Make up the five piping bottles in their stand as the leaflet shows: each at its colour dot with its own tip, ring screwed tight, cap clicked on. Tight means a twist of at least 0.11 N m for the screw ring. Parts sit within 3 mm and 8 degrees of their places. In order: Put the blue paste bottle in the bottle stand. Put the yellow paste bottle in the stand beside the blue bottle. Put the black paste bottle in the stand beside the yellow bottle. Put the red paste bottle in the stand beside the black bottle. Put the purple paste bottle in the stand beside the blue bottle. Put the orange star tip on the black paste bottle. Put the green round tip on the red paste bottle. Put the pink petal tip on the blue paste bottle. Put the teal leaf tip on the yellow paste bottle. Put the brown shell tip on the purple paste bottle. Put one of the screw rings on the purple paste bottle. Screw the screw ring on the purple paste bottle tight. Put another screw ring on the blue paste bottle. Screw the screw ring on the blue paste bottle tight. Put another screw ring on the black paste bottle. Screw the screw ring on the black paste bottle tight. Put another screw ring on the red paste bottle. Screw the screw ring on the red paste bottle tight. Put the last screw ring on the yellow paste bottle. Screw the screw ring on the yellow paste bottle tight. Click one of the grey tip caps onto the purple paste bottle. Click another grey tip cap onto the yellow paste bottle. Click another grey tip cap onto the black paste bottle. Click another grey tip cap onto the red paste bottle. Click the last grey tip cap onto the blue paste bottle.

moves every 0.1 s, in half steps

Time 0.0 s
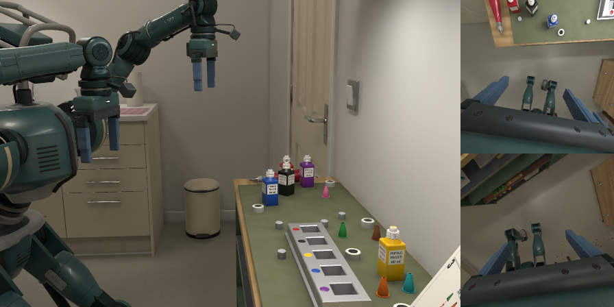C513 R431548491501600500477500403110e373506445 L483519565501600500476500403110e427492608

L500500500500500500460
L498488500
L494470499e506506491
L476470499e501500506
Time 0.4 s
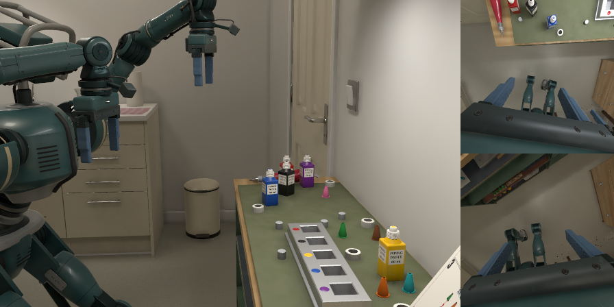C513 R431548491501600500477500403110e373506445 L482515565501600500476500403083e428492608

L451484498e487486534
L425496496e475478558
L408504492e469476567
L398512490e462478561
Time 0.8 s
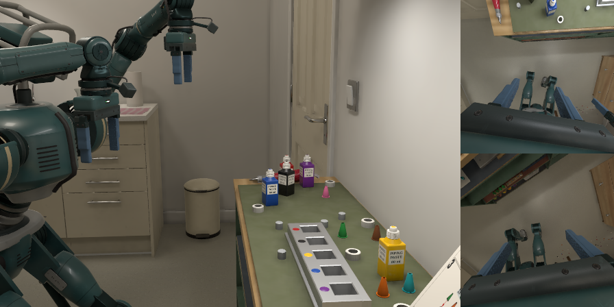C513 R431548491501600500477500403110e373506445 L466515564501600500476500403070e423488618

L395512492e456478552
L393512491
L395512492e473492541
L409512495
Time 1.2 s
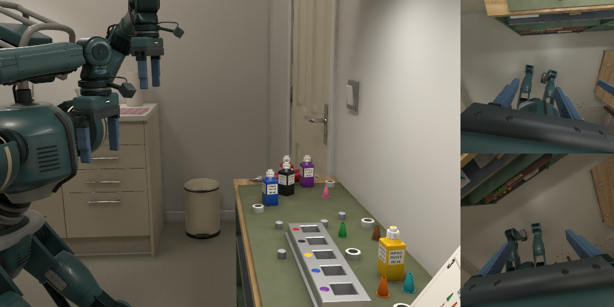C513 R431548491501600500477500403110e373506445 L444518562501600500476500403070e415485628

L428510495
L454506496e493500513
L480502498
hold
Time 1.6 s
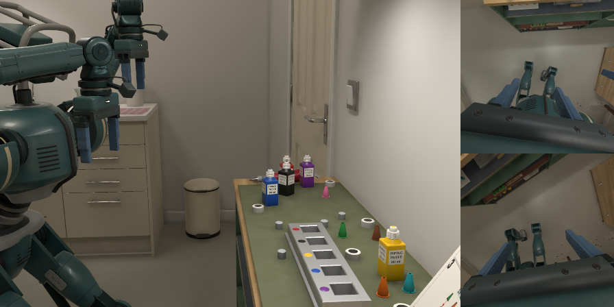C513 R431548491501600500477500403110e373506445 L436519562501600500477500403070e413484631

hold
hold
R500496500 L500496500
R500484500e500484500 L500484500e502484500
R500466500e500466500 L500468500e502466500
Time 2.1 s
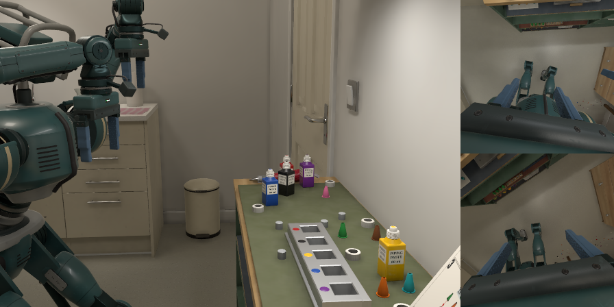C513 R431546491501600500477500403110e373505445 L436518562500600500477500403070e413484631

R500452500e500454500 L500454500e500454500
R500446500e500452502 L500444500e498454498
R500450500e500454502 L500448500e500456498
R500456500e500458500 L500456500e500458500
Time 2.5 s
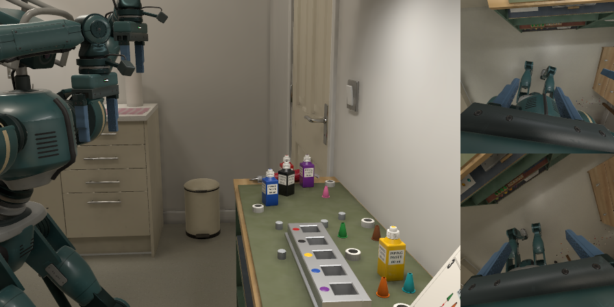C513 R431536490501600500477500403110e373495445 L435507562500600500476500403070e413474630

R500458500e500458500 L502458500e500458500
R500458500e500458500 L500458500e500458500
R500460502e500458500 L500462500e500458502
R500462502e500458498 L500462500e500458502
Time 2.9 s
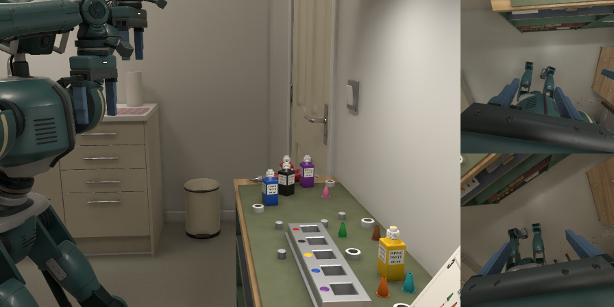C513 R431527491501600500477500403110e373486445 L436498562500600500477500403070e413465630

R500472500e500462498 L500470500e501460504
R500484498e500476498 L500484500e501474504
hold
R500500500
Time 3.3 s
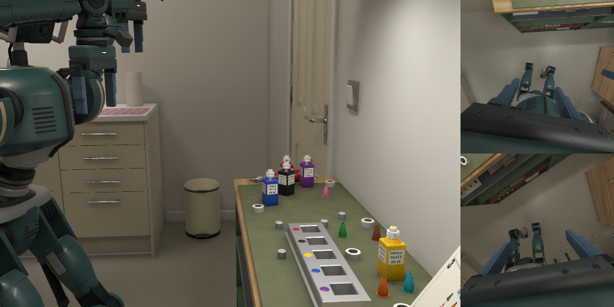C513 R431523491501600500477500403110e373481445 L436494562500600500477500403070e413459631

R500500500
hold
hold
B505500503
B515501509
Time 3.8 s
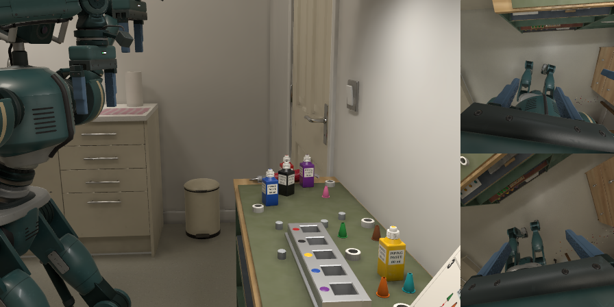C513 R431523491501600500477500403110e374481445 L436494562501600500477500403070e414460631

B528503516
B540504523
B550505529
B557506534
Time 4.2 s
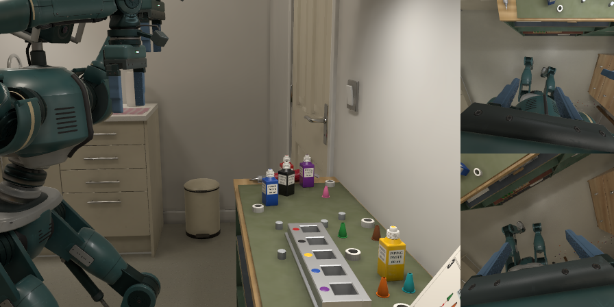C513 R451523494501600500483500401110e396481444 L451494565501600500483500401070e425459632

B563506537
B566507539
B567507539
B563507538
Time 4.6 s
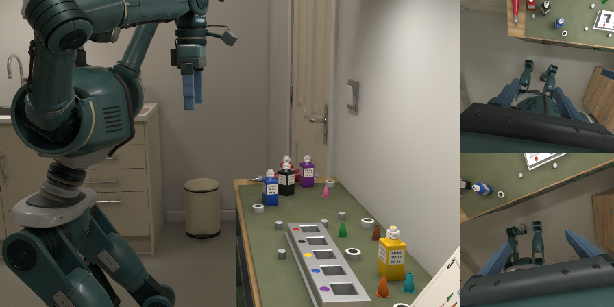C513 R485523502501600500494500400110e437481446 L478494572500600500494500400070e444459637

B557506534
B551505530
B542504525
B530503518
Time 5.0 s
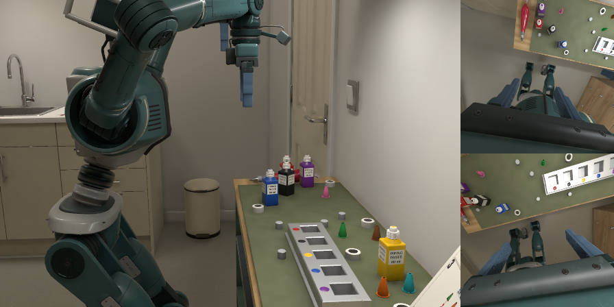C513 R513523511501600500503500400110e469481452 L499494581500600500503500400070e458460642

B517502510
hold
hold
hold
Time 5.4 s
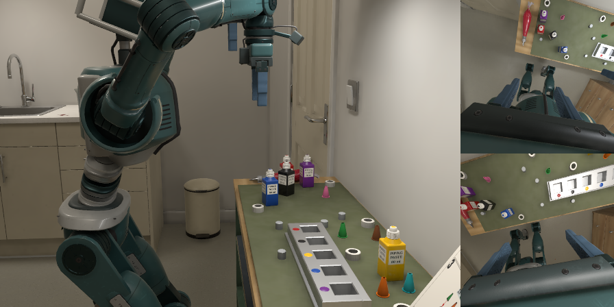C513 R517523513501600500505500400110e475481453 L502494583500600500505500400070e461460643

hold
hold
hold
hold
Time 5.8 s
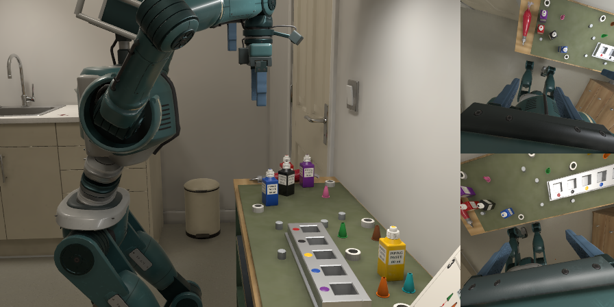C513 R517523513501600500505500400110e475481453 L502494583500600500505500400070e461459643

R503518515500498500460 L496518509500500500490
R507540532500494500460 L494542519e507518534
R514562550500492500460 L491566531e513530554
R518574561500490500460 L490580539e508532559
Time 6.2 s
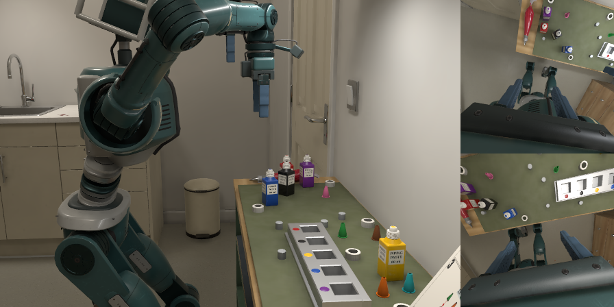C513 R519532521501600500509500400085e479481456 L500504588500600500505500400060e462463649

R517580565500488500462 L485586540e509538563
R514582567502488500500 L483588539e513546562
R516582567502490500500 L485590540e508544557
R518582567502490500500 L487590542e499540553
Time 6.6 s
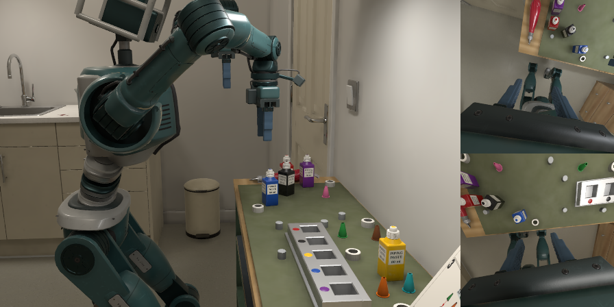C513 R523550535500600500517500401051e490483466 L497523596501600500505500400060e464472662

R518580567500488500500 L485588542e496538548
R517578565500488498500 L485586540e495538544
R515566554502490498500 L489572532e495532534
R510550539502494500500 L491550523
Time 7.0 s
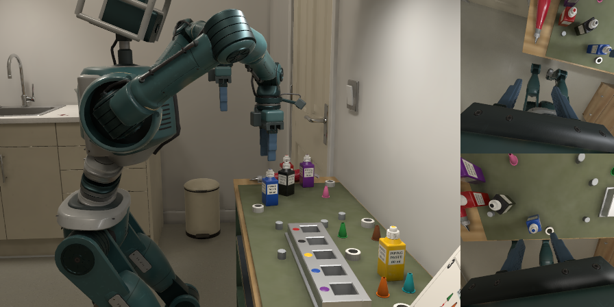C513 R526565548500600500525500403051e501488479 L495540604500600500505500400060e463479671

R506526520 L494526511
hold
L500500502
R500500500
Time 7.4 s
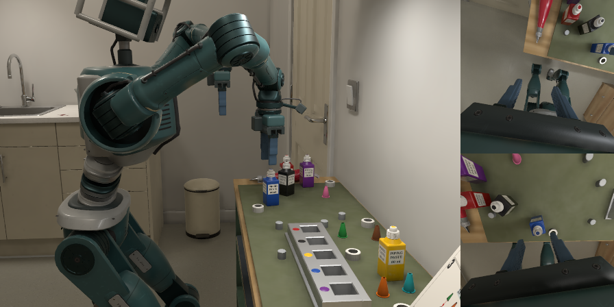C513 R527567549500600501525500403051e503489482 L494542605500600500505500400060e463481673

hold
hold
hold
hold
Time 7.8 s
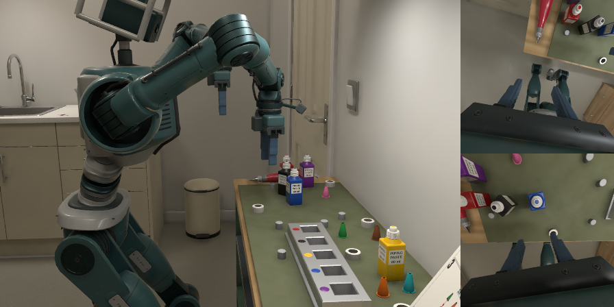C513 R527567549500600501525501403051e503489482 L494542605500600500505500400060e463481673

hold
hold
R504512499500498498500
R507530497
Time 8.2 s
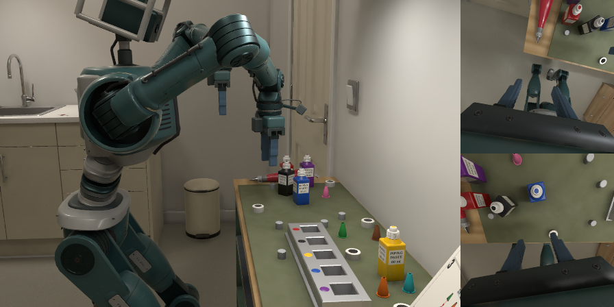C513 R527568549501600501526500403051e503490482 L494542605501600500505500400060e463481673

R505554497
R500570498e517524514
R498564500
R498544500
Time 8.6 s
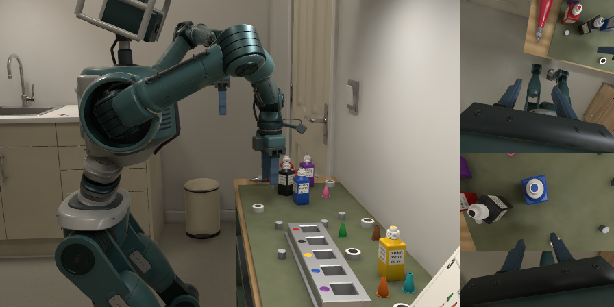C513 R528581549501600501526500403051e506494484 L494542605501600500505500400060e463481673

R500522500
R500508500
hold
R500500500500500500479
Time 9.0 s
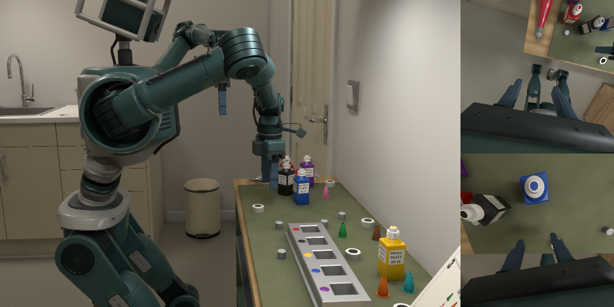C513 R528583549501600501526500403051e507496484 L494542605500600500505500400060e463481673

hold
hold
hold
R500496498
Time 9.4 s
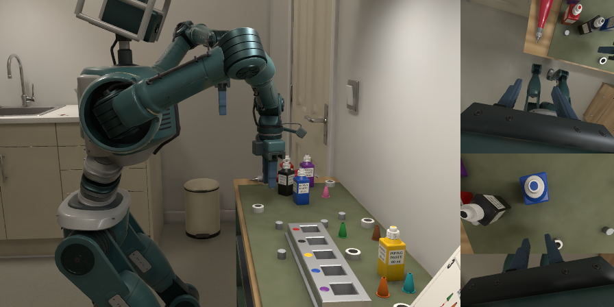C513 R528583549501600501526500403030e507496484 L494542605500600500505500400060e463481673

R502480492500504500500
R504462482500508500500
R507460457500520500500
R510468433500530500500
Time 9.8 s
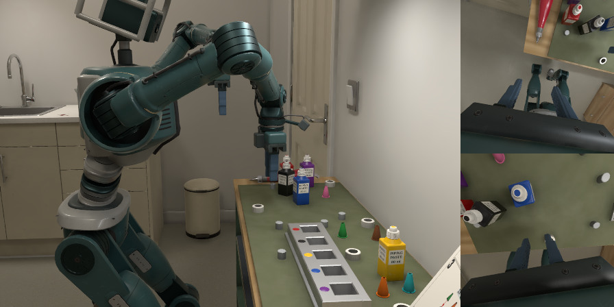C513 R528577544501600501519501402030e504493479 L494542605500600500505500400060e463481673

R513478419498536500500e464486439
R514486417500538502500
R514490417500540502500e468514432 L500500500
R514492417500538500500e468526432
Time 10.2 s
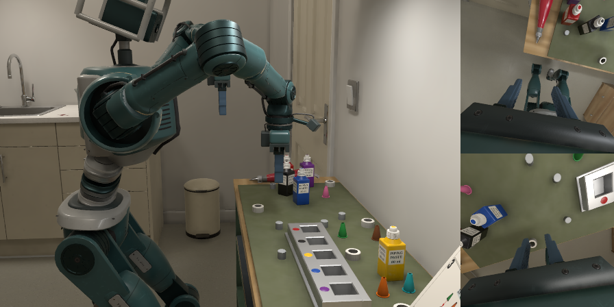C513 R532573525501600501488501401030e497493465 L494542605501600500505500400060e463481673

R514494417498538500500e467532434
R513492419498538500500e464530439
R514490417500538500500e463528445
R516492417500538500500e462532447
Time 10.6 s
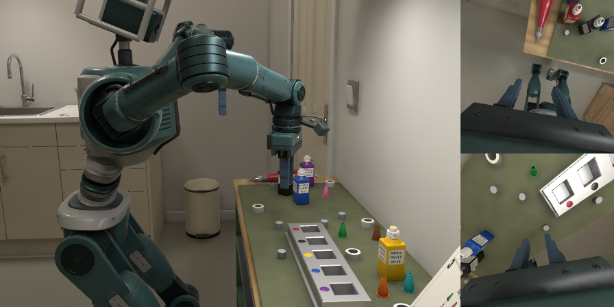C513 R535571507501600501461501408030e489499452 L494542605501600500505500400060e463481673

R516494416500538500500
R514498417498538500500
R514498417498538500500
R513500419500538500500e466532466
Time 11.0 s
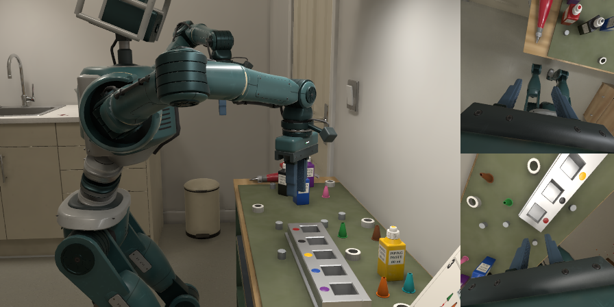C513 R537571489501600500437501422030e481505443 L494542605500600500505500400060e463481673

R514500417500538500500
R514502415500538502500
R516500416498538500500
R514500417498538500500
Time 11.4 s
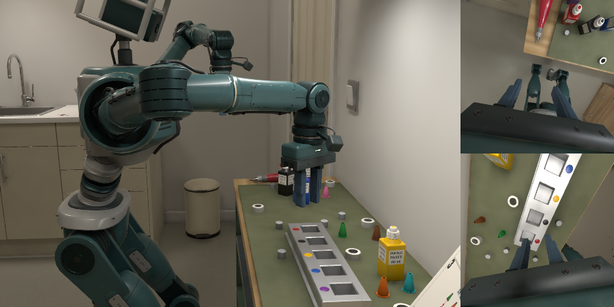C513 R541571472501600500418501443030e475510437 L494542605500600500505500400060e463481673

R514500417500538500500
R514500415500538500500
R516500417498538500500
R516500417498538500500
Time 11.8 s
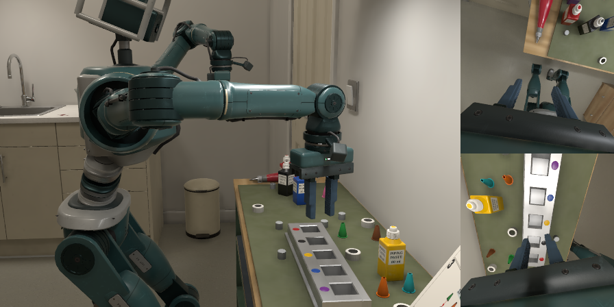C513 R543571454501600500405501468030e471513435 L494542605500600500505500400060e463481673

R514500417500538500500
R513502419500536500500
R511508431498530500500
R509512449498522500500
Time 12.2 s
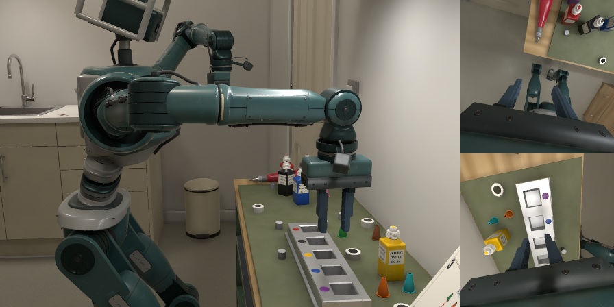C513 R546572440501600500401501490030e471515434 L494542605501600500505500400060e463481673

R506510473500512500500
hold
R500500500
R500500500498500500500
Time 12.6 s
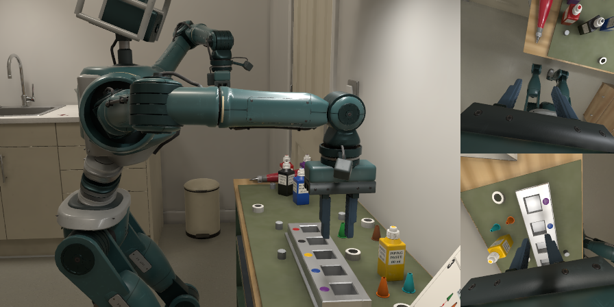C513 R546573436501600500400501495030e471515434 L494542605500600500505500400060e463481673

R500500500
hold
R499500504500500500521
R499498524
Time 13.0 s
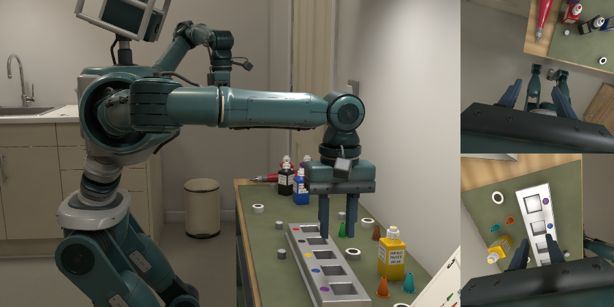C513 R546573437501600500400501495038e471515434 L494542605500600500505500400060e463481673

R502498549500498500500
R504496579
R504494597500496500500
R502494605
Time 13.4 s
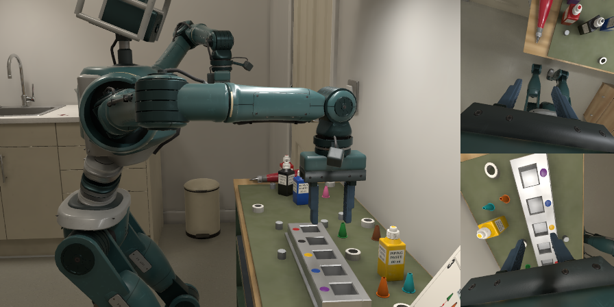C513 R547572454501600499400501493051e473514435 L494542605500600500505500400060e463481673

R501496609502496500500
R501494609502494500500e534480524
R502494607e537476528
R504494605500496500500e542478534
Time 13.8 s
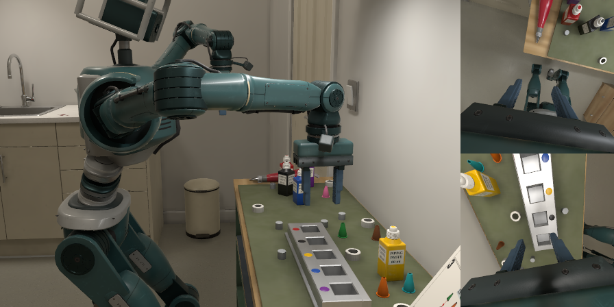C513 R547571474501600500400501490051e480510440 L494542605500600500505500400060e463481673

R504496605502496500500e545480538
R504496607502496500500
R502494607500496500500
R502494607500496500500
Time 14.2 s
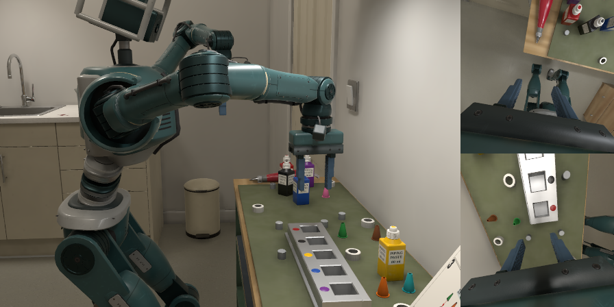C513 R548570496501600500401501488051e490506449 L494542605500600500505500400060e463481673

R504494607502496500500
R504494607502496500500e546482563
R502494605500496500500e543480568
R502494605500496500500
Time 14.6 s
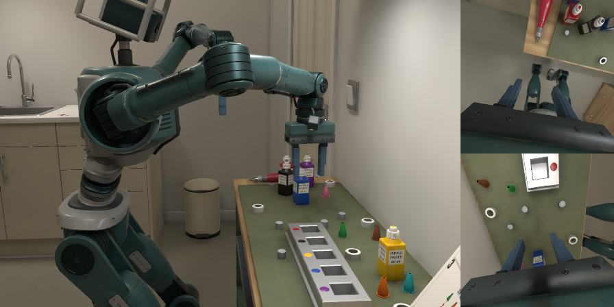C513 R548568522501600500401500484051e500503463 L494542605500600500505500400060e463481673

R504494605500496498500
R504494605502496498500
R502496603502496500500
R503496589500496500500
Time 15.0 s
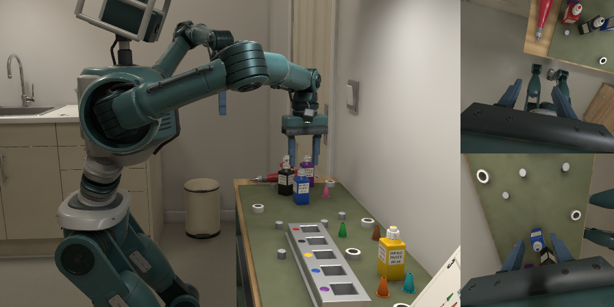C513 R549567544500600500402500481051e508502480 L494542605501600500505500400060e463481673

R503496564500496500500
R501498535
hold
hold
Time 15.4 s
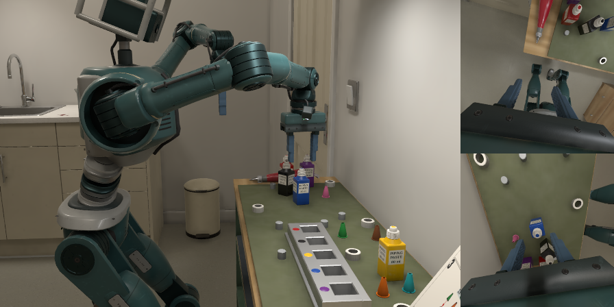C513 R549567550500600500402500480051e510502487 L494542605500600500505500400060e463481673

hold
R500516500e500500500
R500534498
R500558498
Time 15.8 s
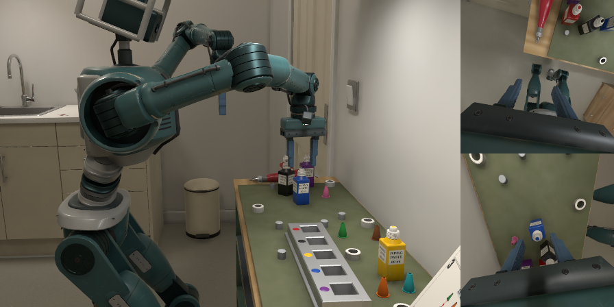C513 R549570550501600500402501480051e511503487 L494542605501600500505500400060e463481673

R500572500500500498500
R498564500
R498540500
R500516500
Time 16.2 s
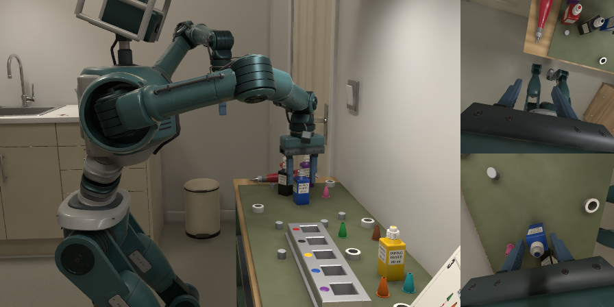C513 R549583550501600500402501480051e512509487 L494542605500600500505500400060e463481673

hold
hold
R500500500500500500479
hold
hold
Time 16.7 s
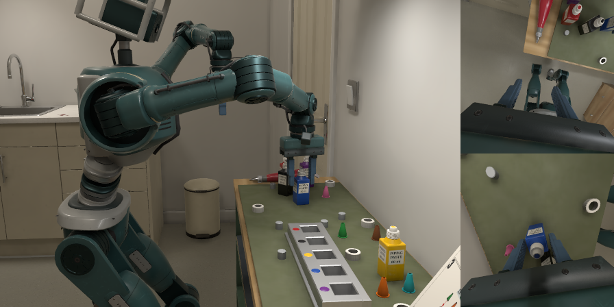C513 R549583550501600500402501480042e512509487 L494542605500600500505500400060e463481673

hold
hold
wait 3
R500484490
R501470476500502500500
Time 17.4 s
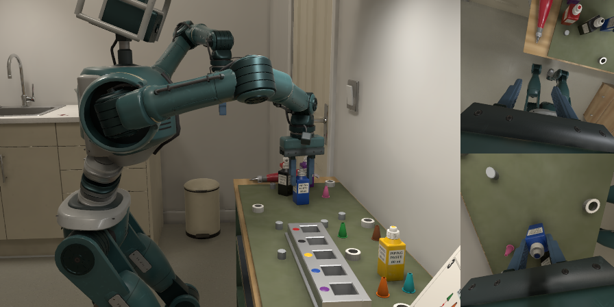C513 R549582549501600500402501480035e512509487 L494542605500600500505500400060e463481673

R500466445
R496474415500504502500
R496478395e462484418
R495482390500504500500
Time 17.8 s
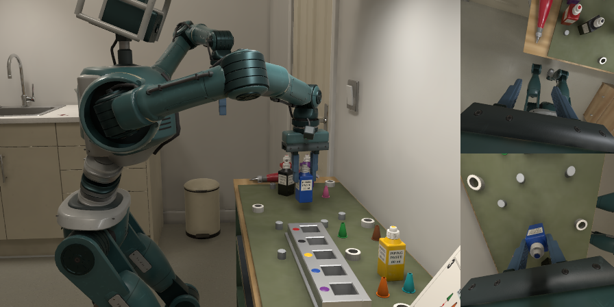C513 R549576533501600500402501482035e507505473 L494542605500600500505500400060e463481673

R495482390500504500500
R495482389498506502500
R497482389
R497484389500504500500e446502435
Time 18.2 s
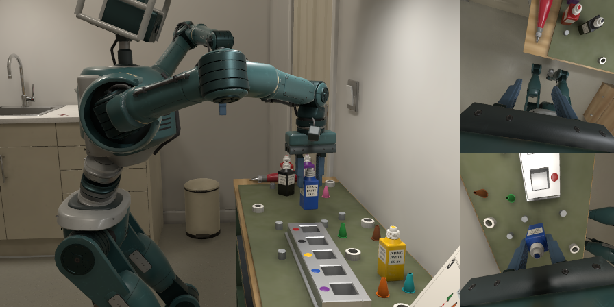C513 R548573513501600500401501485035e497506457 L494542605500600500505500400060e463481673

R497488389500506500500
R497492389
R496496387498504500500
R496500387498504500500
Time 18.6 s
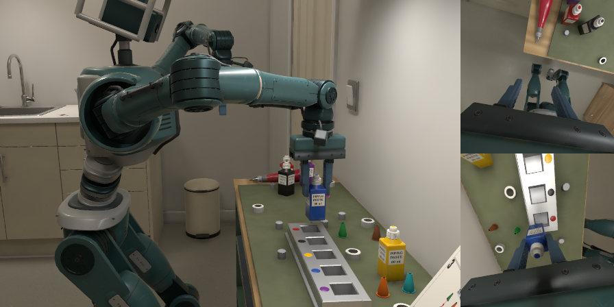C513 R547571489501600500401501488035e485508445 L494542605500600500505500400060e463481673

R495500389500506500500
R497500391e456516468
R497498389500504500500e462510476
R497498389498504500500
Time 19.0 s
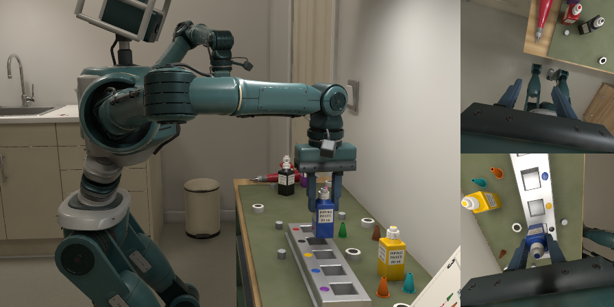C513 R546571462501600501400501492035e476512437 L494542605500600500505500400060e463481673

R497500389498506500500
R497502391
R497508409500504500500
R498512432
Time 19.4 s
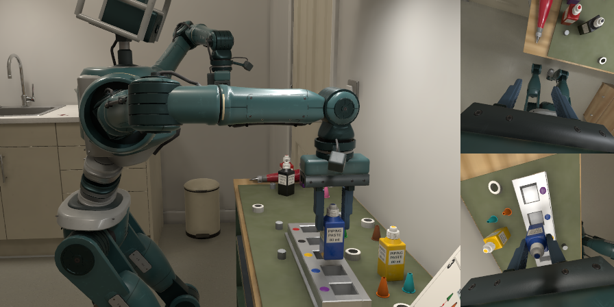C513 R546572440501600501400501495035e471515434 L494542605500600500505500400060e463481673

R499510465498502500500
R500502490
hold
R500498500
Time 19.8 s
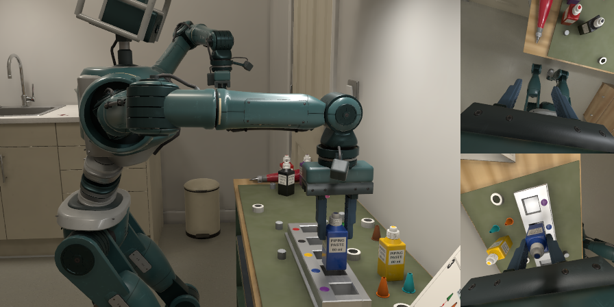C513 R545573436501600500400501496035e470516434 L494542605500600500505500400060e463481673

R500500500
R500502500
R500506502
R500508502
R500510500
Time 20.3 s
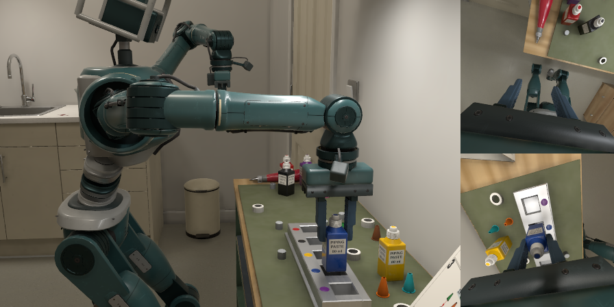C513 R545574436501600500400501496035e470516434 L494542605500600500505500400060e463481673

R500512500
R500512500
R500510500
R500510500
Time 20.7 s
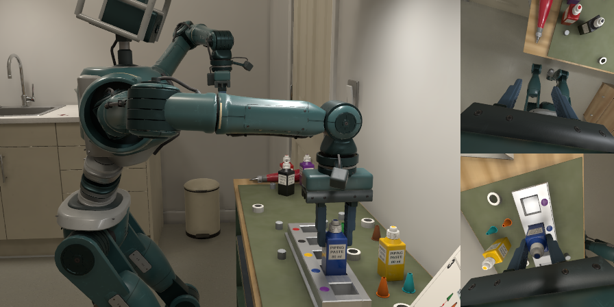C513 R545577436501600500400501496035e470517434 L494542605500600500505500400060e463481673

R500512500
R500512500
R500510500
R500510500
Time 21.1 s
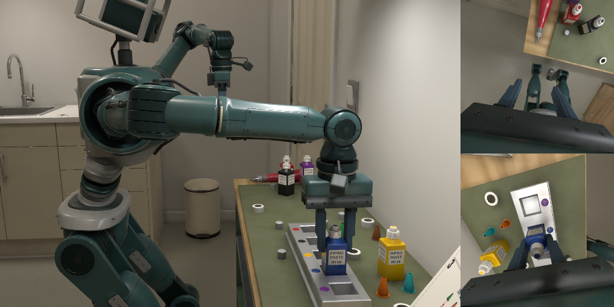C513 R545579436501600500400501496035e471518434 L494542605500600500505500400060e463481673

R500510500
R500510500
R500510500
R500508500
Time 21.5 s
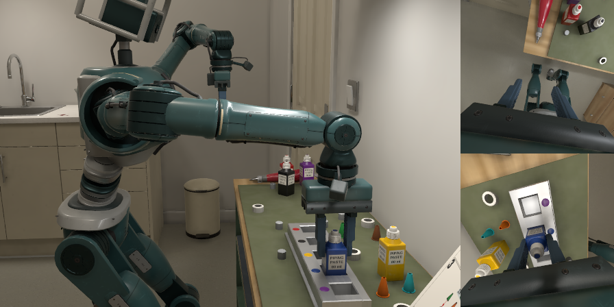C513 R545581436501600500400501496035e471518434 L494542605500600500505500400060e463481673

hold
hold
R500500500
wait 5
R498502500500500500512
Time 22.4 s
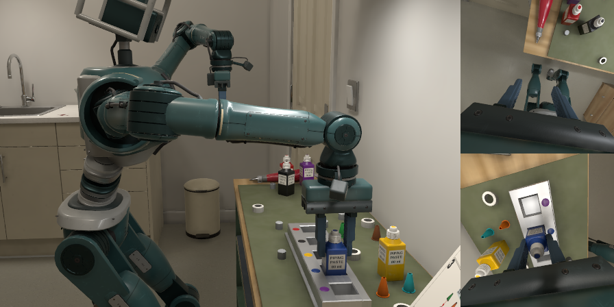C513 R545581436501600500400501496035e471518434 L494542605500600500505500400060e463481673

hold
hold
hold
R500488500
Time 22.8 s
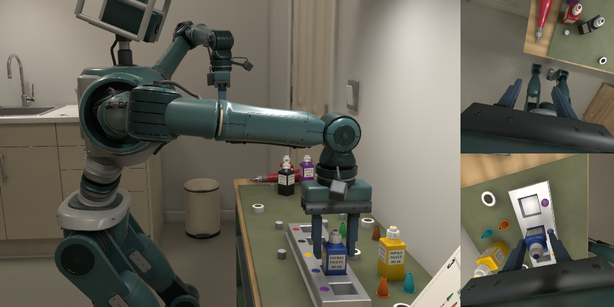C513 R545582436501600500400501496047e471518433 L494542605500600500505500400060e463481673

R500464500
R504442501500500500505
R512430503
R531438509500498502500
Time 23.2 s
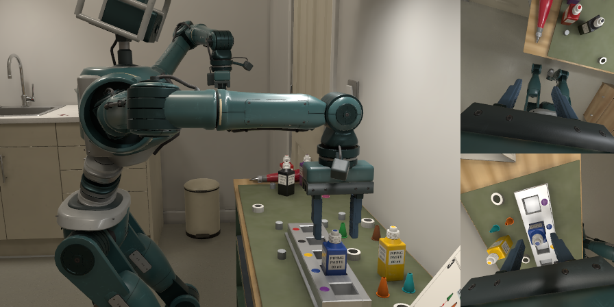C513 R546571436501600500400501496052e471516434 L494542605501600500505500400060e463481673

R560462517500494502500
R585488522500492500500
R599502525500492500500
R595506525500492500500
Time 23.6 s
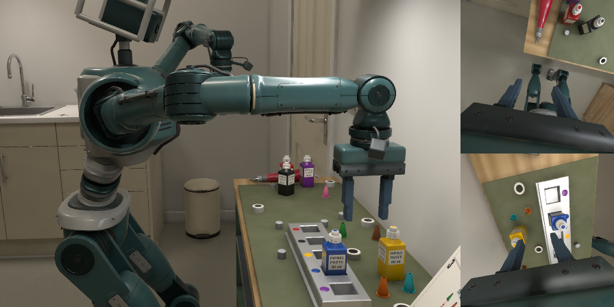C513 R559566440500600500400500492052e487513445 L494542605501600500505500400060e463481673

R577506523498494500500
R554504516498496498500
R525502505
hold
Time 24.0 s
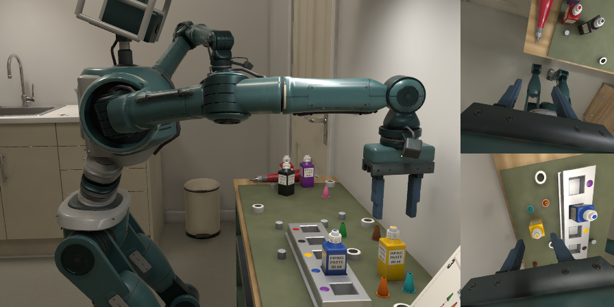C513 R573567444500600500401500488052e500515457 L494542605501600500505500400060e463481673

R500500498
hold
hold
R500516500
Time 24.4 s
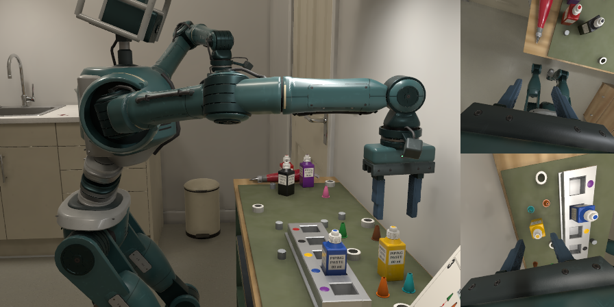C513 R574567444501600500401501488052e500515457 L494542605500600500505500400060e463481673

R498536500
R498560500
R500572502
R500562502
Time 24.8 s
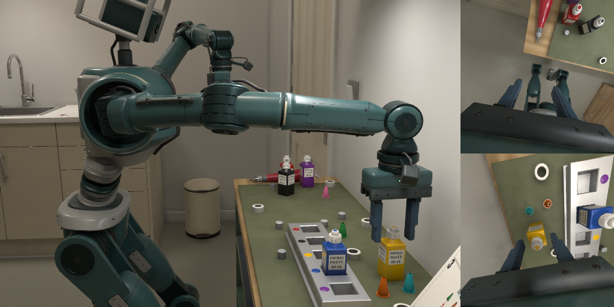C513 R574580444500600500401500488052e499519456 L494542605500600500505500400060e463481673

R500540500502500500500
R500518500
hold
hold
R500498500500500500479
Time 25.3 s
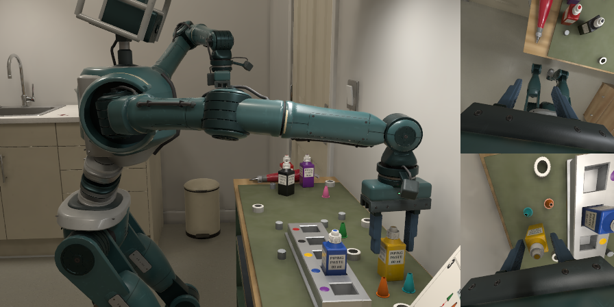C513 R574583444500600500401500488052e500522456 L494542605500600500505500400060e463481673

hold
hold
hold
hold
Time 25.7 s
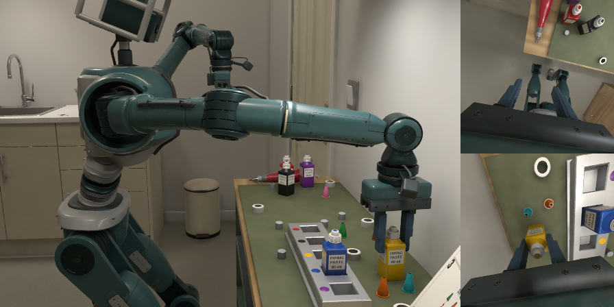C513 R574583444500600500401500488035e500522456 L494542605500600500505500400060e463481673

hold
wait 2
R496480501e495480497
R487458503
R468436507498502500500
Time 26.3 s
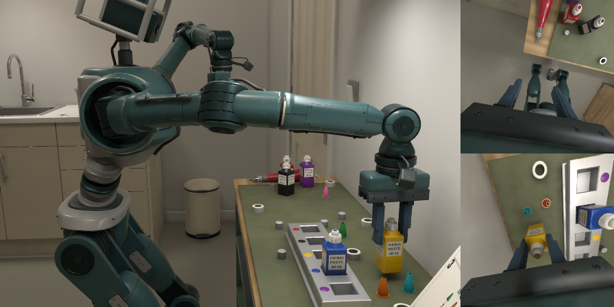C513 R572578445500600500401500488035e498519455 L494542605500600500505500400060e463481673

R448428513498504502500
R439424518500506500500
R439428518502506500500
R443452516
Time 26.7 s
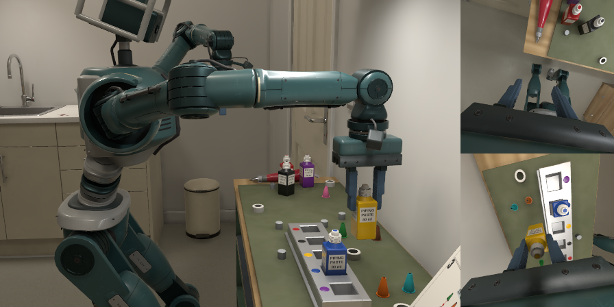C513 R561564447501600500400501492035e486511444 L494542605500600500505500400060e463481673

R450484514500504502500
R448522513500504502500
R444550514500504500500
R450556514502504500500
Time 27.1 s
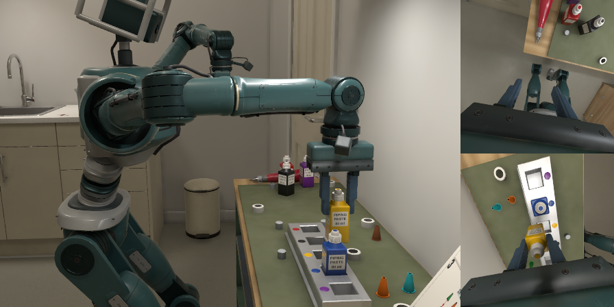C513 R548569451501600499400501495035e476513437 L494542605500600500505500400060e463481673

R465542511502504500500
R480522508
hold
hold
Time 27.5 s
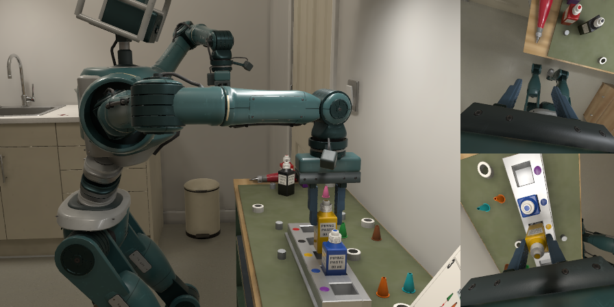C513 R545573452501600500400501496035e472515435 L494542605500600500505500400060e463481673

hold
R500502500
R500504500
R500508500
R500510500
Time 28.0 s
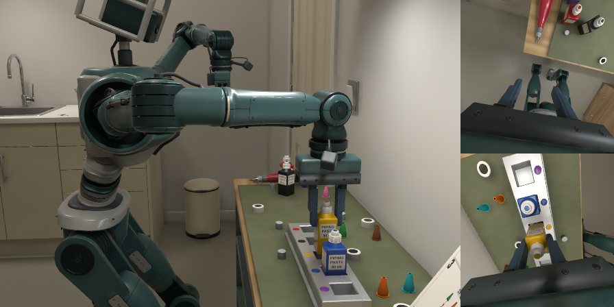C513 R545574452501600500400500496035e472516435 L494542605500600500505500400060e463481673

R500510500
R500510500
R500510500
R500512500
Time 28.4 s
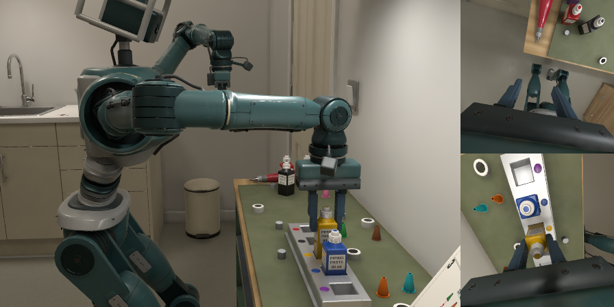C513 R545576452500600500400500496035e472516435 L494542605500600500505500400060e463481673

R500510500
R500510500
R500510500
R500512500
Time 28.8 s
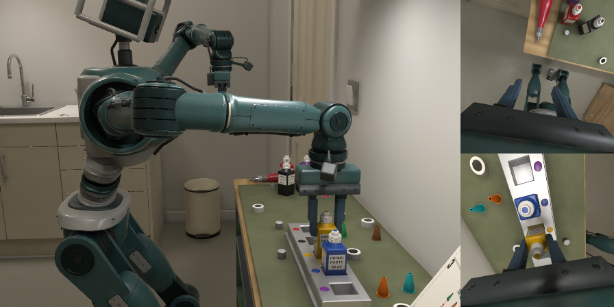C513 R545579452500600500400500496035e472517435 L494542605500600500505500400060e463481673

R500512500
R500512500
R500510500
R500510500
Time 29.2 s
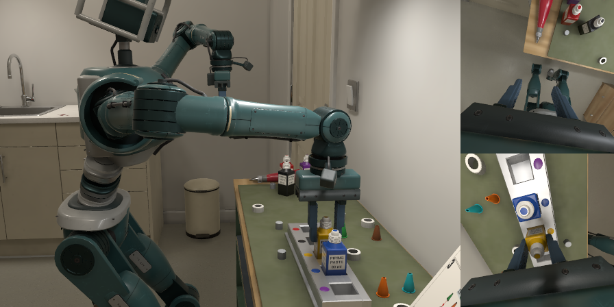C513 R545581452500600500400500496035e473518435 L494542605500600500505500400060e463481673

hold
R500500500
hold
hold
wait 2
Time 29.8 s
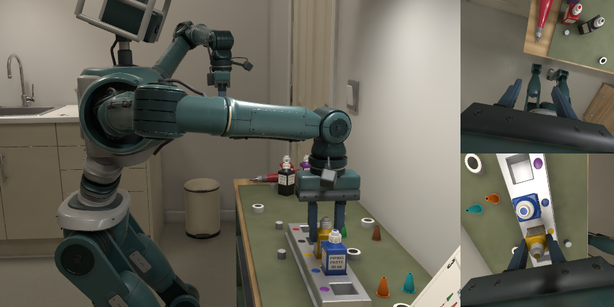C513 R545581452500600500400500496035e473518435 L494542605500600500505500400060e463481673

hold
R500500500500500500511 L500500502
L499500516
R500496500 L499500535
R500476500 L500502559
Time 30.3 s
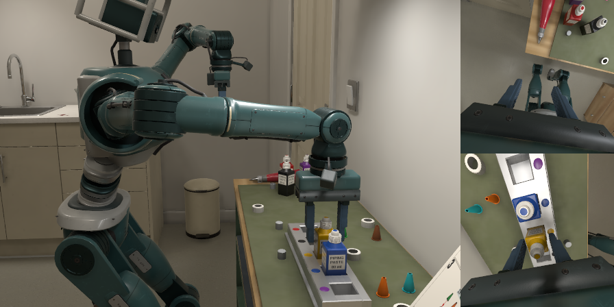C513 R545581452500600500400500496046e473518434 L494542608501600500505500400060e461484676

R502454502500500500505 L499502573e468562554
R500440508500498500500 L498502567e471560547
R500438518500496500500 L498502547
R499460545500492500500 L499500522
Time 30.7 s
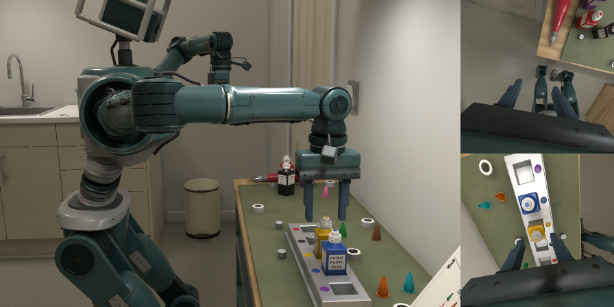C513 R545570454501600500400501495051e472515435 L494542621500600500505500400060e454495685

R499482573500486502500
R498496596500482502500 L502500502
R496500604500482500500
R496502605500482500500e535480526
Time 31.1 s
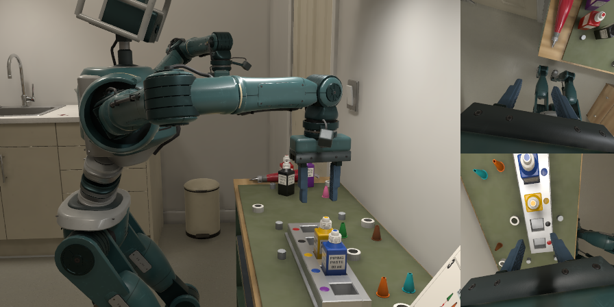C513 R544568472500600499401500483051e478512438 L494542622500600500505500400060e454496686

R496500605502480500500e542476534
R498498606502480500500
R496500605500482500500
R496500605500482500500
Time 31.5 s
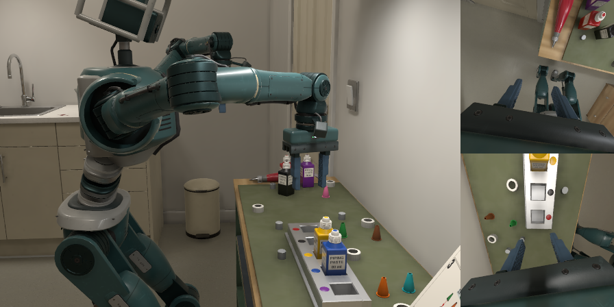C513 R544568494500600499405500470051e487508446 L494542622500600500505500400060e454496686

R497500608502480500500
R498500604502480500500e549482558
R498500604500480500500
R496500605500482500500
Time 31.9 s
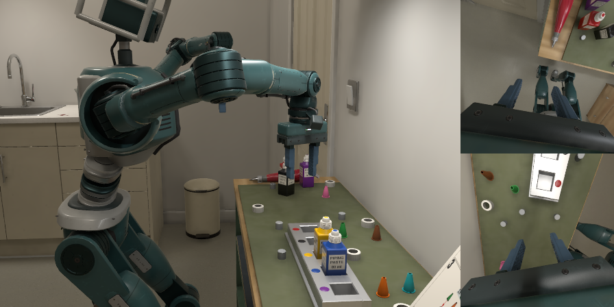C513 R543567517500600499410500456051e498505459 L494542622501600500505500400060e454495686

R496500605502482500500
R498500606502480500500
R497498608500480498500e538490582
R497500608500480498500e533492585
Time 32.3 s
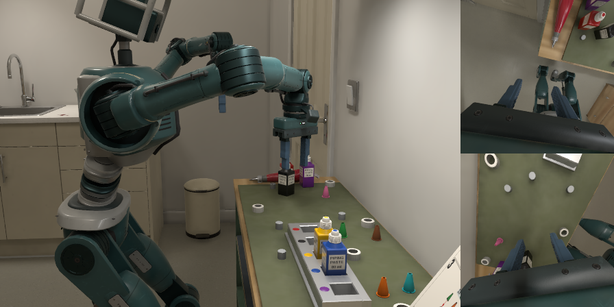C513 R543567536500600499416500446051e507503475 L494542622500600500505500400060e454495686

R498500604500482500500e529498586
R498500604502482500500e526504589
R496498604502482500500e520504588
R496500585500484500500
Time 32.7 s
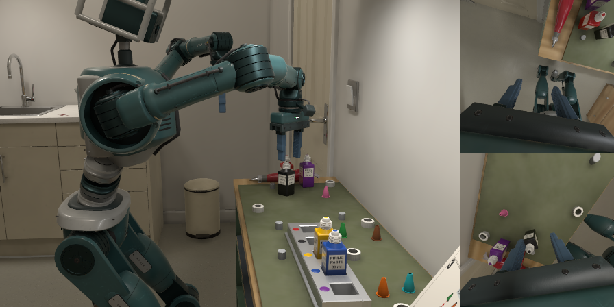C513 R542567561500600500425500434051e512504494 L494542622500600500505500400060e454496686

R499500563500488498500
R501500533
R500500510
hold
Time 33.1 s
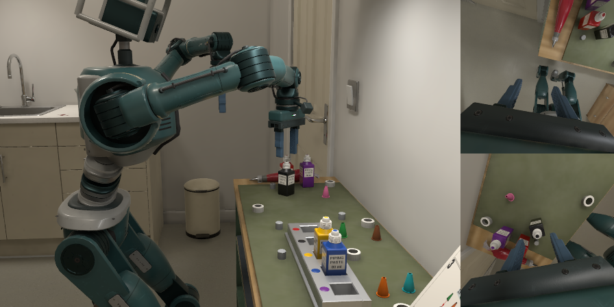C513 R542567570501600499429500430051e513504502 L494542622500600500505500400060e454495686

R500500500500498500500
hold
hold
R500516498
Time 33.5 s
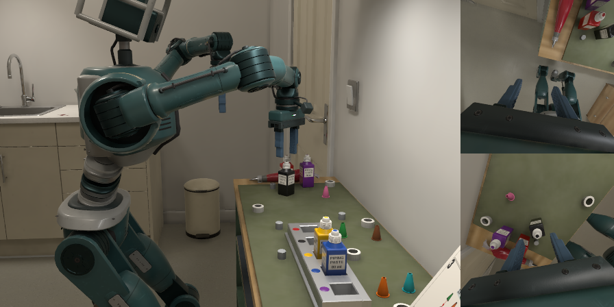C513 R541567570501600499430500429051e513504502 L494542622500600500505500400060e454495686

R500534498
R500558500
R500572502
R498562502
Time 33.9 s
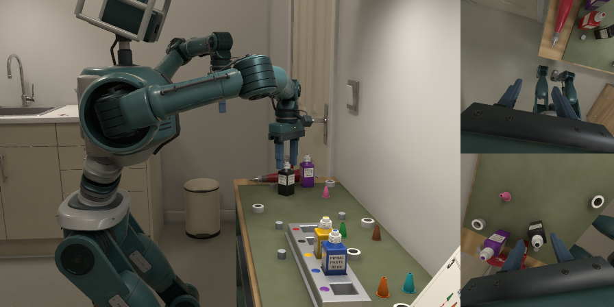C513 R542578570501600499430500429051e514510502 L494542622500600500505500400060e454496686

R498540500
R500516500
hold
hold
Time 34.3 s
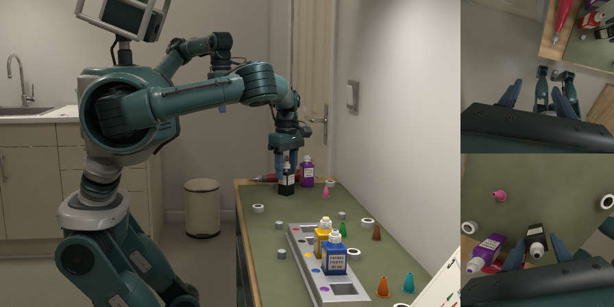C513 R542583570501600499430500429051e515512502 L494542622500600500505500400060e454495686

R500500500502500500479
hold
hold
hold
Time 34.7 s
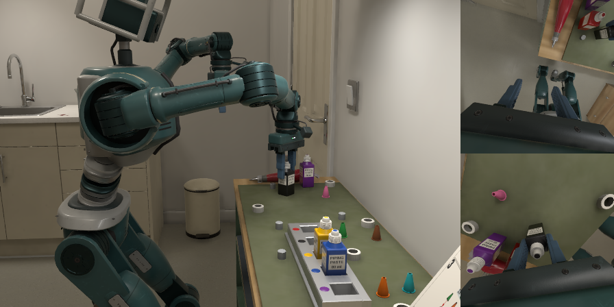C513 R542583570501600500430501429036e515513502 L494542622500600500505500400060e454495686

hold
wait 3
R502484490498504500500
R503470476498506500500
R502468445500512500500
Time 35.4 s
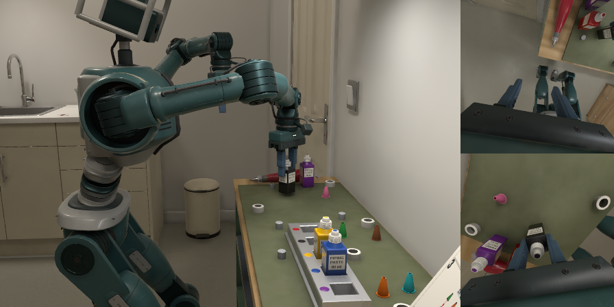C513 R542580568501600499428500431035e515511500 L494542622500600500505500400060e454495686

R502478415500518500500e484476423
R502484394500522500500e477478407
R501484390500522502500e471484406
R502486388500524502500e467490407
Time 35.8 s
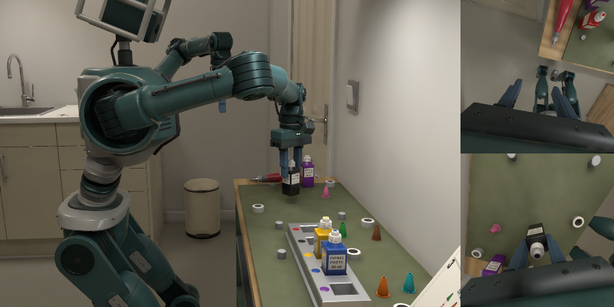C513 R542576548501600500419501442035e510507482 L494542622500600500505500400060e454496686

R504488388500524502500e462492412
R504486388498524500500
R504486388498522500500
R504486388500522500500
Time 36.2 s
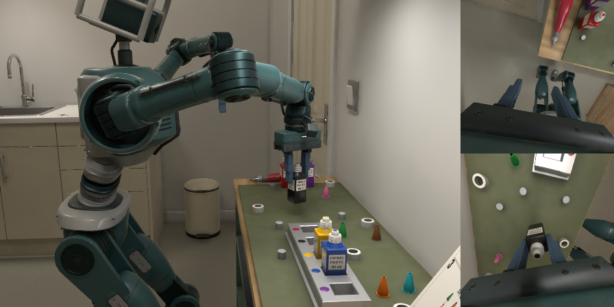C513 R543574527501600500411501455035e501506463 L494542622500600500505500400060e454496686

R504486388500524500500
R501488390498524500500
R502490388498524500500
R504494388500524502500e446510447
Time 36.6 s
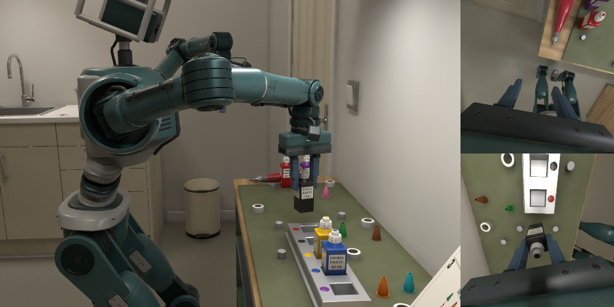C513 R543571500501600500404501473035e490508449 L494542622500600500505500400060e454496686

R506496389500524500500e449512454
R504498388500522500500e450514458
R503500390498522500500e456516466
R501508410498520500500e465516474
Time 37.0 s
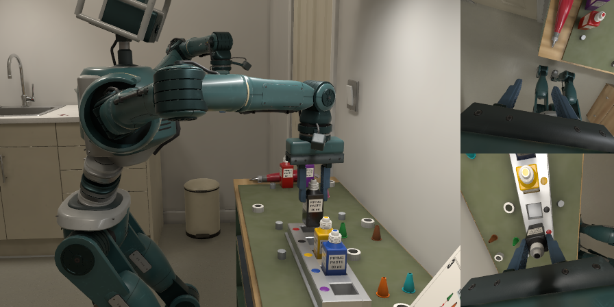C513 R544571477500600500401500489035e479511440 L494542622500600500505500400060e454496686

R502514435498514500500e477514483
R501510465500506500500
R501504488500502500500
hold
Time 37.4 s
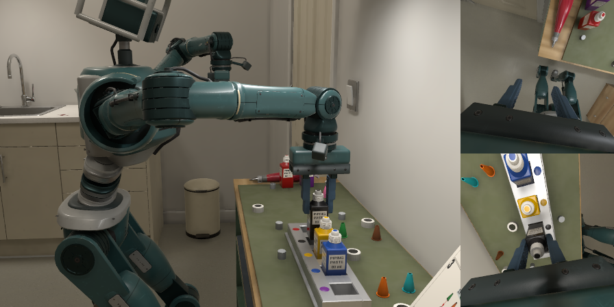C513 R544573468500600500400500496035e476513437 L494542622500600500505500400060e454495686

hold
hold
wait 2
R502502502
R502506502
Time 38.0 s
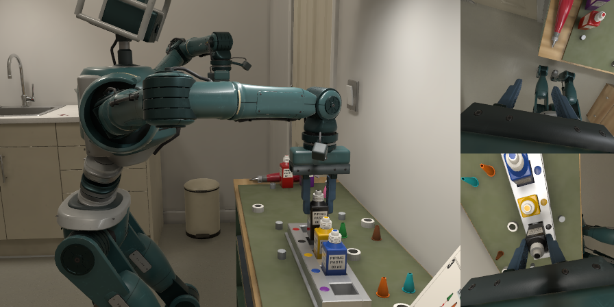C513 R544573468501600500400501496035e476513437 L494542622500600500505500400060e454495686

R500510502
R498512502
R498512500
R500512500
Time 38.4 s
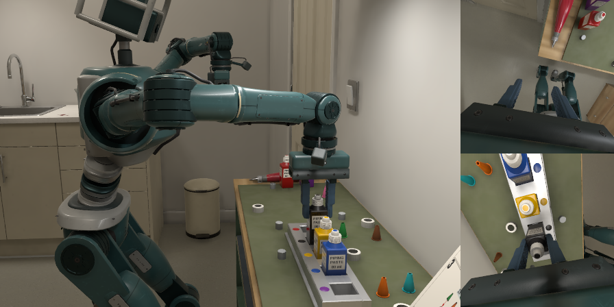C513 R544576468501600500400501496035e476514437 L494542622500600500505500400060e454495686

R500510500
R500510500
R500510500
R500512500
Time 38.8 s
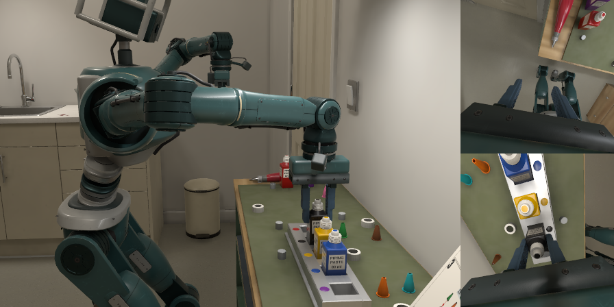C513 R544578468501600500400501496035e477515437 L494542622500600500505500400060e454495686

R500512500
R500510500
R500510500
R500510500
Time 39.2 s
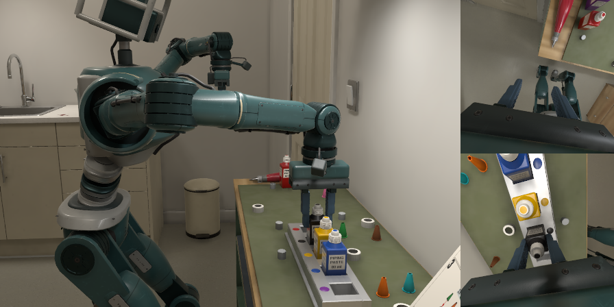C513 R544581468501600500400501496035e477516437 L494542622500600500505500400060e454495686

R500510500
hold
hold
R500500500
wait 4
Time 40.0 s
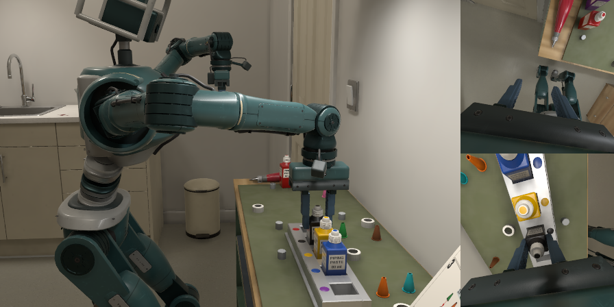C513 R544581468501600499400501496035e477516437 L494542622500600500505500400060e454496686

R500500500500500500512
hold
hold
hold
R500488500
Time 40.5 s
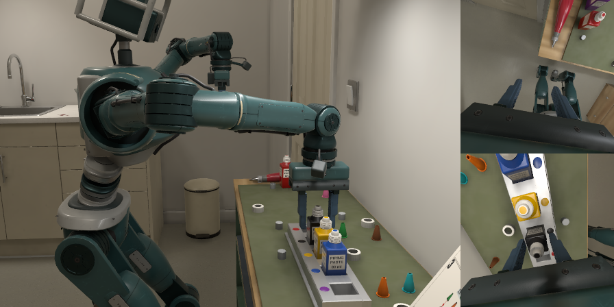C513 R544582468501600499400501496047e477516437 L494542622500600500505500400060e454495686

R500468500
R501448504502500500505
R502436509
R502442529
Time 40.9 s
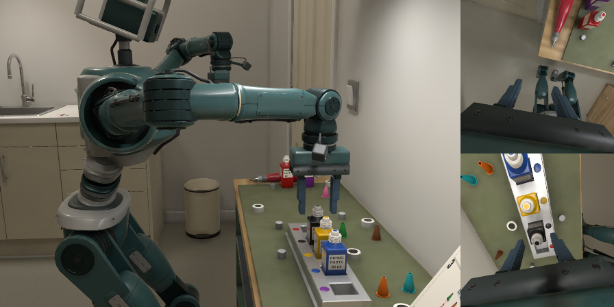C513 R544572469501600500400501496052e477514437 L494542622500600500505500400060e454495686

R499466561
R499488588498498500500e537478528 L500500500
R500498602e545476536
R500500606500498500500e548476543
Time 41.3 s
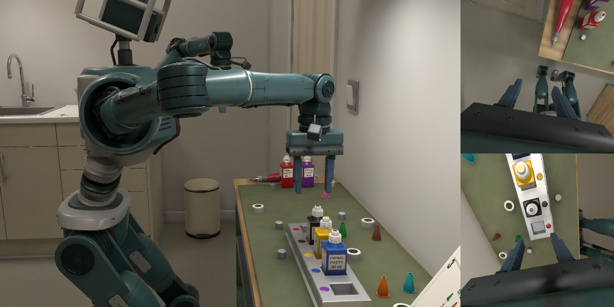C513 R544567483501600500400501495052e483509443 L494542622500600500505500400060e454495686

R499502608
R499500608502496500500
R499500610
R499500610
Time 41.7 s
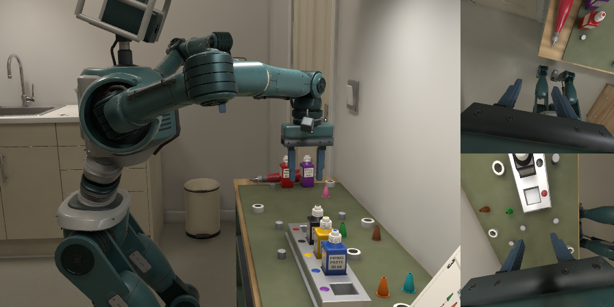C513 R544567508501600500400501493052e494505454 L494542622500600500505500400060e454496686

R499500610500498500500e550482570
R501498609e547482576
R501500609500498500500e542488579
R500502606e538494580
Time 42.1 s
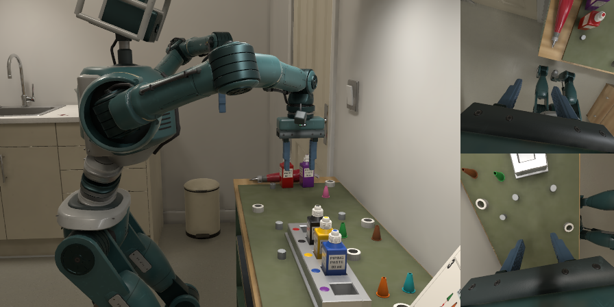C513 R544567532500600499400500492052e504502470 L494542622500600500505500400060e454495686

R500500606500496500500e535496585
R500498606e530496588
R499498608
R501498609502498498500
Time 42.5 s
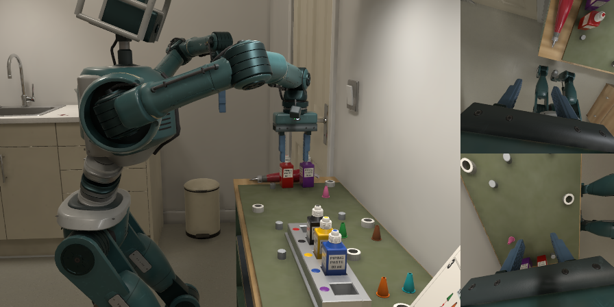C513 R544567554500600499400500490052e511502489 L494542622501600500505500400060e454495686

R501500611
R502500607500498498500
R499500608500496500500
R499500598
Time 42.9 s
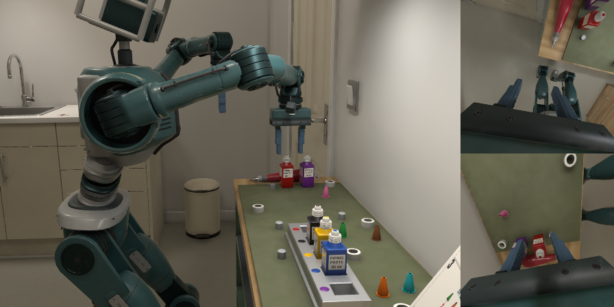C513 R544567577500600499401500488052e513504510 L494542622500600500505500400060e454495686

R501500580
R501500551
hold
hold
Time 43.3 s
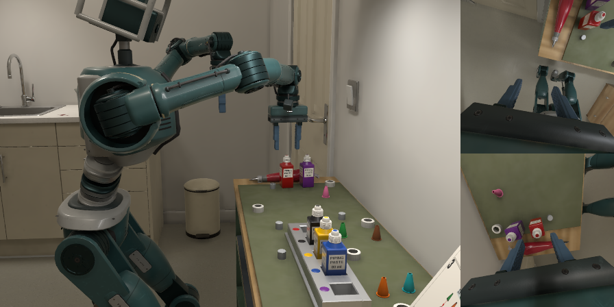C513 R544567589500600499401500488052e511507523 L494542622500600500505500400060e454495686

R500500498
hold
R500508500
R500524500
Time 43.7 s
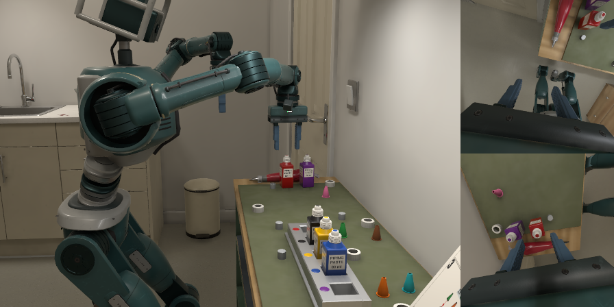C513 R544567589500600500401500488052e511507522 L494542622500600500505500400060e454495686

R500546500
R500568500500498498500
R500568500
R500552498e503518503
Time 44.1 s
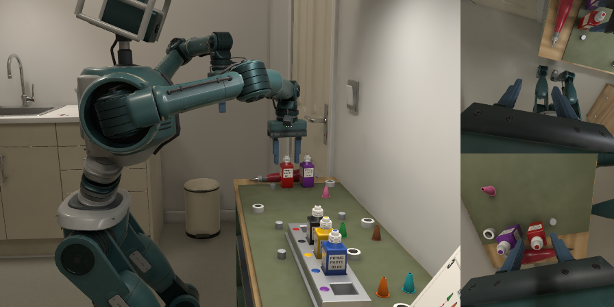C513 R544579589501600499401501487052e513513522 L494542622500600500505500400060e454495686

R500528500
hold
hold
R500498500500500500479
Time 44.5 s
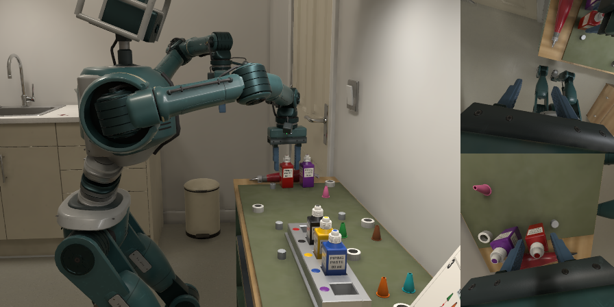C513 R544583589501600500401501487052e513514523 L494542622500600500505500400060e454495686

hold
hold
hold
hold
hold
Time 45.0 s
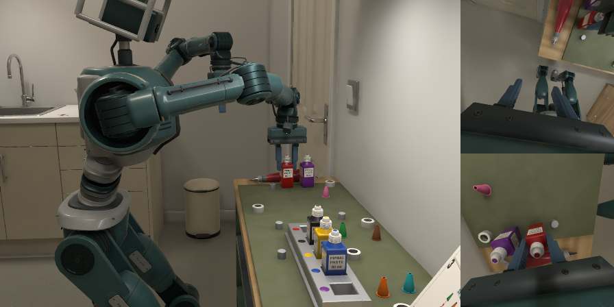C513 R544583589501600500401501487035e513514523 L494542622500600500505500400060e454495686

R500486492
R501472478
R503472449500502500500
R500482424
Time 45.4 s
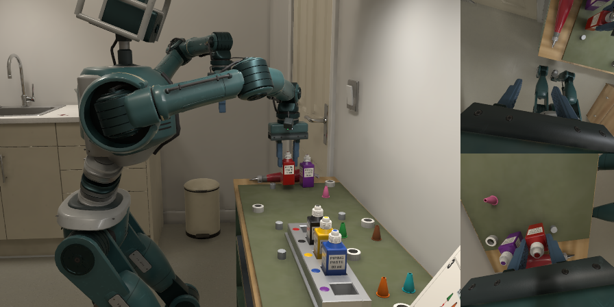C513 R544579584501600500401501487035e513511517 L494542622500600500505500400060e454495686

R500488406500504502500
R498490397
R498490395
R500490396500502500500
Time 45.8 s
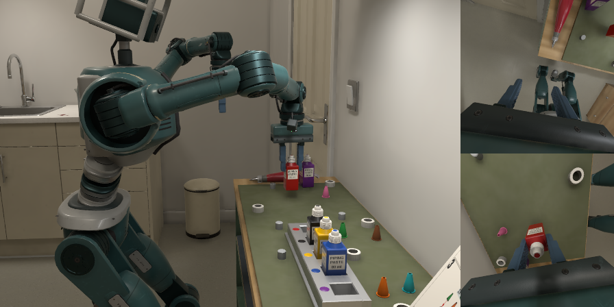C513 R544576561501600500401501489035e513507497 L494542622500600500505500400060e454495686

R500490396500504500500
R500490396e474486413
R498490395500502502500
R500490398500502502500
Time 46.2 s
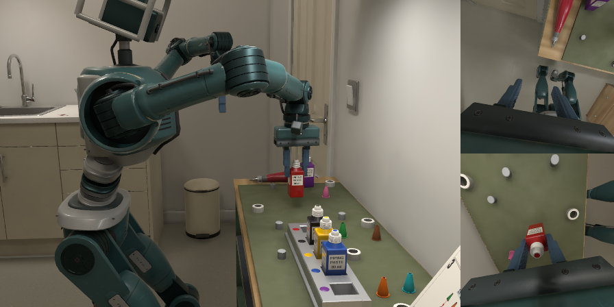C513 R544574539501600500400501491035e508504477 L494542622500600500505500400060e454495686

R500492398
R500490396500504500500
R500490398
R500490396e451504432
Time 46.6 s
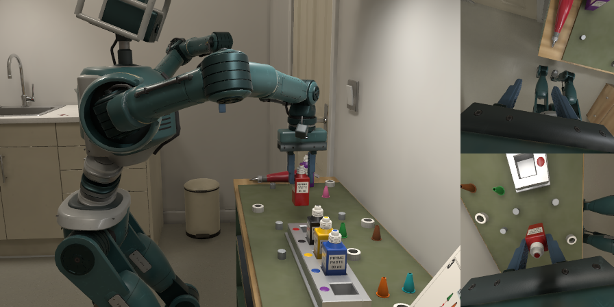C513 R544573517501600501400501493035e499506460 L494542622500600500505500400060e454495686

R500490396498502500500e449500440
R500490398
R500494398498502502500
R501498400500504502500
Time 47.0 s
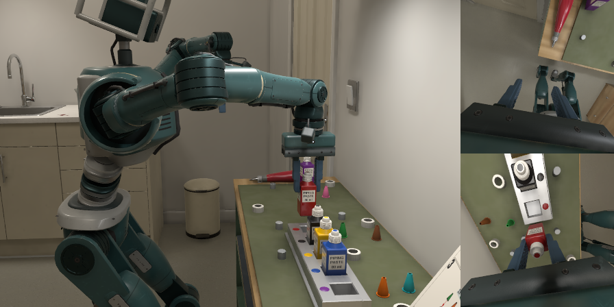C513 R544571495500600500400500495035e489507448 L494542622500600500505500400060e454495686

R501506418
R500512441
R498510469
hold
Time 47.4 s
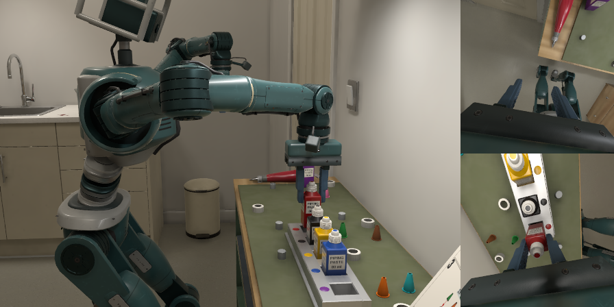C513 R544573484500600500400500496035e483511442 L494542622500600500505500400060e454495686

R500500500
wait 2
R500502500
R500504502498502500500
R500508502
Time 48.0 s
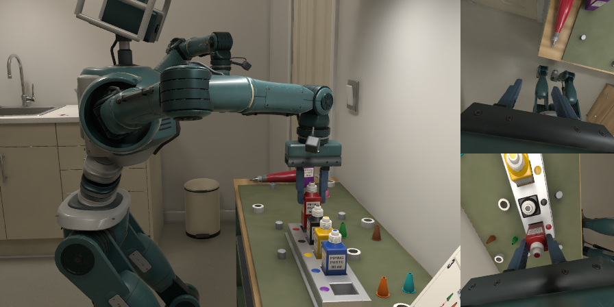C513 R544574484500600499400500496035e483511442 L494542622500600500505500400060e454495686

R500510502
R500512500
R500512500
R500510500
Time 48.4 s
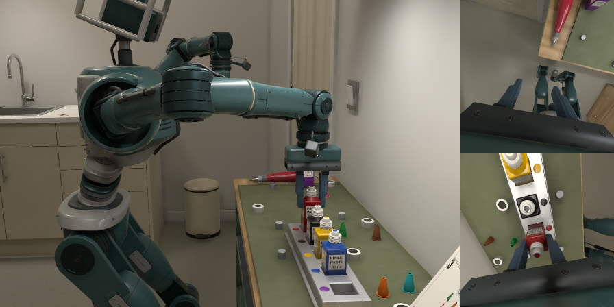C513 R544576484500600499400500497035e483512442 L494542622500600500505500400060e454495686

R500510500
R500510500
R500512500
R500512500
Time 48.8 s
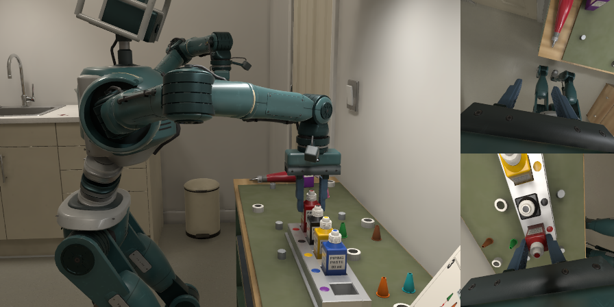C513 R544579484500600499400500497035e484512442 L494542622500600500505500400060e454495686

R498510500e500498500
R500510500e498496500
R500510500
R500512500500500500500
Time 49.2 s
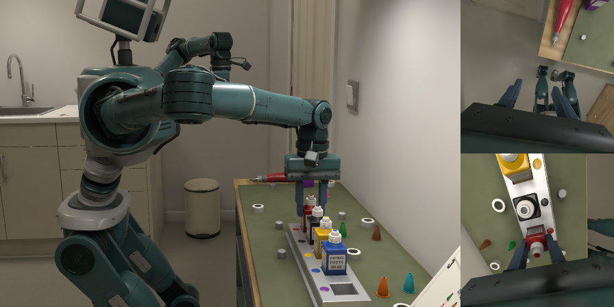C513 R544581484500600499400500497035e484512442 L494542622500600500505500400060e454496686

hold
R500500500
hold
hold
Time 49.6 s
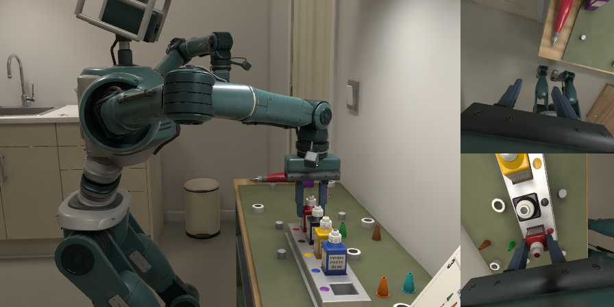C513 R544581484501600499400501497035e484513442 L494542622500600500505500400060e454495686

hold
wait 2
R500500500500500500511
hold
hold
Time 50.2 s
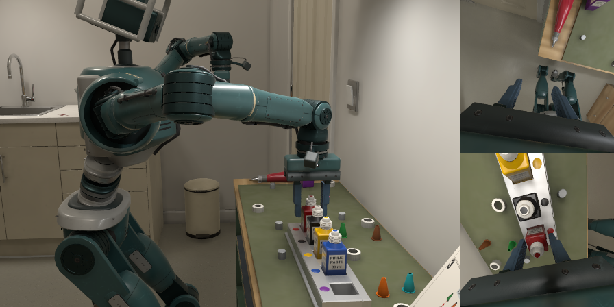C513 R544581484501600499400501497046e484513442 L494542622500600500505500400060e454495686

hold
hold
R500486500
R500464500500500500505
R501444504
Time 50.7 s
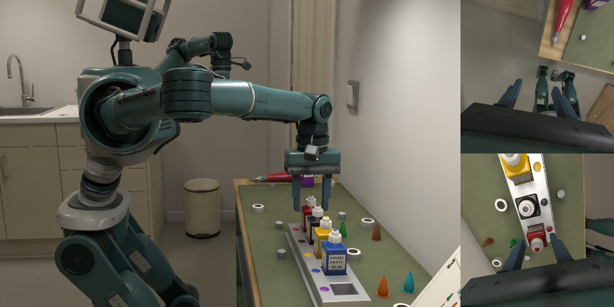C513 R544576484501600499400501497051e483512442 L494542622500600500505500400060e454495686

R502436511
R505450532502498500500
R511472564
R514492587504496501500e546480545
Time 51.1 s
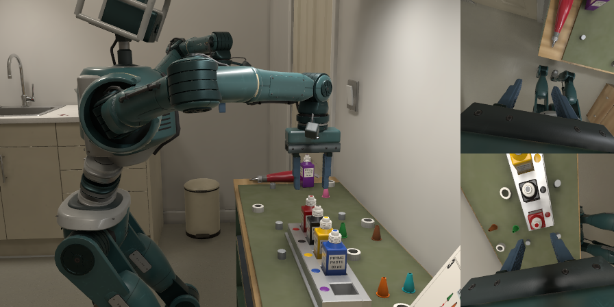C513 R545568494501600500400501495051e486508445 L494542622500600500505500400060e454495686

R515498601504496501500e550480552
R515498603504496499500e551482558
R516500606506496499500
R517500604
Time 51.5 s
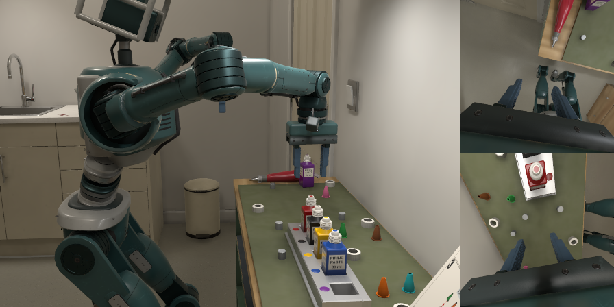C513 R549567516500600504400501492051e497504457 L494542622500600500505500400060e454495686

R517500604506496501500
R516500606506496501500
R517500604506496499500
R516498606506496499500e536498579
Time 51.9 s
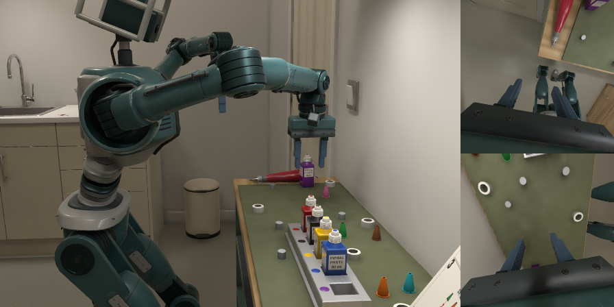C513 R552567538500600507401500490051e506505473 L494542622500600500505500400060e454495686

R515498603504496499500
R516500606504496499500
R516500606506496499500
R516500606506496499500
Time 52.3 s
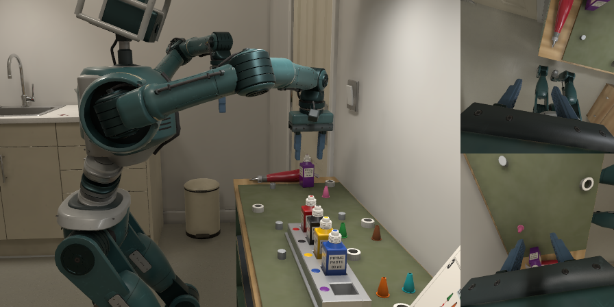C513 R555567560499599511401501487051e512506491 L494542622500600500505500400060e454495686

R516498606506496499500
R517498604504496499500
R517500604504496501500
R515500593504496501500
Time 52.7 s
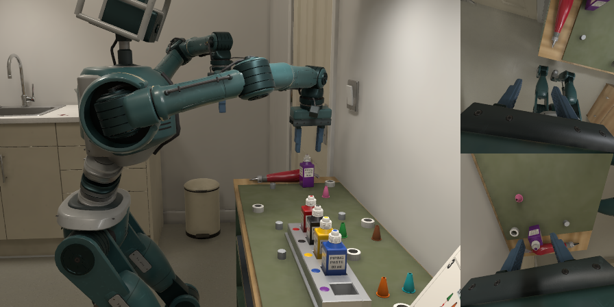C513 R558567579498599513401500484051e514510513 L494542622500600500505500400060e454495686

R511500572504498499500
R509498545
hold
hold
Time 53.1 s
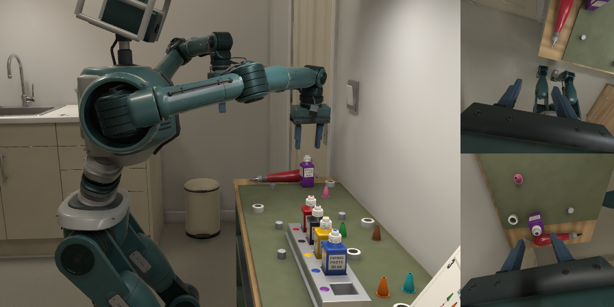C513 R560567590498599515401501483051e512513525 L494542622500600500505500400060e454495686

hold
hold
hold
R500516500
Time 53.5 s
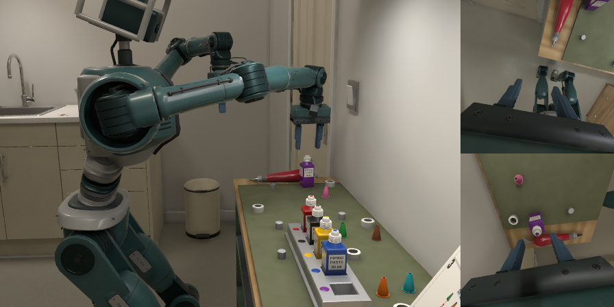C513 R560567590498599515401501483051e512513524 L494542622500600500505500400060e454495686

R500536500
R500562500
R500574500500498500500
R500562500
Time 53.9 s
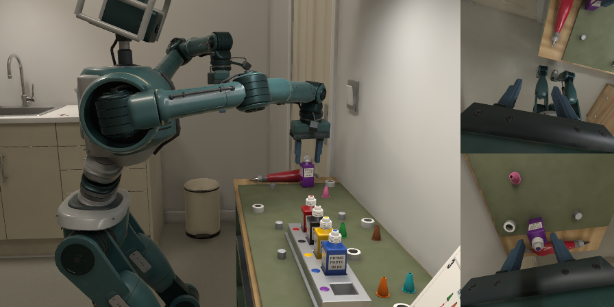C513 R560580590498599515402501483051e513519524 L494542622500600500505500400060e454495686

R500540500
R498518500
hold
R500500500
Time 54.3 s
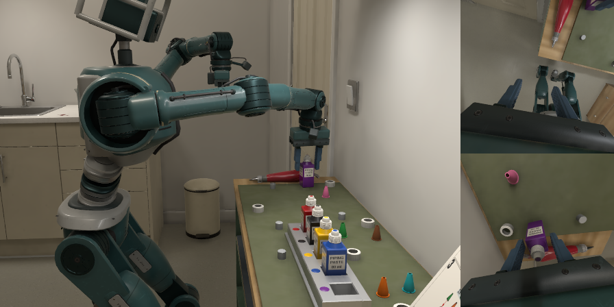C513 R560583590498599515402501482051e514521524 L494542622500600500505500400060e454495686

R502500500500500500479
hold
hold
hold
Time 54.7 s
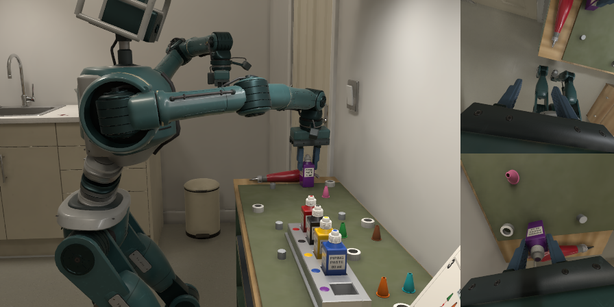C513 R560583590498599515402501483036e514521524 L494542622500600500505500400060e454495686

hold
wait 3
R498482491
R496466479e504470474
R497460448502502500500e507460438
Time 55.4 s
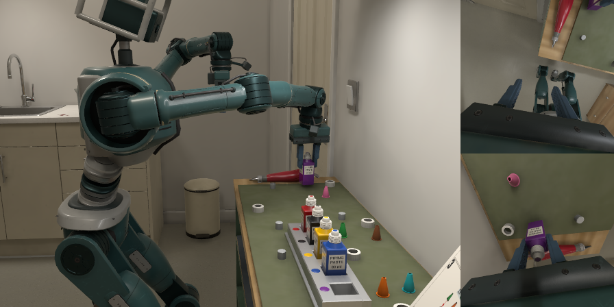C513 R560581589498599515402501482035e514518521 L494542622500600500505500400060e454496686

R493466421
R493468400500504502500
R492470396
R490472396500502502500
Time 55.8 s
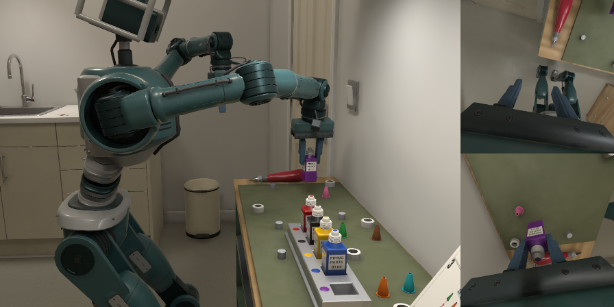C513 R558573569499599516401501485035e515511501 L494542622500600500505500400060e454496686

R490472396500502502500
R492470394
R492470394500502500500e470476412
R492470396500502500500e465480415
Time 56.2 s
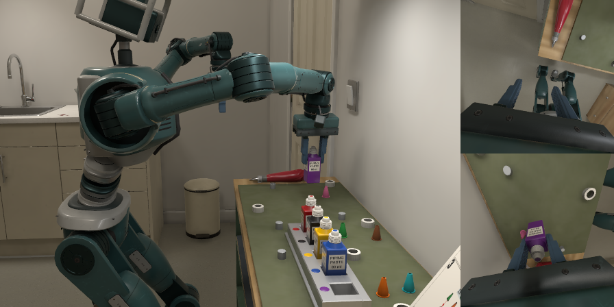C513 R556567547499599516401501486035e510507481 L494542622500600500505500400060e454496686

R492470396
R491472398500502502500
R492470396500504502500
R492470396
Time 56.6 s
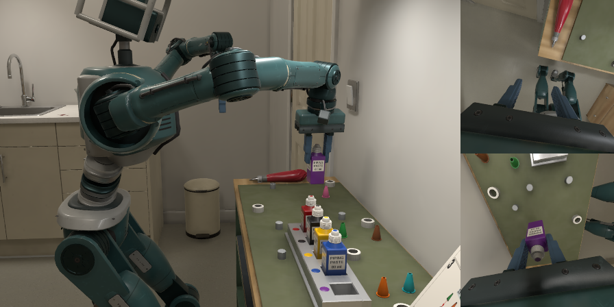C513 R555562528499599516401501487035e502505464 L494542622500600500505500400060e454495686

R492470396498502500500
R492472396498502500500e453496445
R492472396e455496451
R492474396500502500500e455502453
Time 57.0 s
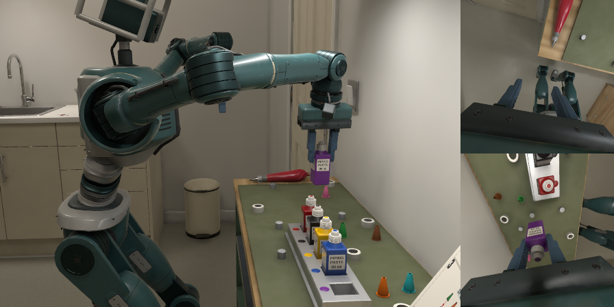C513 R553555503499599516401501489035e492505452 L494542622500600500505500400060e454496686

R492478396500504500500
R492486396
R492494394
R493500392500502500500
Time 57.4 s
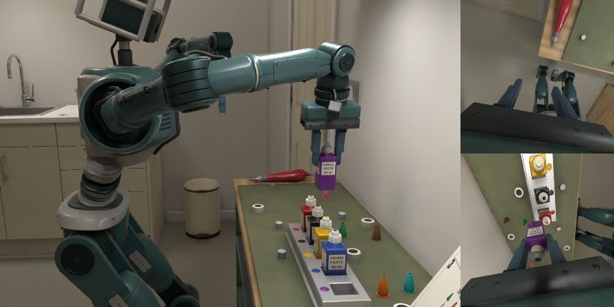C513 R551552484499599516400501491035e483508443 L494542622500600500505500400060e454495686

R493500392500504500500
R491500392e470506479
R490500394498502502500
R492498394498502500500
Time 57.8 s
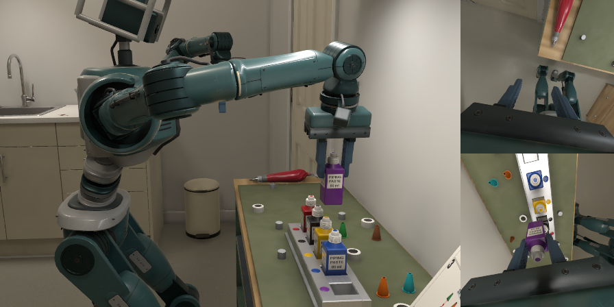C513 R549552459499599516400500493035e476510438 L494542622500600500505500400060e454496686

R493500392498504500500
R491500392
R492502396
R494516407500502500500
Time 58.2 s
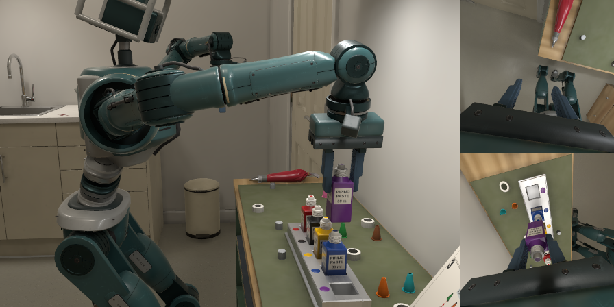C513 R547553436500599516400500495035e474512436 L494542622501600500505500400060e454496686

R494534425
R495564446
R496586460
R498582473
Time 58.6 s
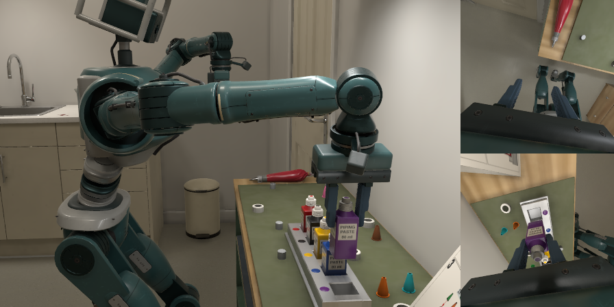C513 R546563424499599517400500495035e475517436 L494542622501600500505500400060e454496686

R498560481500502500500
R498532489
R499510496e496496501
hold
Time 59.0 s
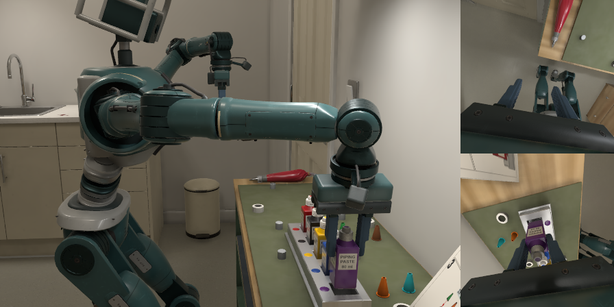C513 R545574420499599516400500496035e475519435 L494542622500600500505500400060e454496686

hold
hold
R500500500
R500502500
R500506502498500502500
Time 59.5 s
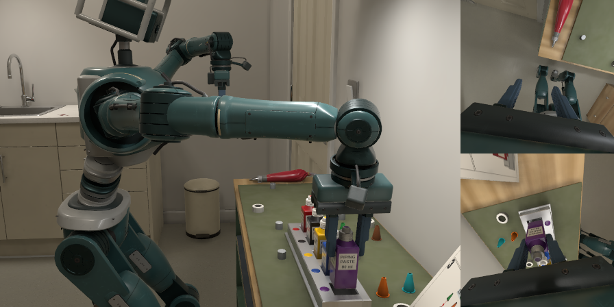C513 R546574420499599516400500496035e475519436 L494542622500600500505500400060e454496686

R500508502
R500510500
R500510500
R500512500
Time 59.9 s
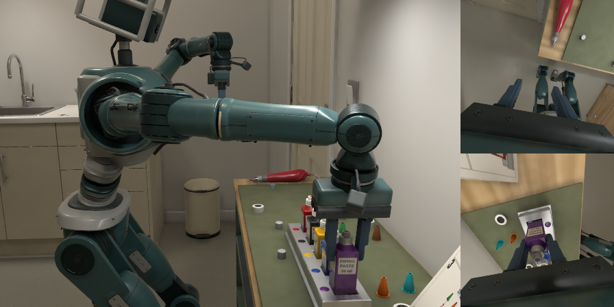C513 R546576421499599515400499496035e475520436 L494542622500600500505500400060e454496686

R500512500
R498512500
R498512500
R498512500
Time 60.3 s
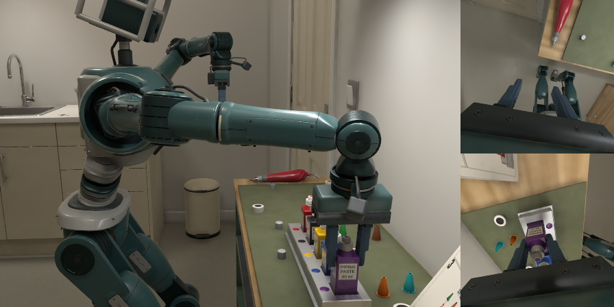C513 R546578421499599515400500496035e475520435 L494542622500600500505500400060e454496686

R498512500
R498512500
R498510500
R498510500
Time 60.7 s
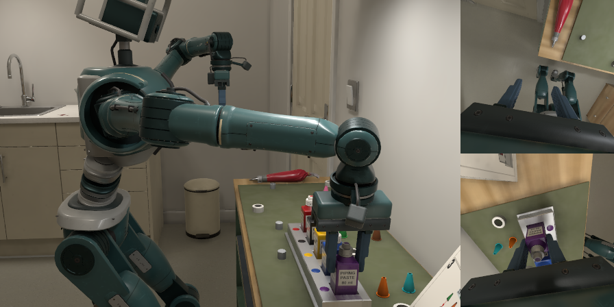C513 R546581421499599515400500496035e475521435 L494542622500600500505500400060e454496686

R498510500
R498508500
hold
hold
R500500500
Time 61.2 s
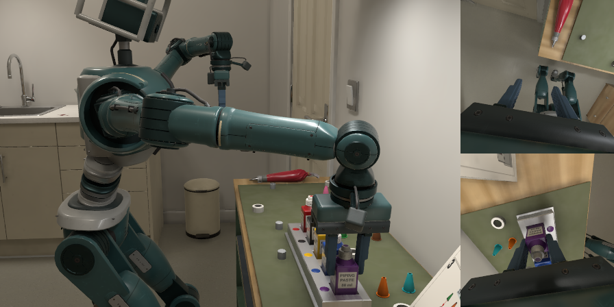C513 R546582421500599515400500496035e475522435 L494542622501600500505500400060e454496686

hold
hold
hold
hold
hold
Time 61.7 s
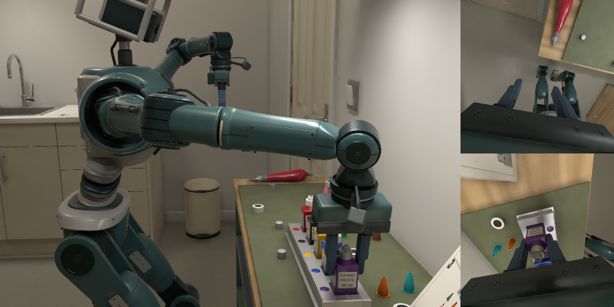C513 R546581421499599515400500496035e476522436 L494542622500600500505500400060e454496686

R498502500500500500511
hold
hold
hold
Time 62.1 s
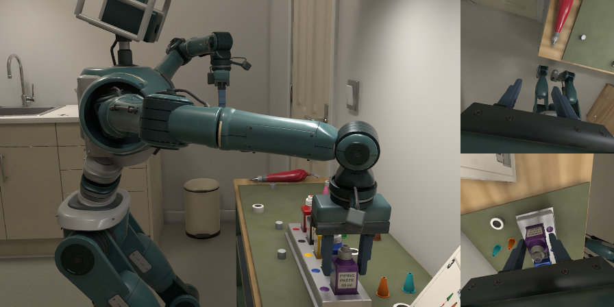C513 R546582420499599515400500496046e475522435 L494542622500600500505500400060e454496686

R500488500
R500468500
R502444500500502500491
R504426501
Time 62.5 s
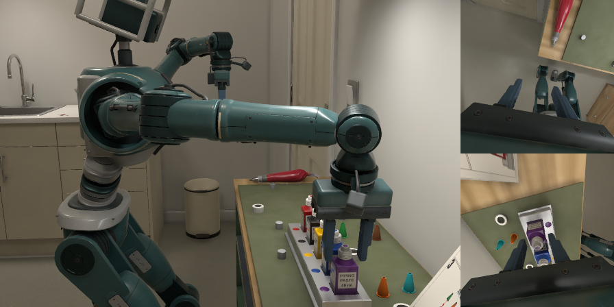C513 R546574420499599515400500497039e475520435 L494542622500600500505500400060e454496686

R517430508496500501500
R539456517490498500500
R558488525486498499500
R566514526486500499500
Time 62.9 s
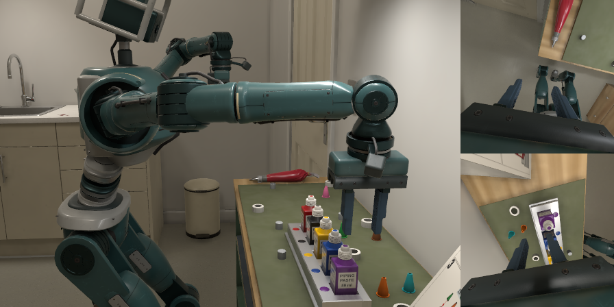C513 R553566424499600510400500496037e482516440 L494542622500600500505500400060e454496686

R562538524486500499500
R549568519488500499500
R532582513492500498500
R521572509496500499500
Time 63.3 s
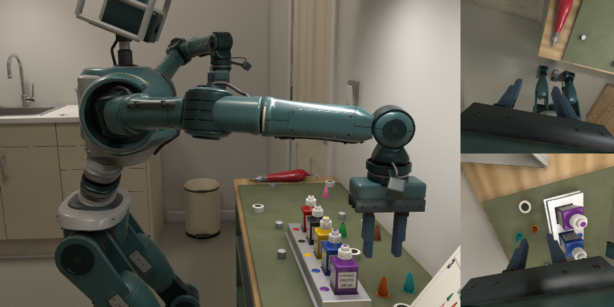C513 R564580428500600501400500496037e491520447 L494542622500600500505500400060e454496686

R513546507
R507520504498500500500
hold
hold
hold
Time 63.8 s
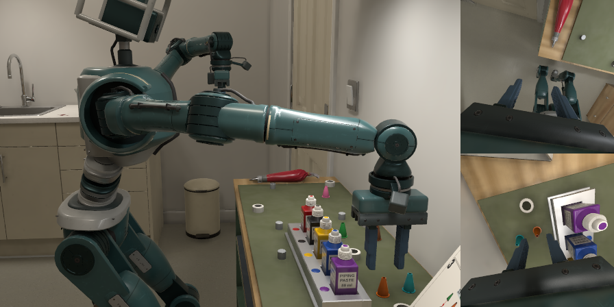C513 R565584429500600500400500496037e493523449 L494542622500600500505500400060e454496686

hold
R500532500
R500560500
R500562500
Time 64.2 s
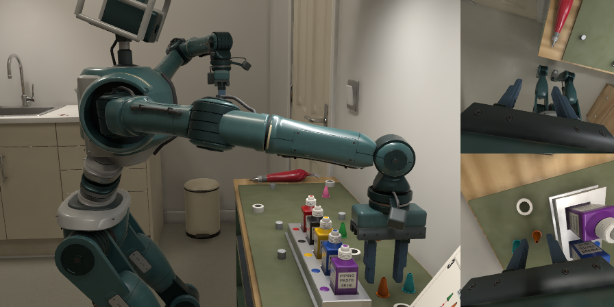C513 R565592428500600500400500496037e494526449 L494542622500600500505500400060e454496686

R500542500
R500522500
hold
hold
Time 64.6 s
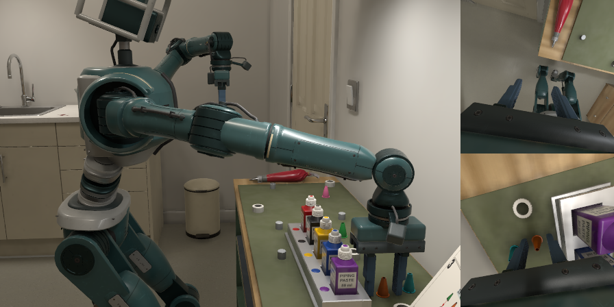C513 R565596428500600500400500496037e494529449 L494542622500600500505500400060e454496686

R500498502500498500477
hold
R500500500
hold
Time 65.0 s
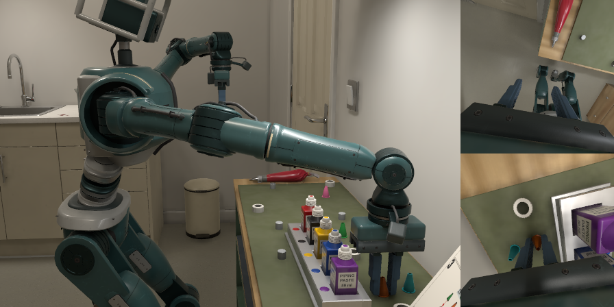C513 R565596428500600500400500496018e494528449 L494542622500600500505500400060e454496686

hold
hold
R500496500
R500480502
R497460505e488474491
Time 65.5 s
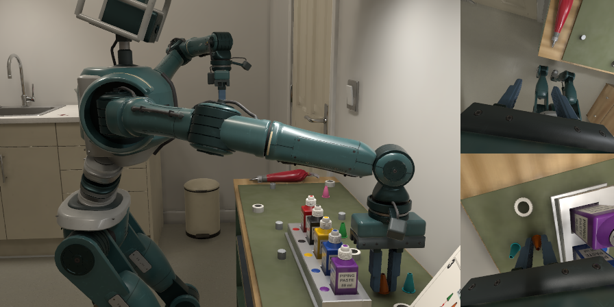C513 R565593429500600500400500495017e494528449 L494542622500600500505500400060e454496686

R490442520e476460480
R480432537e463454472
R473428549
R469430557
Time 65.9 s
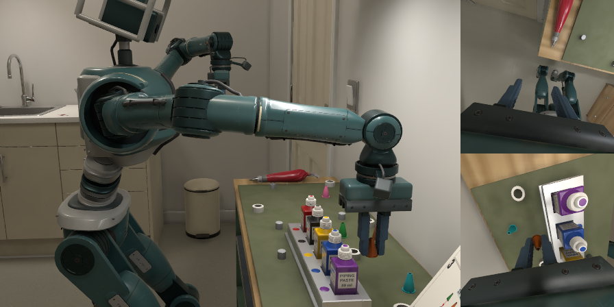C513 R562581435500600500400500496017e487519444 L494542622500600500505500400060e454496686

R469432561
R466436562500500500500
R462446570
R459462575
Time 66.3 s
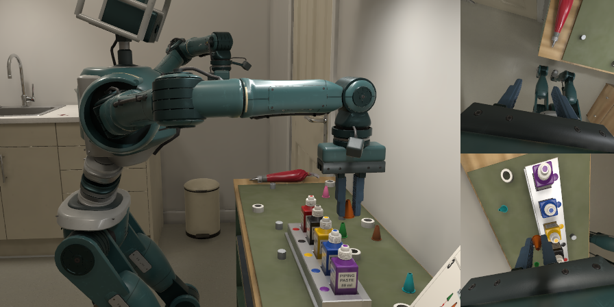C513 R554568449501600499400501496017e480514439 L494542622500600500505500400060e454496686

R458478583
R456494581
R463508568
R473514547
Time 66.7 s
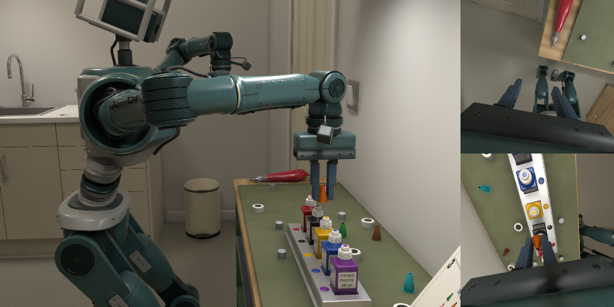C513 R545566466501600499400501496017e476513437 L494542622500600500505500400060e454496686

R486510526e498496500
R496504509
hold
hold
hold
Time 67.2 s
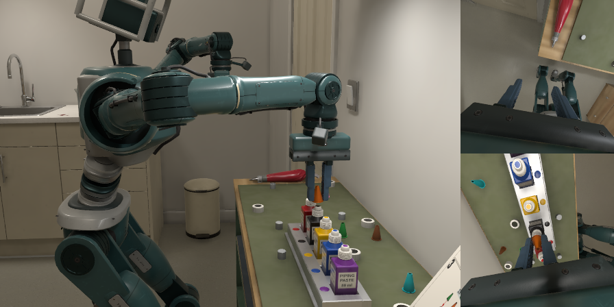C513 R544567468501600500400501496017e476513437 L494542622500600500505500400060e454495686

R502504500502500500500
R502506500
R500510500
R500510500
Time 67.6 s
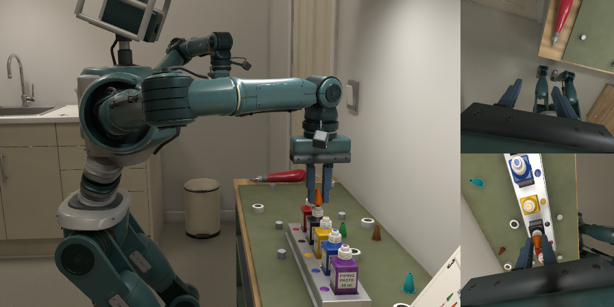C513 R544568468500600500400500496017e476513437 L494542622500600500505500400060e454495686

R500512500
R500512500
R500512500
R500512500
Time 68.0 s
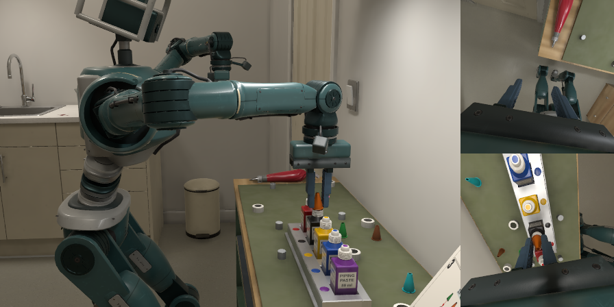C513 R544570468500600500400500496017e476514437 L494542622500600500505500400060e454495686

R500510500
R500506500
R500500500
hold
hold
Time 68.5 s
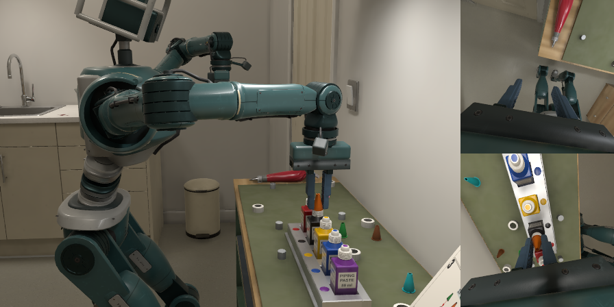C513 R544571468500600500400500496017e476514437 L494542622500600500505500400060e454495686

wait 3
R500498500500500500513
hold
R500500500
hold
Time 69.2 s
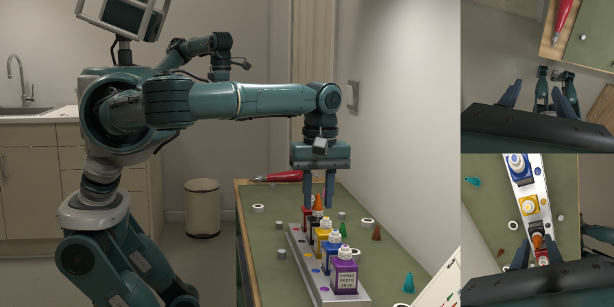C513 R544571468500600500400500496030e476514437 L494542622500600500505500400060e454495686

R500490500
R500468500
R503450503500500500508
R510448512
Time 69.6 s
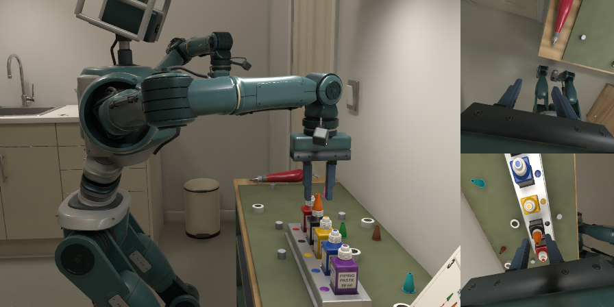C513 R544567468500600500400501496031e476513437 L494542622500600500505500400060e454495686

R525462528
R541494548
R552526562
R554550565
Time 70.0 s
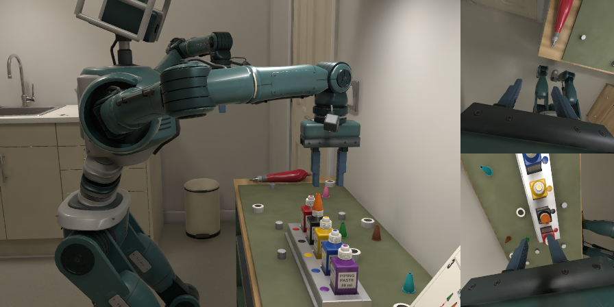C513 R552563477500600500400500496038e485510444 L494542622500600500505500400060e454495686

R550568562
R542580552e552516544
R535580544
R528564533
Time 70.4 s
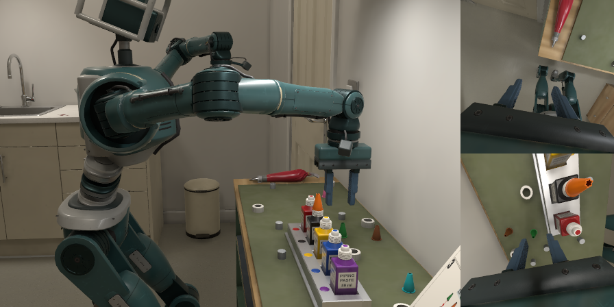C513 R561578489500600500400500496038e496514453 L494542622501600500505500400060e454495686

R518542520
R508520510
hold
hold
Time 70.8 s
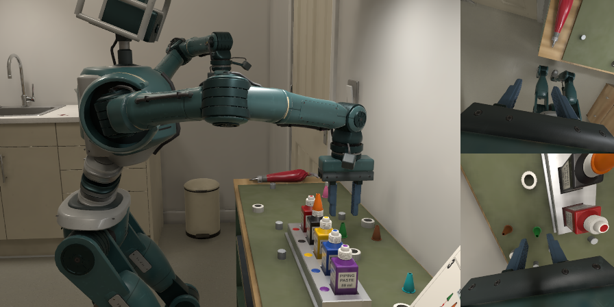C513 R564584492500600500400500496038e499516456 L494542622500600500505500400060e454495686

hold
R500530500
R500558500
R500564500
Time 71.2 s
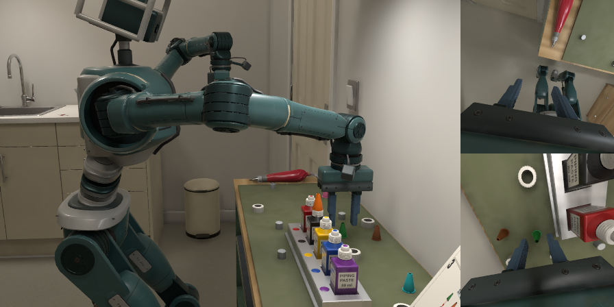C513 R564591492500600500400500496038e500519456 L494542622500600500505500400060e454495686

R500542500
R500522500498500500500
hold
hold
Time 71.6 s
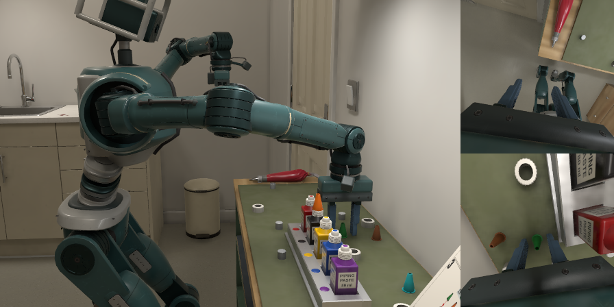C513 R564595492500600499400500496038e501521457 L494542622500600500505500400060e454495686

R500500500500502500476
hold
hold
hold
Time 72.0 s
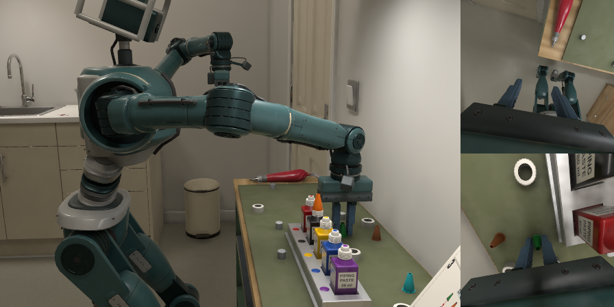C513 R564595492500600499400500496018e501521457 L494542622500600500505500400060e454495686

hold
hold
R500496500
R498476500
R497452497
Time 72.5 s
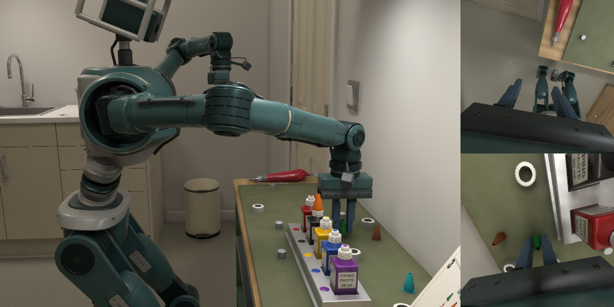C513 R564592492500600499400500496018e500520457 L494542622500600500505500400060e454495686

R485426493
R470412489
R460404485e462456469
R457408482
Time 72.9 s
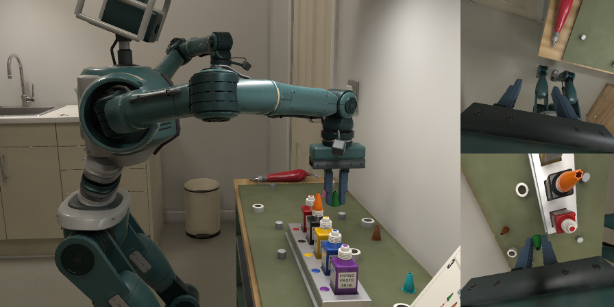C513 R558576490501600500400501496018e494513451 L494542622500600500505500400060e454495686

R451426479
R445448478
R445480478
R455504482
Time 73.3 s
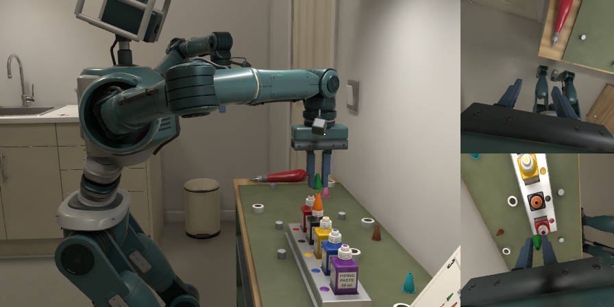C513 R546565485501600500400501496018e485510444 L494542622500600500505500400060e454496686

R472510490
hold
hold
hold
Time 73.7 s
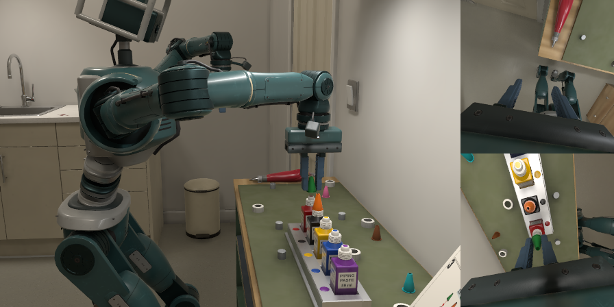C513 R544566484500600499400500496018e482511442 L494542622500600500505500400060e454496686

R500502500
R498506500
R498508500
R500510500
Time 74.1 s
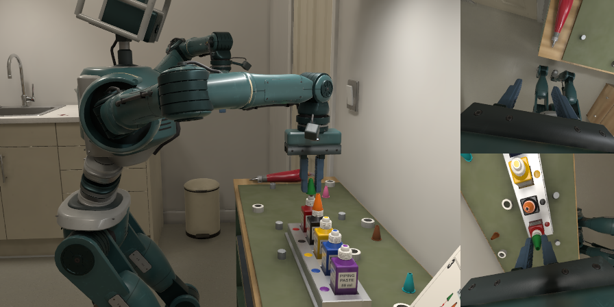C513 R544567484500600500400500496018e482511442 L494542622500600500505500400060e454496686

R500512500
R500512500
R500512500
R500512500
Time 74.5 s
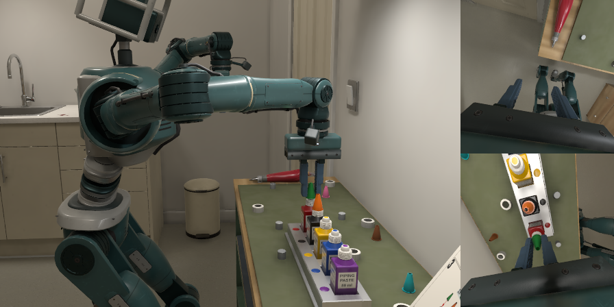C513 R544570484500600499400500497018e483512441 L494542622500600500505500400060e454496686

R500512500
R500508500
R500500500
hold
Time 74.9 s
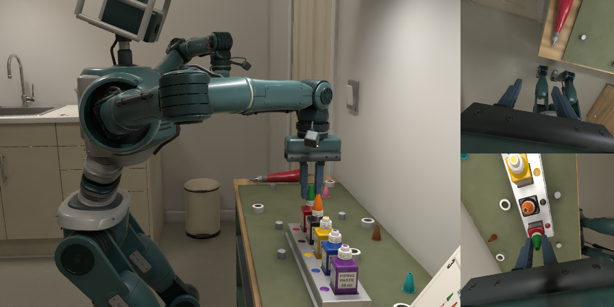C513 R544571484500600499400500497018e483513441 L494542622500600500505500400060e454495686

hold
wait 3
R500500500500500500512
hold
hold
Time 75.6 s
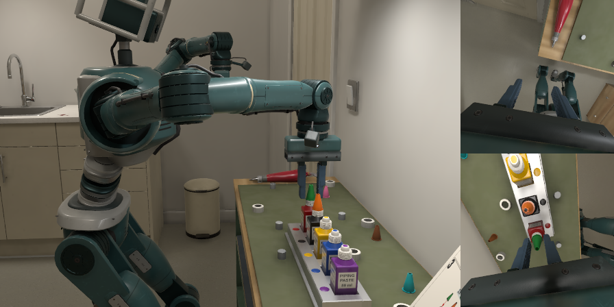C513 R544571484500600499400500497030e483513441 L494542622500600500505500400060e454496686

hold
R500496500
R500476500
R502456502500500500508
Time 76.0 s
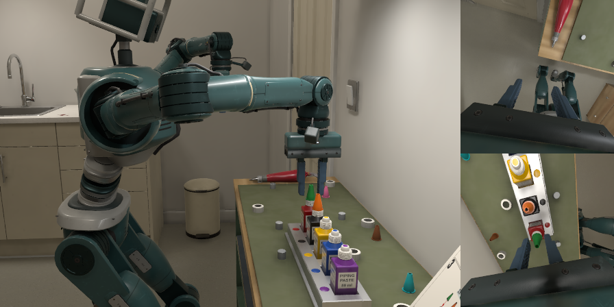C513 R544568484500600500400500497031e482512441 L494542622500600500505500400060e454496686

R506448511
R509454526500498500500
R517480553500496500500
R526506577500494500500
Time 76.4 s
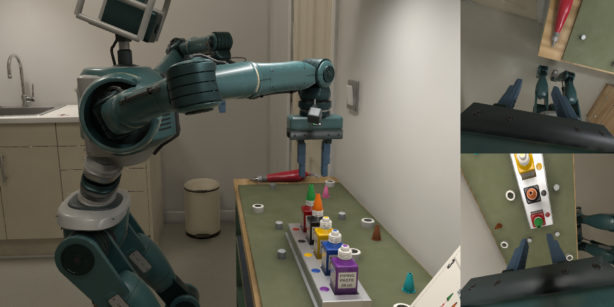C513 R546561492500600500400500495037e486509445 L494542622501600500505500400060e454495686

R529524592500494500500
R531530595500494500500e558492562
R530534597500494500500
R531532595500494500500
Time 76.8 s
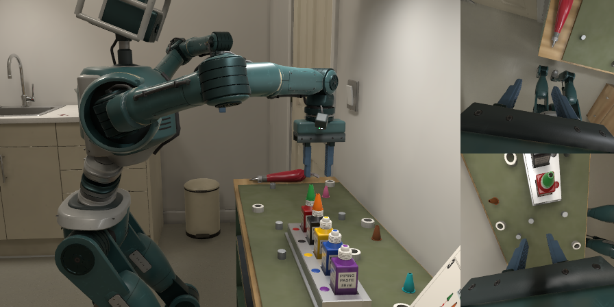C513 R553567512500600499400500490037e498507458 L494542622501600500505500400060e454495686

R531532595500494498500
R531532595502494498500
R531532595502494498500
R531530595500494500500
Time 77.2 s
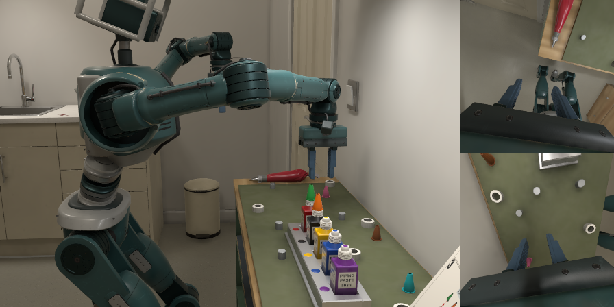C513 R559574532500600500401500486037e509511475 L494542622500600500505500400060e454495686

R531530595500494500500
R531532595500494498500e528520596
R531532595500492498500e521520601
R531530593500492498500
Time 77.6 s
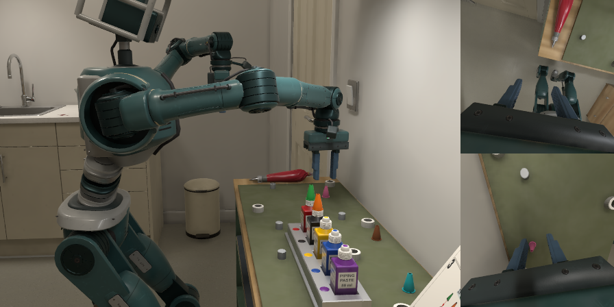C513 R566580552500600499402500481037e515515496 L494542622500600500505500400060e454496686

R524526577
R518520557500496498500
R512510531
hold
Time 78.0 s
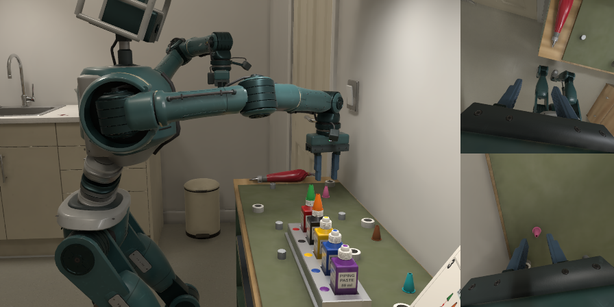C513 R569584563500600499402500478037e516520511 L494542622500600500505500400060e454495686

hold
hold
hold
hold
R502498498
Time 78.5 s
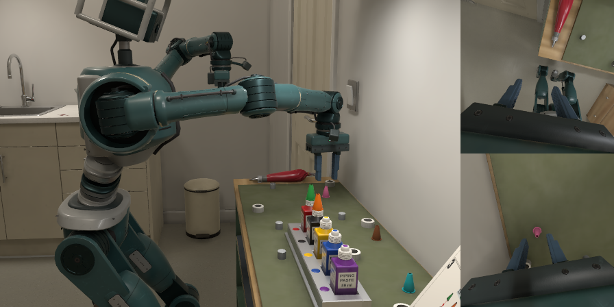C513 R569584563501600499402501478037e516520511 L494542622500600500505500400060e454495686

hold
hold
hold
R500532500
R500560500
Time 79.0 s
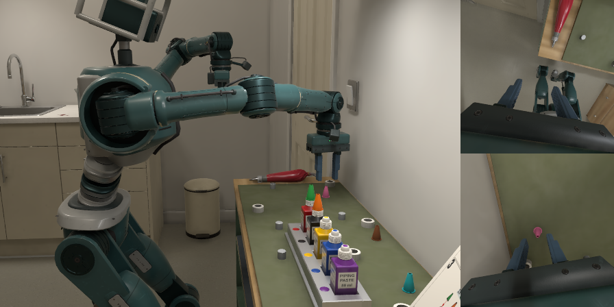C513 R569585562501600500402501479037e516521511 L494542622501600500505500400060e454495686

R498562500
R500542500
R498522500
R500508500
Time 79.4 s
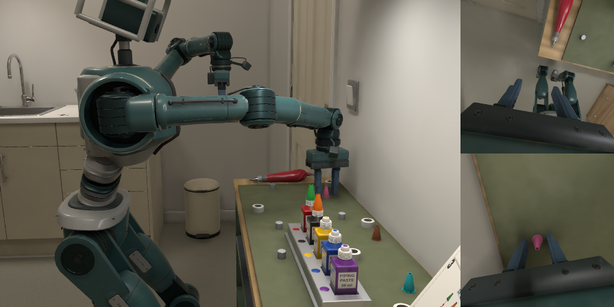C513 R569595562501600499402500479037e516527512 L494542622500600500505500400060e454495686

hold
R500500500502500500477
hold
hold
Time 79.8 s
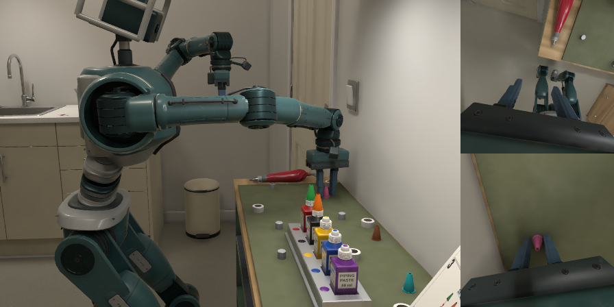C513 R569595562501600500402501479022e516527511 L494542622500600500505500400060e454495686

hold
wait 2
R500498498
R498482491
R496464479
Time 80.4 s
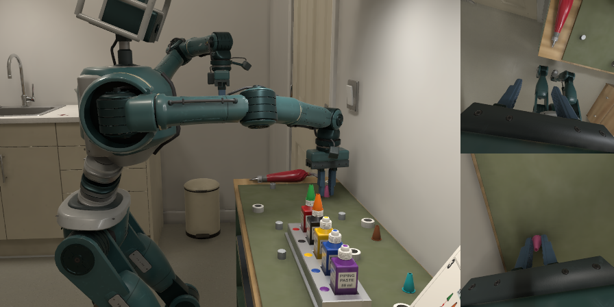C513 R569594562500600500402500478018e516526510 L494542622500600500505500400060e454495686

R491456449
R484460421
R482460404
R481460400
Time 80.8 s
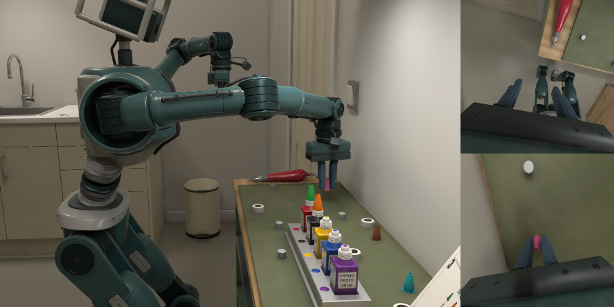C513 R567586550501600500402501478018e515518493 L494542622500600500505500400060e454495686

R481462400
R481462398
R481462398e464472419
R481460398
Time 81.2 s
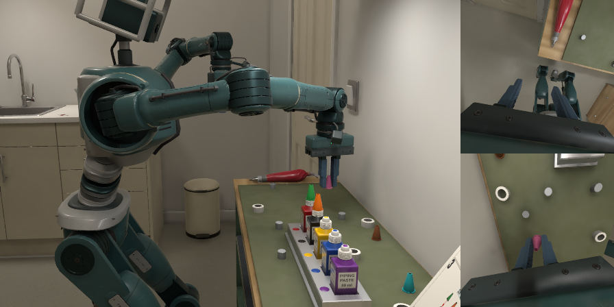C513 R562577526501600501402501478018e509513474 L494542622500600500505500400060e454496686

R481460400
R481462400
R483462400
R483460398
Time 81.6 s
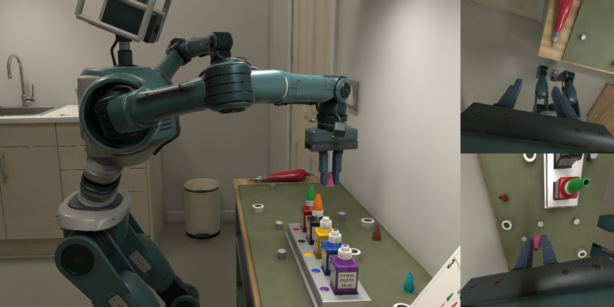C513 R558569505501600501402501478018e499510458 L494542622500600500505500400060e454496686

R481462400498500502500
R481462400
R481466398e450494455
R482472396
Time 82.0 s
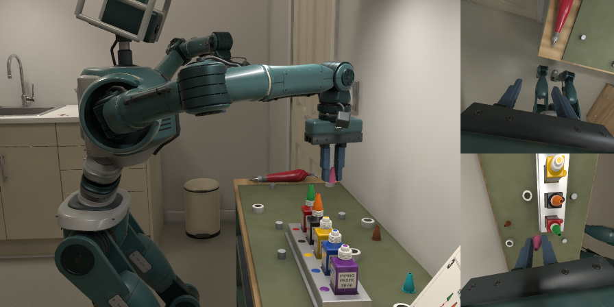C513 R554561483500600500402500478018e489509447 L494542622500600500505500400060e454496686

R480482393
R480494393
R480508393
R482518394
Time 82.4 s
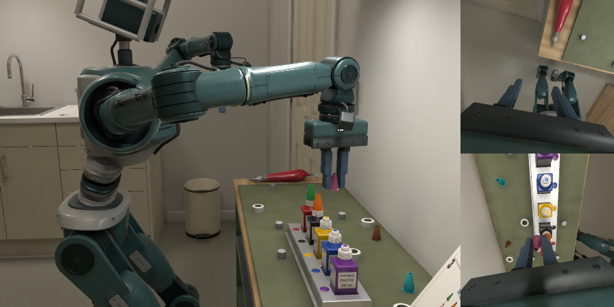C513 R551559464500600500402500478018e479512439 L494542622500600500505500400060e454495686

R482524396
R481526400
R484526415
R487524436e484508490
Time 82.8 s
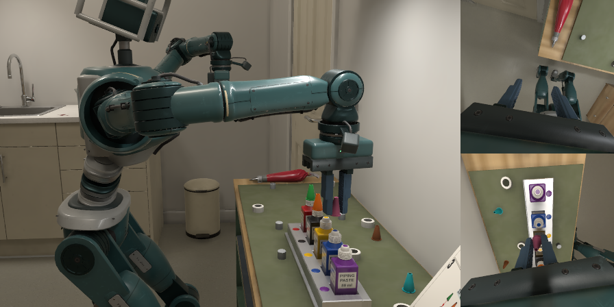C513 R546565440500600500402500479018e472517434 L494542622500600500505500400060e454495686

R495514466e491502496
Re496498499
R500500500
hold
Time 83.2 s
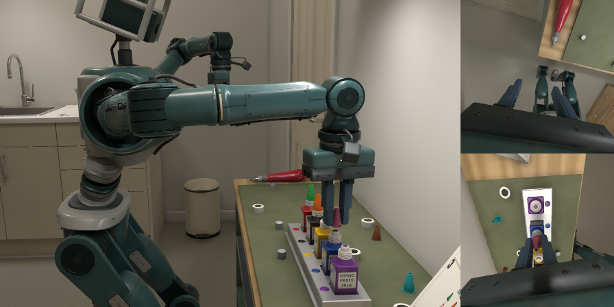C513 R545567436500600500402500478018e471517434 L494542622500600500505500400060e454495686

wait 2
R500502500
R500504500498500500500
R500508500
R500510502
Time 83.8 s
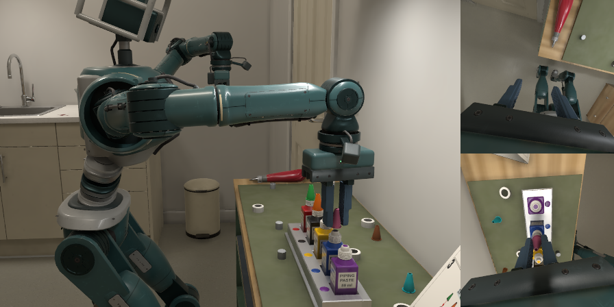C513 R545568436500600499402500479018e471517434 L494542622500600500505500400060e454495686

R500512502
R500512500
R500512500
R500512500
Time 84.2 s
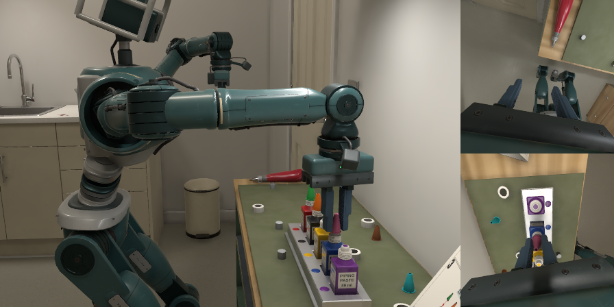C513 R545570436500600499402500479018e471518434 L494542622500600500505500400060e454495686

R500512500
R500508500
R500500500
hold
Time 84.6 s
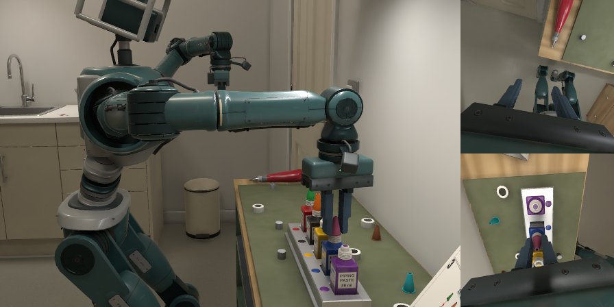C513 R545571436500600499402500479018e471518434 L494542622500600500505500400060e454495686

hold
hold
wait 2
R500500500500500500512
hold
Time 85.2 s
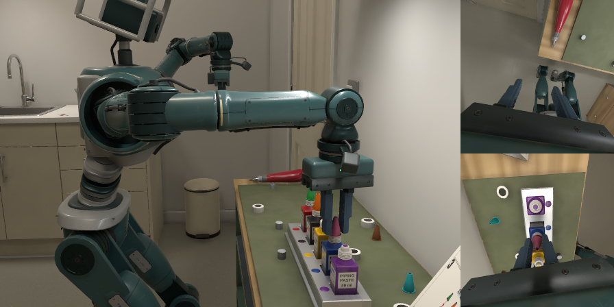C513 R545571436500600499402500479024e471518434 L494542622500600500505500400060e454495686

hold
hold
R500496500
R500474500
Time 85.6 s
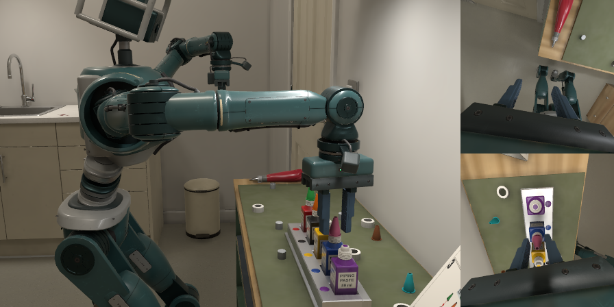C513 R545570436500600499402500479030e471518434 L494542622500600500505500400060e454495686

R504452499500500500508
R515444497496498499500
R531452497492496498500
R557476494488492497500
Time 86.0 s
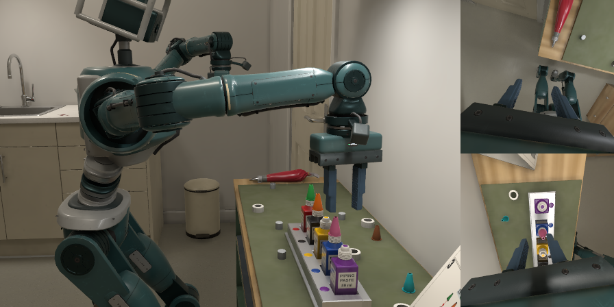C513 R550560435501600496403500477038e474515436 L494542622501600500505500400060e454495686

R576506490484488497500
R578542488482486496500
R576570488485488495500
R572584489485490493500
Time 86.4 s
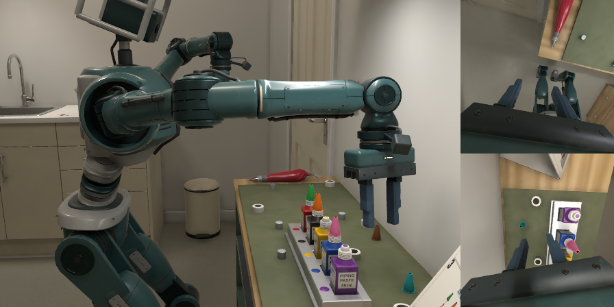C513 R566569433505599485405500468038e487515444 L494542622501600500505500400060e454495686

R570584490485490493500
R557570492487490495500
R544554493491492496500
R526532495495496497500
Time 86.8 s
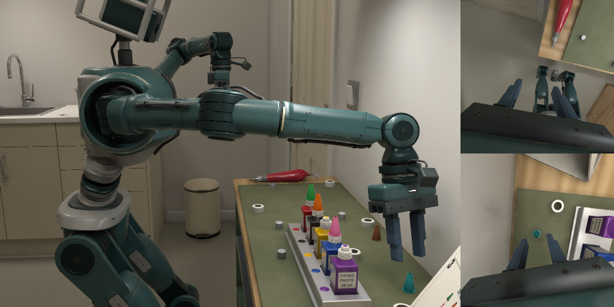C513 R577582432509597478407500463038e498522453 L494542622501600500505500400060e454495686

hold
hold
hold
hold
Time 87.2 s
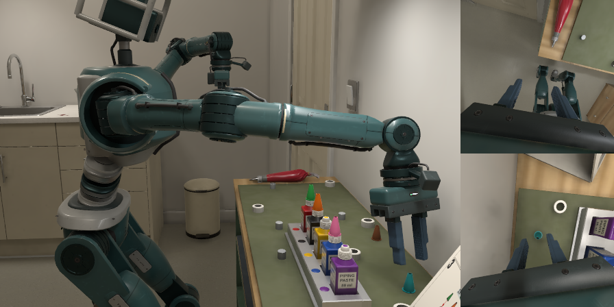C513 R578583432509597477407500463038e499523454 L494542622500600500505500400060e454495686

R500532500
R500562502
R500568502
R502546500
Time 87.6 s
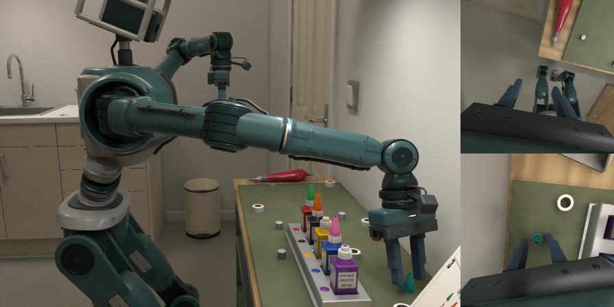C513 R578594432509597477407500463038e499527455 L494542622500600500505500400060e454495686

R500522500
hold
hold
R500500500500500500477
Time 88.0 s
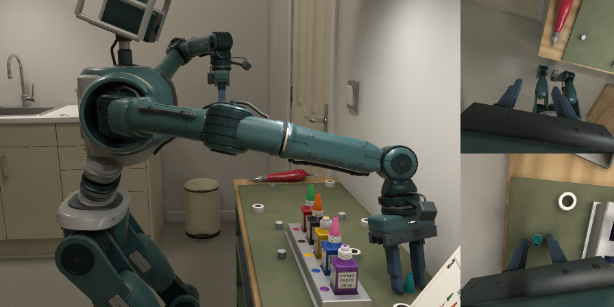C513 R578595432509597477407500463037e500529455 L494542622500600500505500400060e454495686

hold
hold
hold
R500496500
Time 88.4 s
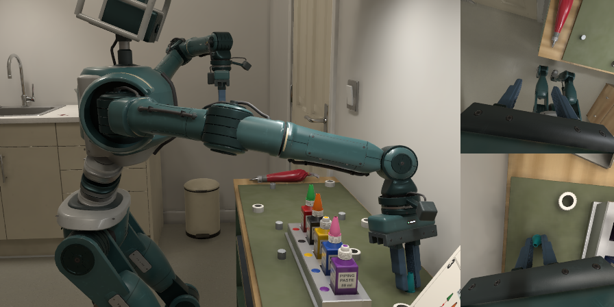C513 R578595432509597477407500463017e500529455 L494542622500600500505500400060e454495686

R495480503
R486460507e480466479
R467442520
R446432531
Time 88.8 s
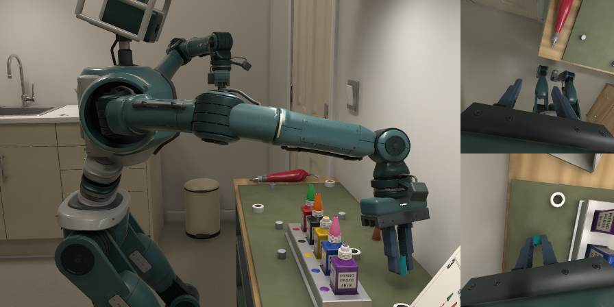C513 R573586435509597477407500462017e496523451 L494542622500600500505500400060e454495686

R434428539
R434430541
R434430541
R432432541
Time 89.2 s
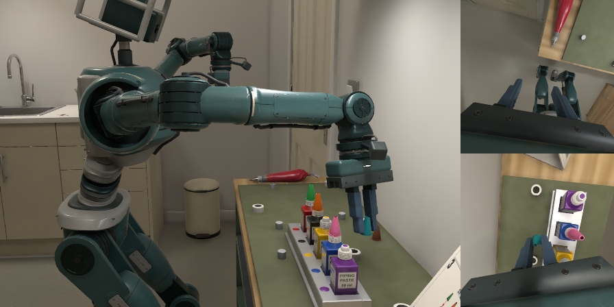C513 R559572443510597477407501462017e482515440 L494542622500600500505500400060e454495686

R434444539
R436460539
R446486533
R458508526
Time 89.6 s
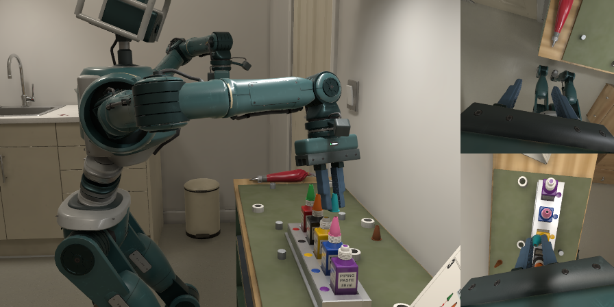C513 R547565451510597477407501462017e473515435 L494542622500600500505500400060e454495686

R477512513
R490506506
hold
hold
hold
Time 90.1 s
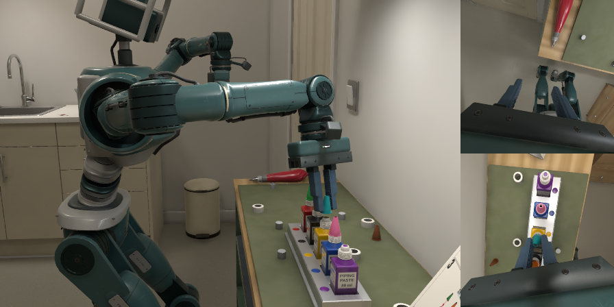C513 R545567452509597477407500463017e471516434 L494542622500600500505500400060e454495686

R500504500
R500506500498500500500
R500510500
R500510500
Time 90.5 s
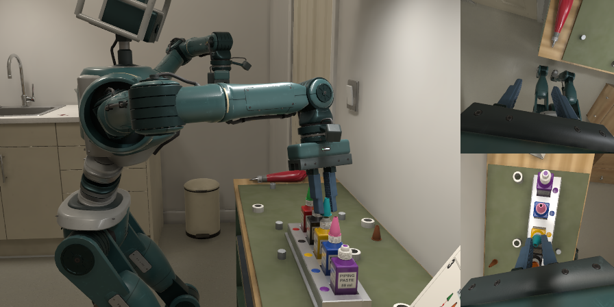C513 R545568452510597476407500463017e471516434 L494542622500600500505500400060e454495686

R500512500
R500512500
R500512500
R500512500
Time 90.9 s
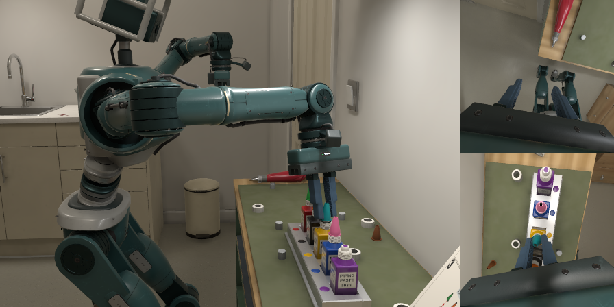C513 R545570452510597476407500463017e472517434 L494542622500600500505500400060e454495686

R500512500
hold
R500498500
hold
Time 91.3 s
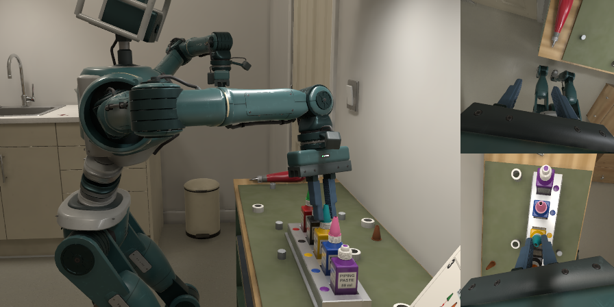C513 R545571452510597476407500463017e472517434 L494542622500600500505500400060e454495686

hold
R500500500
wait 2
R500500500500500500513
hold
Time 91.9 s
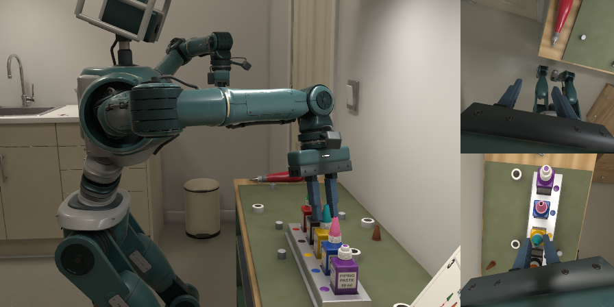C513 R545571452510597476407500463028e472517434 L494542622500600500505500400060e454495686

hold
hold
R500488500
R500466498
R503448503500496500508
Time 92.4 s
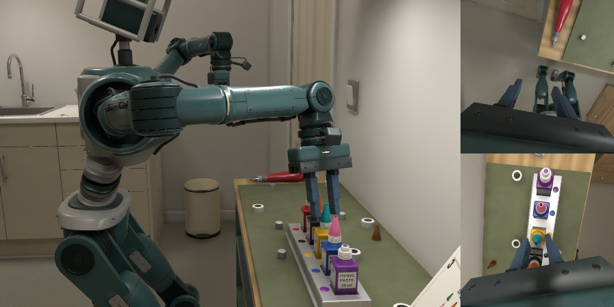C513 R545568452510597476407500463030e472516434 L494542622500600500505500400060e454495686

R510444508500492500500
R519456516500484500500
R531478527502472500500
R538498535502464502500
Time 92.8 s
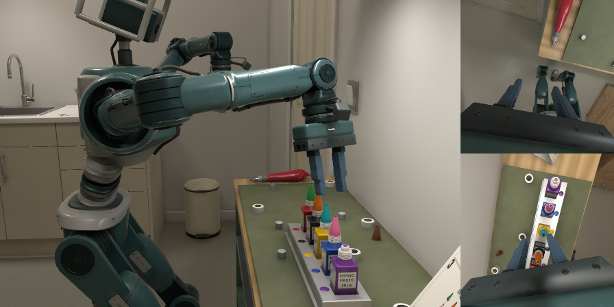C513 R549559455512597478413500451038e474513436 L494542622500600500505500400060e454495686

R539514537503464503500
R539522537503464503500
R539528537502462500500
R539532537502462500500
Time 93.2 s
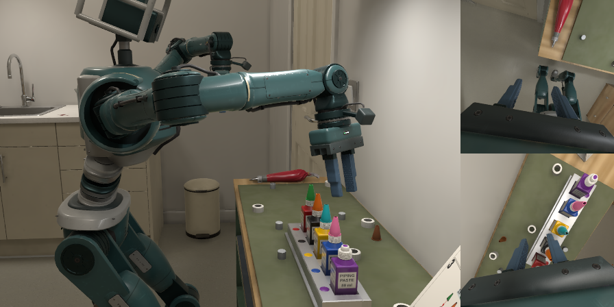C513 R557563463516597483429500430038e481513440 L494542622500600500505500400060e454495686

R539534537502462502500e530502521
R539532537503464503500e532500523
R539532537503464503500
R537532539502462502500
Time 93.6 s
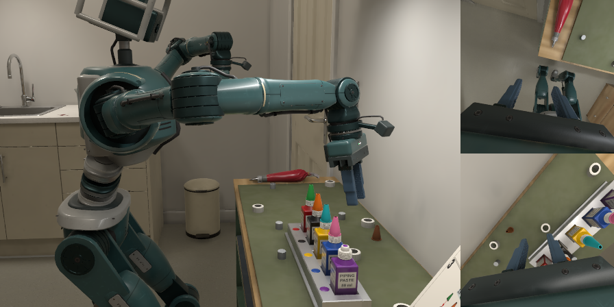C513 R564569470517598489447500415038e488514445 L494542622501600500505500400060e454495686

R539532539502462500500
R539532539502462500500
R537532537502462502500
R538532535500464502500
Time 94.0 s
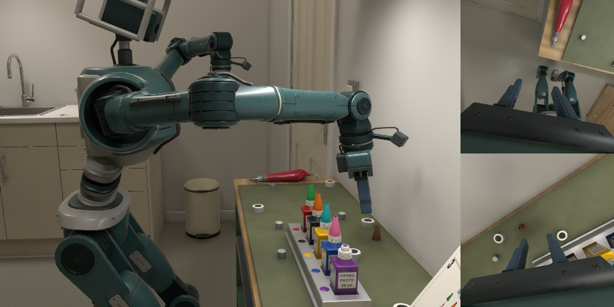C513 R573576479518598495476500403038e495517451 L494542622500600500505500400060e454495686

R537532537500464502500
R534528534502466502500
R529524527502472502500
R519516518500482502500
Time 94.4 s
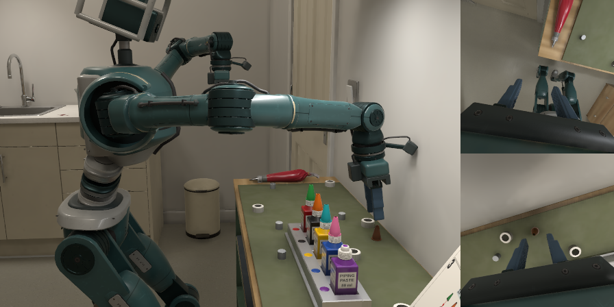C513 R580583486516599500500500400038e502521459 L494542622500600500505500400060e454495686

R509506508500492500500
hold
R500500500
hold
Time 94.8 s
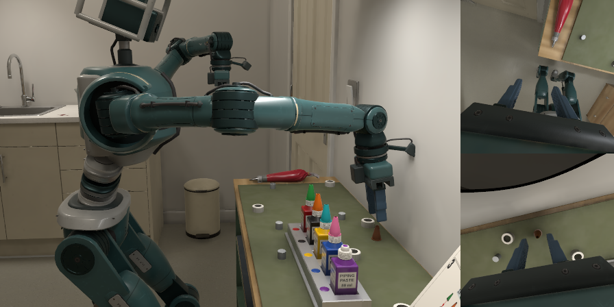C513 R581583487516599501504500400038e503521461 L494542622500600500505500400060e454495686

hold
hold
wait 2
R498532500
R498560500
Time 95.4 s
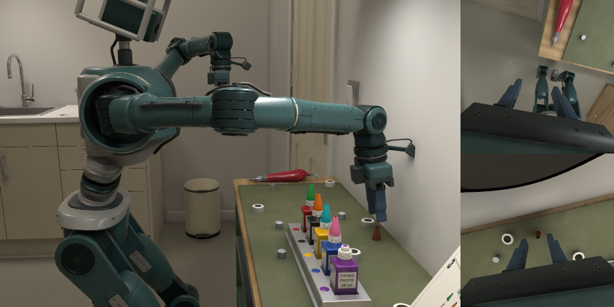C513 R581584487516599501504500400038e503522460 L494542622500600500505500400060e454495686

R498564500
R500544500
R500522502
hold
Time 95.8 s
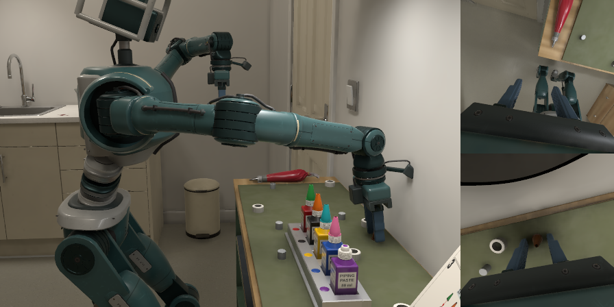C513 R581595487516599500504500400038e504527461 L494542622500600500505500400060e454495686

hold
R500500500500500500476
hold
hold
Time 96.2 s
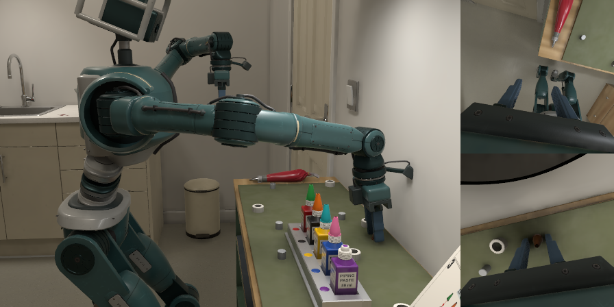C513 R581595487516599500504500400032e504527461 L494542622500600500505500400060e454495686

hold
hold
hold
R498498498
R495482493
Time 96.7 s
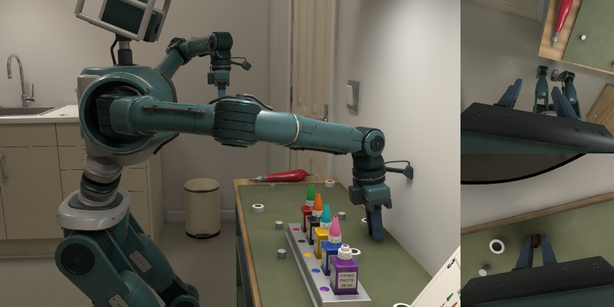C513 R581595487516599500504500400017e504527461 L494542622500600500505500400060e454495686

R491464484500504500500
R480452461500510500500
R469452436500514500500e459470452
R460452422500516500500
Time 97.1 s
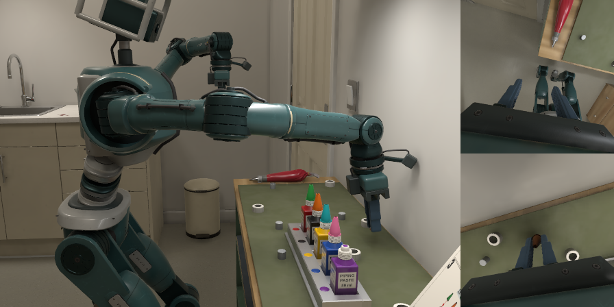C513 R577587479516599499498500400017e499522454 L494542622500600500505500400060e454495686

R456452419500518500500
R456452419500518500500
R458452417500520500500
R457452417500520502500
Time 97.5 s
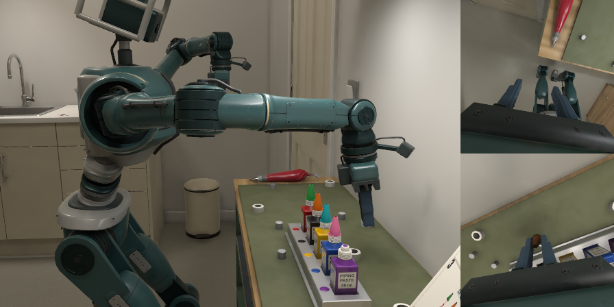C513 R568577462517599498484500401017e487519443 L494542622500600500505500400060e454495686

R456452419500518502500
R458452419500518502500
R458452419500518500500
R457458417500518500500
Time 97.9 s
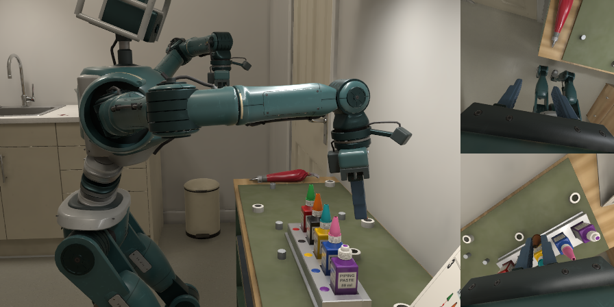C513 R559566445516599496471500404017e476517436 L494542622500600500505500400060e454495686

R457468417498518500500
R455488413498520502500
R457508417500520502500
R462522428500516500500
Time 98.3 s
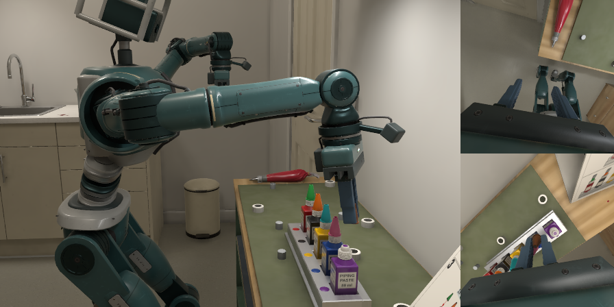C513 R549563427514599493458500409017e467519432 L494542622500600500505500400060e454495686

R472524449500512500500
R486516472
hold
hold
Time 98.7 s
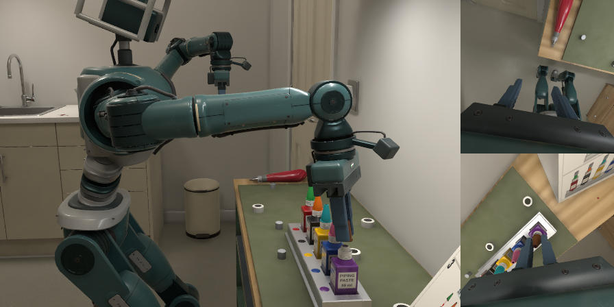C513 R545567420514599493453500412017e464521430 L494542622500600500505500400060e454495686

hold
R500502502
R500504502
R500508502
R500510500
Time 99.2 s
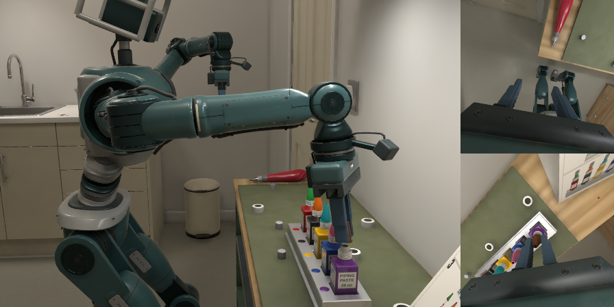C513 R545568420514599493453500411017e464521430 L494542622500600500505500400060e454495686

R500512500
R500512500
R500512500
R500512500
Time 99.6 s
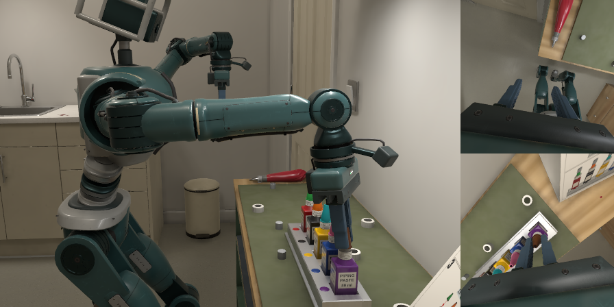C513 R545570420514599493453500412017e463522430 L494542622500600500505500400060e454495686

R500512500
R500510500
R500508500
R500500500
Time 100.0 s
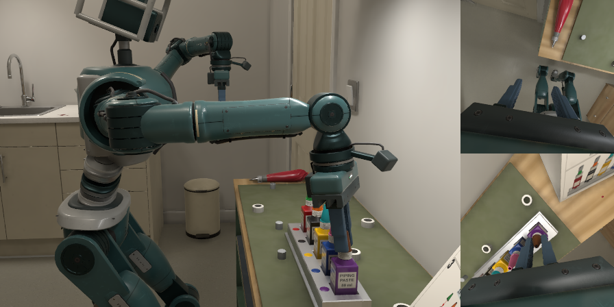C513 R545571420514599492453500412017e463522430 L494542622501600500505500400060e454495686

hold
hold
hold
hold
hold
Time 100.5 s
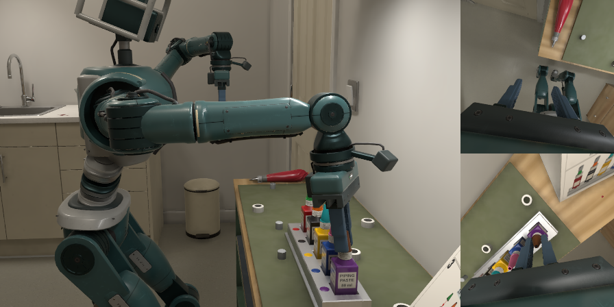C513 R545571420514599492453500412017e463522430 L494542622500600500505500400060e454495686

R500500500500500500513
hold
hold
hold
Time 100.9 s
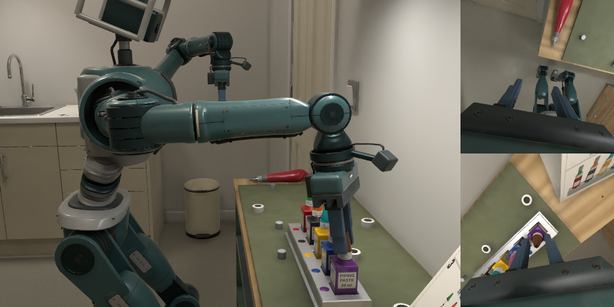C513 R545571420514599492453500412030e463522430 L494542622500600500505500400060e454495686

R500486500
R500462500
R506446499498504498516
R515440495498508498500
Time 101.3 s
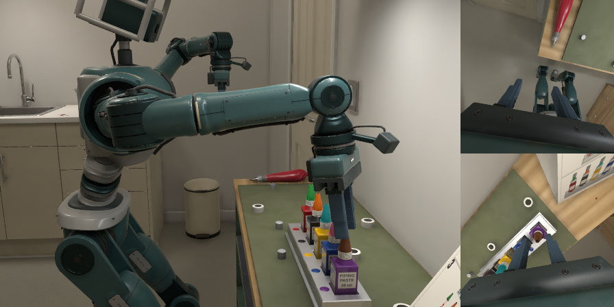C513 R546563420515599492452500412039e464521430 L494542622500600500505500400060e454495686

R527460489498518498500
R540498484497526497500
R549540480497532495500
R554570479497536495500
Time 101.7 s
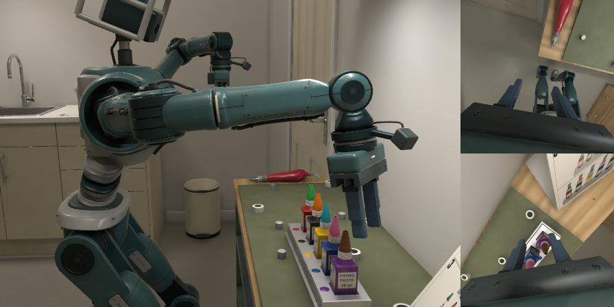C513 R555565417515598487436500424046e472519434 L494542622501600500505500400060e454495686

R554586479495538495500
R554592479495536495500
R549584480495534497500
R538566486495526497500
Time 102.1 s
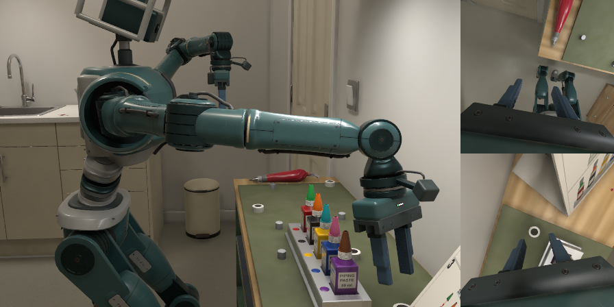C513 R564581413513597481420499440046e484524441 L494542622501600500505500400060e454495686

R524544491497518497500
R510520494
hold
hold
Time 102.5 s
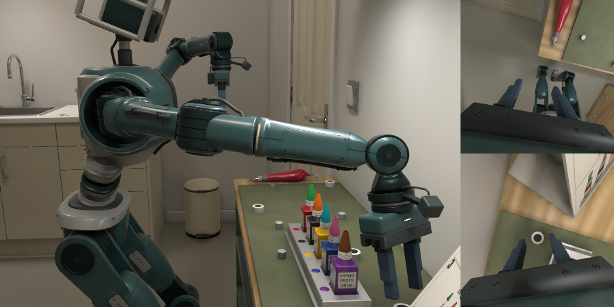C513 R567586412513597479415500447046e489527444 L494542622501600500505500400060e454495686

hold
R502524500
R500544500
R500548500
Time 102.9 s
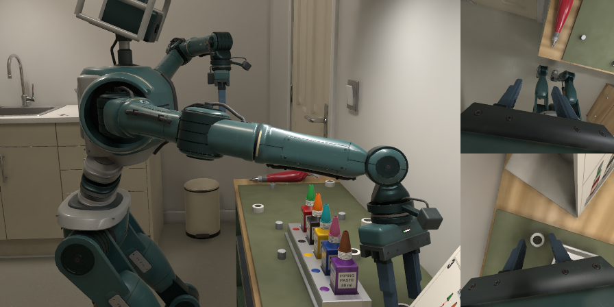C513 R568592412513597479415499447046e489528445 L494542622500600500505500400060e454495686

R500534500
R500516502
hold
R500500500
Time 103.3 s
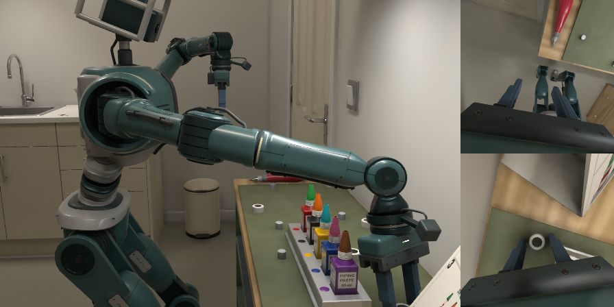C513 R568595412513597479415500447046e490530445 L494542622500600500505500400060e454495686

R500500500500500500479
hold
hold
hold
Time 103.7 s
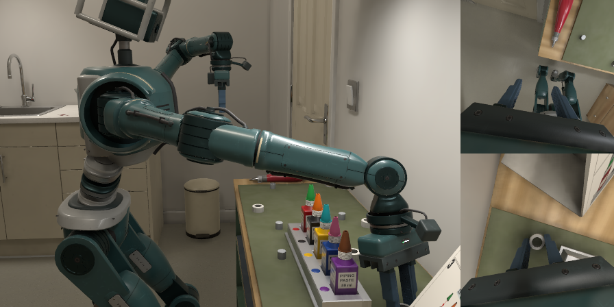C513 R568595412513597479415500447029e490530445 L494542622500600500505500400060e454495686

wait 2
R500498500
R500480500
R496456501500498500500
R484430507500492500500e468462477
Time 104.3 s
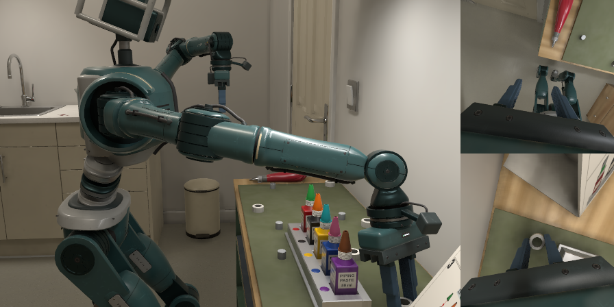C513 R567591412513597479416500446029e489528444 L494542622500600500505500400060e454495686

R471414510500486500500e452458465
R462406514500482500500e444458463
R460408516500482500500e446472468
R458410515500482500500e449478473
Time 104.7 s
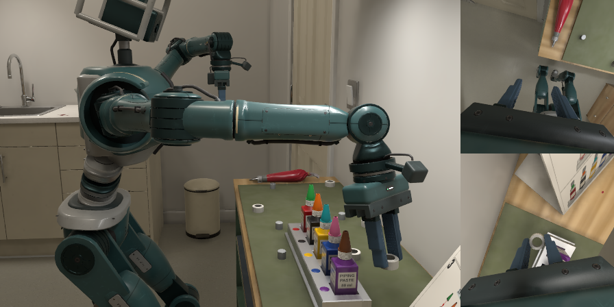C513 R560573415516597480422500437029e478520437 L494542622500600500505500400060e454495686

R456414515502480502500
R452434516502478502500
R449462518500476502500
R455494517500480500500
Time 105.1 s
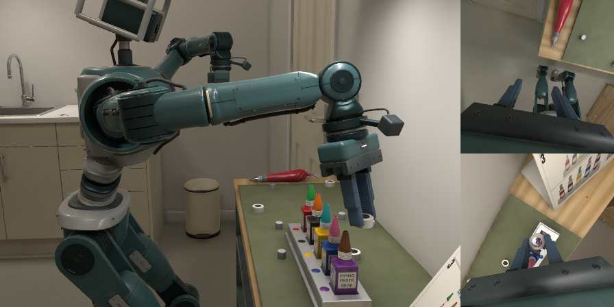C513 R550559418519597483433500426029e467519432 L494542622500600500505500400060e454495686

R468514514502484500500
R484516507
hold
hold
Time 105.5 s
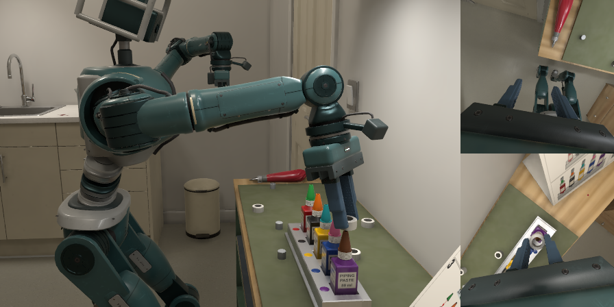C513 R546561420520597485439500421029e462521430 L494542622500600500505500400060e454495686

hold
R500502500
R500504500
R500508500
R500510500
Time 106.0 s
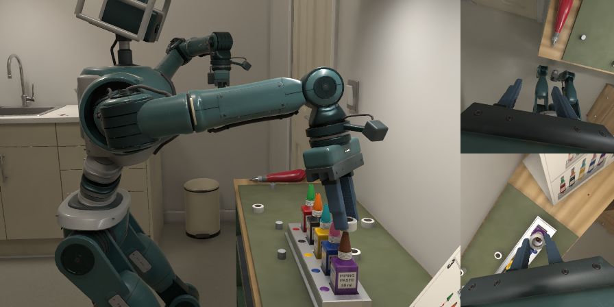C513 R546562420520597485439500421029e462521430 L494542622500600500505500400060e454495686

R500512500
R498512500
R498512500
R500512500
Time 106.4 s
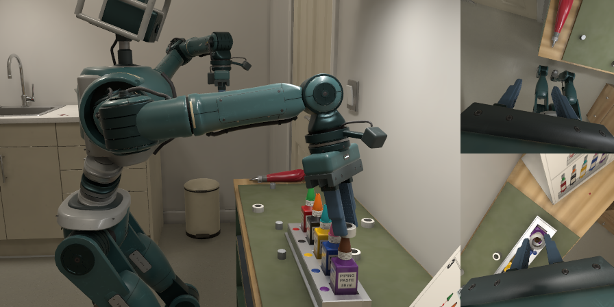C513 R546564420519597485439500421029e461522430 L494542622500600500505500400060e454495686

R502512500
R500512500
R500512500
R500512500
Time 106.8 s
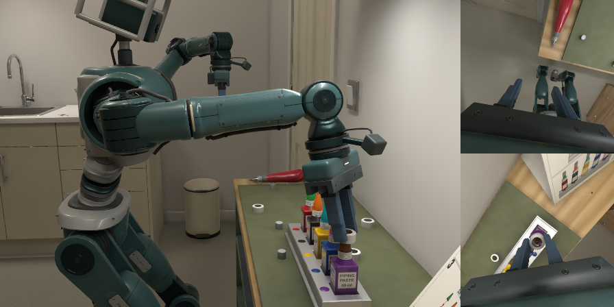C513 R546567420520597485439500421029e461522429 L494542622500600500505500400060e454495686

R500512500
R500512500
R500512500
R500512500
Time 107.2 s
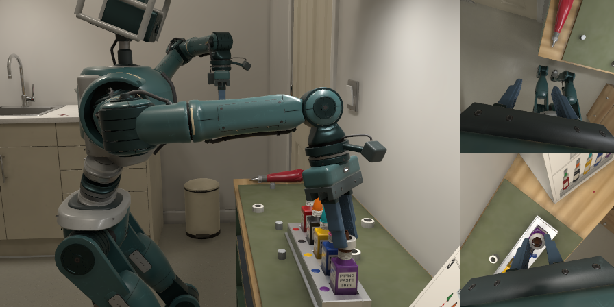C513 R546569420519597485439500421029e461523429 L494542622500600500505500400060e454495686

R500512500
R500512500
R498512500
R500500500
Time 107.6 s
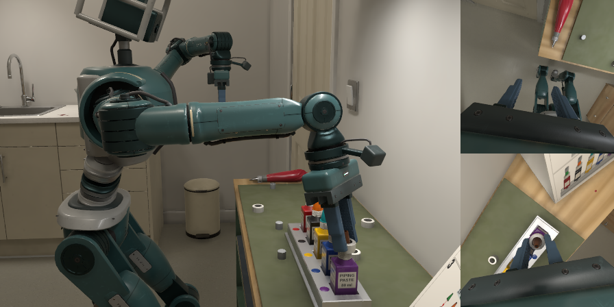C513 R546571420520597485439500421029e461523429 L494542622501600500505500400060e454495686

hold
hold
hold
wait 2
R500502500
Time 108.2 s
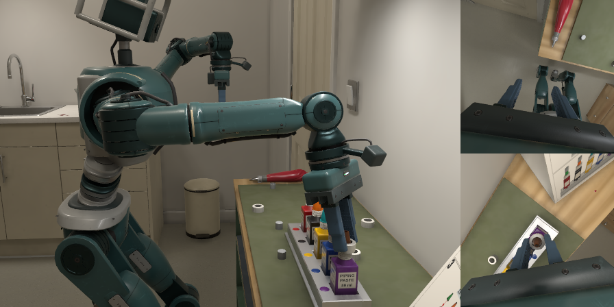C513 R546571420519597485439500421029e461523429 L494542622500600500505500400060e454495686

R498506500
R498510500
R500508500
R500508500
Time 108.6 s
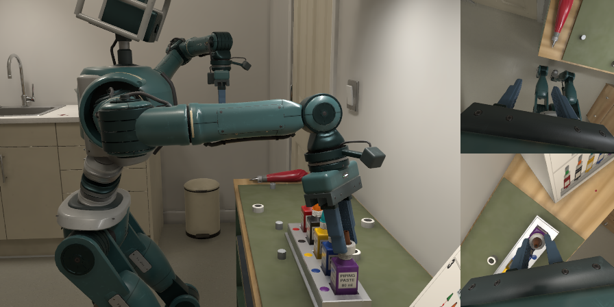C513 R546571420520597484439500421029e461523429 L494542622501600500505500400060e454495686

hold
R500502498500500500500
hold
R500502500
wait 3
R500502500500500500510
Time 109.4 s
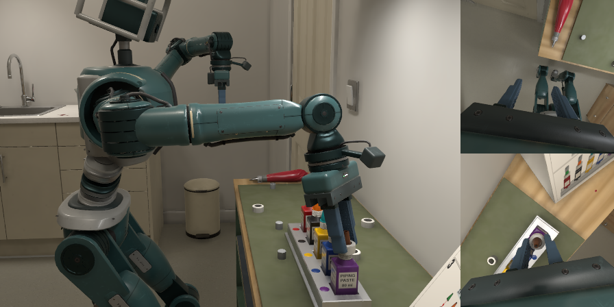C513 R546571420520597484439500421029e460523429 L494542622500600500505500400060e454495686

R500502500502500500509
hold
R500500500503500505500
R500500500506500510500
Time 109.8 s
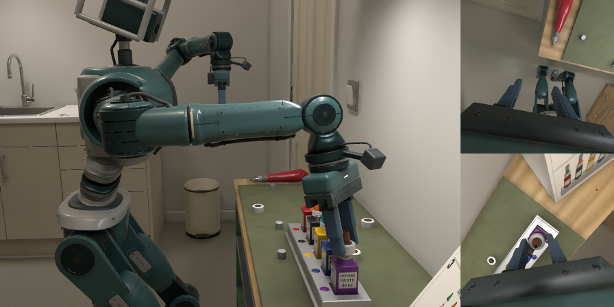C513 R546572420520597485439500421038e461523429 L494542622500600500505500400060e454495686

R500500500511500517500
R498502500516500522500
R500502502518500522500
R500502502515500517500
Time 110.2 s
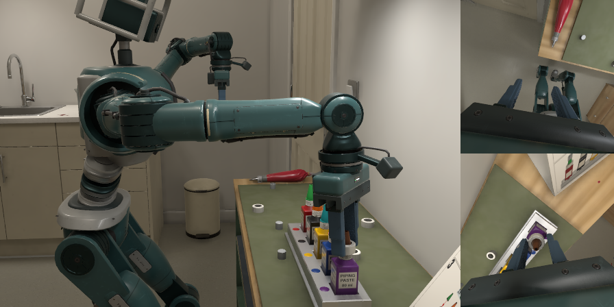C513 R546572420507600494439500421038e469522432 L494542622501600500505500400060e454495686

R500500500508500510500
R500500500503500505500
hold
R500500500
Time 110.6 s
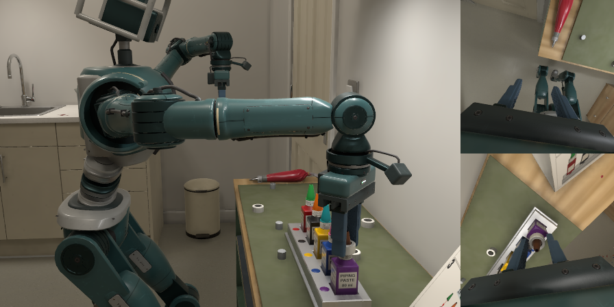C513 R546572420500600500439500421038e472521434 L494542622500600500505500400060e454495686

hold
R500500500500492500500
R500500500500482500485
R500500500500472500500
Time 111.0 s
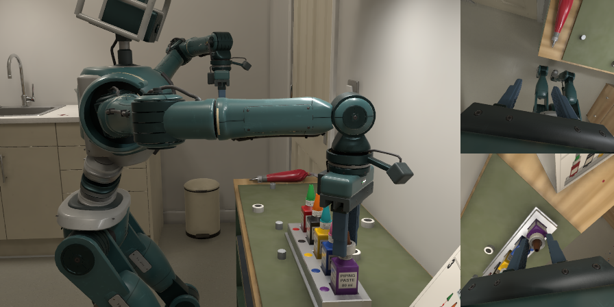C513 R546572420500600500446500416032e472521434 L494542622500600500505500400060e454495686

R500500500500464500500
R500500500500470500500
hold
R500500500500496500500
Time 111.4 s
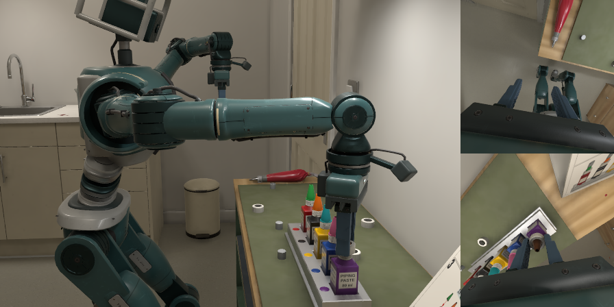C513 R546572420500600500460500409029e472521434 L494542622500600500505500400060e454495686

hold
hold
R500500500500526500500
R500500500500570500500
R500500500500602500500
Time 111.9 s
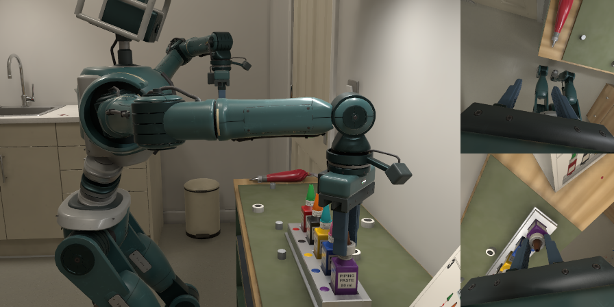C513 R546572420500600500433500426029e472521434 L494542622500600500505500400060e454495686

R500500500500610500500
R500500500500614500500e496494501
R500500500500612500500
R500500500500610500500
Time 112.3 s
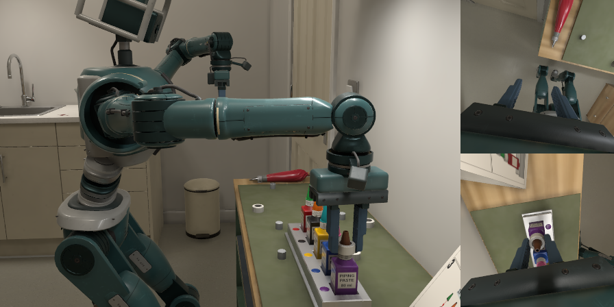C513 R546572420500600500401500488029e472521434 L494542622500600500505500400060e454496686

R500500500500612500500
R498500500498612500500
R498500500498614500500
R498500500500614500500
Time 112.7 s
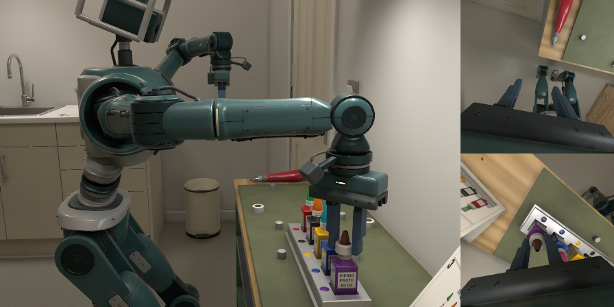C513 R546572420500600500430501572029e472521434 L494542622500600500505500400060e454496686

R500500500500614500500e504494501
R500500500500612500500
R500500500500610500500
R498500500500610500500
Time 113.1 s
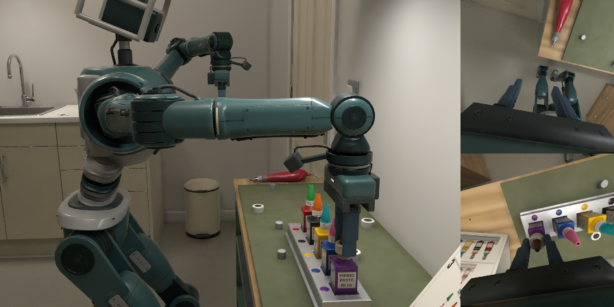C513 R546572420501600500504500600029e472521434 L494542622500600500505500400060e454495686

R498500500500612500500
R500500500500614500500
R500500500500614500500e504494501
R500500500500614500500
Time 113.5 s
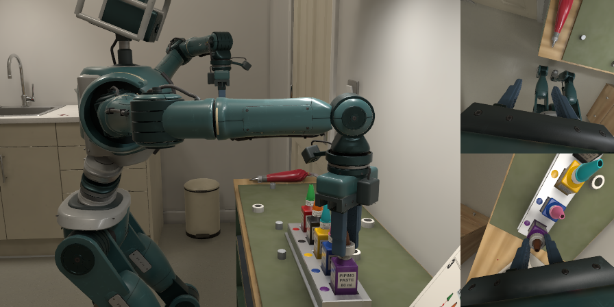C513 R546572420501600500576500565029e472521434 L494542622501600500505500400060e454495686

R500500500500610500500
R500500500500610500500
R500500500500612500500
R500500500500612500500
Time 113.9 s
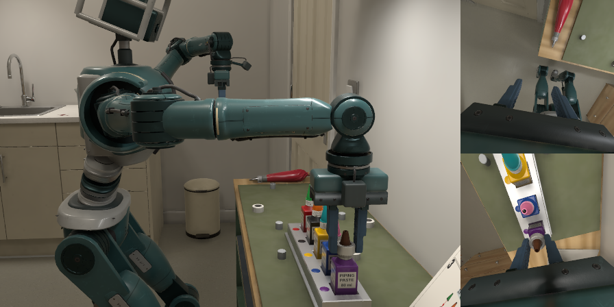C513 R546572420501600500599499489029e472521434 L494542622500600500505500400060e454495686

R498500500500614500500e502494500
R498500500500612500500
R500500500500614500500
R500500500502610500500
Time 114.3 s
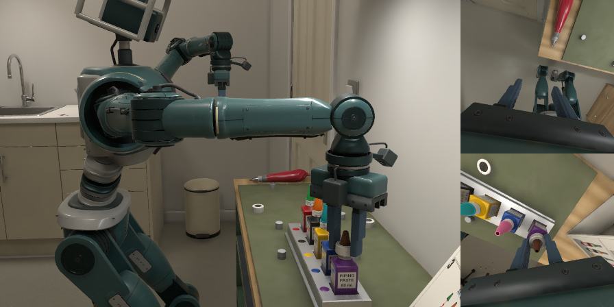C513 R546572420500600500560499420029e472520434 L494542622500600500505500400060e454495686

R500500500502612500510
R500500500500580500508
R500500500500532500500
R500500500500474500500
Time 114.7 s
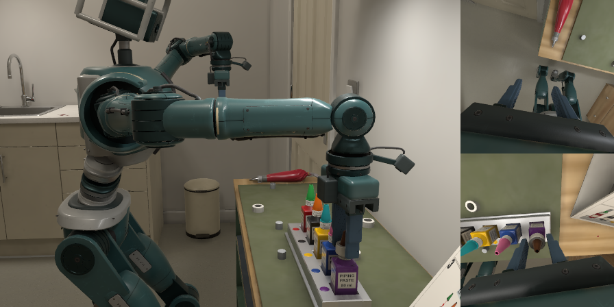C513 R546572420500600500522500402037e472521434 L494542622500600500505500400060e454495686

R500500500500426500500
R500500500500400500500e502496500
R500500500500394500500
R500500500500392500500
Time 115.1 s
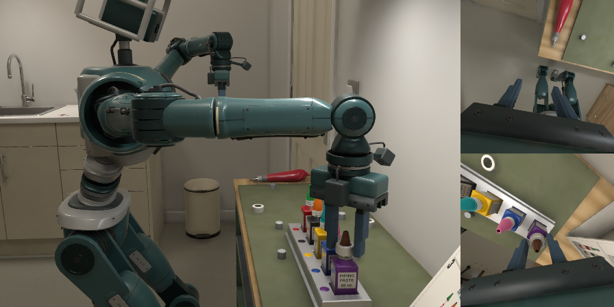C513 R546572420500600500580500440037e472520434 L494542622500600500505500400060e454495686

R500500500500390500500
R500500500500392500500
R500500500500392500500
R500500500500392500500
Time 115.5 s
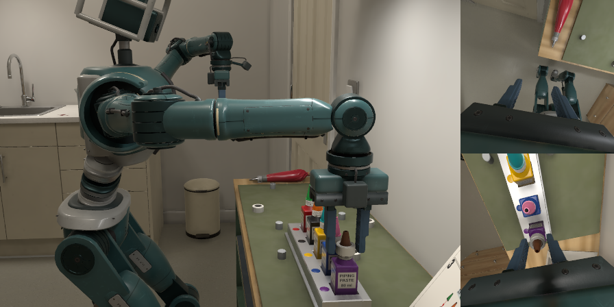C513 R546572420500600500600500505037e472521434 L494542622500600500505500400060e454495686

R500500500500392500500e496494501
R500500500500392500500
R500500500500392500500
R500500500500392500500
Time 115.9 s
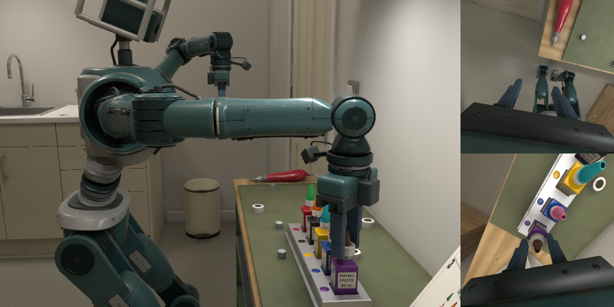C513 R546572420500600500568500574037e472521434 L494542622500600500505500400060e454495686

R500500500500392500500
R500500500500394500500
R500500500500392500500
R500500500500394500500
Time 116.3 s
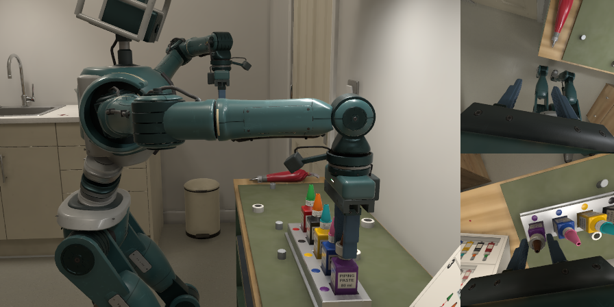C513 R546572420500600500486500599037e472521434 L494542622500600500505500400060e454495686

R500500500500392500500e500496500
R500500500500392500500
R500500500500390500500
R500502500500392500500
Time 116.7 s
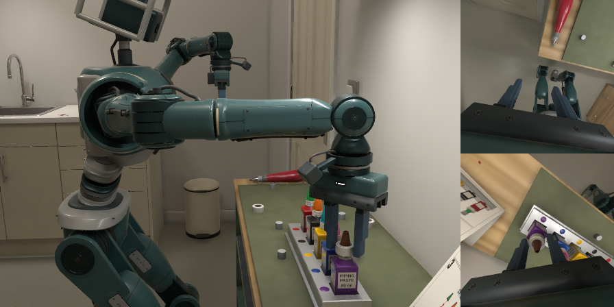C513 R546573420500600500420500560037e472521434 L494542622500600500505500400060e454495686

R500500500500394500500
R500500500500394500500
R500500500500392500500
R500500500500390500500e502494500
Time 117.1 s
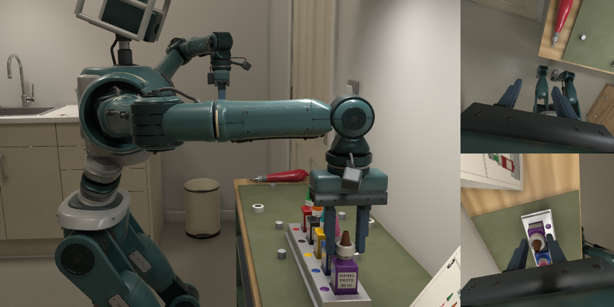C513 R546573420500600500400500496037e472522434 L494542622500600500505500400060e454495686

R500500500500390500500
R500498500500392500500
R500500500500394502486
R500500500500410502500
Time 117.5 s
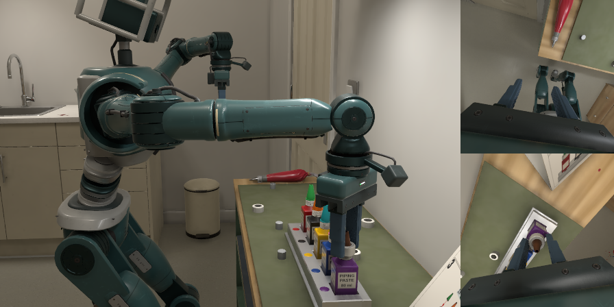C513 R546573420500600500439500421031e472521434 L494542622500600500505500400060e454496686

R500500500500436500500
R500500500500464500500
R500500500500486500500
hold
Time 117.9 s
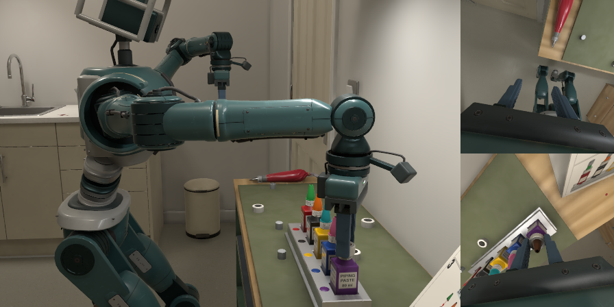C513 R546572420500600500459500409029e472522434 L494542622500600500505500400060e454496686

hold
R500500500500544500500
R500500500500590500500
R500500500500612500500e502496500
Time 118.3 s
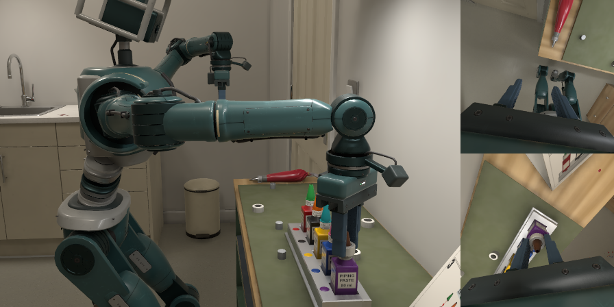C513 R546573420500600500425500433029e472522434 L494542622500600500505500400060e454496686

R500500500500612500500
R500500500500612500500
R500500500500612500500
R500500500500612500500
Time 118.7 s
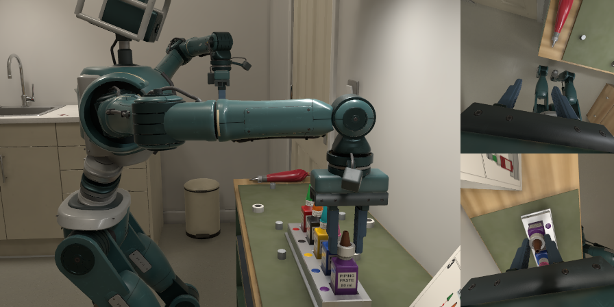C513 R546573420500600500400500509029e472522434 L494542622500600500505500400060e454495686

R500500500500612500500e496494501
R500500500498610500500
R498500500498612500500
R498500500500612500500
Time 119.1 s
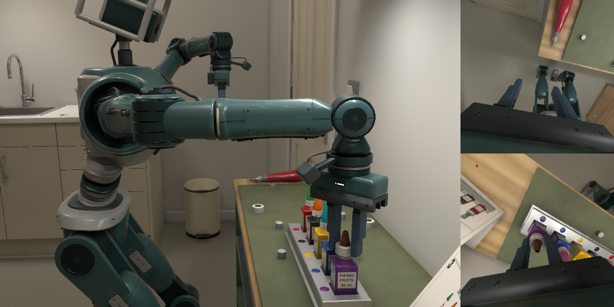C513 R546573420500600500438500578029e472521434 L494542622500600500505500400060e454496686

R498500500500612500500
R500500500500612500500
R500500500500614500500
R500502500500612500500e502496500
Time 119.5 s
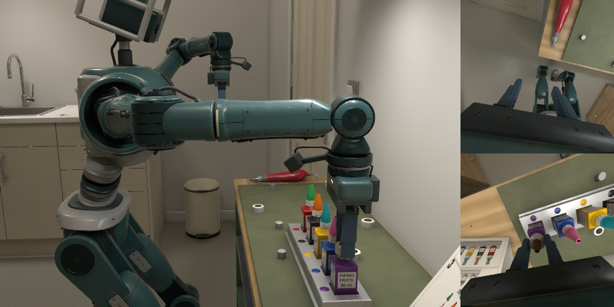C513 R546573420500600500515500599029e472521434 L494542622500600500505500400060e454496686

R500502500500612500500
R500500500500610500500
R498500500500612500500
R498500500500612500500
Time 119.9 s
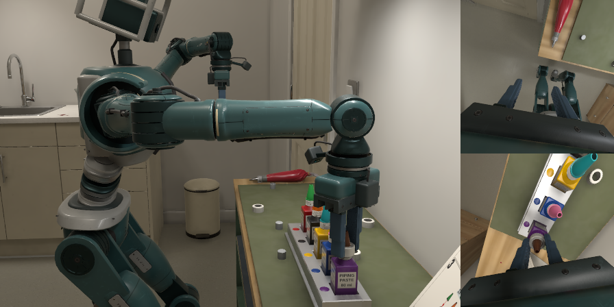C513 R546573420501600500582499558029e472521434 L494542622500600500505500400060e454495686

R500500500500614500500e504494501
R500502500500612502500
R500500500500614502500
R498500500500612500500
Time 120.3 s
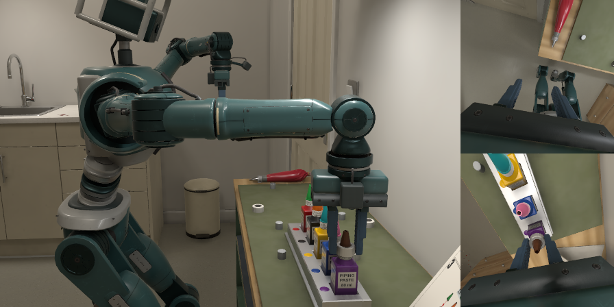C513 R546573420500600500598500481029e472521434 L494542622500600500505500400060e454495686

R498500500500610500500
R498500500500612500500
R500500500500612500500
R500500500500612500500e504494501
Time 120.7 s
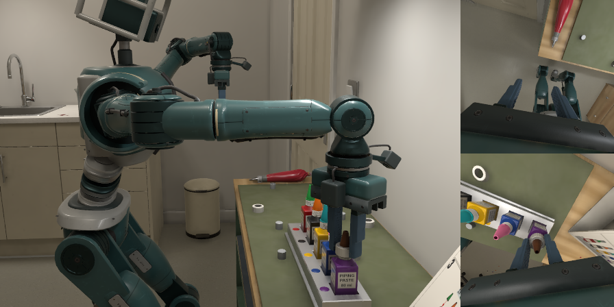C513 R546573420501600500553499415029e472521434 L494542622500600500505500400060e454495686

R500500500502604500510
R500500500500562500508
R500500500500508500500
R500500500500452500500
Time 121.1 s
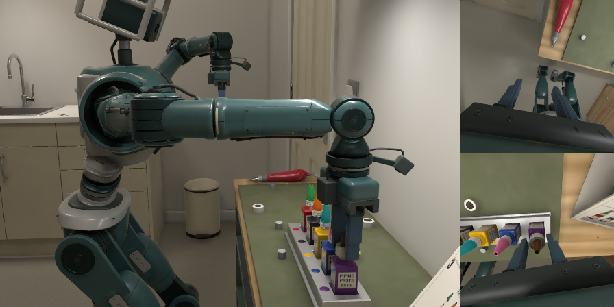C513 R546573420501600500526500403037e472520434 L494542622500600500505500400060e454495686

R500500500500414500500
R500500500500398502500
R500500500500394502500
R500500500500392500500
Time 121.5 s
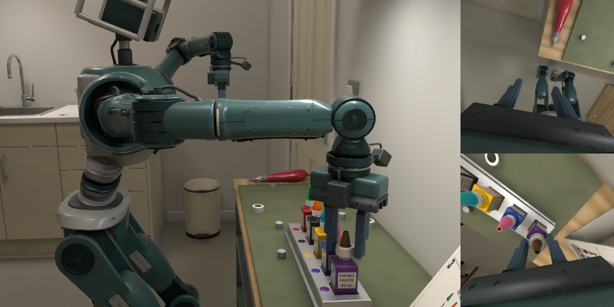C513 R546573420500600500584500446037e472521434 L494542622500600500505500400060e454495686

R500500500500392500500e500498500
R500500500500392500500
R500500500500392500500
R500500500500392500500
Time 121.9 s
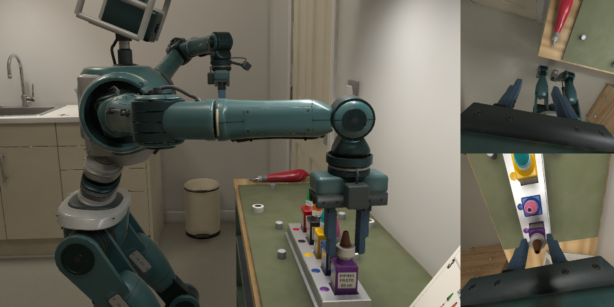C513 R546573420500600500598500521037e472521434 L494542622500600500505500400060e454495686

R500500500500390500500
R500500500500392500500e502496500
R500500500500392500500
R500500500500392500500
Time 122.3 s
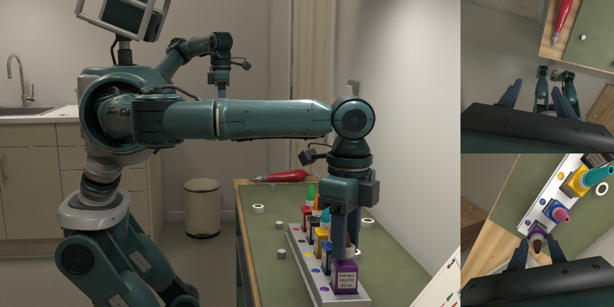C513 R546573420500600500554500584037e472521434 L494542622500600500505500400060e454495686

R500500500500392500500
R500500500500392500500
R500500500500392500500
R500500500500392500500e502494500
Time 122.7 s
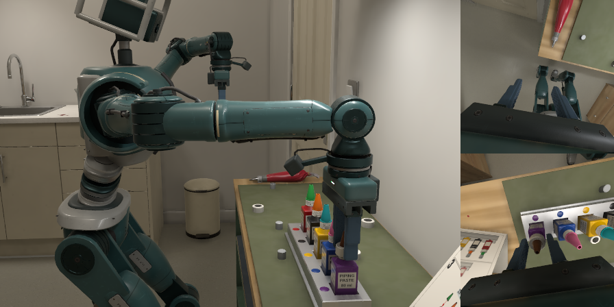C513 R546573420500600500479500598037e472522434 L494542622500600500505500400060e454495686

R500500500500392500500
R500500500500392500500
R500500500500392500500
R500500500500392500500
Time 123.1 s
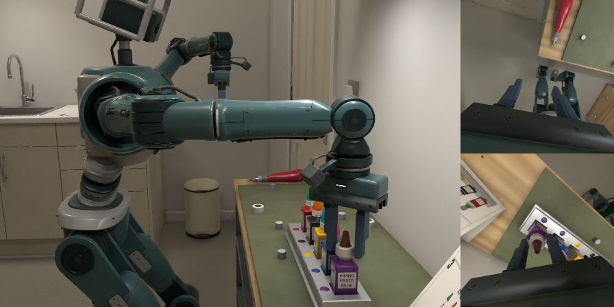C513 R546573420500600500416500554037e472521434 L494542622500600500505500400060e454495686

R500500500500392500500
R500500500500392500500
R500500500500392500500
R500500500500392502500e500498502
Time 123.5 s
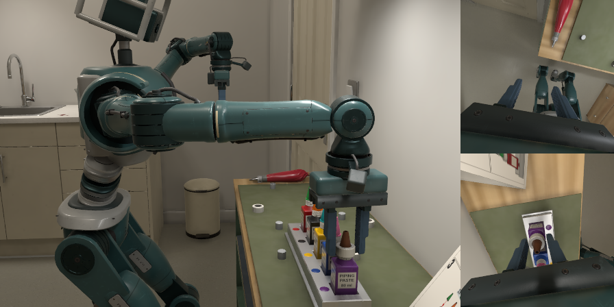C513 R546573420500600500402500479037e472522434 L494542622500600500505500400060e454495686

R500500500500392502500
R500500500500392500500
R500500500500396500486
R500500500500420500500
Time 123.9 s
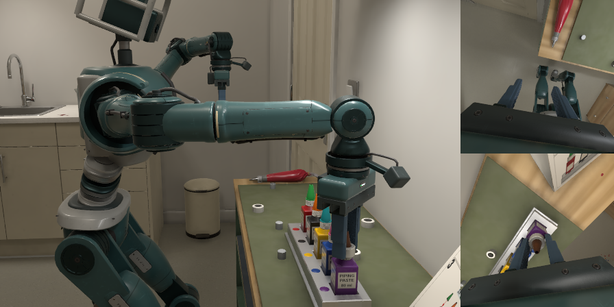C513 R546573420500600500437500422032e472522434 L494542622500600500505500400060e454495686

R500500500500448500500
R500500500500474500500
hold
hold
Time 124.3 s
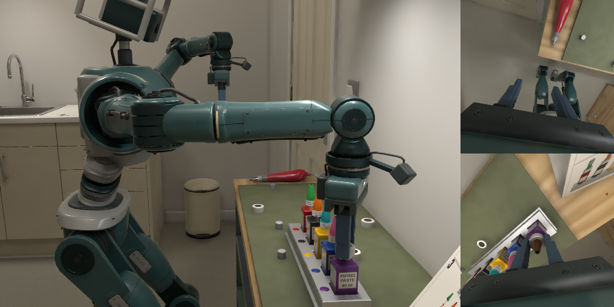C513 R546573420500600500458500409029e472522434 L494542622500600500505500400060e454495686

R500500500500544500500e502494500
R500500500500590500500
R500500500500612500500
R500500500500612500500
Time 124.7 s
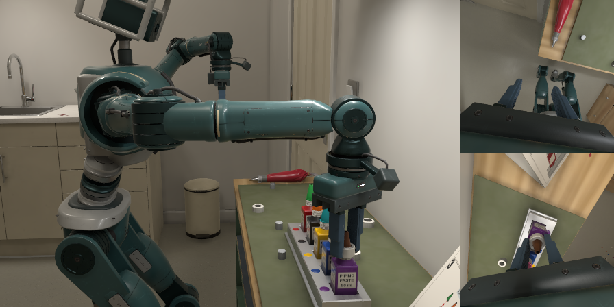C513 R546573420500600500413500450029e472522434 L494542622500600500505500400060e454495686

R500500500500612498500
R500500500500612498500e498494500
R500502500500614500500
R500502500500612500500
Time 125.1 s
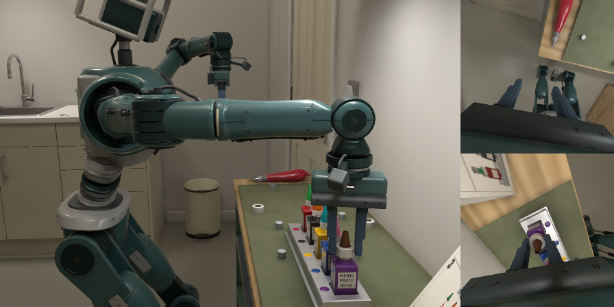C513 R546573420500600500404500528029e472521434 L494542622500600500505500400060e454496686

R500502500500612500500
R500502500500614500500
R500502500500612500500
R500502500500612500500
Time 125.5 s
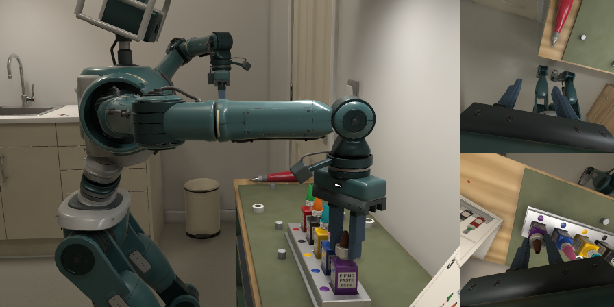C513 R546573420500600500455500589029e472521434 L494542622500600500505500400060e454495686

R498500500500612500500
R498502500500612500500e498492500
R500502500500614500500
R500502500500612500500
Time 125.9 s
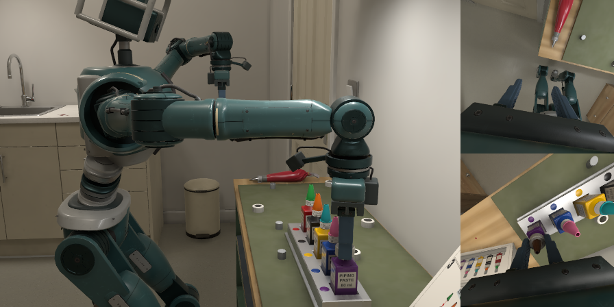C513 R546573420501600500534499594029e472521434 L494542622500600500505500400060e454495686

R500502500500612502500
R500502500500610502500
R498502500500612500500
R498502500500612500500
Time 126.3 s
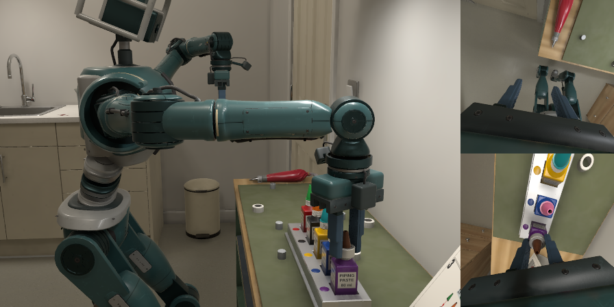C513 R546573420501600500592499540029e472521434 L494542622500600500505500400060e454495686

R498502500500612502500
R500502500500612502500
R500502500500612502500e503492503
R498500500500612500500
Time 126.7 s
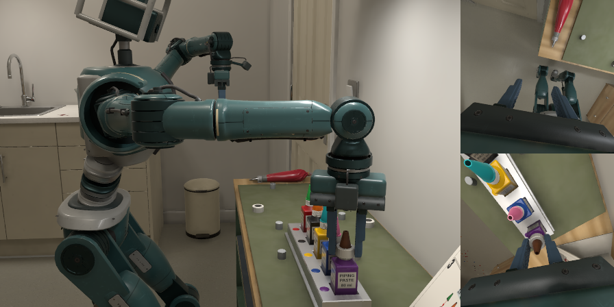C513 R546574420500600500592499462029e472521434 L494542622501600500505500400060e454495686

R498500500500612500500
R500500500502612500500
R500502500502612500500
R500500500500606500510
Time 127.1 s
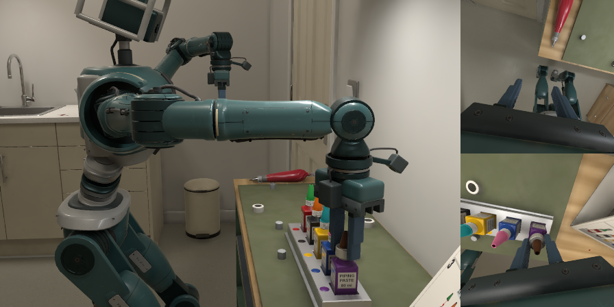C513 R546574420501600500535500406029e472521434 L494542622500600500505500400060e454495686

R500500500500562500508
R500500500500508500500
R500500502500452500500
R500500502500412500500
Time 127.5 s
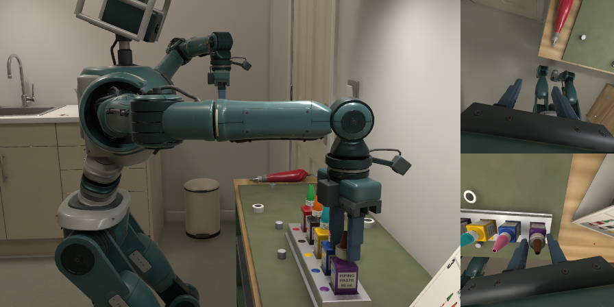C513 R545574420500600500541499409037e472521434 L494542622500600500505500400060e454495686

R500500500500396500500e502494500
R500500498500394500500
R502498500500392500500
R500500500500392502500
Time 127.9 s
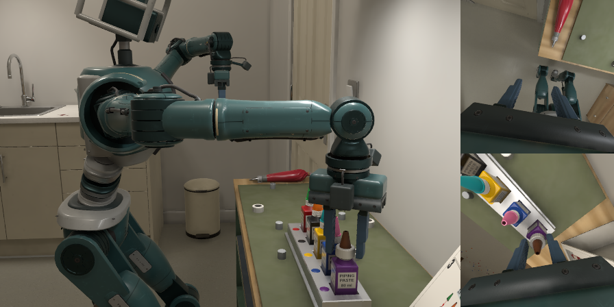C513 R546574420500600500593500464037e472521434 L494542622500600500505500400060e454495686

R500502500500390502500
R500500500500394500500
R500500500500394500500
R500500500500392500500
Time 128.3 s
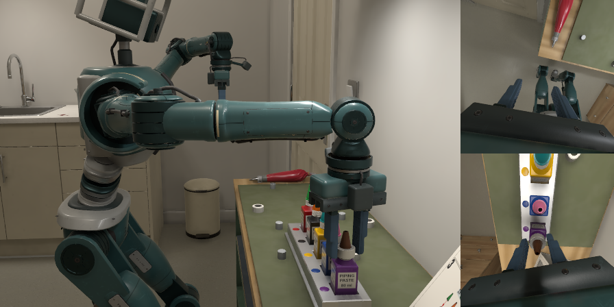C513 R546574420500600500595500531037e472521434 L494542622500600500505500400060e454495686

R500500500500392500500e500496500
R500500500500394500500
R500500500500392500500
R500500500500392500500
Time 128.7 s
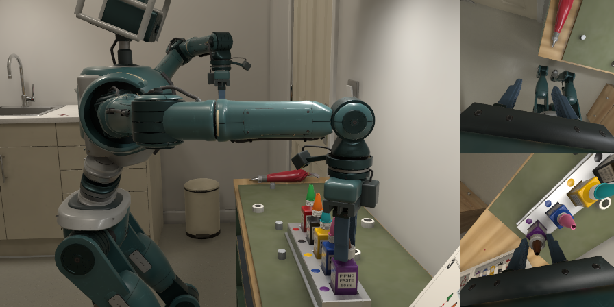C513 R546574420500600500546500589037e472521434 L494542622501600500505500400060e454495686

R500500500500392500500
R500500500500392500500
R500500500500392500500
R500500500500392500500e500494500
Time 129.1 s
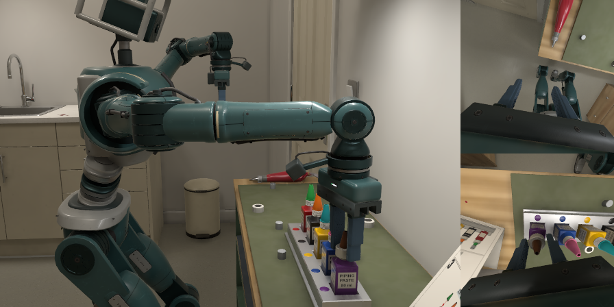C513 R546574420500600500460500592037e472522434 L494542622500600500505500400060e454495686

R500500500500392500500
R500500500500392500500
R500502500500394500500
R500500500500392500500
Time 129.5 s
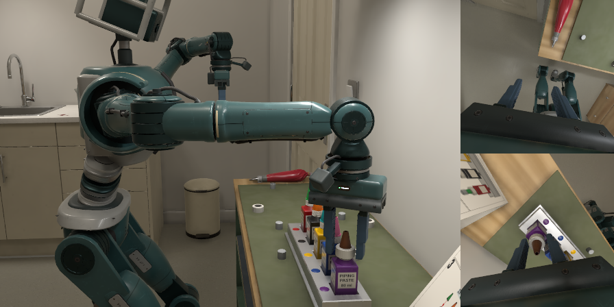C513 R546574420500600500411501546037e472521434 L494542622500600500505500400060e454495686

R500498500500392500500
R500500500500392502500
R500502500500392502500
R500500500500392500500e502494500
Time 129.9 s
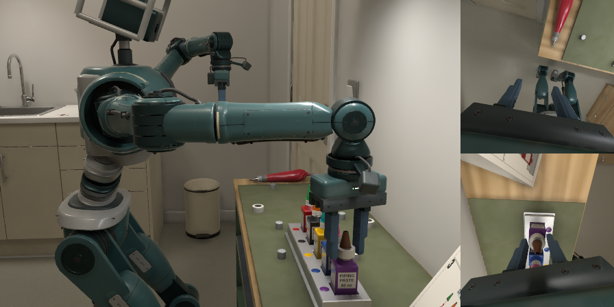C513 R546574420500600500408500460037e472522434 L494542622500600500505500400060e454495686

R500498500500392500500
R500498500500398500486
R500502500500418500500
R500502500500446500500
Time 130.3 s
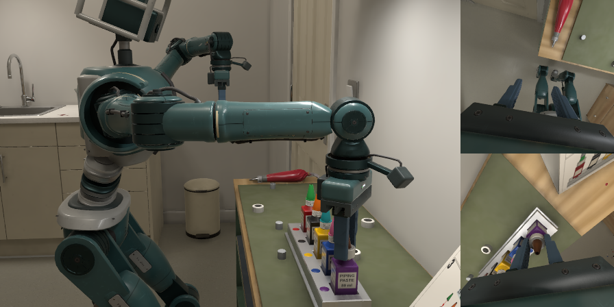C513 R546574420500600500447500415029e472522434 L494542622500600500505500400060e454495686

R500500500500472500500
hold
hold
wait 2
R500500500500542500500
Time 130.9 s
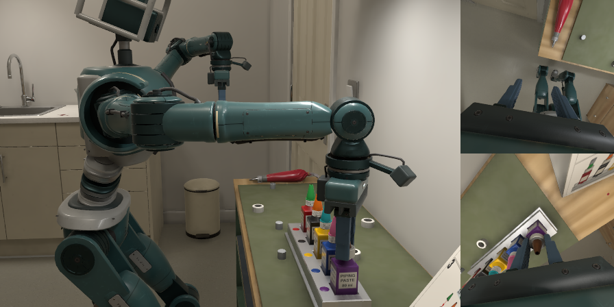C513 R546574420500600500458500409029e472522434 L494542622500600500505500400060e454495686

R500500500500586500500
R500500500500604500500
R500500500500604500500
R500500500500604500500e502496500
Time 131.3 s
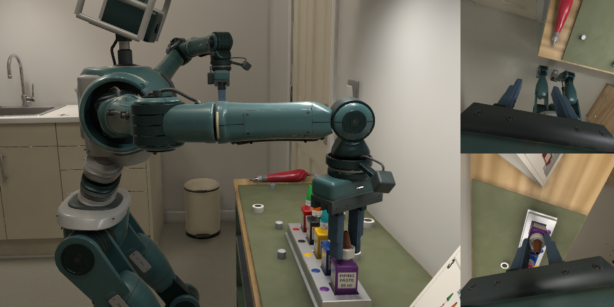C513 R546574420500600500411500455029e472522434 L494542622500600500505500400060e454495686

R500500500500608500500
R500500500500606500500
R498500500500606500500
R498500500500606500500
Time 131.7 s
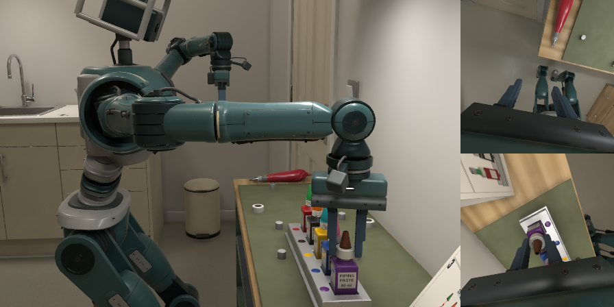C513 R546574420500600500405500530029e472522434 L494542622500600500505500400060e454495686

R498500500500602500500e500496500
R500500500500578500500
R500500500500552500500
R500500500500538500500
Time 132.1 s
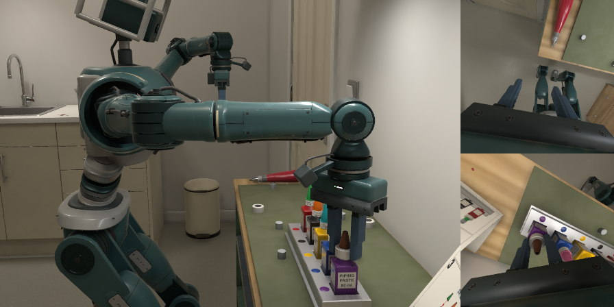C513 R546574420500600500434500575029e472521434 L494542622500600500505500400060e454495686

R500500500500536500500
R500500500500536500500
R500500500500536500500
R498500500500536500500
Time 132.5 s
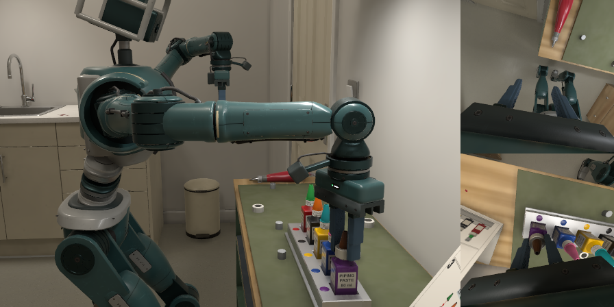C513 R546574420500600500459500591029e472522434 L494542622500600500505500400060e454495686

R498500500500534500500
R500500500500534500500
R500500500500536500500
R500500500500536500500
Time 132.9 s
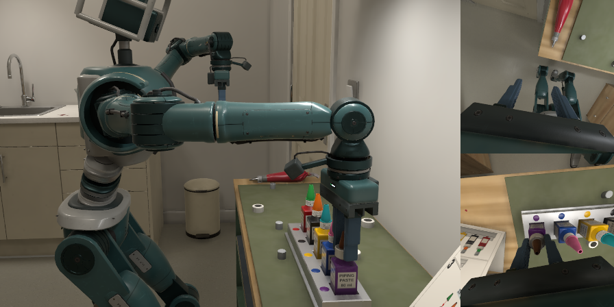C513 R546574420501600500481500598029e472522434 L494542622500600500505500400060e454495686

R500500500500536500500
R500500500500536500500
R500500500500536500500
R500500500500536500500e504492501
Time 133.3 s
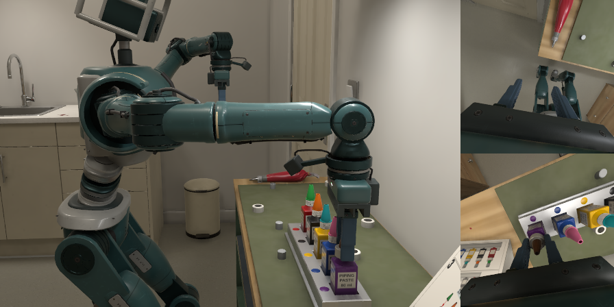C513 R546574420501600500510500599029e472522434 L494542622500600500505500400060e454495686

R500500500500534500500
R500500500500526500500
R500500500500518500500
R500500500500492500500
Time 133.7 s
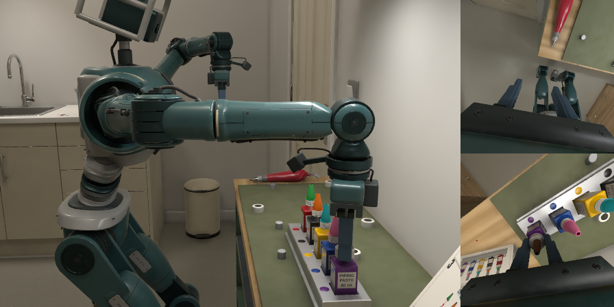C513 R546574420500600500527500596029e472521434 L494542622500600500505500400060e454495686

hold
hold
hold
hold
R500500500500500500512
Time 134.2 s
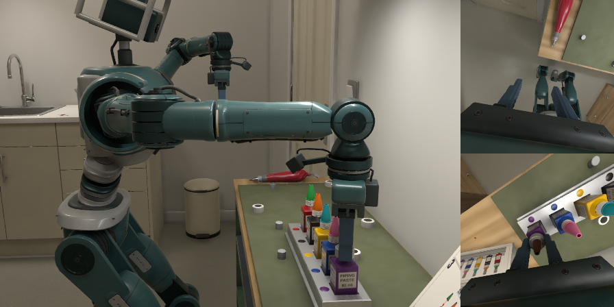C513 R546574420500600500523500597029e472521434 L494542622500600500505500400060e454495686

hold
hold
hold
R500486500500500500505
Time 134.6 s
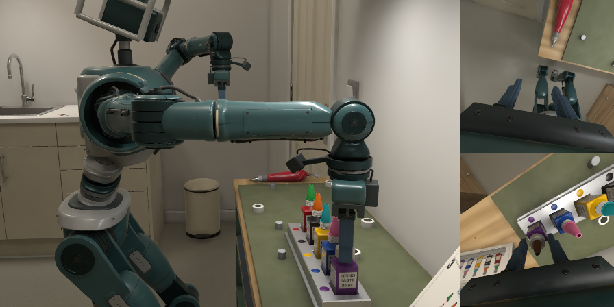C513 R546574420500600500523500597045e472521434 L494542622500600500505500400060e454495686

R500462500
R506440510500496500500
R511432527500492500500
R520448551498486500500
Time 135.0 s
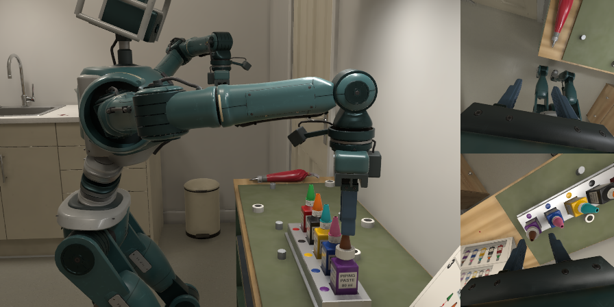C513 R547562424501600500519499598046e473518435 L494542622500600500505500400060e454495686

R528476578498478500500
R533510593500474502500
R534538591502474502500
R532558589502474500500e531508517
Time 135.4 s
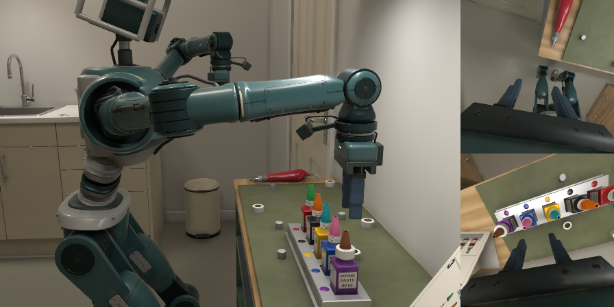C513 R554565442500600500501500600046e479517438 L494542622500600500505500400060e454495686

R531566586500474500500e529510518
R529570584500476500500e532514521
R528572580500478500500e536518524
R525570567502480500500e535516526
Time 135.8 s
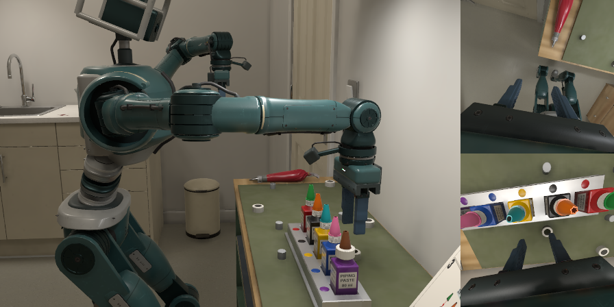C513 R560580460500600499483501599046e486520443 L494542622501600500505500400060e454495686

R517560547500486498500
R509542524500492498500
R504520511
hold
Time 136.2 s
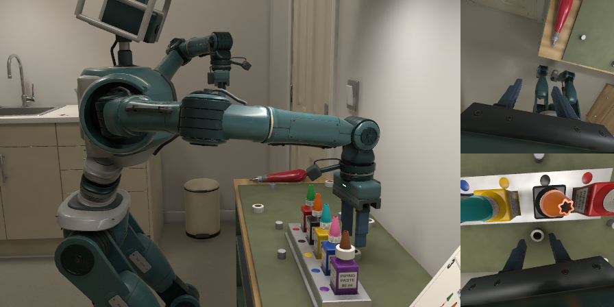C513 R562587464500600499478501598046e490523446 L494542622500600500505500400060e454496686

hold
hold
R500522500
R500542500
R498546500
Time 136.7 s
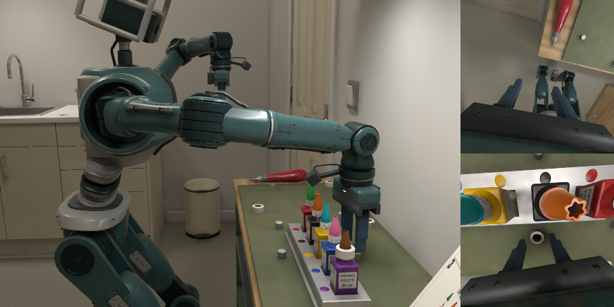C513 R562592464500600499478501598046e491524446 L494542622500600500505500400060e454496686

R500532500
R500516500
hold
hold
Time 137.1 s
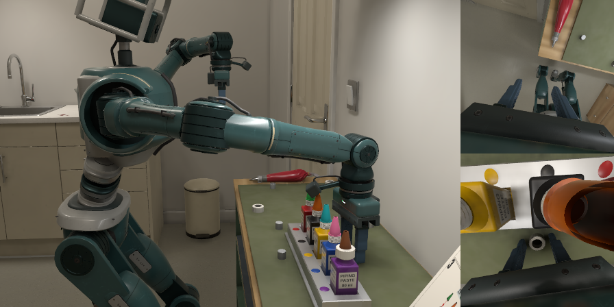C513 R562596464501600499478501598046e491526446 L494542622500600500505500400060e454496686

R500500500500500500479
hold
hold
hold
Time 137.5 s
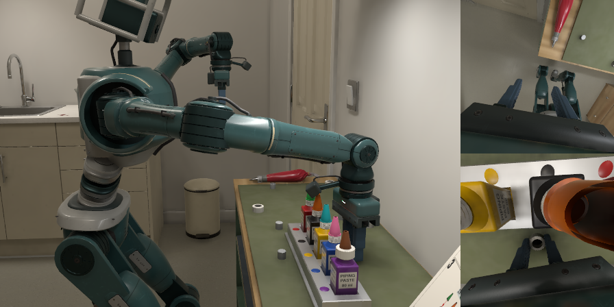C513 R562596464501600499478501598029e491526446 L494542622500600500505500400060e454496686

R500498500
R500480500
R498456498
R496428491500496500500
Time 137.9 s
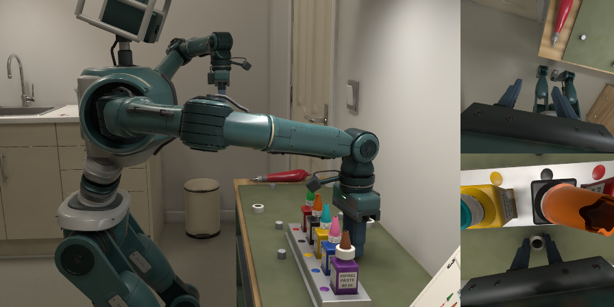C513 R562592464501600499478501598029e490525446 L494542622500600500505500400060e454496686

R490412481500490500500
R480410467500484500500
R474416458502478502500
R472418451500474502500
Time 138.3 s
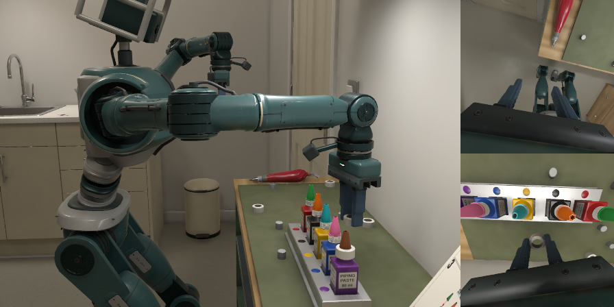C513 R559576459501600500470501595029e485519442 L494542622500600500505500400060e454496686

R472422449500474500500
R470436449500472500500
R467454444500470502500
R464476439500468502500
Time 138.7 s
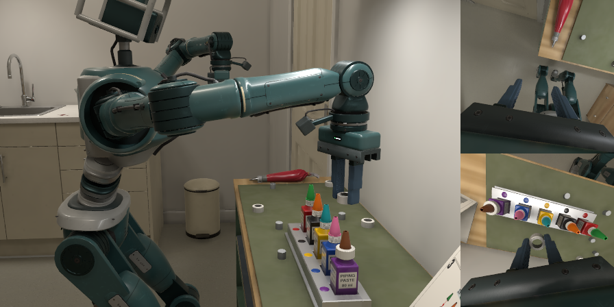C513 R552560447500600500449500586029e478517438 L494542622500600500505500400060e454496686

R464494439500468500500e460498479
R470510451500474500500e465502482
R480518467500482500500e480510488
R491516484e491508494
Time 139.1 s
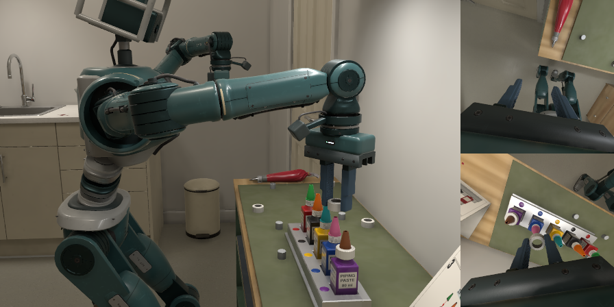C513 R545561437500600501434500575029e472518434 L494542622501600500505500400060e454495686

hold
hold
hold
hold
R500502500
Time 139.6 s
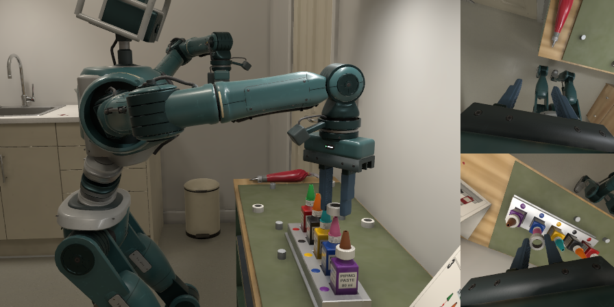C513 R545562436500600500433500574029e471518434 L494542622500600500505500400060e454495686

R500506500
R500510500498500500500
R500512500
R500512500
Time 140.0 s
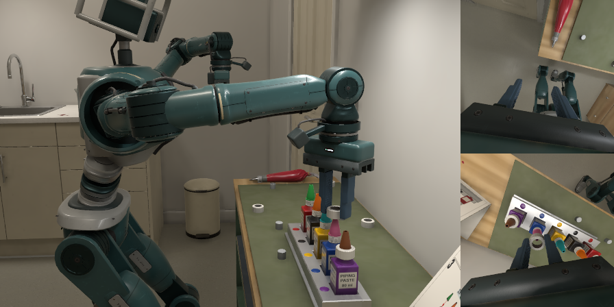C513 R545563436500600500433501574029e471518434 L494542622500600500505500400060e454495686

R500512500
R500512500
R500512500
R500512500
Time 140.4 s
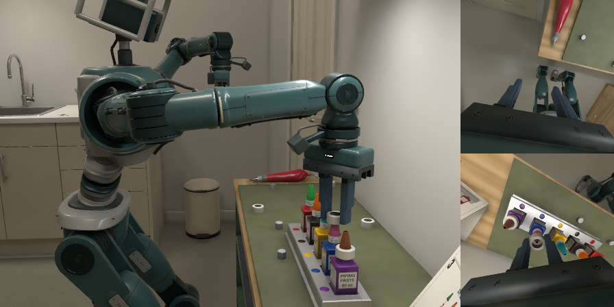C513 R545566436500600500433501574029e471519433 L494542622500600500505500400060e454495686

R500512500
R500512500
R500512500
R500512500
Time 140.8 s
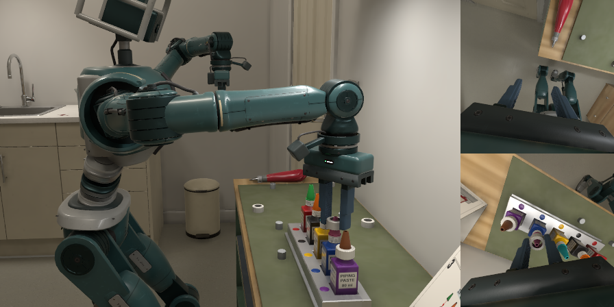C513 R545568436500600499433501574029e471520433 L494542622500600500505500400060e454495686

R498512500
R498512500
R500512500
R500512500
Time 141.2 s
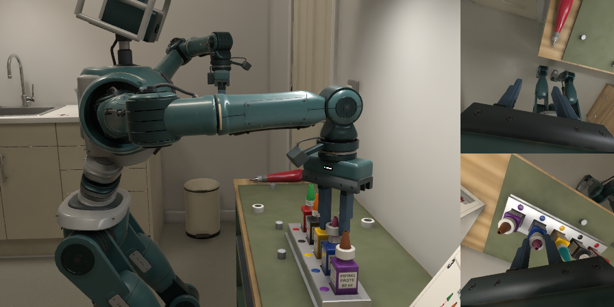C513 R545571436500600499433501574029e470520433 L494542622500600500505500400060e454495686

R500510500
R500506500
hold
hold
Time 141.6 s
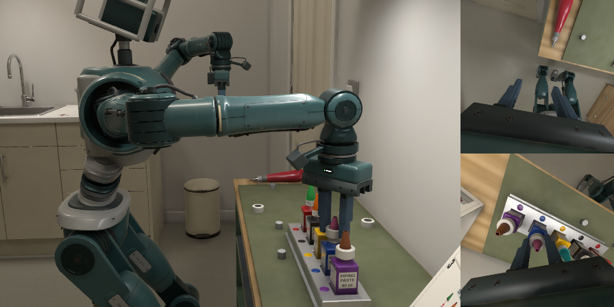C513 R545572436501600499433501574029e470521433 L494542622501600500505500400060e454495686

R500504500502542500505
R500506500502586500500
R500506500500606500500
R500506500500608500500
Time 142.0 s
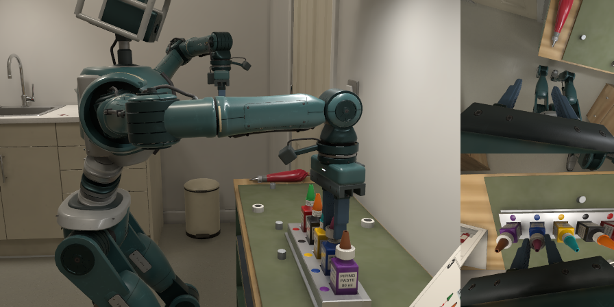C513 R545572436501600499484501599028e470521433 L494542622501600500505500400060e454495686

R500506498502608500500
R500506498502608500500e502496500
R502506500500608500500
R502506500500608500500
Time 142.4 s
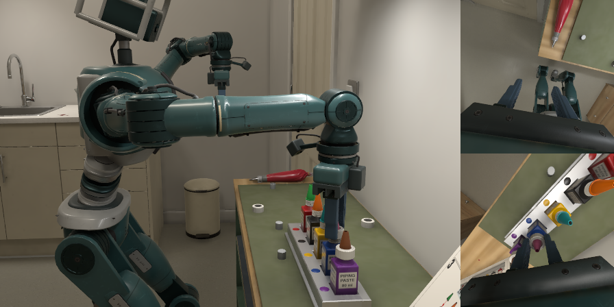C513 R545572436500600500559500581028e470521433 L494542622501600500505500400060e454495686

R500506500500610500500
R500506500500608498500
R500506500500608498500
R500506500502608500500e502496500
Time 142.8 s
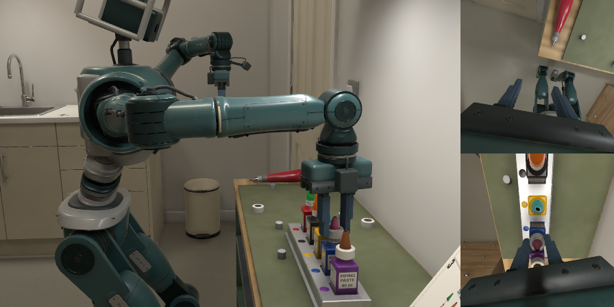C513 R545572436501600499596499526028e470521433 L494542622501600500505500400060e454495686

R500506498502608500500
R500506500500608500500
R500506500500606500500
R500506500500608500500
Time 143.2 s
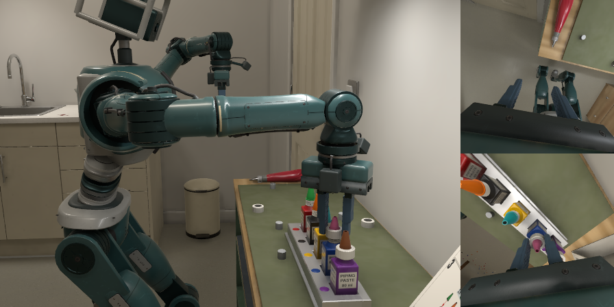C513 R545572436501600500582499443028e470521433 L494542622501600500505500400060e454495686

R500506498500608500500e498494502
R500506498500600500510
R500506498500560500508
R500504500500510500500
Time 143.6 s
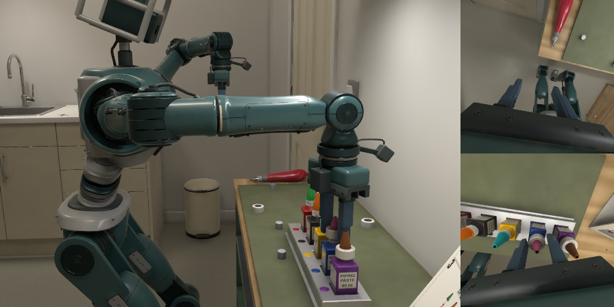C513 R545573436500600500541500409036e471520433 L494542622500600500505500400060e454496686

R500498500500454498500
R500498500500414498500
R500500500500396500500
R500500500500392500500
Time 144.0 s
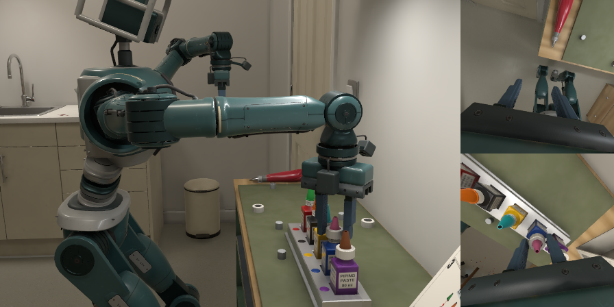C513 R545573436501600500586500449036e470521433 L494542622500600500505500400060e454496686

R500500500500392500500
R500500500498392500500e500496500
R500500500498394500500
R502500502500392500500
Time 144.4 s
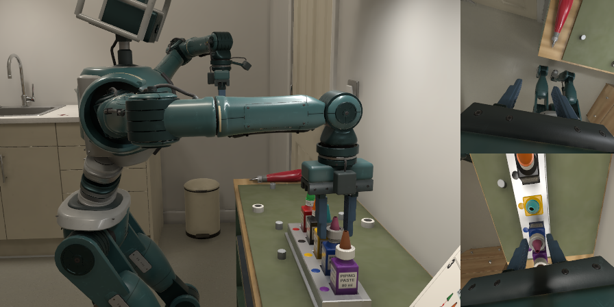C513 R545573436501600500597499524036e470520433 L494542622500600500505500400060e454495686

R500502500500394500500
R500500500500392500500
R500500500500392500500
R500500500498392500500e500496500
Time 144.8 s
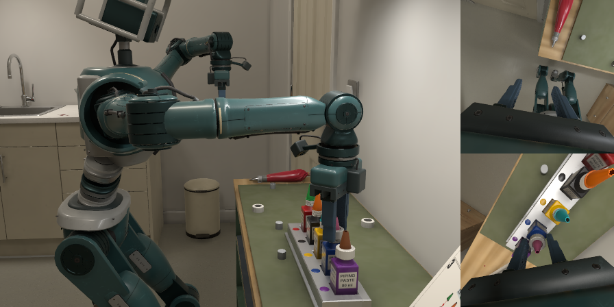C513 R545573436500600500551500586036e470521433 L494542622500600500505500400060e454496686

R500500500498394500500
R500498500500394500500
R500500500500392500500
R500500500500392500500
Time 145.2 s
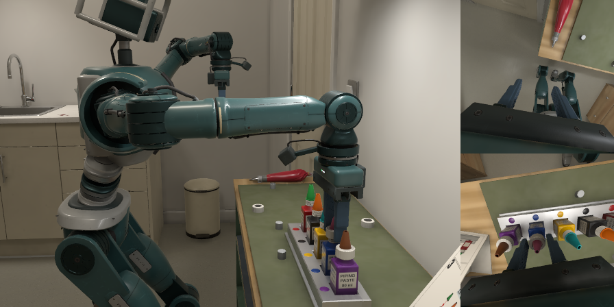C513 R545573436501600500476500597036e470521433 L494542622500600500505500400060e454495686

R500500500500392500500
R500500500500392500500e502498500
R500502500500392500500
R500500500500394500500
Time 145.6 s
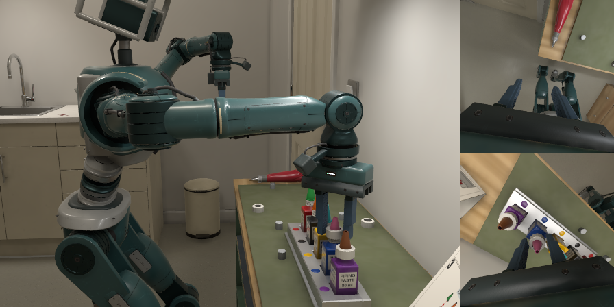C513 R545573436501600500414501551036e470521433 L494542622501600500505500400060e454495686

R500500500500392500500
R500500500500394500500
R500500500500392500500e498492502
R500500500498390500500
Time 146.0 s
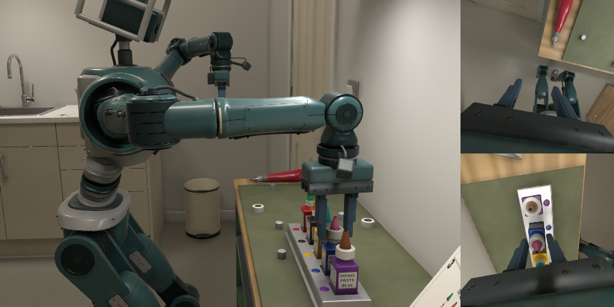C513 R545573436500600500401500486036e470521433 L494542622500600500505500400060e454496686

R500498500498392500500
R500500500500392500500
R500502498500392500500
R500500500500396500487
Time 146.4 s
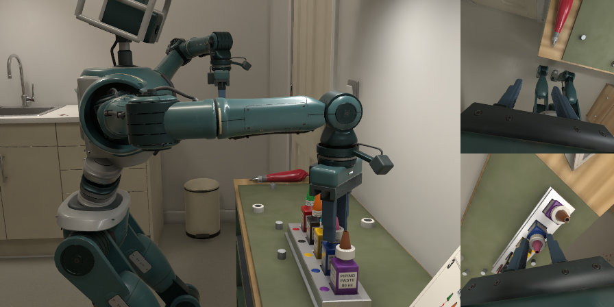C513 R545573436501600500448501415036e470521433 L494542622500600500505500400060e454496686

R498500500500418500500
R500500500500446500500
R500500500500474500500
hold
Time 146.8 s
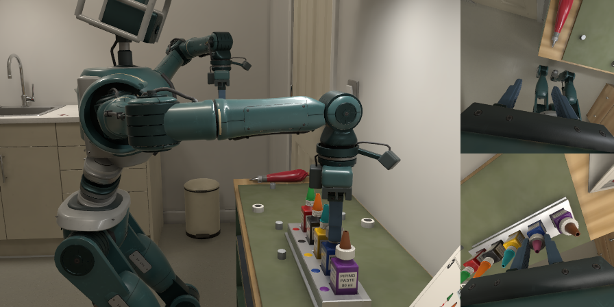C513 R545573436501600500479501402029e470522433 L494542622500600500505500400060e454496686

hold
R500500500500546500500
R500500500500590500500e502492500
R500500500500610500500
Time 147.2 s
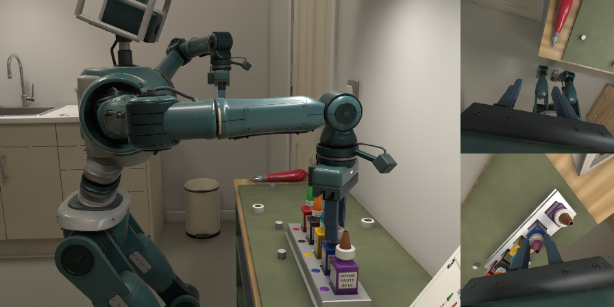C513 R545573436501600500450501413029e470522433 L494542622500600500505500400060e454496686

R500500500500612500500
R500502500500612500500
R500500500502612500500
R500500500502612500500
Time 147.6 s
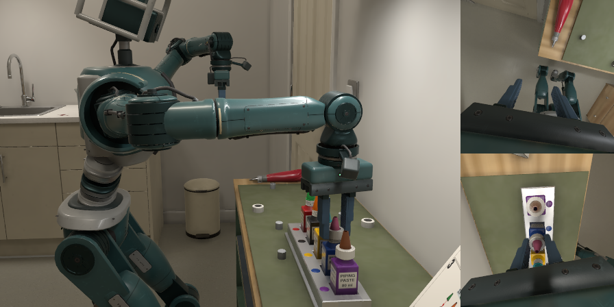C513 R545573436501600500401501486029e470521433 L494542622500600500505500400060e454495686

R500500500500610500500
R500500500500612500500e502496500
R500500500500612500500
R500500500500612500500
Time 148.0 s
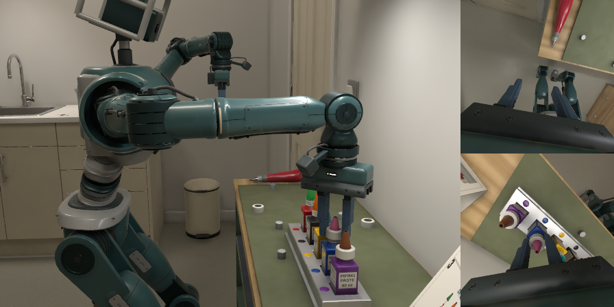C513 R545573436501600500422501563029e470521433 L494542622501600500505500400060e454495686

R500500500500610500500
R500500500500612500500
R500500500500612500500e498492502
R500500500500614500500
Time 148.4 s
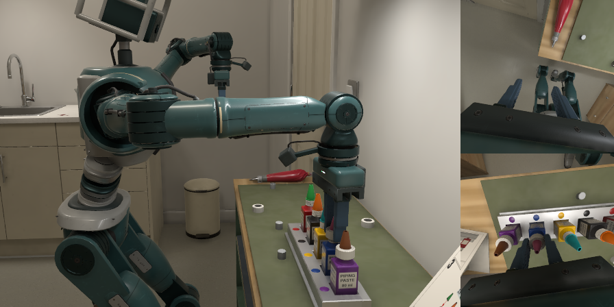C513 R545573436500600500492501600029e470521433 L494542622500600500505500400060e454496686

R500500500500612500500
R500500500500612498500
R500500500500610498500
R500500500502612500500
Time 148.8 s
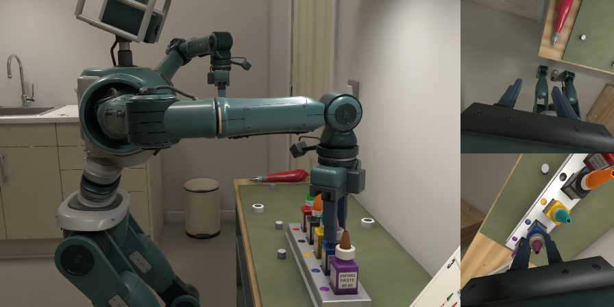C513 R545573436501600500567500575029e470521433 L494542622501600500505500400060e454496686

R500500500502614500500
R500500500500612500500e498496500
R500500500500612500500
R500500500500614500500
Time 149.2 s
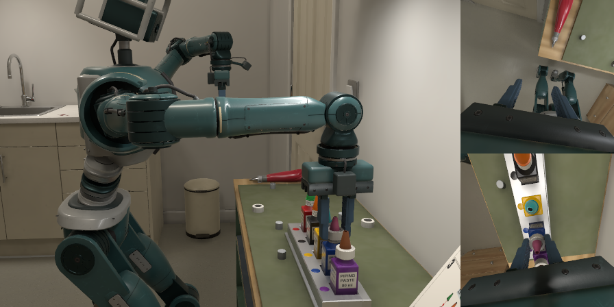C513 R545573436500600500600500502029e470521433 L494542622500600500505500400060e454495686

R500500500500612500500
R500500500500610500500
R500500500500612498500e498494500
R500500500500614498500
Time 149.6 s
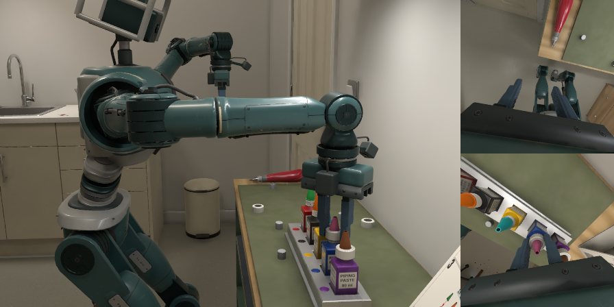C513 R545573436501600500570499429029e470521433 L494542622500600500505500400060e454495686

R500500500500604500510
R500500500500560500508
R500500500500510500500
R500500500500452500500
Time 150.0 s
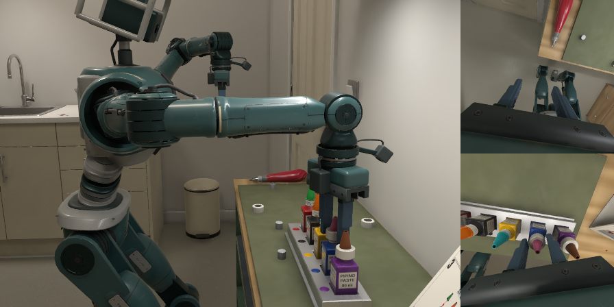C513 R545573436500600500546500411037e470520433 L494542622500600500505500400060e454495686

R500500500500412500500
R502500500500396500500
R500502500500394500500
R500500500500392500500e502498500
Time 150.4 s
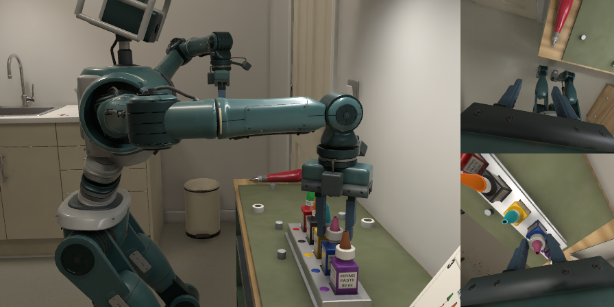C513 R545573436500600500594500466037e470521433 L494542622500600500505500400060e454495686

R500500500500394500500
R500500500500392500500
R500502500498392500500
R500500500498390500500e500498500
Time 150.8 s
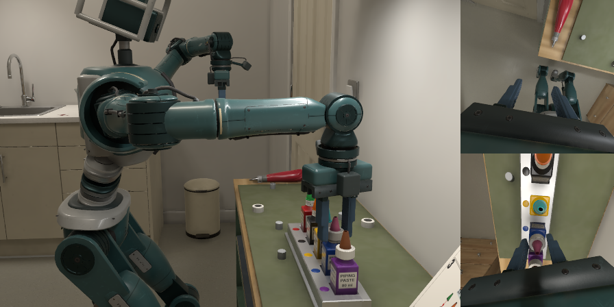C513 R545573436501600500591500542037e470521433 L494542622500600500505500400060e454495686

R500500500500392500500
R500498500500392500500
R500500500500392500500
R500500500500390500500
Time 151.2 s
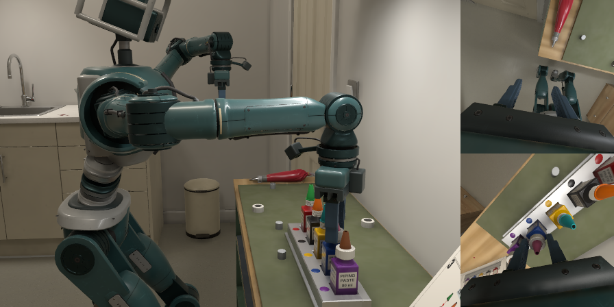C513 R545573436500600500535500594037e470521433 L494542622500600500505500400060e454495686

R500500500500392500500e498498500
R500500500500392500500
R500500500500394500500
R500500500500392500500
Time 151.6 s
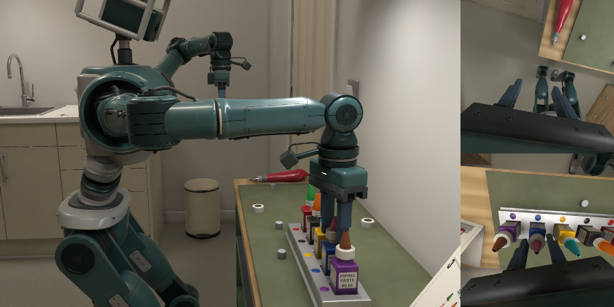C513 R545573436500600500459500591037e470521433 L494542622501600500505500400060e454495686

R500500500500392500500
R500500500500390500500e498494502
R500500500500392500500
R500498500500392500500
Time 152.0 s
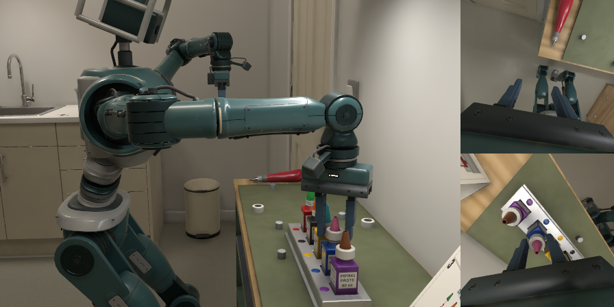C513 R545573436501600500406501535037e470521433 L494542622500600500505500400060e454496686

R500500500500394500500
R500502500500392500500
R500500500500392500500
R500500500500394500500
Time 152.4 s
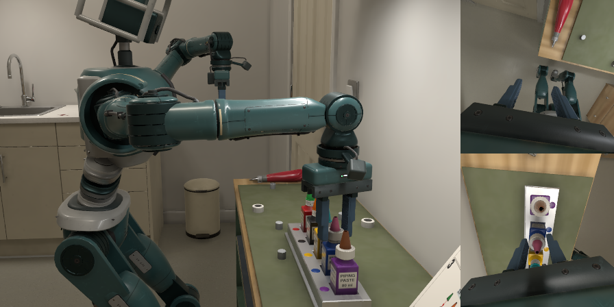C513 R545573436500600500409500458037e470522433 L494542622500600500505500400060e454496686

R500500498500394500500e498498500
R500500498498392500500
R500500500498398500486
R500502502500420500500
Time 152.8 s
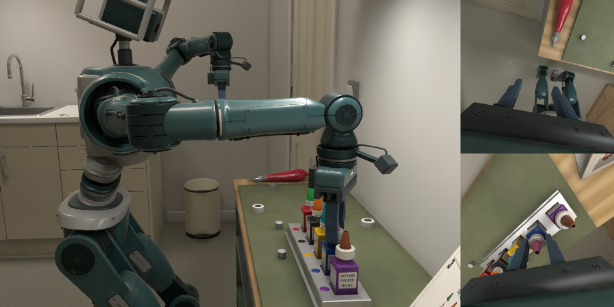C513 R545573436501600500462500408029e470522433 L494542622500600500505500400060e454495686

R500500500500446500500
R500500500500472500500
hold
hold
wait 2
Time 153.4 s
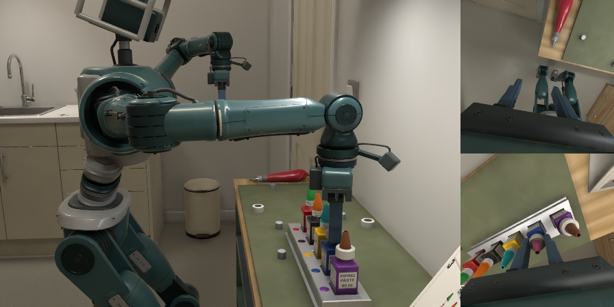C513 R545573436501600500479500402029e470522433 L494542622500600500505500400060e454495686

R500500500500546500500
R500500500500590500500e502494500
R500500500502610500500
R500500500502610500500
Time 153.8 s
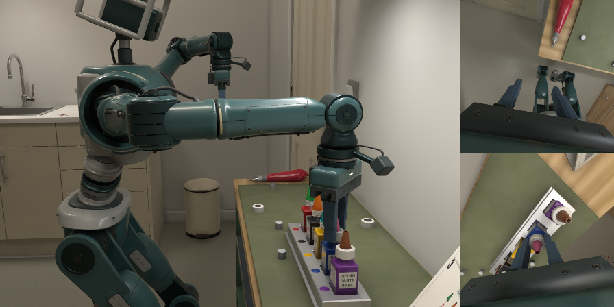C513 R545573436500600500441500419029e470521433 L494542622501600500505500400060e454495686

R500500500500612500500
R500500500500612500500
R500500500500612498500e500496500
R500500500500610498500
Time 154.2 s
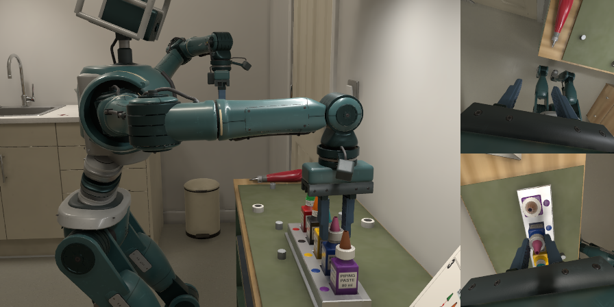C513 R545573436500600500400500497029e470522433 L494542622500600500505500400060e454495686

R500500500500612500500
R500500500500612500500
R500500500500614498500
R500500500500612498500e498494500
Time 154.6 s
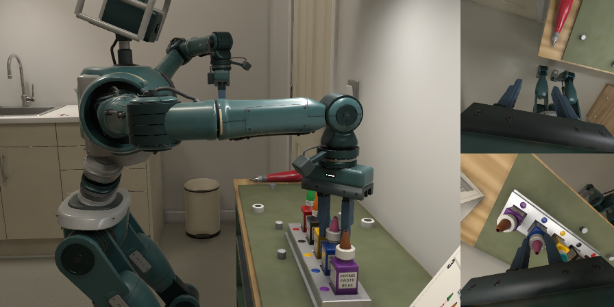C513 R545573436500600500429501571029e470522433 L494542622500600500505500400060e454495686

R500500500500612500500
R500500500500612500500
R500500500500612500500
R500500500500610498500
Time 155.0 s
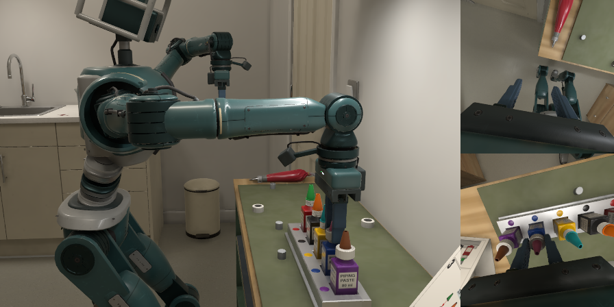C513 R545574436500600500503500600029e470521433 L494542622500600500505500400060e454495686

R500500500500610500500
R500500500500612500500
R500500500500614500500e502496500
R500500500500612500500
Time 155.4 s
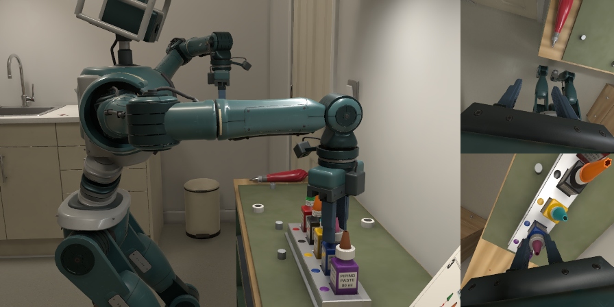C513 R545574436500600500567500574029e470521433 L494542622500600500505500400060e454495686

R500500500500612500500
R500500500500612500500
R500500500500612500500e502496500
R500500500500612500500
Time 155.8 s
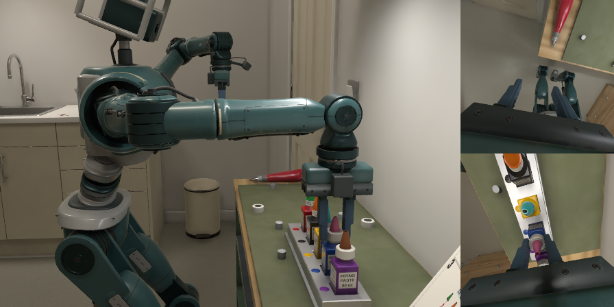C513 R545574436501600500600499493029e470521433 L494542622500600500505500400060e454495686

R500500500500612500500
R500500500500612500500
R500500500500612500500
R500500500500604500510e500492502
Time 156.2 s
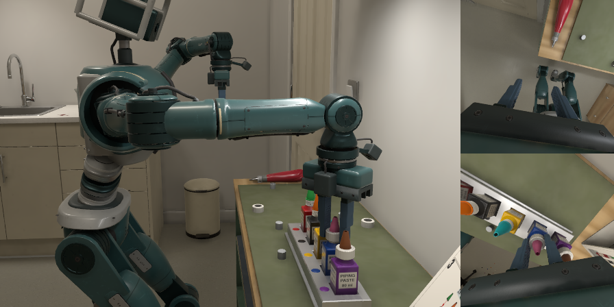C513 R545574436501600500570499429029e470521433 L494542622500600500505500400060e454495686

R500500500502562500508
R500500500500510500500
R498500498500454500500
R498500498500412500500
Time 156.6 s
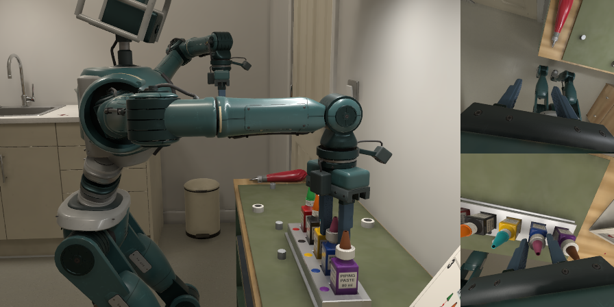C513 R545574436501600500552499415037e470520433 L494542622500600500505500400060e454496686

R500500500500396500500
R500500502500392500500
R500500500500392500500
R500500500498390500500
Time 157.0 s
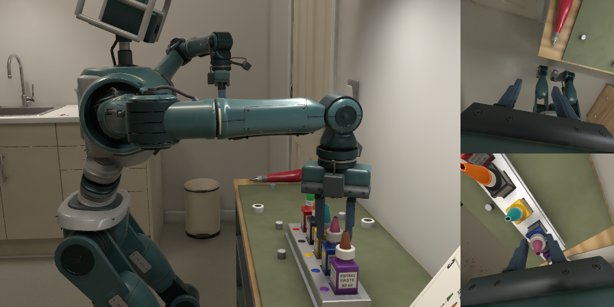C513 R545574436501600500597500476037e470521433 L494542622500600500505500400060e454496686

R500502500498394500500e500496500
R500500500500392500500
R502498500500392500500
R500500500500390500500
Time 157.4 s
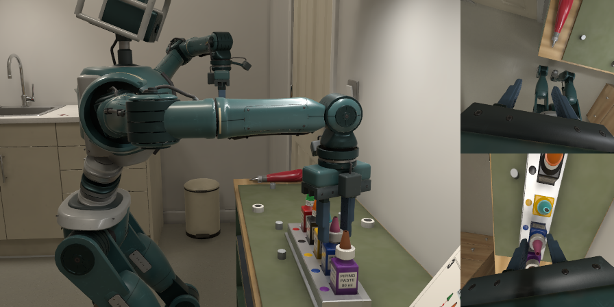C513 R545574436501600500586500551037e470521433 L494542622500600500505500400060e454495686

R500502500500392500500
R500500500500392500500
R500500500500392500500e502498500
R500500500500392500500
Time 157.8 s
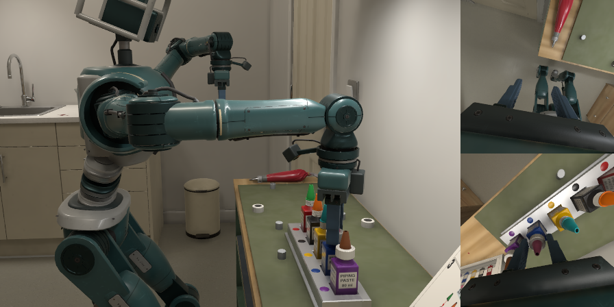C513 R545574436500600500535500594037e470521433 L494542622500600500505500400060e454495686

R500500500500392500500
R500500500498392500500
R500500500500394498500
R500500500500394500500e500498500
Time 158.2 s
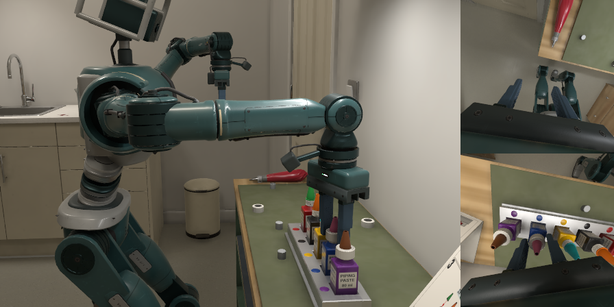C513 R545574436501600500449501586037e470522433 L494542622500600500505500400060e454495686

R500500500500394500500
R502500500500390500500
R500500500500392500500
R500500500500394500500
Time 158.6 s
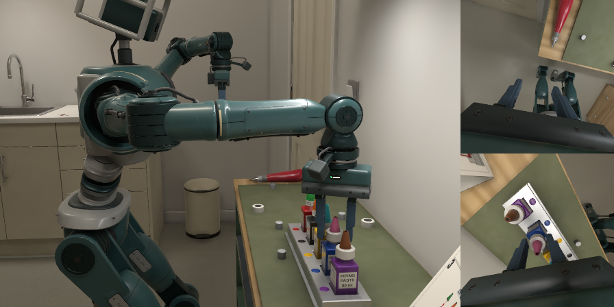C513 R545574436501600500403501525037e470522433 L494542622500600500505500400060e454495686

R498500500500394500500e500496500
R500500500500392500500
R500500500500392500500
R500500500498392500500
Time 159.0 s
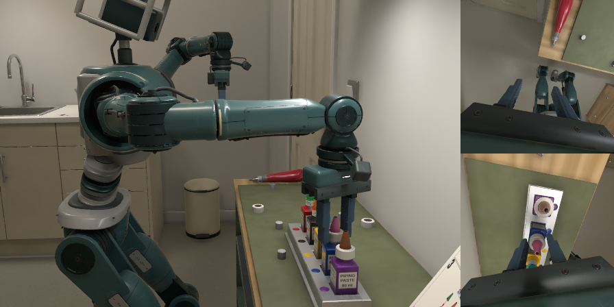C513 R545574436501600500409501458037e470522433 L494542622501600500505500400060e454495686

R500500500498394500500
R500500500500398500486
R500500500500420500500e502496500
R500500500500446500500
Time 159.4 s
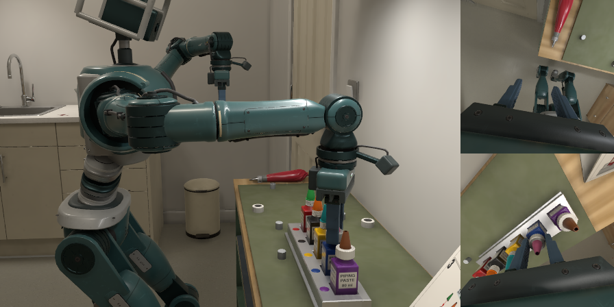C513 R545574436501600500467500406030e470522433 L494542622500600500505500400060e454495686

R500500500500472500500
hold
hold
hold
hold
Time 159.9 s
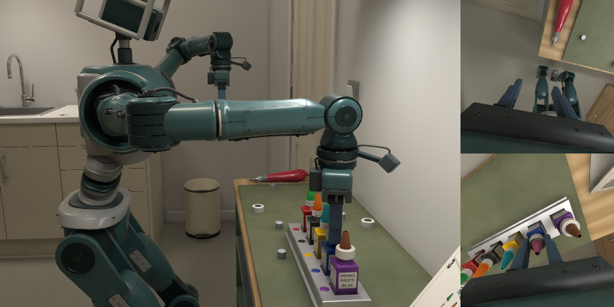C513 R545574436501600500479500402029e470522433 L494542622500600500505500400060e454495686

hold
R500500500500546500500
R500500500500592500500
R500500500500614500500
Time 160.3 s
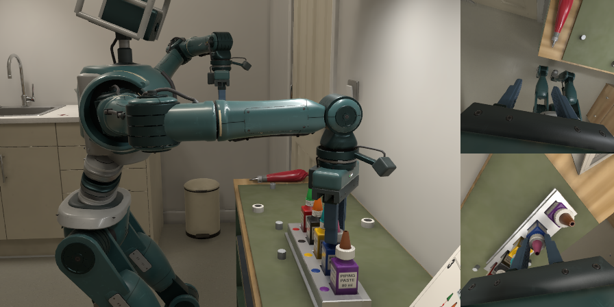C513 R545574436501600500440500420029e470522433 L494542622500600500505500400060e454495686

R500500500500612500500
R500500500500614500500e500492502
R500500500500616500500
R500500500502614500500
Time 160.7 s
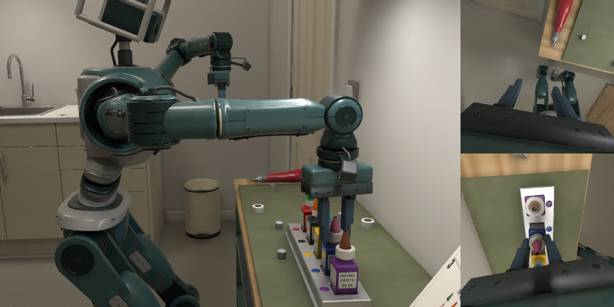C513 R545574436500600500401500489029e470521433 L494542622500600500505500400060e454496686

R500500500502614500500
R500500500500614500500
R500500500500614500500
R500500500500612500500
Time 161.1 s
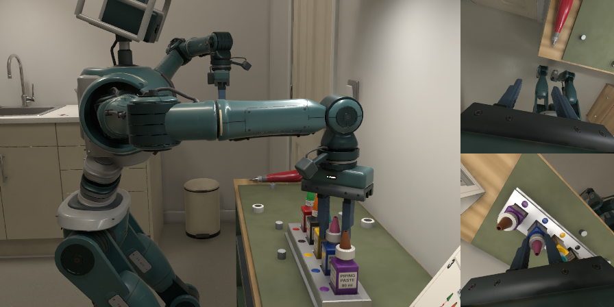C513 R545574436500600500425500566029e471522433 L494542622500600500505500400060e454496686

R500500500500614498500e496492499
R500500500500614498500
R500500500500614500500
R500500500500614500500
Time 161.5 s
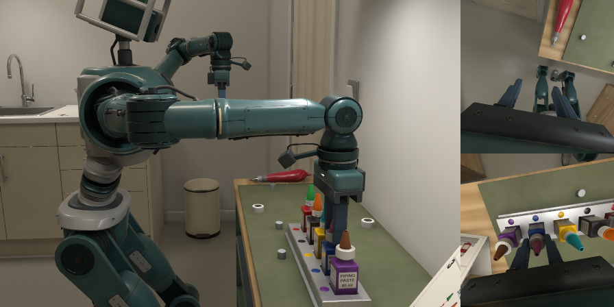C513 R545574436500600500498500600029e470521433 L494542622500600500505500400060e454495686

R500500500500614500500
R500500500500612500500
R500500500500614500500
R500500500500614500500
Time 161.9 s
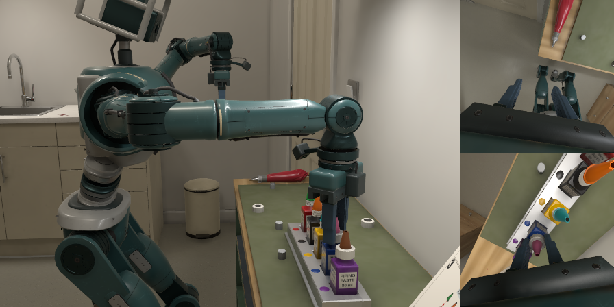C513 R545574436500600500572500569029e470521433 L494542622500600500505500400060e454495686

R500500500500610500500e500496500
R500500500500582500500
R500500500500554500500
R500500500500538500500
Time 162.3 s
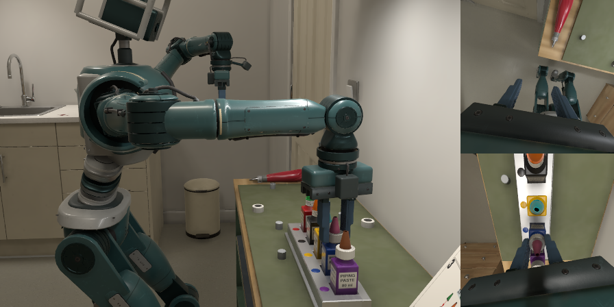C513 R545574436500600500598500522029e470521433 L494542622501600500505500400060e454495686

R500500500500534500500
R500500500500534500500
R500500500500536500500
R500500500500536500500
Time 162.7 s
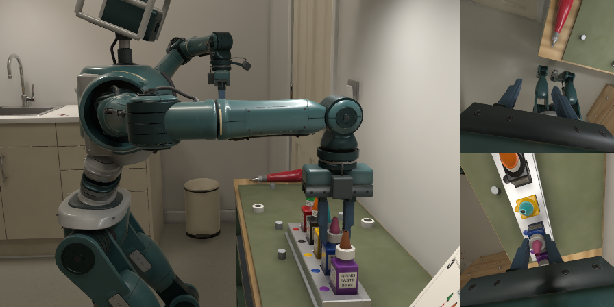C513 R545574436500600500600500496029e470521433 L494542622500600500505500400060e454495686

R500500500500534500500
R500500500500534500500
R500500500500536500500
R500500500500536500500
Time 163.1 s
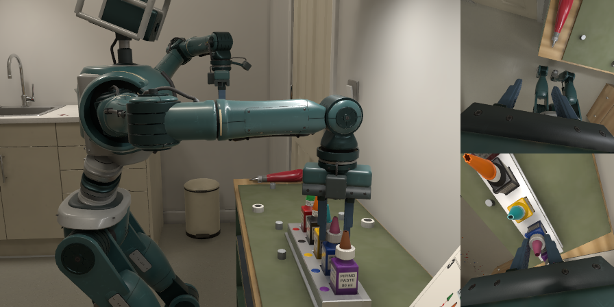C513 R545574436500600500596500471029e470521433 L494542622500600500505500400060e454495686

R500500500500534500500
R500500500500526500500
R500500500500516500500
R500500500500498500500
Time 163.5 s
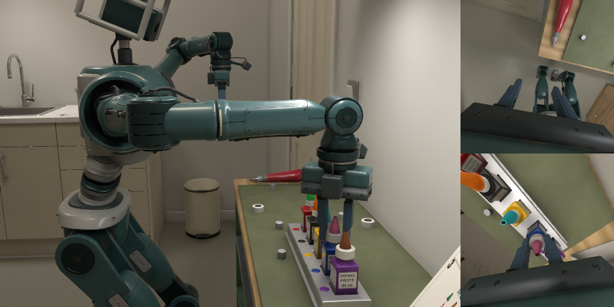C513 R545574436500600500590500457029e470522433 L494542622500600500505500400060e454495686

hold
hold
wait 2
R500500500500500500512
hold
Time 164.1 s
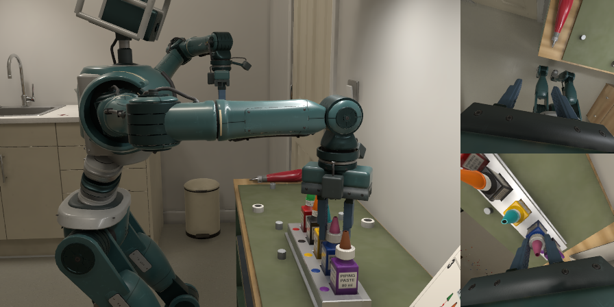C513 R545574436500600500591500460029e470522433 L494542622500600500505500400060e454495686

hold
hold
R500498500
R500480500
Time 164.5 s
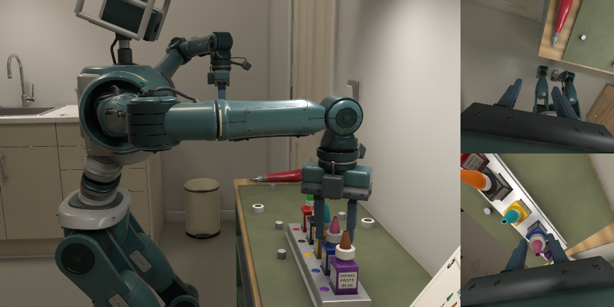C513 R545574436500600500591500460041e470522433 L494542622500600500505500400060e454495686

R500458502500500500505
R497438512500496500500
R494430527500492500500
R489448553500482500500
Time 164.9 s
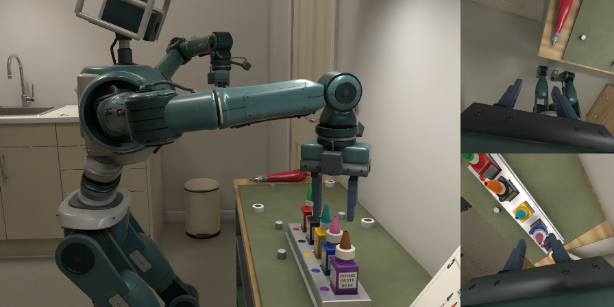C513 R545565438501600500592500461046e471519433 L494542622500600500505500400060e454495686

R481474578500474500500
R474494593500470502500
R473498598500468500500
R472500602500466500500
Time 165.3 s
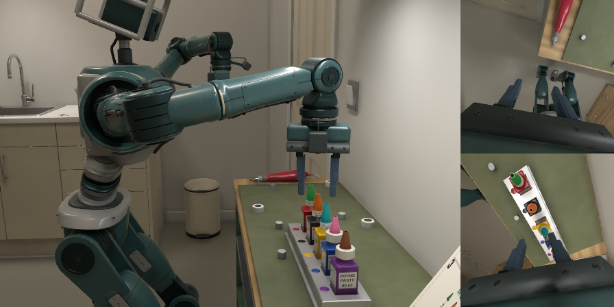C513 R541559454501600500598499479046e470519433 L494542622500600500505500400060e454495686

R472502602502466500500e511488506
R471502604502464502500
R472502602502466502500
R474512601500466500500
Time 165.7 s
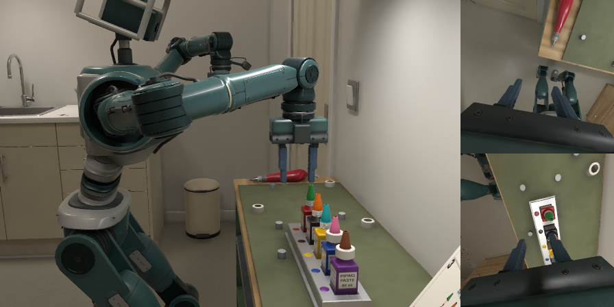C513 R534560478500600499600500507046e474516435 L494542622500600500505500400060e454495686

R475526599500468500500
R474538595502468500500
R474546591502470500500
R476550591502470500500e546498532
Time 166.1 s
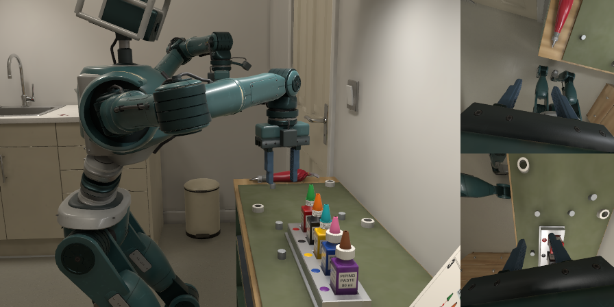C513 R529566496501600499596499528046e482517440 L494542622500600500505500400060e454495686

R477550589502470500500
R476550591500470500500
R474550591500470500500
R475550589502470500500
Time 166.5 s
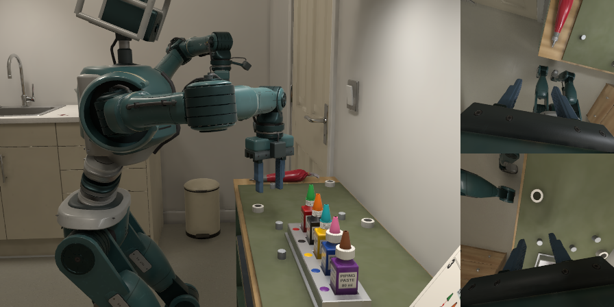C513 R525576515501600499588500548046e494517450 L494542622500600500505500400060e454495686

R475548587502470500500
R479542577500474500500
R485532560500480500500
R490520535
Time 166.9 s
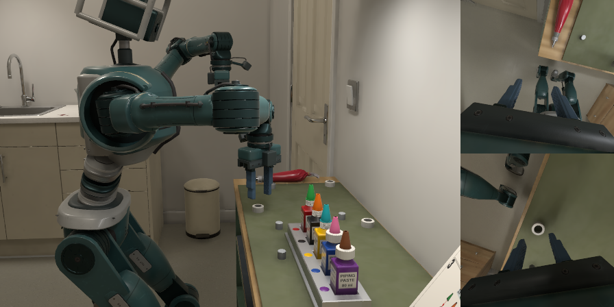C513 R520587534501600499575500566046e504521462 L494542622500600500505500400060e454495686

R496508511502496500500
hold
hold
R500520500
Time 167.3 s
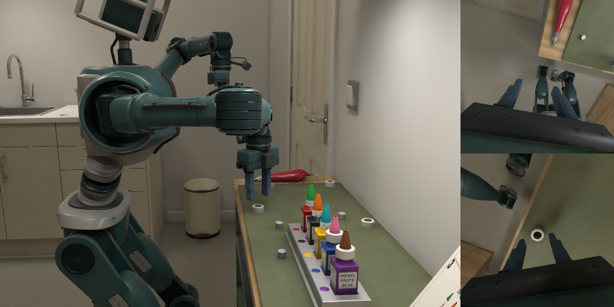C513 R519588535501600500574500567046e505522463 L494542622500600500505500400060e454495686

R500542500
R500546500e503518503
R500532500e503508505
R500516500
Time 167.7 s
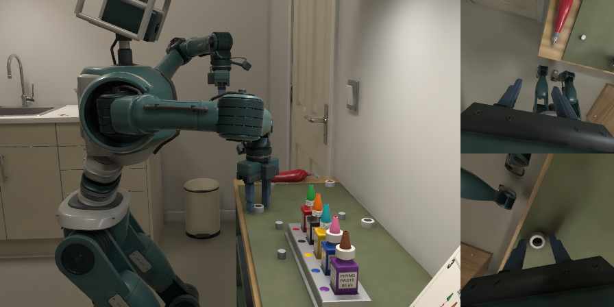C513 R519596535501600500574500567046e505525464 L494542622500600500505500400060e454495686

hold
R500500498
R500498498500500500479
hold
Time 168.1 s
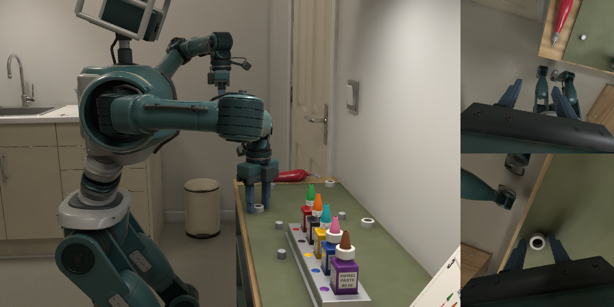C513 R519596535501600500574500567040e505525464 L494542622500600500505500400060e454495686

R500500500
hold
R500498500
R503482495500498500500
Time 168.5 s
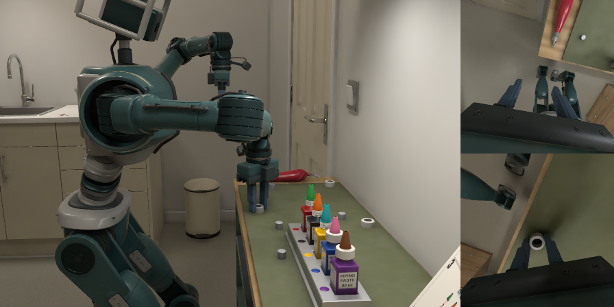C513 R519596535501600500574500567029e505525464 L494542622500600500505500400060e454495686

R505462485500494498500
R515448460500484498500
R524444436500476500500
R531444423500472502500
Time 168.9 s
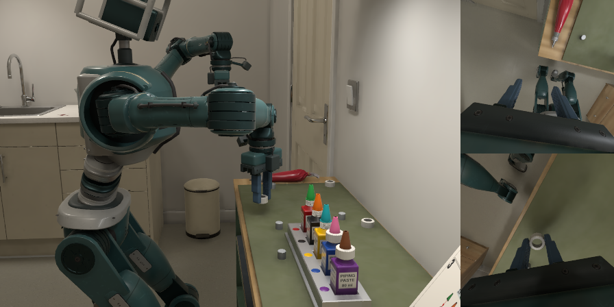C513 R522586527501600500567499575029e500521456 L494542622500600500505500400060e454495686

R531442421498470500500
R531442421498470500500
R529444420500470500500
R532444419500470500500
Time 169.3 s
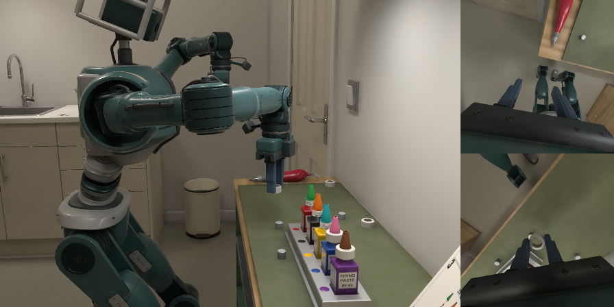C513 R528574510501600500549500587029e490518446 L494542622500600500505500400060e454495686

R532444419500470500500
R532442419498470500500e464484476
R532446419498468500500
R533458415498466500500
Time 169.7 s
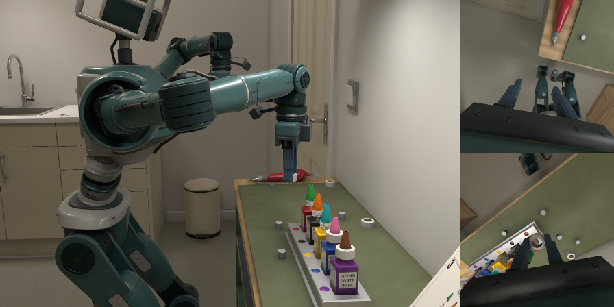C513 R535562493501600500529500596029e482515440 L494542622501600500505500400060e454495686

R536474410500466500500
R536488408500466500500
R534500409498466500500
R525512430498474500500
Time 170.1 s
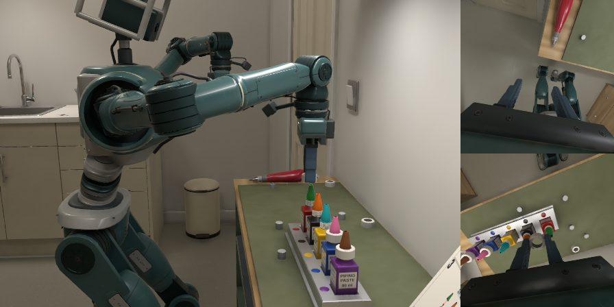C513 R542559474500600500504500600029e478517437 L494542622500600500505500400060e454495686

R518518455498482500500
R509512479
R503504495
hold
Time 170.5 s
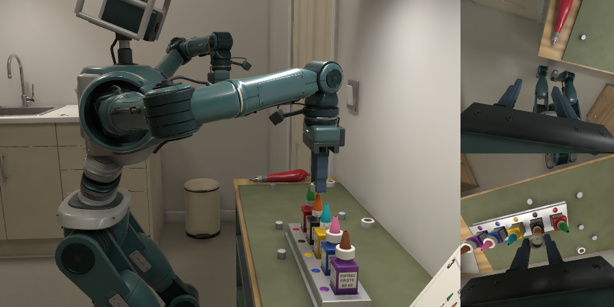C513 R544561468500600499496501600029e477518437 L494542622500600500505500400060e454495686

hold
R500502500
R500504500
R500508500500500498500
R500510500
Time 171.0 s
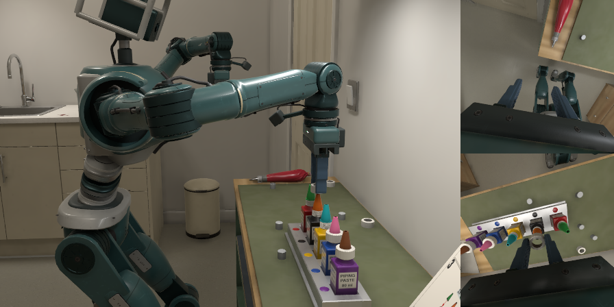C513 R544562468501600499496501600029e477518437 L494542622500600500505500400060e454495686

R500512500
R500512500
R500512500
R500512502
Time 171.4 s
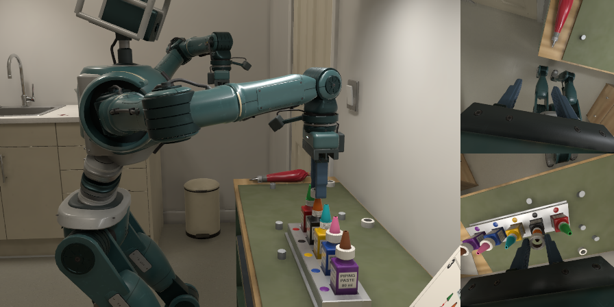C513 R544564468501600499497501600029e477519436 L494542622500600500505500400060e454495686

R500512502
R500512500
R498512500
R498512500
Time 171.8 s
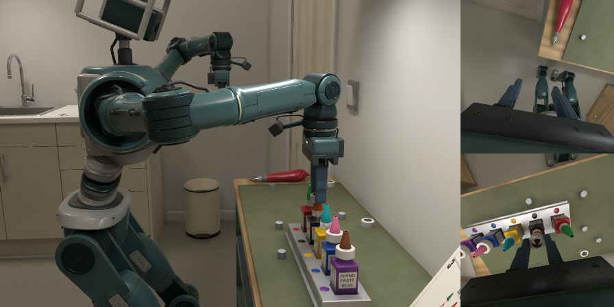C513 R544567468501600499496501600029e477520436 L494542622500600500505500400060e454495686

R500512500
R502512500
R500512500
R500510500
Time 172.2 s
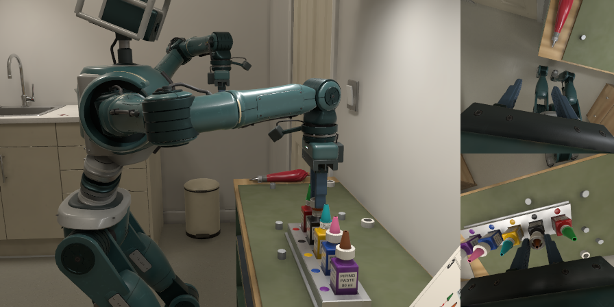C513 R544570468501600499496501600029e476521436 L494542622500600500505500400060e454495686

R500510500
R500512500
R500512500e498494500
Re498494500
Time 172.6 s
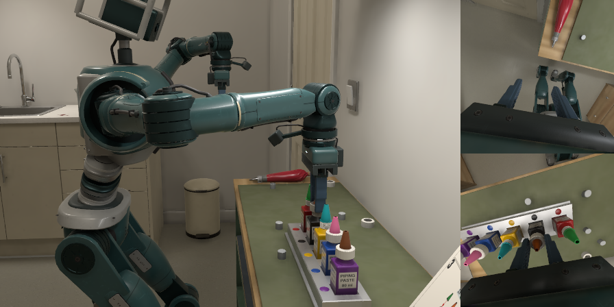C513 R544571468502600499496501600029e476520436 L494542622500600500505500400060e454495686

R500500500
hold
hold
hold
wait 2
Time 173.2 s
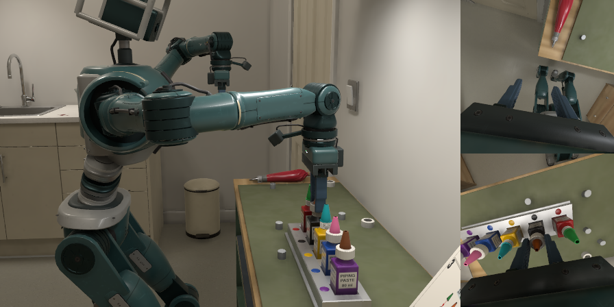C513 R544571468501600499496501600029e476520436 L494542622500600500505500400060e454495686

R500500500500544500504
R500500500502588500500
R500500500502608500500
R500500500502608500500
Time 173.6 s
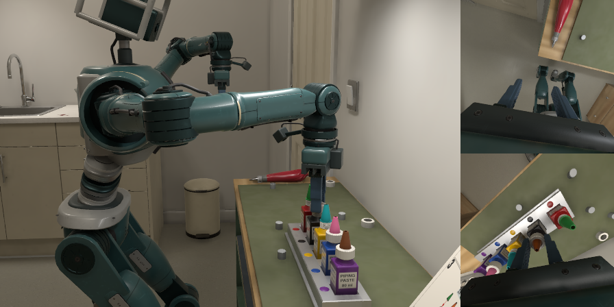C513 R544572468501600500545500589029e476521436 L494542622500600500505500400060e454495686

R500500502500610500500
R500500502500610500500
R500500502502610500500
R500500500502610498500
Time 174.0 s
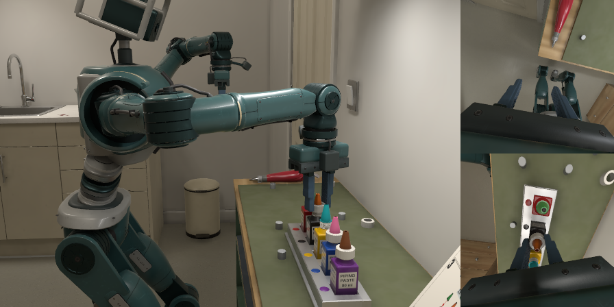C513 R544572468501600499595500531029e477521436 L494542622500600500505500400060e454495686

R500500500502610498500
R500500500502610500500
R500500500502610500500e500496500
R500500502500602500510
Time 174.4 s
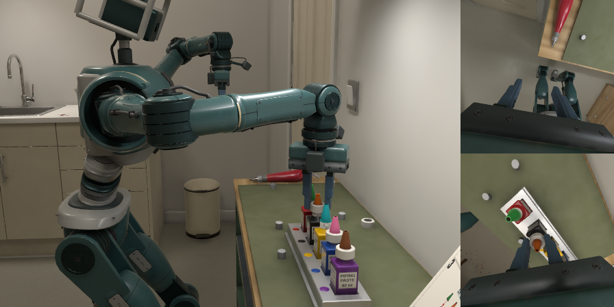C513 R544572468501600500588499453029e476521436 L494542622500600500505500400060e454495686

R500500502500560500508
R500500500500508500500
R500500498500452500500
R500500500500414500500
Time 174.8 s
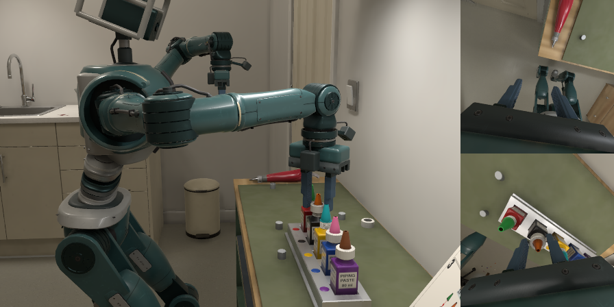C513 R544572468501600499582499442037e476521436 L494542622500600500505500400060e454495686

R500500500500394500500
R500500500500392500500e498498500
R500502500498392500500
R500500500498392500500
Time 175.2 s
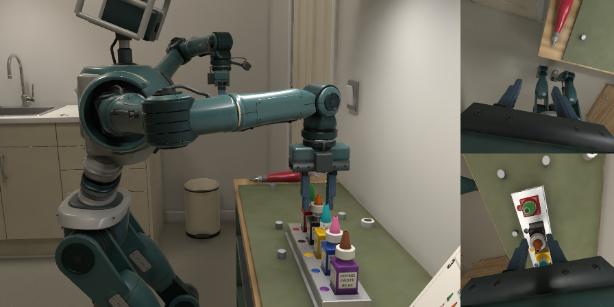C513 R544572468501600500599499515037e476521436 L494542622500600500505500400060e454495686

R500500500498390500500
R500500500500392500500e498494500
R500500500500394502500
R500498500500392500500
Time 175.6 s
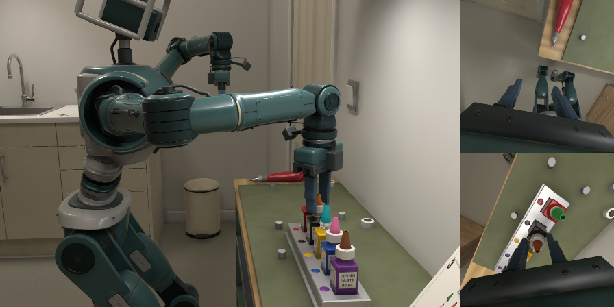C513 R544572468501600500559500581037e476521436 L494542622501600500505500400060e454495686

R500500500500392500500
R500502500498392500500
R502500500498392500500
R500500500500392500500
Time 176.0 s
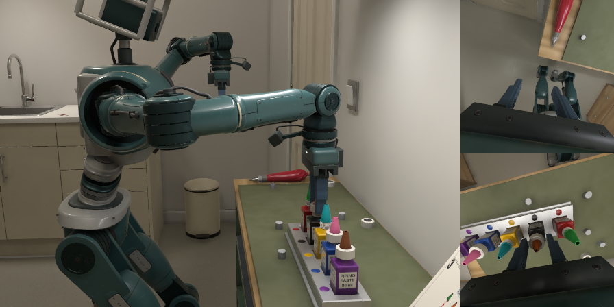C513 R544572468501600499485501599037e477522436 L494542622500600500505500400060e454495686

R500500500500392500500
R500500500500392500500e498496500
R500500500500390500500
R500500500500392500500
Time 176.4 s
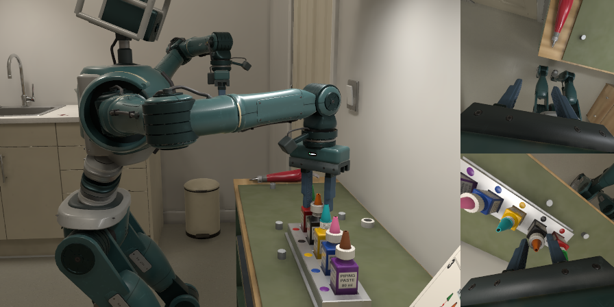C513 R544572468501600500419501559037e476522436 L494542622500600500505500400060e454495686

R500500500498394500500
R500500500498394500500
R500500500500392502500
R500500500500394502500e498494500
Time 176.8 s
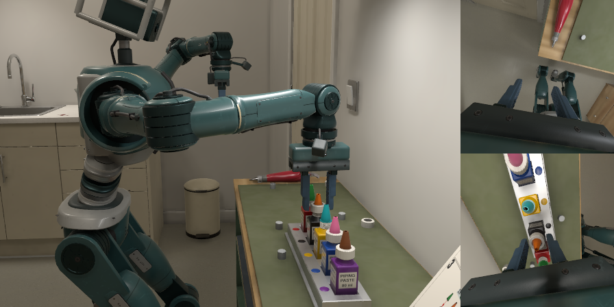C513 R544572468501600499401501485037e477523436 L494542622500600500505500400060e454495686

R500500500500390500500
R500500500500390500500
R500502500500392500500
R500500500500394500500
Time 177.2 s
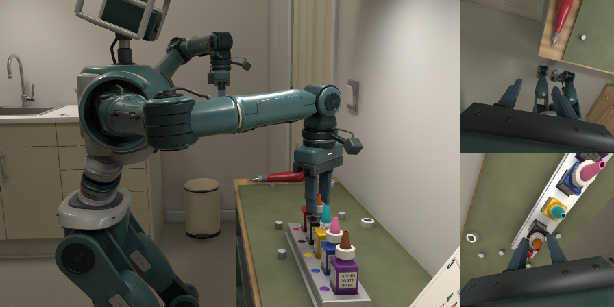C513 R544572468501600500433500426037e477522436 L494542622501600500505500400060e454495686

R500498500498392500500
R500500500498396500486
R500500500500418500500e498496500
R500500500500448500500
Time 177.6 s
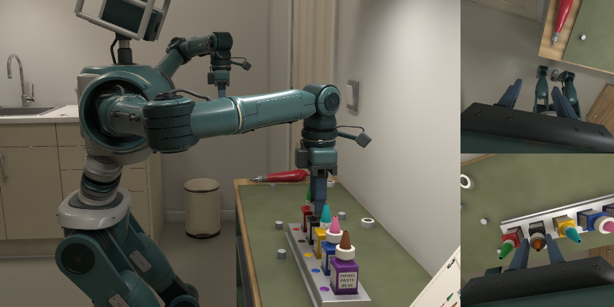C513 R544572468501600500508500400030e477523436 L494542622500600500505500400060e454495686

R500500500500474500500
hold
hold
hold
hold
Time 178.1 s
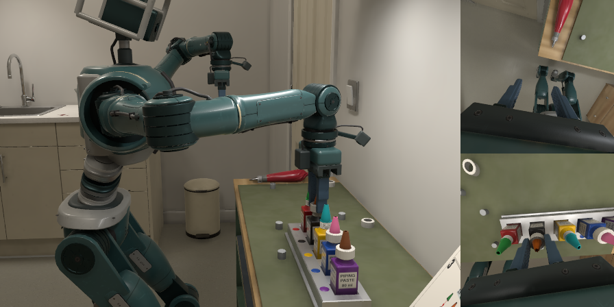C513 R544572468501600500519500402029e477522436 L494542622500600500505500400060e454495686

R500500500500546500500
R500500500500590500500
R500500500500610500500
R500500500500610500500
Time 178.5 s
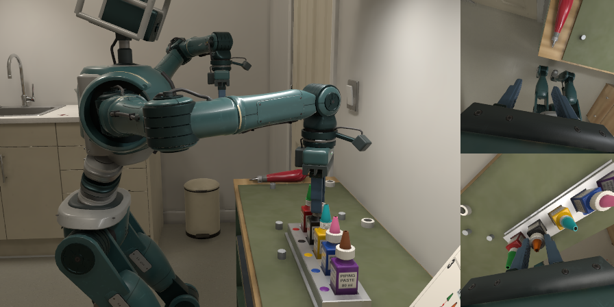C513 R544572468501600499459500409029e477523436 L494542622500600500505500400060e454495686

R500500500500610500500e498494500
R500500500500612500500
R500500500502614500500
R498500500502612500500
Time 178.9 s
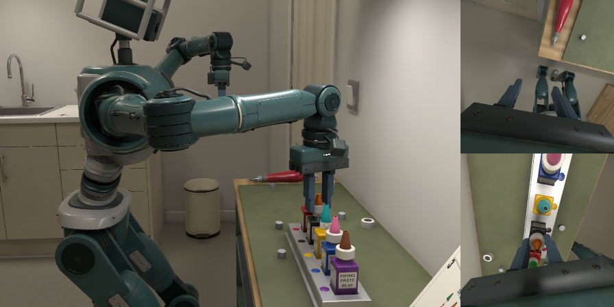C513 R544572468501600499406501467029e477522436 L494542622500600500505500400060e454495686

R498500500502612500500
R498500500500612500500e498494500
R500500500500610500500
R500500500502612500500
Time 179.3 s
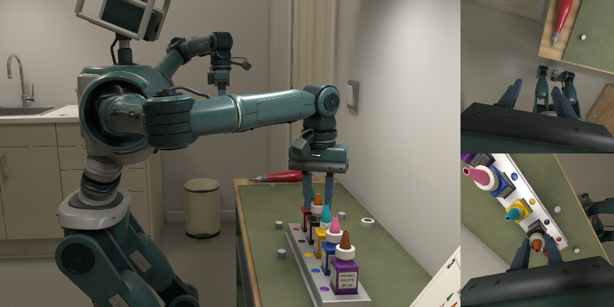C513 R544572468501600499411502545029e476522436 L494542622500600500505500400060e454495686

R500500500502614500500
R500500502502612500500
R500500502502612500500
R500500502502612500500e498494500
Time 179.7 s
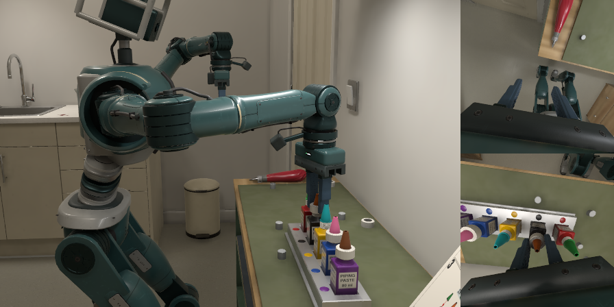C513 R544572468501600499472501596029e477522436 L494542622500600500505500400060e454495686

R500500502502614500500
R500500502502612500500
R500500502502612500500
R500500500502612500500
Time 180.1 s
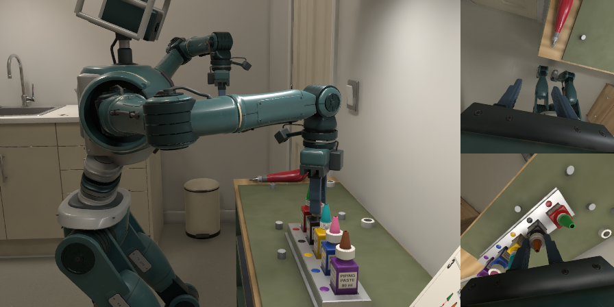C513 R544572468501600499551500586029e477522436 L494542622500600500505500400060e454495686

R500500500500612500500
R500500500500612498500e498494500
R500500502500612498500
R500500502502614498500
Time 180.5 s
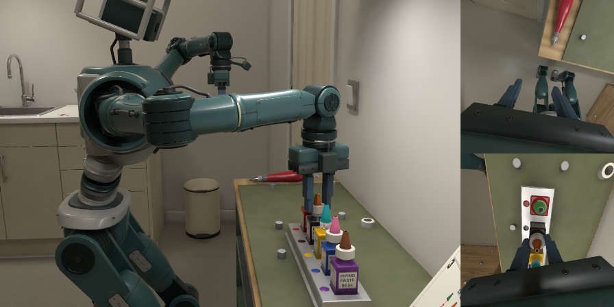C513 R544572468501600499597499522029e476521436 L494542622500600500505500400060e454495686

R500500500502614500500
R500500500502612500500
R500500500500612500500
R500500500500604500510e498494500
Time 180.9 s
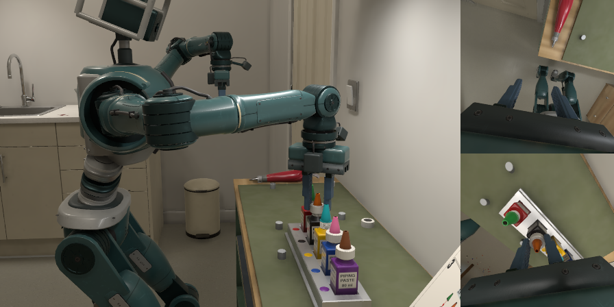C513 R544572468501600499588499453029e476522436 L494542622500600500505500400060e454495686

R500500500500562500508
R500500500500510500500
R500500500500452500500
R500500500500414500500
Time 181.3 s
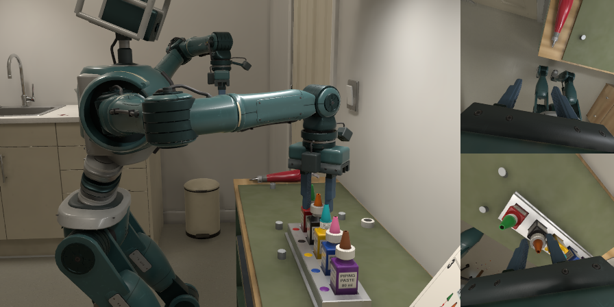C513 R544572468501600500582499442037e476521436 L494542622500600500505500400060e454495686

R500500500500396500500
R500500498498392502500
R500500498498392500500e500498500
R500500500500390500500
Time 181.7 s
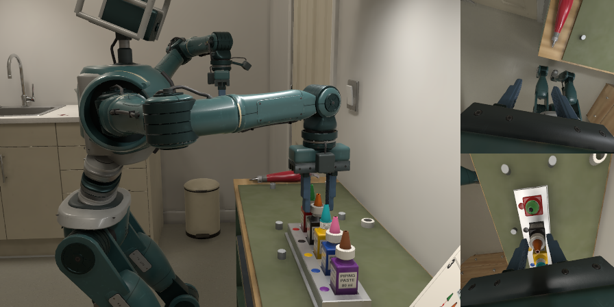C513 R544572468501600499597499524037e477522436 L494542622500600500505500400060e454495686

R500500502500392500500
R500500500500392500500
R500500500500392500500
R500500500500392500500e498498500
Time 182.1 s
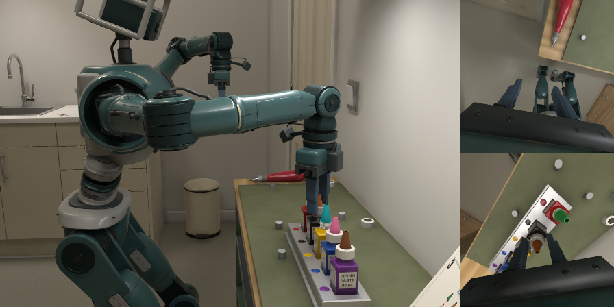C513 R544572468501600500551500586037e476522436 L494542622500600500505500400060e454495686

R500500500498394500500
R500500500498392500500
R500500500500392500500
R500500500500392500500e498494500
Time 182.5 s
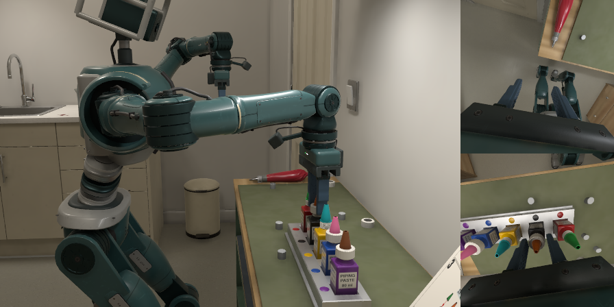C513 R544572468501600500475501597037e476522436 L494542622500600500505500400060e454495686

R500500500500394500500
R500500500500392500500
R500502500498392502500
R500500500498392500500
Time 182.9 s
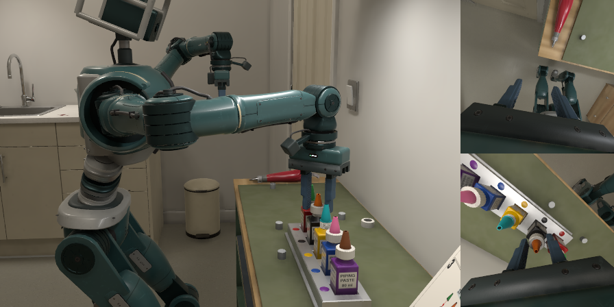C513 R544572468501600499414501551037e476522436 L494542622500600500505500400060e454495686

R500498500500392500500
R500500500500392500500
R500500500500392500500e498494500
R500500500500390500500
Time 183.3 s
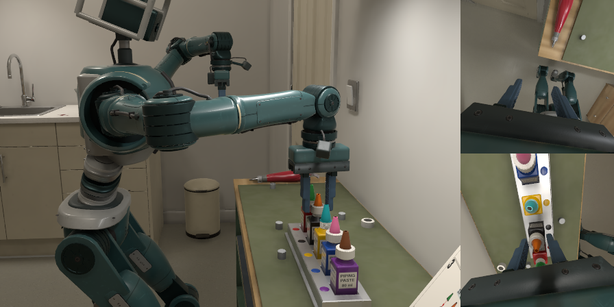C513 R544572468501600500403501476037e476522436 L494542622500600500505500400060e454495686

R500498500500390500500
R500500500498392502500
R500502500498394500500
R500502500500392500500
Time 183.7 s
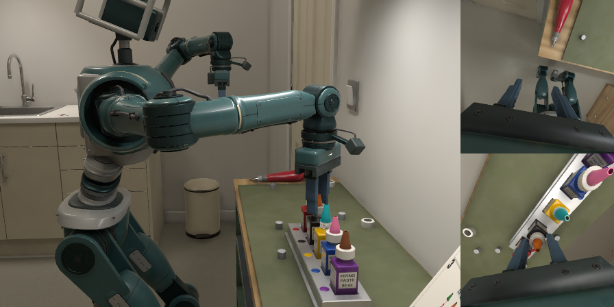C513 R544572468501600499448500414037e477522436 L494542622500600500505500400060e454495686

R500500500500392500500
R500500500500396500486
R500500500498418500500e500496500
R500500498498446500500
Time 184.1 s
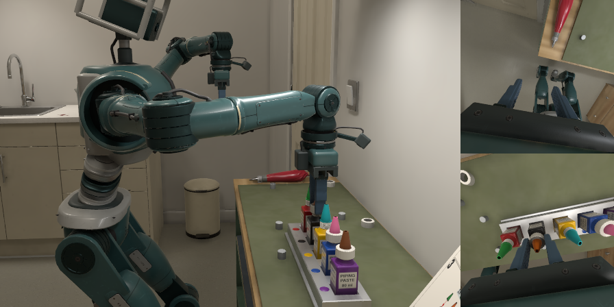C513 R544572468501600500507500400029e476523436 L494542622500600500505500400060e454495686

R500500500500472500500
hold
hold
hold
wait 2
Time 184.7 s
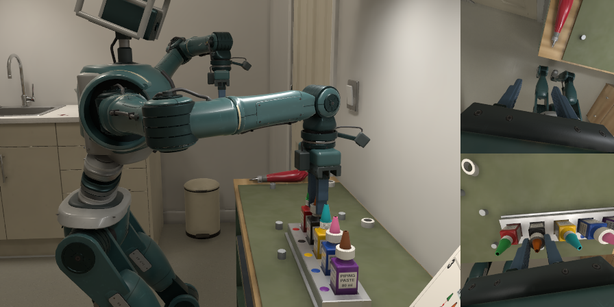C513 R544572468501600500519500402029e476523436 L494542622500600500505500400060e454495686

R500500500500546500500
R500500500500590500500
R500500500500608500500
R500500500500612500500e503494503
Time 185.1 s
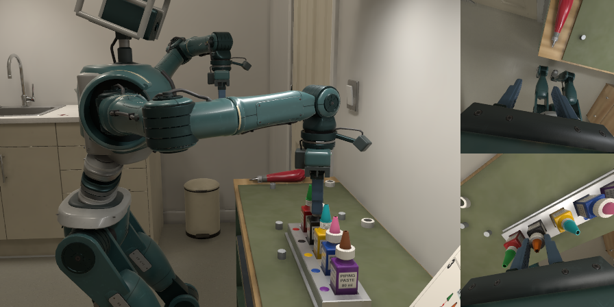C513 R544572468501600499468500405029e476523436 L494542622500600500505500400060e454495686

R500500500502612500500
R500500500502614500500
R500500500502610500500
R500500500500612500500
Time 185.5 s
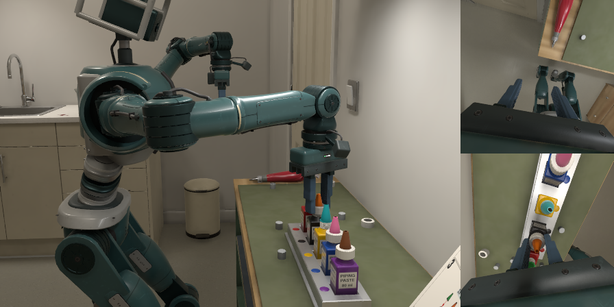C513 R544573468501600500414501449029e476523436 L494542622500600500505500400060e454495686

R500500500500610500500
R500500500502610500500e498494500
R498500500502612500500
R498500500502614500500
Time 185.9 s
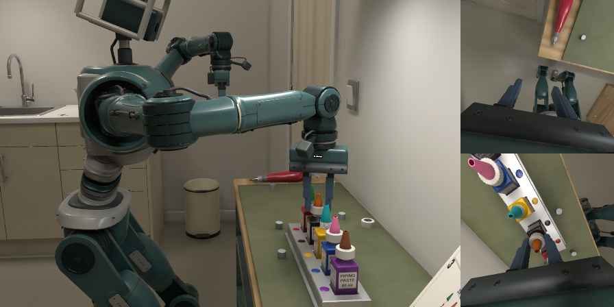C513 R544573468501600499407502537029e476522436 L494542622500600500505500400060e454495686

R498500502502612500500
R500500502502612500500
R500500502502612500500e503492503
R500500500502612500500
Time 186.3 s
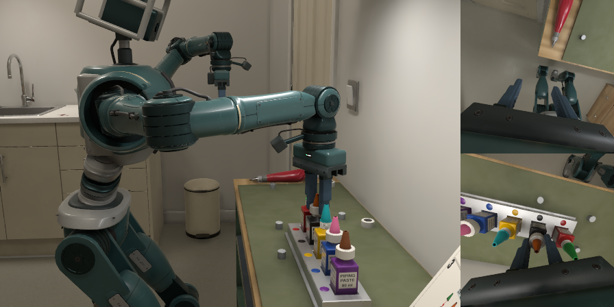C513 R544573468501600499463501593029e476522436 L494542622500600500505500400060e454495686

R500500500502612500500
R500500500502612500500
R500500502502614500500
R500500502500612500500
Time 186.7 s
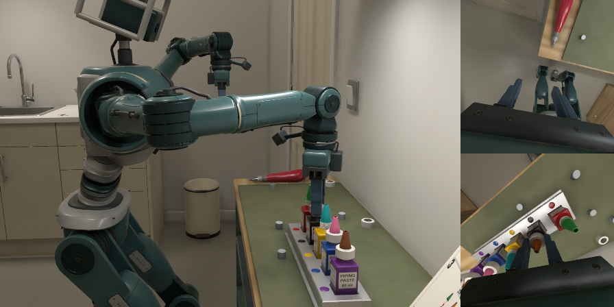C513 R544573468501600499542500591029e476522436 L494542622500600500505500400060e454495686

R500500502500612500500
R500500500502612498500e500494500
R502500500502612498500
R502500500500612500500
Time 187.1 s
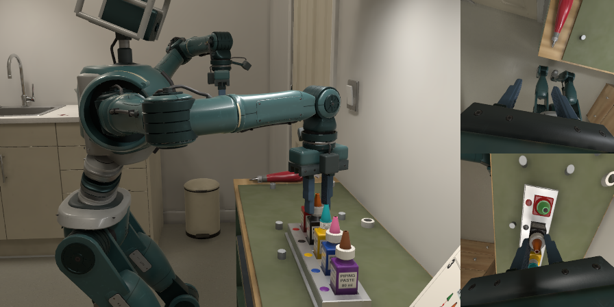C513 R544573468501600500591499542029e476521436 L494542622501600500505500400060e454495686

R500500500500612500500
R500500500500612500500
R500500500500610498500
R500500500500602498510
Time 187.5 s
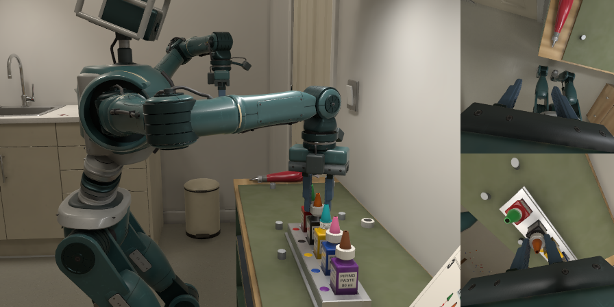C513 R544573468501600499593499462029e477522436 L494542622500600500505500400060e454495686

R500500500500562500508e498496500
R500500500500510500500
R500500500500454500500
R500500500500412500500
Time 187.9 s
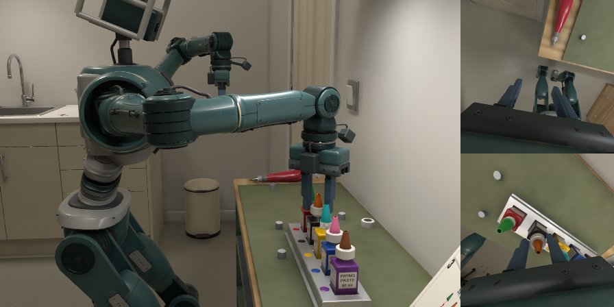C513 R544573468501600499581498442037e476521436 L494542622500600500505500400060e454495686

R500500500500394502500
R500500500500394500500e498494500
R500500500500392500500
R500500500500392500500
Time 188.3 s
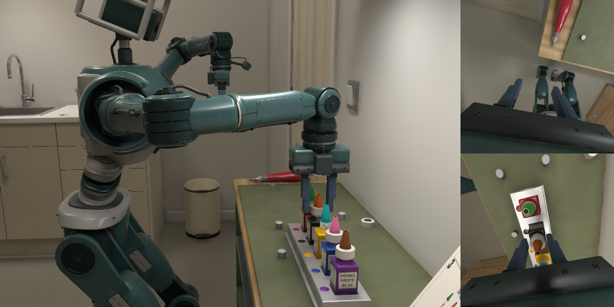C513 R544573468501600500599499515037e476521436 L494542622501600500505500400060e454495686

R500500500498390500500
R500500500498392500500
R500500500500392500500
R500500500500392500500
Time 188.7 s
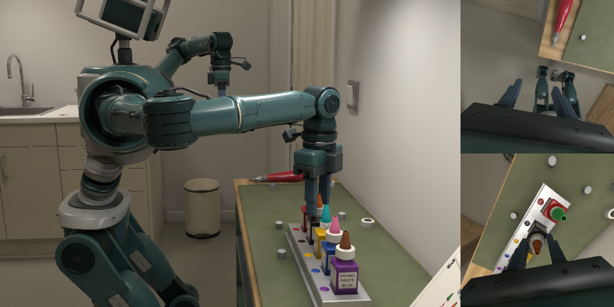C513 R544573468501600499559500581037e477522436 L494542622500600500505500400060e454495686

R500500500500394500500e498496500
R500500500500392500500
R500500500500392500500
R500500500498390500500
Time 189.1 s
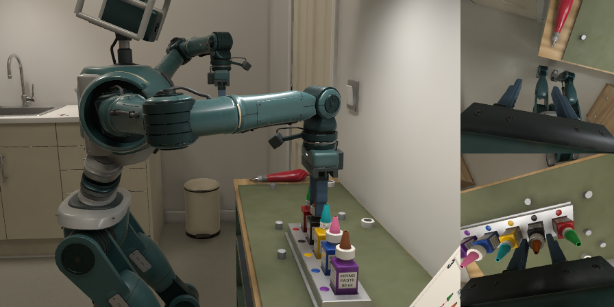C513 R544573468501600500495500600037e476522436 L494542622500600500505500400060e454495686

R500500500498392500500
R500500500500394500500
R500500500500392500500e498494500
R500500500500394500500
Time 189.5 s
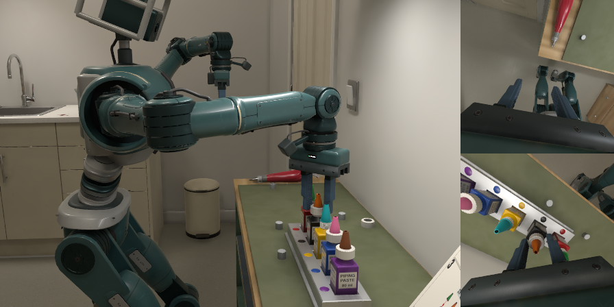C513 R544573468501600500420501559037e476522436 L494542622500600500505500400060e454495686

R500500500500392500500
R500500500500392500500
R500500500498392500500
R500500500498392500500
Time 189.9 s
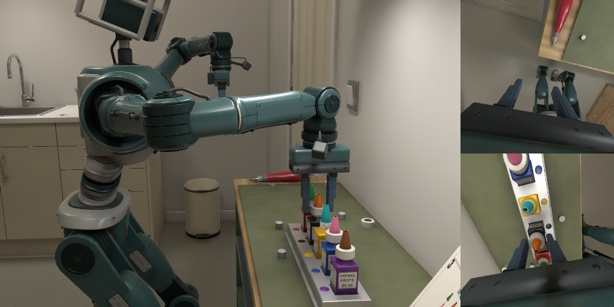C513 R544573468501600500401501485037e476522436 L494542622500600500505500400060e454495686

R500500500500392500500
R500500500500392500500e498494500
R500502500498392502500
R500500500498392500500
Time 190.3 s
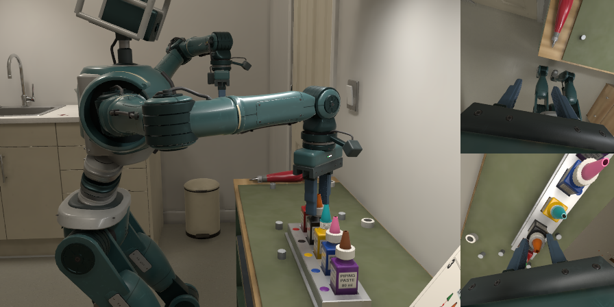C513 R544573468501600499441500419037e476522436 L494542622500600500505500400060e454495686

R500500500500392500500
R500500498500396500486
R500500500500418500500
R500500500500446500500
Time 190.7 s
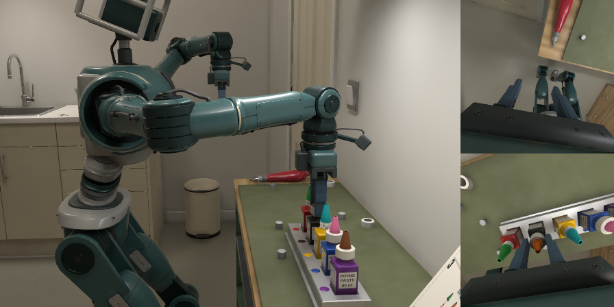C513 R544573468501600500507500400029e476523436 L494542622500600500505500400060e454495686

R500500500500474500500
hold
hold
R500500500498500500500
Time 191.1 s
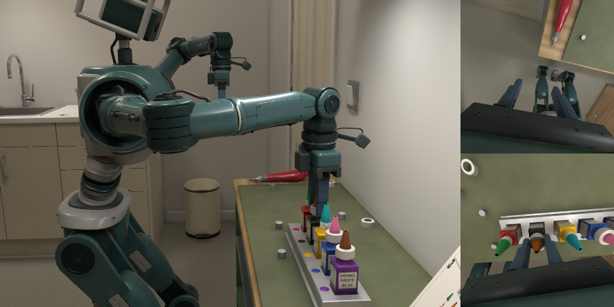C513 R544573468501600500519500402028e476523436 L494542622500600500505500400060e454495686

hold
hold
hold
R500500500500544500500
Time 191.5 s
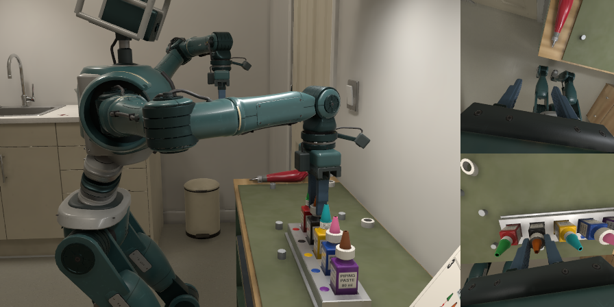C513 R544573468501600499519499402028e476523436 L494542622500600500505500400060e454495686

R500500500500590500500e498494500
R500500500502610500500
R500500500502610500500
R500500500500610500500
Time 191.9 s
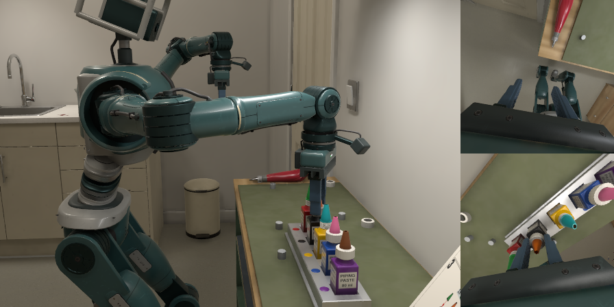C513 R544573468501600500451500413028e476523436 L494542622500600500505500400060e454495686

R500500500500612500500
R500500500502610500500
R500500500502612500500e498496500
R498500500502610500500
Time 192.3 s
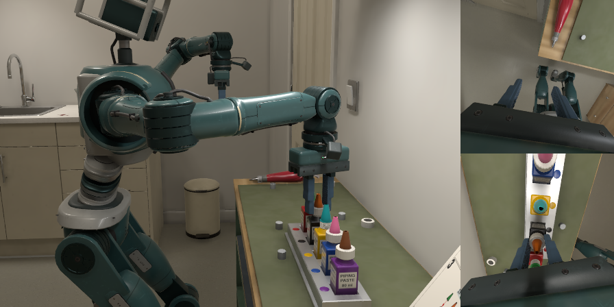C513 R544573468501600499403501475028e477523436 L494542622500600500505500400060e454495686

R498500502500612500500
R500500502502612500500
R500500500502612500500e500496500
R500500500502612500500
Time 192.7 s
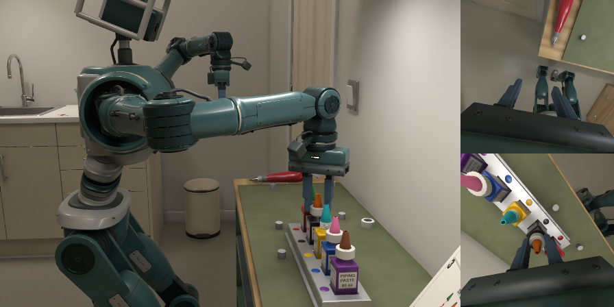C513 R544573468501600499416501554028e476522436 L494542622501600500505500400060e454495686

R500500500500610500500
R500500502500610500500
R500500502502610500500
R500500502502612498500e498496500
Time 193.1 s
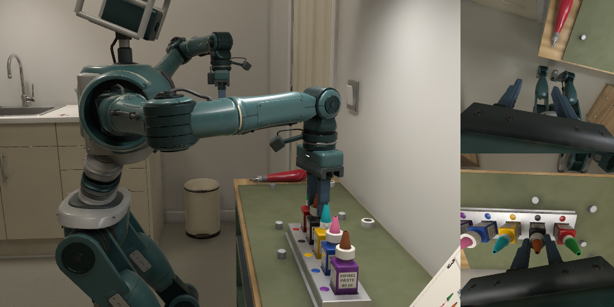C513 R544573468501600499480501598028e477523436 L494542622500600500505500400060e454495686

R500500500502610498500
R500500500502612500500
R500500500502612500500
R500500502500612500500
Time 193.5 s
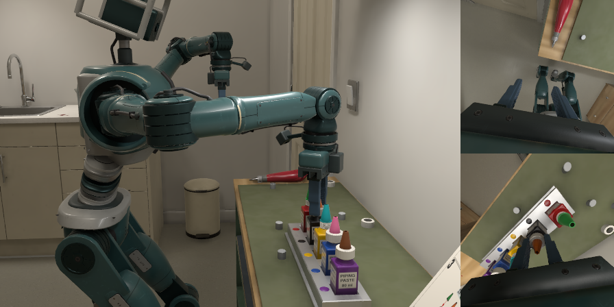C513 R544573468501600499557500582028e477522436 L494542622500600500505500400060e454495686

R500500502500604500510e498496500
R500500502500560500508
R500500500500508500500
R500500500500452500500
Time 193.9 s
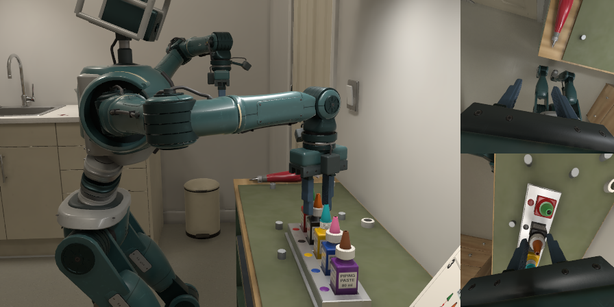C513 R544573468501600499587500550036e477522436 L494542622500600500505500400060e454495686

R500500498500412500500
R500500500500394500500
R500502500500392500500e498494500
R500502500500390500500
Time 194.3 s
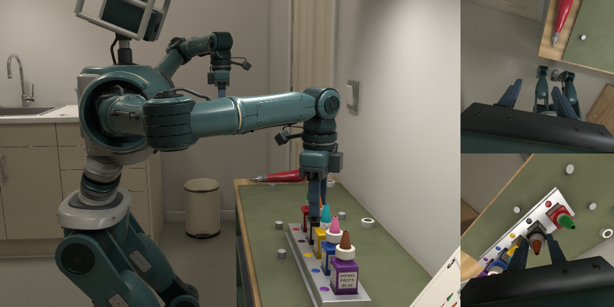C513 R544574468501600499534500594036e476522436 L494542622500600500505500400060e454495686

R500500500500390500500
R500500500500390500500
R500500500500392500500
R500500500498390500500
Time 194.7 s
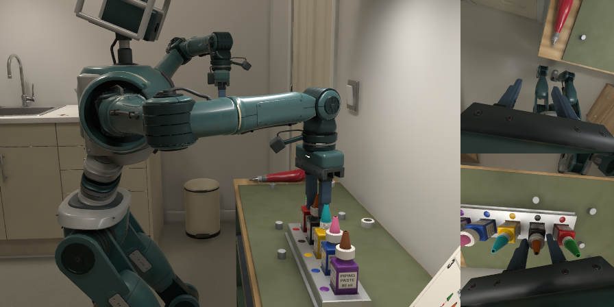C513 R544573468501600500457501590036e476522436 L494542622500600500505500400060e454495686

R500500500498390500500
R500500500500390500500
R500500498500392500500e498494500
R500500498500392500500
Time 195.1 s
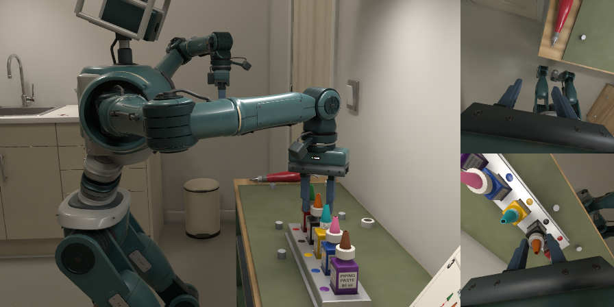C513 R544574468501600500406501533036e476522436 L494542622500600500505500400060e454495686

R500498500500390500500
R500500502498392502500
R500500500498390500500
R500500500500390500500
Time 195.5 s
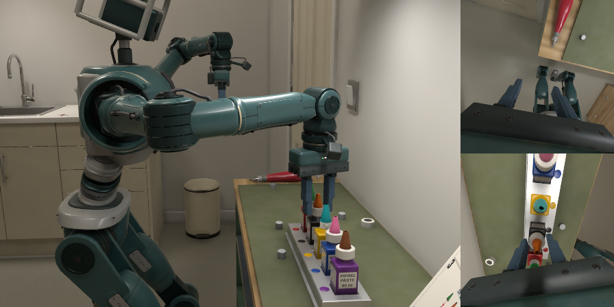C513 R544573468501600499411501455036e477523436 L494542622500600500505500400060e454495686

R500500500500392500500
R500500500500392500500e500498500
R500500500498396500487
R500500500498418500500
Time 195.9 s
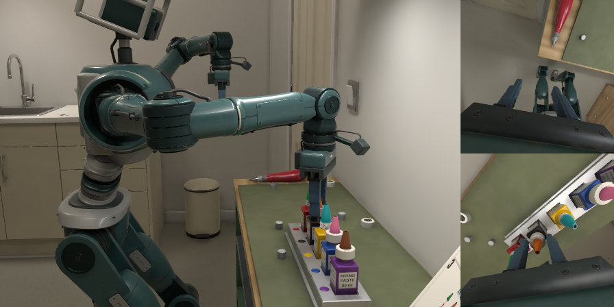C513 R544573468501600500467500406036e476523436 L494542622501600500505500400060e454495686

R500502500500444502500
R502500500500474500500
R500500500500492500500
hold
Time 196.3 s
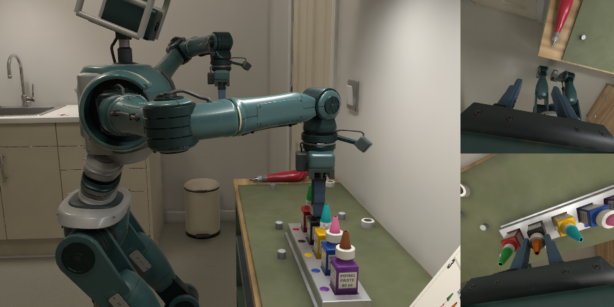C513 R544573468501600499493499400029e477523436 L494542622500600500505500400060e454495686

hold
hold
hold
R500500500500538500500
R500500500500576500500
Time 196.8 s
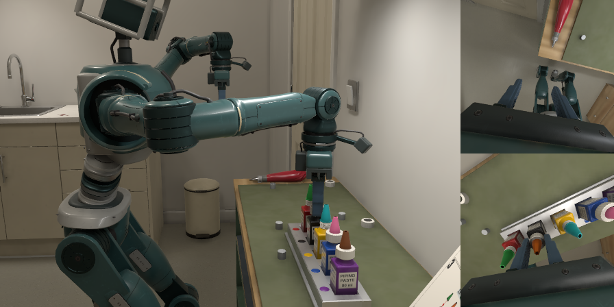C513 R544574468501600499475500403029e477523436 L494542622500600500505500400060e454495686

R500500500500592500500e498496500
R500500500500592500500
R500500500500592500500
R500500500500590500500
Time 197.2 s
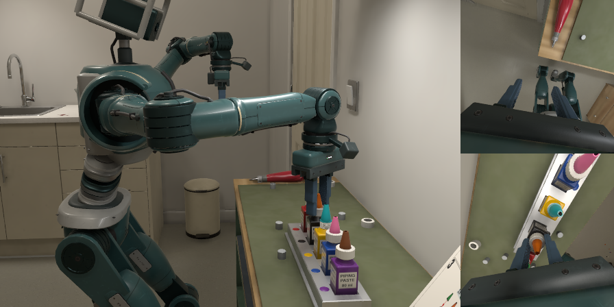C513 R544574468501600499420500440029e477523436 L494542622500600500505500400060e454495686

R500500500500570500500
R500500500500550500500
R500500500500538500500e496490499
R500500500500534500500
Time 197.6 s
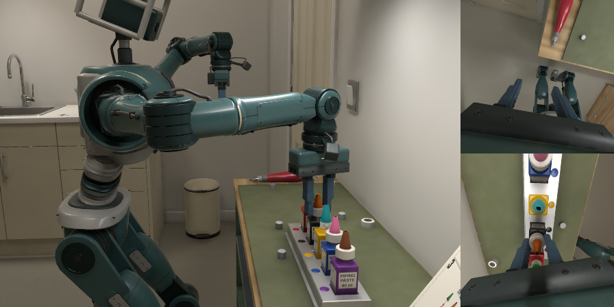C513 R544574468501600499404501473029e477522436 L494542622500600500505500400060e454495686

R500500500500536500500
R500500500500536500500
R500500500500536500500
R500500500500536500500
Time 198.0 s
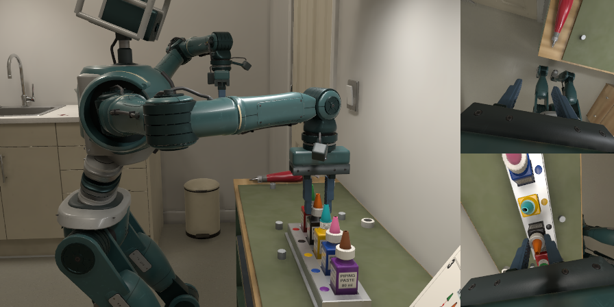C513 R544574468501600499400501499029e477522436 L494542622500600500505500400060e454495686

R500500500500536500500
R498500500500534500500
R498500500500526500500
R500500500500518500500
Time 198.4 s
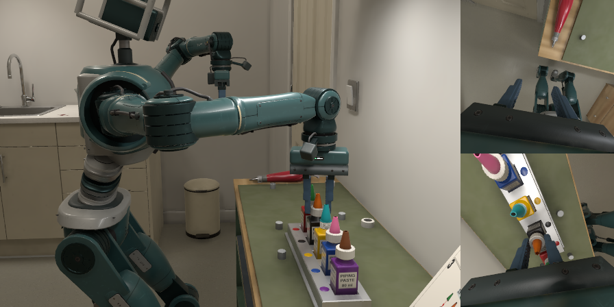C513 R544574468501600499402501518029e476522436 L494542622500600500505500400060e454495686

R500500500500500500500
hold
hold
hold
hold
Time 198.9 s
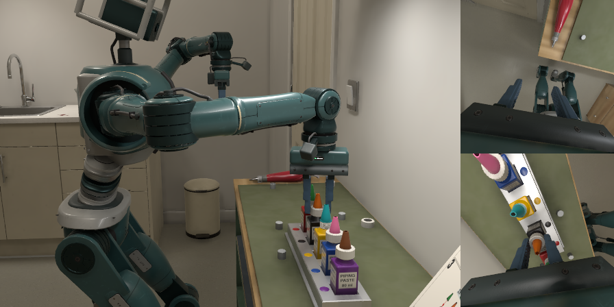C513 R544574468501600499402501518029e477522436 L494542622500600500505500400060e454495686

R500500500500500500512
hold
hold
hold
hold
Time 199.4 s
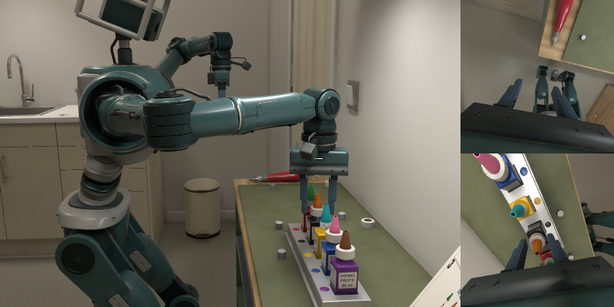C513 R544574468501600499402501518041e477522436 L494542622500600500505500400060e454495686

R500484500
R500458500500500500505
R504440509498496500500
R507440524498488500500
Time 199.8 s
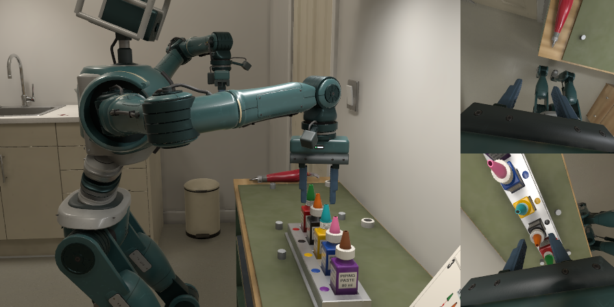C513 R544568468501600499402501518045e477520436 L494542622500600500505500400060e454495686

R513452546496478501500
R517472565494468501500
R520488578494464501500
R522498580494462501500
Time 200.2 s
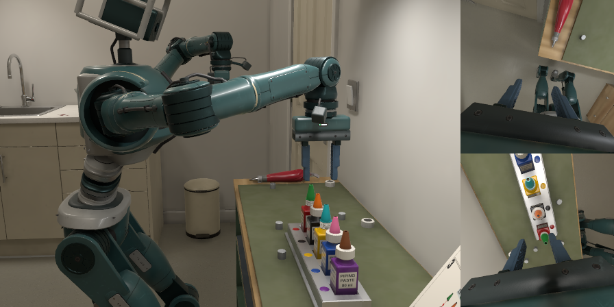C513 R548559481502600495400502497046e486517443 L494542622500600500505500400060e454495686

R522506578494462501500e548486543
R524514579494462499500
R524518581494462499500
R522522578494462499500
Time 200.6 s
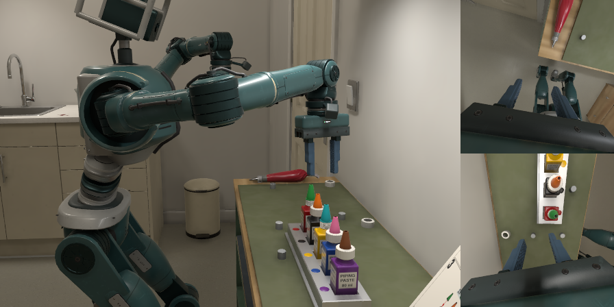C513 R553562498504600491405501469046e496515453 L494542622500600500505500400060e454495686

R522522580495462497500
R522522580495462497500
R522522580495462497500
R524524579495462495500
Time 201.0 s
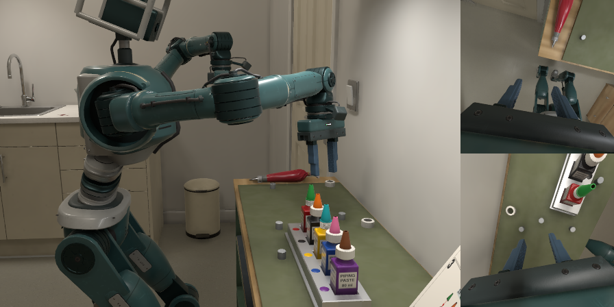C513 R557566513507599488415500447046e505516464 L494542622500600500505500400060e454495686

R524524581495462495500
R524524581495462495500
R523522583495462495500
R524520581497462493500
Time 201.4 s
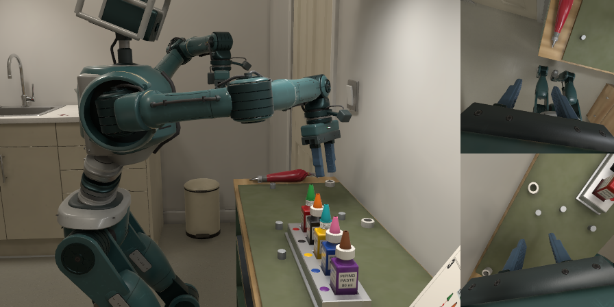C513 R562571532515598487436500423046e512518478 L494542622500600500505500400060e454495686

R524522581497462493500
R524522581497462493500
R523522583497462493500
R524522581497462493500
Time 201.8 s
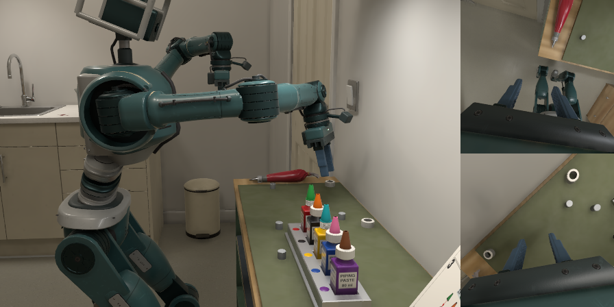C513 R567576549522597490459500409046e515520492 L494542622500600500505500400060e454495686

R523524583497462493500
R525522583499462494500
R525522585499462494500
R523522585500462492500
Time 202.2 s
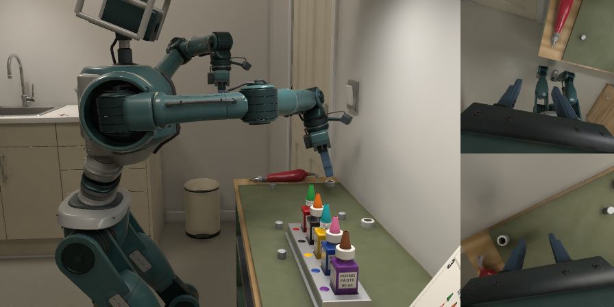C513 R572581567528596495486499401046e516524507 L494542622500600500505500400060e454495686

R523520585500462492500
R523520583502462492500
R520518576502466492500
R516514561501472494500
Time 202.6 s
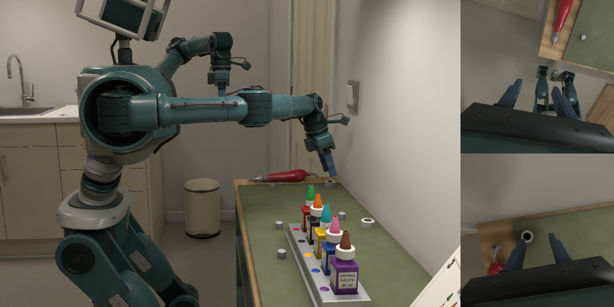C513 R577585584533594503513499401046e514528522 L494542622500600500505500400060e454495686

R510510539501482496500
hold
R502500502
hold
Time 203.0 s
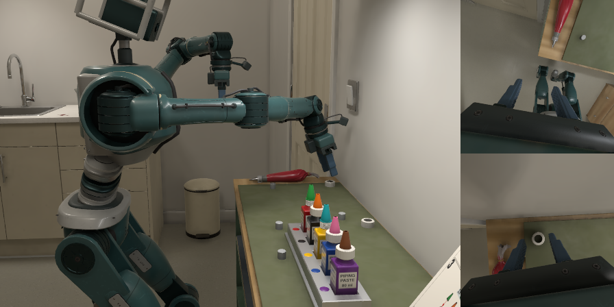C513 R578586589534594506521499402046e513529527 L494542622500600500505500400060e454495686

hold
R500514500
R502536498
R500546500
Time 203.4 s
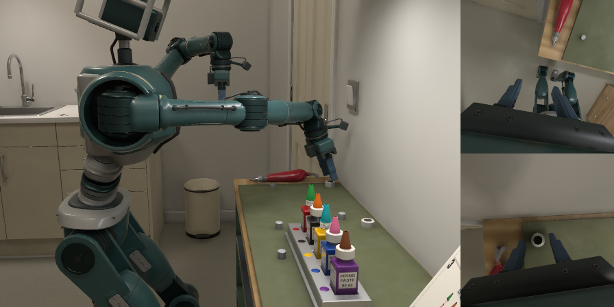C513 R578591589534594506521499402046e513531528 L494542622500600500505500400060e454495686

R500538500
R500524500
hold
hold
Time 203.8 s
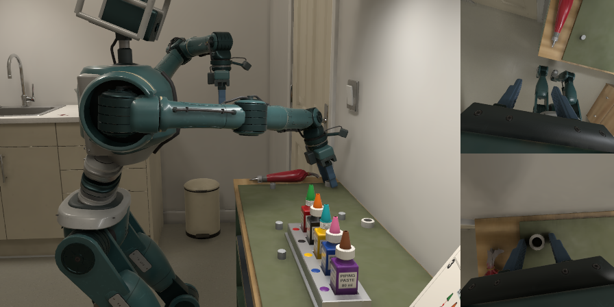C513 R579595589534594506521499402046e512534528 L494542622500600500505500400060e454495686

R500500500500500500479
hold
R500500500
hold
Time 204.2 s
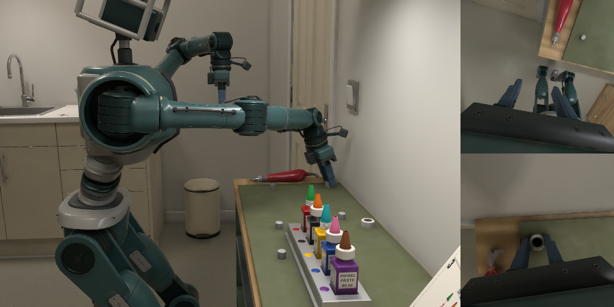C513 R579595589534594506521499402030e512534528 L494542622500600500505500400060e454495686

hold
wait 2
R497488495
R496472489
R492462463
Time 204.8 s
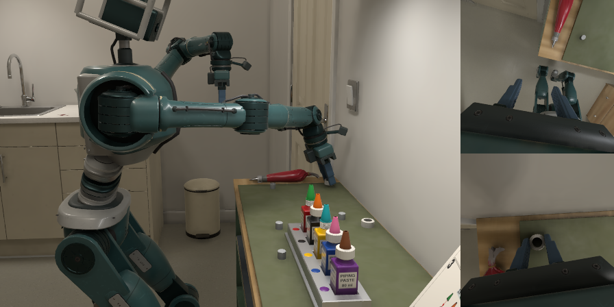C513 R578593588534594506521499402029e513533526 L494542622500600500505500400060e454495686

R479462436
R472466412
R470468403
R470468403
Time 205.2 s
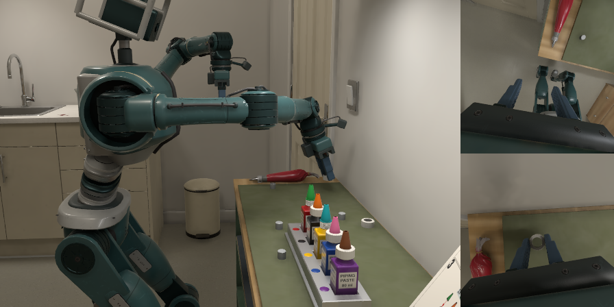C513 R574586575535593506521499402029e517526504 L494542622500600500505500400060e454495686

R468466403
R468466401500500502500
R468466403
R470468403
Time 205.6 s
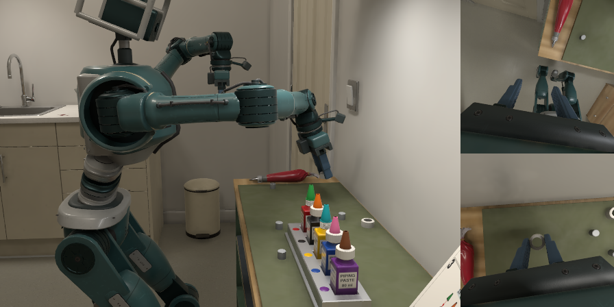C513 R567579555535593507521499402029e513521482 L494542622500600500505500400060e454495686

R470466401
R468466401
R468466403e451480416
R470466403
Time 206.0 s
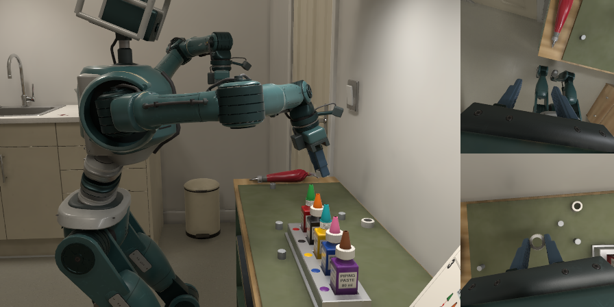C513 R560571532535594507521499402029e504518463 L494542622500600500505500400060e454495686

R472466404
R470466403
R469466405
R470466403
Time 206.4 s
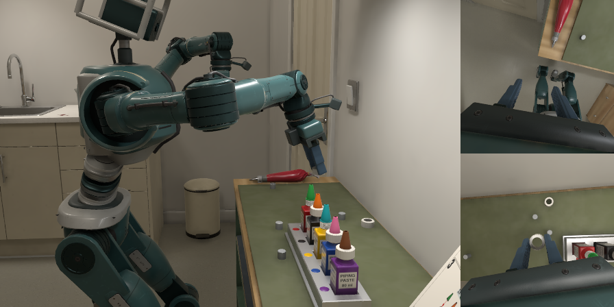C513 R553564512534594507521499402029e491517447 L494542622500600500505500400060e454495686

R470466403
R470472403
R470480403
R474498421
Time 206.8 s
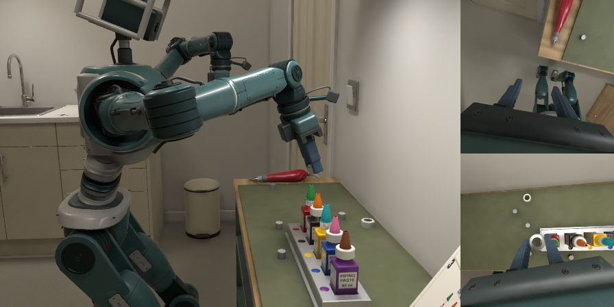C513 R547558491534594507521499402029e476518436 L494542622500600500505500400060e454495686

R483516445
R492520472
R498512489
hold
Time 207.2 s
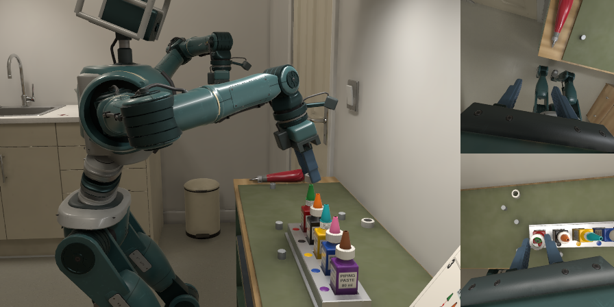C513 R544560484534594507521499402029e469521432 L494542622500600500505500400060e454495686

hold
R500500500
R500502500
R500504502
R500508502
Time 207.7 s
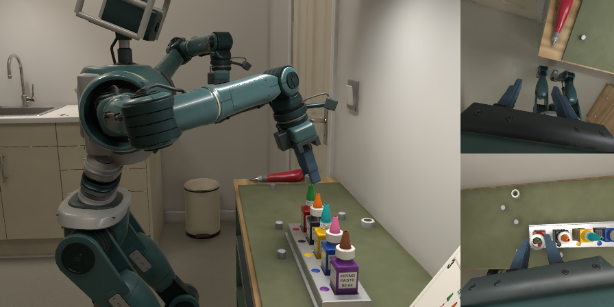C513 R544561484534594507521499402029e469521433 L494542622500600500505500400060e454495686

R500510500
R500512500
R500512500
R500512500
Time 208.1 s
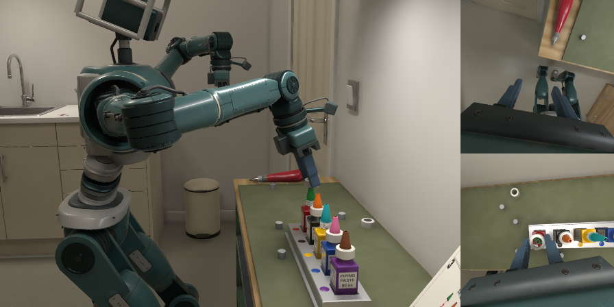C513 R544563484534594506521499402029e469521432 L494542622500600500505500400060e454495686

R500512500
R500512500
R500512500
R500512500
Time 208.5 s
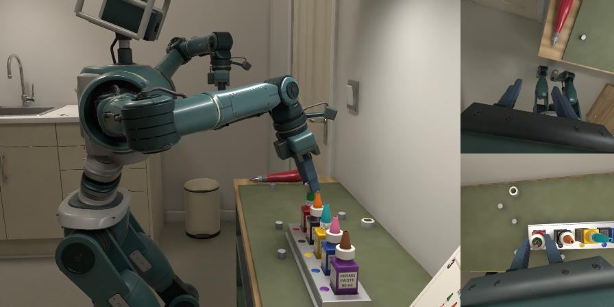C513 R544566484534594506521499402029e469522432 L494542622500600500505500400060e454495686

R500512500
R500510500
R498510500
R498512500
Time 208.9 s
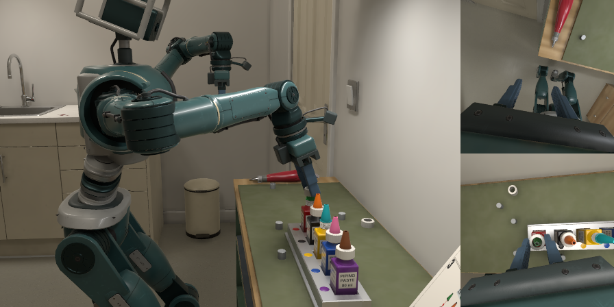C513 R544568484534594506521499402029e469523432 L494542622500600500505500400060e454495686

R500514500
R500512500e498496500
R500512500
R500510500
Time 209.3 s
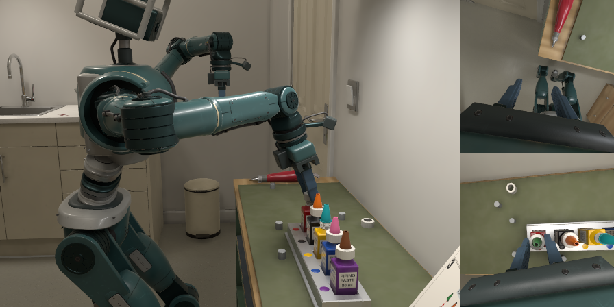C513 R544571484534594506521499402029e469523432 L494542622500600500505500400060e454495686

hold
hold
R500500500
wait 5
R500500500500500500510
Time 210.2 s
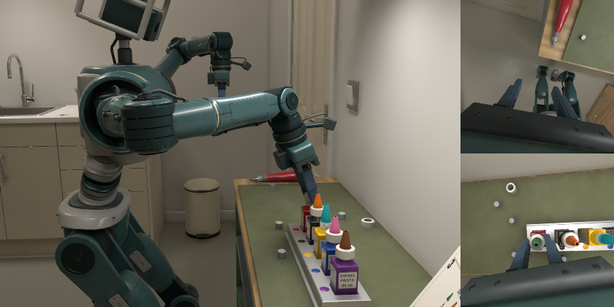C513 R544571484534594506521499402029e469523432 L494542622500600500505500400060e454495686

R500500500500500500509
hold
hold
R500502500499500504500
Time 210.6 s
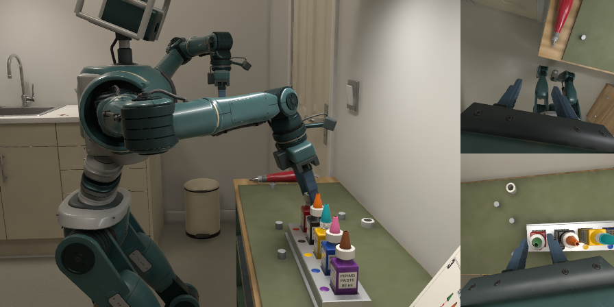C513 R544571484534594506521499402038e469523432 L494542622500600500505500400060e454495686

R500502500498500510500
R500502500496500518500
R500502500495500523500
R500502500494500529500
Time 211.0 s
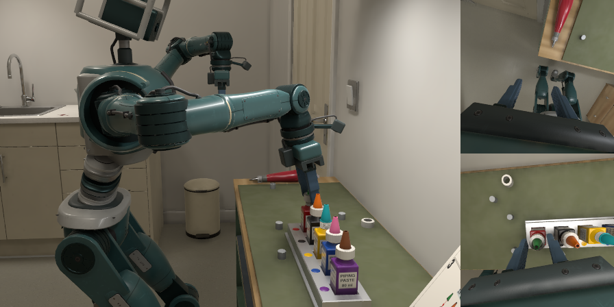C513 R544572484520598504521499402038e474522434 L494542622501600500505500400060e454495686

R498502500493500531500
R498500500494500527500
R498500500495500522500
R498500500497500516500
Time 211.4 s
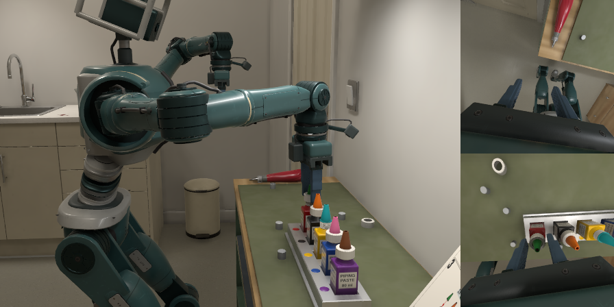C513 R544572484502600500521500402038e482520439 L494542622500600500505500400060e454495686

hold
hold
hold
hold
R500500500500488500500
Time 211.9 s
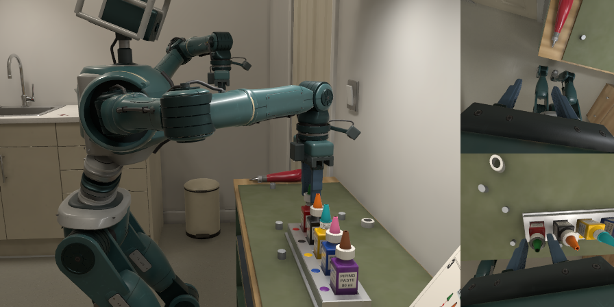C513 R544572484500600500522500402038e483520440 L494542622500600500505500400060e454495686

R500500500500476500485
R500500500500468500500
R500500500500466500500
R500500500500476500500
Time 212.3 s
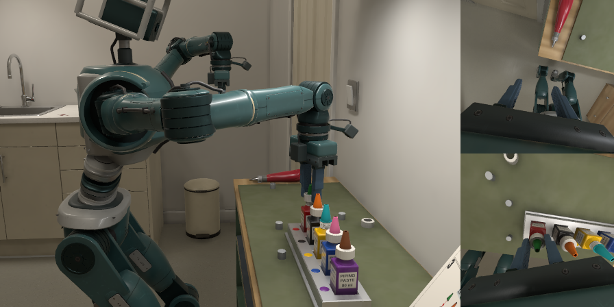C513 R544572484500600500543500410029e483520440 L494542622500600500505500400060e454495686

hold
hold
hold
hold
R500500500500546500500
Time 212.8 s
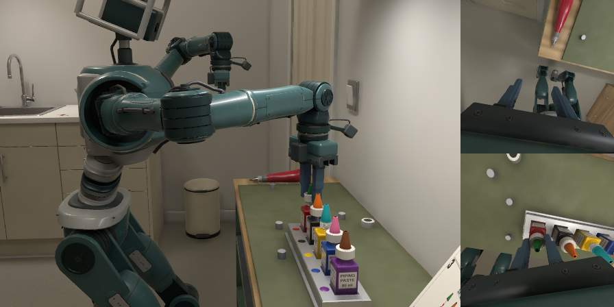C513 R544572484500600500545500411029e483520440 L494542622500600500505500400060e454495686

R500500500500592500500e498492500
R500500500500612500500
R500500498498612500500
R500500498498614500500
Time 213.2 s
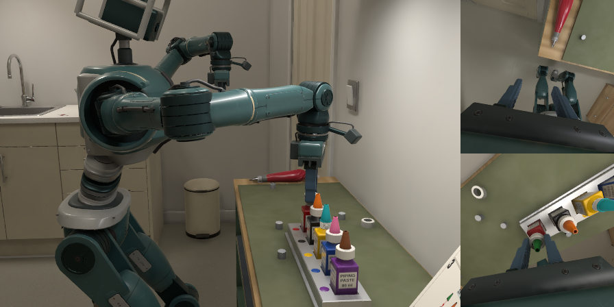C513 R544572484500600500464500407029e483519440 L494542622500600500505500400060e454495686

R500500498500614500500
R500502498500614500500e498492500
R500502500498614500500
R500502500498614500500
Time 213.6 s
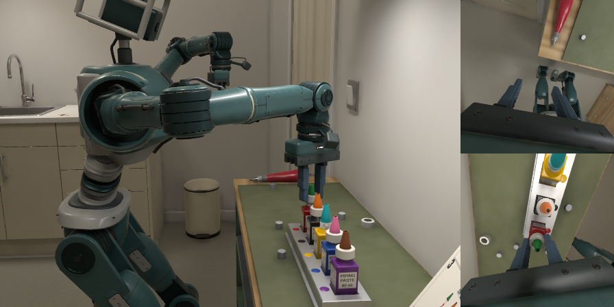C513 R544572484500600500407500463029e483518440 L494542622501600500505500400060e454495686

R500502500500614500500
R500502498500614500500
R500502498500614500500
R500502500500614500500e498494500
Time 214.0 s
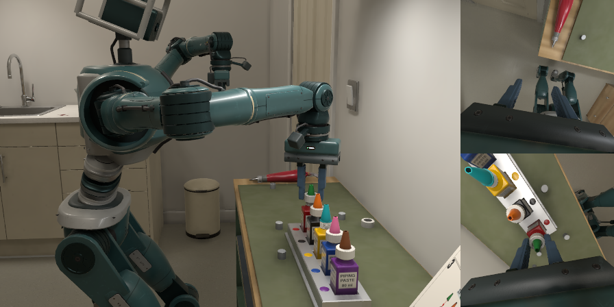C513 R544572484500600500410500543029e483519440 L494542622500600500505500400060e454495686

R500502500498614500500
R500502500498614500500
R500502498500614500500
R500502498500616500500
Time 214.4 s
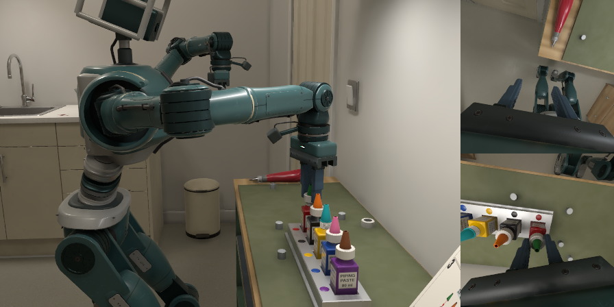C513 R544572484500600500471500596029e483518440 L494542622500600500505500400060e454495686

R500502498500614500500e498492500
R500502500498614500500
R500502500498614500500
R500502500500612500500
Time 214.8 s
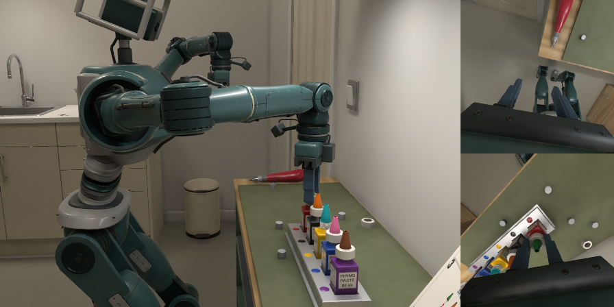C513 R544572484501600499542500591029e483517441 L494542622501600500505500400060e454495686

R498502498500612500500
R498502500500614500500e502494502
R500502500500614502500
R500502500500614502500
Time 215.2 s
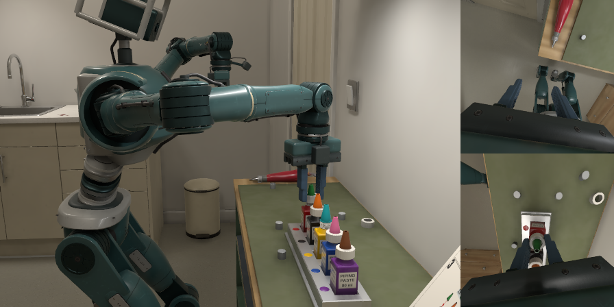C513 R544572484500600500598500521029e483517441 L494542622500600500505500400060e454495686

R500500500500614500500
R500500500500614500500
R500500500500604500510e502492502
R500500500500562500508
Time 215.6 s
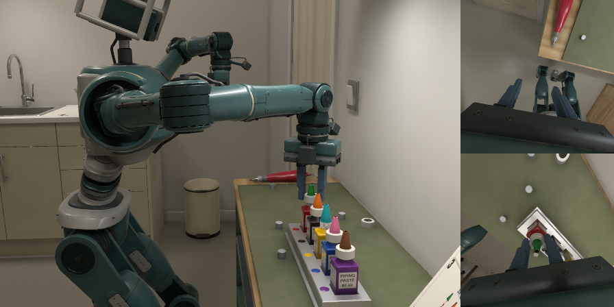C513 R544572484501600500585499448035e483516441 L494542622500600500505500400060e454495686

R500500500500510500500
R500500500500454500500
R500500498500414500500
R500500500500394500500
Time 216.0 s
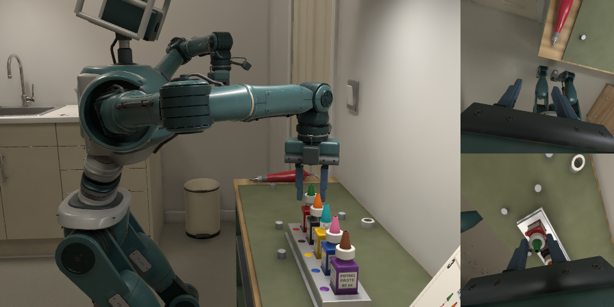C513 R544572484501600500599499484037e483516440 L494542622500600500505500400060e454495686

R500500500500392500500
R500500500500392500500e500498500
R500500500500394500500
R500500500500392500500
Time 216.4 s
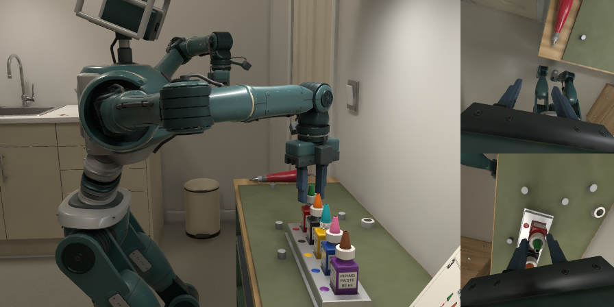C513 R544572484500600500581500559037e483517440 L494542622501600500505500400060e454495686

R500500500500392500500
R500500500500392500500
R500500500500394500500e498496500
R500500500500394500500
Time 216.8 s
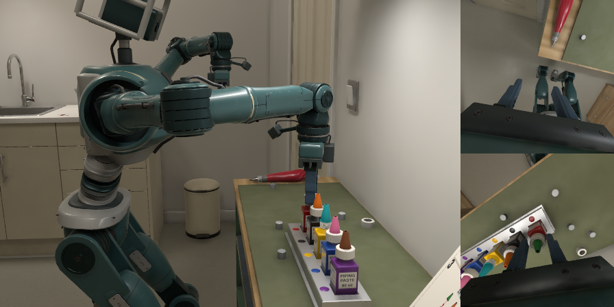C513 R544572484500600499525500597037e483517440 L494542622500600500505500400060e454495686

R500500500500392500500
R500500500500392500500
R500500500500392500500
R500500500500390500500
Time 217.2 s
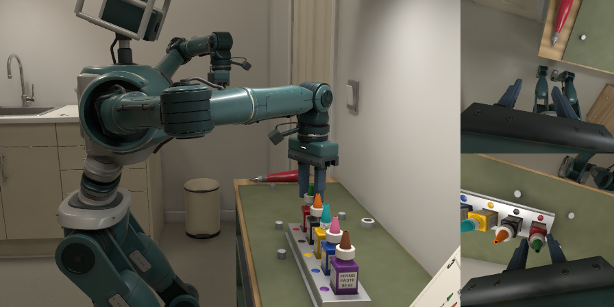C513 R544572484501600499450501587037e483518440 L494542622500600500505500400060e454495686

R500500500500390500500e500498500
R500500500500392500500
R500500500500392500500
R500502500500392502500
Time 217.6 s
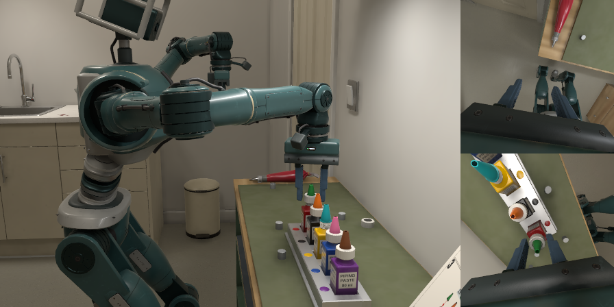C513 R544572484501600499401501516037e483519440 L494542622501600500505500400060e454495686

R500500500500392500500
R500500500502392500500e498496500
R500500500502392500500
R502498500500394500500
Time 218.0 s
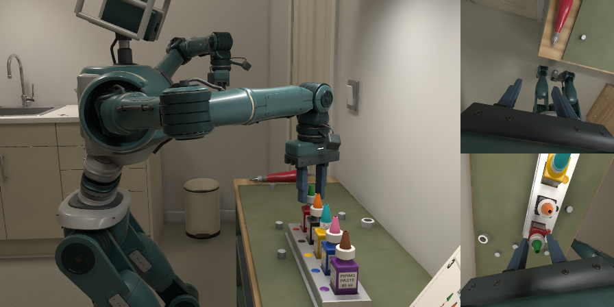C513 R544572484501600500418500442037e483519440 L494542622500600500505500400060e454495686

R500500500500392500500
R500500500500390500500
R500500500500390500500
R500500500500392500500e500498500
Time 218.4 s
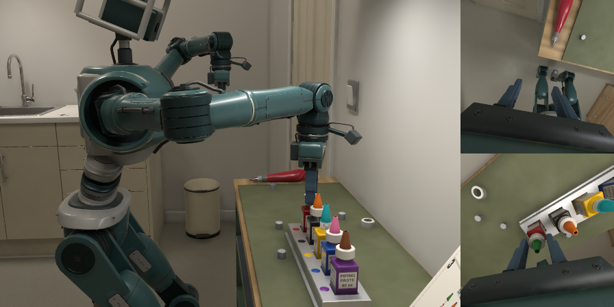C513 R544572484500600500484500401037e483520440 L494542622500600500505500400060e454495686

R500502500500396500486
R500500500500418500500
R500500500500444500500
R500500500500472500500
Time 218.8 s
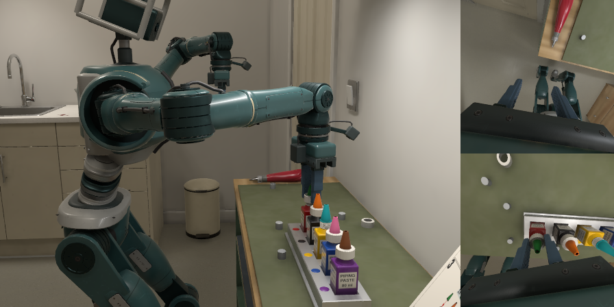C513 R544572484500600500535500406028e483520440 L494542622500600500505500400060e454495686

hold
hold
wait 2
R500500500500546500500
R500500500500590500500
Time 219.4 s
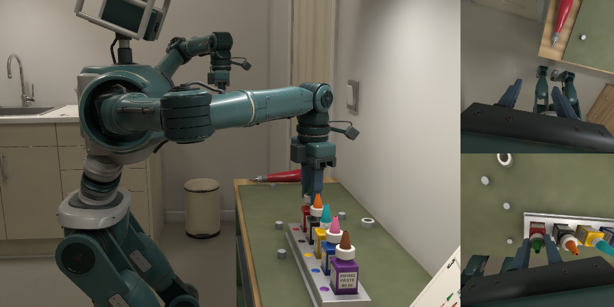C513 R544572484501600500525500403028e483520440 L494542622500600500505500400060e454495686

R500500500500610500500e498492500
R500500500500610500500
R500500500500612500500
R500500500500614500500
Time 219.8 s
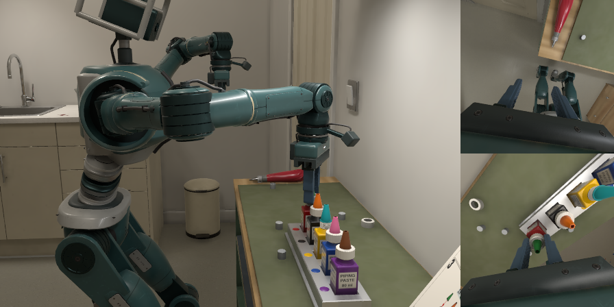C513 R544572484500600500448500415028e483519440 L494542622500600500505500400060e454495686

R500500500500612500500
R500500500500610500500e498494500
R500500500500614500500
R500500500500612500500
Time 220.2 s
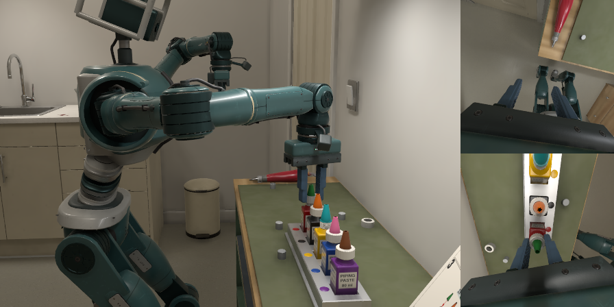C513 R544572484500600500402500479028e483519440 L494542622500600500505500400060e454495686

R500500500500612500500
R500500500498612500500
R500500500498612500500e498492500
R500500498500614500500
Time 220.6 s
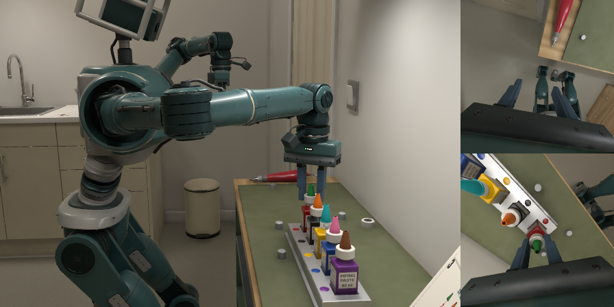C513 R544573484500600500413500549028e483518440 L494542622500600500505500400060e454495686

R500500498500610500500
R500500498498612500500
R500500500498612500500
R500500500498612500500e502492502
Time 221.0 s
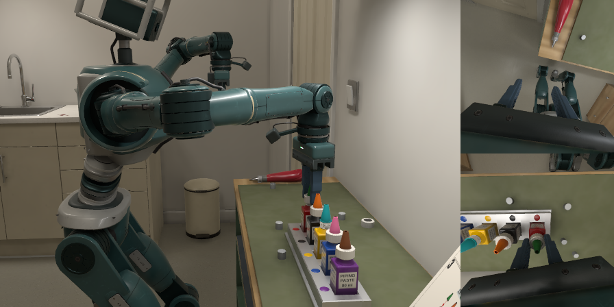C513 R544573484500600500475500597028e483518440 L494542622500600500505500400060e454495686

R500500498498612500500
R500500498498612500500
R500500498500612500500
R500500498500612500500
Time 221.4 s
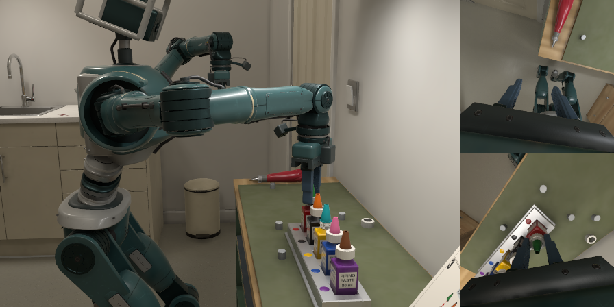C513 R544573484501600500553500585028e483518440 L494542622500600500505500400060e454495686

R500500500498612500500e502492502
R500500500498612502500
R500500500500612502500
R498500498500612500500
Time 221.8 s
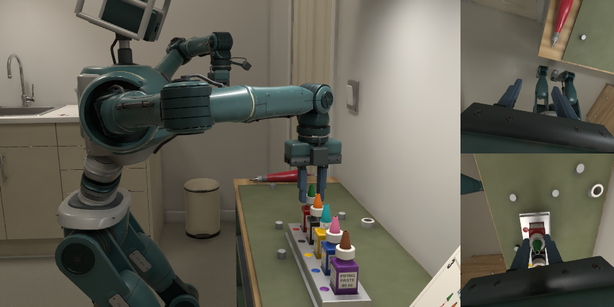C513 R544573484500600500600500510028e483517441 L494542622500600500505500400060e454495686

R498500498498612500500
R498500500500604500510e502492502
R500500500500562500508
R500500500500510500500
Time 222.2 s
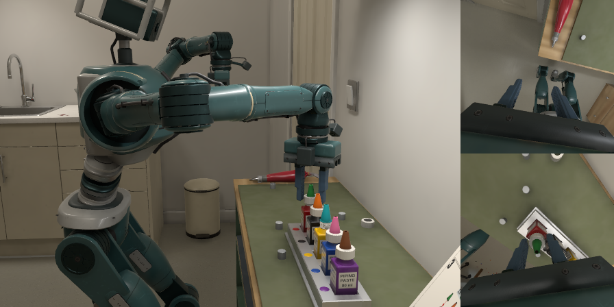C513 R544573484501600500584499446036e483516440 L494542622501600500505500400060e454495686

R500502500500454502500
R500500500500414500500
R500500500500396500500
R500500500500392500500
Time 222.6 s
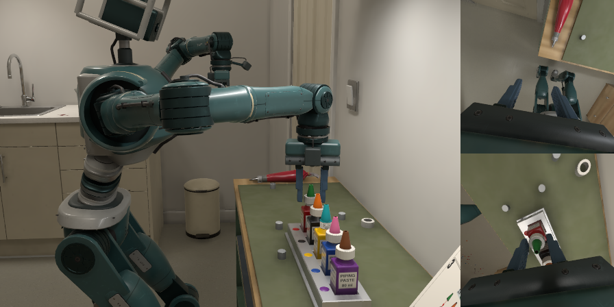C513 R544573484501600500599499484036e483517440 L494542622500600500505500400060e454495686

R500500500500392500500e503498503
R500500500500392500500
R500500500500392500500
R500500500500392500500
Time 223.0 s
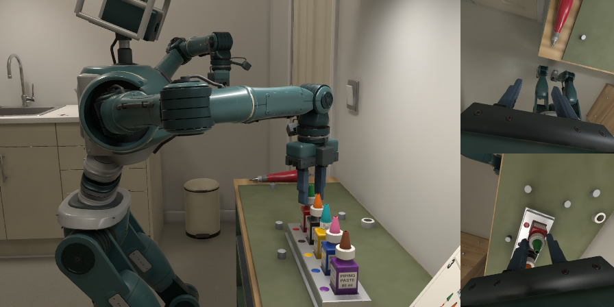C513 R544573484500600499575500566036e483517441 L494542622500600500505500400060e454495686

R500500500500392500500
R500500500500392500500e500500500
R500500500500392500500
R500500500500390500500
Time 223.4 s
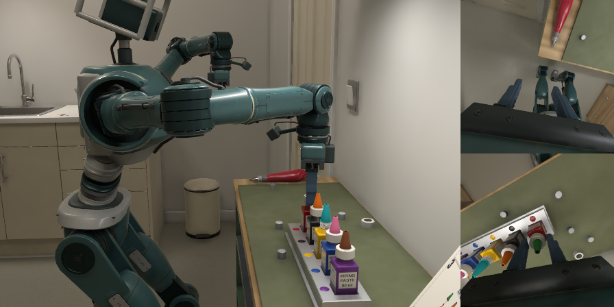C513 R544573484500600499507501600036e483518440 L494542622501600500505500400060e454495686

R500500500500392500500
R500500500502392500500e500500500
R500500500502392500500
R500500500500392500500
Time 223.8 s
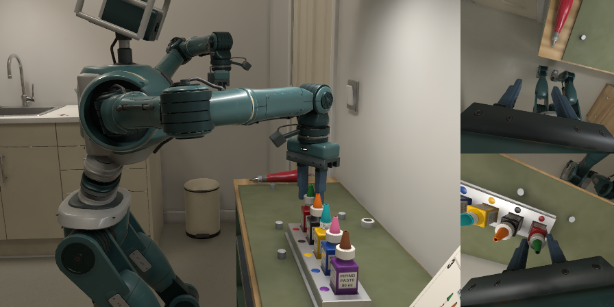C513 R544573484500600500434500575036e483518440 L494542622500600500505500400060e454495686

R500500500500394500500
R500500500500392500500e500500500
R500500500500392500500
R500500500500392500500
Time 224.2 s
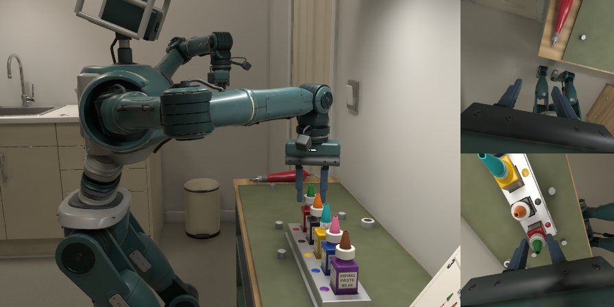C513 R544573484500600499400501507036e483519440 L494542622500600500505500400060e454495686

R500500500500392500500
R500500500500392500500e498496500
R500500502500394500500
R500500502500392500500
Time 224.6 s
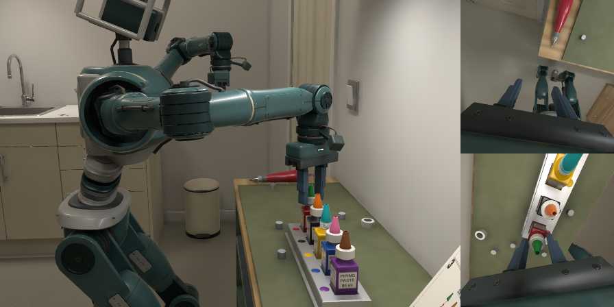C513 R544573484501600499424500435036e483519440 L494542622500600500505500400060e454495686

R500500500500390502500
R500500498500392502500
R500500500500394500500e500498500
R500500500500396500487
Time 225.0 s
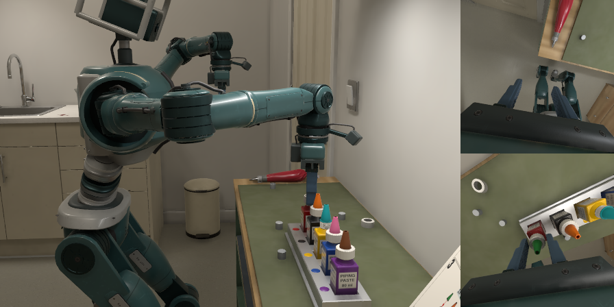C513 R544573484500600499493499400036e483520440 L494542622500600500505500400060e454495686

R500500500500418500500
R500500500500446500500
R500500500500474500500
R500500500500492500500
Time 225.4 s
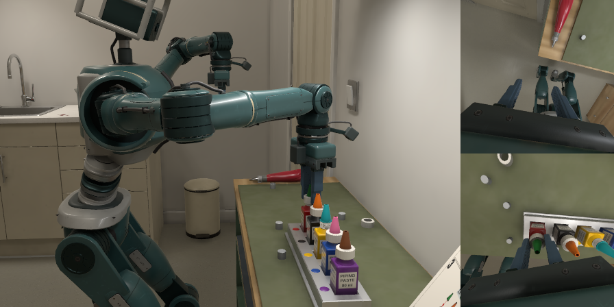C513 R544573484501600499535499406029e483520440 L494542622500600500505500400060e454495686

hold
hold
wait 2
R500500500500546500500
R500502500500590500500
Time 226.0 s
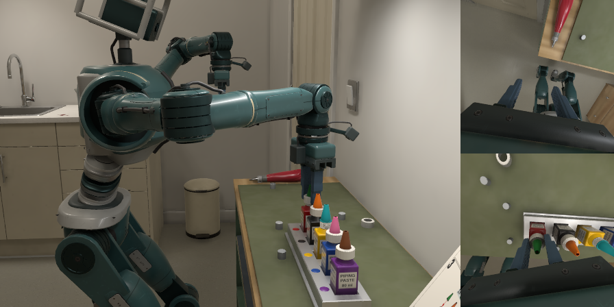C513 R544573484501600499525499403029e483520440 L494542622500600500505500400060e454495686

R500502500500610500500e498492500
R500502500500612500500
R500502500500612500500
R500502500500610500500
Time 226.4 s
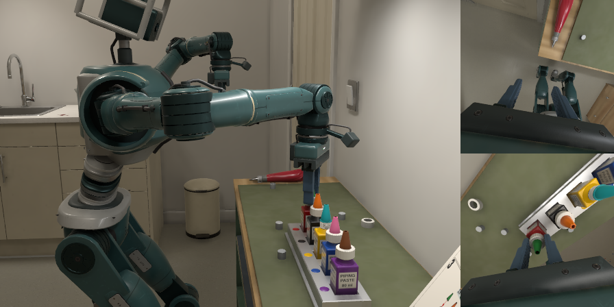C513 R544573484500600499457499410029e483519440 L494542622500600500505500400060e454495686

R500502500500614500500
R500502500500614498500
R500502500500612498500e498494500
R500500500500612500500
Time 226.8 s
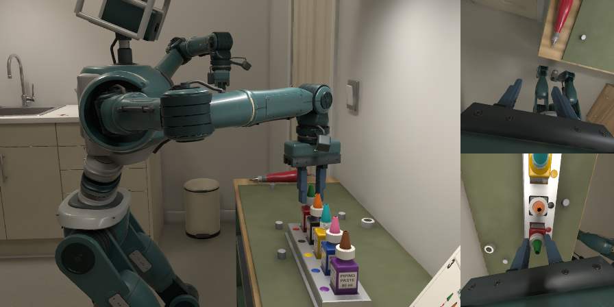C513 R544573484501600499402500479029e483519440 L494542622500600500505500400060e454495686

R500500500500612500500
R500502500500612500500
R500502498500612500500
R500502498500612500500e498492500
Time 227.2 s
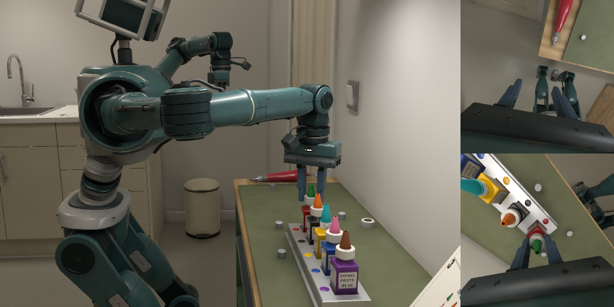C513 R544573484500600500412500548029e483519440 L494542622500600500505500400060e454495686

R500502500500612500500
R500502500498612500500
R500502500498610500500
R500502498500612500500
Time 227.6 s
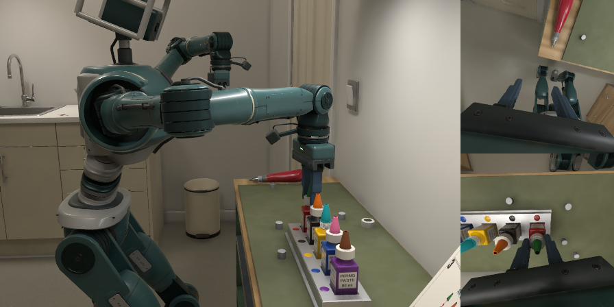C513 R544573484500600500485500599029e483518440 L494542622500600500505500400060e454495686

R500502498500612500500
R500502498498614500500e502492502
R500502500498612500500
R500502500498610500500
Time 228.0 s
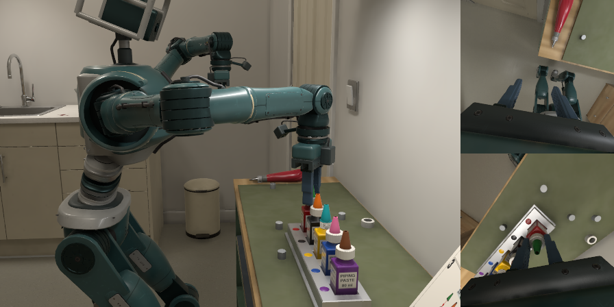C513 R544573484501600500553500585029e483517440 L494542622500600500505500400060e454495686

R500500498500614500500
R500500498500612500500
R500502498500610500500e498494500
R500502500500610500500
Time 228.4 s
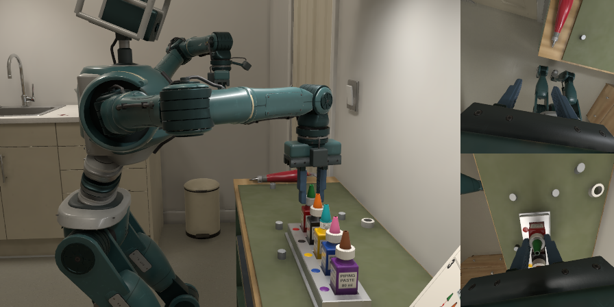C513 R544573484501600500599499510029e483517440 L494542622500600500505500400060e454495686

R500502500500612500500
R500502500500604500510
R500502500500562500508
R500500500500510500500
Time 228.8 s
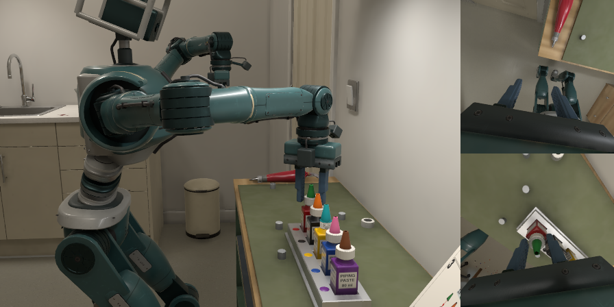C513 R544574484501600499584499446038e483517440 L494542622500600500505500400060e454495686

R500498500500452500500
R500500500500412500500e498494500
R500500500500394500500
R500498500500394500500
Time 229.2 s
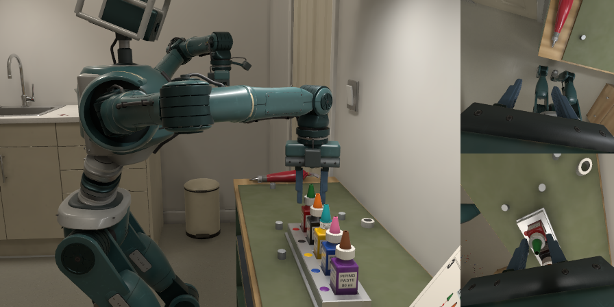C513 R544574484501600499599499484037e483516441 L494542622500600500505500400060e454495686

R500500500500392500500
R500500500500392500500
R500500500500392500500
R500500500500392500500e500498500
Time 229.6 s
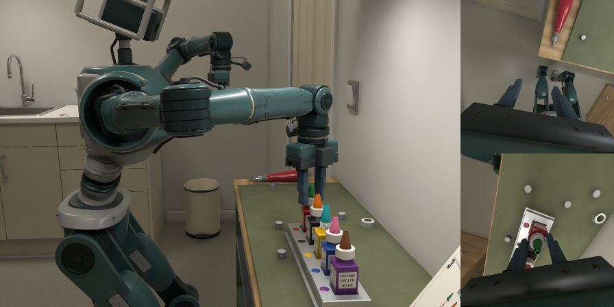C513 R544573484501600499581500559037e483518440 L494542622500600500505500400060e454495686

R500502500500392500500
R500500500500392500500
R500500500500392500500
R500500500500392500500
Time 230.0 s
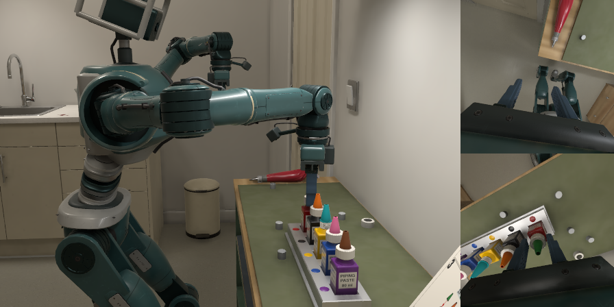C513 R544573484500600499507500600037e483518440 L494542622500600500505500400060e454495686

R500500500500390500500
R500500500500390500500e498496500
R500500500500392500500
R500500502500394500500
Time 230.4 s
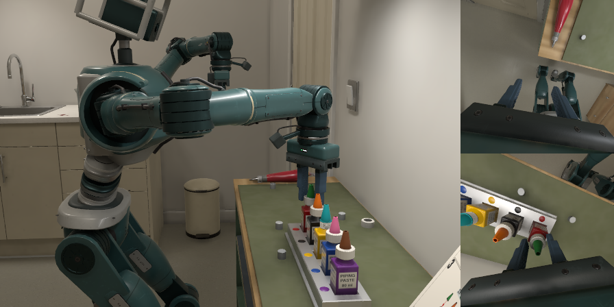C513 R544573484501600499433501575037e483518440 L494542622500600500505500400060e454495686

R500500500500392500500
R500500500500392500500
R500500500500394500500
R500500500500392500500e503496503
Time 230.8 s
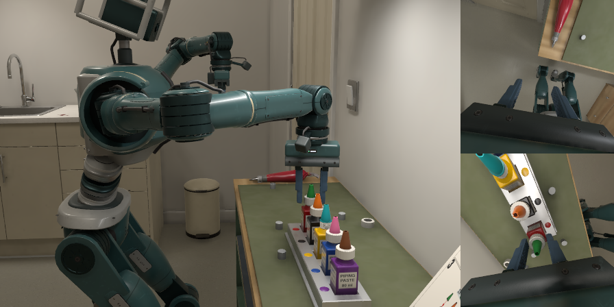C513 R544574484501600499401501516037e483520440 L494542622500600500505500400060e454495686

R500500500500392502500
R500500500500394500500
R500500500500392500500
R500500500500392500500
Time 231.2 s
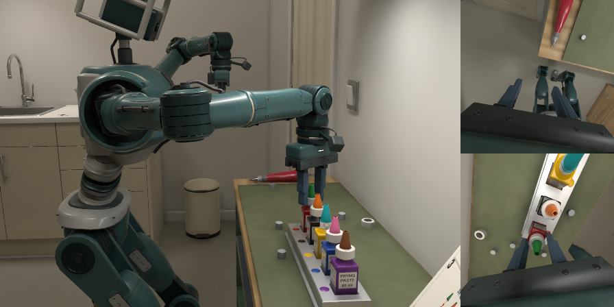C513 R544573484501600499425500434037e483520440 L494542622500600500505500400060e454495686

R500500500500392502500e503498503
R500500500500392500500
R500500500500392500500
R500502500500396500486
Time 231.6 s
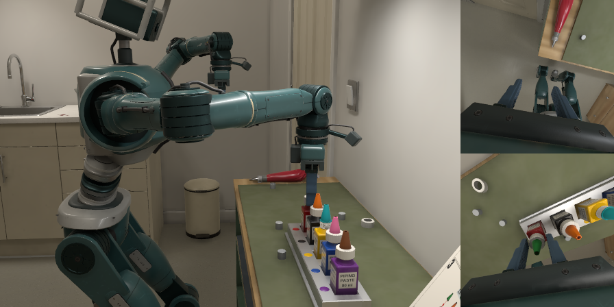C513 R544573484501600499494499400037e483520440 L494542622500600500505500400060e454495686

R502500500500420500500
R500498500500446500500
R500500500500472500500
hold
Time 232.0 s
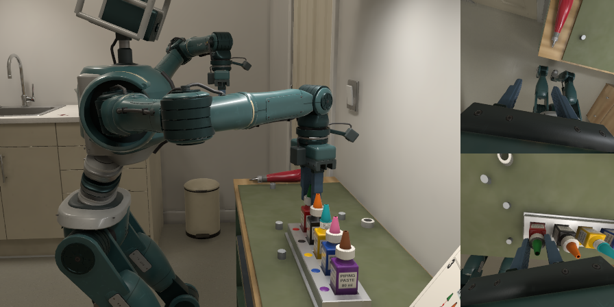C513 R544574484501600500536499407029e483521440 L494542622500600500505500400060e454495686

hold
hold
hold
R500500500500542500500e498490500
R500500500500582500500
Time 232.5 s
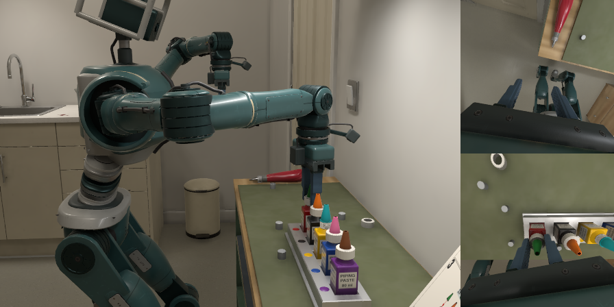C513 R544574484501600500517499402029e483520440 L494542622501600500505500400060e454495686

R500500500500600500500
R500500500500600500500
R500500500500600500500
R500500500500602500500
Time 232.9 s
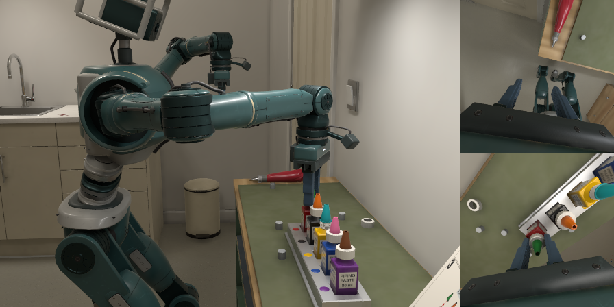C513 R544574484500600500447500415029e483520440 L494542622500600500505500400060e454495686

R500500500500604500500e498492500
R500500500500602500500
R500500500500602500500
R500500498500596500500
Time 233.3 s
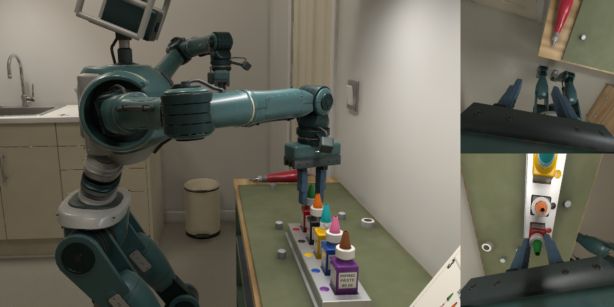C513 R544574484500600500404500473029e483519440 L494542622500600500505500400060e454495686

R500500498500574500500
R500500500500550500500
R500500500498540500500
R500500500498536500500
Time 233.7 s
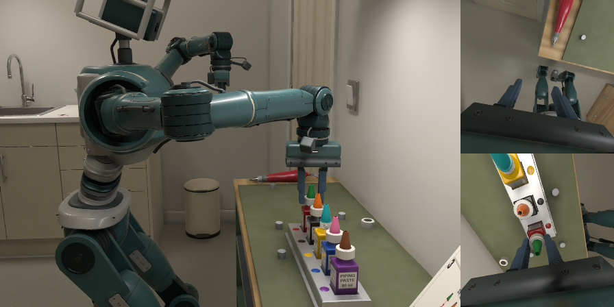C513 R544574484500600500401500511029e483519440 L494542622500600500505500400060e454495686

R500500500500536500500
R500500498500536500500
R500500498500536500500
R500500500498534500500
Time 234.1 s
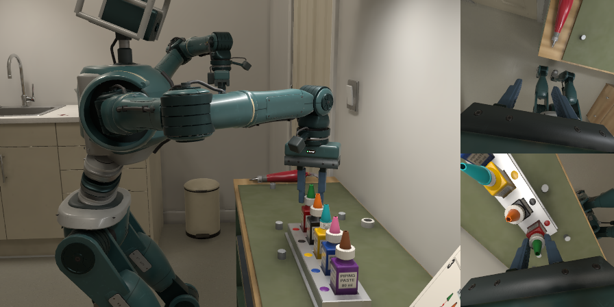C513 R544574484500600500407500536029e483520440 L494542622500600500505500400060e454495686

R500500500498534500500e498492500
R500500500500536500500
R500500498500536500500
R500500498500536500500
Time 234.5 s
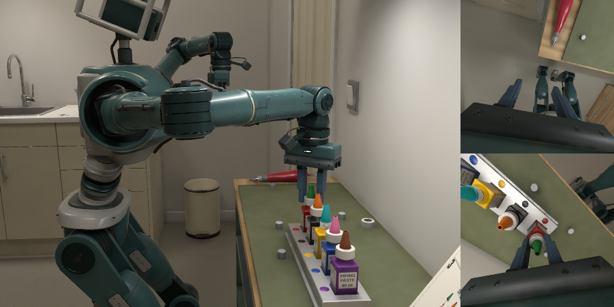C513 R544574484500600500419500559029e483519440 L494542622500600500505500400060e454495686

R500500500500536500500
R500500500498534500500
R500500500498526500500
R500500500500518500500
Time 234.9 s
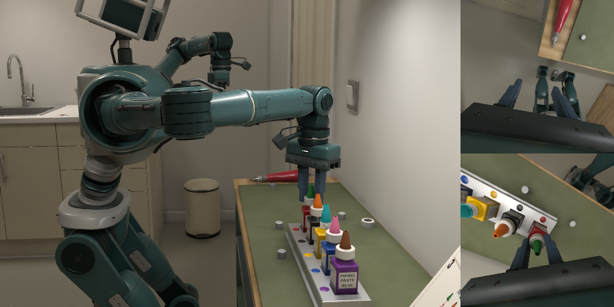C513 R544574484500600499433501575029e483519440 L494542622500600500505500400060e454495686

R500500500500496500500
hold
hold
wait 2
R500500500500500500512
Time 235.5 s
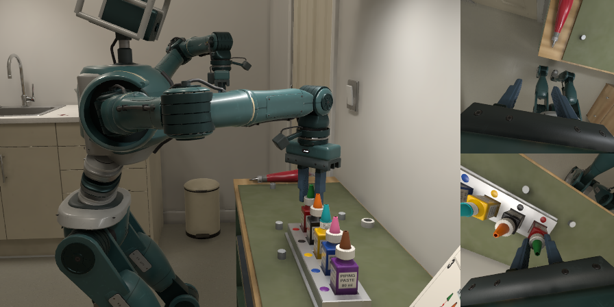C513 R544574484500600499431501572029e483519440 L494542622500600500505500400060e454495686

hold
hold
hold
R500494500500500500505
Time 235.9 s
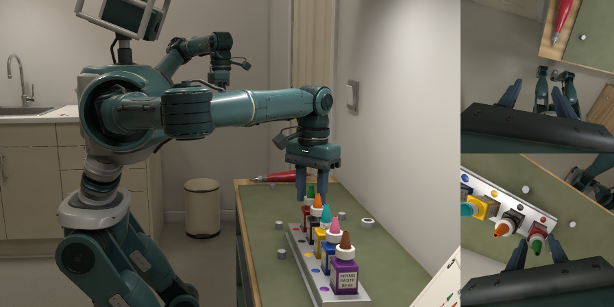C513 R544574484500600499431501573041e483519440 L494542622500600500505500400060e454495686

R500472500
R504450501500496500500
R509438504500484502500
R514440509498472502500
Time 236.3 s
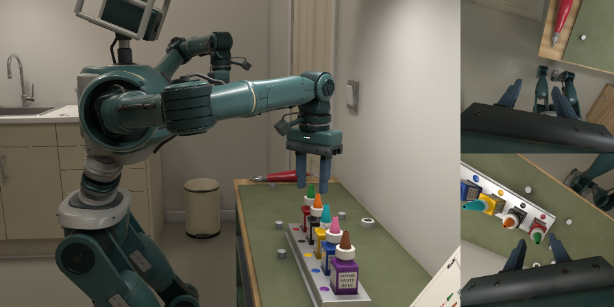C513 R545565484500600499428500569046e484516441 L494542622500600500505500400060e454495686

R518460510496466501500
R520484510495464503500
R520498510497462503500
R520502512498462502500
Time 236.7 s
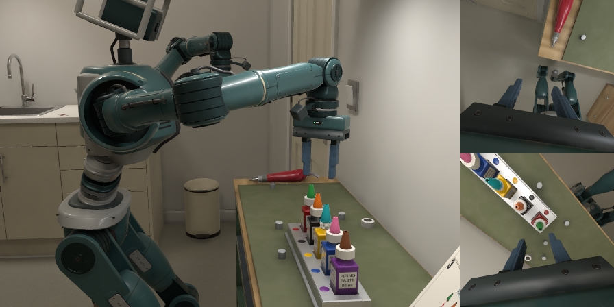C513 R549560486498600496412500548046e489514446 L494542622500600500505500400060e454495686

R520502512496462501500
R520504510496462501500
R520508510496462501500e517492518
R520510510498462502500
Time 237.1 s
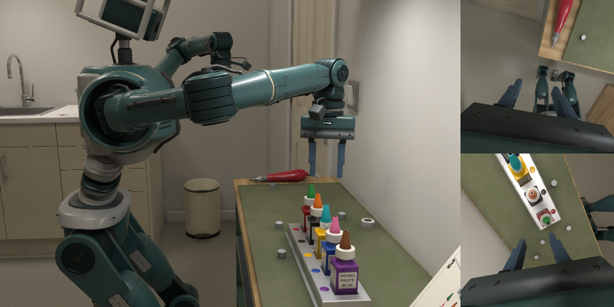C513 R552560488499600494403500525046e493513450 L494542622500600500505500400060e454495686

R520512510498464500500
R522514511496462499500
R522516513496462499500
R522518513496462499500
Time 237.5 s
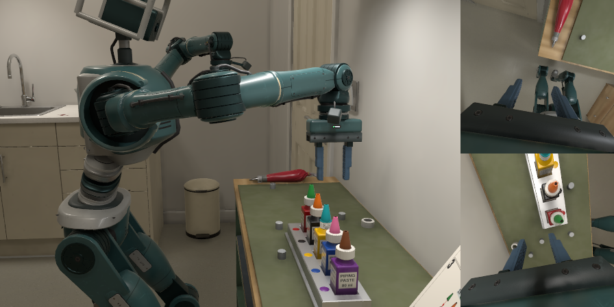C513 R557563491501600490400500494046e496514453 L494542622500600500505500400060e454495686

R520520510496464499500
R520520510496462499500
R520520510496462499500
R522520513496462499500
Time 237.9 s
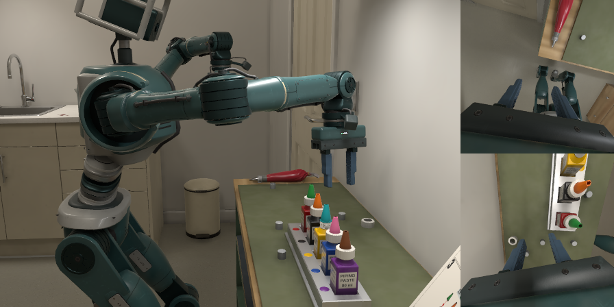C513 R562568494504599488406500467046e499516456 L494542622500600500505500400060e454495686

R522518511497464497500
R522518511497464497500
R520520512497462497500
R522520513498462498500
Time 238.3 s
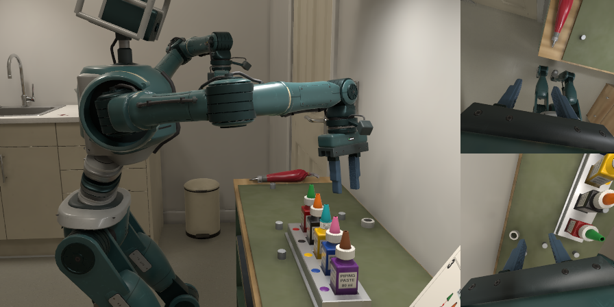C513 R566572496509599487418500442046e501517459 L494542622500600500505500400060e454495686

R522520513498464498500
R522520513497464497500
R522520513497462497500
R522518513498462498500
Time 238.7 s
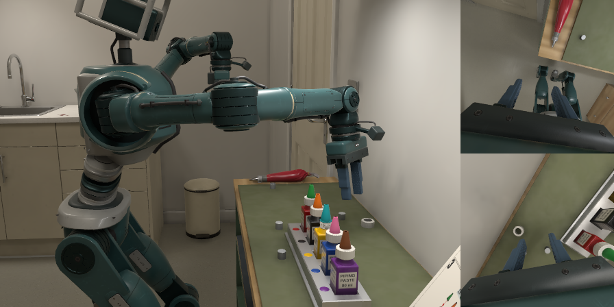C513 R571576499514598488437499422046e503519461 L494542622500600500505500400060e454495686

R522518513499462496500
R522520513499462496500
R522520513499462496500
R521518515499464496500
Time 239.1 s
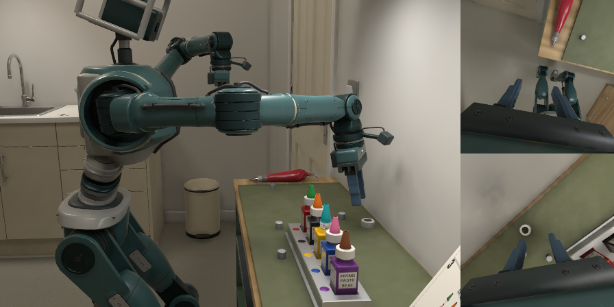C513 R575579501518598491458500409046e505522463 L494542622500600500505500400060e454495686

R521518515499464496500e506504510
R521518515499462496500
R522518513499462496500
R520518512499464496500
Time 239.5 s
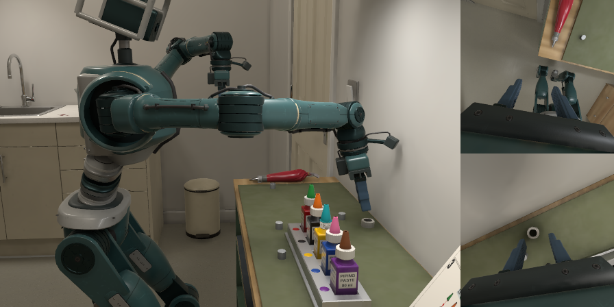C513 R580583504523597496484499401046e506523465 L494542622500600500505500400060e454495686

R516516512501470496500
R512512509500478498500
R507506506
R502502502500496500500
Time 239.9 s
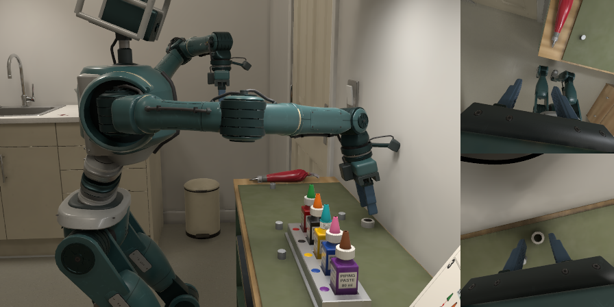C513 R583586506525597500504499400046e507525466 L494542622500600500505500400060e454495686

hold
hold
R500524500
R500544500
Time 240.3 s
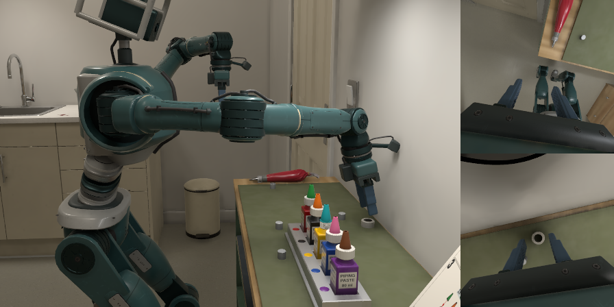C513 R583588506525597501504499400046e507526466 L494542622501600500505500400060e454495686

R498546500
R500532500
R500518500
hold
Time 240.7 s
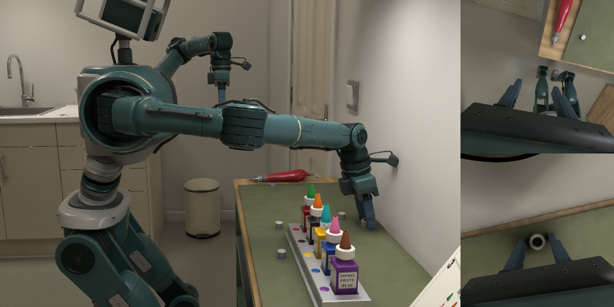C513 R583595506525597500504499400046e507530467 L494542622500600500505500400060e454495686

hold
R500500500500502500479
hold
R500500500500500500500
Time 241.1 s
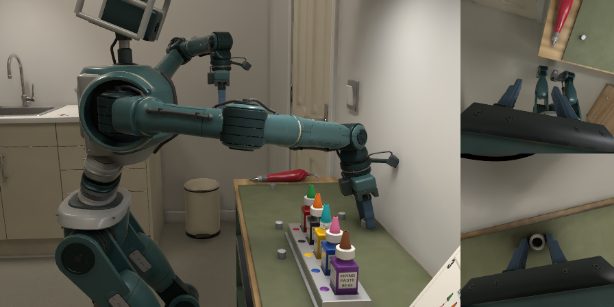C513 R583595506525597500503499400032e507530467 L494542622500600500505500400060e454495686

hold
hold
hold
R498496500
R495480493
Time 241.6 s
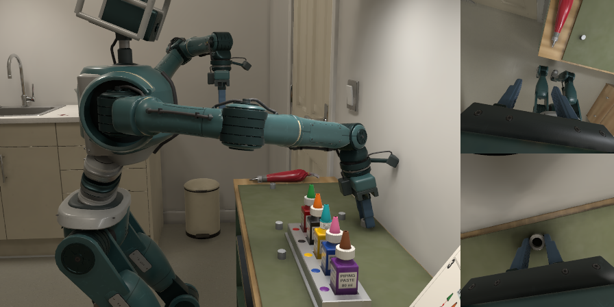C513 R583595506525597500504499400029e507529466 L494542622500600500505500400060e454495686

R489460483500502500500
R473448462500504500500
R458444440500506500500
R449442424500506500500
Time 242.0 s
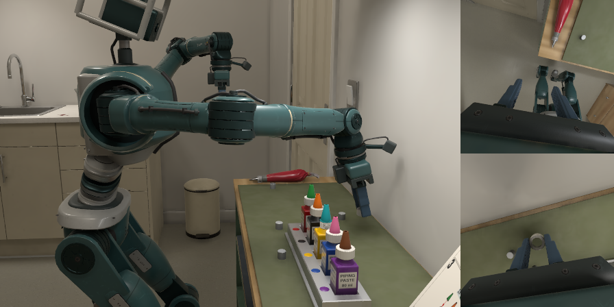C513 R576584497526597499500499400029e502525458 L494542622500600500505500400060e454495686

R445442421500506502500
R445442423500508502500
R447442423500508500500
R449444424500506500500
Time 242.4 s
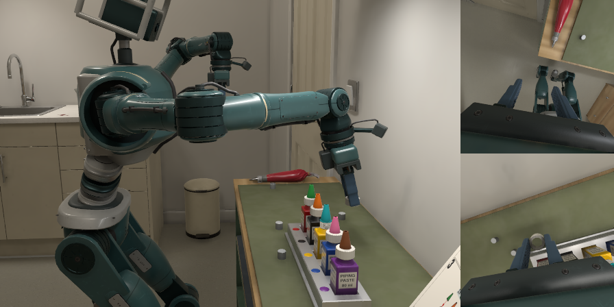C513 R565572480526597498495500400029e489521444 L494542622500600500505500400060e454495686

R447442421500506502500
R447442421500508502500
R449446424500508502500e438488466
R446458419500508500500
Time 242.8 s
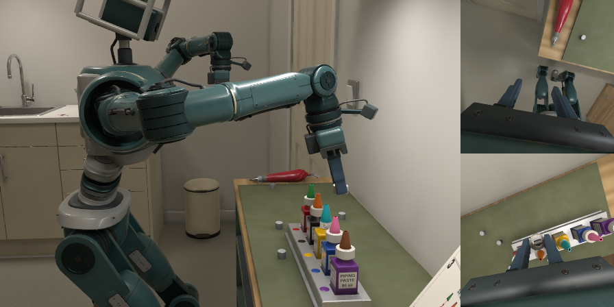C513 R554560464525597497490500400029e475519435 L494542622500600500505500400060e454495686

R445476421500508500500
R457500435
R471514455500504502500
R484516478
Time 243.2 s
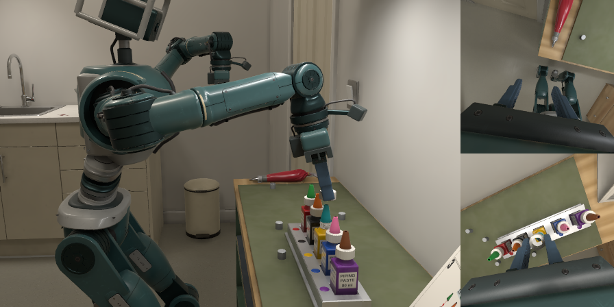C513 R545561452525597496486500401029e463521430 L494542622500600500505500400060e454495686

hold
hold
hold
R500502500
R502504500
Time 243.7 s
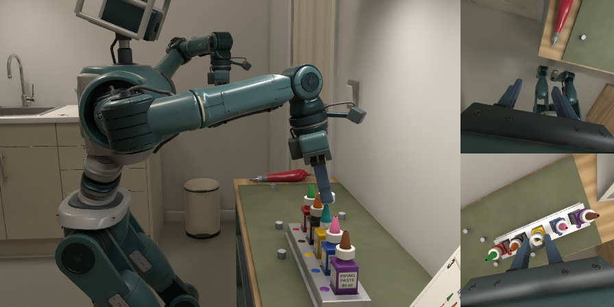C513 R545561452524597496486500401029e462521430 L494542622500600500505500400060e454495686

R502508500
R502510500
R500512500
R498512500
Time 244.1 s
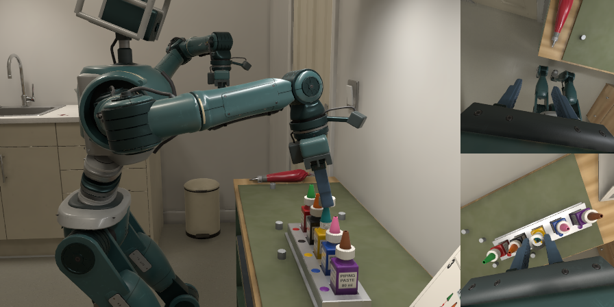C513 R545563452524597496486500401029e462522430 L494542622500600500505500400060e454495686

R498512500
R500512500
R500512500
R500512500
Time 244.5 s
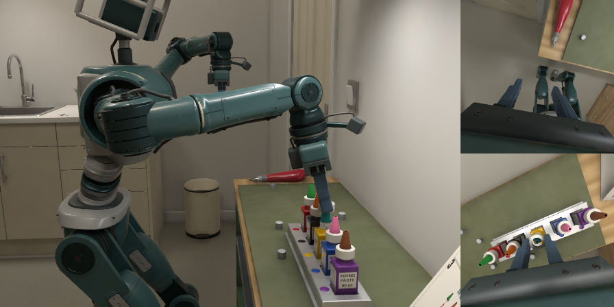C513 R545566452524597496486500401029e462522430 L494542622500600500505500400060e454495686

R500512500
R500512500
R500512500
R500512500
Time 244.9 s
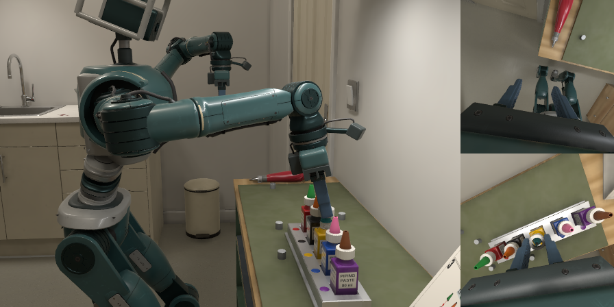C513 R545568452524597496486499401029e462523430 L494542622500600500505500400060e454495686

R500512500
R500512500
R500512500
R500512500
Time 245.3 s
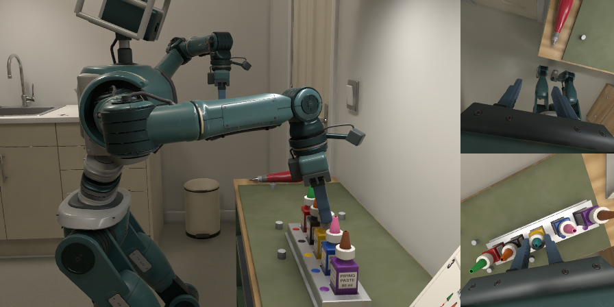C513 R545571452524597496486500401029e461523429 L494542622500600500505500400060e454495686

R500512500
hold
R500500500
hold
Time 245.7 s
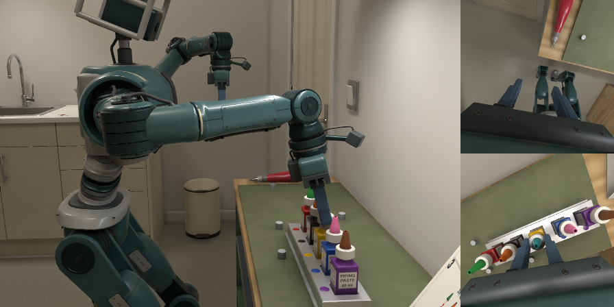C513 R545571452524597496486499401029e461524429 L494542622500600500505500400060e454495686

hold
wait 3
R500500500500500500510
R500500500500500500509
hold
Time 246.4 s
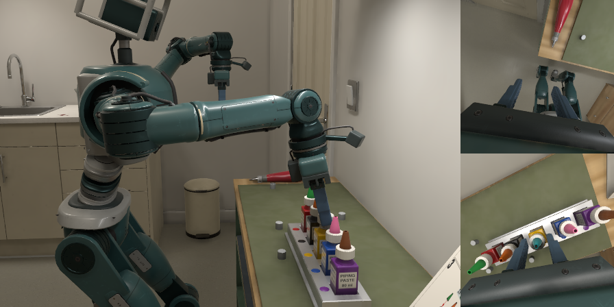C513 R545571452524597496486499401038e461524429 L494542622500600500505500400060e454495686

hold
hold
R500500500501500506500
R500502500503500513500
R500502500504500521500
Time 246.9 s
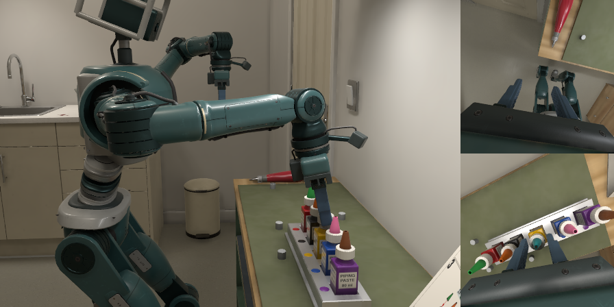C513 R545571452522598497486500401038e463523430 L494542622501600500505500400060e454495686

R500502498504500528500
R500500500502500527500
R498500502502500521500
R498500502501500513500
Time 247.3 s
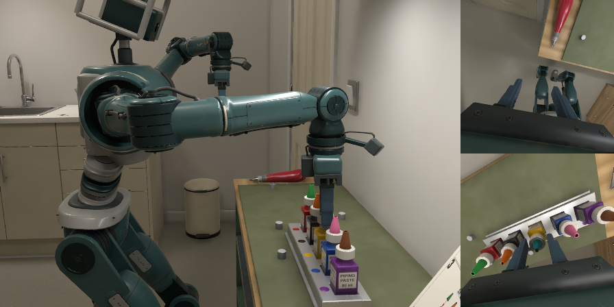C513 R545572452504600499486500401038e471522433 L494542622500600500505500400060e454495686

hold
hold
R500500500500488500500
R500500500500476500485
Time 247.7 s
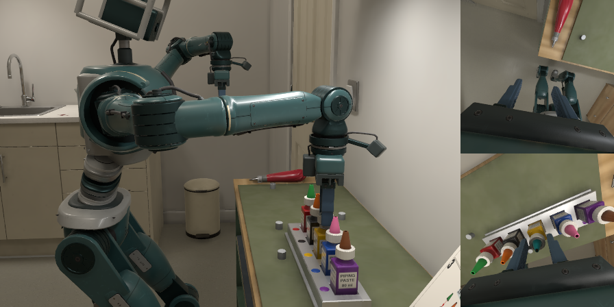C513 R545572452500600500489500401038e472522434 L494542622500600500505500400060e454495686

R500500500500468500500
R500502500500466500500
R500502500500476500500
hold
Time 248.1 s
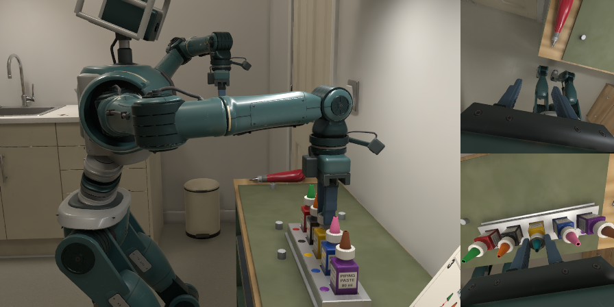C513 R545572452500600500510500401029e472522434 L494542622500600500505500400060e454495686

hold
hold
hold
R500502498500544500500
R500502498500590500500
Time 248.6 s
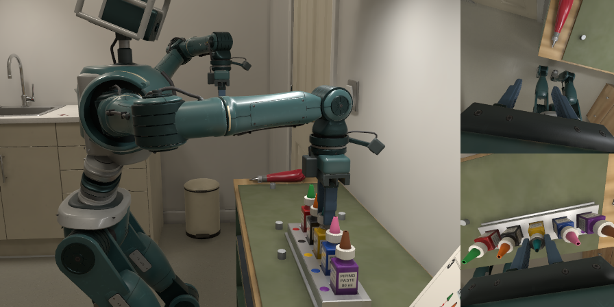C513 R545572452500600500508500400028e472522434 L494542622500600500505500400060e454495686

R500502500500612500500e498498500
R500502500500614500500
R500502500500616500500
R500502500500614500500
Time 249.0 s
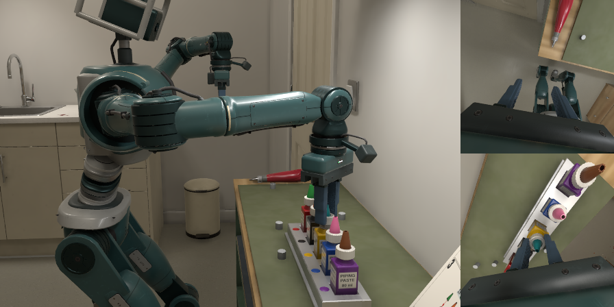C513 R545572452500600500434500425028e472522434 L494542622500600500505500400060e454495686

R500502500500612500500e498496500
R500502500500612500500
R500502500500614500500
R500502500500614500500
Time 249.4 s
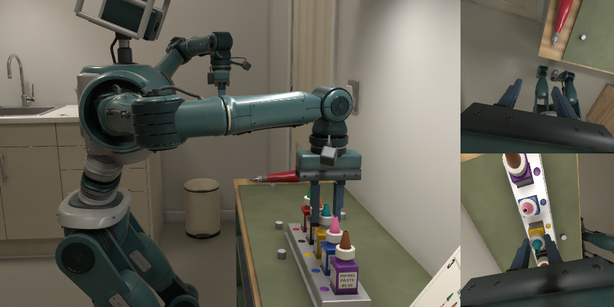C513 R545572452500600500400500508028e472522434 L494542622501600500505500400060e454495686

R500502500500614500500
R500502500500614500500e498496500
R500502498500614500500
R500502498500614500500
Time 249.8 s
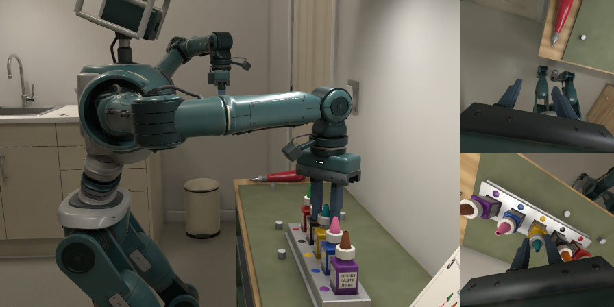C513 R545572452500600500439500579028e472521434 L494542622501600500505500400060e454495686

R500502498500614500500
R500502500498616500500
R502502500498614500500e502492502
R502502498500616500500
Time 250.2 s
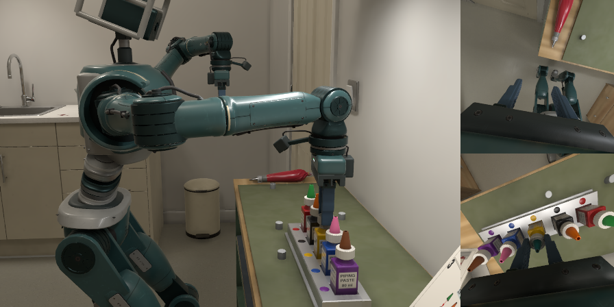C513 R545572452500600500517500599028e472521434 L494542622500600500505500400060e454495686

R500502498500614500500
R500502498500614500500
R500502500500616500500
R500502498500616500500
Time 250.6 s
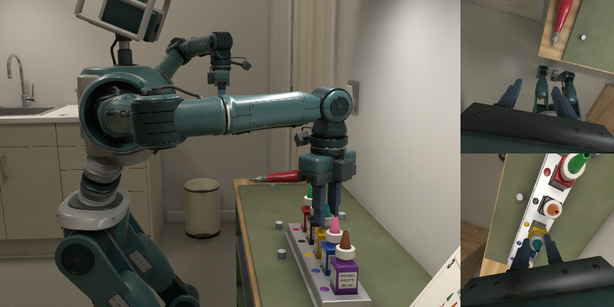C513 R545572452501600500578500563028e472521434 L494542622500600500505500400060e454495686

R500502498500614502500
R500502500500614502500e500496500
R500502500498614500500
R500502500498614500500
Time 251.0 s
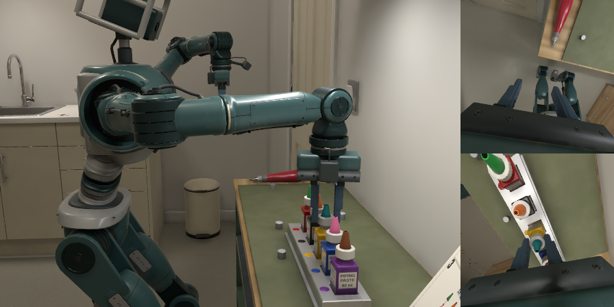C513 R545572452500600500597500474028e472521434 L494542622501600500505500400060e454494686

R500502500500614500500
R500502498500606500510
R500502498500564500508
R500500500500510500500
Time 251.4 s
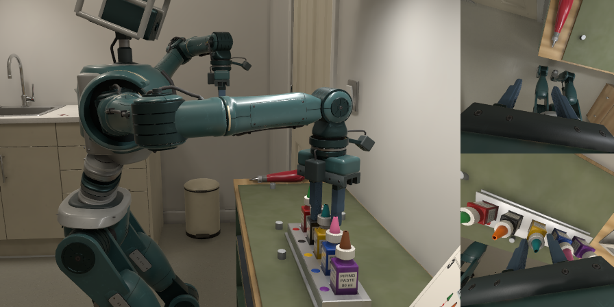C513 R545572451500600499559500419036e472521434 L494542622500600500505500400060e454495686

R502498502500454500500e500490502
R502500502500412500500
R500498500500394500500
R498500500502392500500
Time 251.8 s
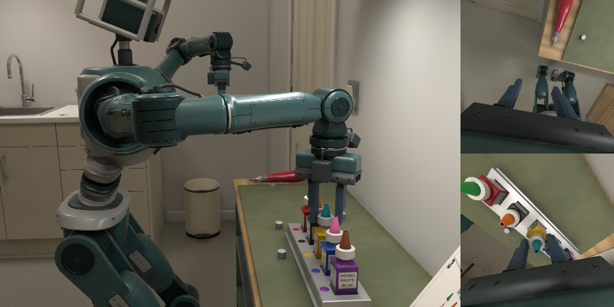C513 R545572452500600499586500450036e472521434 L494542622500600500505500400060e454495686

R500500500500394500500
R500500500500392500500
R500500500500392500500
R500500498500392500500e500496500
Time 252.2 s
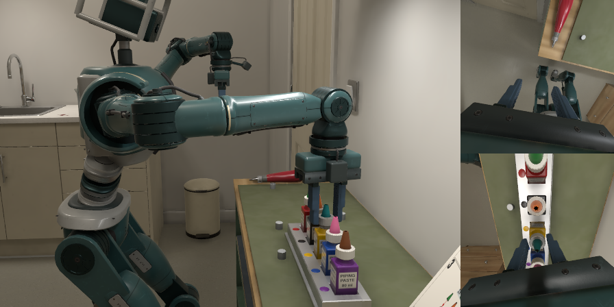C513 R545572452500600500594500534036e472521434 L494542622500600500505500400060e454495686

R500500500500392500500
R502500500500392500500
R500502500500392500500
R500500500500390500500
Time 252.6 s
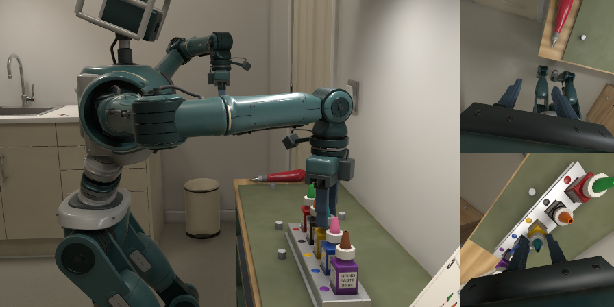C513 R545572452500600499551501586036e472521434 L494542622500600500505500400060e454495686

R500500500500392500500
R500500500500394500500e500498500
R500500500502392500500
R500500500502390500500
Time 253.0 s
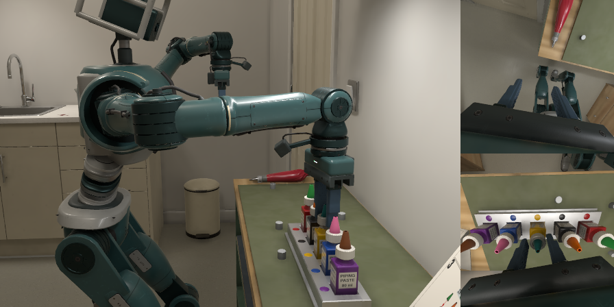C513 R545572452500600500466500594036e472521434 L494542622501600500505500400060e454495686

R500500500500392500500
R500500500500392500500
R500500500500392500500e498496500
R500500500500392500500
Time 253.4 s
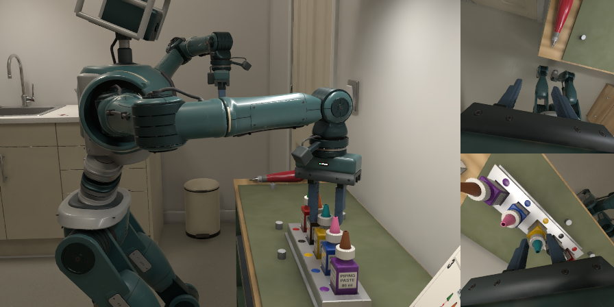C513 R545572452500600500414500551036e472522434 L494542622500600500505500400060e454495686

R500500500500392500500
R500500500500390500500
R500500500500392500500
R500500500500392500500
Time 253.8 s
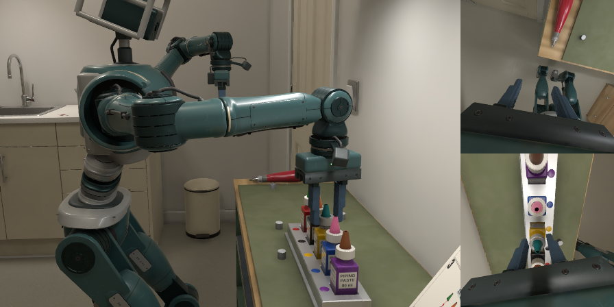C513 R545572452500600500406500465036e472522434 L494542622500600500505500400060e454495686

R500500500500394500500e498496500
R500500500500392500500
R500500500500392500500
R500500500500398500487
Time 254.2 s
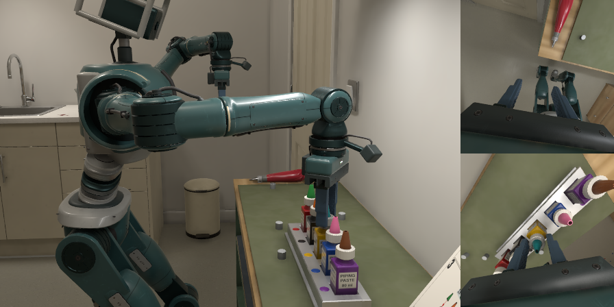C513 R545572452501600500458500409036e472522434 L494542622500600500505500400060e454494686

R500500500500420500500
R500500500500446500500
R500500500500474500500
hold
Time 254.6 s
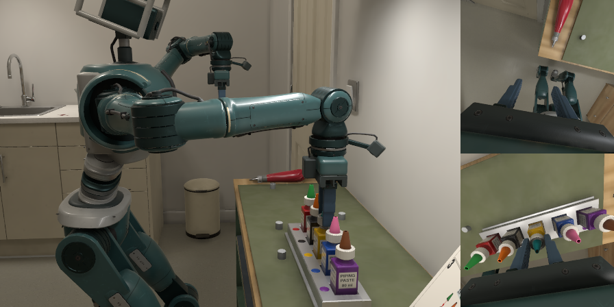C513 R545572452501600500499500400029e472522434 L494542622500600500505500400060e454494686

hold
R500500500500544500500
R500500500500590500500e502492502
R500500500500612502500
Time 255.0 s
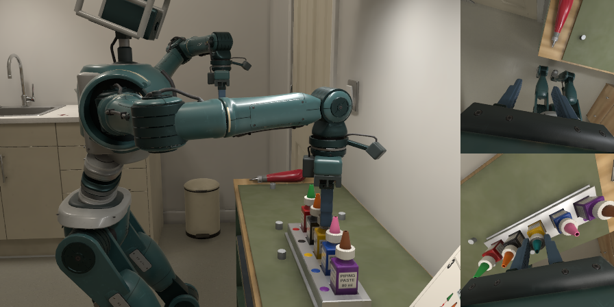C513 R545572452501600500480500402029e472522434 L494542622500600500505500400060e454495686

R500500500500614500500
R500500500500612500500
R500500500500612500500
R500500500500610500500
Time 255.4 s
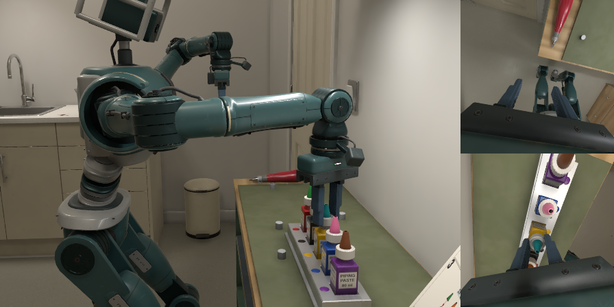C513 R545572452500600500415500448029e472522434 L494542622500600500505500400060e454495686

R500500500500612500500
R500500500500614500500e498494500
R500500500500612500500
R500500500498612500500
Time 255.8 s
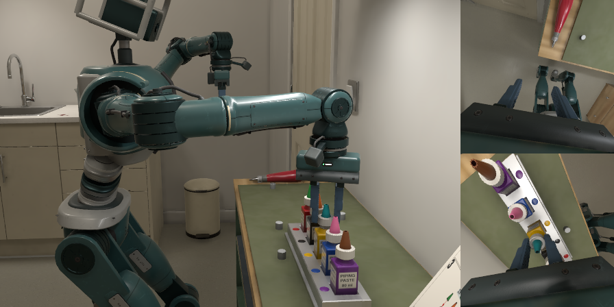C513 R545572452500600500404500527029e472521434 L494542622501600500505500400060e454495686

R500500500498610500500
R500500500500612500500
R500500498500614498500
R500500498500614500500e498496500
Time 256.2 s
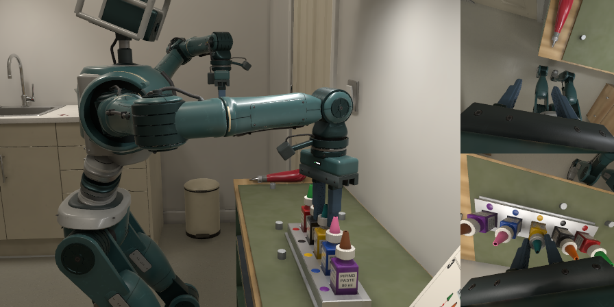C513 R545573452500600500462500592029e472522434 L494542622500600500505500400060e454495686

R500502500498612500500
R502502500498612500500
R500502498498612500500
R500500498500614500500
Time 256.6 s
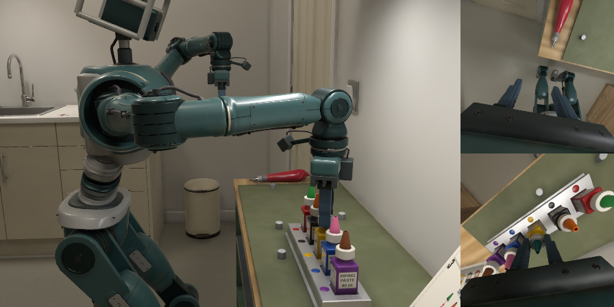C513 R545573452500600500542500591029e472522434 L494542622501600500505500400060e454495686

R500502498500612500500e498496500
R500502500500612500500
R500502500498610500500
R500502500500612502500
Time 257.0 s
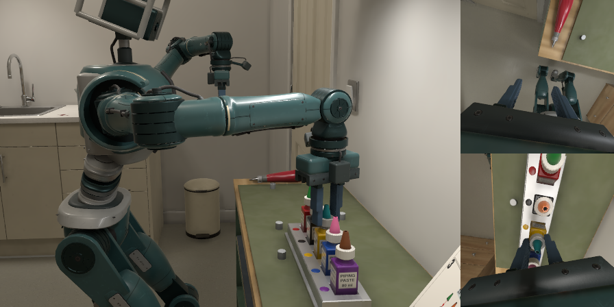C513 R545573452501600500594500533029e472521434 L494542622501600500505500400060e454495686

R500502500500612500500
R500502500500612500500e498496500
R500502500500614500500
R500502498500612500500
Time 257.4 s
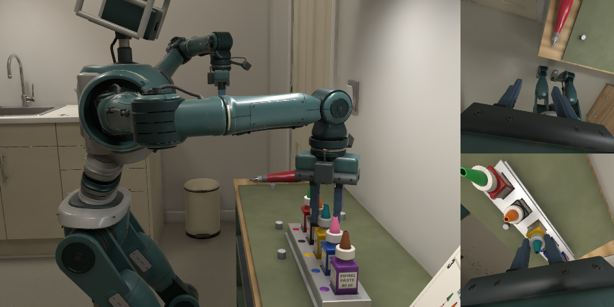C513 R545573452500600500593500463029e472521434 L494542622501600500505500400060e454494686

R500502498500602500510
R500500498500560500508
R500500500500510500500
R500500502500454500500
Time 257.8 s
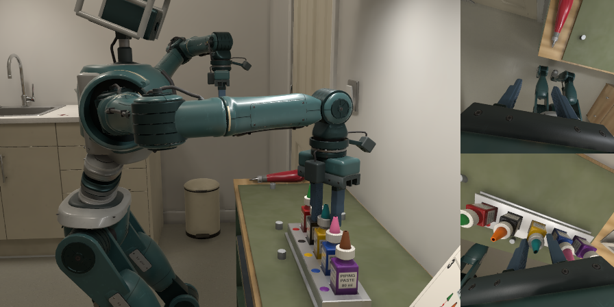C513 R545573451500600500560500420037e472521434 L494542622500600500505500400060e454494686

R500500502500414500500e498496500
R500500500500396500500
R500498500500392500500
R500500500500390500500
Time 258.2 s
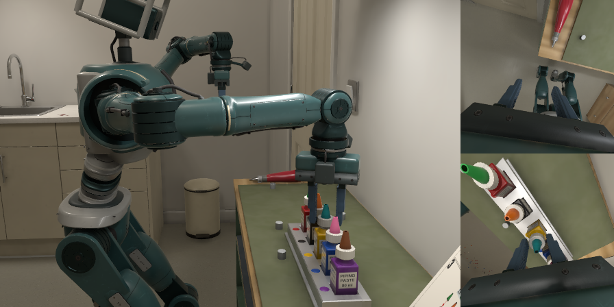C513 R545573452500600499597500475037e472521434 L494542622500600500505500400060e454494686

R500500500500390500500
R500500500500392500500
R500500500500392500500e500494502
R500500500500390500500
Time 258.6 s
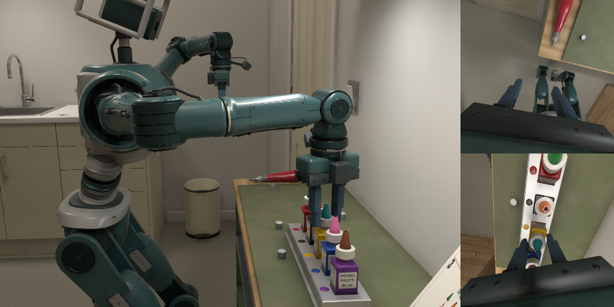C513 R545573452500600500590500543037e472521434 L494542622500600500505500400060e454495686

R500498500500392500500
R500500500500392500500
R500502500500394500500
R500500500500392500500
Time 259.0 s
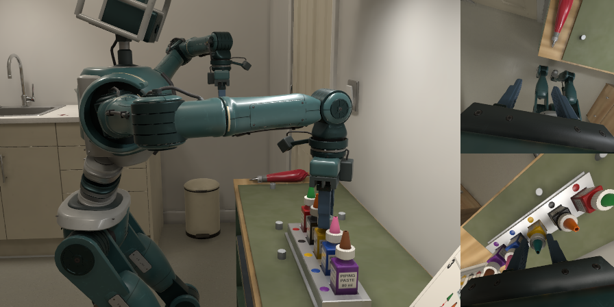C513 R545573452500600499534500594037e472522434 L494542622500600500505500400060e454495686

R500500500500390500500
R500500500500392500500e500494500
R500500500500392500500
R502500500500392500500
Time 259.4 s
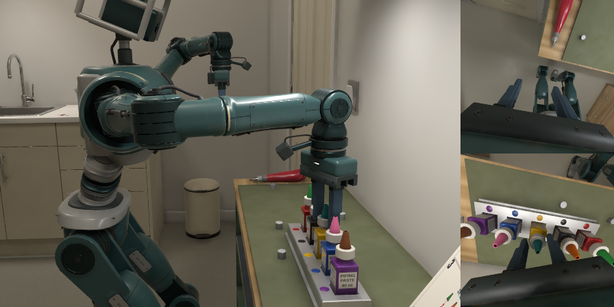C513 R545573452501600499448501585037e472521434 L494542622501600500505500400060e454495686

R500502500500394502500
R500500500500394500500
R500498500502392500500
R500500500500392500500
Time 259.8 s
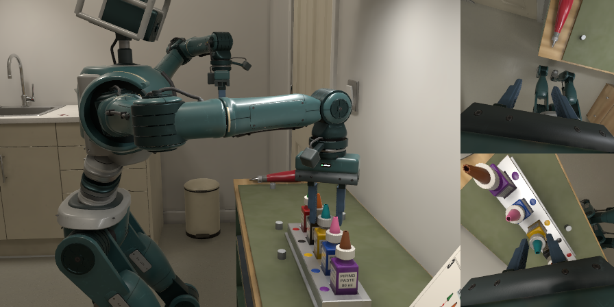C513 R545573452500600500403500524037e472522434 L494542622500600500505500400060e454495686

R500500500500392500500e498496500
R500500500500392500500
R500500500500394500500
R500502500500392500500
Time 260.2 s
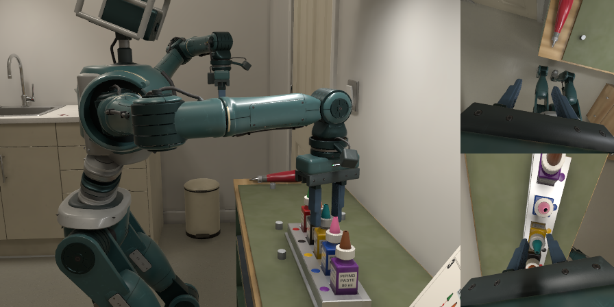C513 R545573452501600500414500449037e472522434 L494542622501600500505500400060e454495686

R500500500500392500500
R500500500500392500500
R500500500500396500486e502496500
R500500500500418500500
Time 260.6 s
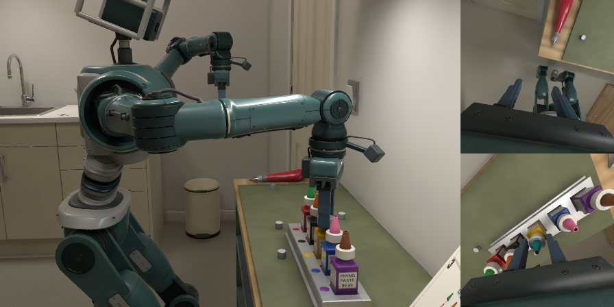C513 R545573452501600500474500403032e472522434 L494542622500600500505500400060e454495686

R500500500500446500500
R500500500500474500500
hold
hold
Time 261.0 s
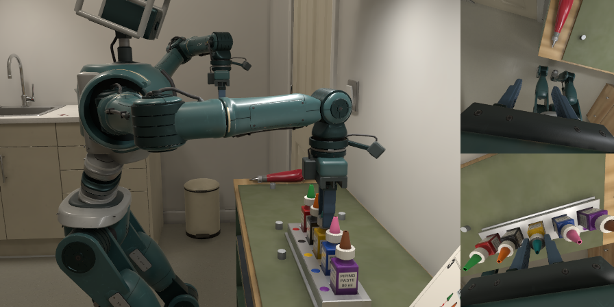C513 R545573452501600500499500400029e472522434 L494542622500600500505500400060e454494686

R500500500500544500500
R500502500500590500500
R500502500500610500500
R500500500500610500500e500492502
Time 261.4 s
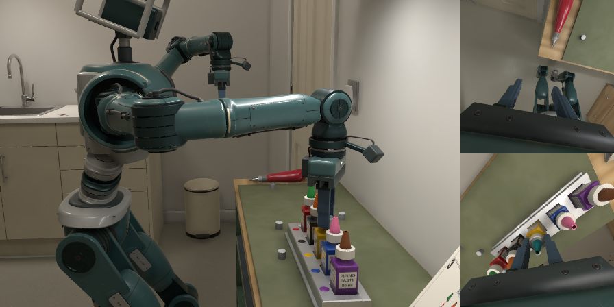C513 R545573452501600500459500409029e472522434 L494542622500600500505500400060e454494686

R500500500500612500500
R500500500500612500500
R500502500500612500500
R500502500500612500500
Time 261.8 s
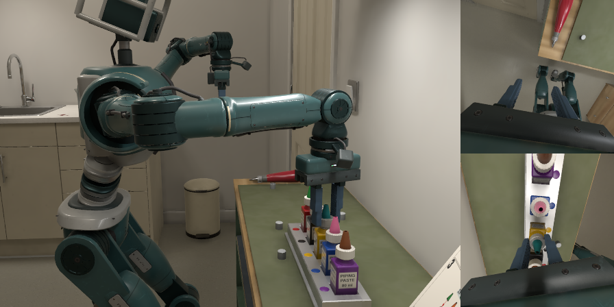C513 R545573452500600500403500476029e472522434 L494542622501600500505500400060e454495686

R500502500500612500500
R500502500500614500500
R500500500500612500500
R500500500500612500500e498494500
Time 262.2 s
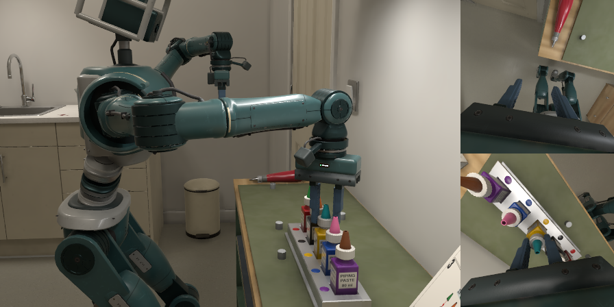C513 R545573452500600500416500554029e472522434 L494542622500600500505500400060e454495686

R500500498500612500500
R500502498500612500500
R500502500498612500500
R500502500498612500500
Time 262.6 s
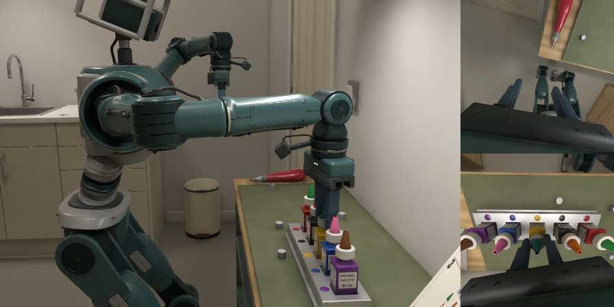C513 R545573452500600500472500596029e472522434 L494542622501600500505500400060e454495686

R500502498498612500500
R500500498500612500500e498496500
R500500498500612500500
R500502498498610500500
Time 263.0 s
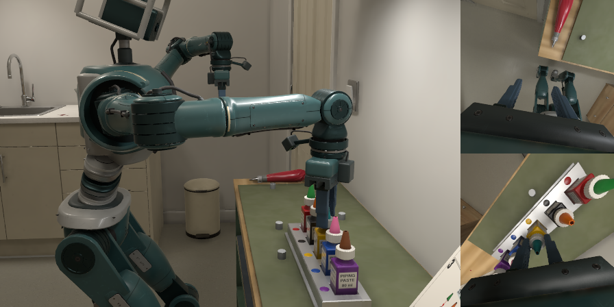C513 R545573452500600501559499581029e472521434 L494542622501600500505500400060e454495686

R500502498498614500500
R500502498498612500500
R500502500500612502500e502492502
R500502500500610502500
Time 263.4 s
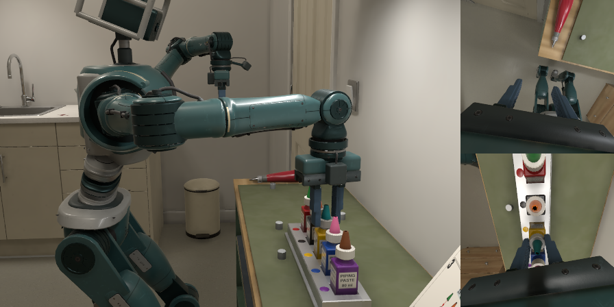C513 R545573452500600500599500513029e472521434 L494542622500600500505500400060e454495686

R500502500500614500500
R500502500500612500500
R500502500500612500500
R500502500500602500510
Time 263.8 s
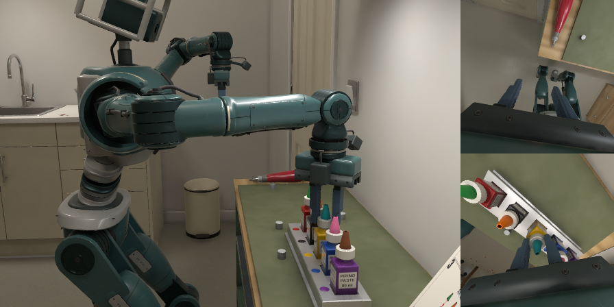C513 R545573452500600500578500437029e472521434 L494542622500600500505500400060e454495686

R500502500500562500508
R500500500500510500500
R500498500500454500500
R500498500500414500500e500494500
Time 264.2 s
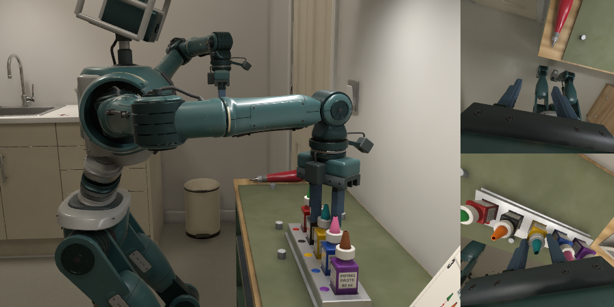C513 R545573452500600500568500427037e472522434 L494542622500600500505500400060e454495686

R500500500500396500500
R502500500500392500500
R500502500500390500500
R500500500500392500500
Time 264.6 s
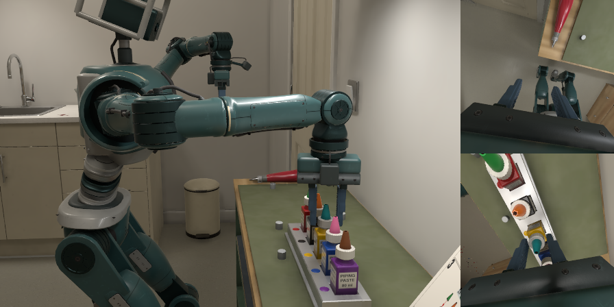C513 R545574452500600499600500496037e472521434 L494542622500600500505500400060e454495686

R500500500500394500500
R500500500500394500500
R500500500500394500500e498496500
R500500500500392500500
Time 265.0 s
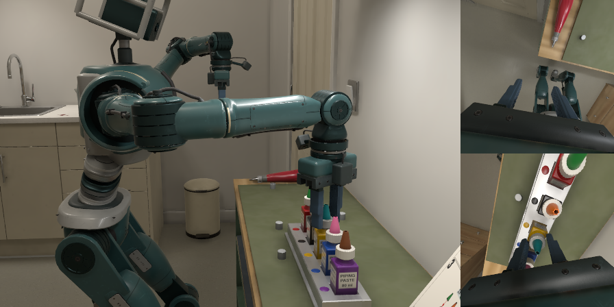C513 R545574452500600499580500559037e472522434 L494542622500600500505500400060e454495686

R500500500500392500500
R500500500500392500500
R500500500500390500500
R500500500500392500500
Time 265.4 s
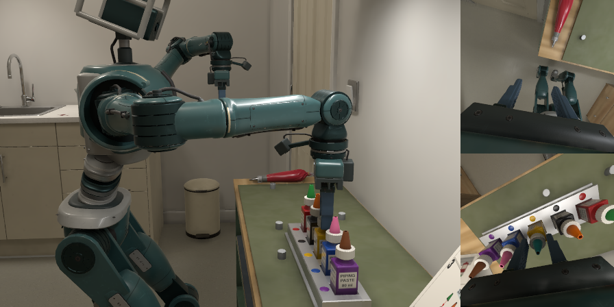C513 R545574452500600500505500600037e472522434 L494542622500600500505500400060e454495686

R500500500500392500500e498496500
R500500500500394500500
R500500500500392500500
R500500500500392500500
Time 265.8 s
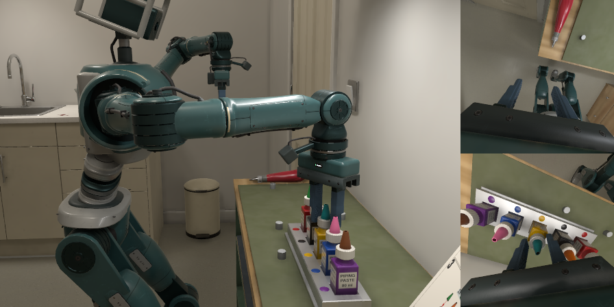C513 R545574452501600500433501574037e472522434 L494542622500600500505500400060e454494686

R500500500500392500500
R500500500500392502500
R500500500500392502500e502494502
R500500500500392500500
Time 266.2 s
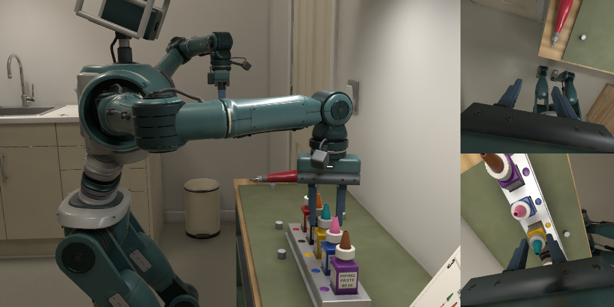C513 R545574452500600499400500505037e473522434 L494542622500600500505500400060e454495686

R500498500500392500500
R500500500500392500500
R500502500500392500500
R500500500500392500500
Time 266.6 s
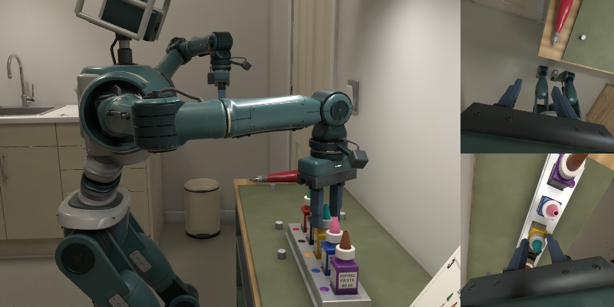C513 R545574452500600499426500433037e472522434 L494542622500600500505500400060e454495686

R500500500500392500500
R500500500500396500486e500496500
R500500500500420500500
R500500500500448500500
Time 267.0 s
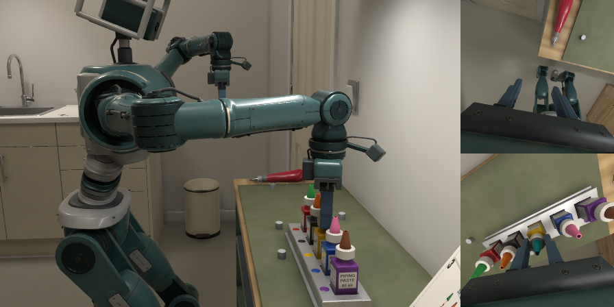C513 R545573452501600500487500401029e472522434 L494542622501600500505500400060e454495686

R500500500500472502500
hold
hold
hold
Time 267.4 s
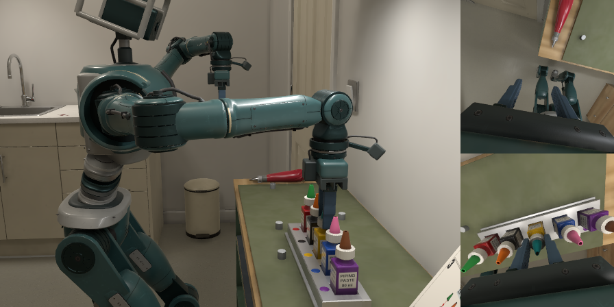C513 R545574452500600499500499400029e473522434 L494542622500600500505500400060e454495686

R500500500500542500500
R500500500500582500500
R500500500500600500500
R500500500500600500500
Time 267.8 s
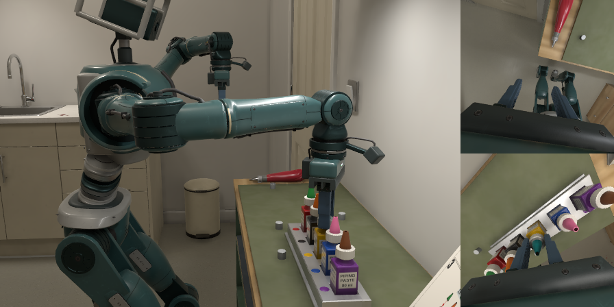C513 R545574452500600499455500411029e473522434 L494542622500600500505500400060e454495686

R500500500500602500500e496496499
R500500500500602500500
R500500500500600500500
R500500500500600500500
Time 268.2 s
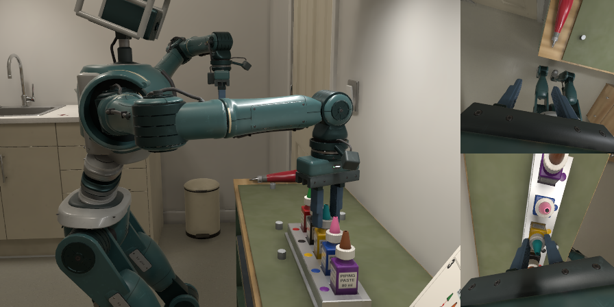C513 R545574452500600500407500464029e473522434 L494542622500600500505500400060e454494686

R500500500500600500500
R500500500500596500500e496496499
R500500500498576500500
R500500500498552500500
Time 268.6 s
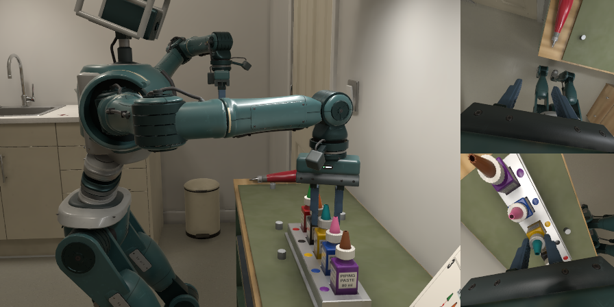C513 R545574452500600500404500529029e473522434 L494542622500600500505500400060e454494686

R500500498500538500500
R500500498500536498500
R500500500500536498500
R500500500498536500500
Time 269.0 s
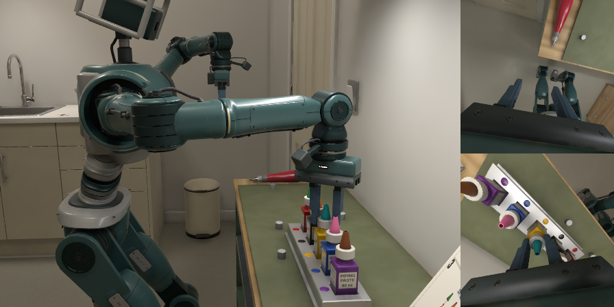C513 R545574452500600500416500554029e472522434 L494542622500600500505500400060e454494686

R500500500498534500500
R500500498500534500500
R500500498500536500500
R500500498500536500500
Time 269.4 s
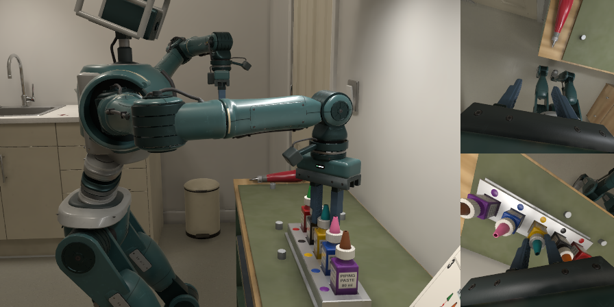C513 R545574452500600500433500574029e472522434 L494542622500600500505500400060e454494686

R502500500498534500500
R500500500498536500500
R500500500498536500500e500490502
R500500498500536500500
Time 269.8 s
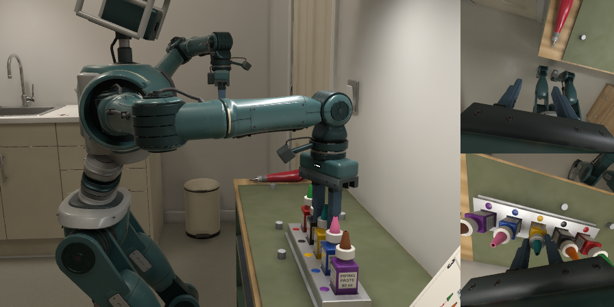C513 R545574452500600500454500589029e472522434 L494542622500600500505500400060e454495686

R500500498500536500500
R500500498498536500500
R500500498498536500500
R500500500498534500500
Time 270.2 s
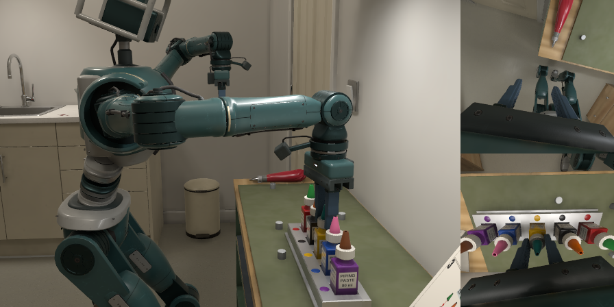C513 R545574452500600500478500598029e472521434 L494542622501600500505500400060e454495686

R502500500500526500500
R500500500500518500500
R500500498500512500500
R500500498500512500500
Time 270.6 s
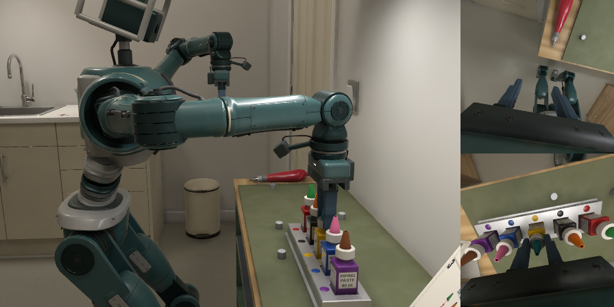C513 R545574452500600500492500600028e472521434 L494542622500600500505500400060e454495686

R500500500500514500500
R500500500500514500500
R500500500500494500500
hold
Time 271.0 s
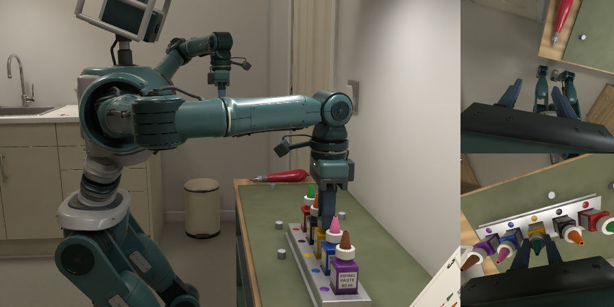C513 R545574452500600500497500600028e472521434 L494542622500600500505500400060e454495686

hold
hold
hold
R500500500500500500512
hold
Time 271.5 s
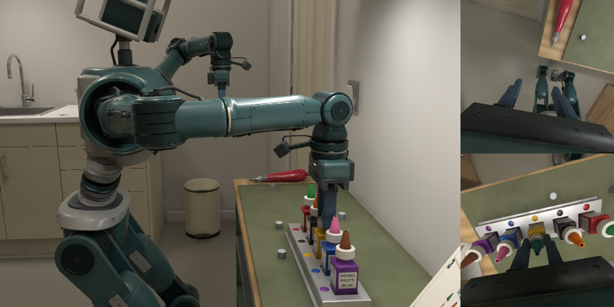C513 R545574452500600500495500600033e472522434 L494542622500600500505500400060e454495686

hold
hold
R500488500
R500468500
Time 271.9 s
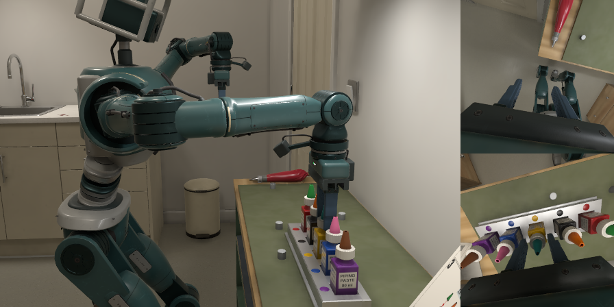C513 R545573452500600500495500600040e472521434 L494542622500600500505500400060e454495686

R502446502500500500493
R501436506500498500500
R495446523500496500500
R485468550500492500500
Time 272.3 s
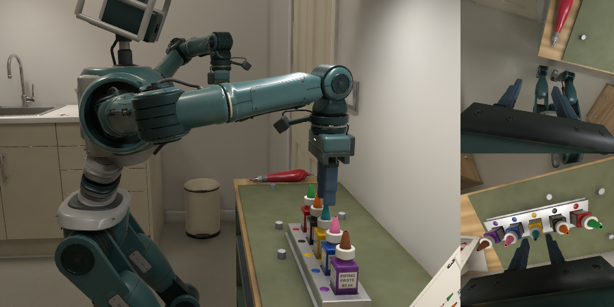C513 R544561454500600500493500600033e473519435 L494542622500600500505500400060e454495686

R478488573500486500500
R473496588500484500500
R471502596500482500500e514488509
R471508598500482500500
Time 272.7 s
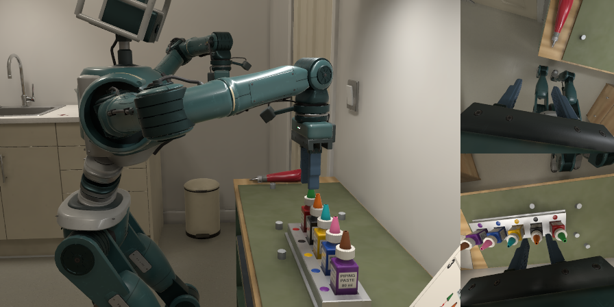C513 R539560471501600499482501598033e475517436 L494542622500600500505500400060e454495686

R471516596502482500500
R472528594502482502500
R474542582502486500500
R479560571500488500500
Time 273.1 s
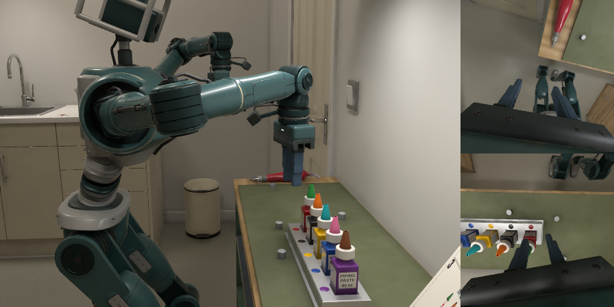C513 R534564489500600499471501596033e480517439 L494542622500600500505500400060e454495686

R483574558500490500500
R486584548502490500500
R487580542502492500500e522518513
R489562532502494500500
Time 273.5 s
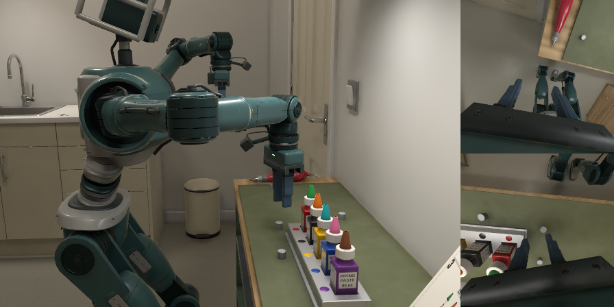C513 R530582501500600499464501593033e486521442 L494542622500600500505500400060e454495686

R493538523
R496518509
hold
hold
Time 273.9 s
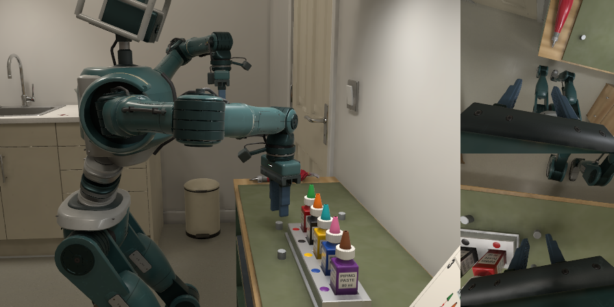C513 R529587504500600500463500593033e487523443 L494542622500600500505500400060e454495686

hold
R500522500
R500542500
R500546500500498500500
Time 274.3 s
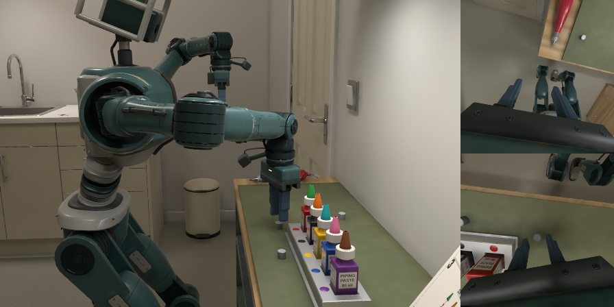C513 R529591504500600500462500593033e488524444 L494542622500600500505500400060e454496686

R500534500
R500518500
hold
R500500500
R500500500500500500466
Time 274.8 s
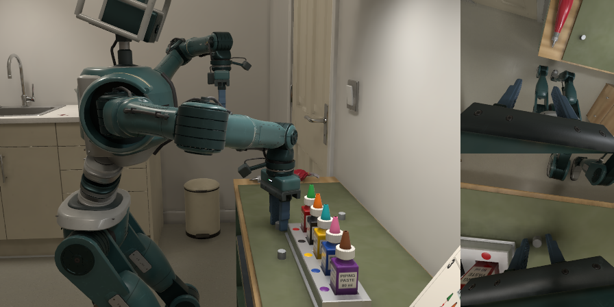C513 R529596504500600500462500592033e488526444 L494542622500600500505500400060e454496686

hold
hold
hold
hold
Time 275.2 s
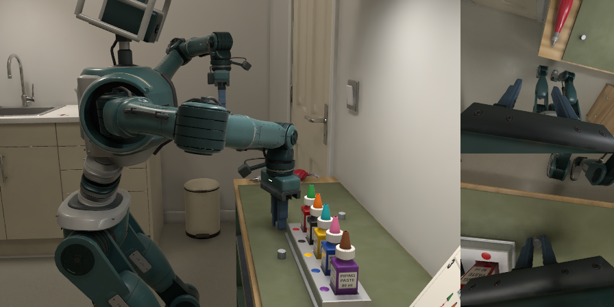C513 R530596504500600500462500592016e488526444 L494542622500600500505500400060e454496686

hold
R500496500
R501476496
R503452488
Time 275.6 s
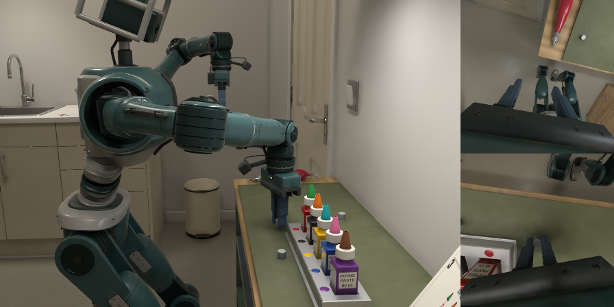C513 R530593504501600500462500592016e488525444 L494542622500600500505500400060e454496686

R504428470
R508416455
R513414439e460472475
R515420430e460474477
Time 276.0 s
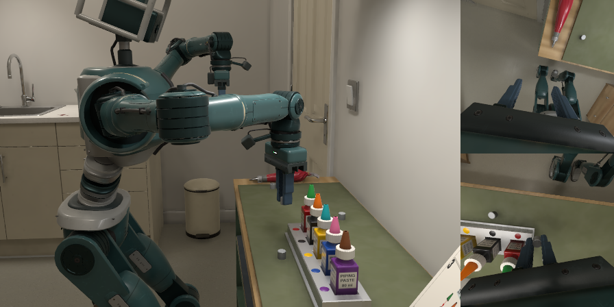C513 R531575494501600500462500592016e481520439 L494542622500600500505500400060e454496686

R517428422
R518432416498500500500
R519444412
R518454406
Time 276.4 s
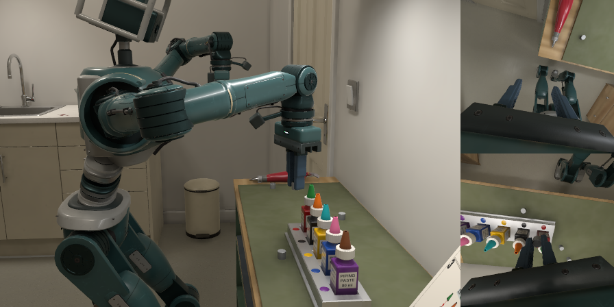C513 R535562476500600500462500592016e474518435 L494542622500600500505500400060e454496686

R520470400
R522482396
R523492394
R521498394
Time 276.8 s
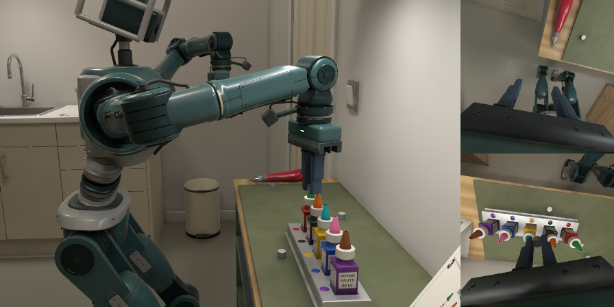C513 R539559454500600500462500592016e469519433 L494542622500600500505500400060e454496686

R521500394
R523502392e502492502
R523502392
R522500396
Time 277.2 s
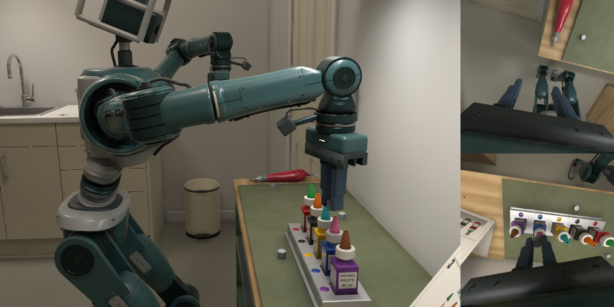C513 R543559431500600501462499592016e470519433 L494542622500600500505500400060e454496686

R516510416
R513516437
R509512467
hold
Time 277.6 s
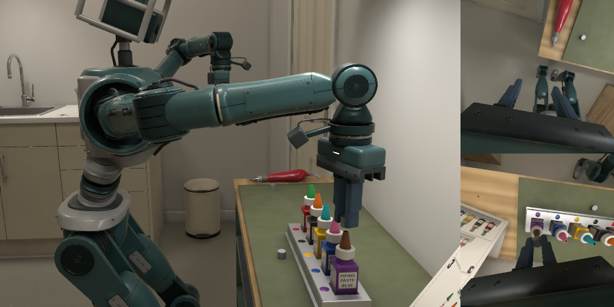C513 R546561420500600500462500592016e473519435 L494542622501600500505500400060e454496686

hold
R500500500
hold
R500504500
R500506500
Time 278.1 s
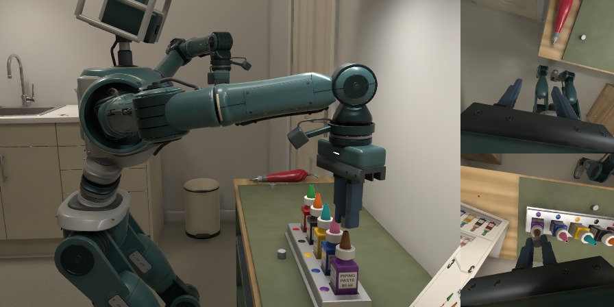C513 R546561420500600500462500592016e473519435 L494542622500600500505500400060e454496686

R500508500
R500510500
R500512502
R500512500
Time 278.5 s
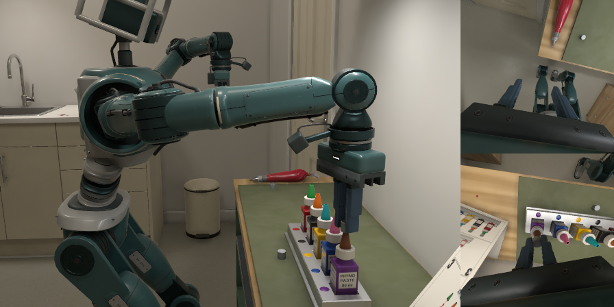C513 R546563420500600500462500592016e473519435 L494542622500600500505500400060e454496686

R500512500
R500512500
R500512500
R498512500
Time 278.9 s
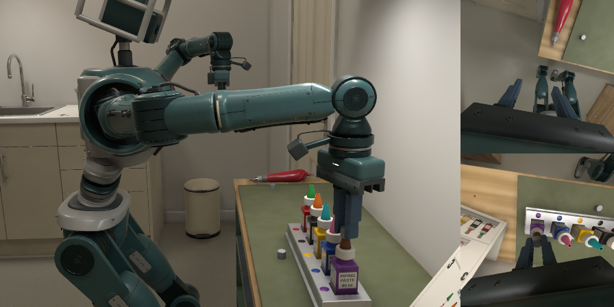C513 R546566420500600500462500592016e473520434 L494542622500600500505500400060e454496686

R498512500
R500518500
hold
R500502498500500500500
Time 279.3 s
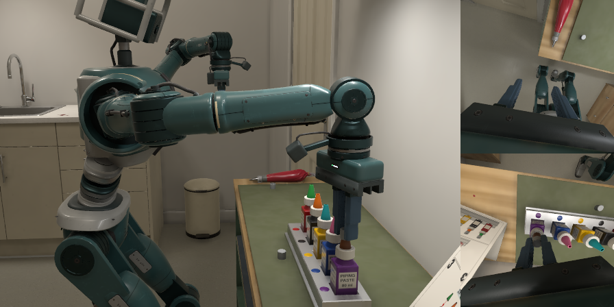C513 R546566420501600500462501592016e472520434 L494542622501600500505500400060e454496686

hold
hold
hold
hold
hold
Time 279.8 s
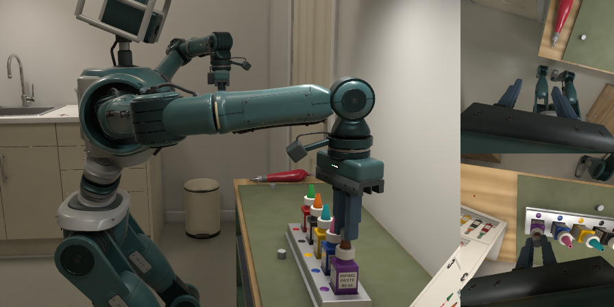C513 R546566420501600500462501592016e472520434 L494542622500600500505500400060e454496686

R500502500502500502513
hold
hold
hold
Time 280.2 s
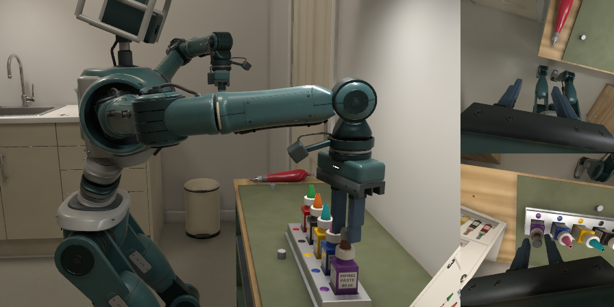C513 R546566420500600501462499592029e473520434 L494542622500600500505500400060e454496686

R500500502500500500505
R500484502
R499464504
R491460521498504498500
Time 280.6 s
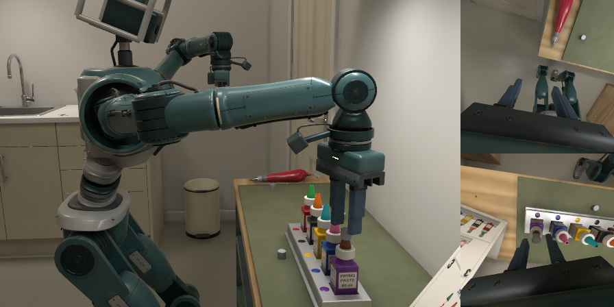C513 R545562421500600501462500593034e473519434 L494542622500600500505500400060e454496686

R480472545498510500500
R469490569500516500500
R463502588502520500500
R460526592502520500500
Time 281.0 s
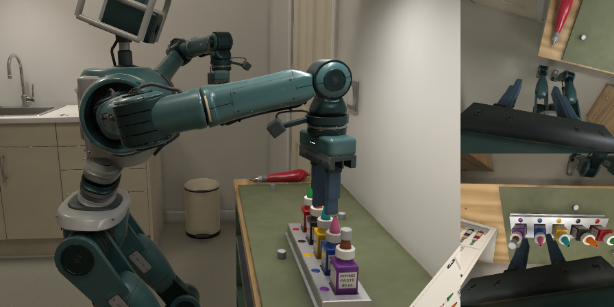C513 R539560436501600500473500596034e466520432 L494542622500600500505500400060e454496686

R463550584500518500500
R467568577502518502500
R468574575502518502500
R468576575502516500500
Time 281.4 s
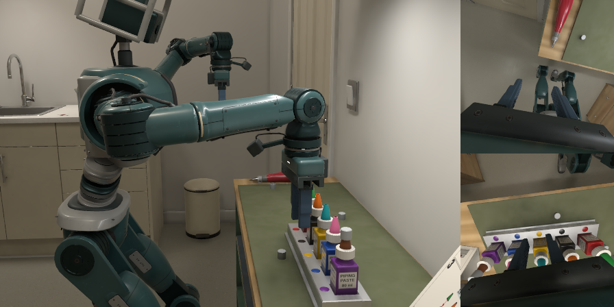C513 R532574452500600499486501599034e461524429 L494542622500600500505500400060e454496686

R468574573502516500500
R472566564502514500500
R477552550502512500500
R487530532
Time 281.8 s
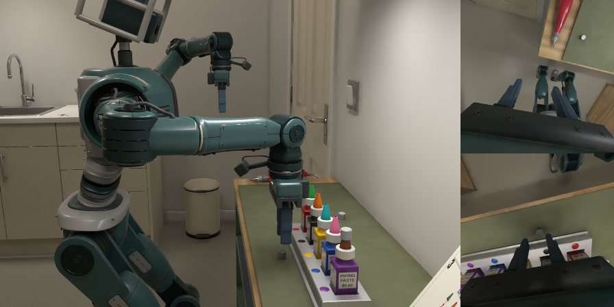C513 R527587465500600500496500600034e461527429 L494542622500600500505500400060e454496686

R495512513
R500502502500500500500
hold
R500500500
R500516500
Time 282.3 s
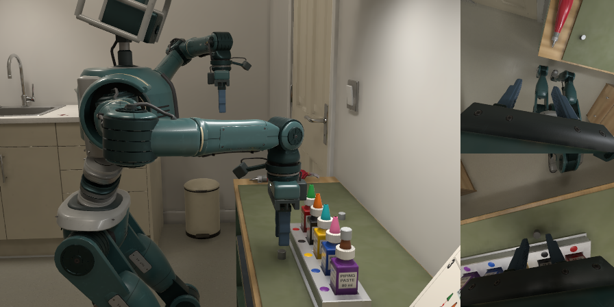C513 R526587465500600499496501600034e461527429 L494542622500600500505500400060e454496686

R500536500e502500502
R498544498e503500503
R500536498
R498522500
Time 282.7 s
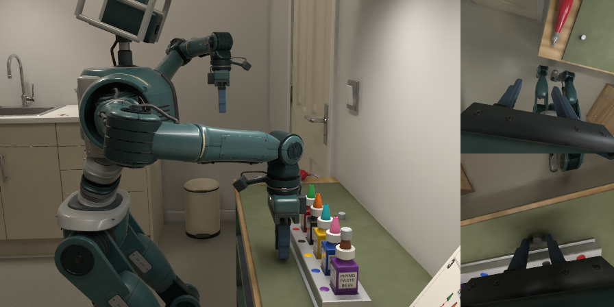C513 R526595465500600499496501600034e462527430 L494542622500600500505500400060e454496686

hold
hold
R500500500500500500466
hold
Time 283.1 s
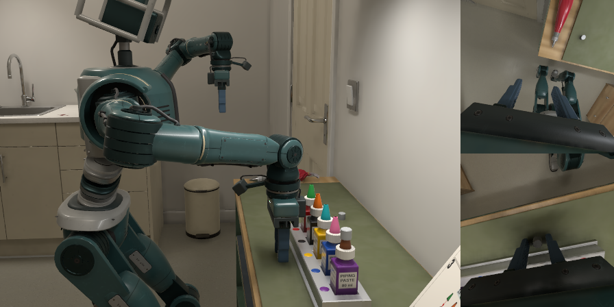C513 R526596465500600500496501600031e462527430 L494542622500600500505500400060e454496686

hold
hold
hold
hold
hold
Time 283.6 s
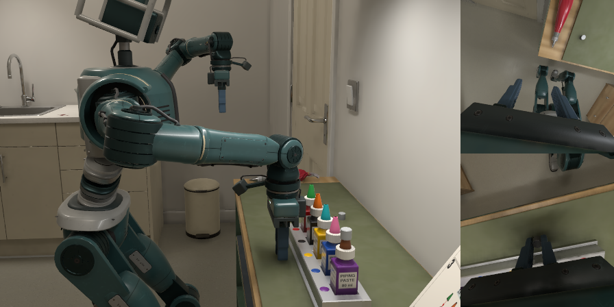C513 R526596465500600500496500600016e462527430 L494542622500600500505500400060e454496686

R500486500
R502464500
R510438494500496500500
R517420487500492500500
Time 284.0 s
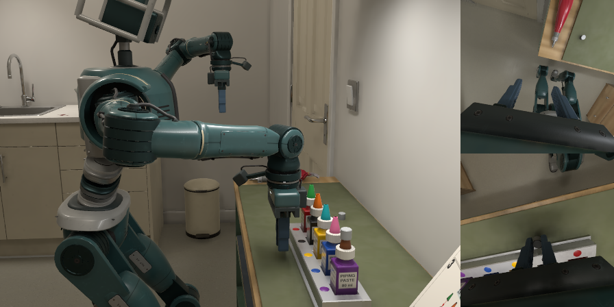C513 R527589465501600500495500600016e461527429 L494542622500600500505500400060e454496686

R527412481500486500500
R534414477500482500500
R536414475500480500500
R538414473500480500500
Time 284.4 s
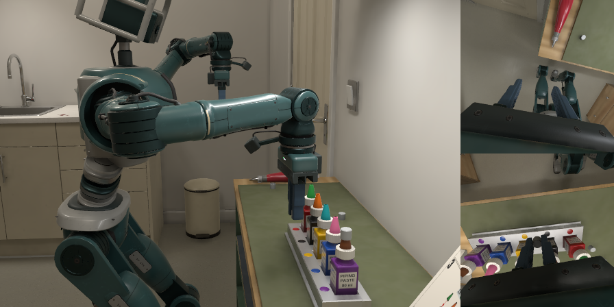C513 R533571460501600500483500599016e465523431 L494542622500600500505500400060e454496686

R541430472498480500500e534470515
R544450468498478500500
R542478468498478500500
R536504473500480500500
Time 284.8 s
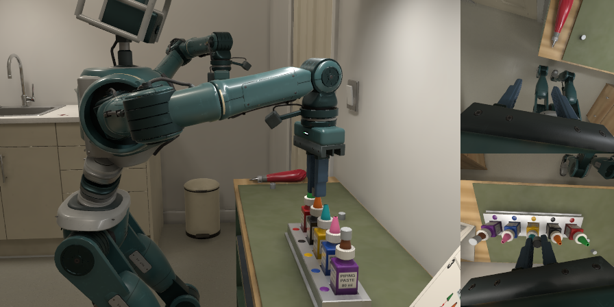C513 R542560454500600500468500595016e471518434 L494542622500600500505500400060e454496686

R524512483500486500500
hold
R502500498
hold
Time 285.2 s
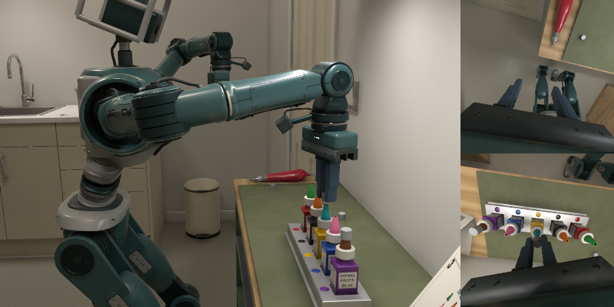C513 R545561452500600500462500592016e473518435 L494542622501600500505500400060e454496686

hold
R500502500
R500506500
R500510500
R500510500
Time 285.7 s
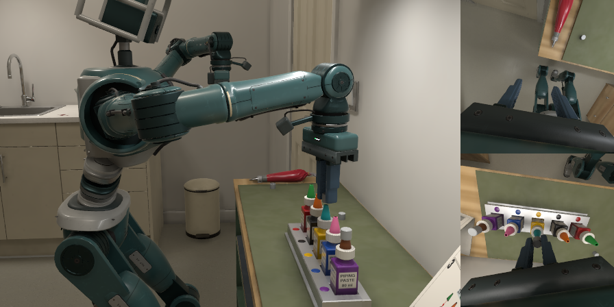C513 R545562452500600500462500592016e473519435 L494542622500600500505500400060e454496686

R498512500
R498512500
R500512500
R500512500
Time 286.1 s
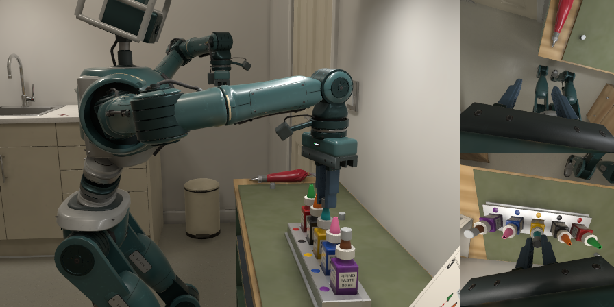C513 R545564452500600500462500592016e473519434 L494542622500600500505500400060e454496686

R500512500
R500512500
R500512500
R500516500
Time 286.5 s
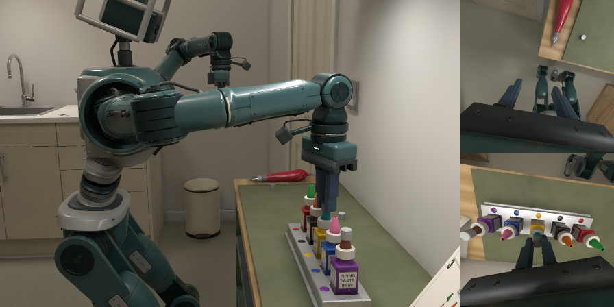C513 R545566452501600500462500593016e473520434 L494542622501600500505500400060e454496686

R500518500
R502502498500500500500
R500502498
hold
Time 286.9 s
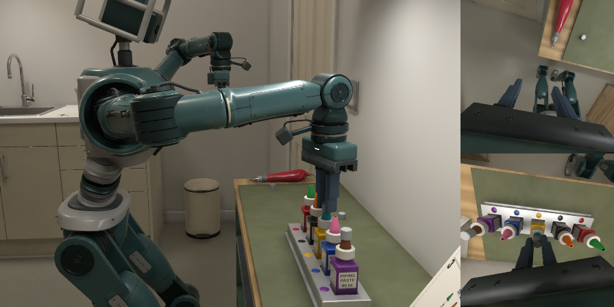C513 R545566452501600500462500592016e472520434 L494542622500600500505500400060e454496686

hold
hold
hold
R500502500500500500513
hold
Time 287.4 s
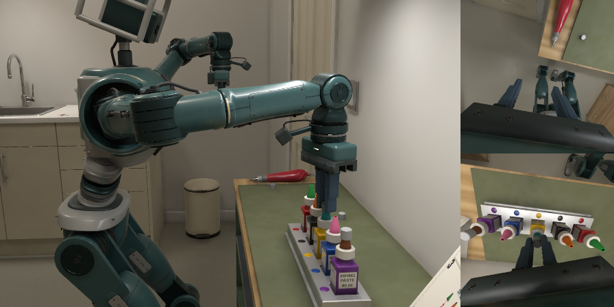C513 R545566452501600500462501593020e472520434 L494542622500600500505500400060e454496686

hold
hold
R500500500502500500504
R502486502
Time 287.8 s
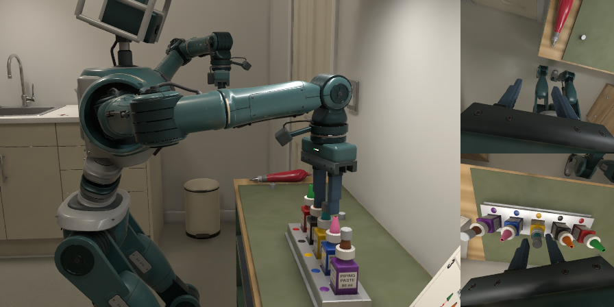C513 R545567452501600500462500592033e472520434 L494542622500600500505500400060e454496686

R502466502500500500500
R504458517
R508468537
R513484562
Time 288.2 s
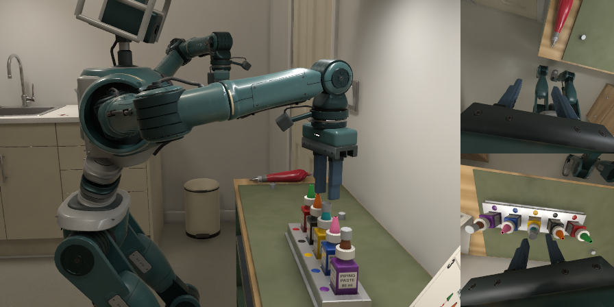C513 R546560456501600500462500593033e474518435 L494542622501600500505500400060e454496686

R518496586
R522504599
R521510601
R521526594e548494535
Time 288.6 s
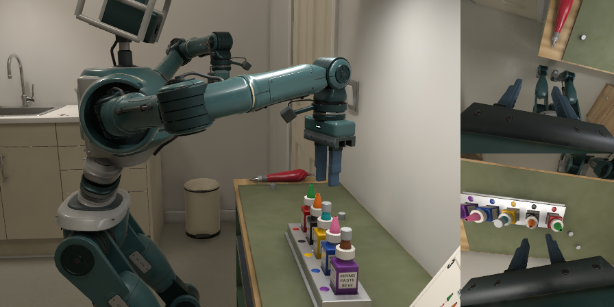C513 R550560475501600500462500592033e484516441 L494542622500600500505500400060e454496686

R517546581500500500500e540498531
R515562573
R515572571
R515576571
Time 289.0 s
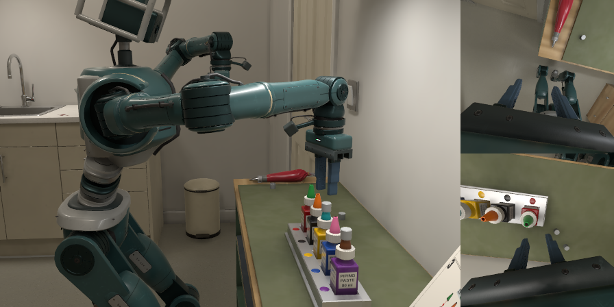C513 R553569489501600499462501592033e492518448 L494542622500600500505500400060e454496686

R515576571
R513564562
R510552549
R506530530
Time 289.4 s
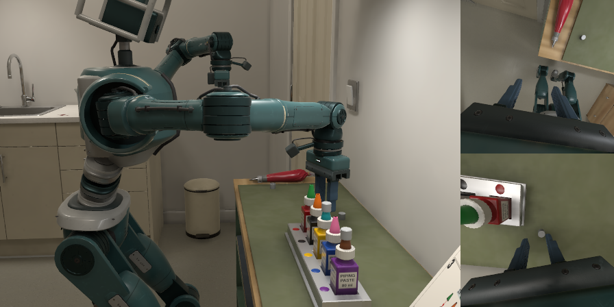C513 R556585504500600499462501592033e500523456 L494542622500600500505500400060e454496686

R501514513
hold
hold
R500502498
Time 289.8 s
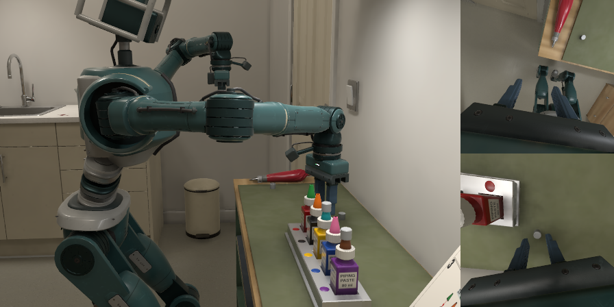C513 R557587506501600499462501593033e501524457 L494542622500600500505500400060e454496686

R500522498
R500542500
R498544500
R498532500
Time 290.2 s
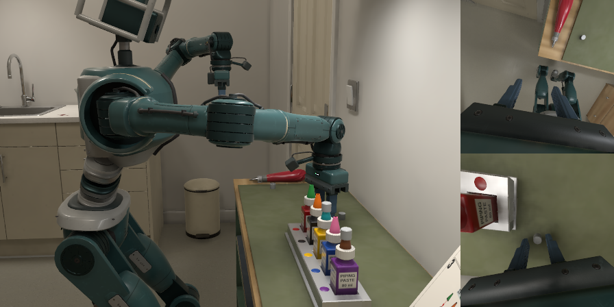C513 R557593506501600499462501592033e501527457 L494542622500600500505500400060e454496686

R500516500
hold
hold
R500500500500500500467
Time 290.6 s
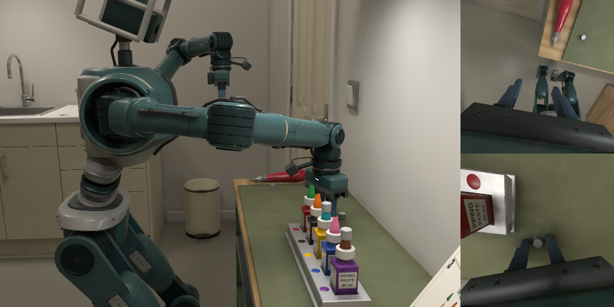C513 R557596506501600499462501592033e501528457 L494542622500600500505500400060e454496686

hold
hold
hold
hold
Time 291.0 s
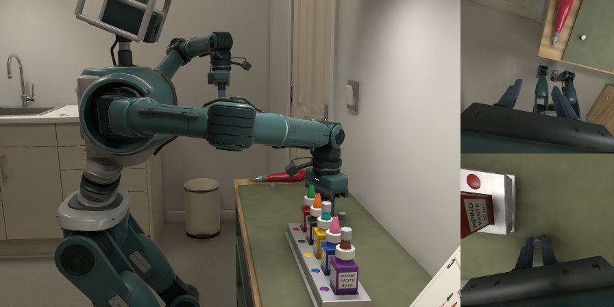C513 R557596506501600499462501592016e501528457 L494542622500600500505500400060e454496686

hold
R498496500
R498478498
R498456491
R493434476
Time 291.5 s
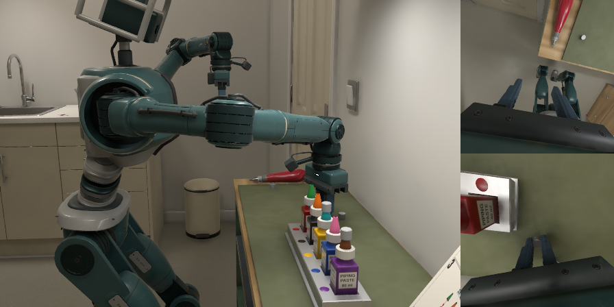C513 R556591505501600500462501592016e500526456 L494542622500600500505500400060e454496686

R488418461e473462472
R485412454
R486412452500502502500
R484412452
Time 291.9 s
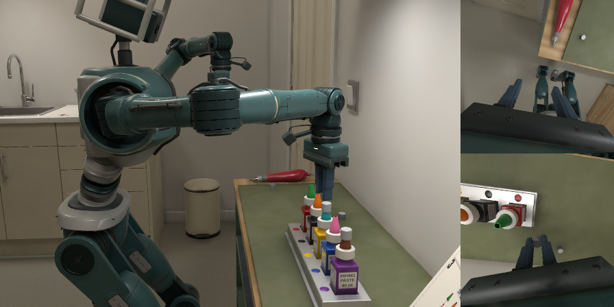C513 R553573496501600500462501593016e494518450 L494542622500600500505500400060e454496686

R484418452
R483436445
R481458439
R478480424
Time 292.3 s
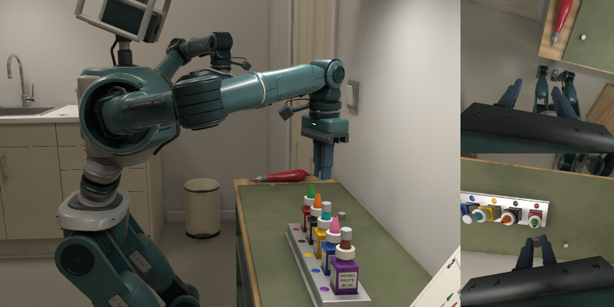C513 R549560484500600500463500593016e487515444 L494542622500600500505500400060e454496686

R474494413
R475508425
R481514447
R492512472
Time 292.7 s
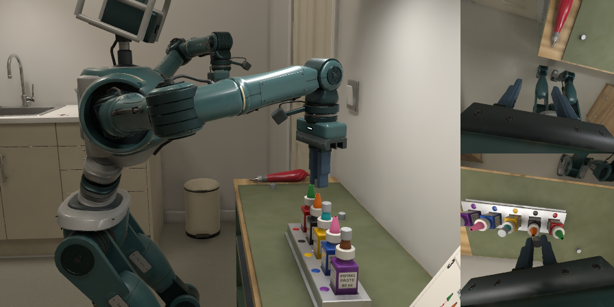C513 R544560469500600500463500593016e478518437 L494542622500600500505500400060e454496686

hold
hold
hold
R500502500
R498504500500500502500
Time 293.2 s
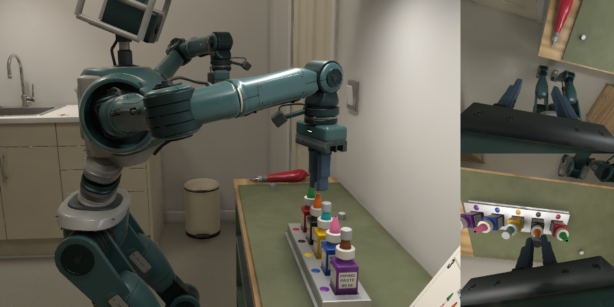C513 R544561468500600500463500593016e477518437 L494542622500600500505500400060e454496686

R498508500
R500510500500500502500
R500512500
R500512500
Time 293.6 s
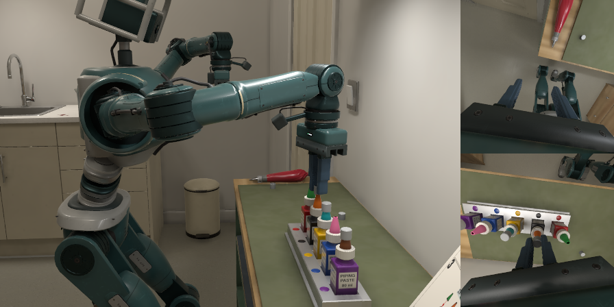C513 R544563468499600499463500593016e478519437 L494542622500600500505500400060e454496686

R500512500
R500512500
R500512500
R500512500e498496500
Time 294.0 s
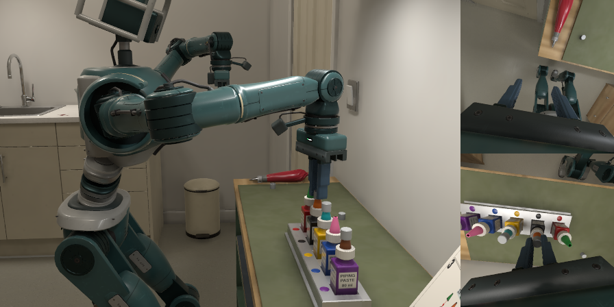C513 R544565468499600499463500593016e477519437 L494542622500600500505500400060e454496686

R500512500
R500514500
R500518500
R500518500
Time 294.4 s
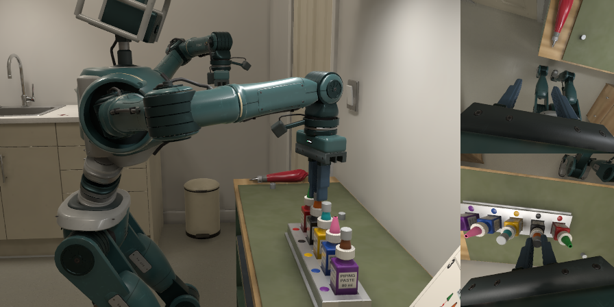C513 R544566468500600499463501593016e477519437 L494542622501600500505500400060e454496686

R500502498
hold
hold
hold
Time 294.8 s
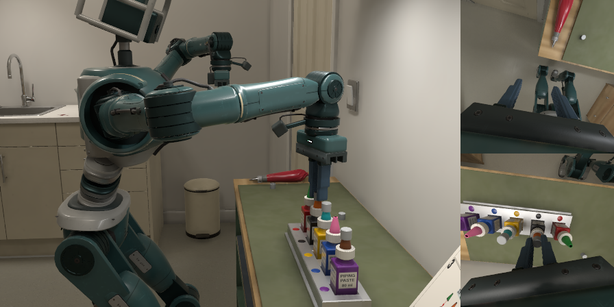C513 R544566468499600499463500593016e477519437 L494542622500600500505500400060e454496686

R500502500
hold
R500502500500500500513
hold
hold
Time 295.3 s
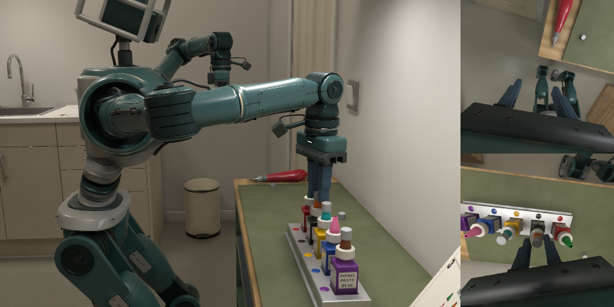C513 R544566468499600499463500593029e477519437 L494542622500600500505500400060e454496686

hold
R500492502500500500505
R500472502
R506458511500494500500
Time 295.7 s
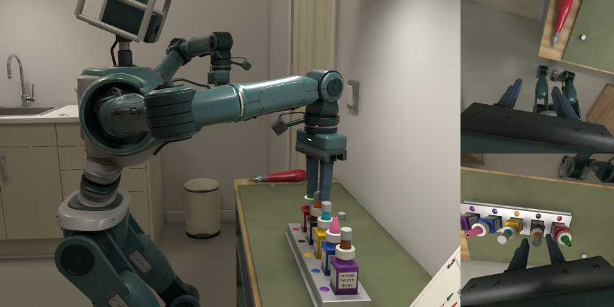C513 R544565468499600499463500593034e477518437 L494542622500600500505500400060e454496686

R516464528500484500500
R526480549500476500500
R532498562500468500500
R536516571500464500500
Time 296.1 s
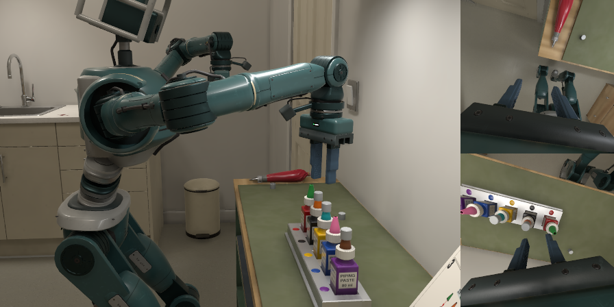C513 R549559477499600499448500586034e484516442 L494542622500600500505500400060e454496686

R539532576500462500500
R539546576500462498500
R538554578500462498500e551512548
R537556575502462498500e550510552
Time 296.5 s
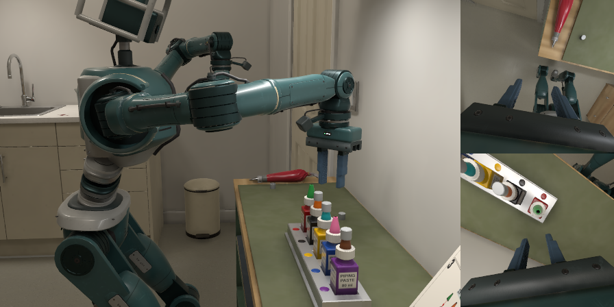C513 R557568493500600499427501568034e496517452 L494542622500600500505500400060e454496686

R539558576502462500500
R539558574500462498500
R539560576500462498500
R536556571500464498500
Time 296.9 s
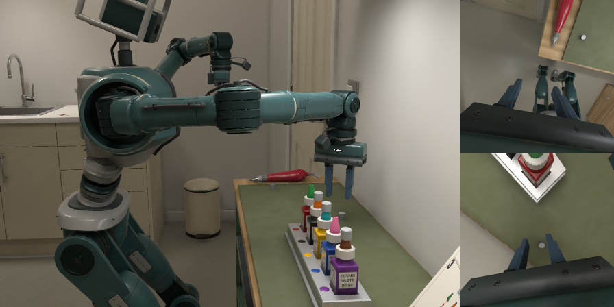C513 R564578507500600499412500548034e506522465 L494542622500600500505500400060e454496686

R529544557500472498500
R520530541500480498500
R510514519
hold
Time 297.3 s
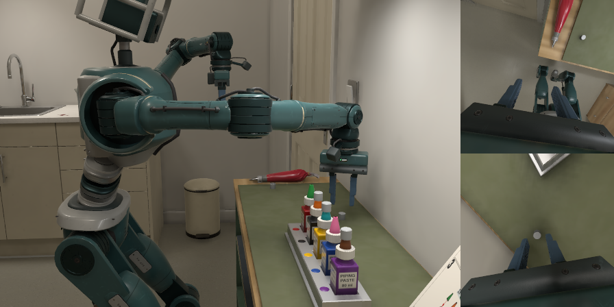C513 R570587518500600499405501531034e510525473 L494542622500600500505500400060e454496686

R500500500500500500500
hold
hold
R500522500
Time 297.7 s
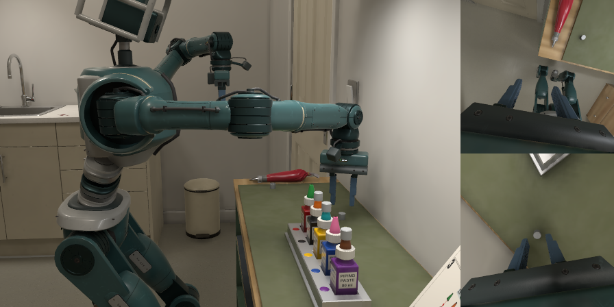C513 R570587518500600499405501531034e510525474 L494542622500600500505500400060e454496686

R500542500
R500546500
R500532500
R498518500
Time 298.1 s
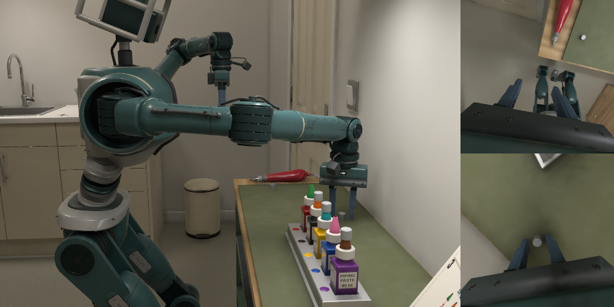C513 R570595518500600499405501531034e511529474 L494542622500600500505500400060e454496686

hold
R500500500
R500498500502500500466
hold
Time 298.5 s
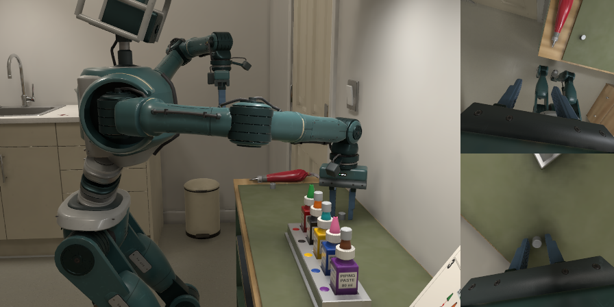C513 R570596518500600500405500531027e511530474 L494542622500600500505500400060e454496686

R500500500
hold
hold
hold
R500496500
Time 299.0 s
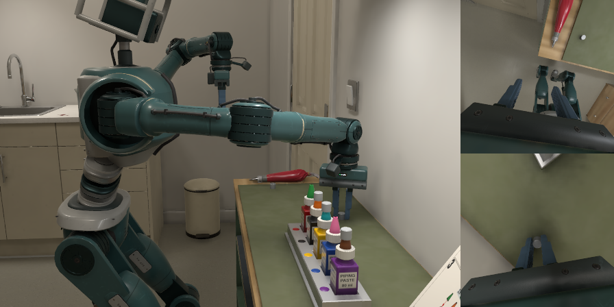C513 R570596518500600500405500531016e511530474 L494542622500600500505500400060e454496686

R497482495
R492462488
R479446473
R467438456
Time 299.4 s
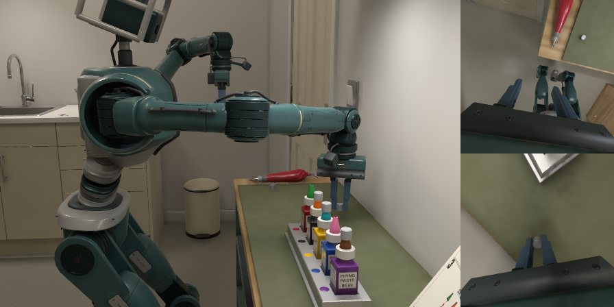C513 R568589516500600500405500531016e509526470 L494542622500600500505500400060e454496686

R459434444
R457434442
R459434444
R457436444
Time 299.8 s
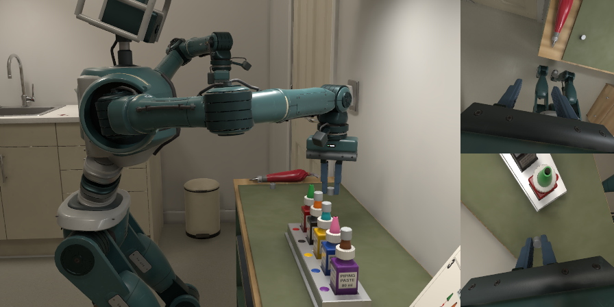C513 R559575504501600500405501531016e500520457 L494542622500600500505500400060e454496686

R457436442
R457436442
R457444442e454480459
R459460444e451484461
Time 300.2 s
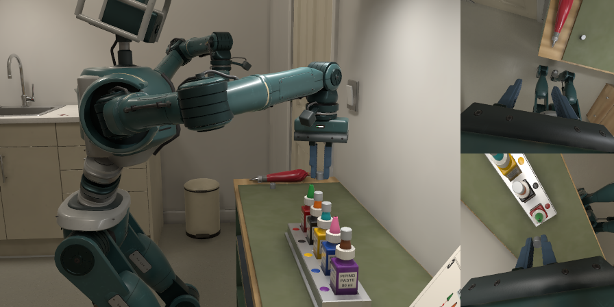C513 R550562492501600500405501531016e490516447 L494542622500600500505500400060e454496686

R463484451
R471504463
R484508478
hold
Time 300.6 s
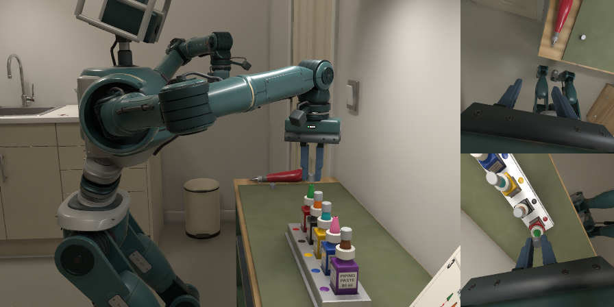C513 R544561484500600500405500531016e483516441 L494542622500600500505500400060e454496686

hold
hold
hold
R500504500
R500506502
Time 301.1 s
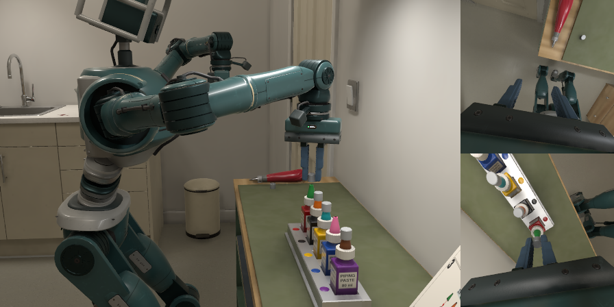C513 R544561484500600500405500531016e483516441 L494542622500600500505500400060e454496686

R500510500
R500512500
R500512500
R500512500
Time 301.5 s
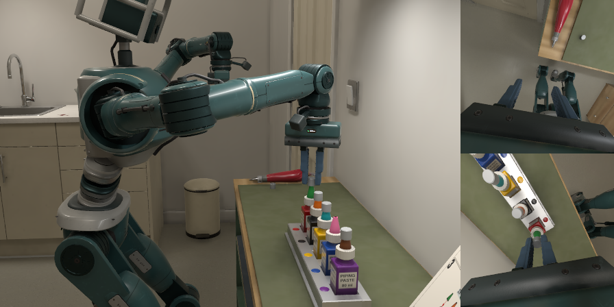C513 R544563484500600500405500531016e483517441 L494542622500600500505500400060e454496686

R500512500
R498512500
R498512500
R500512500
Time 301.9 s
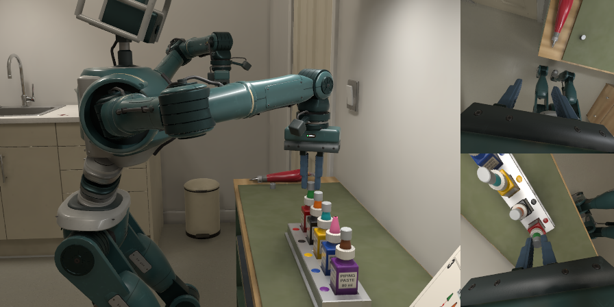C513 R543566484500600500405500531016e483518440 L494542622500600500505500400060e454496686

R500512500
R500516500
R500516500
R500502500500500500500
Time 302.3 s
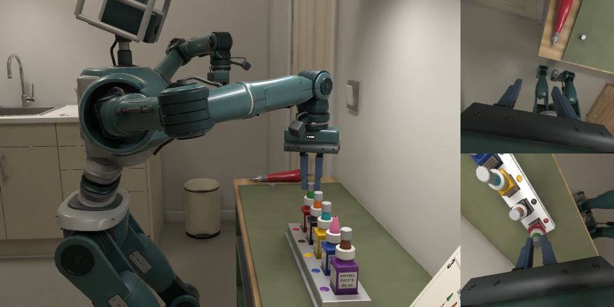C513 R544566484501600500405501531016e483518440 L494542622501600500505500400060e454496686

hold
hold
R500502500
hold
hold
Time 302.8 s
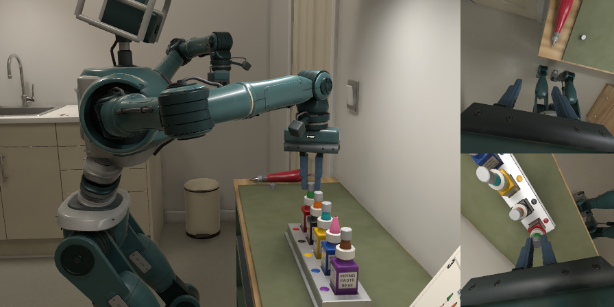C513 R544566484501600500405501531016e483518440 L494542622500600500505500400060e454496686

R500502500500500502513 L508510518
R500498500500500502518 L516520538
R501480504 L526532561
R500460510 L531538574
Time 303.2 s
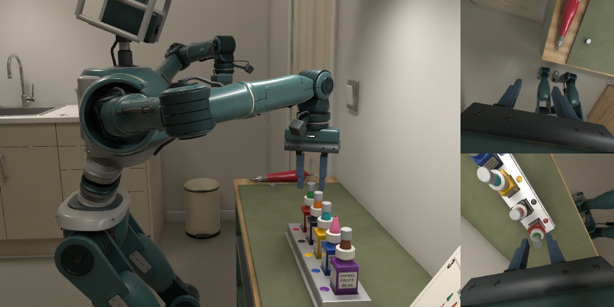C513 R544565484500600500405500531034e483518441 L497546629500600500505500400060e452502689

R498462530 L534542581
R494476554 L533542583
R491500580 L528534569
R490518596 L522524550e484518507
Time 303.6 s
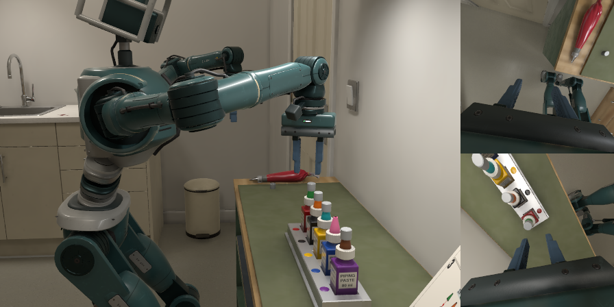C513 R543560494500600500405500531034e488515445 L503554646500600499505499400060e446513693

R490530604 L513514527
R490532604e549494549
R488532602
R488530602
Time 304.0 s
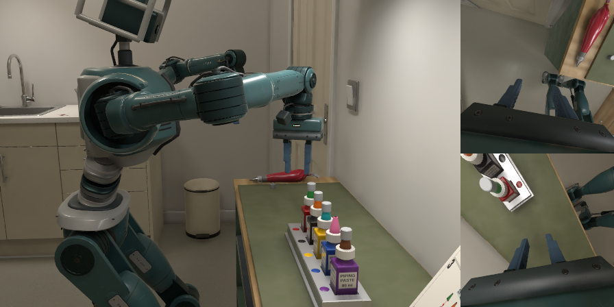C513 R540566516500600499405501531034e498515455 L505556649500600500505500400060e445514693

R488532602
R490532602
R490532604
R490532602
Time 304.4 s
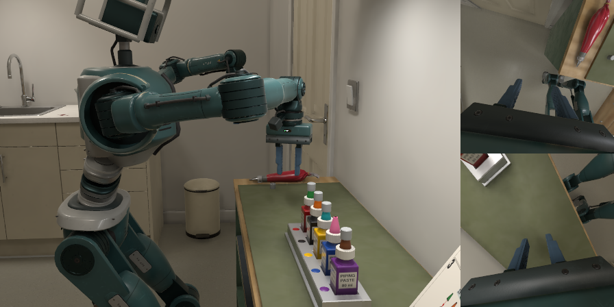C513 R538573538500600499405501531034e508517470 L505556649500600500505500400060e445514693

R490532604e536506588
R490532602
R490530602
R488532602
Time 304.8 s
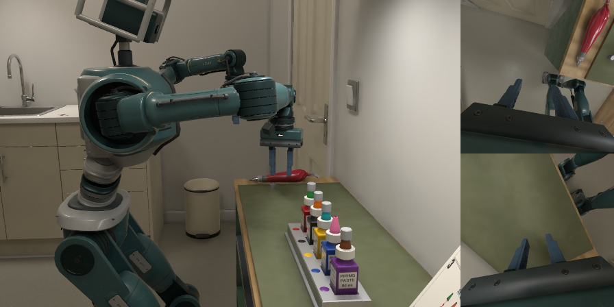C513 R536579560500600499405500531034e515519489 L505556649500600500505500400060e445514693

R488532604
R489532600
R492526586500498498500
R495518562
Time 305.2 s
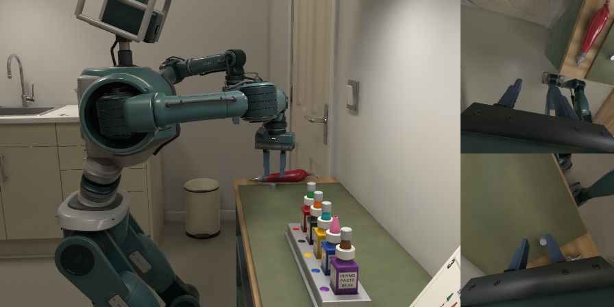C513 R534586580500600499405501530034e516523508 L505556649501600500505500400060e445514693

R497508534
R499502512
hold
hold
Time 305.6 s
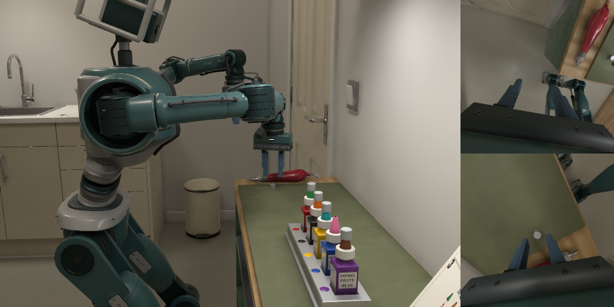C513 R534587585501600499405501530034e516524513 L505556649501600500505500400060e445514693

R500524498
R500544500
R500546500
R500532500
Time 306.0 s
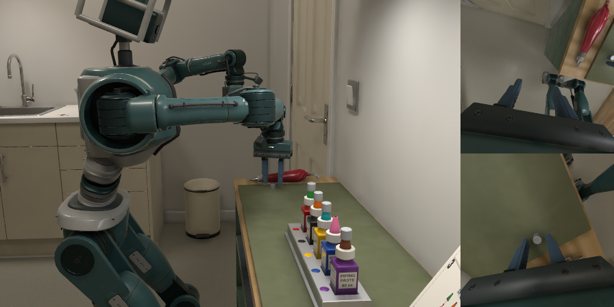C513 R534594585501600499405501530034e516527513 L505556649500600500505500400060e445514693

hold
R500506500
hold
R500500500500500500466
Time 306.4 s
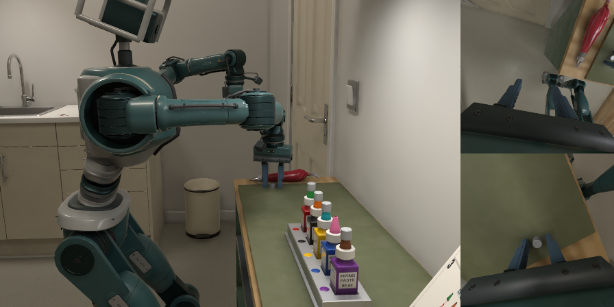C513 R534596585501600499405501530034e516529513 L505556649501600500505500400060e445514693

hold
hold
hold
hold
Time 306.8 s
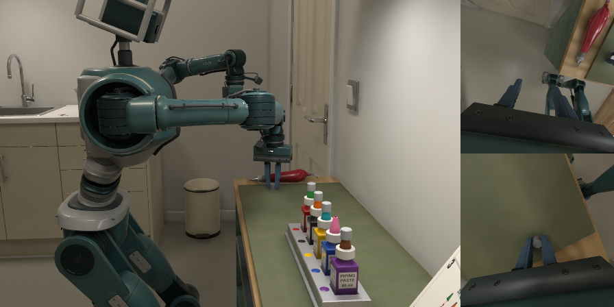C513 R533596585501600499405501530016e516528513 L505556649501600500505500400060e445514693

hold
R501490496
R501474488
R503462466
R504460435
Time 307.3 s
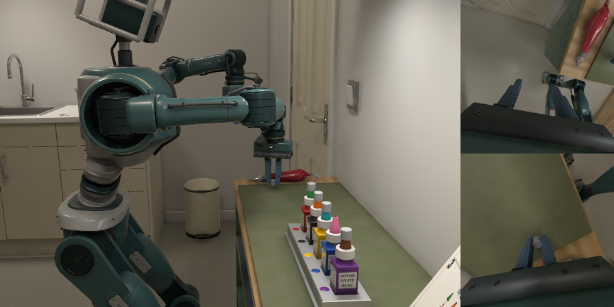C513 R534591582501600499405501530016e516526510 L505556649501600500505500400060e445514693

R507462409
R507462399
R507464399
R507464401
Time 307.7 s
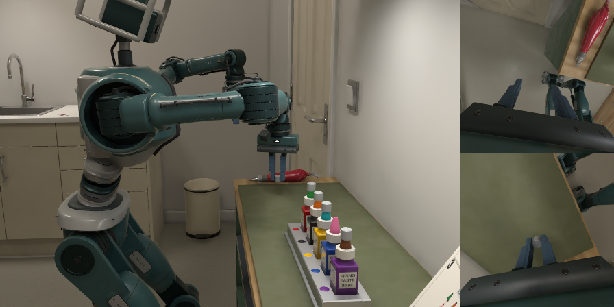C513 R535584564501600500405501530016e515521490 L505556649500600500505500400060e445514693

R507464399500502502500
R510464398e468478413
R510464398
R507462399
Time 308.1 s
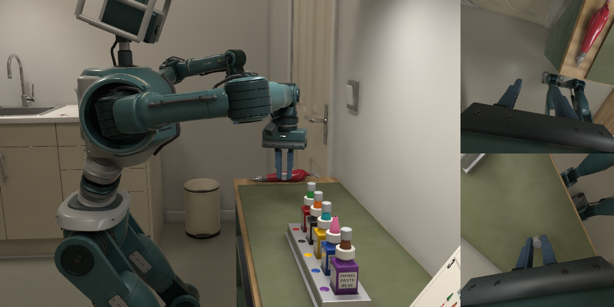C513 R537576540501600500405501531016e508517471 L505556649500600500505500400060e445514693

R507464399
R507464399
R509464400
R510462398
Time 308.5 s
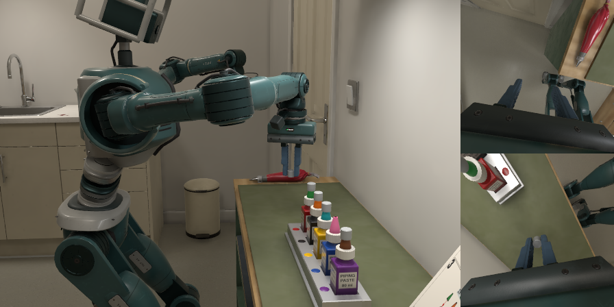C513 R539568519501600500405501531016e499516456 L505556649501600500505500400060e445514693

R509464400e448492446
R509464400e449492452
R507468399e454498459
R508472397e453504461
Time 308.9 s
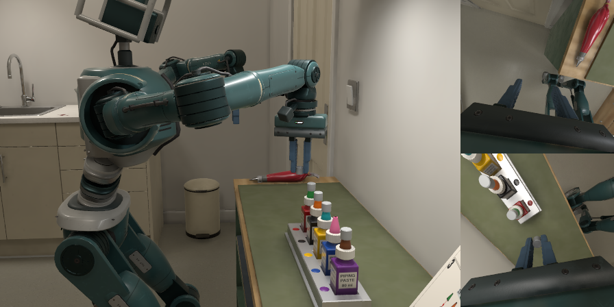C513 R540560498500600500405500531016e488515445 L505556649501600500505500400060e445514693

R509480393e456506466
R511492394e456510468
R510498396
R509500391
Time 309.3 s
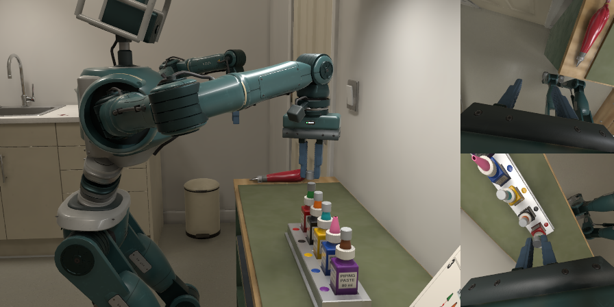C513 R542558475500600500405500531016e479517438 L505556649501600500505500400060e445514693

R509500391
R509502393
R509502393
R509504393
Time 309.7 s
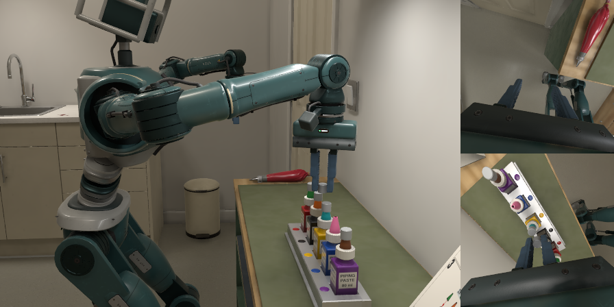C513 R544558452500600501405500531016e473519435 L505556649501600500505500400060e445514693

R508510404
R506518426
R504518454
R502510480
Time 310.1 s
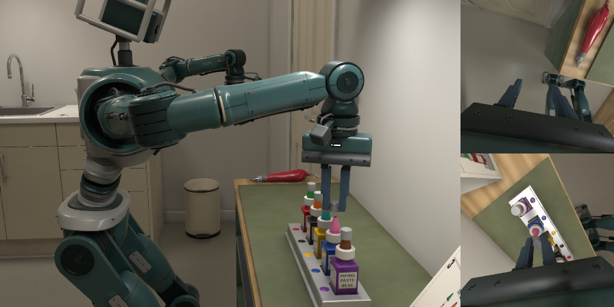C513 R545561436500600501405499531016e472521434 L505556649501600500505500400060e445514693

hold
hold
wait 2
R500500500
R500504500
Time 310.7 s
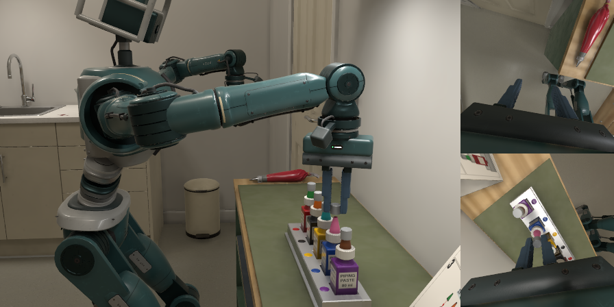C513 R545561436500600500405500531016e472521434 L505556649501600500505500400060e445514693

R502508500
R500510500
R500512500500500498500
R500512500
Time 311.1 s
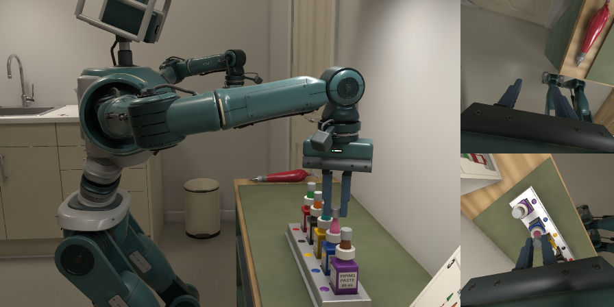C513 R545563436500600500405500531016e471521433 L505556649500600500505500400060e445514693

R500512500
R500512500
R500512500
R500512500e498496500
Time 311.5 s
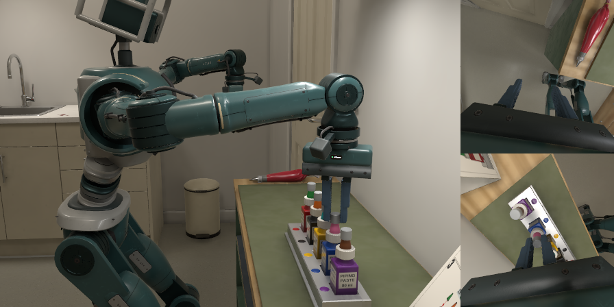C513 R545566436501600500405501531016e471522433 L505556649500600500505500400060e445514693

R500512500
R500516500
R500518500
R502502498500500500500
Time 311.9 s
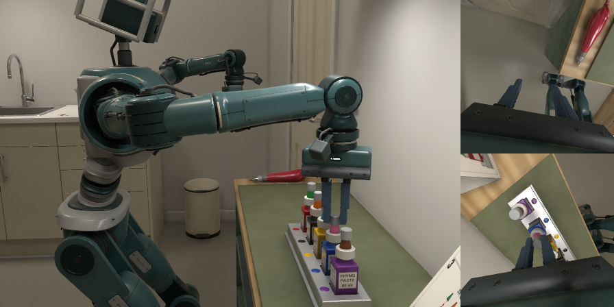C513 R545566436501600500405501531016e471521433 L505556649501600500505500400060e445514693

R500502498
hold
hold
hold
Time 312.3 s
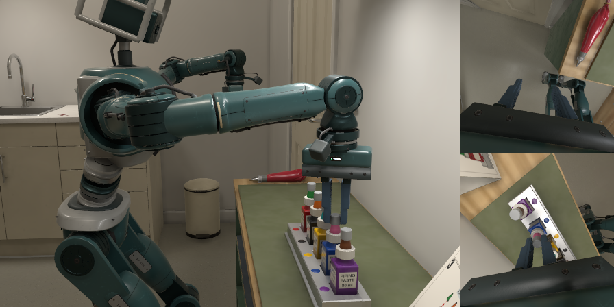C513 R545566436501600500405501531016e471521433 L505556649501600500505500400060e445514693

hold
R500502500500500502513
hold
hold
hold
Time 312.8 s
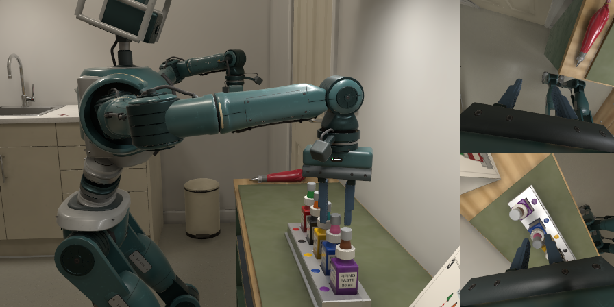C513 R545566436501600500405501531029e471521433 L505556649500600500505500400060e445514693

R498500500500500500540
R498486500
R500464498
R501442484
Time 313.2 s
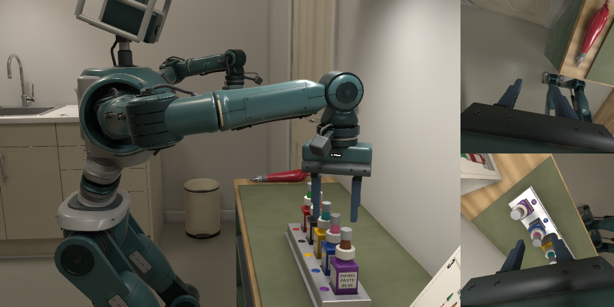C513 R545565436500600500405500531052e471521433 L505556649500600500505500400060e445514693

R502430464
R501436455
R503448458
R500470471
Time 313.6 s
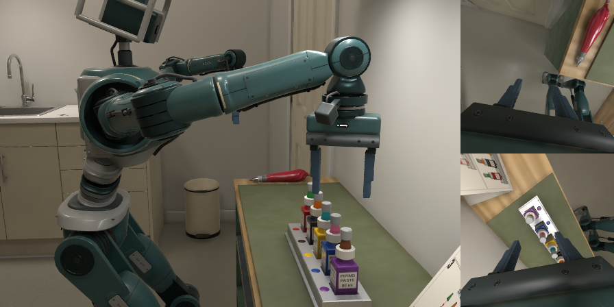C513 R545550428501600501405500531069e474517435 L505556649501600500505500400060e445514693

R501486488
R501498496500500500500
hold
R500502500
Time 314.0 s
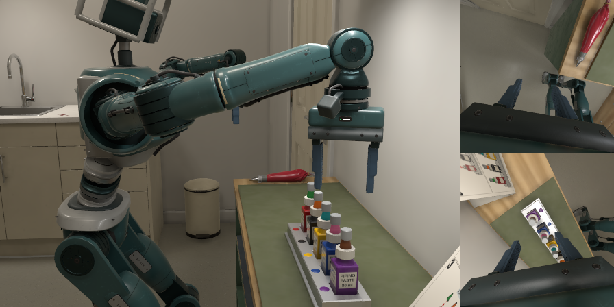C513 R545548426500600501405500531069e474516436 L505556649501600500505500400060e445514693

hold
hold
hold
hold
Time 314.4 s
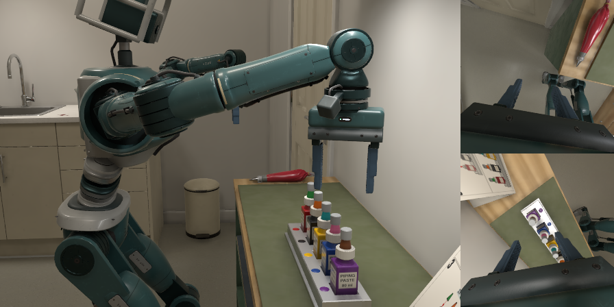C513 R545549426500600501405500531069e474516436 L505556649501600500505500400060e445514693

hold
hold
hold
hold
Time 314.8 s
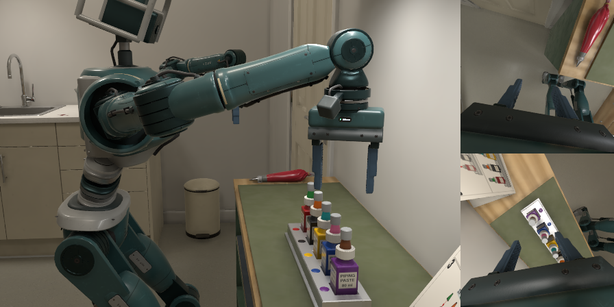C513 R545549426500600501405500531069e474516436 L505556649501600500505500400060e445514693

done
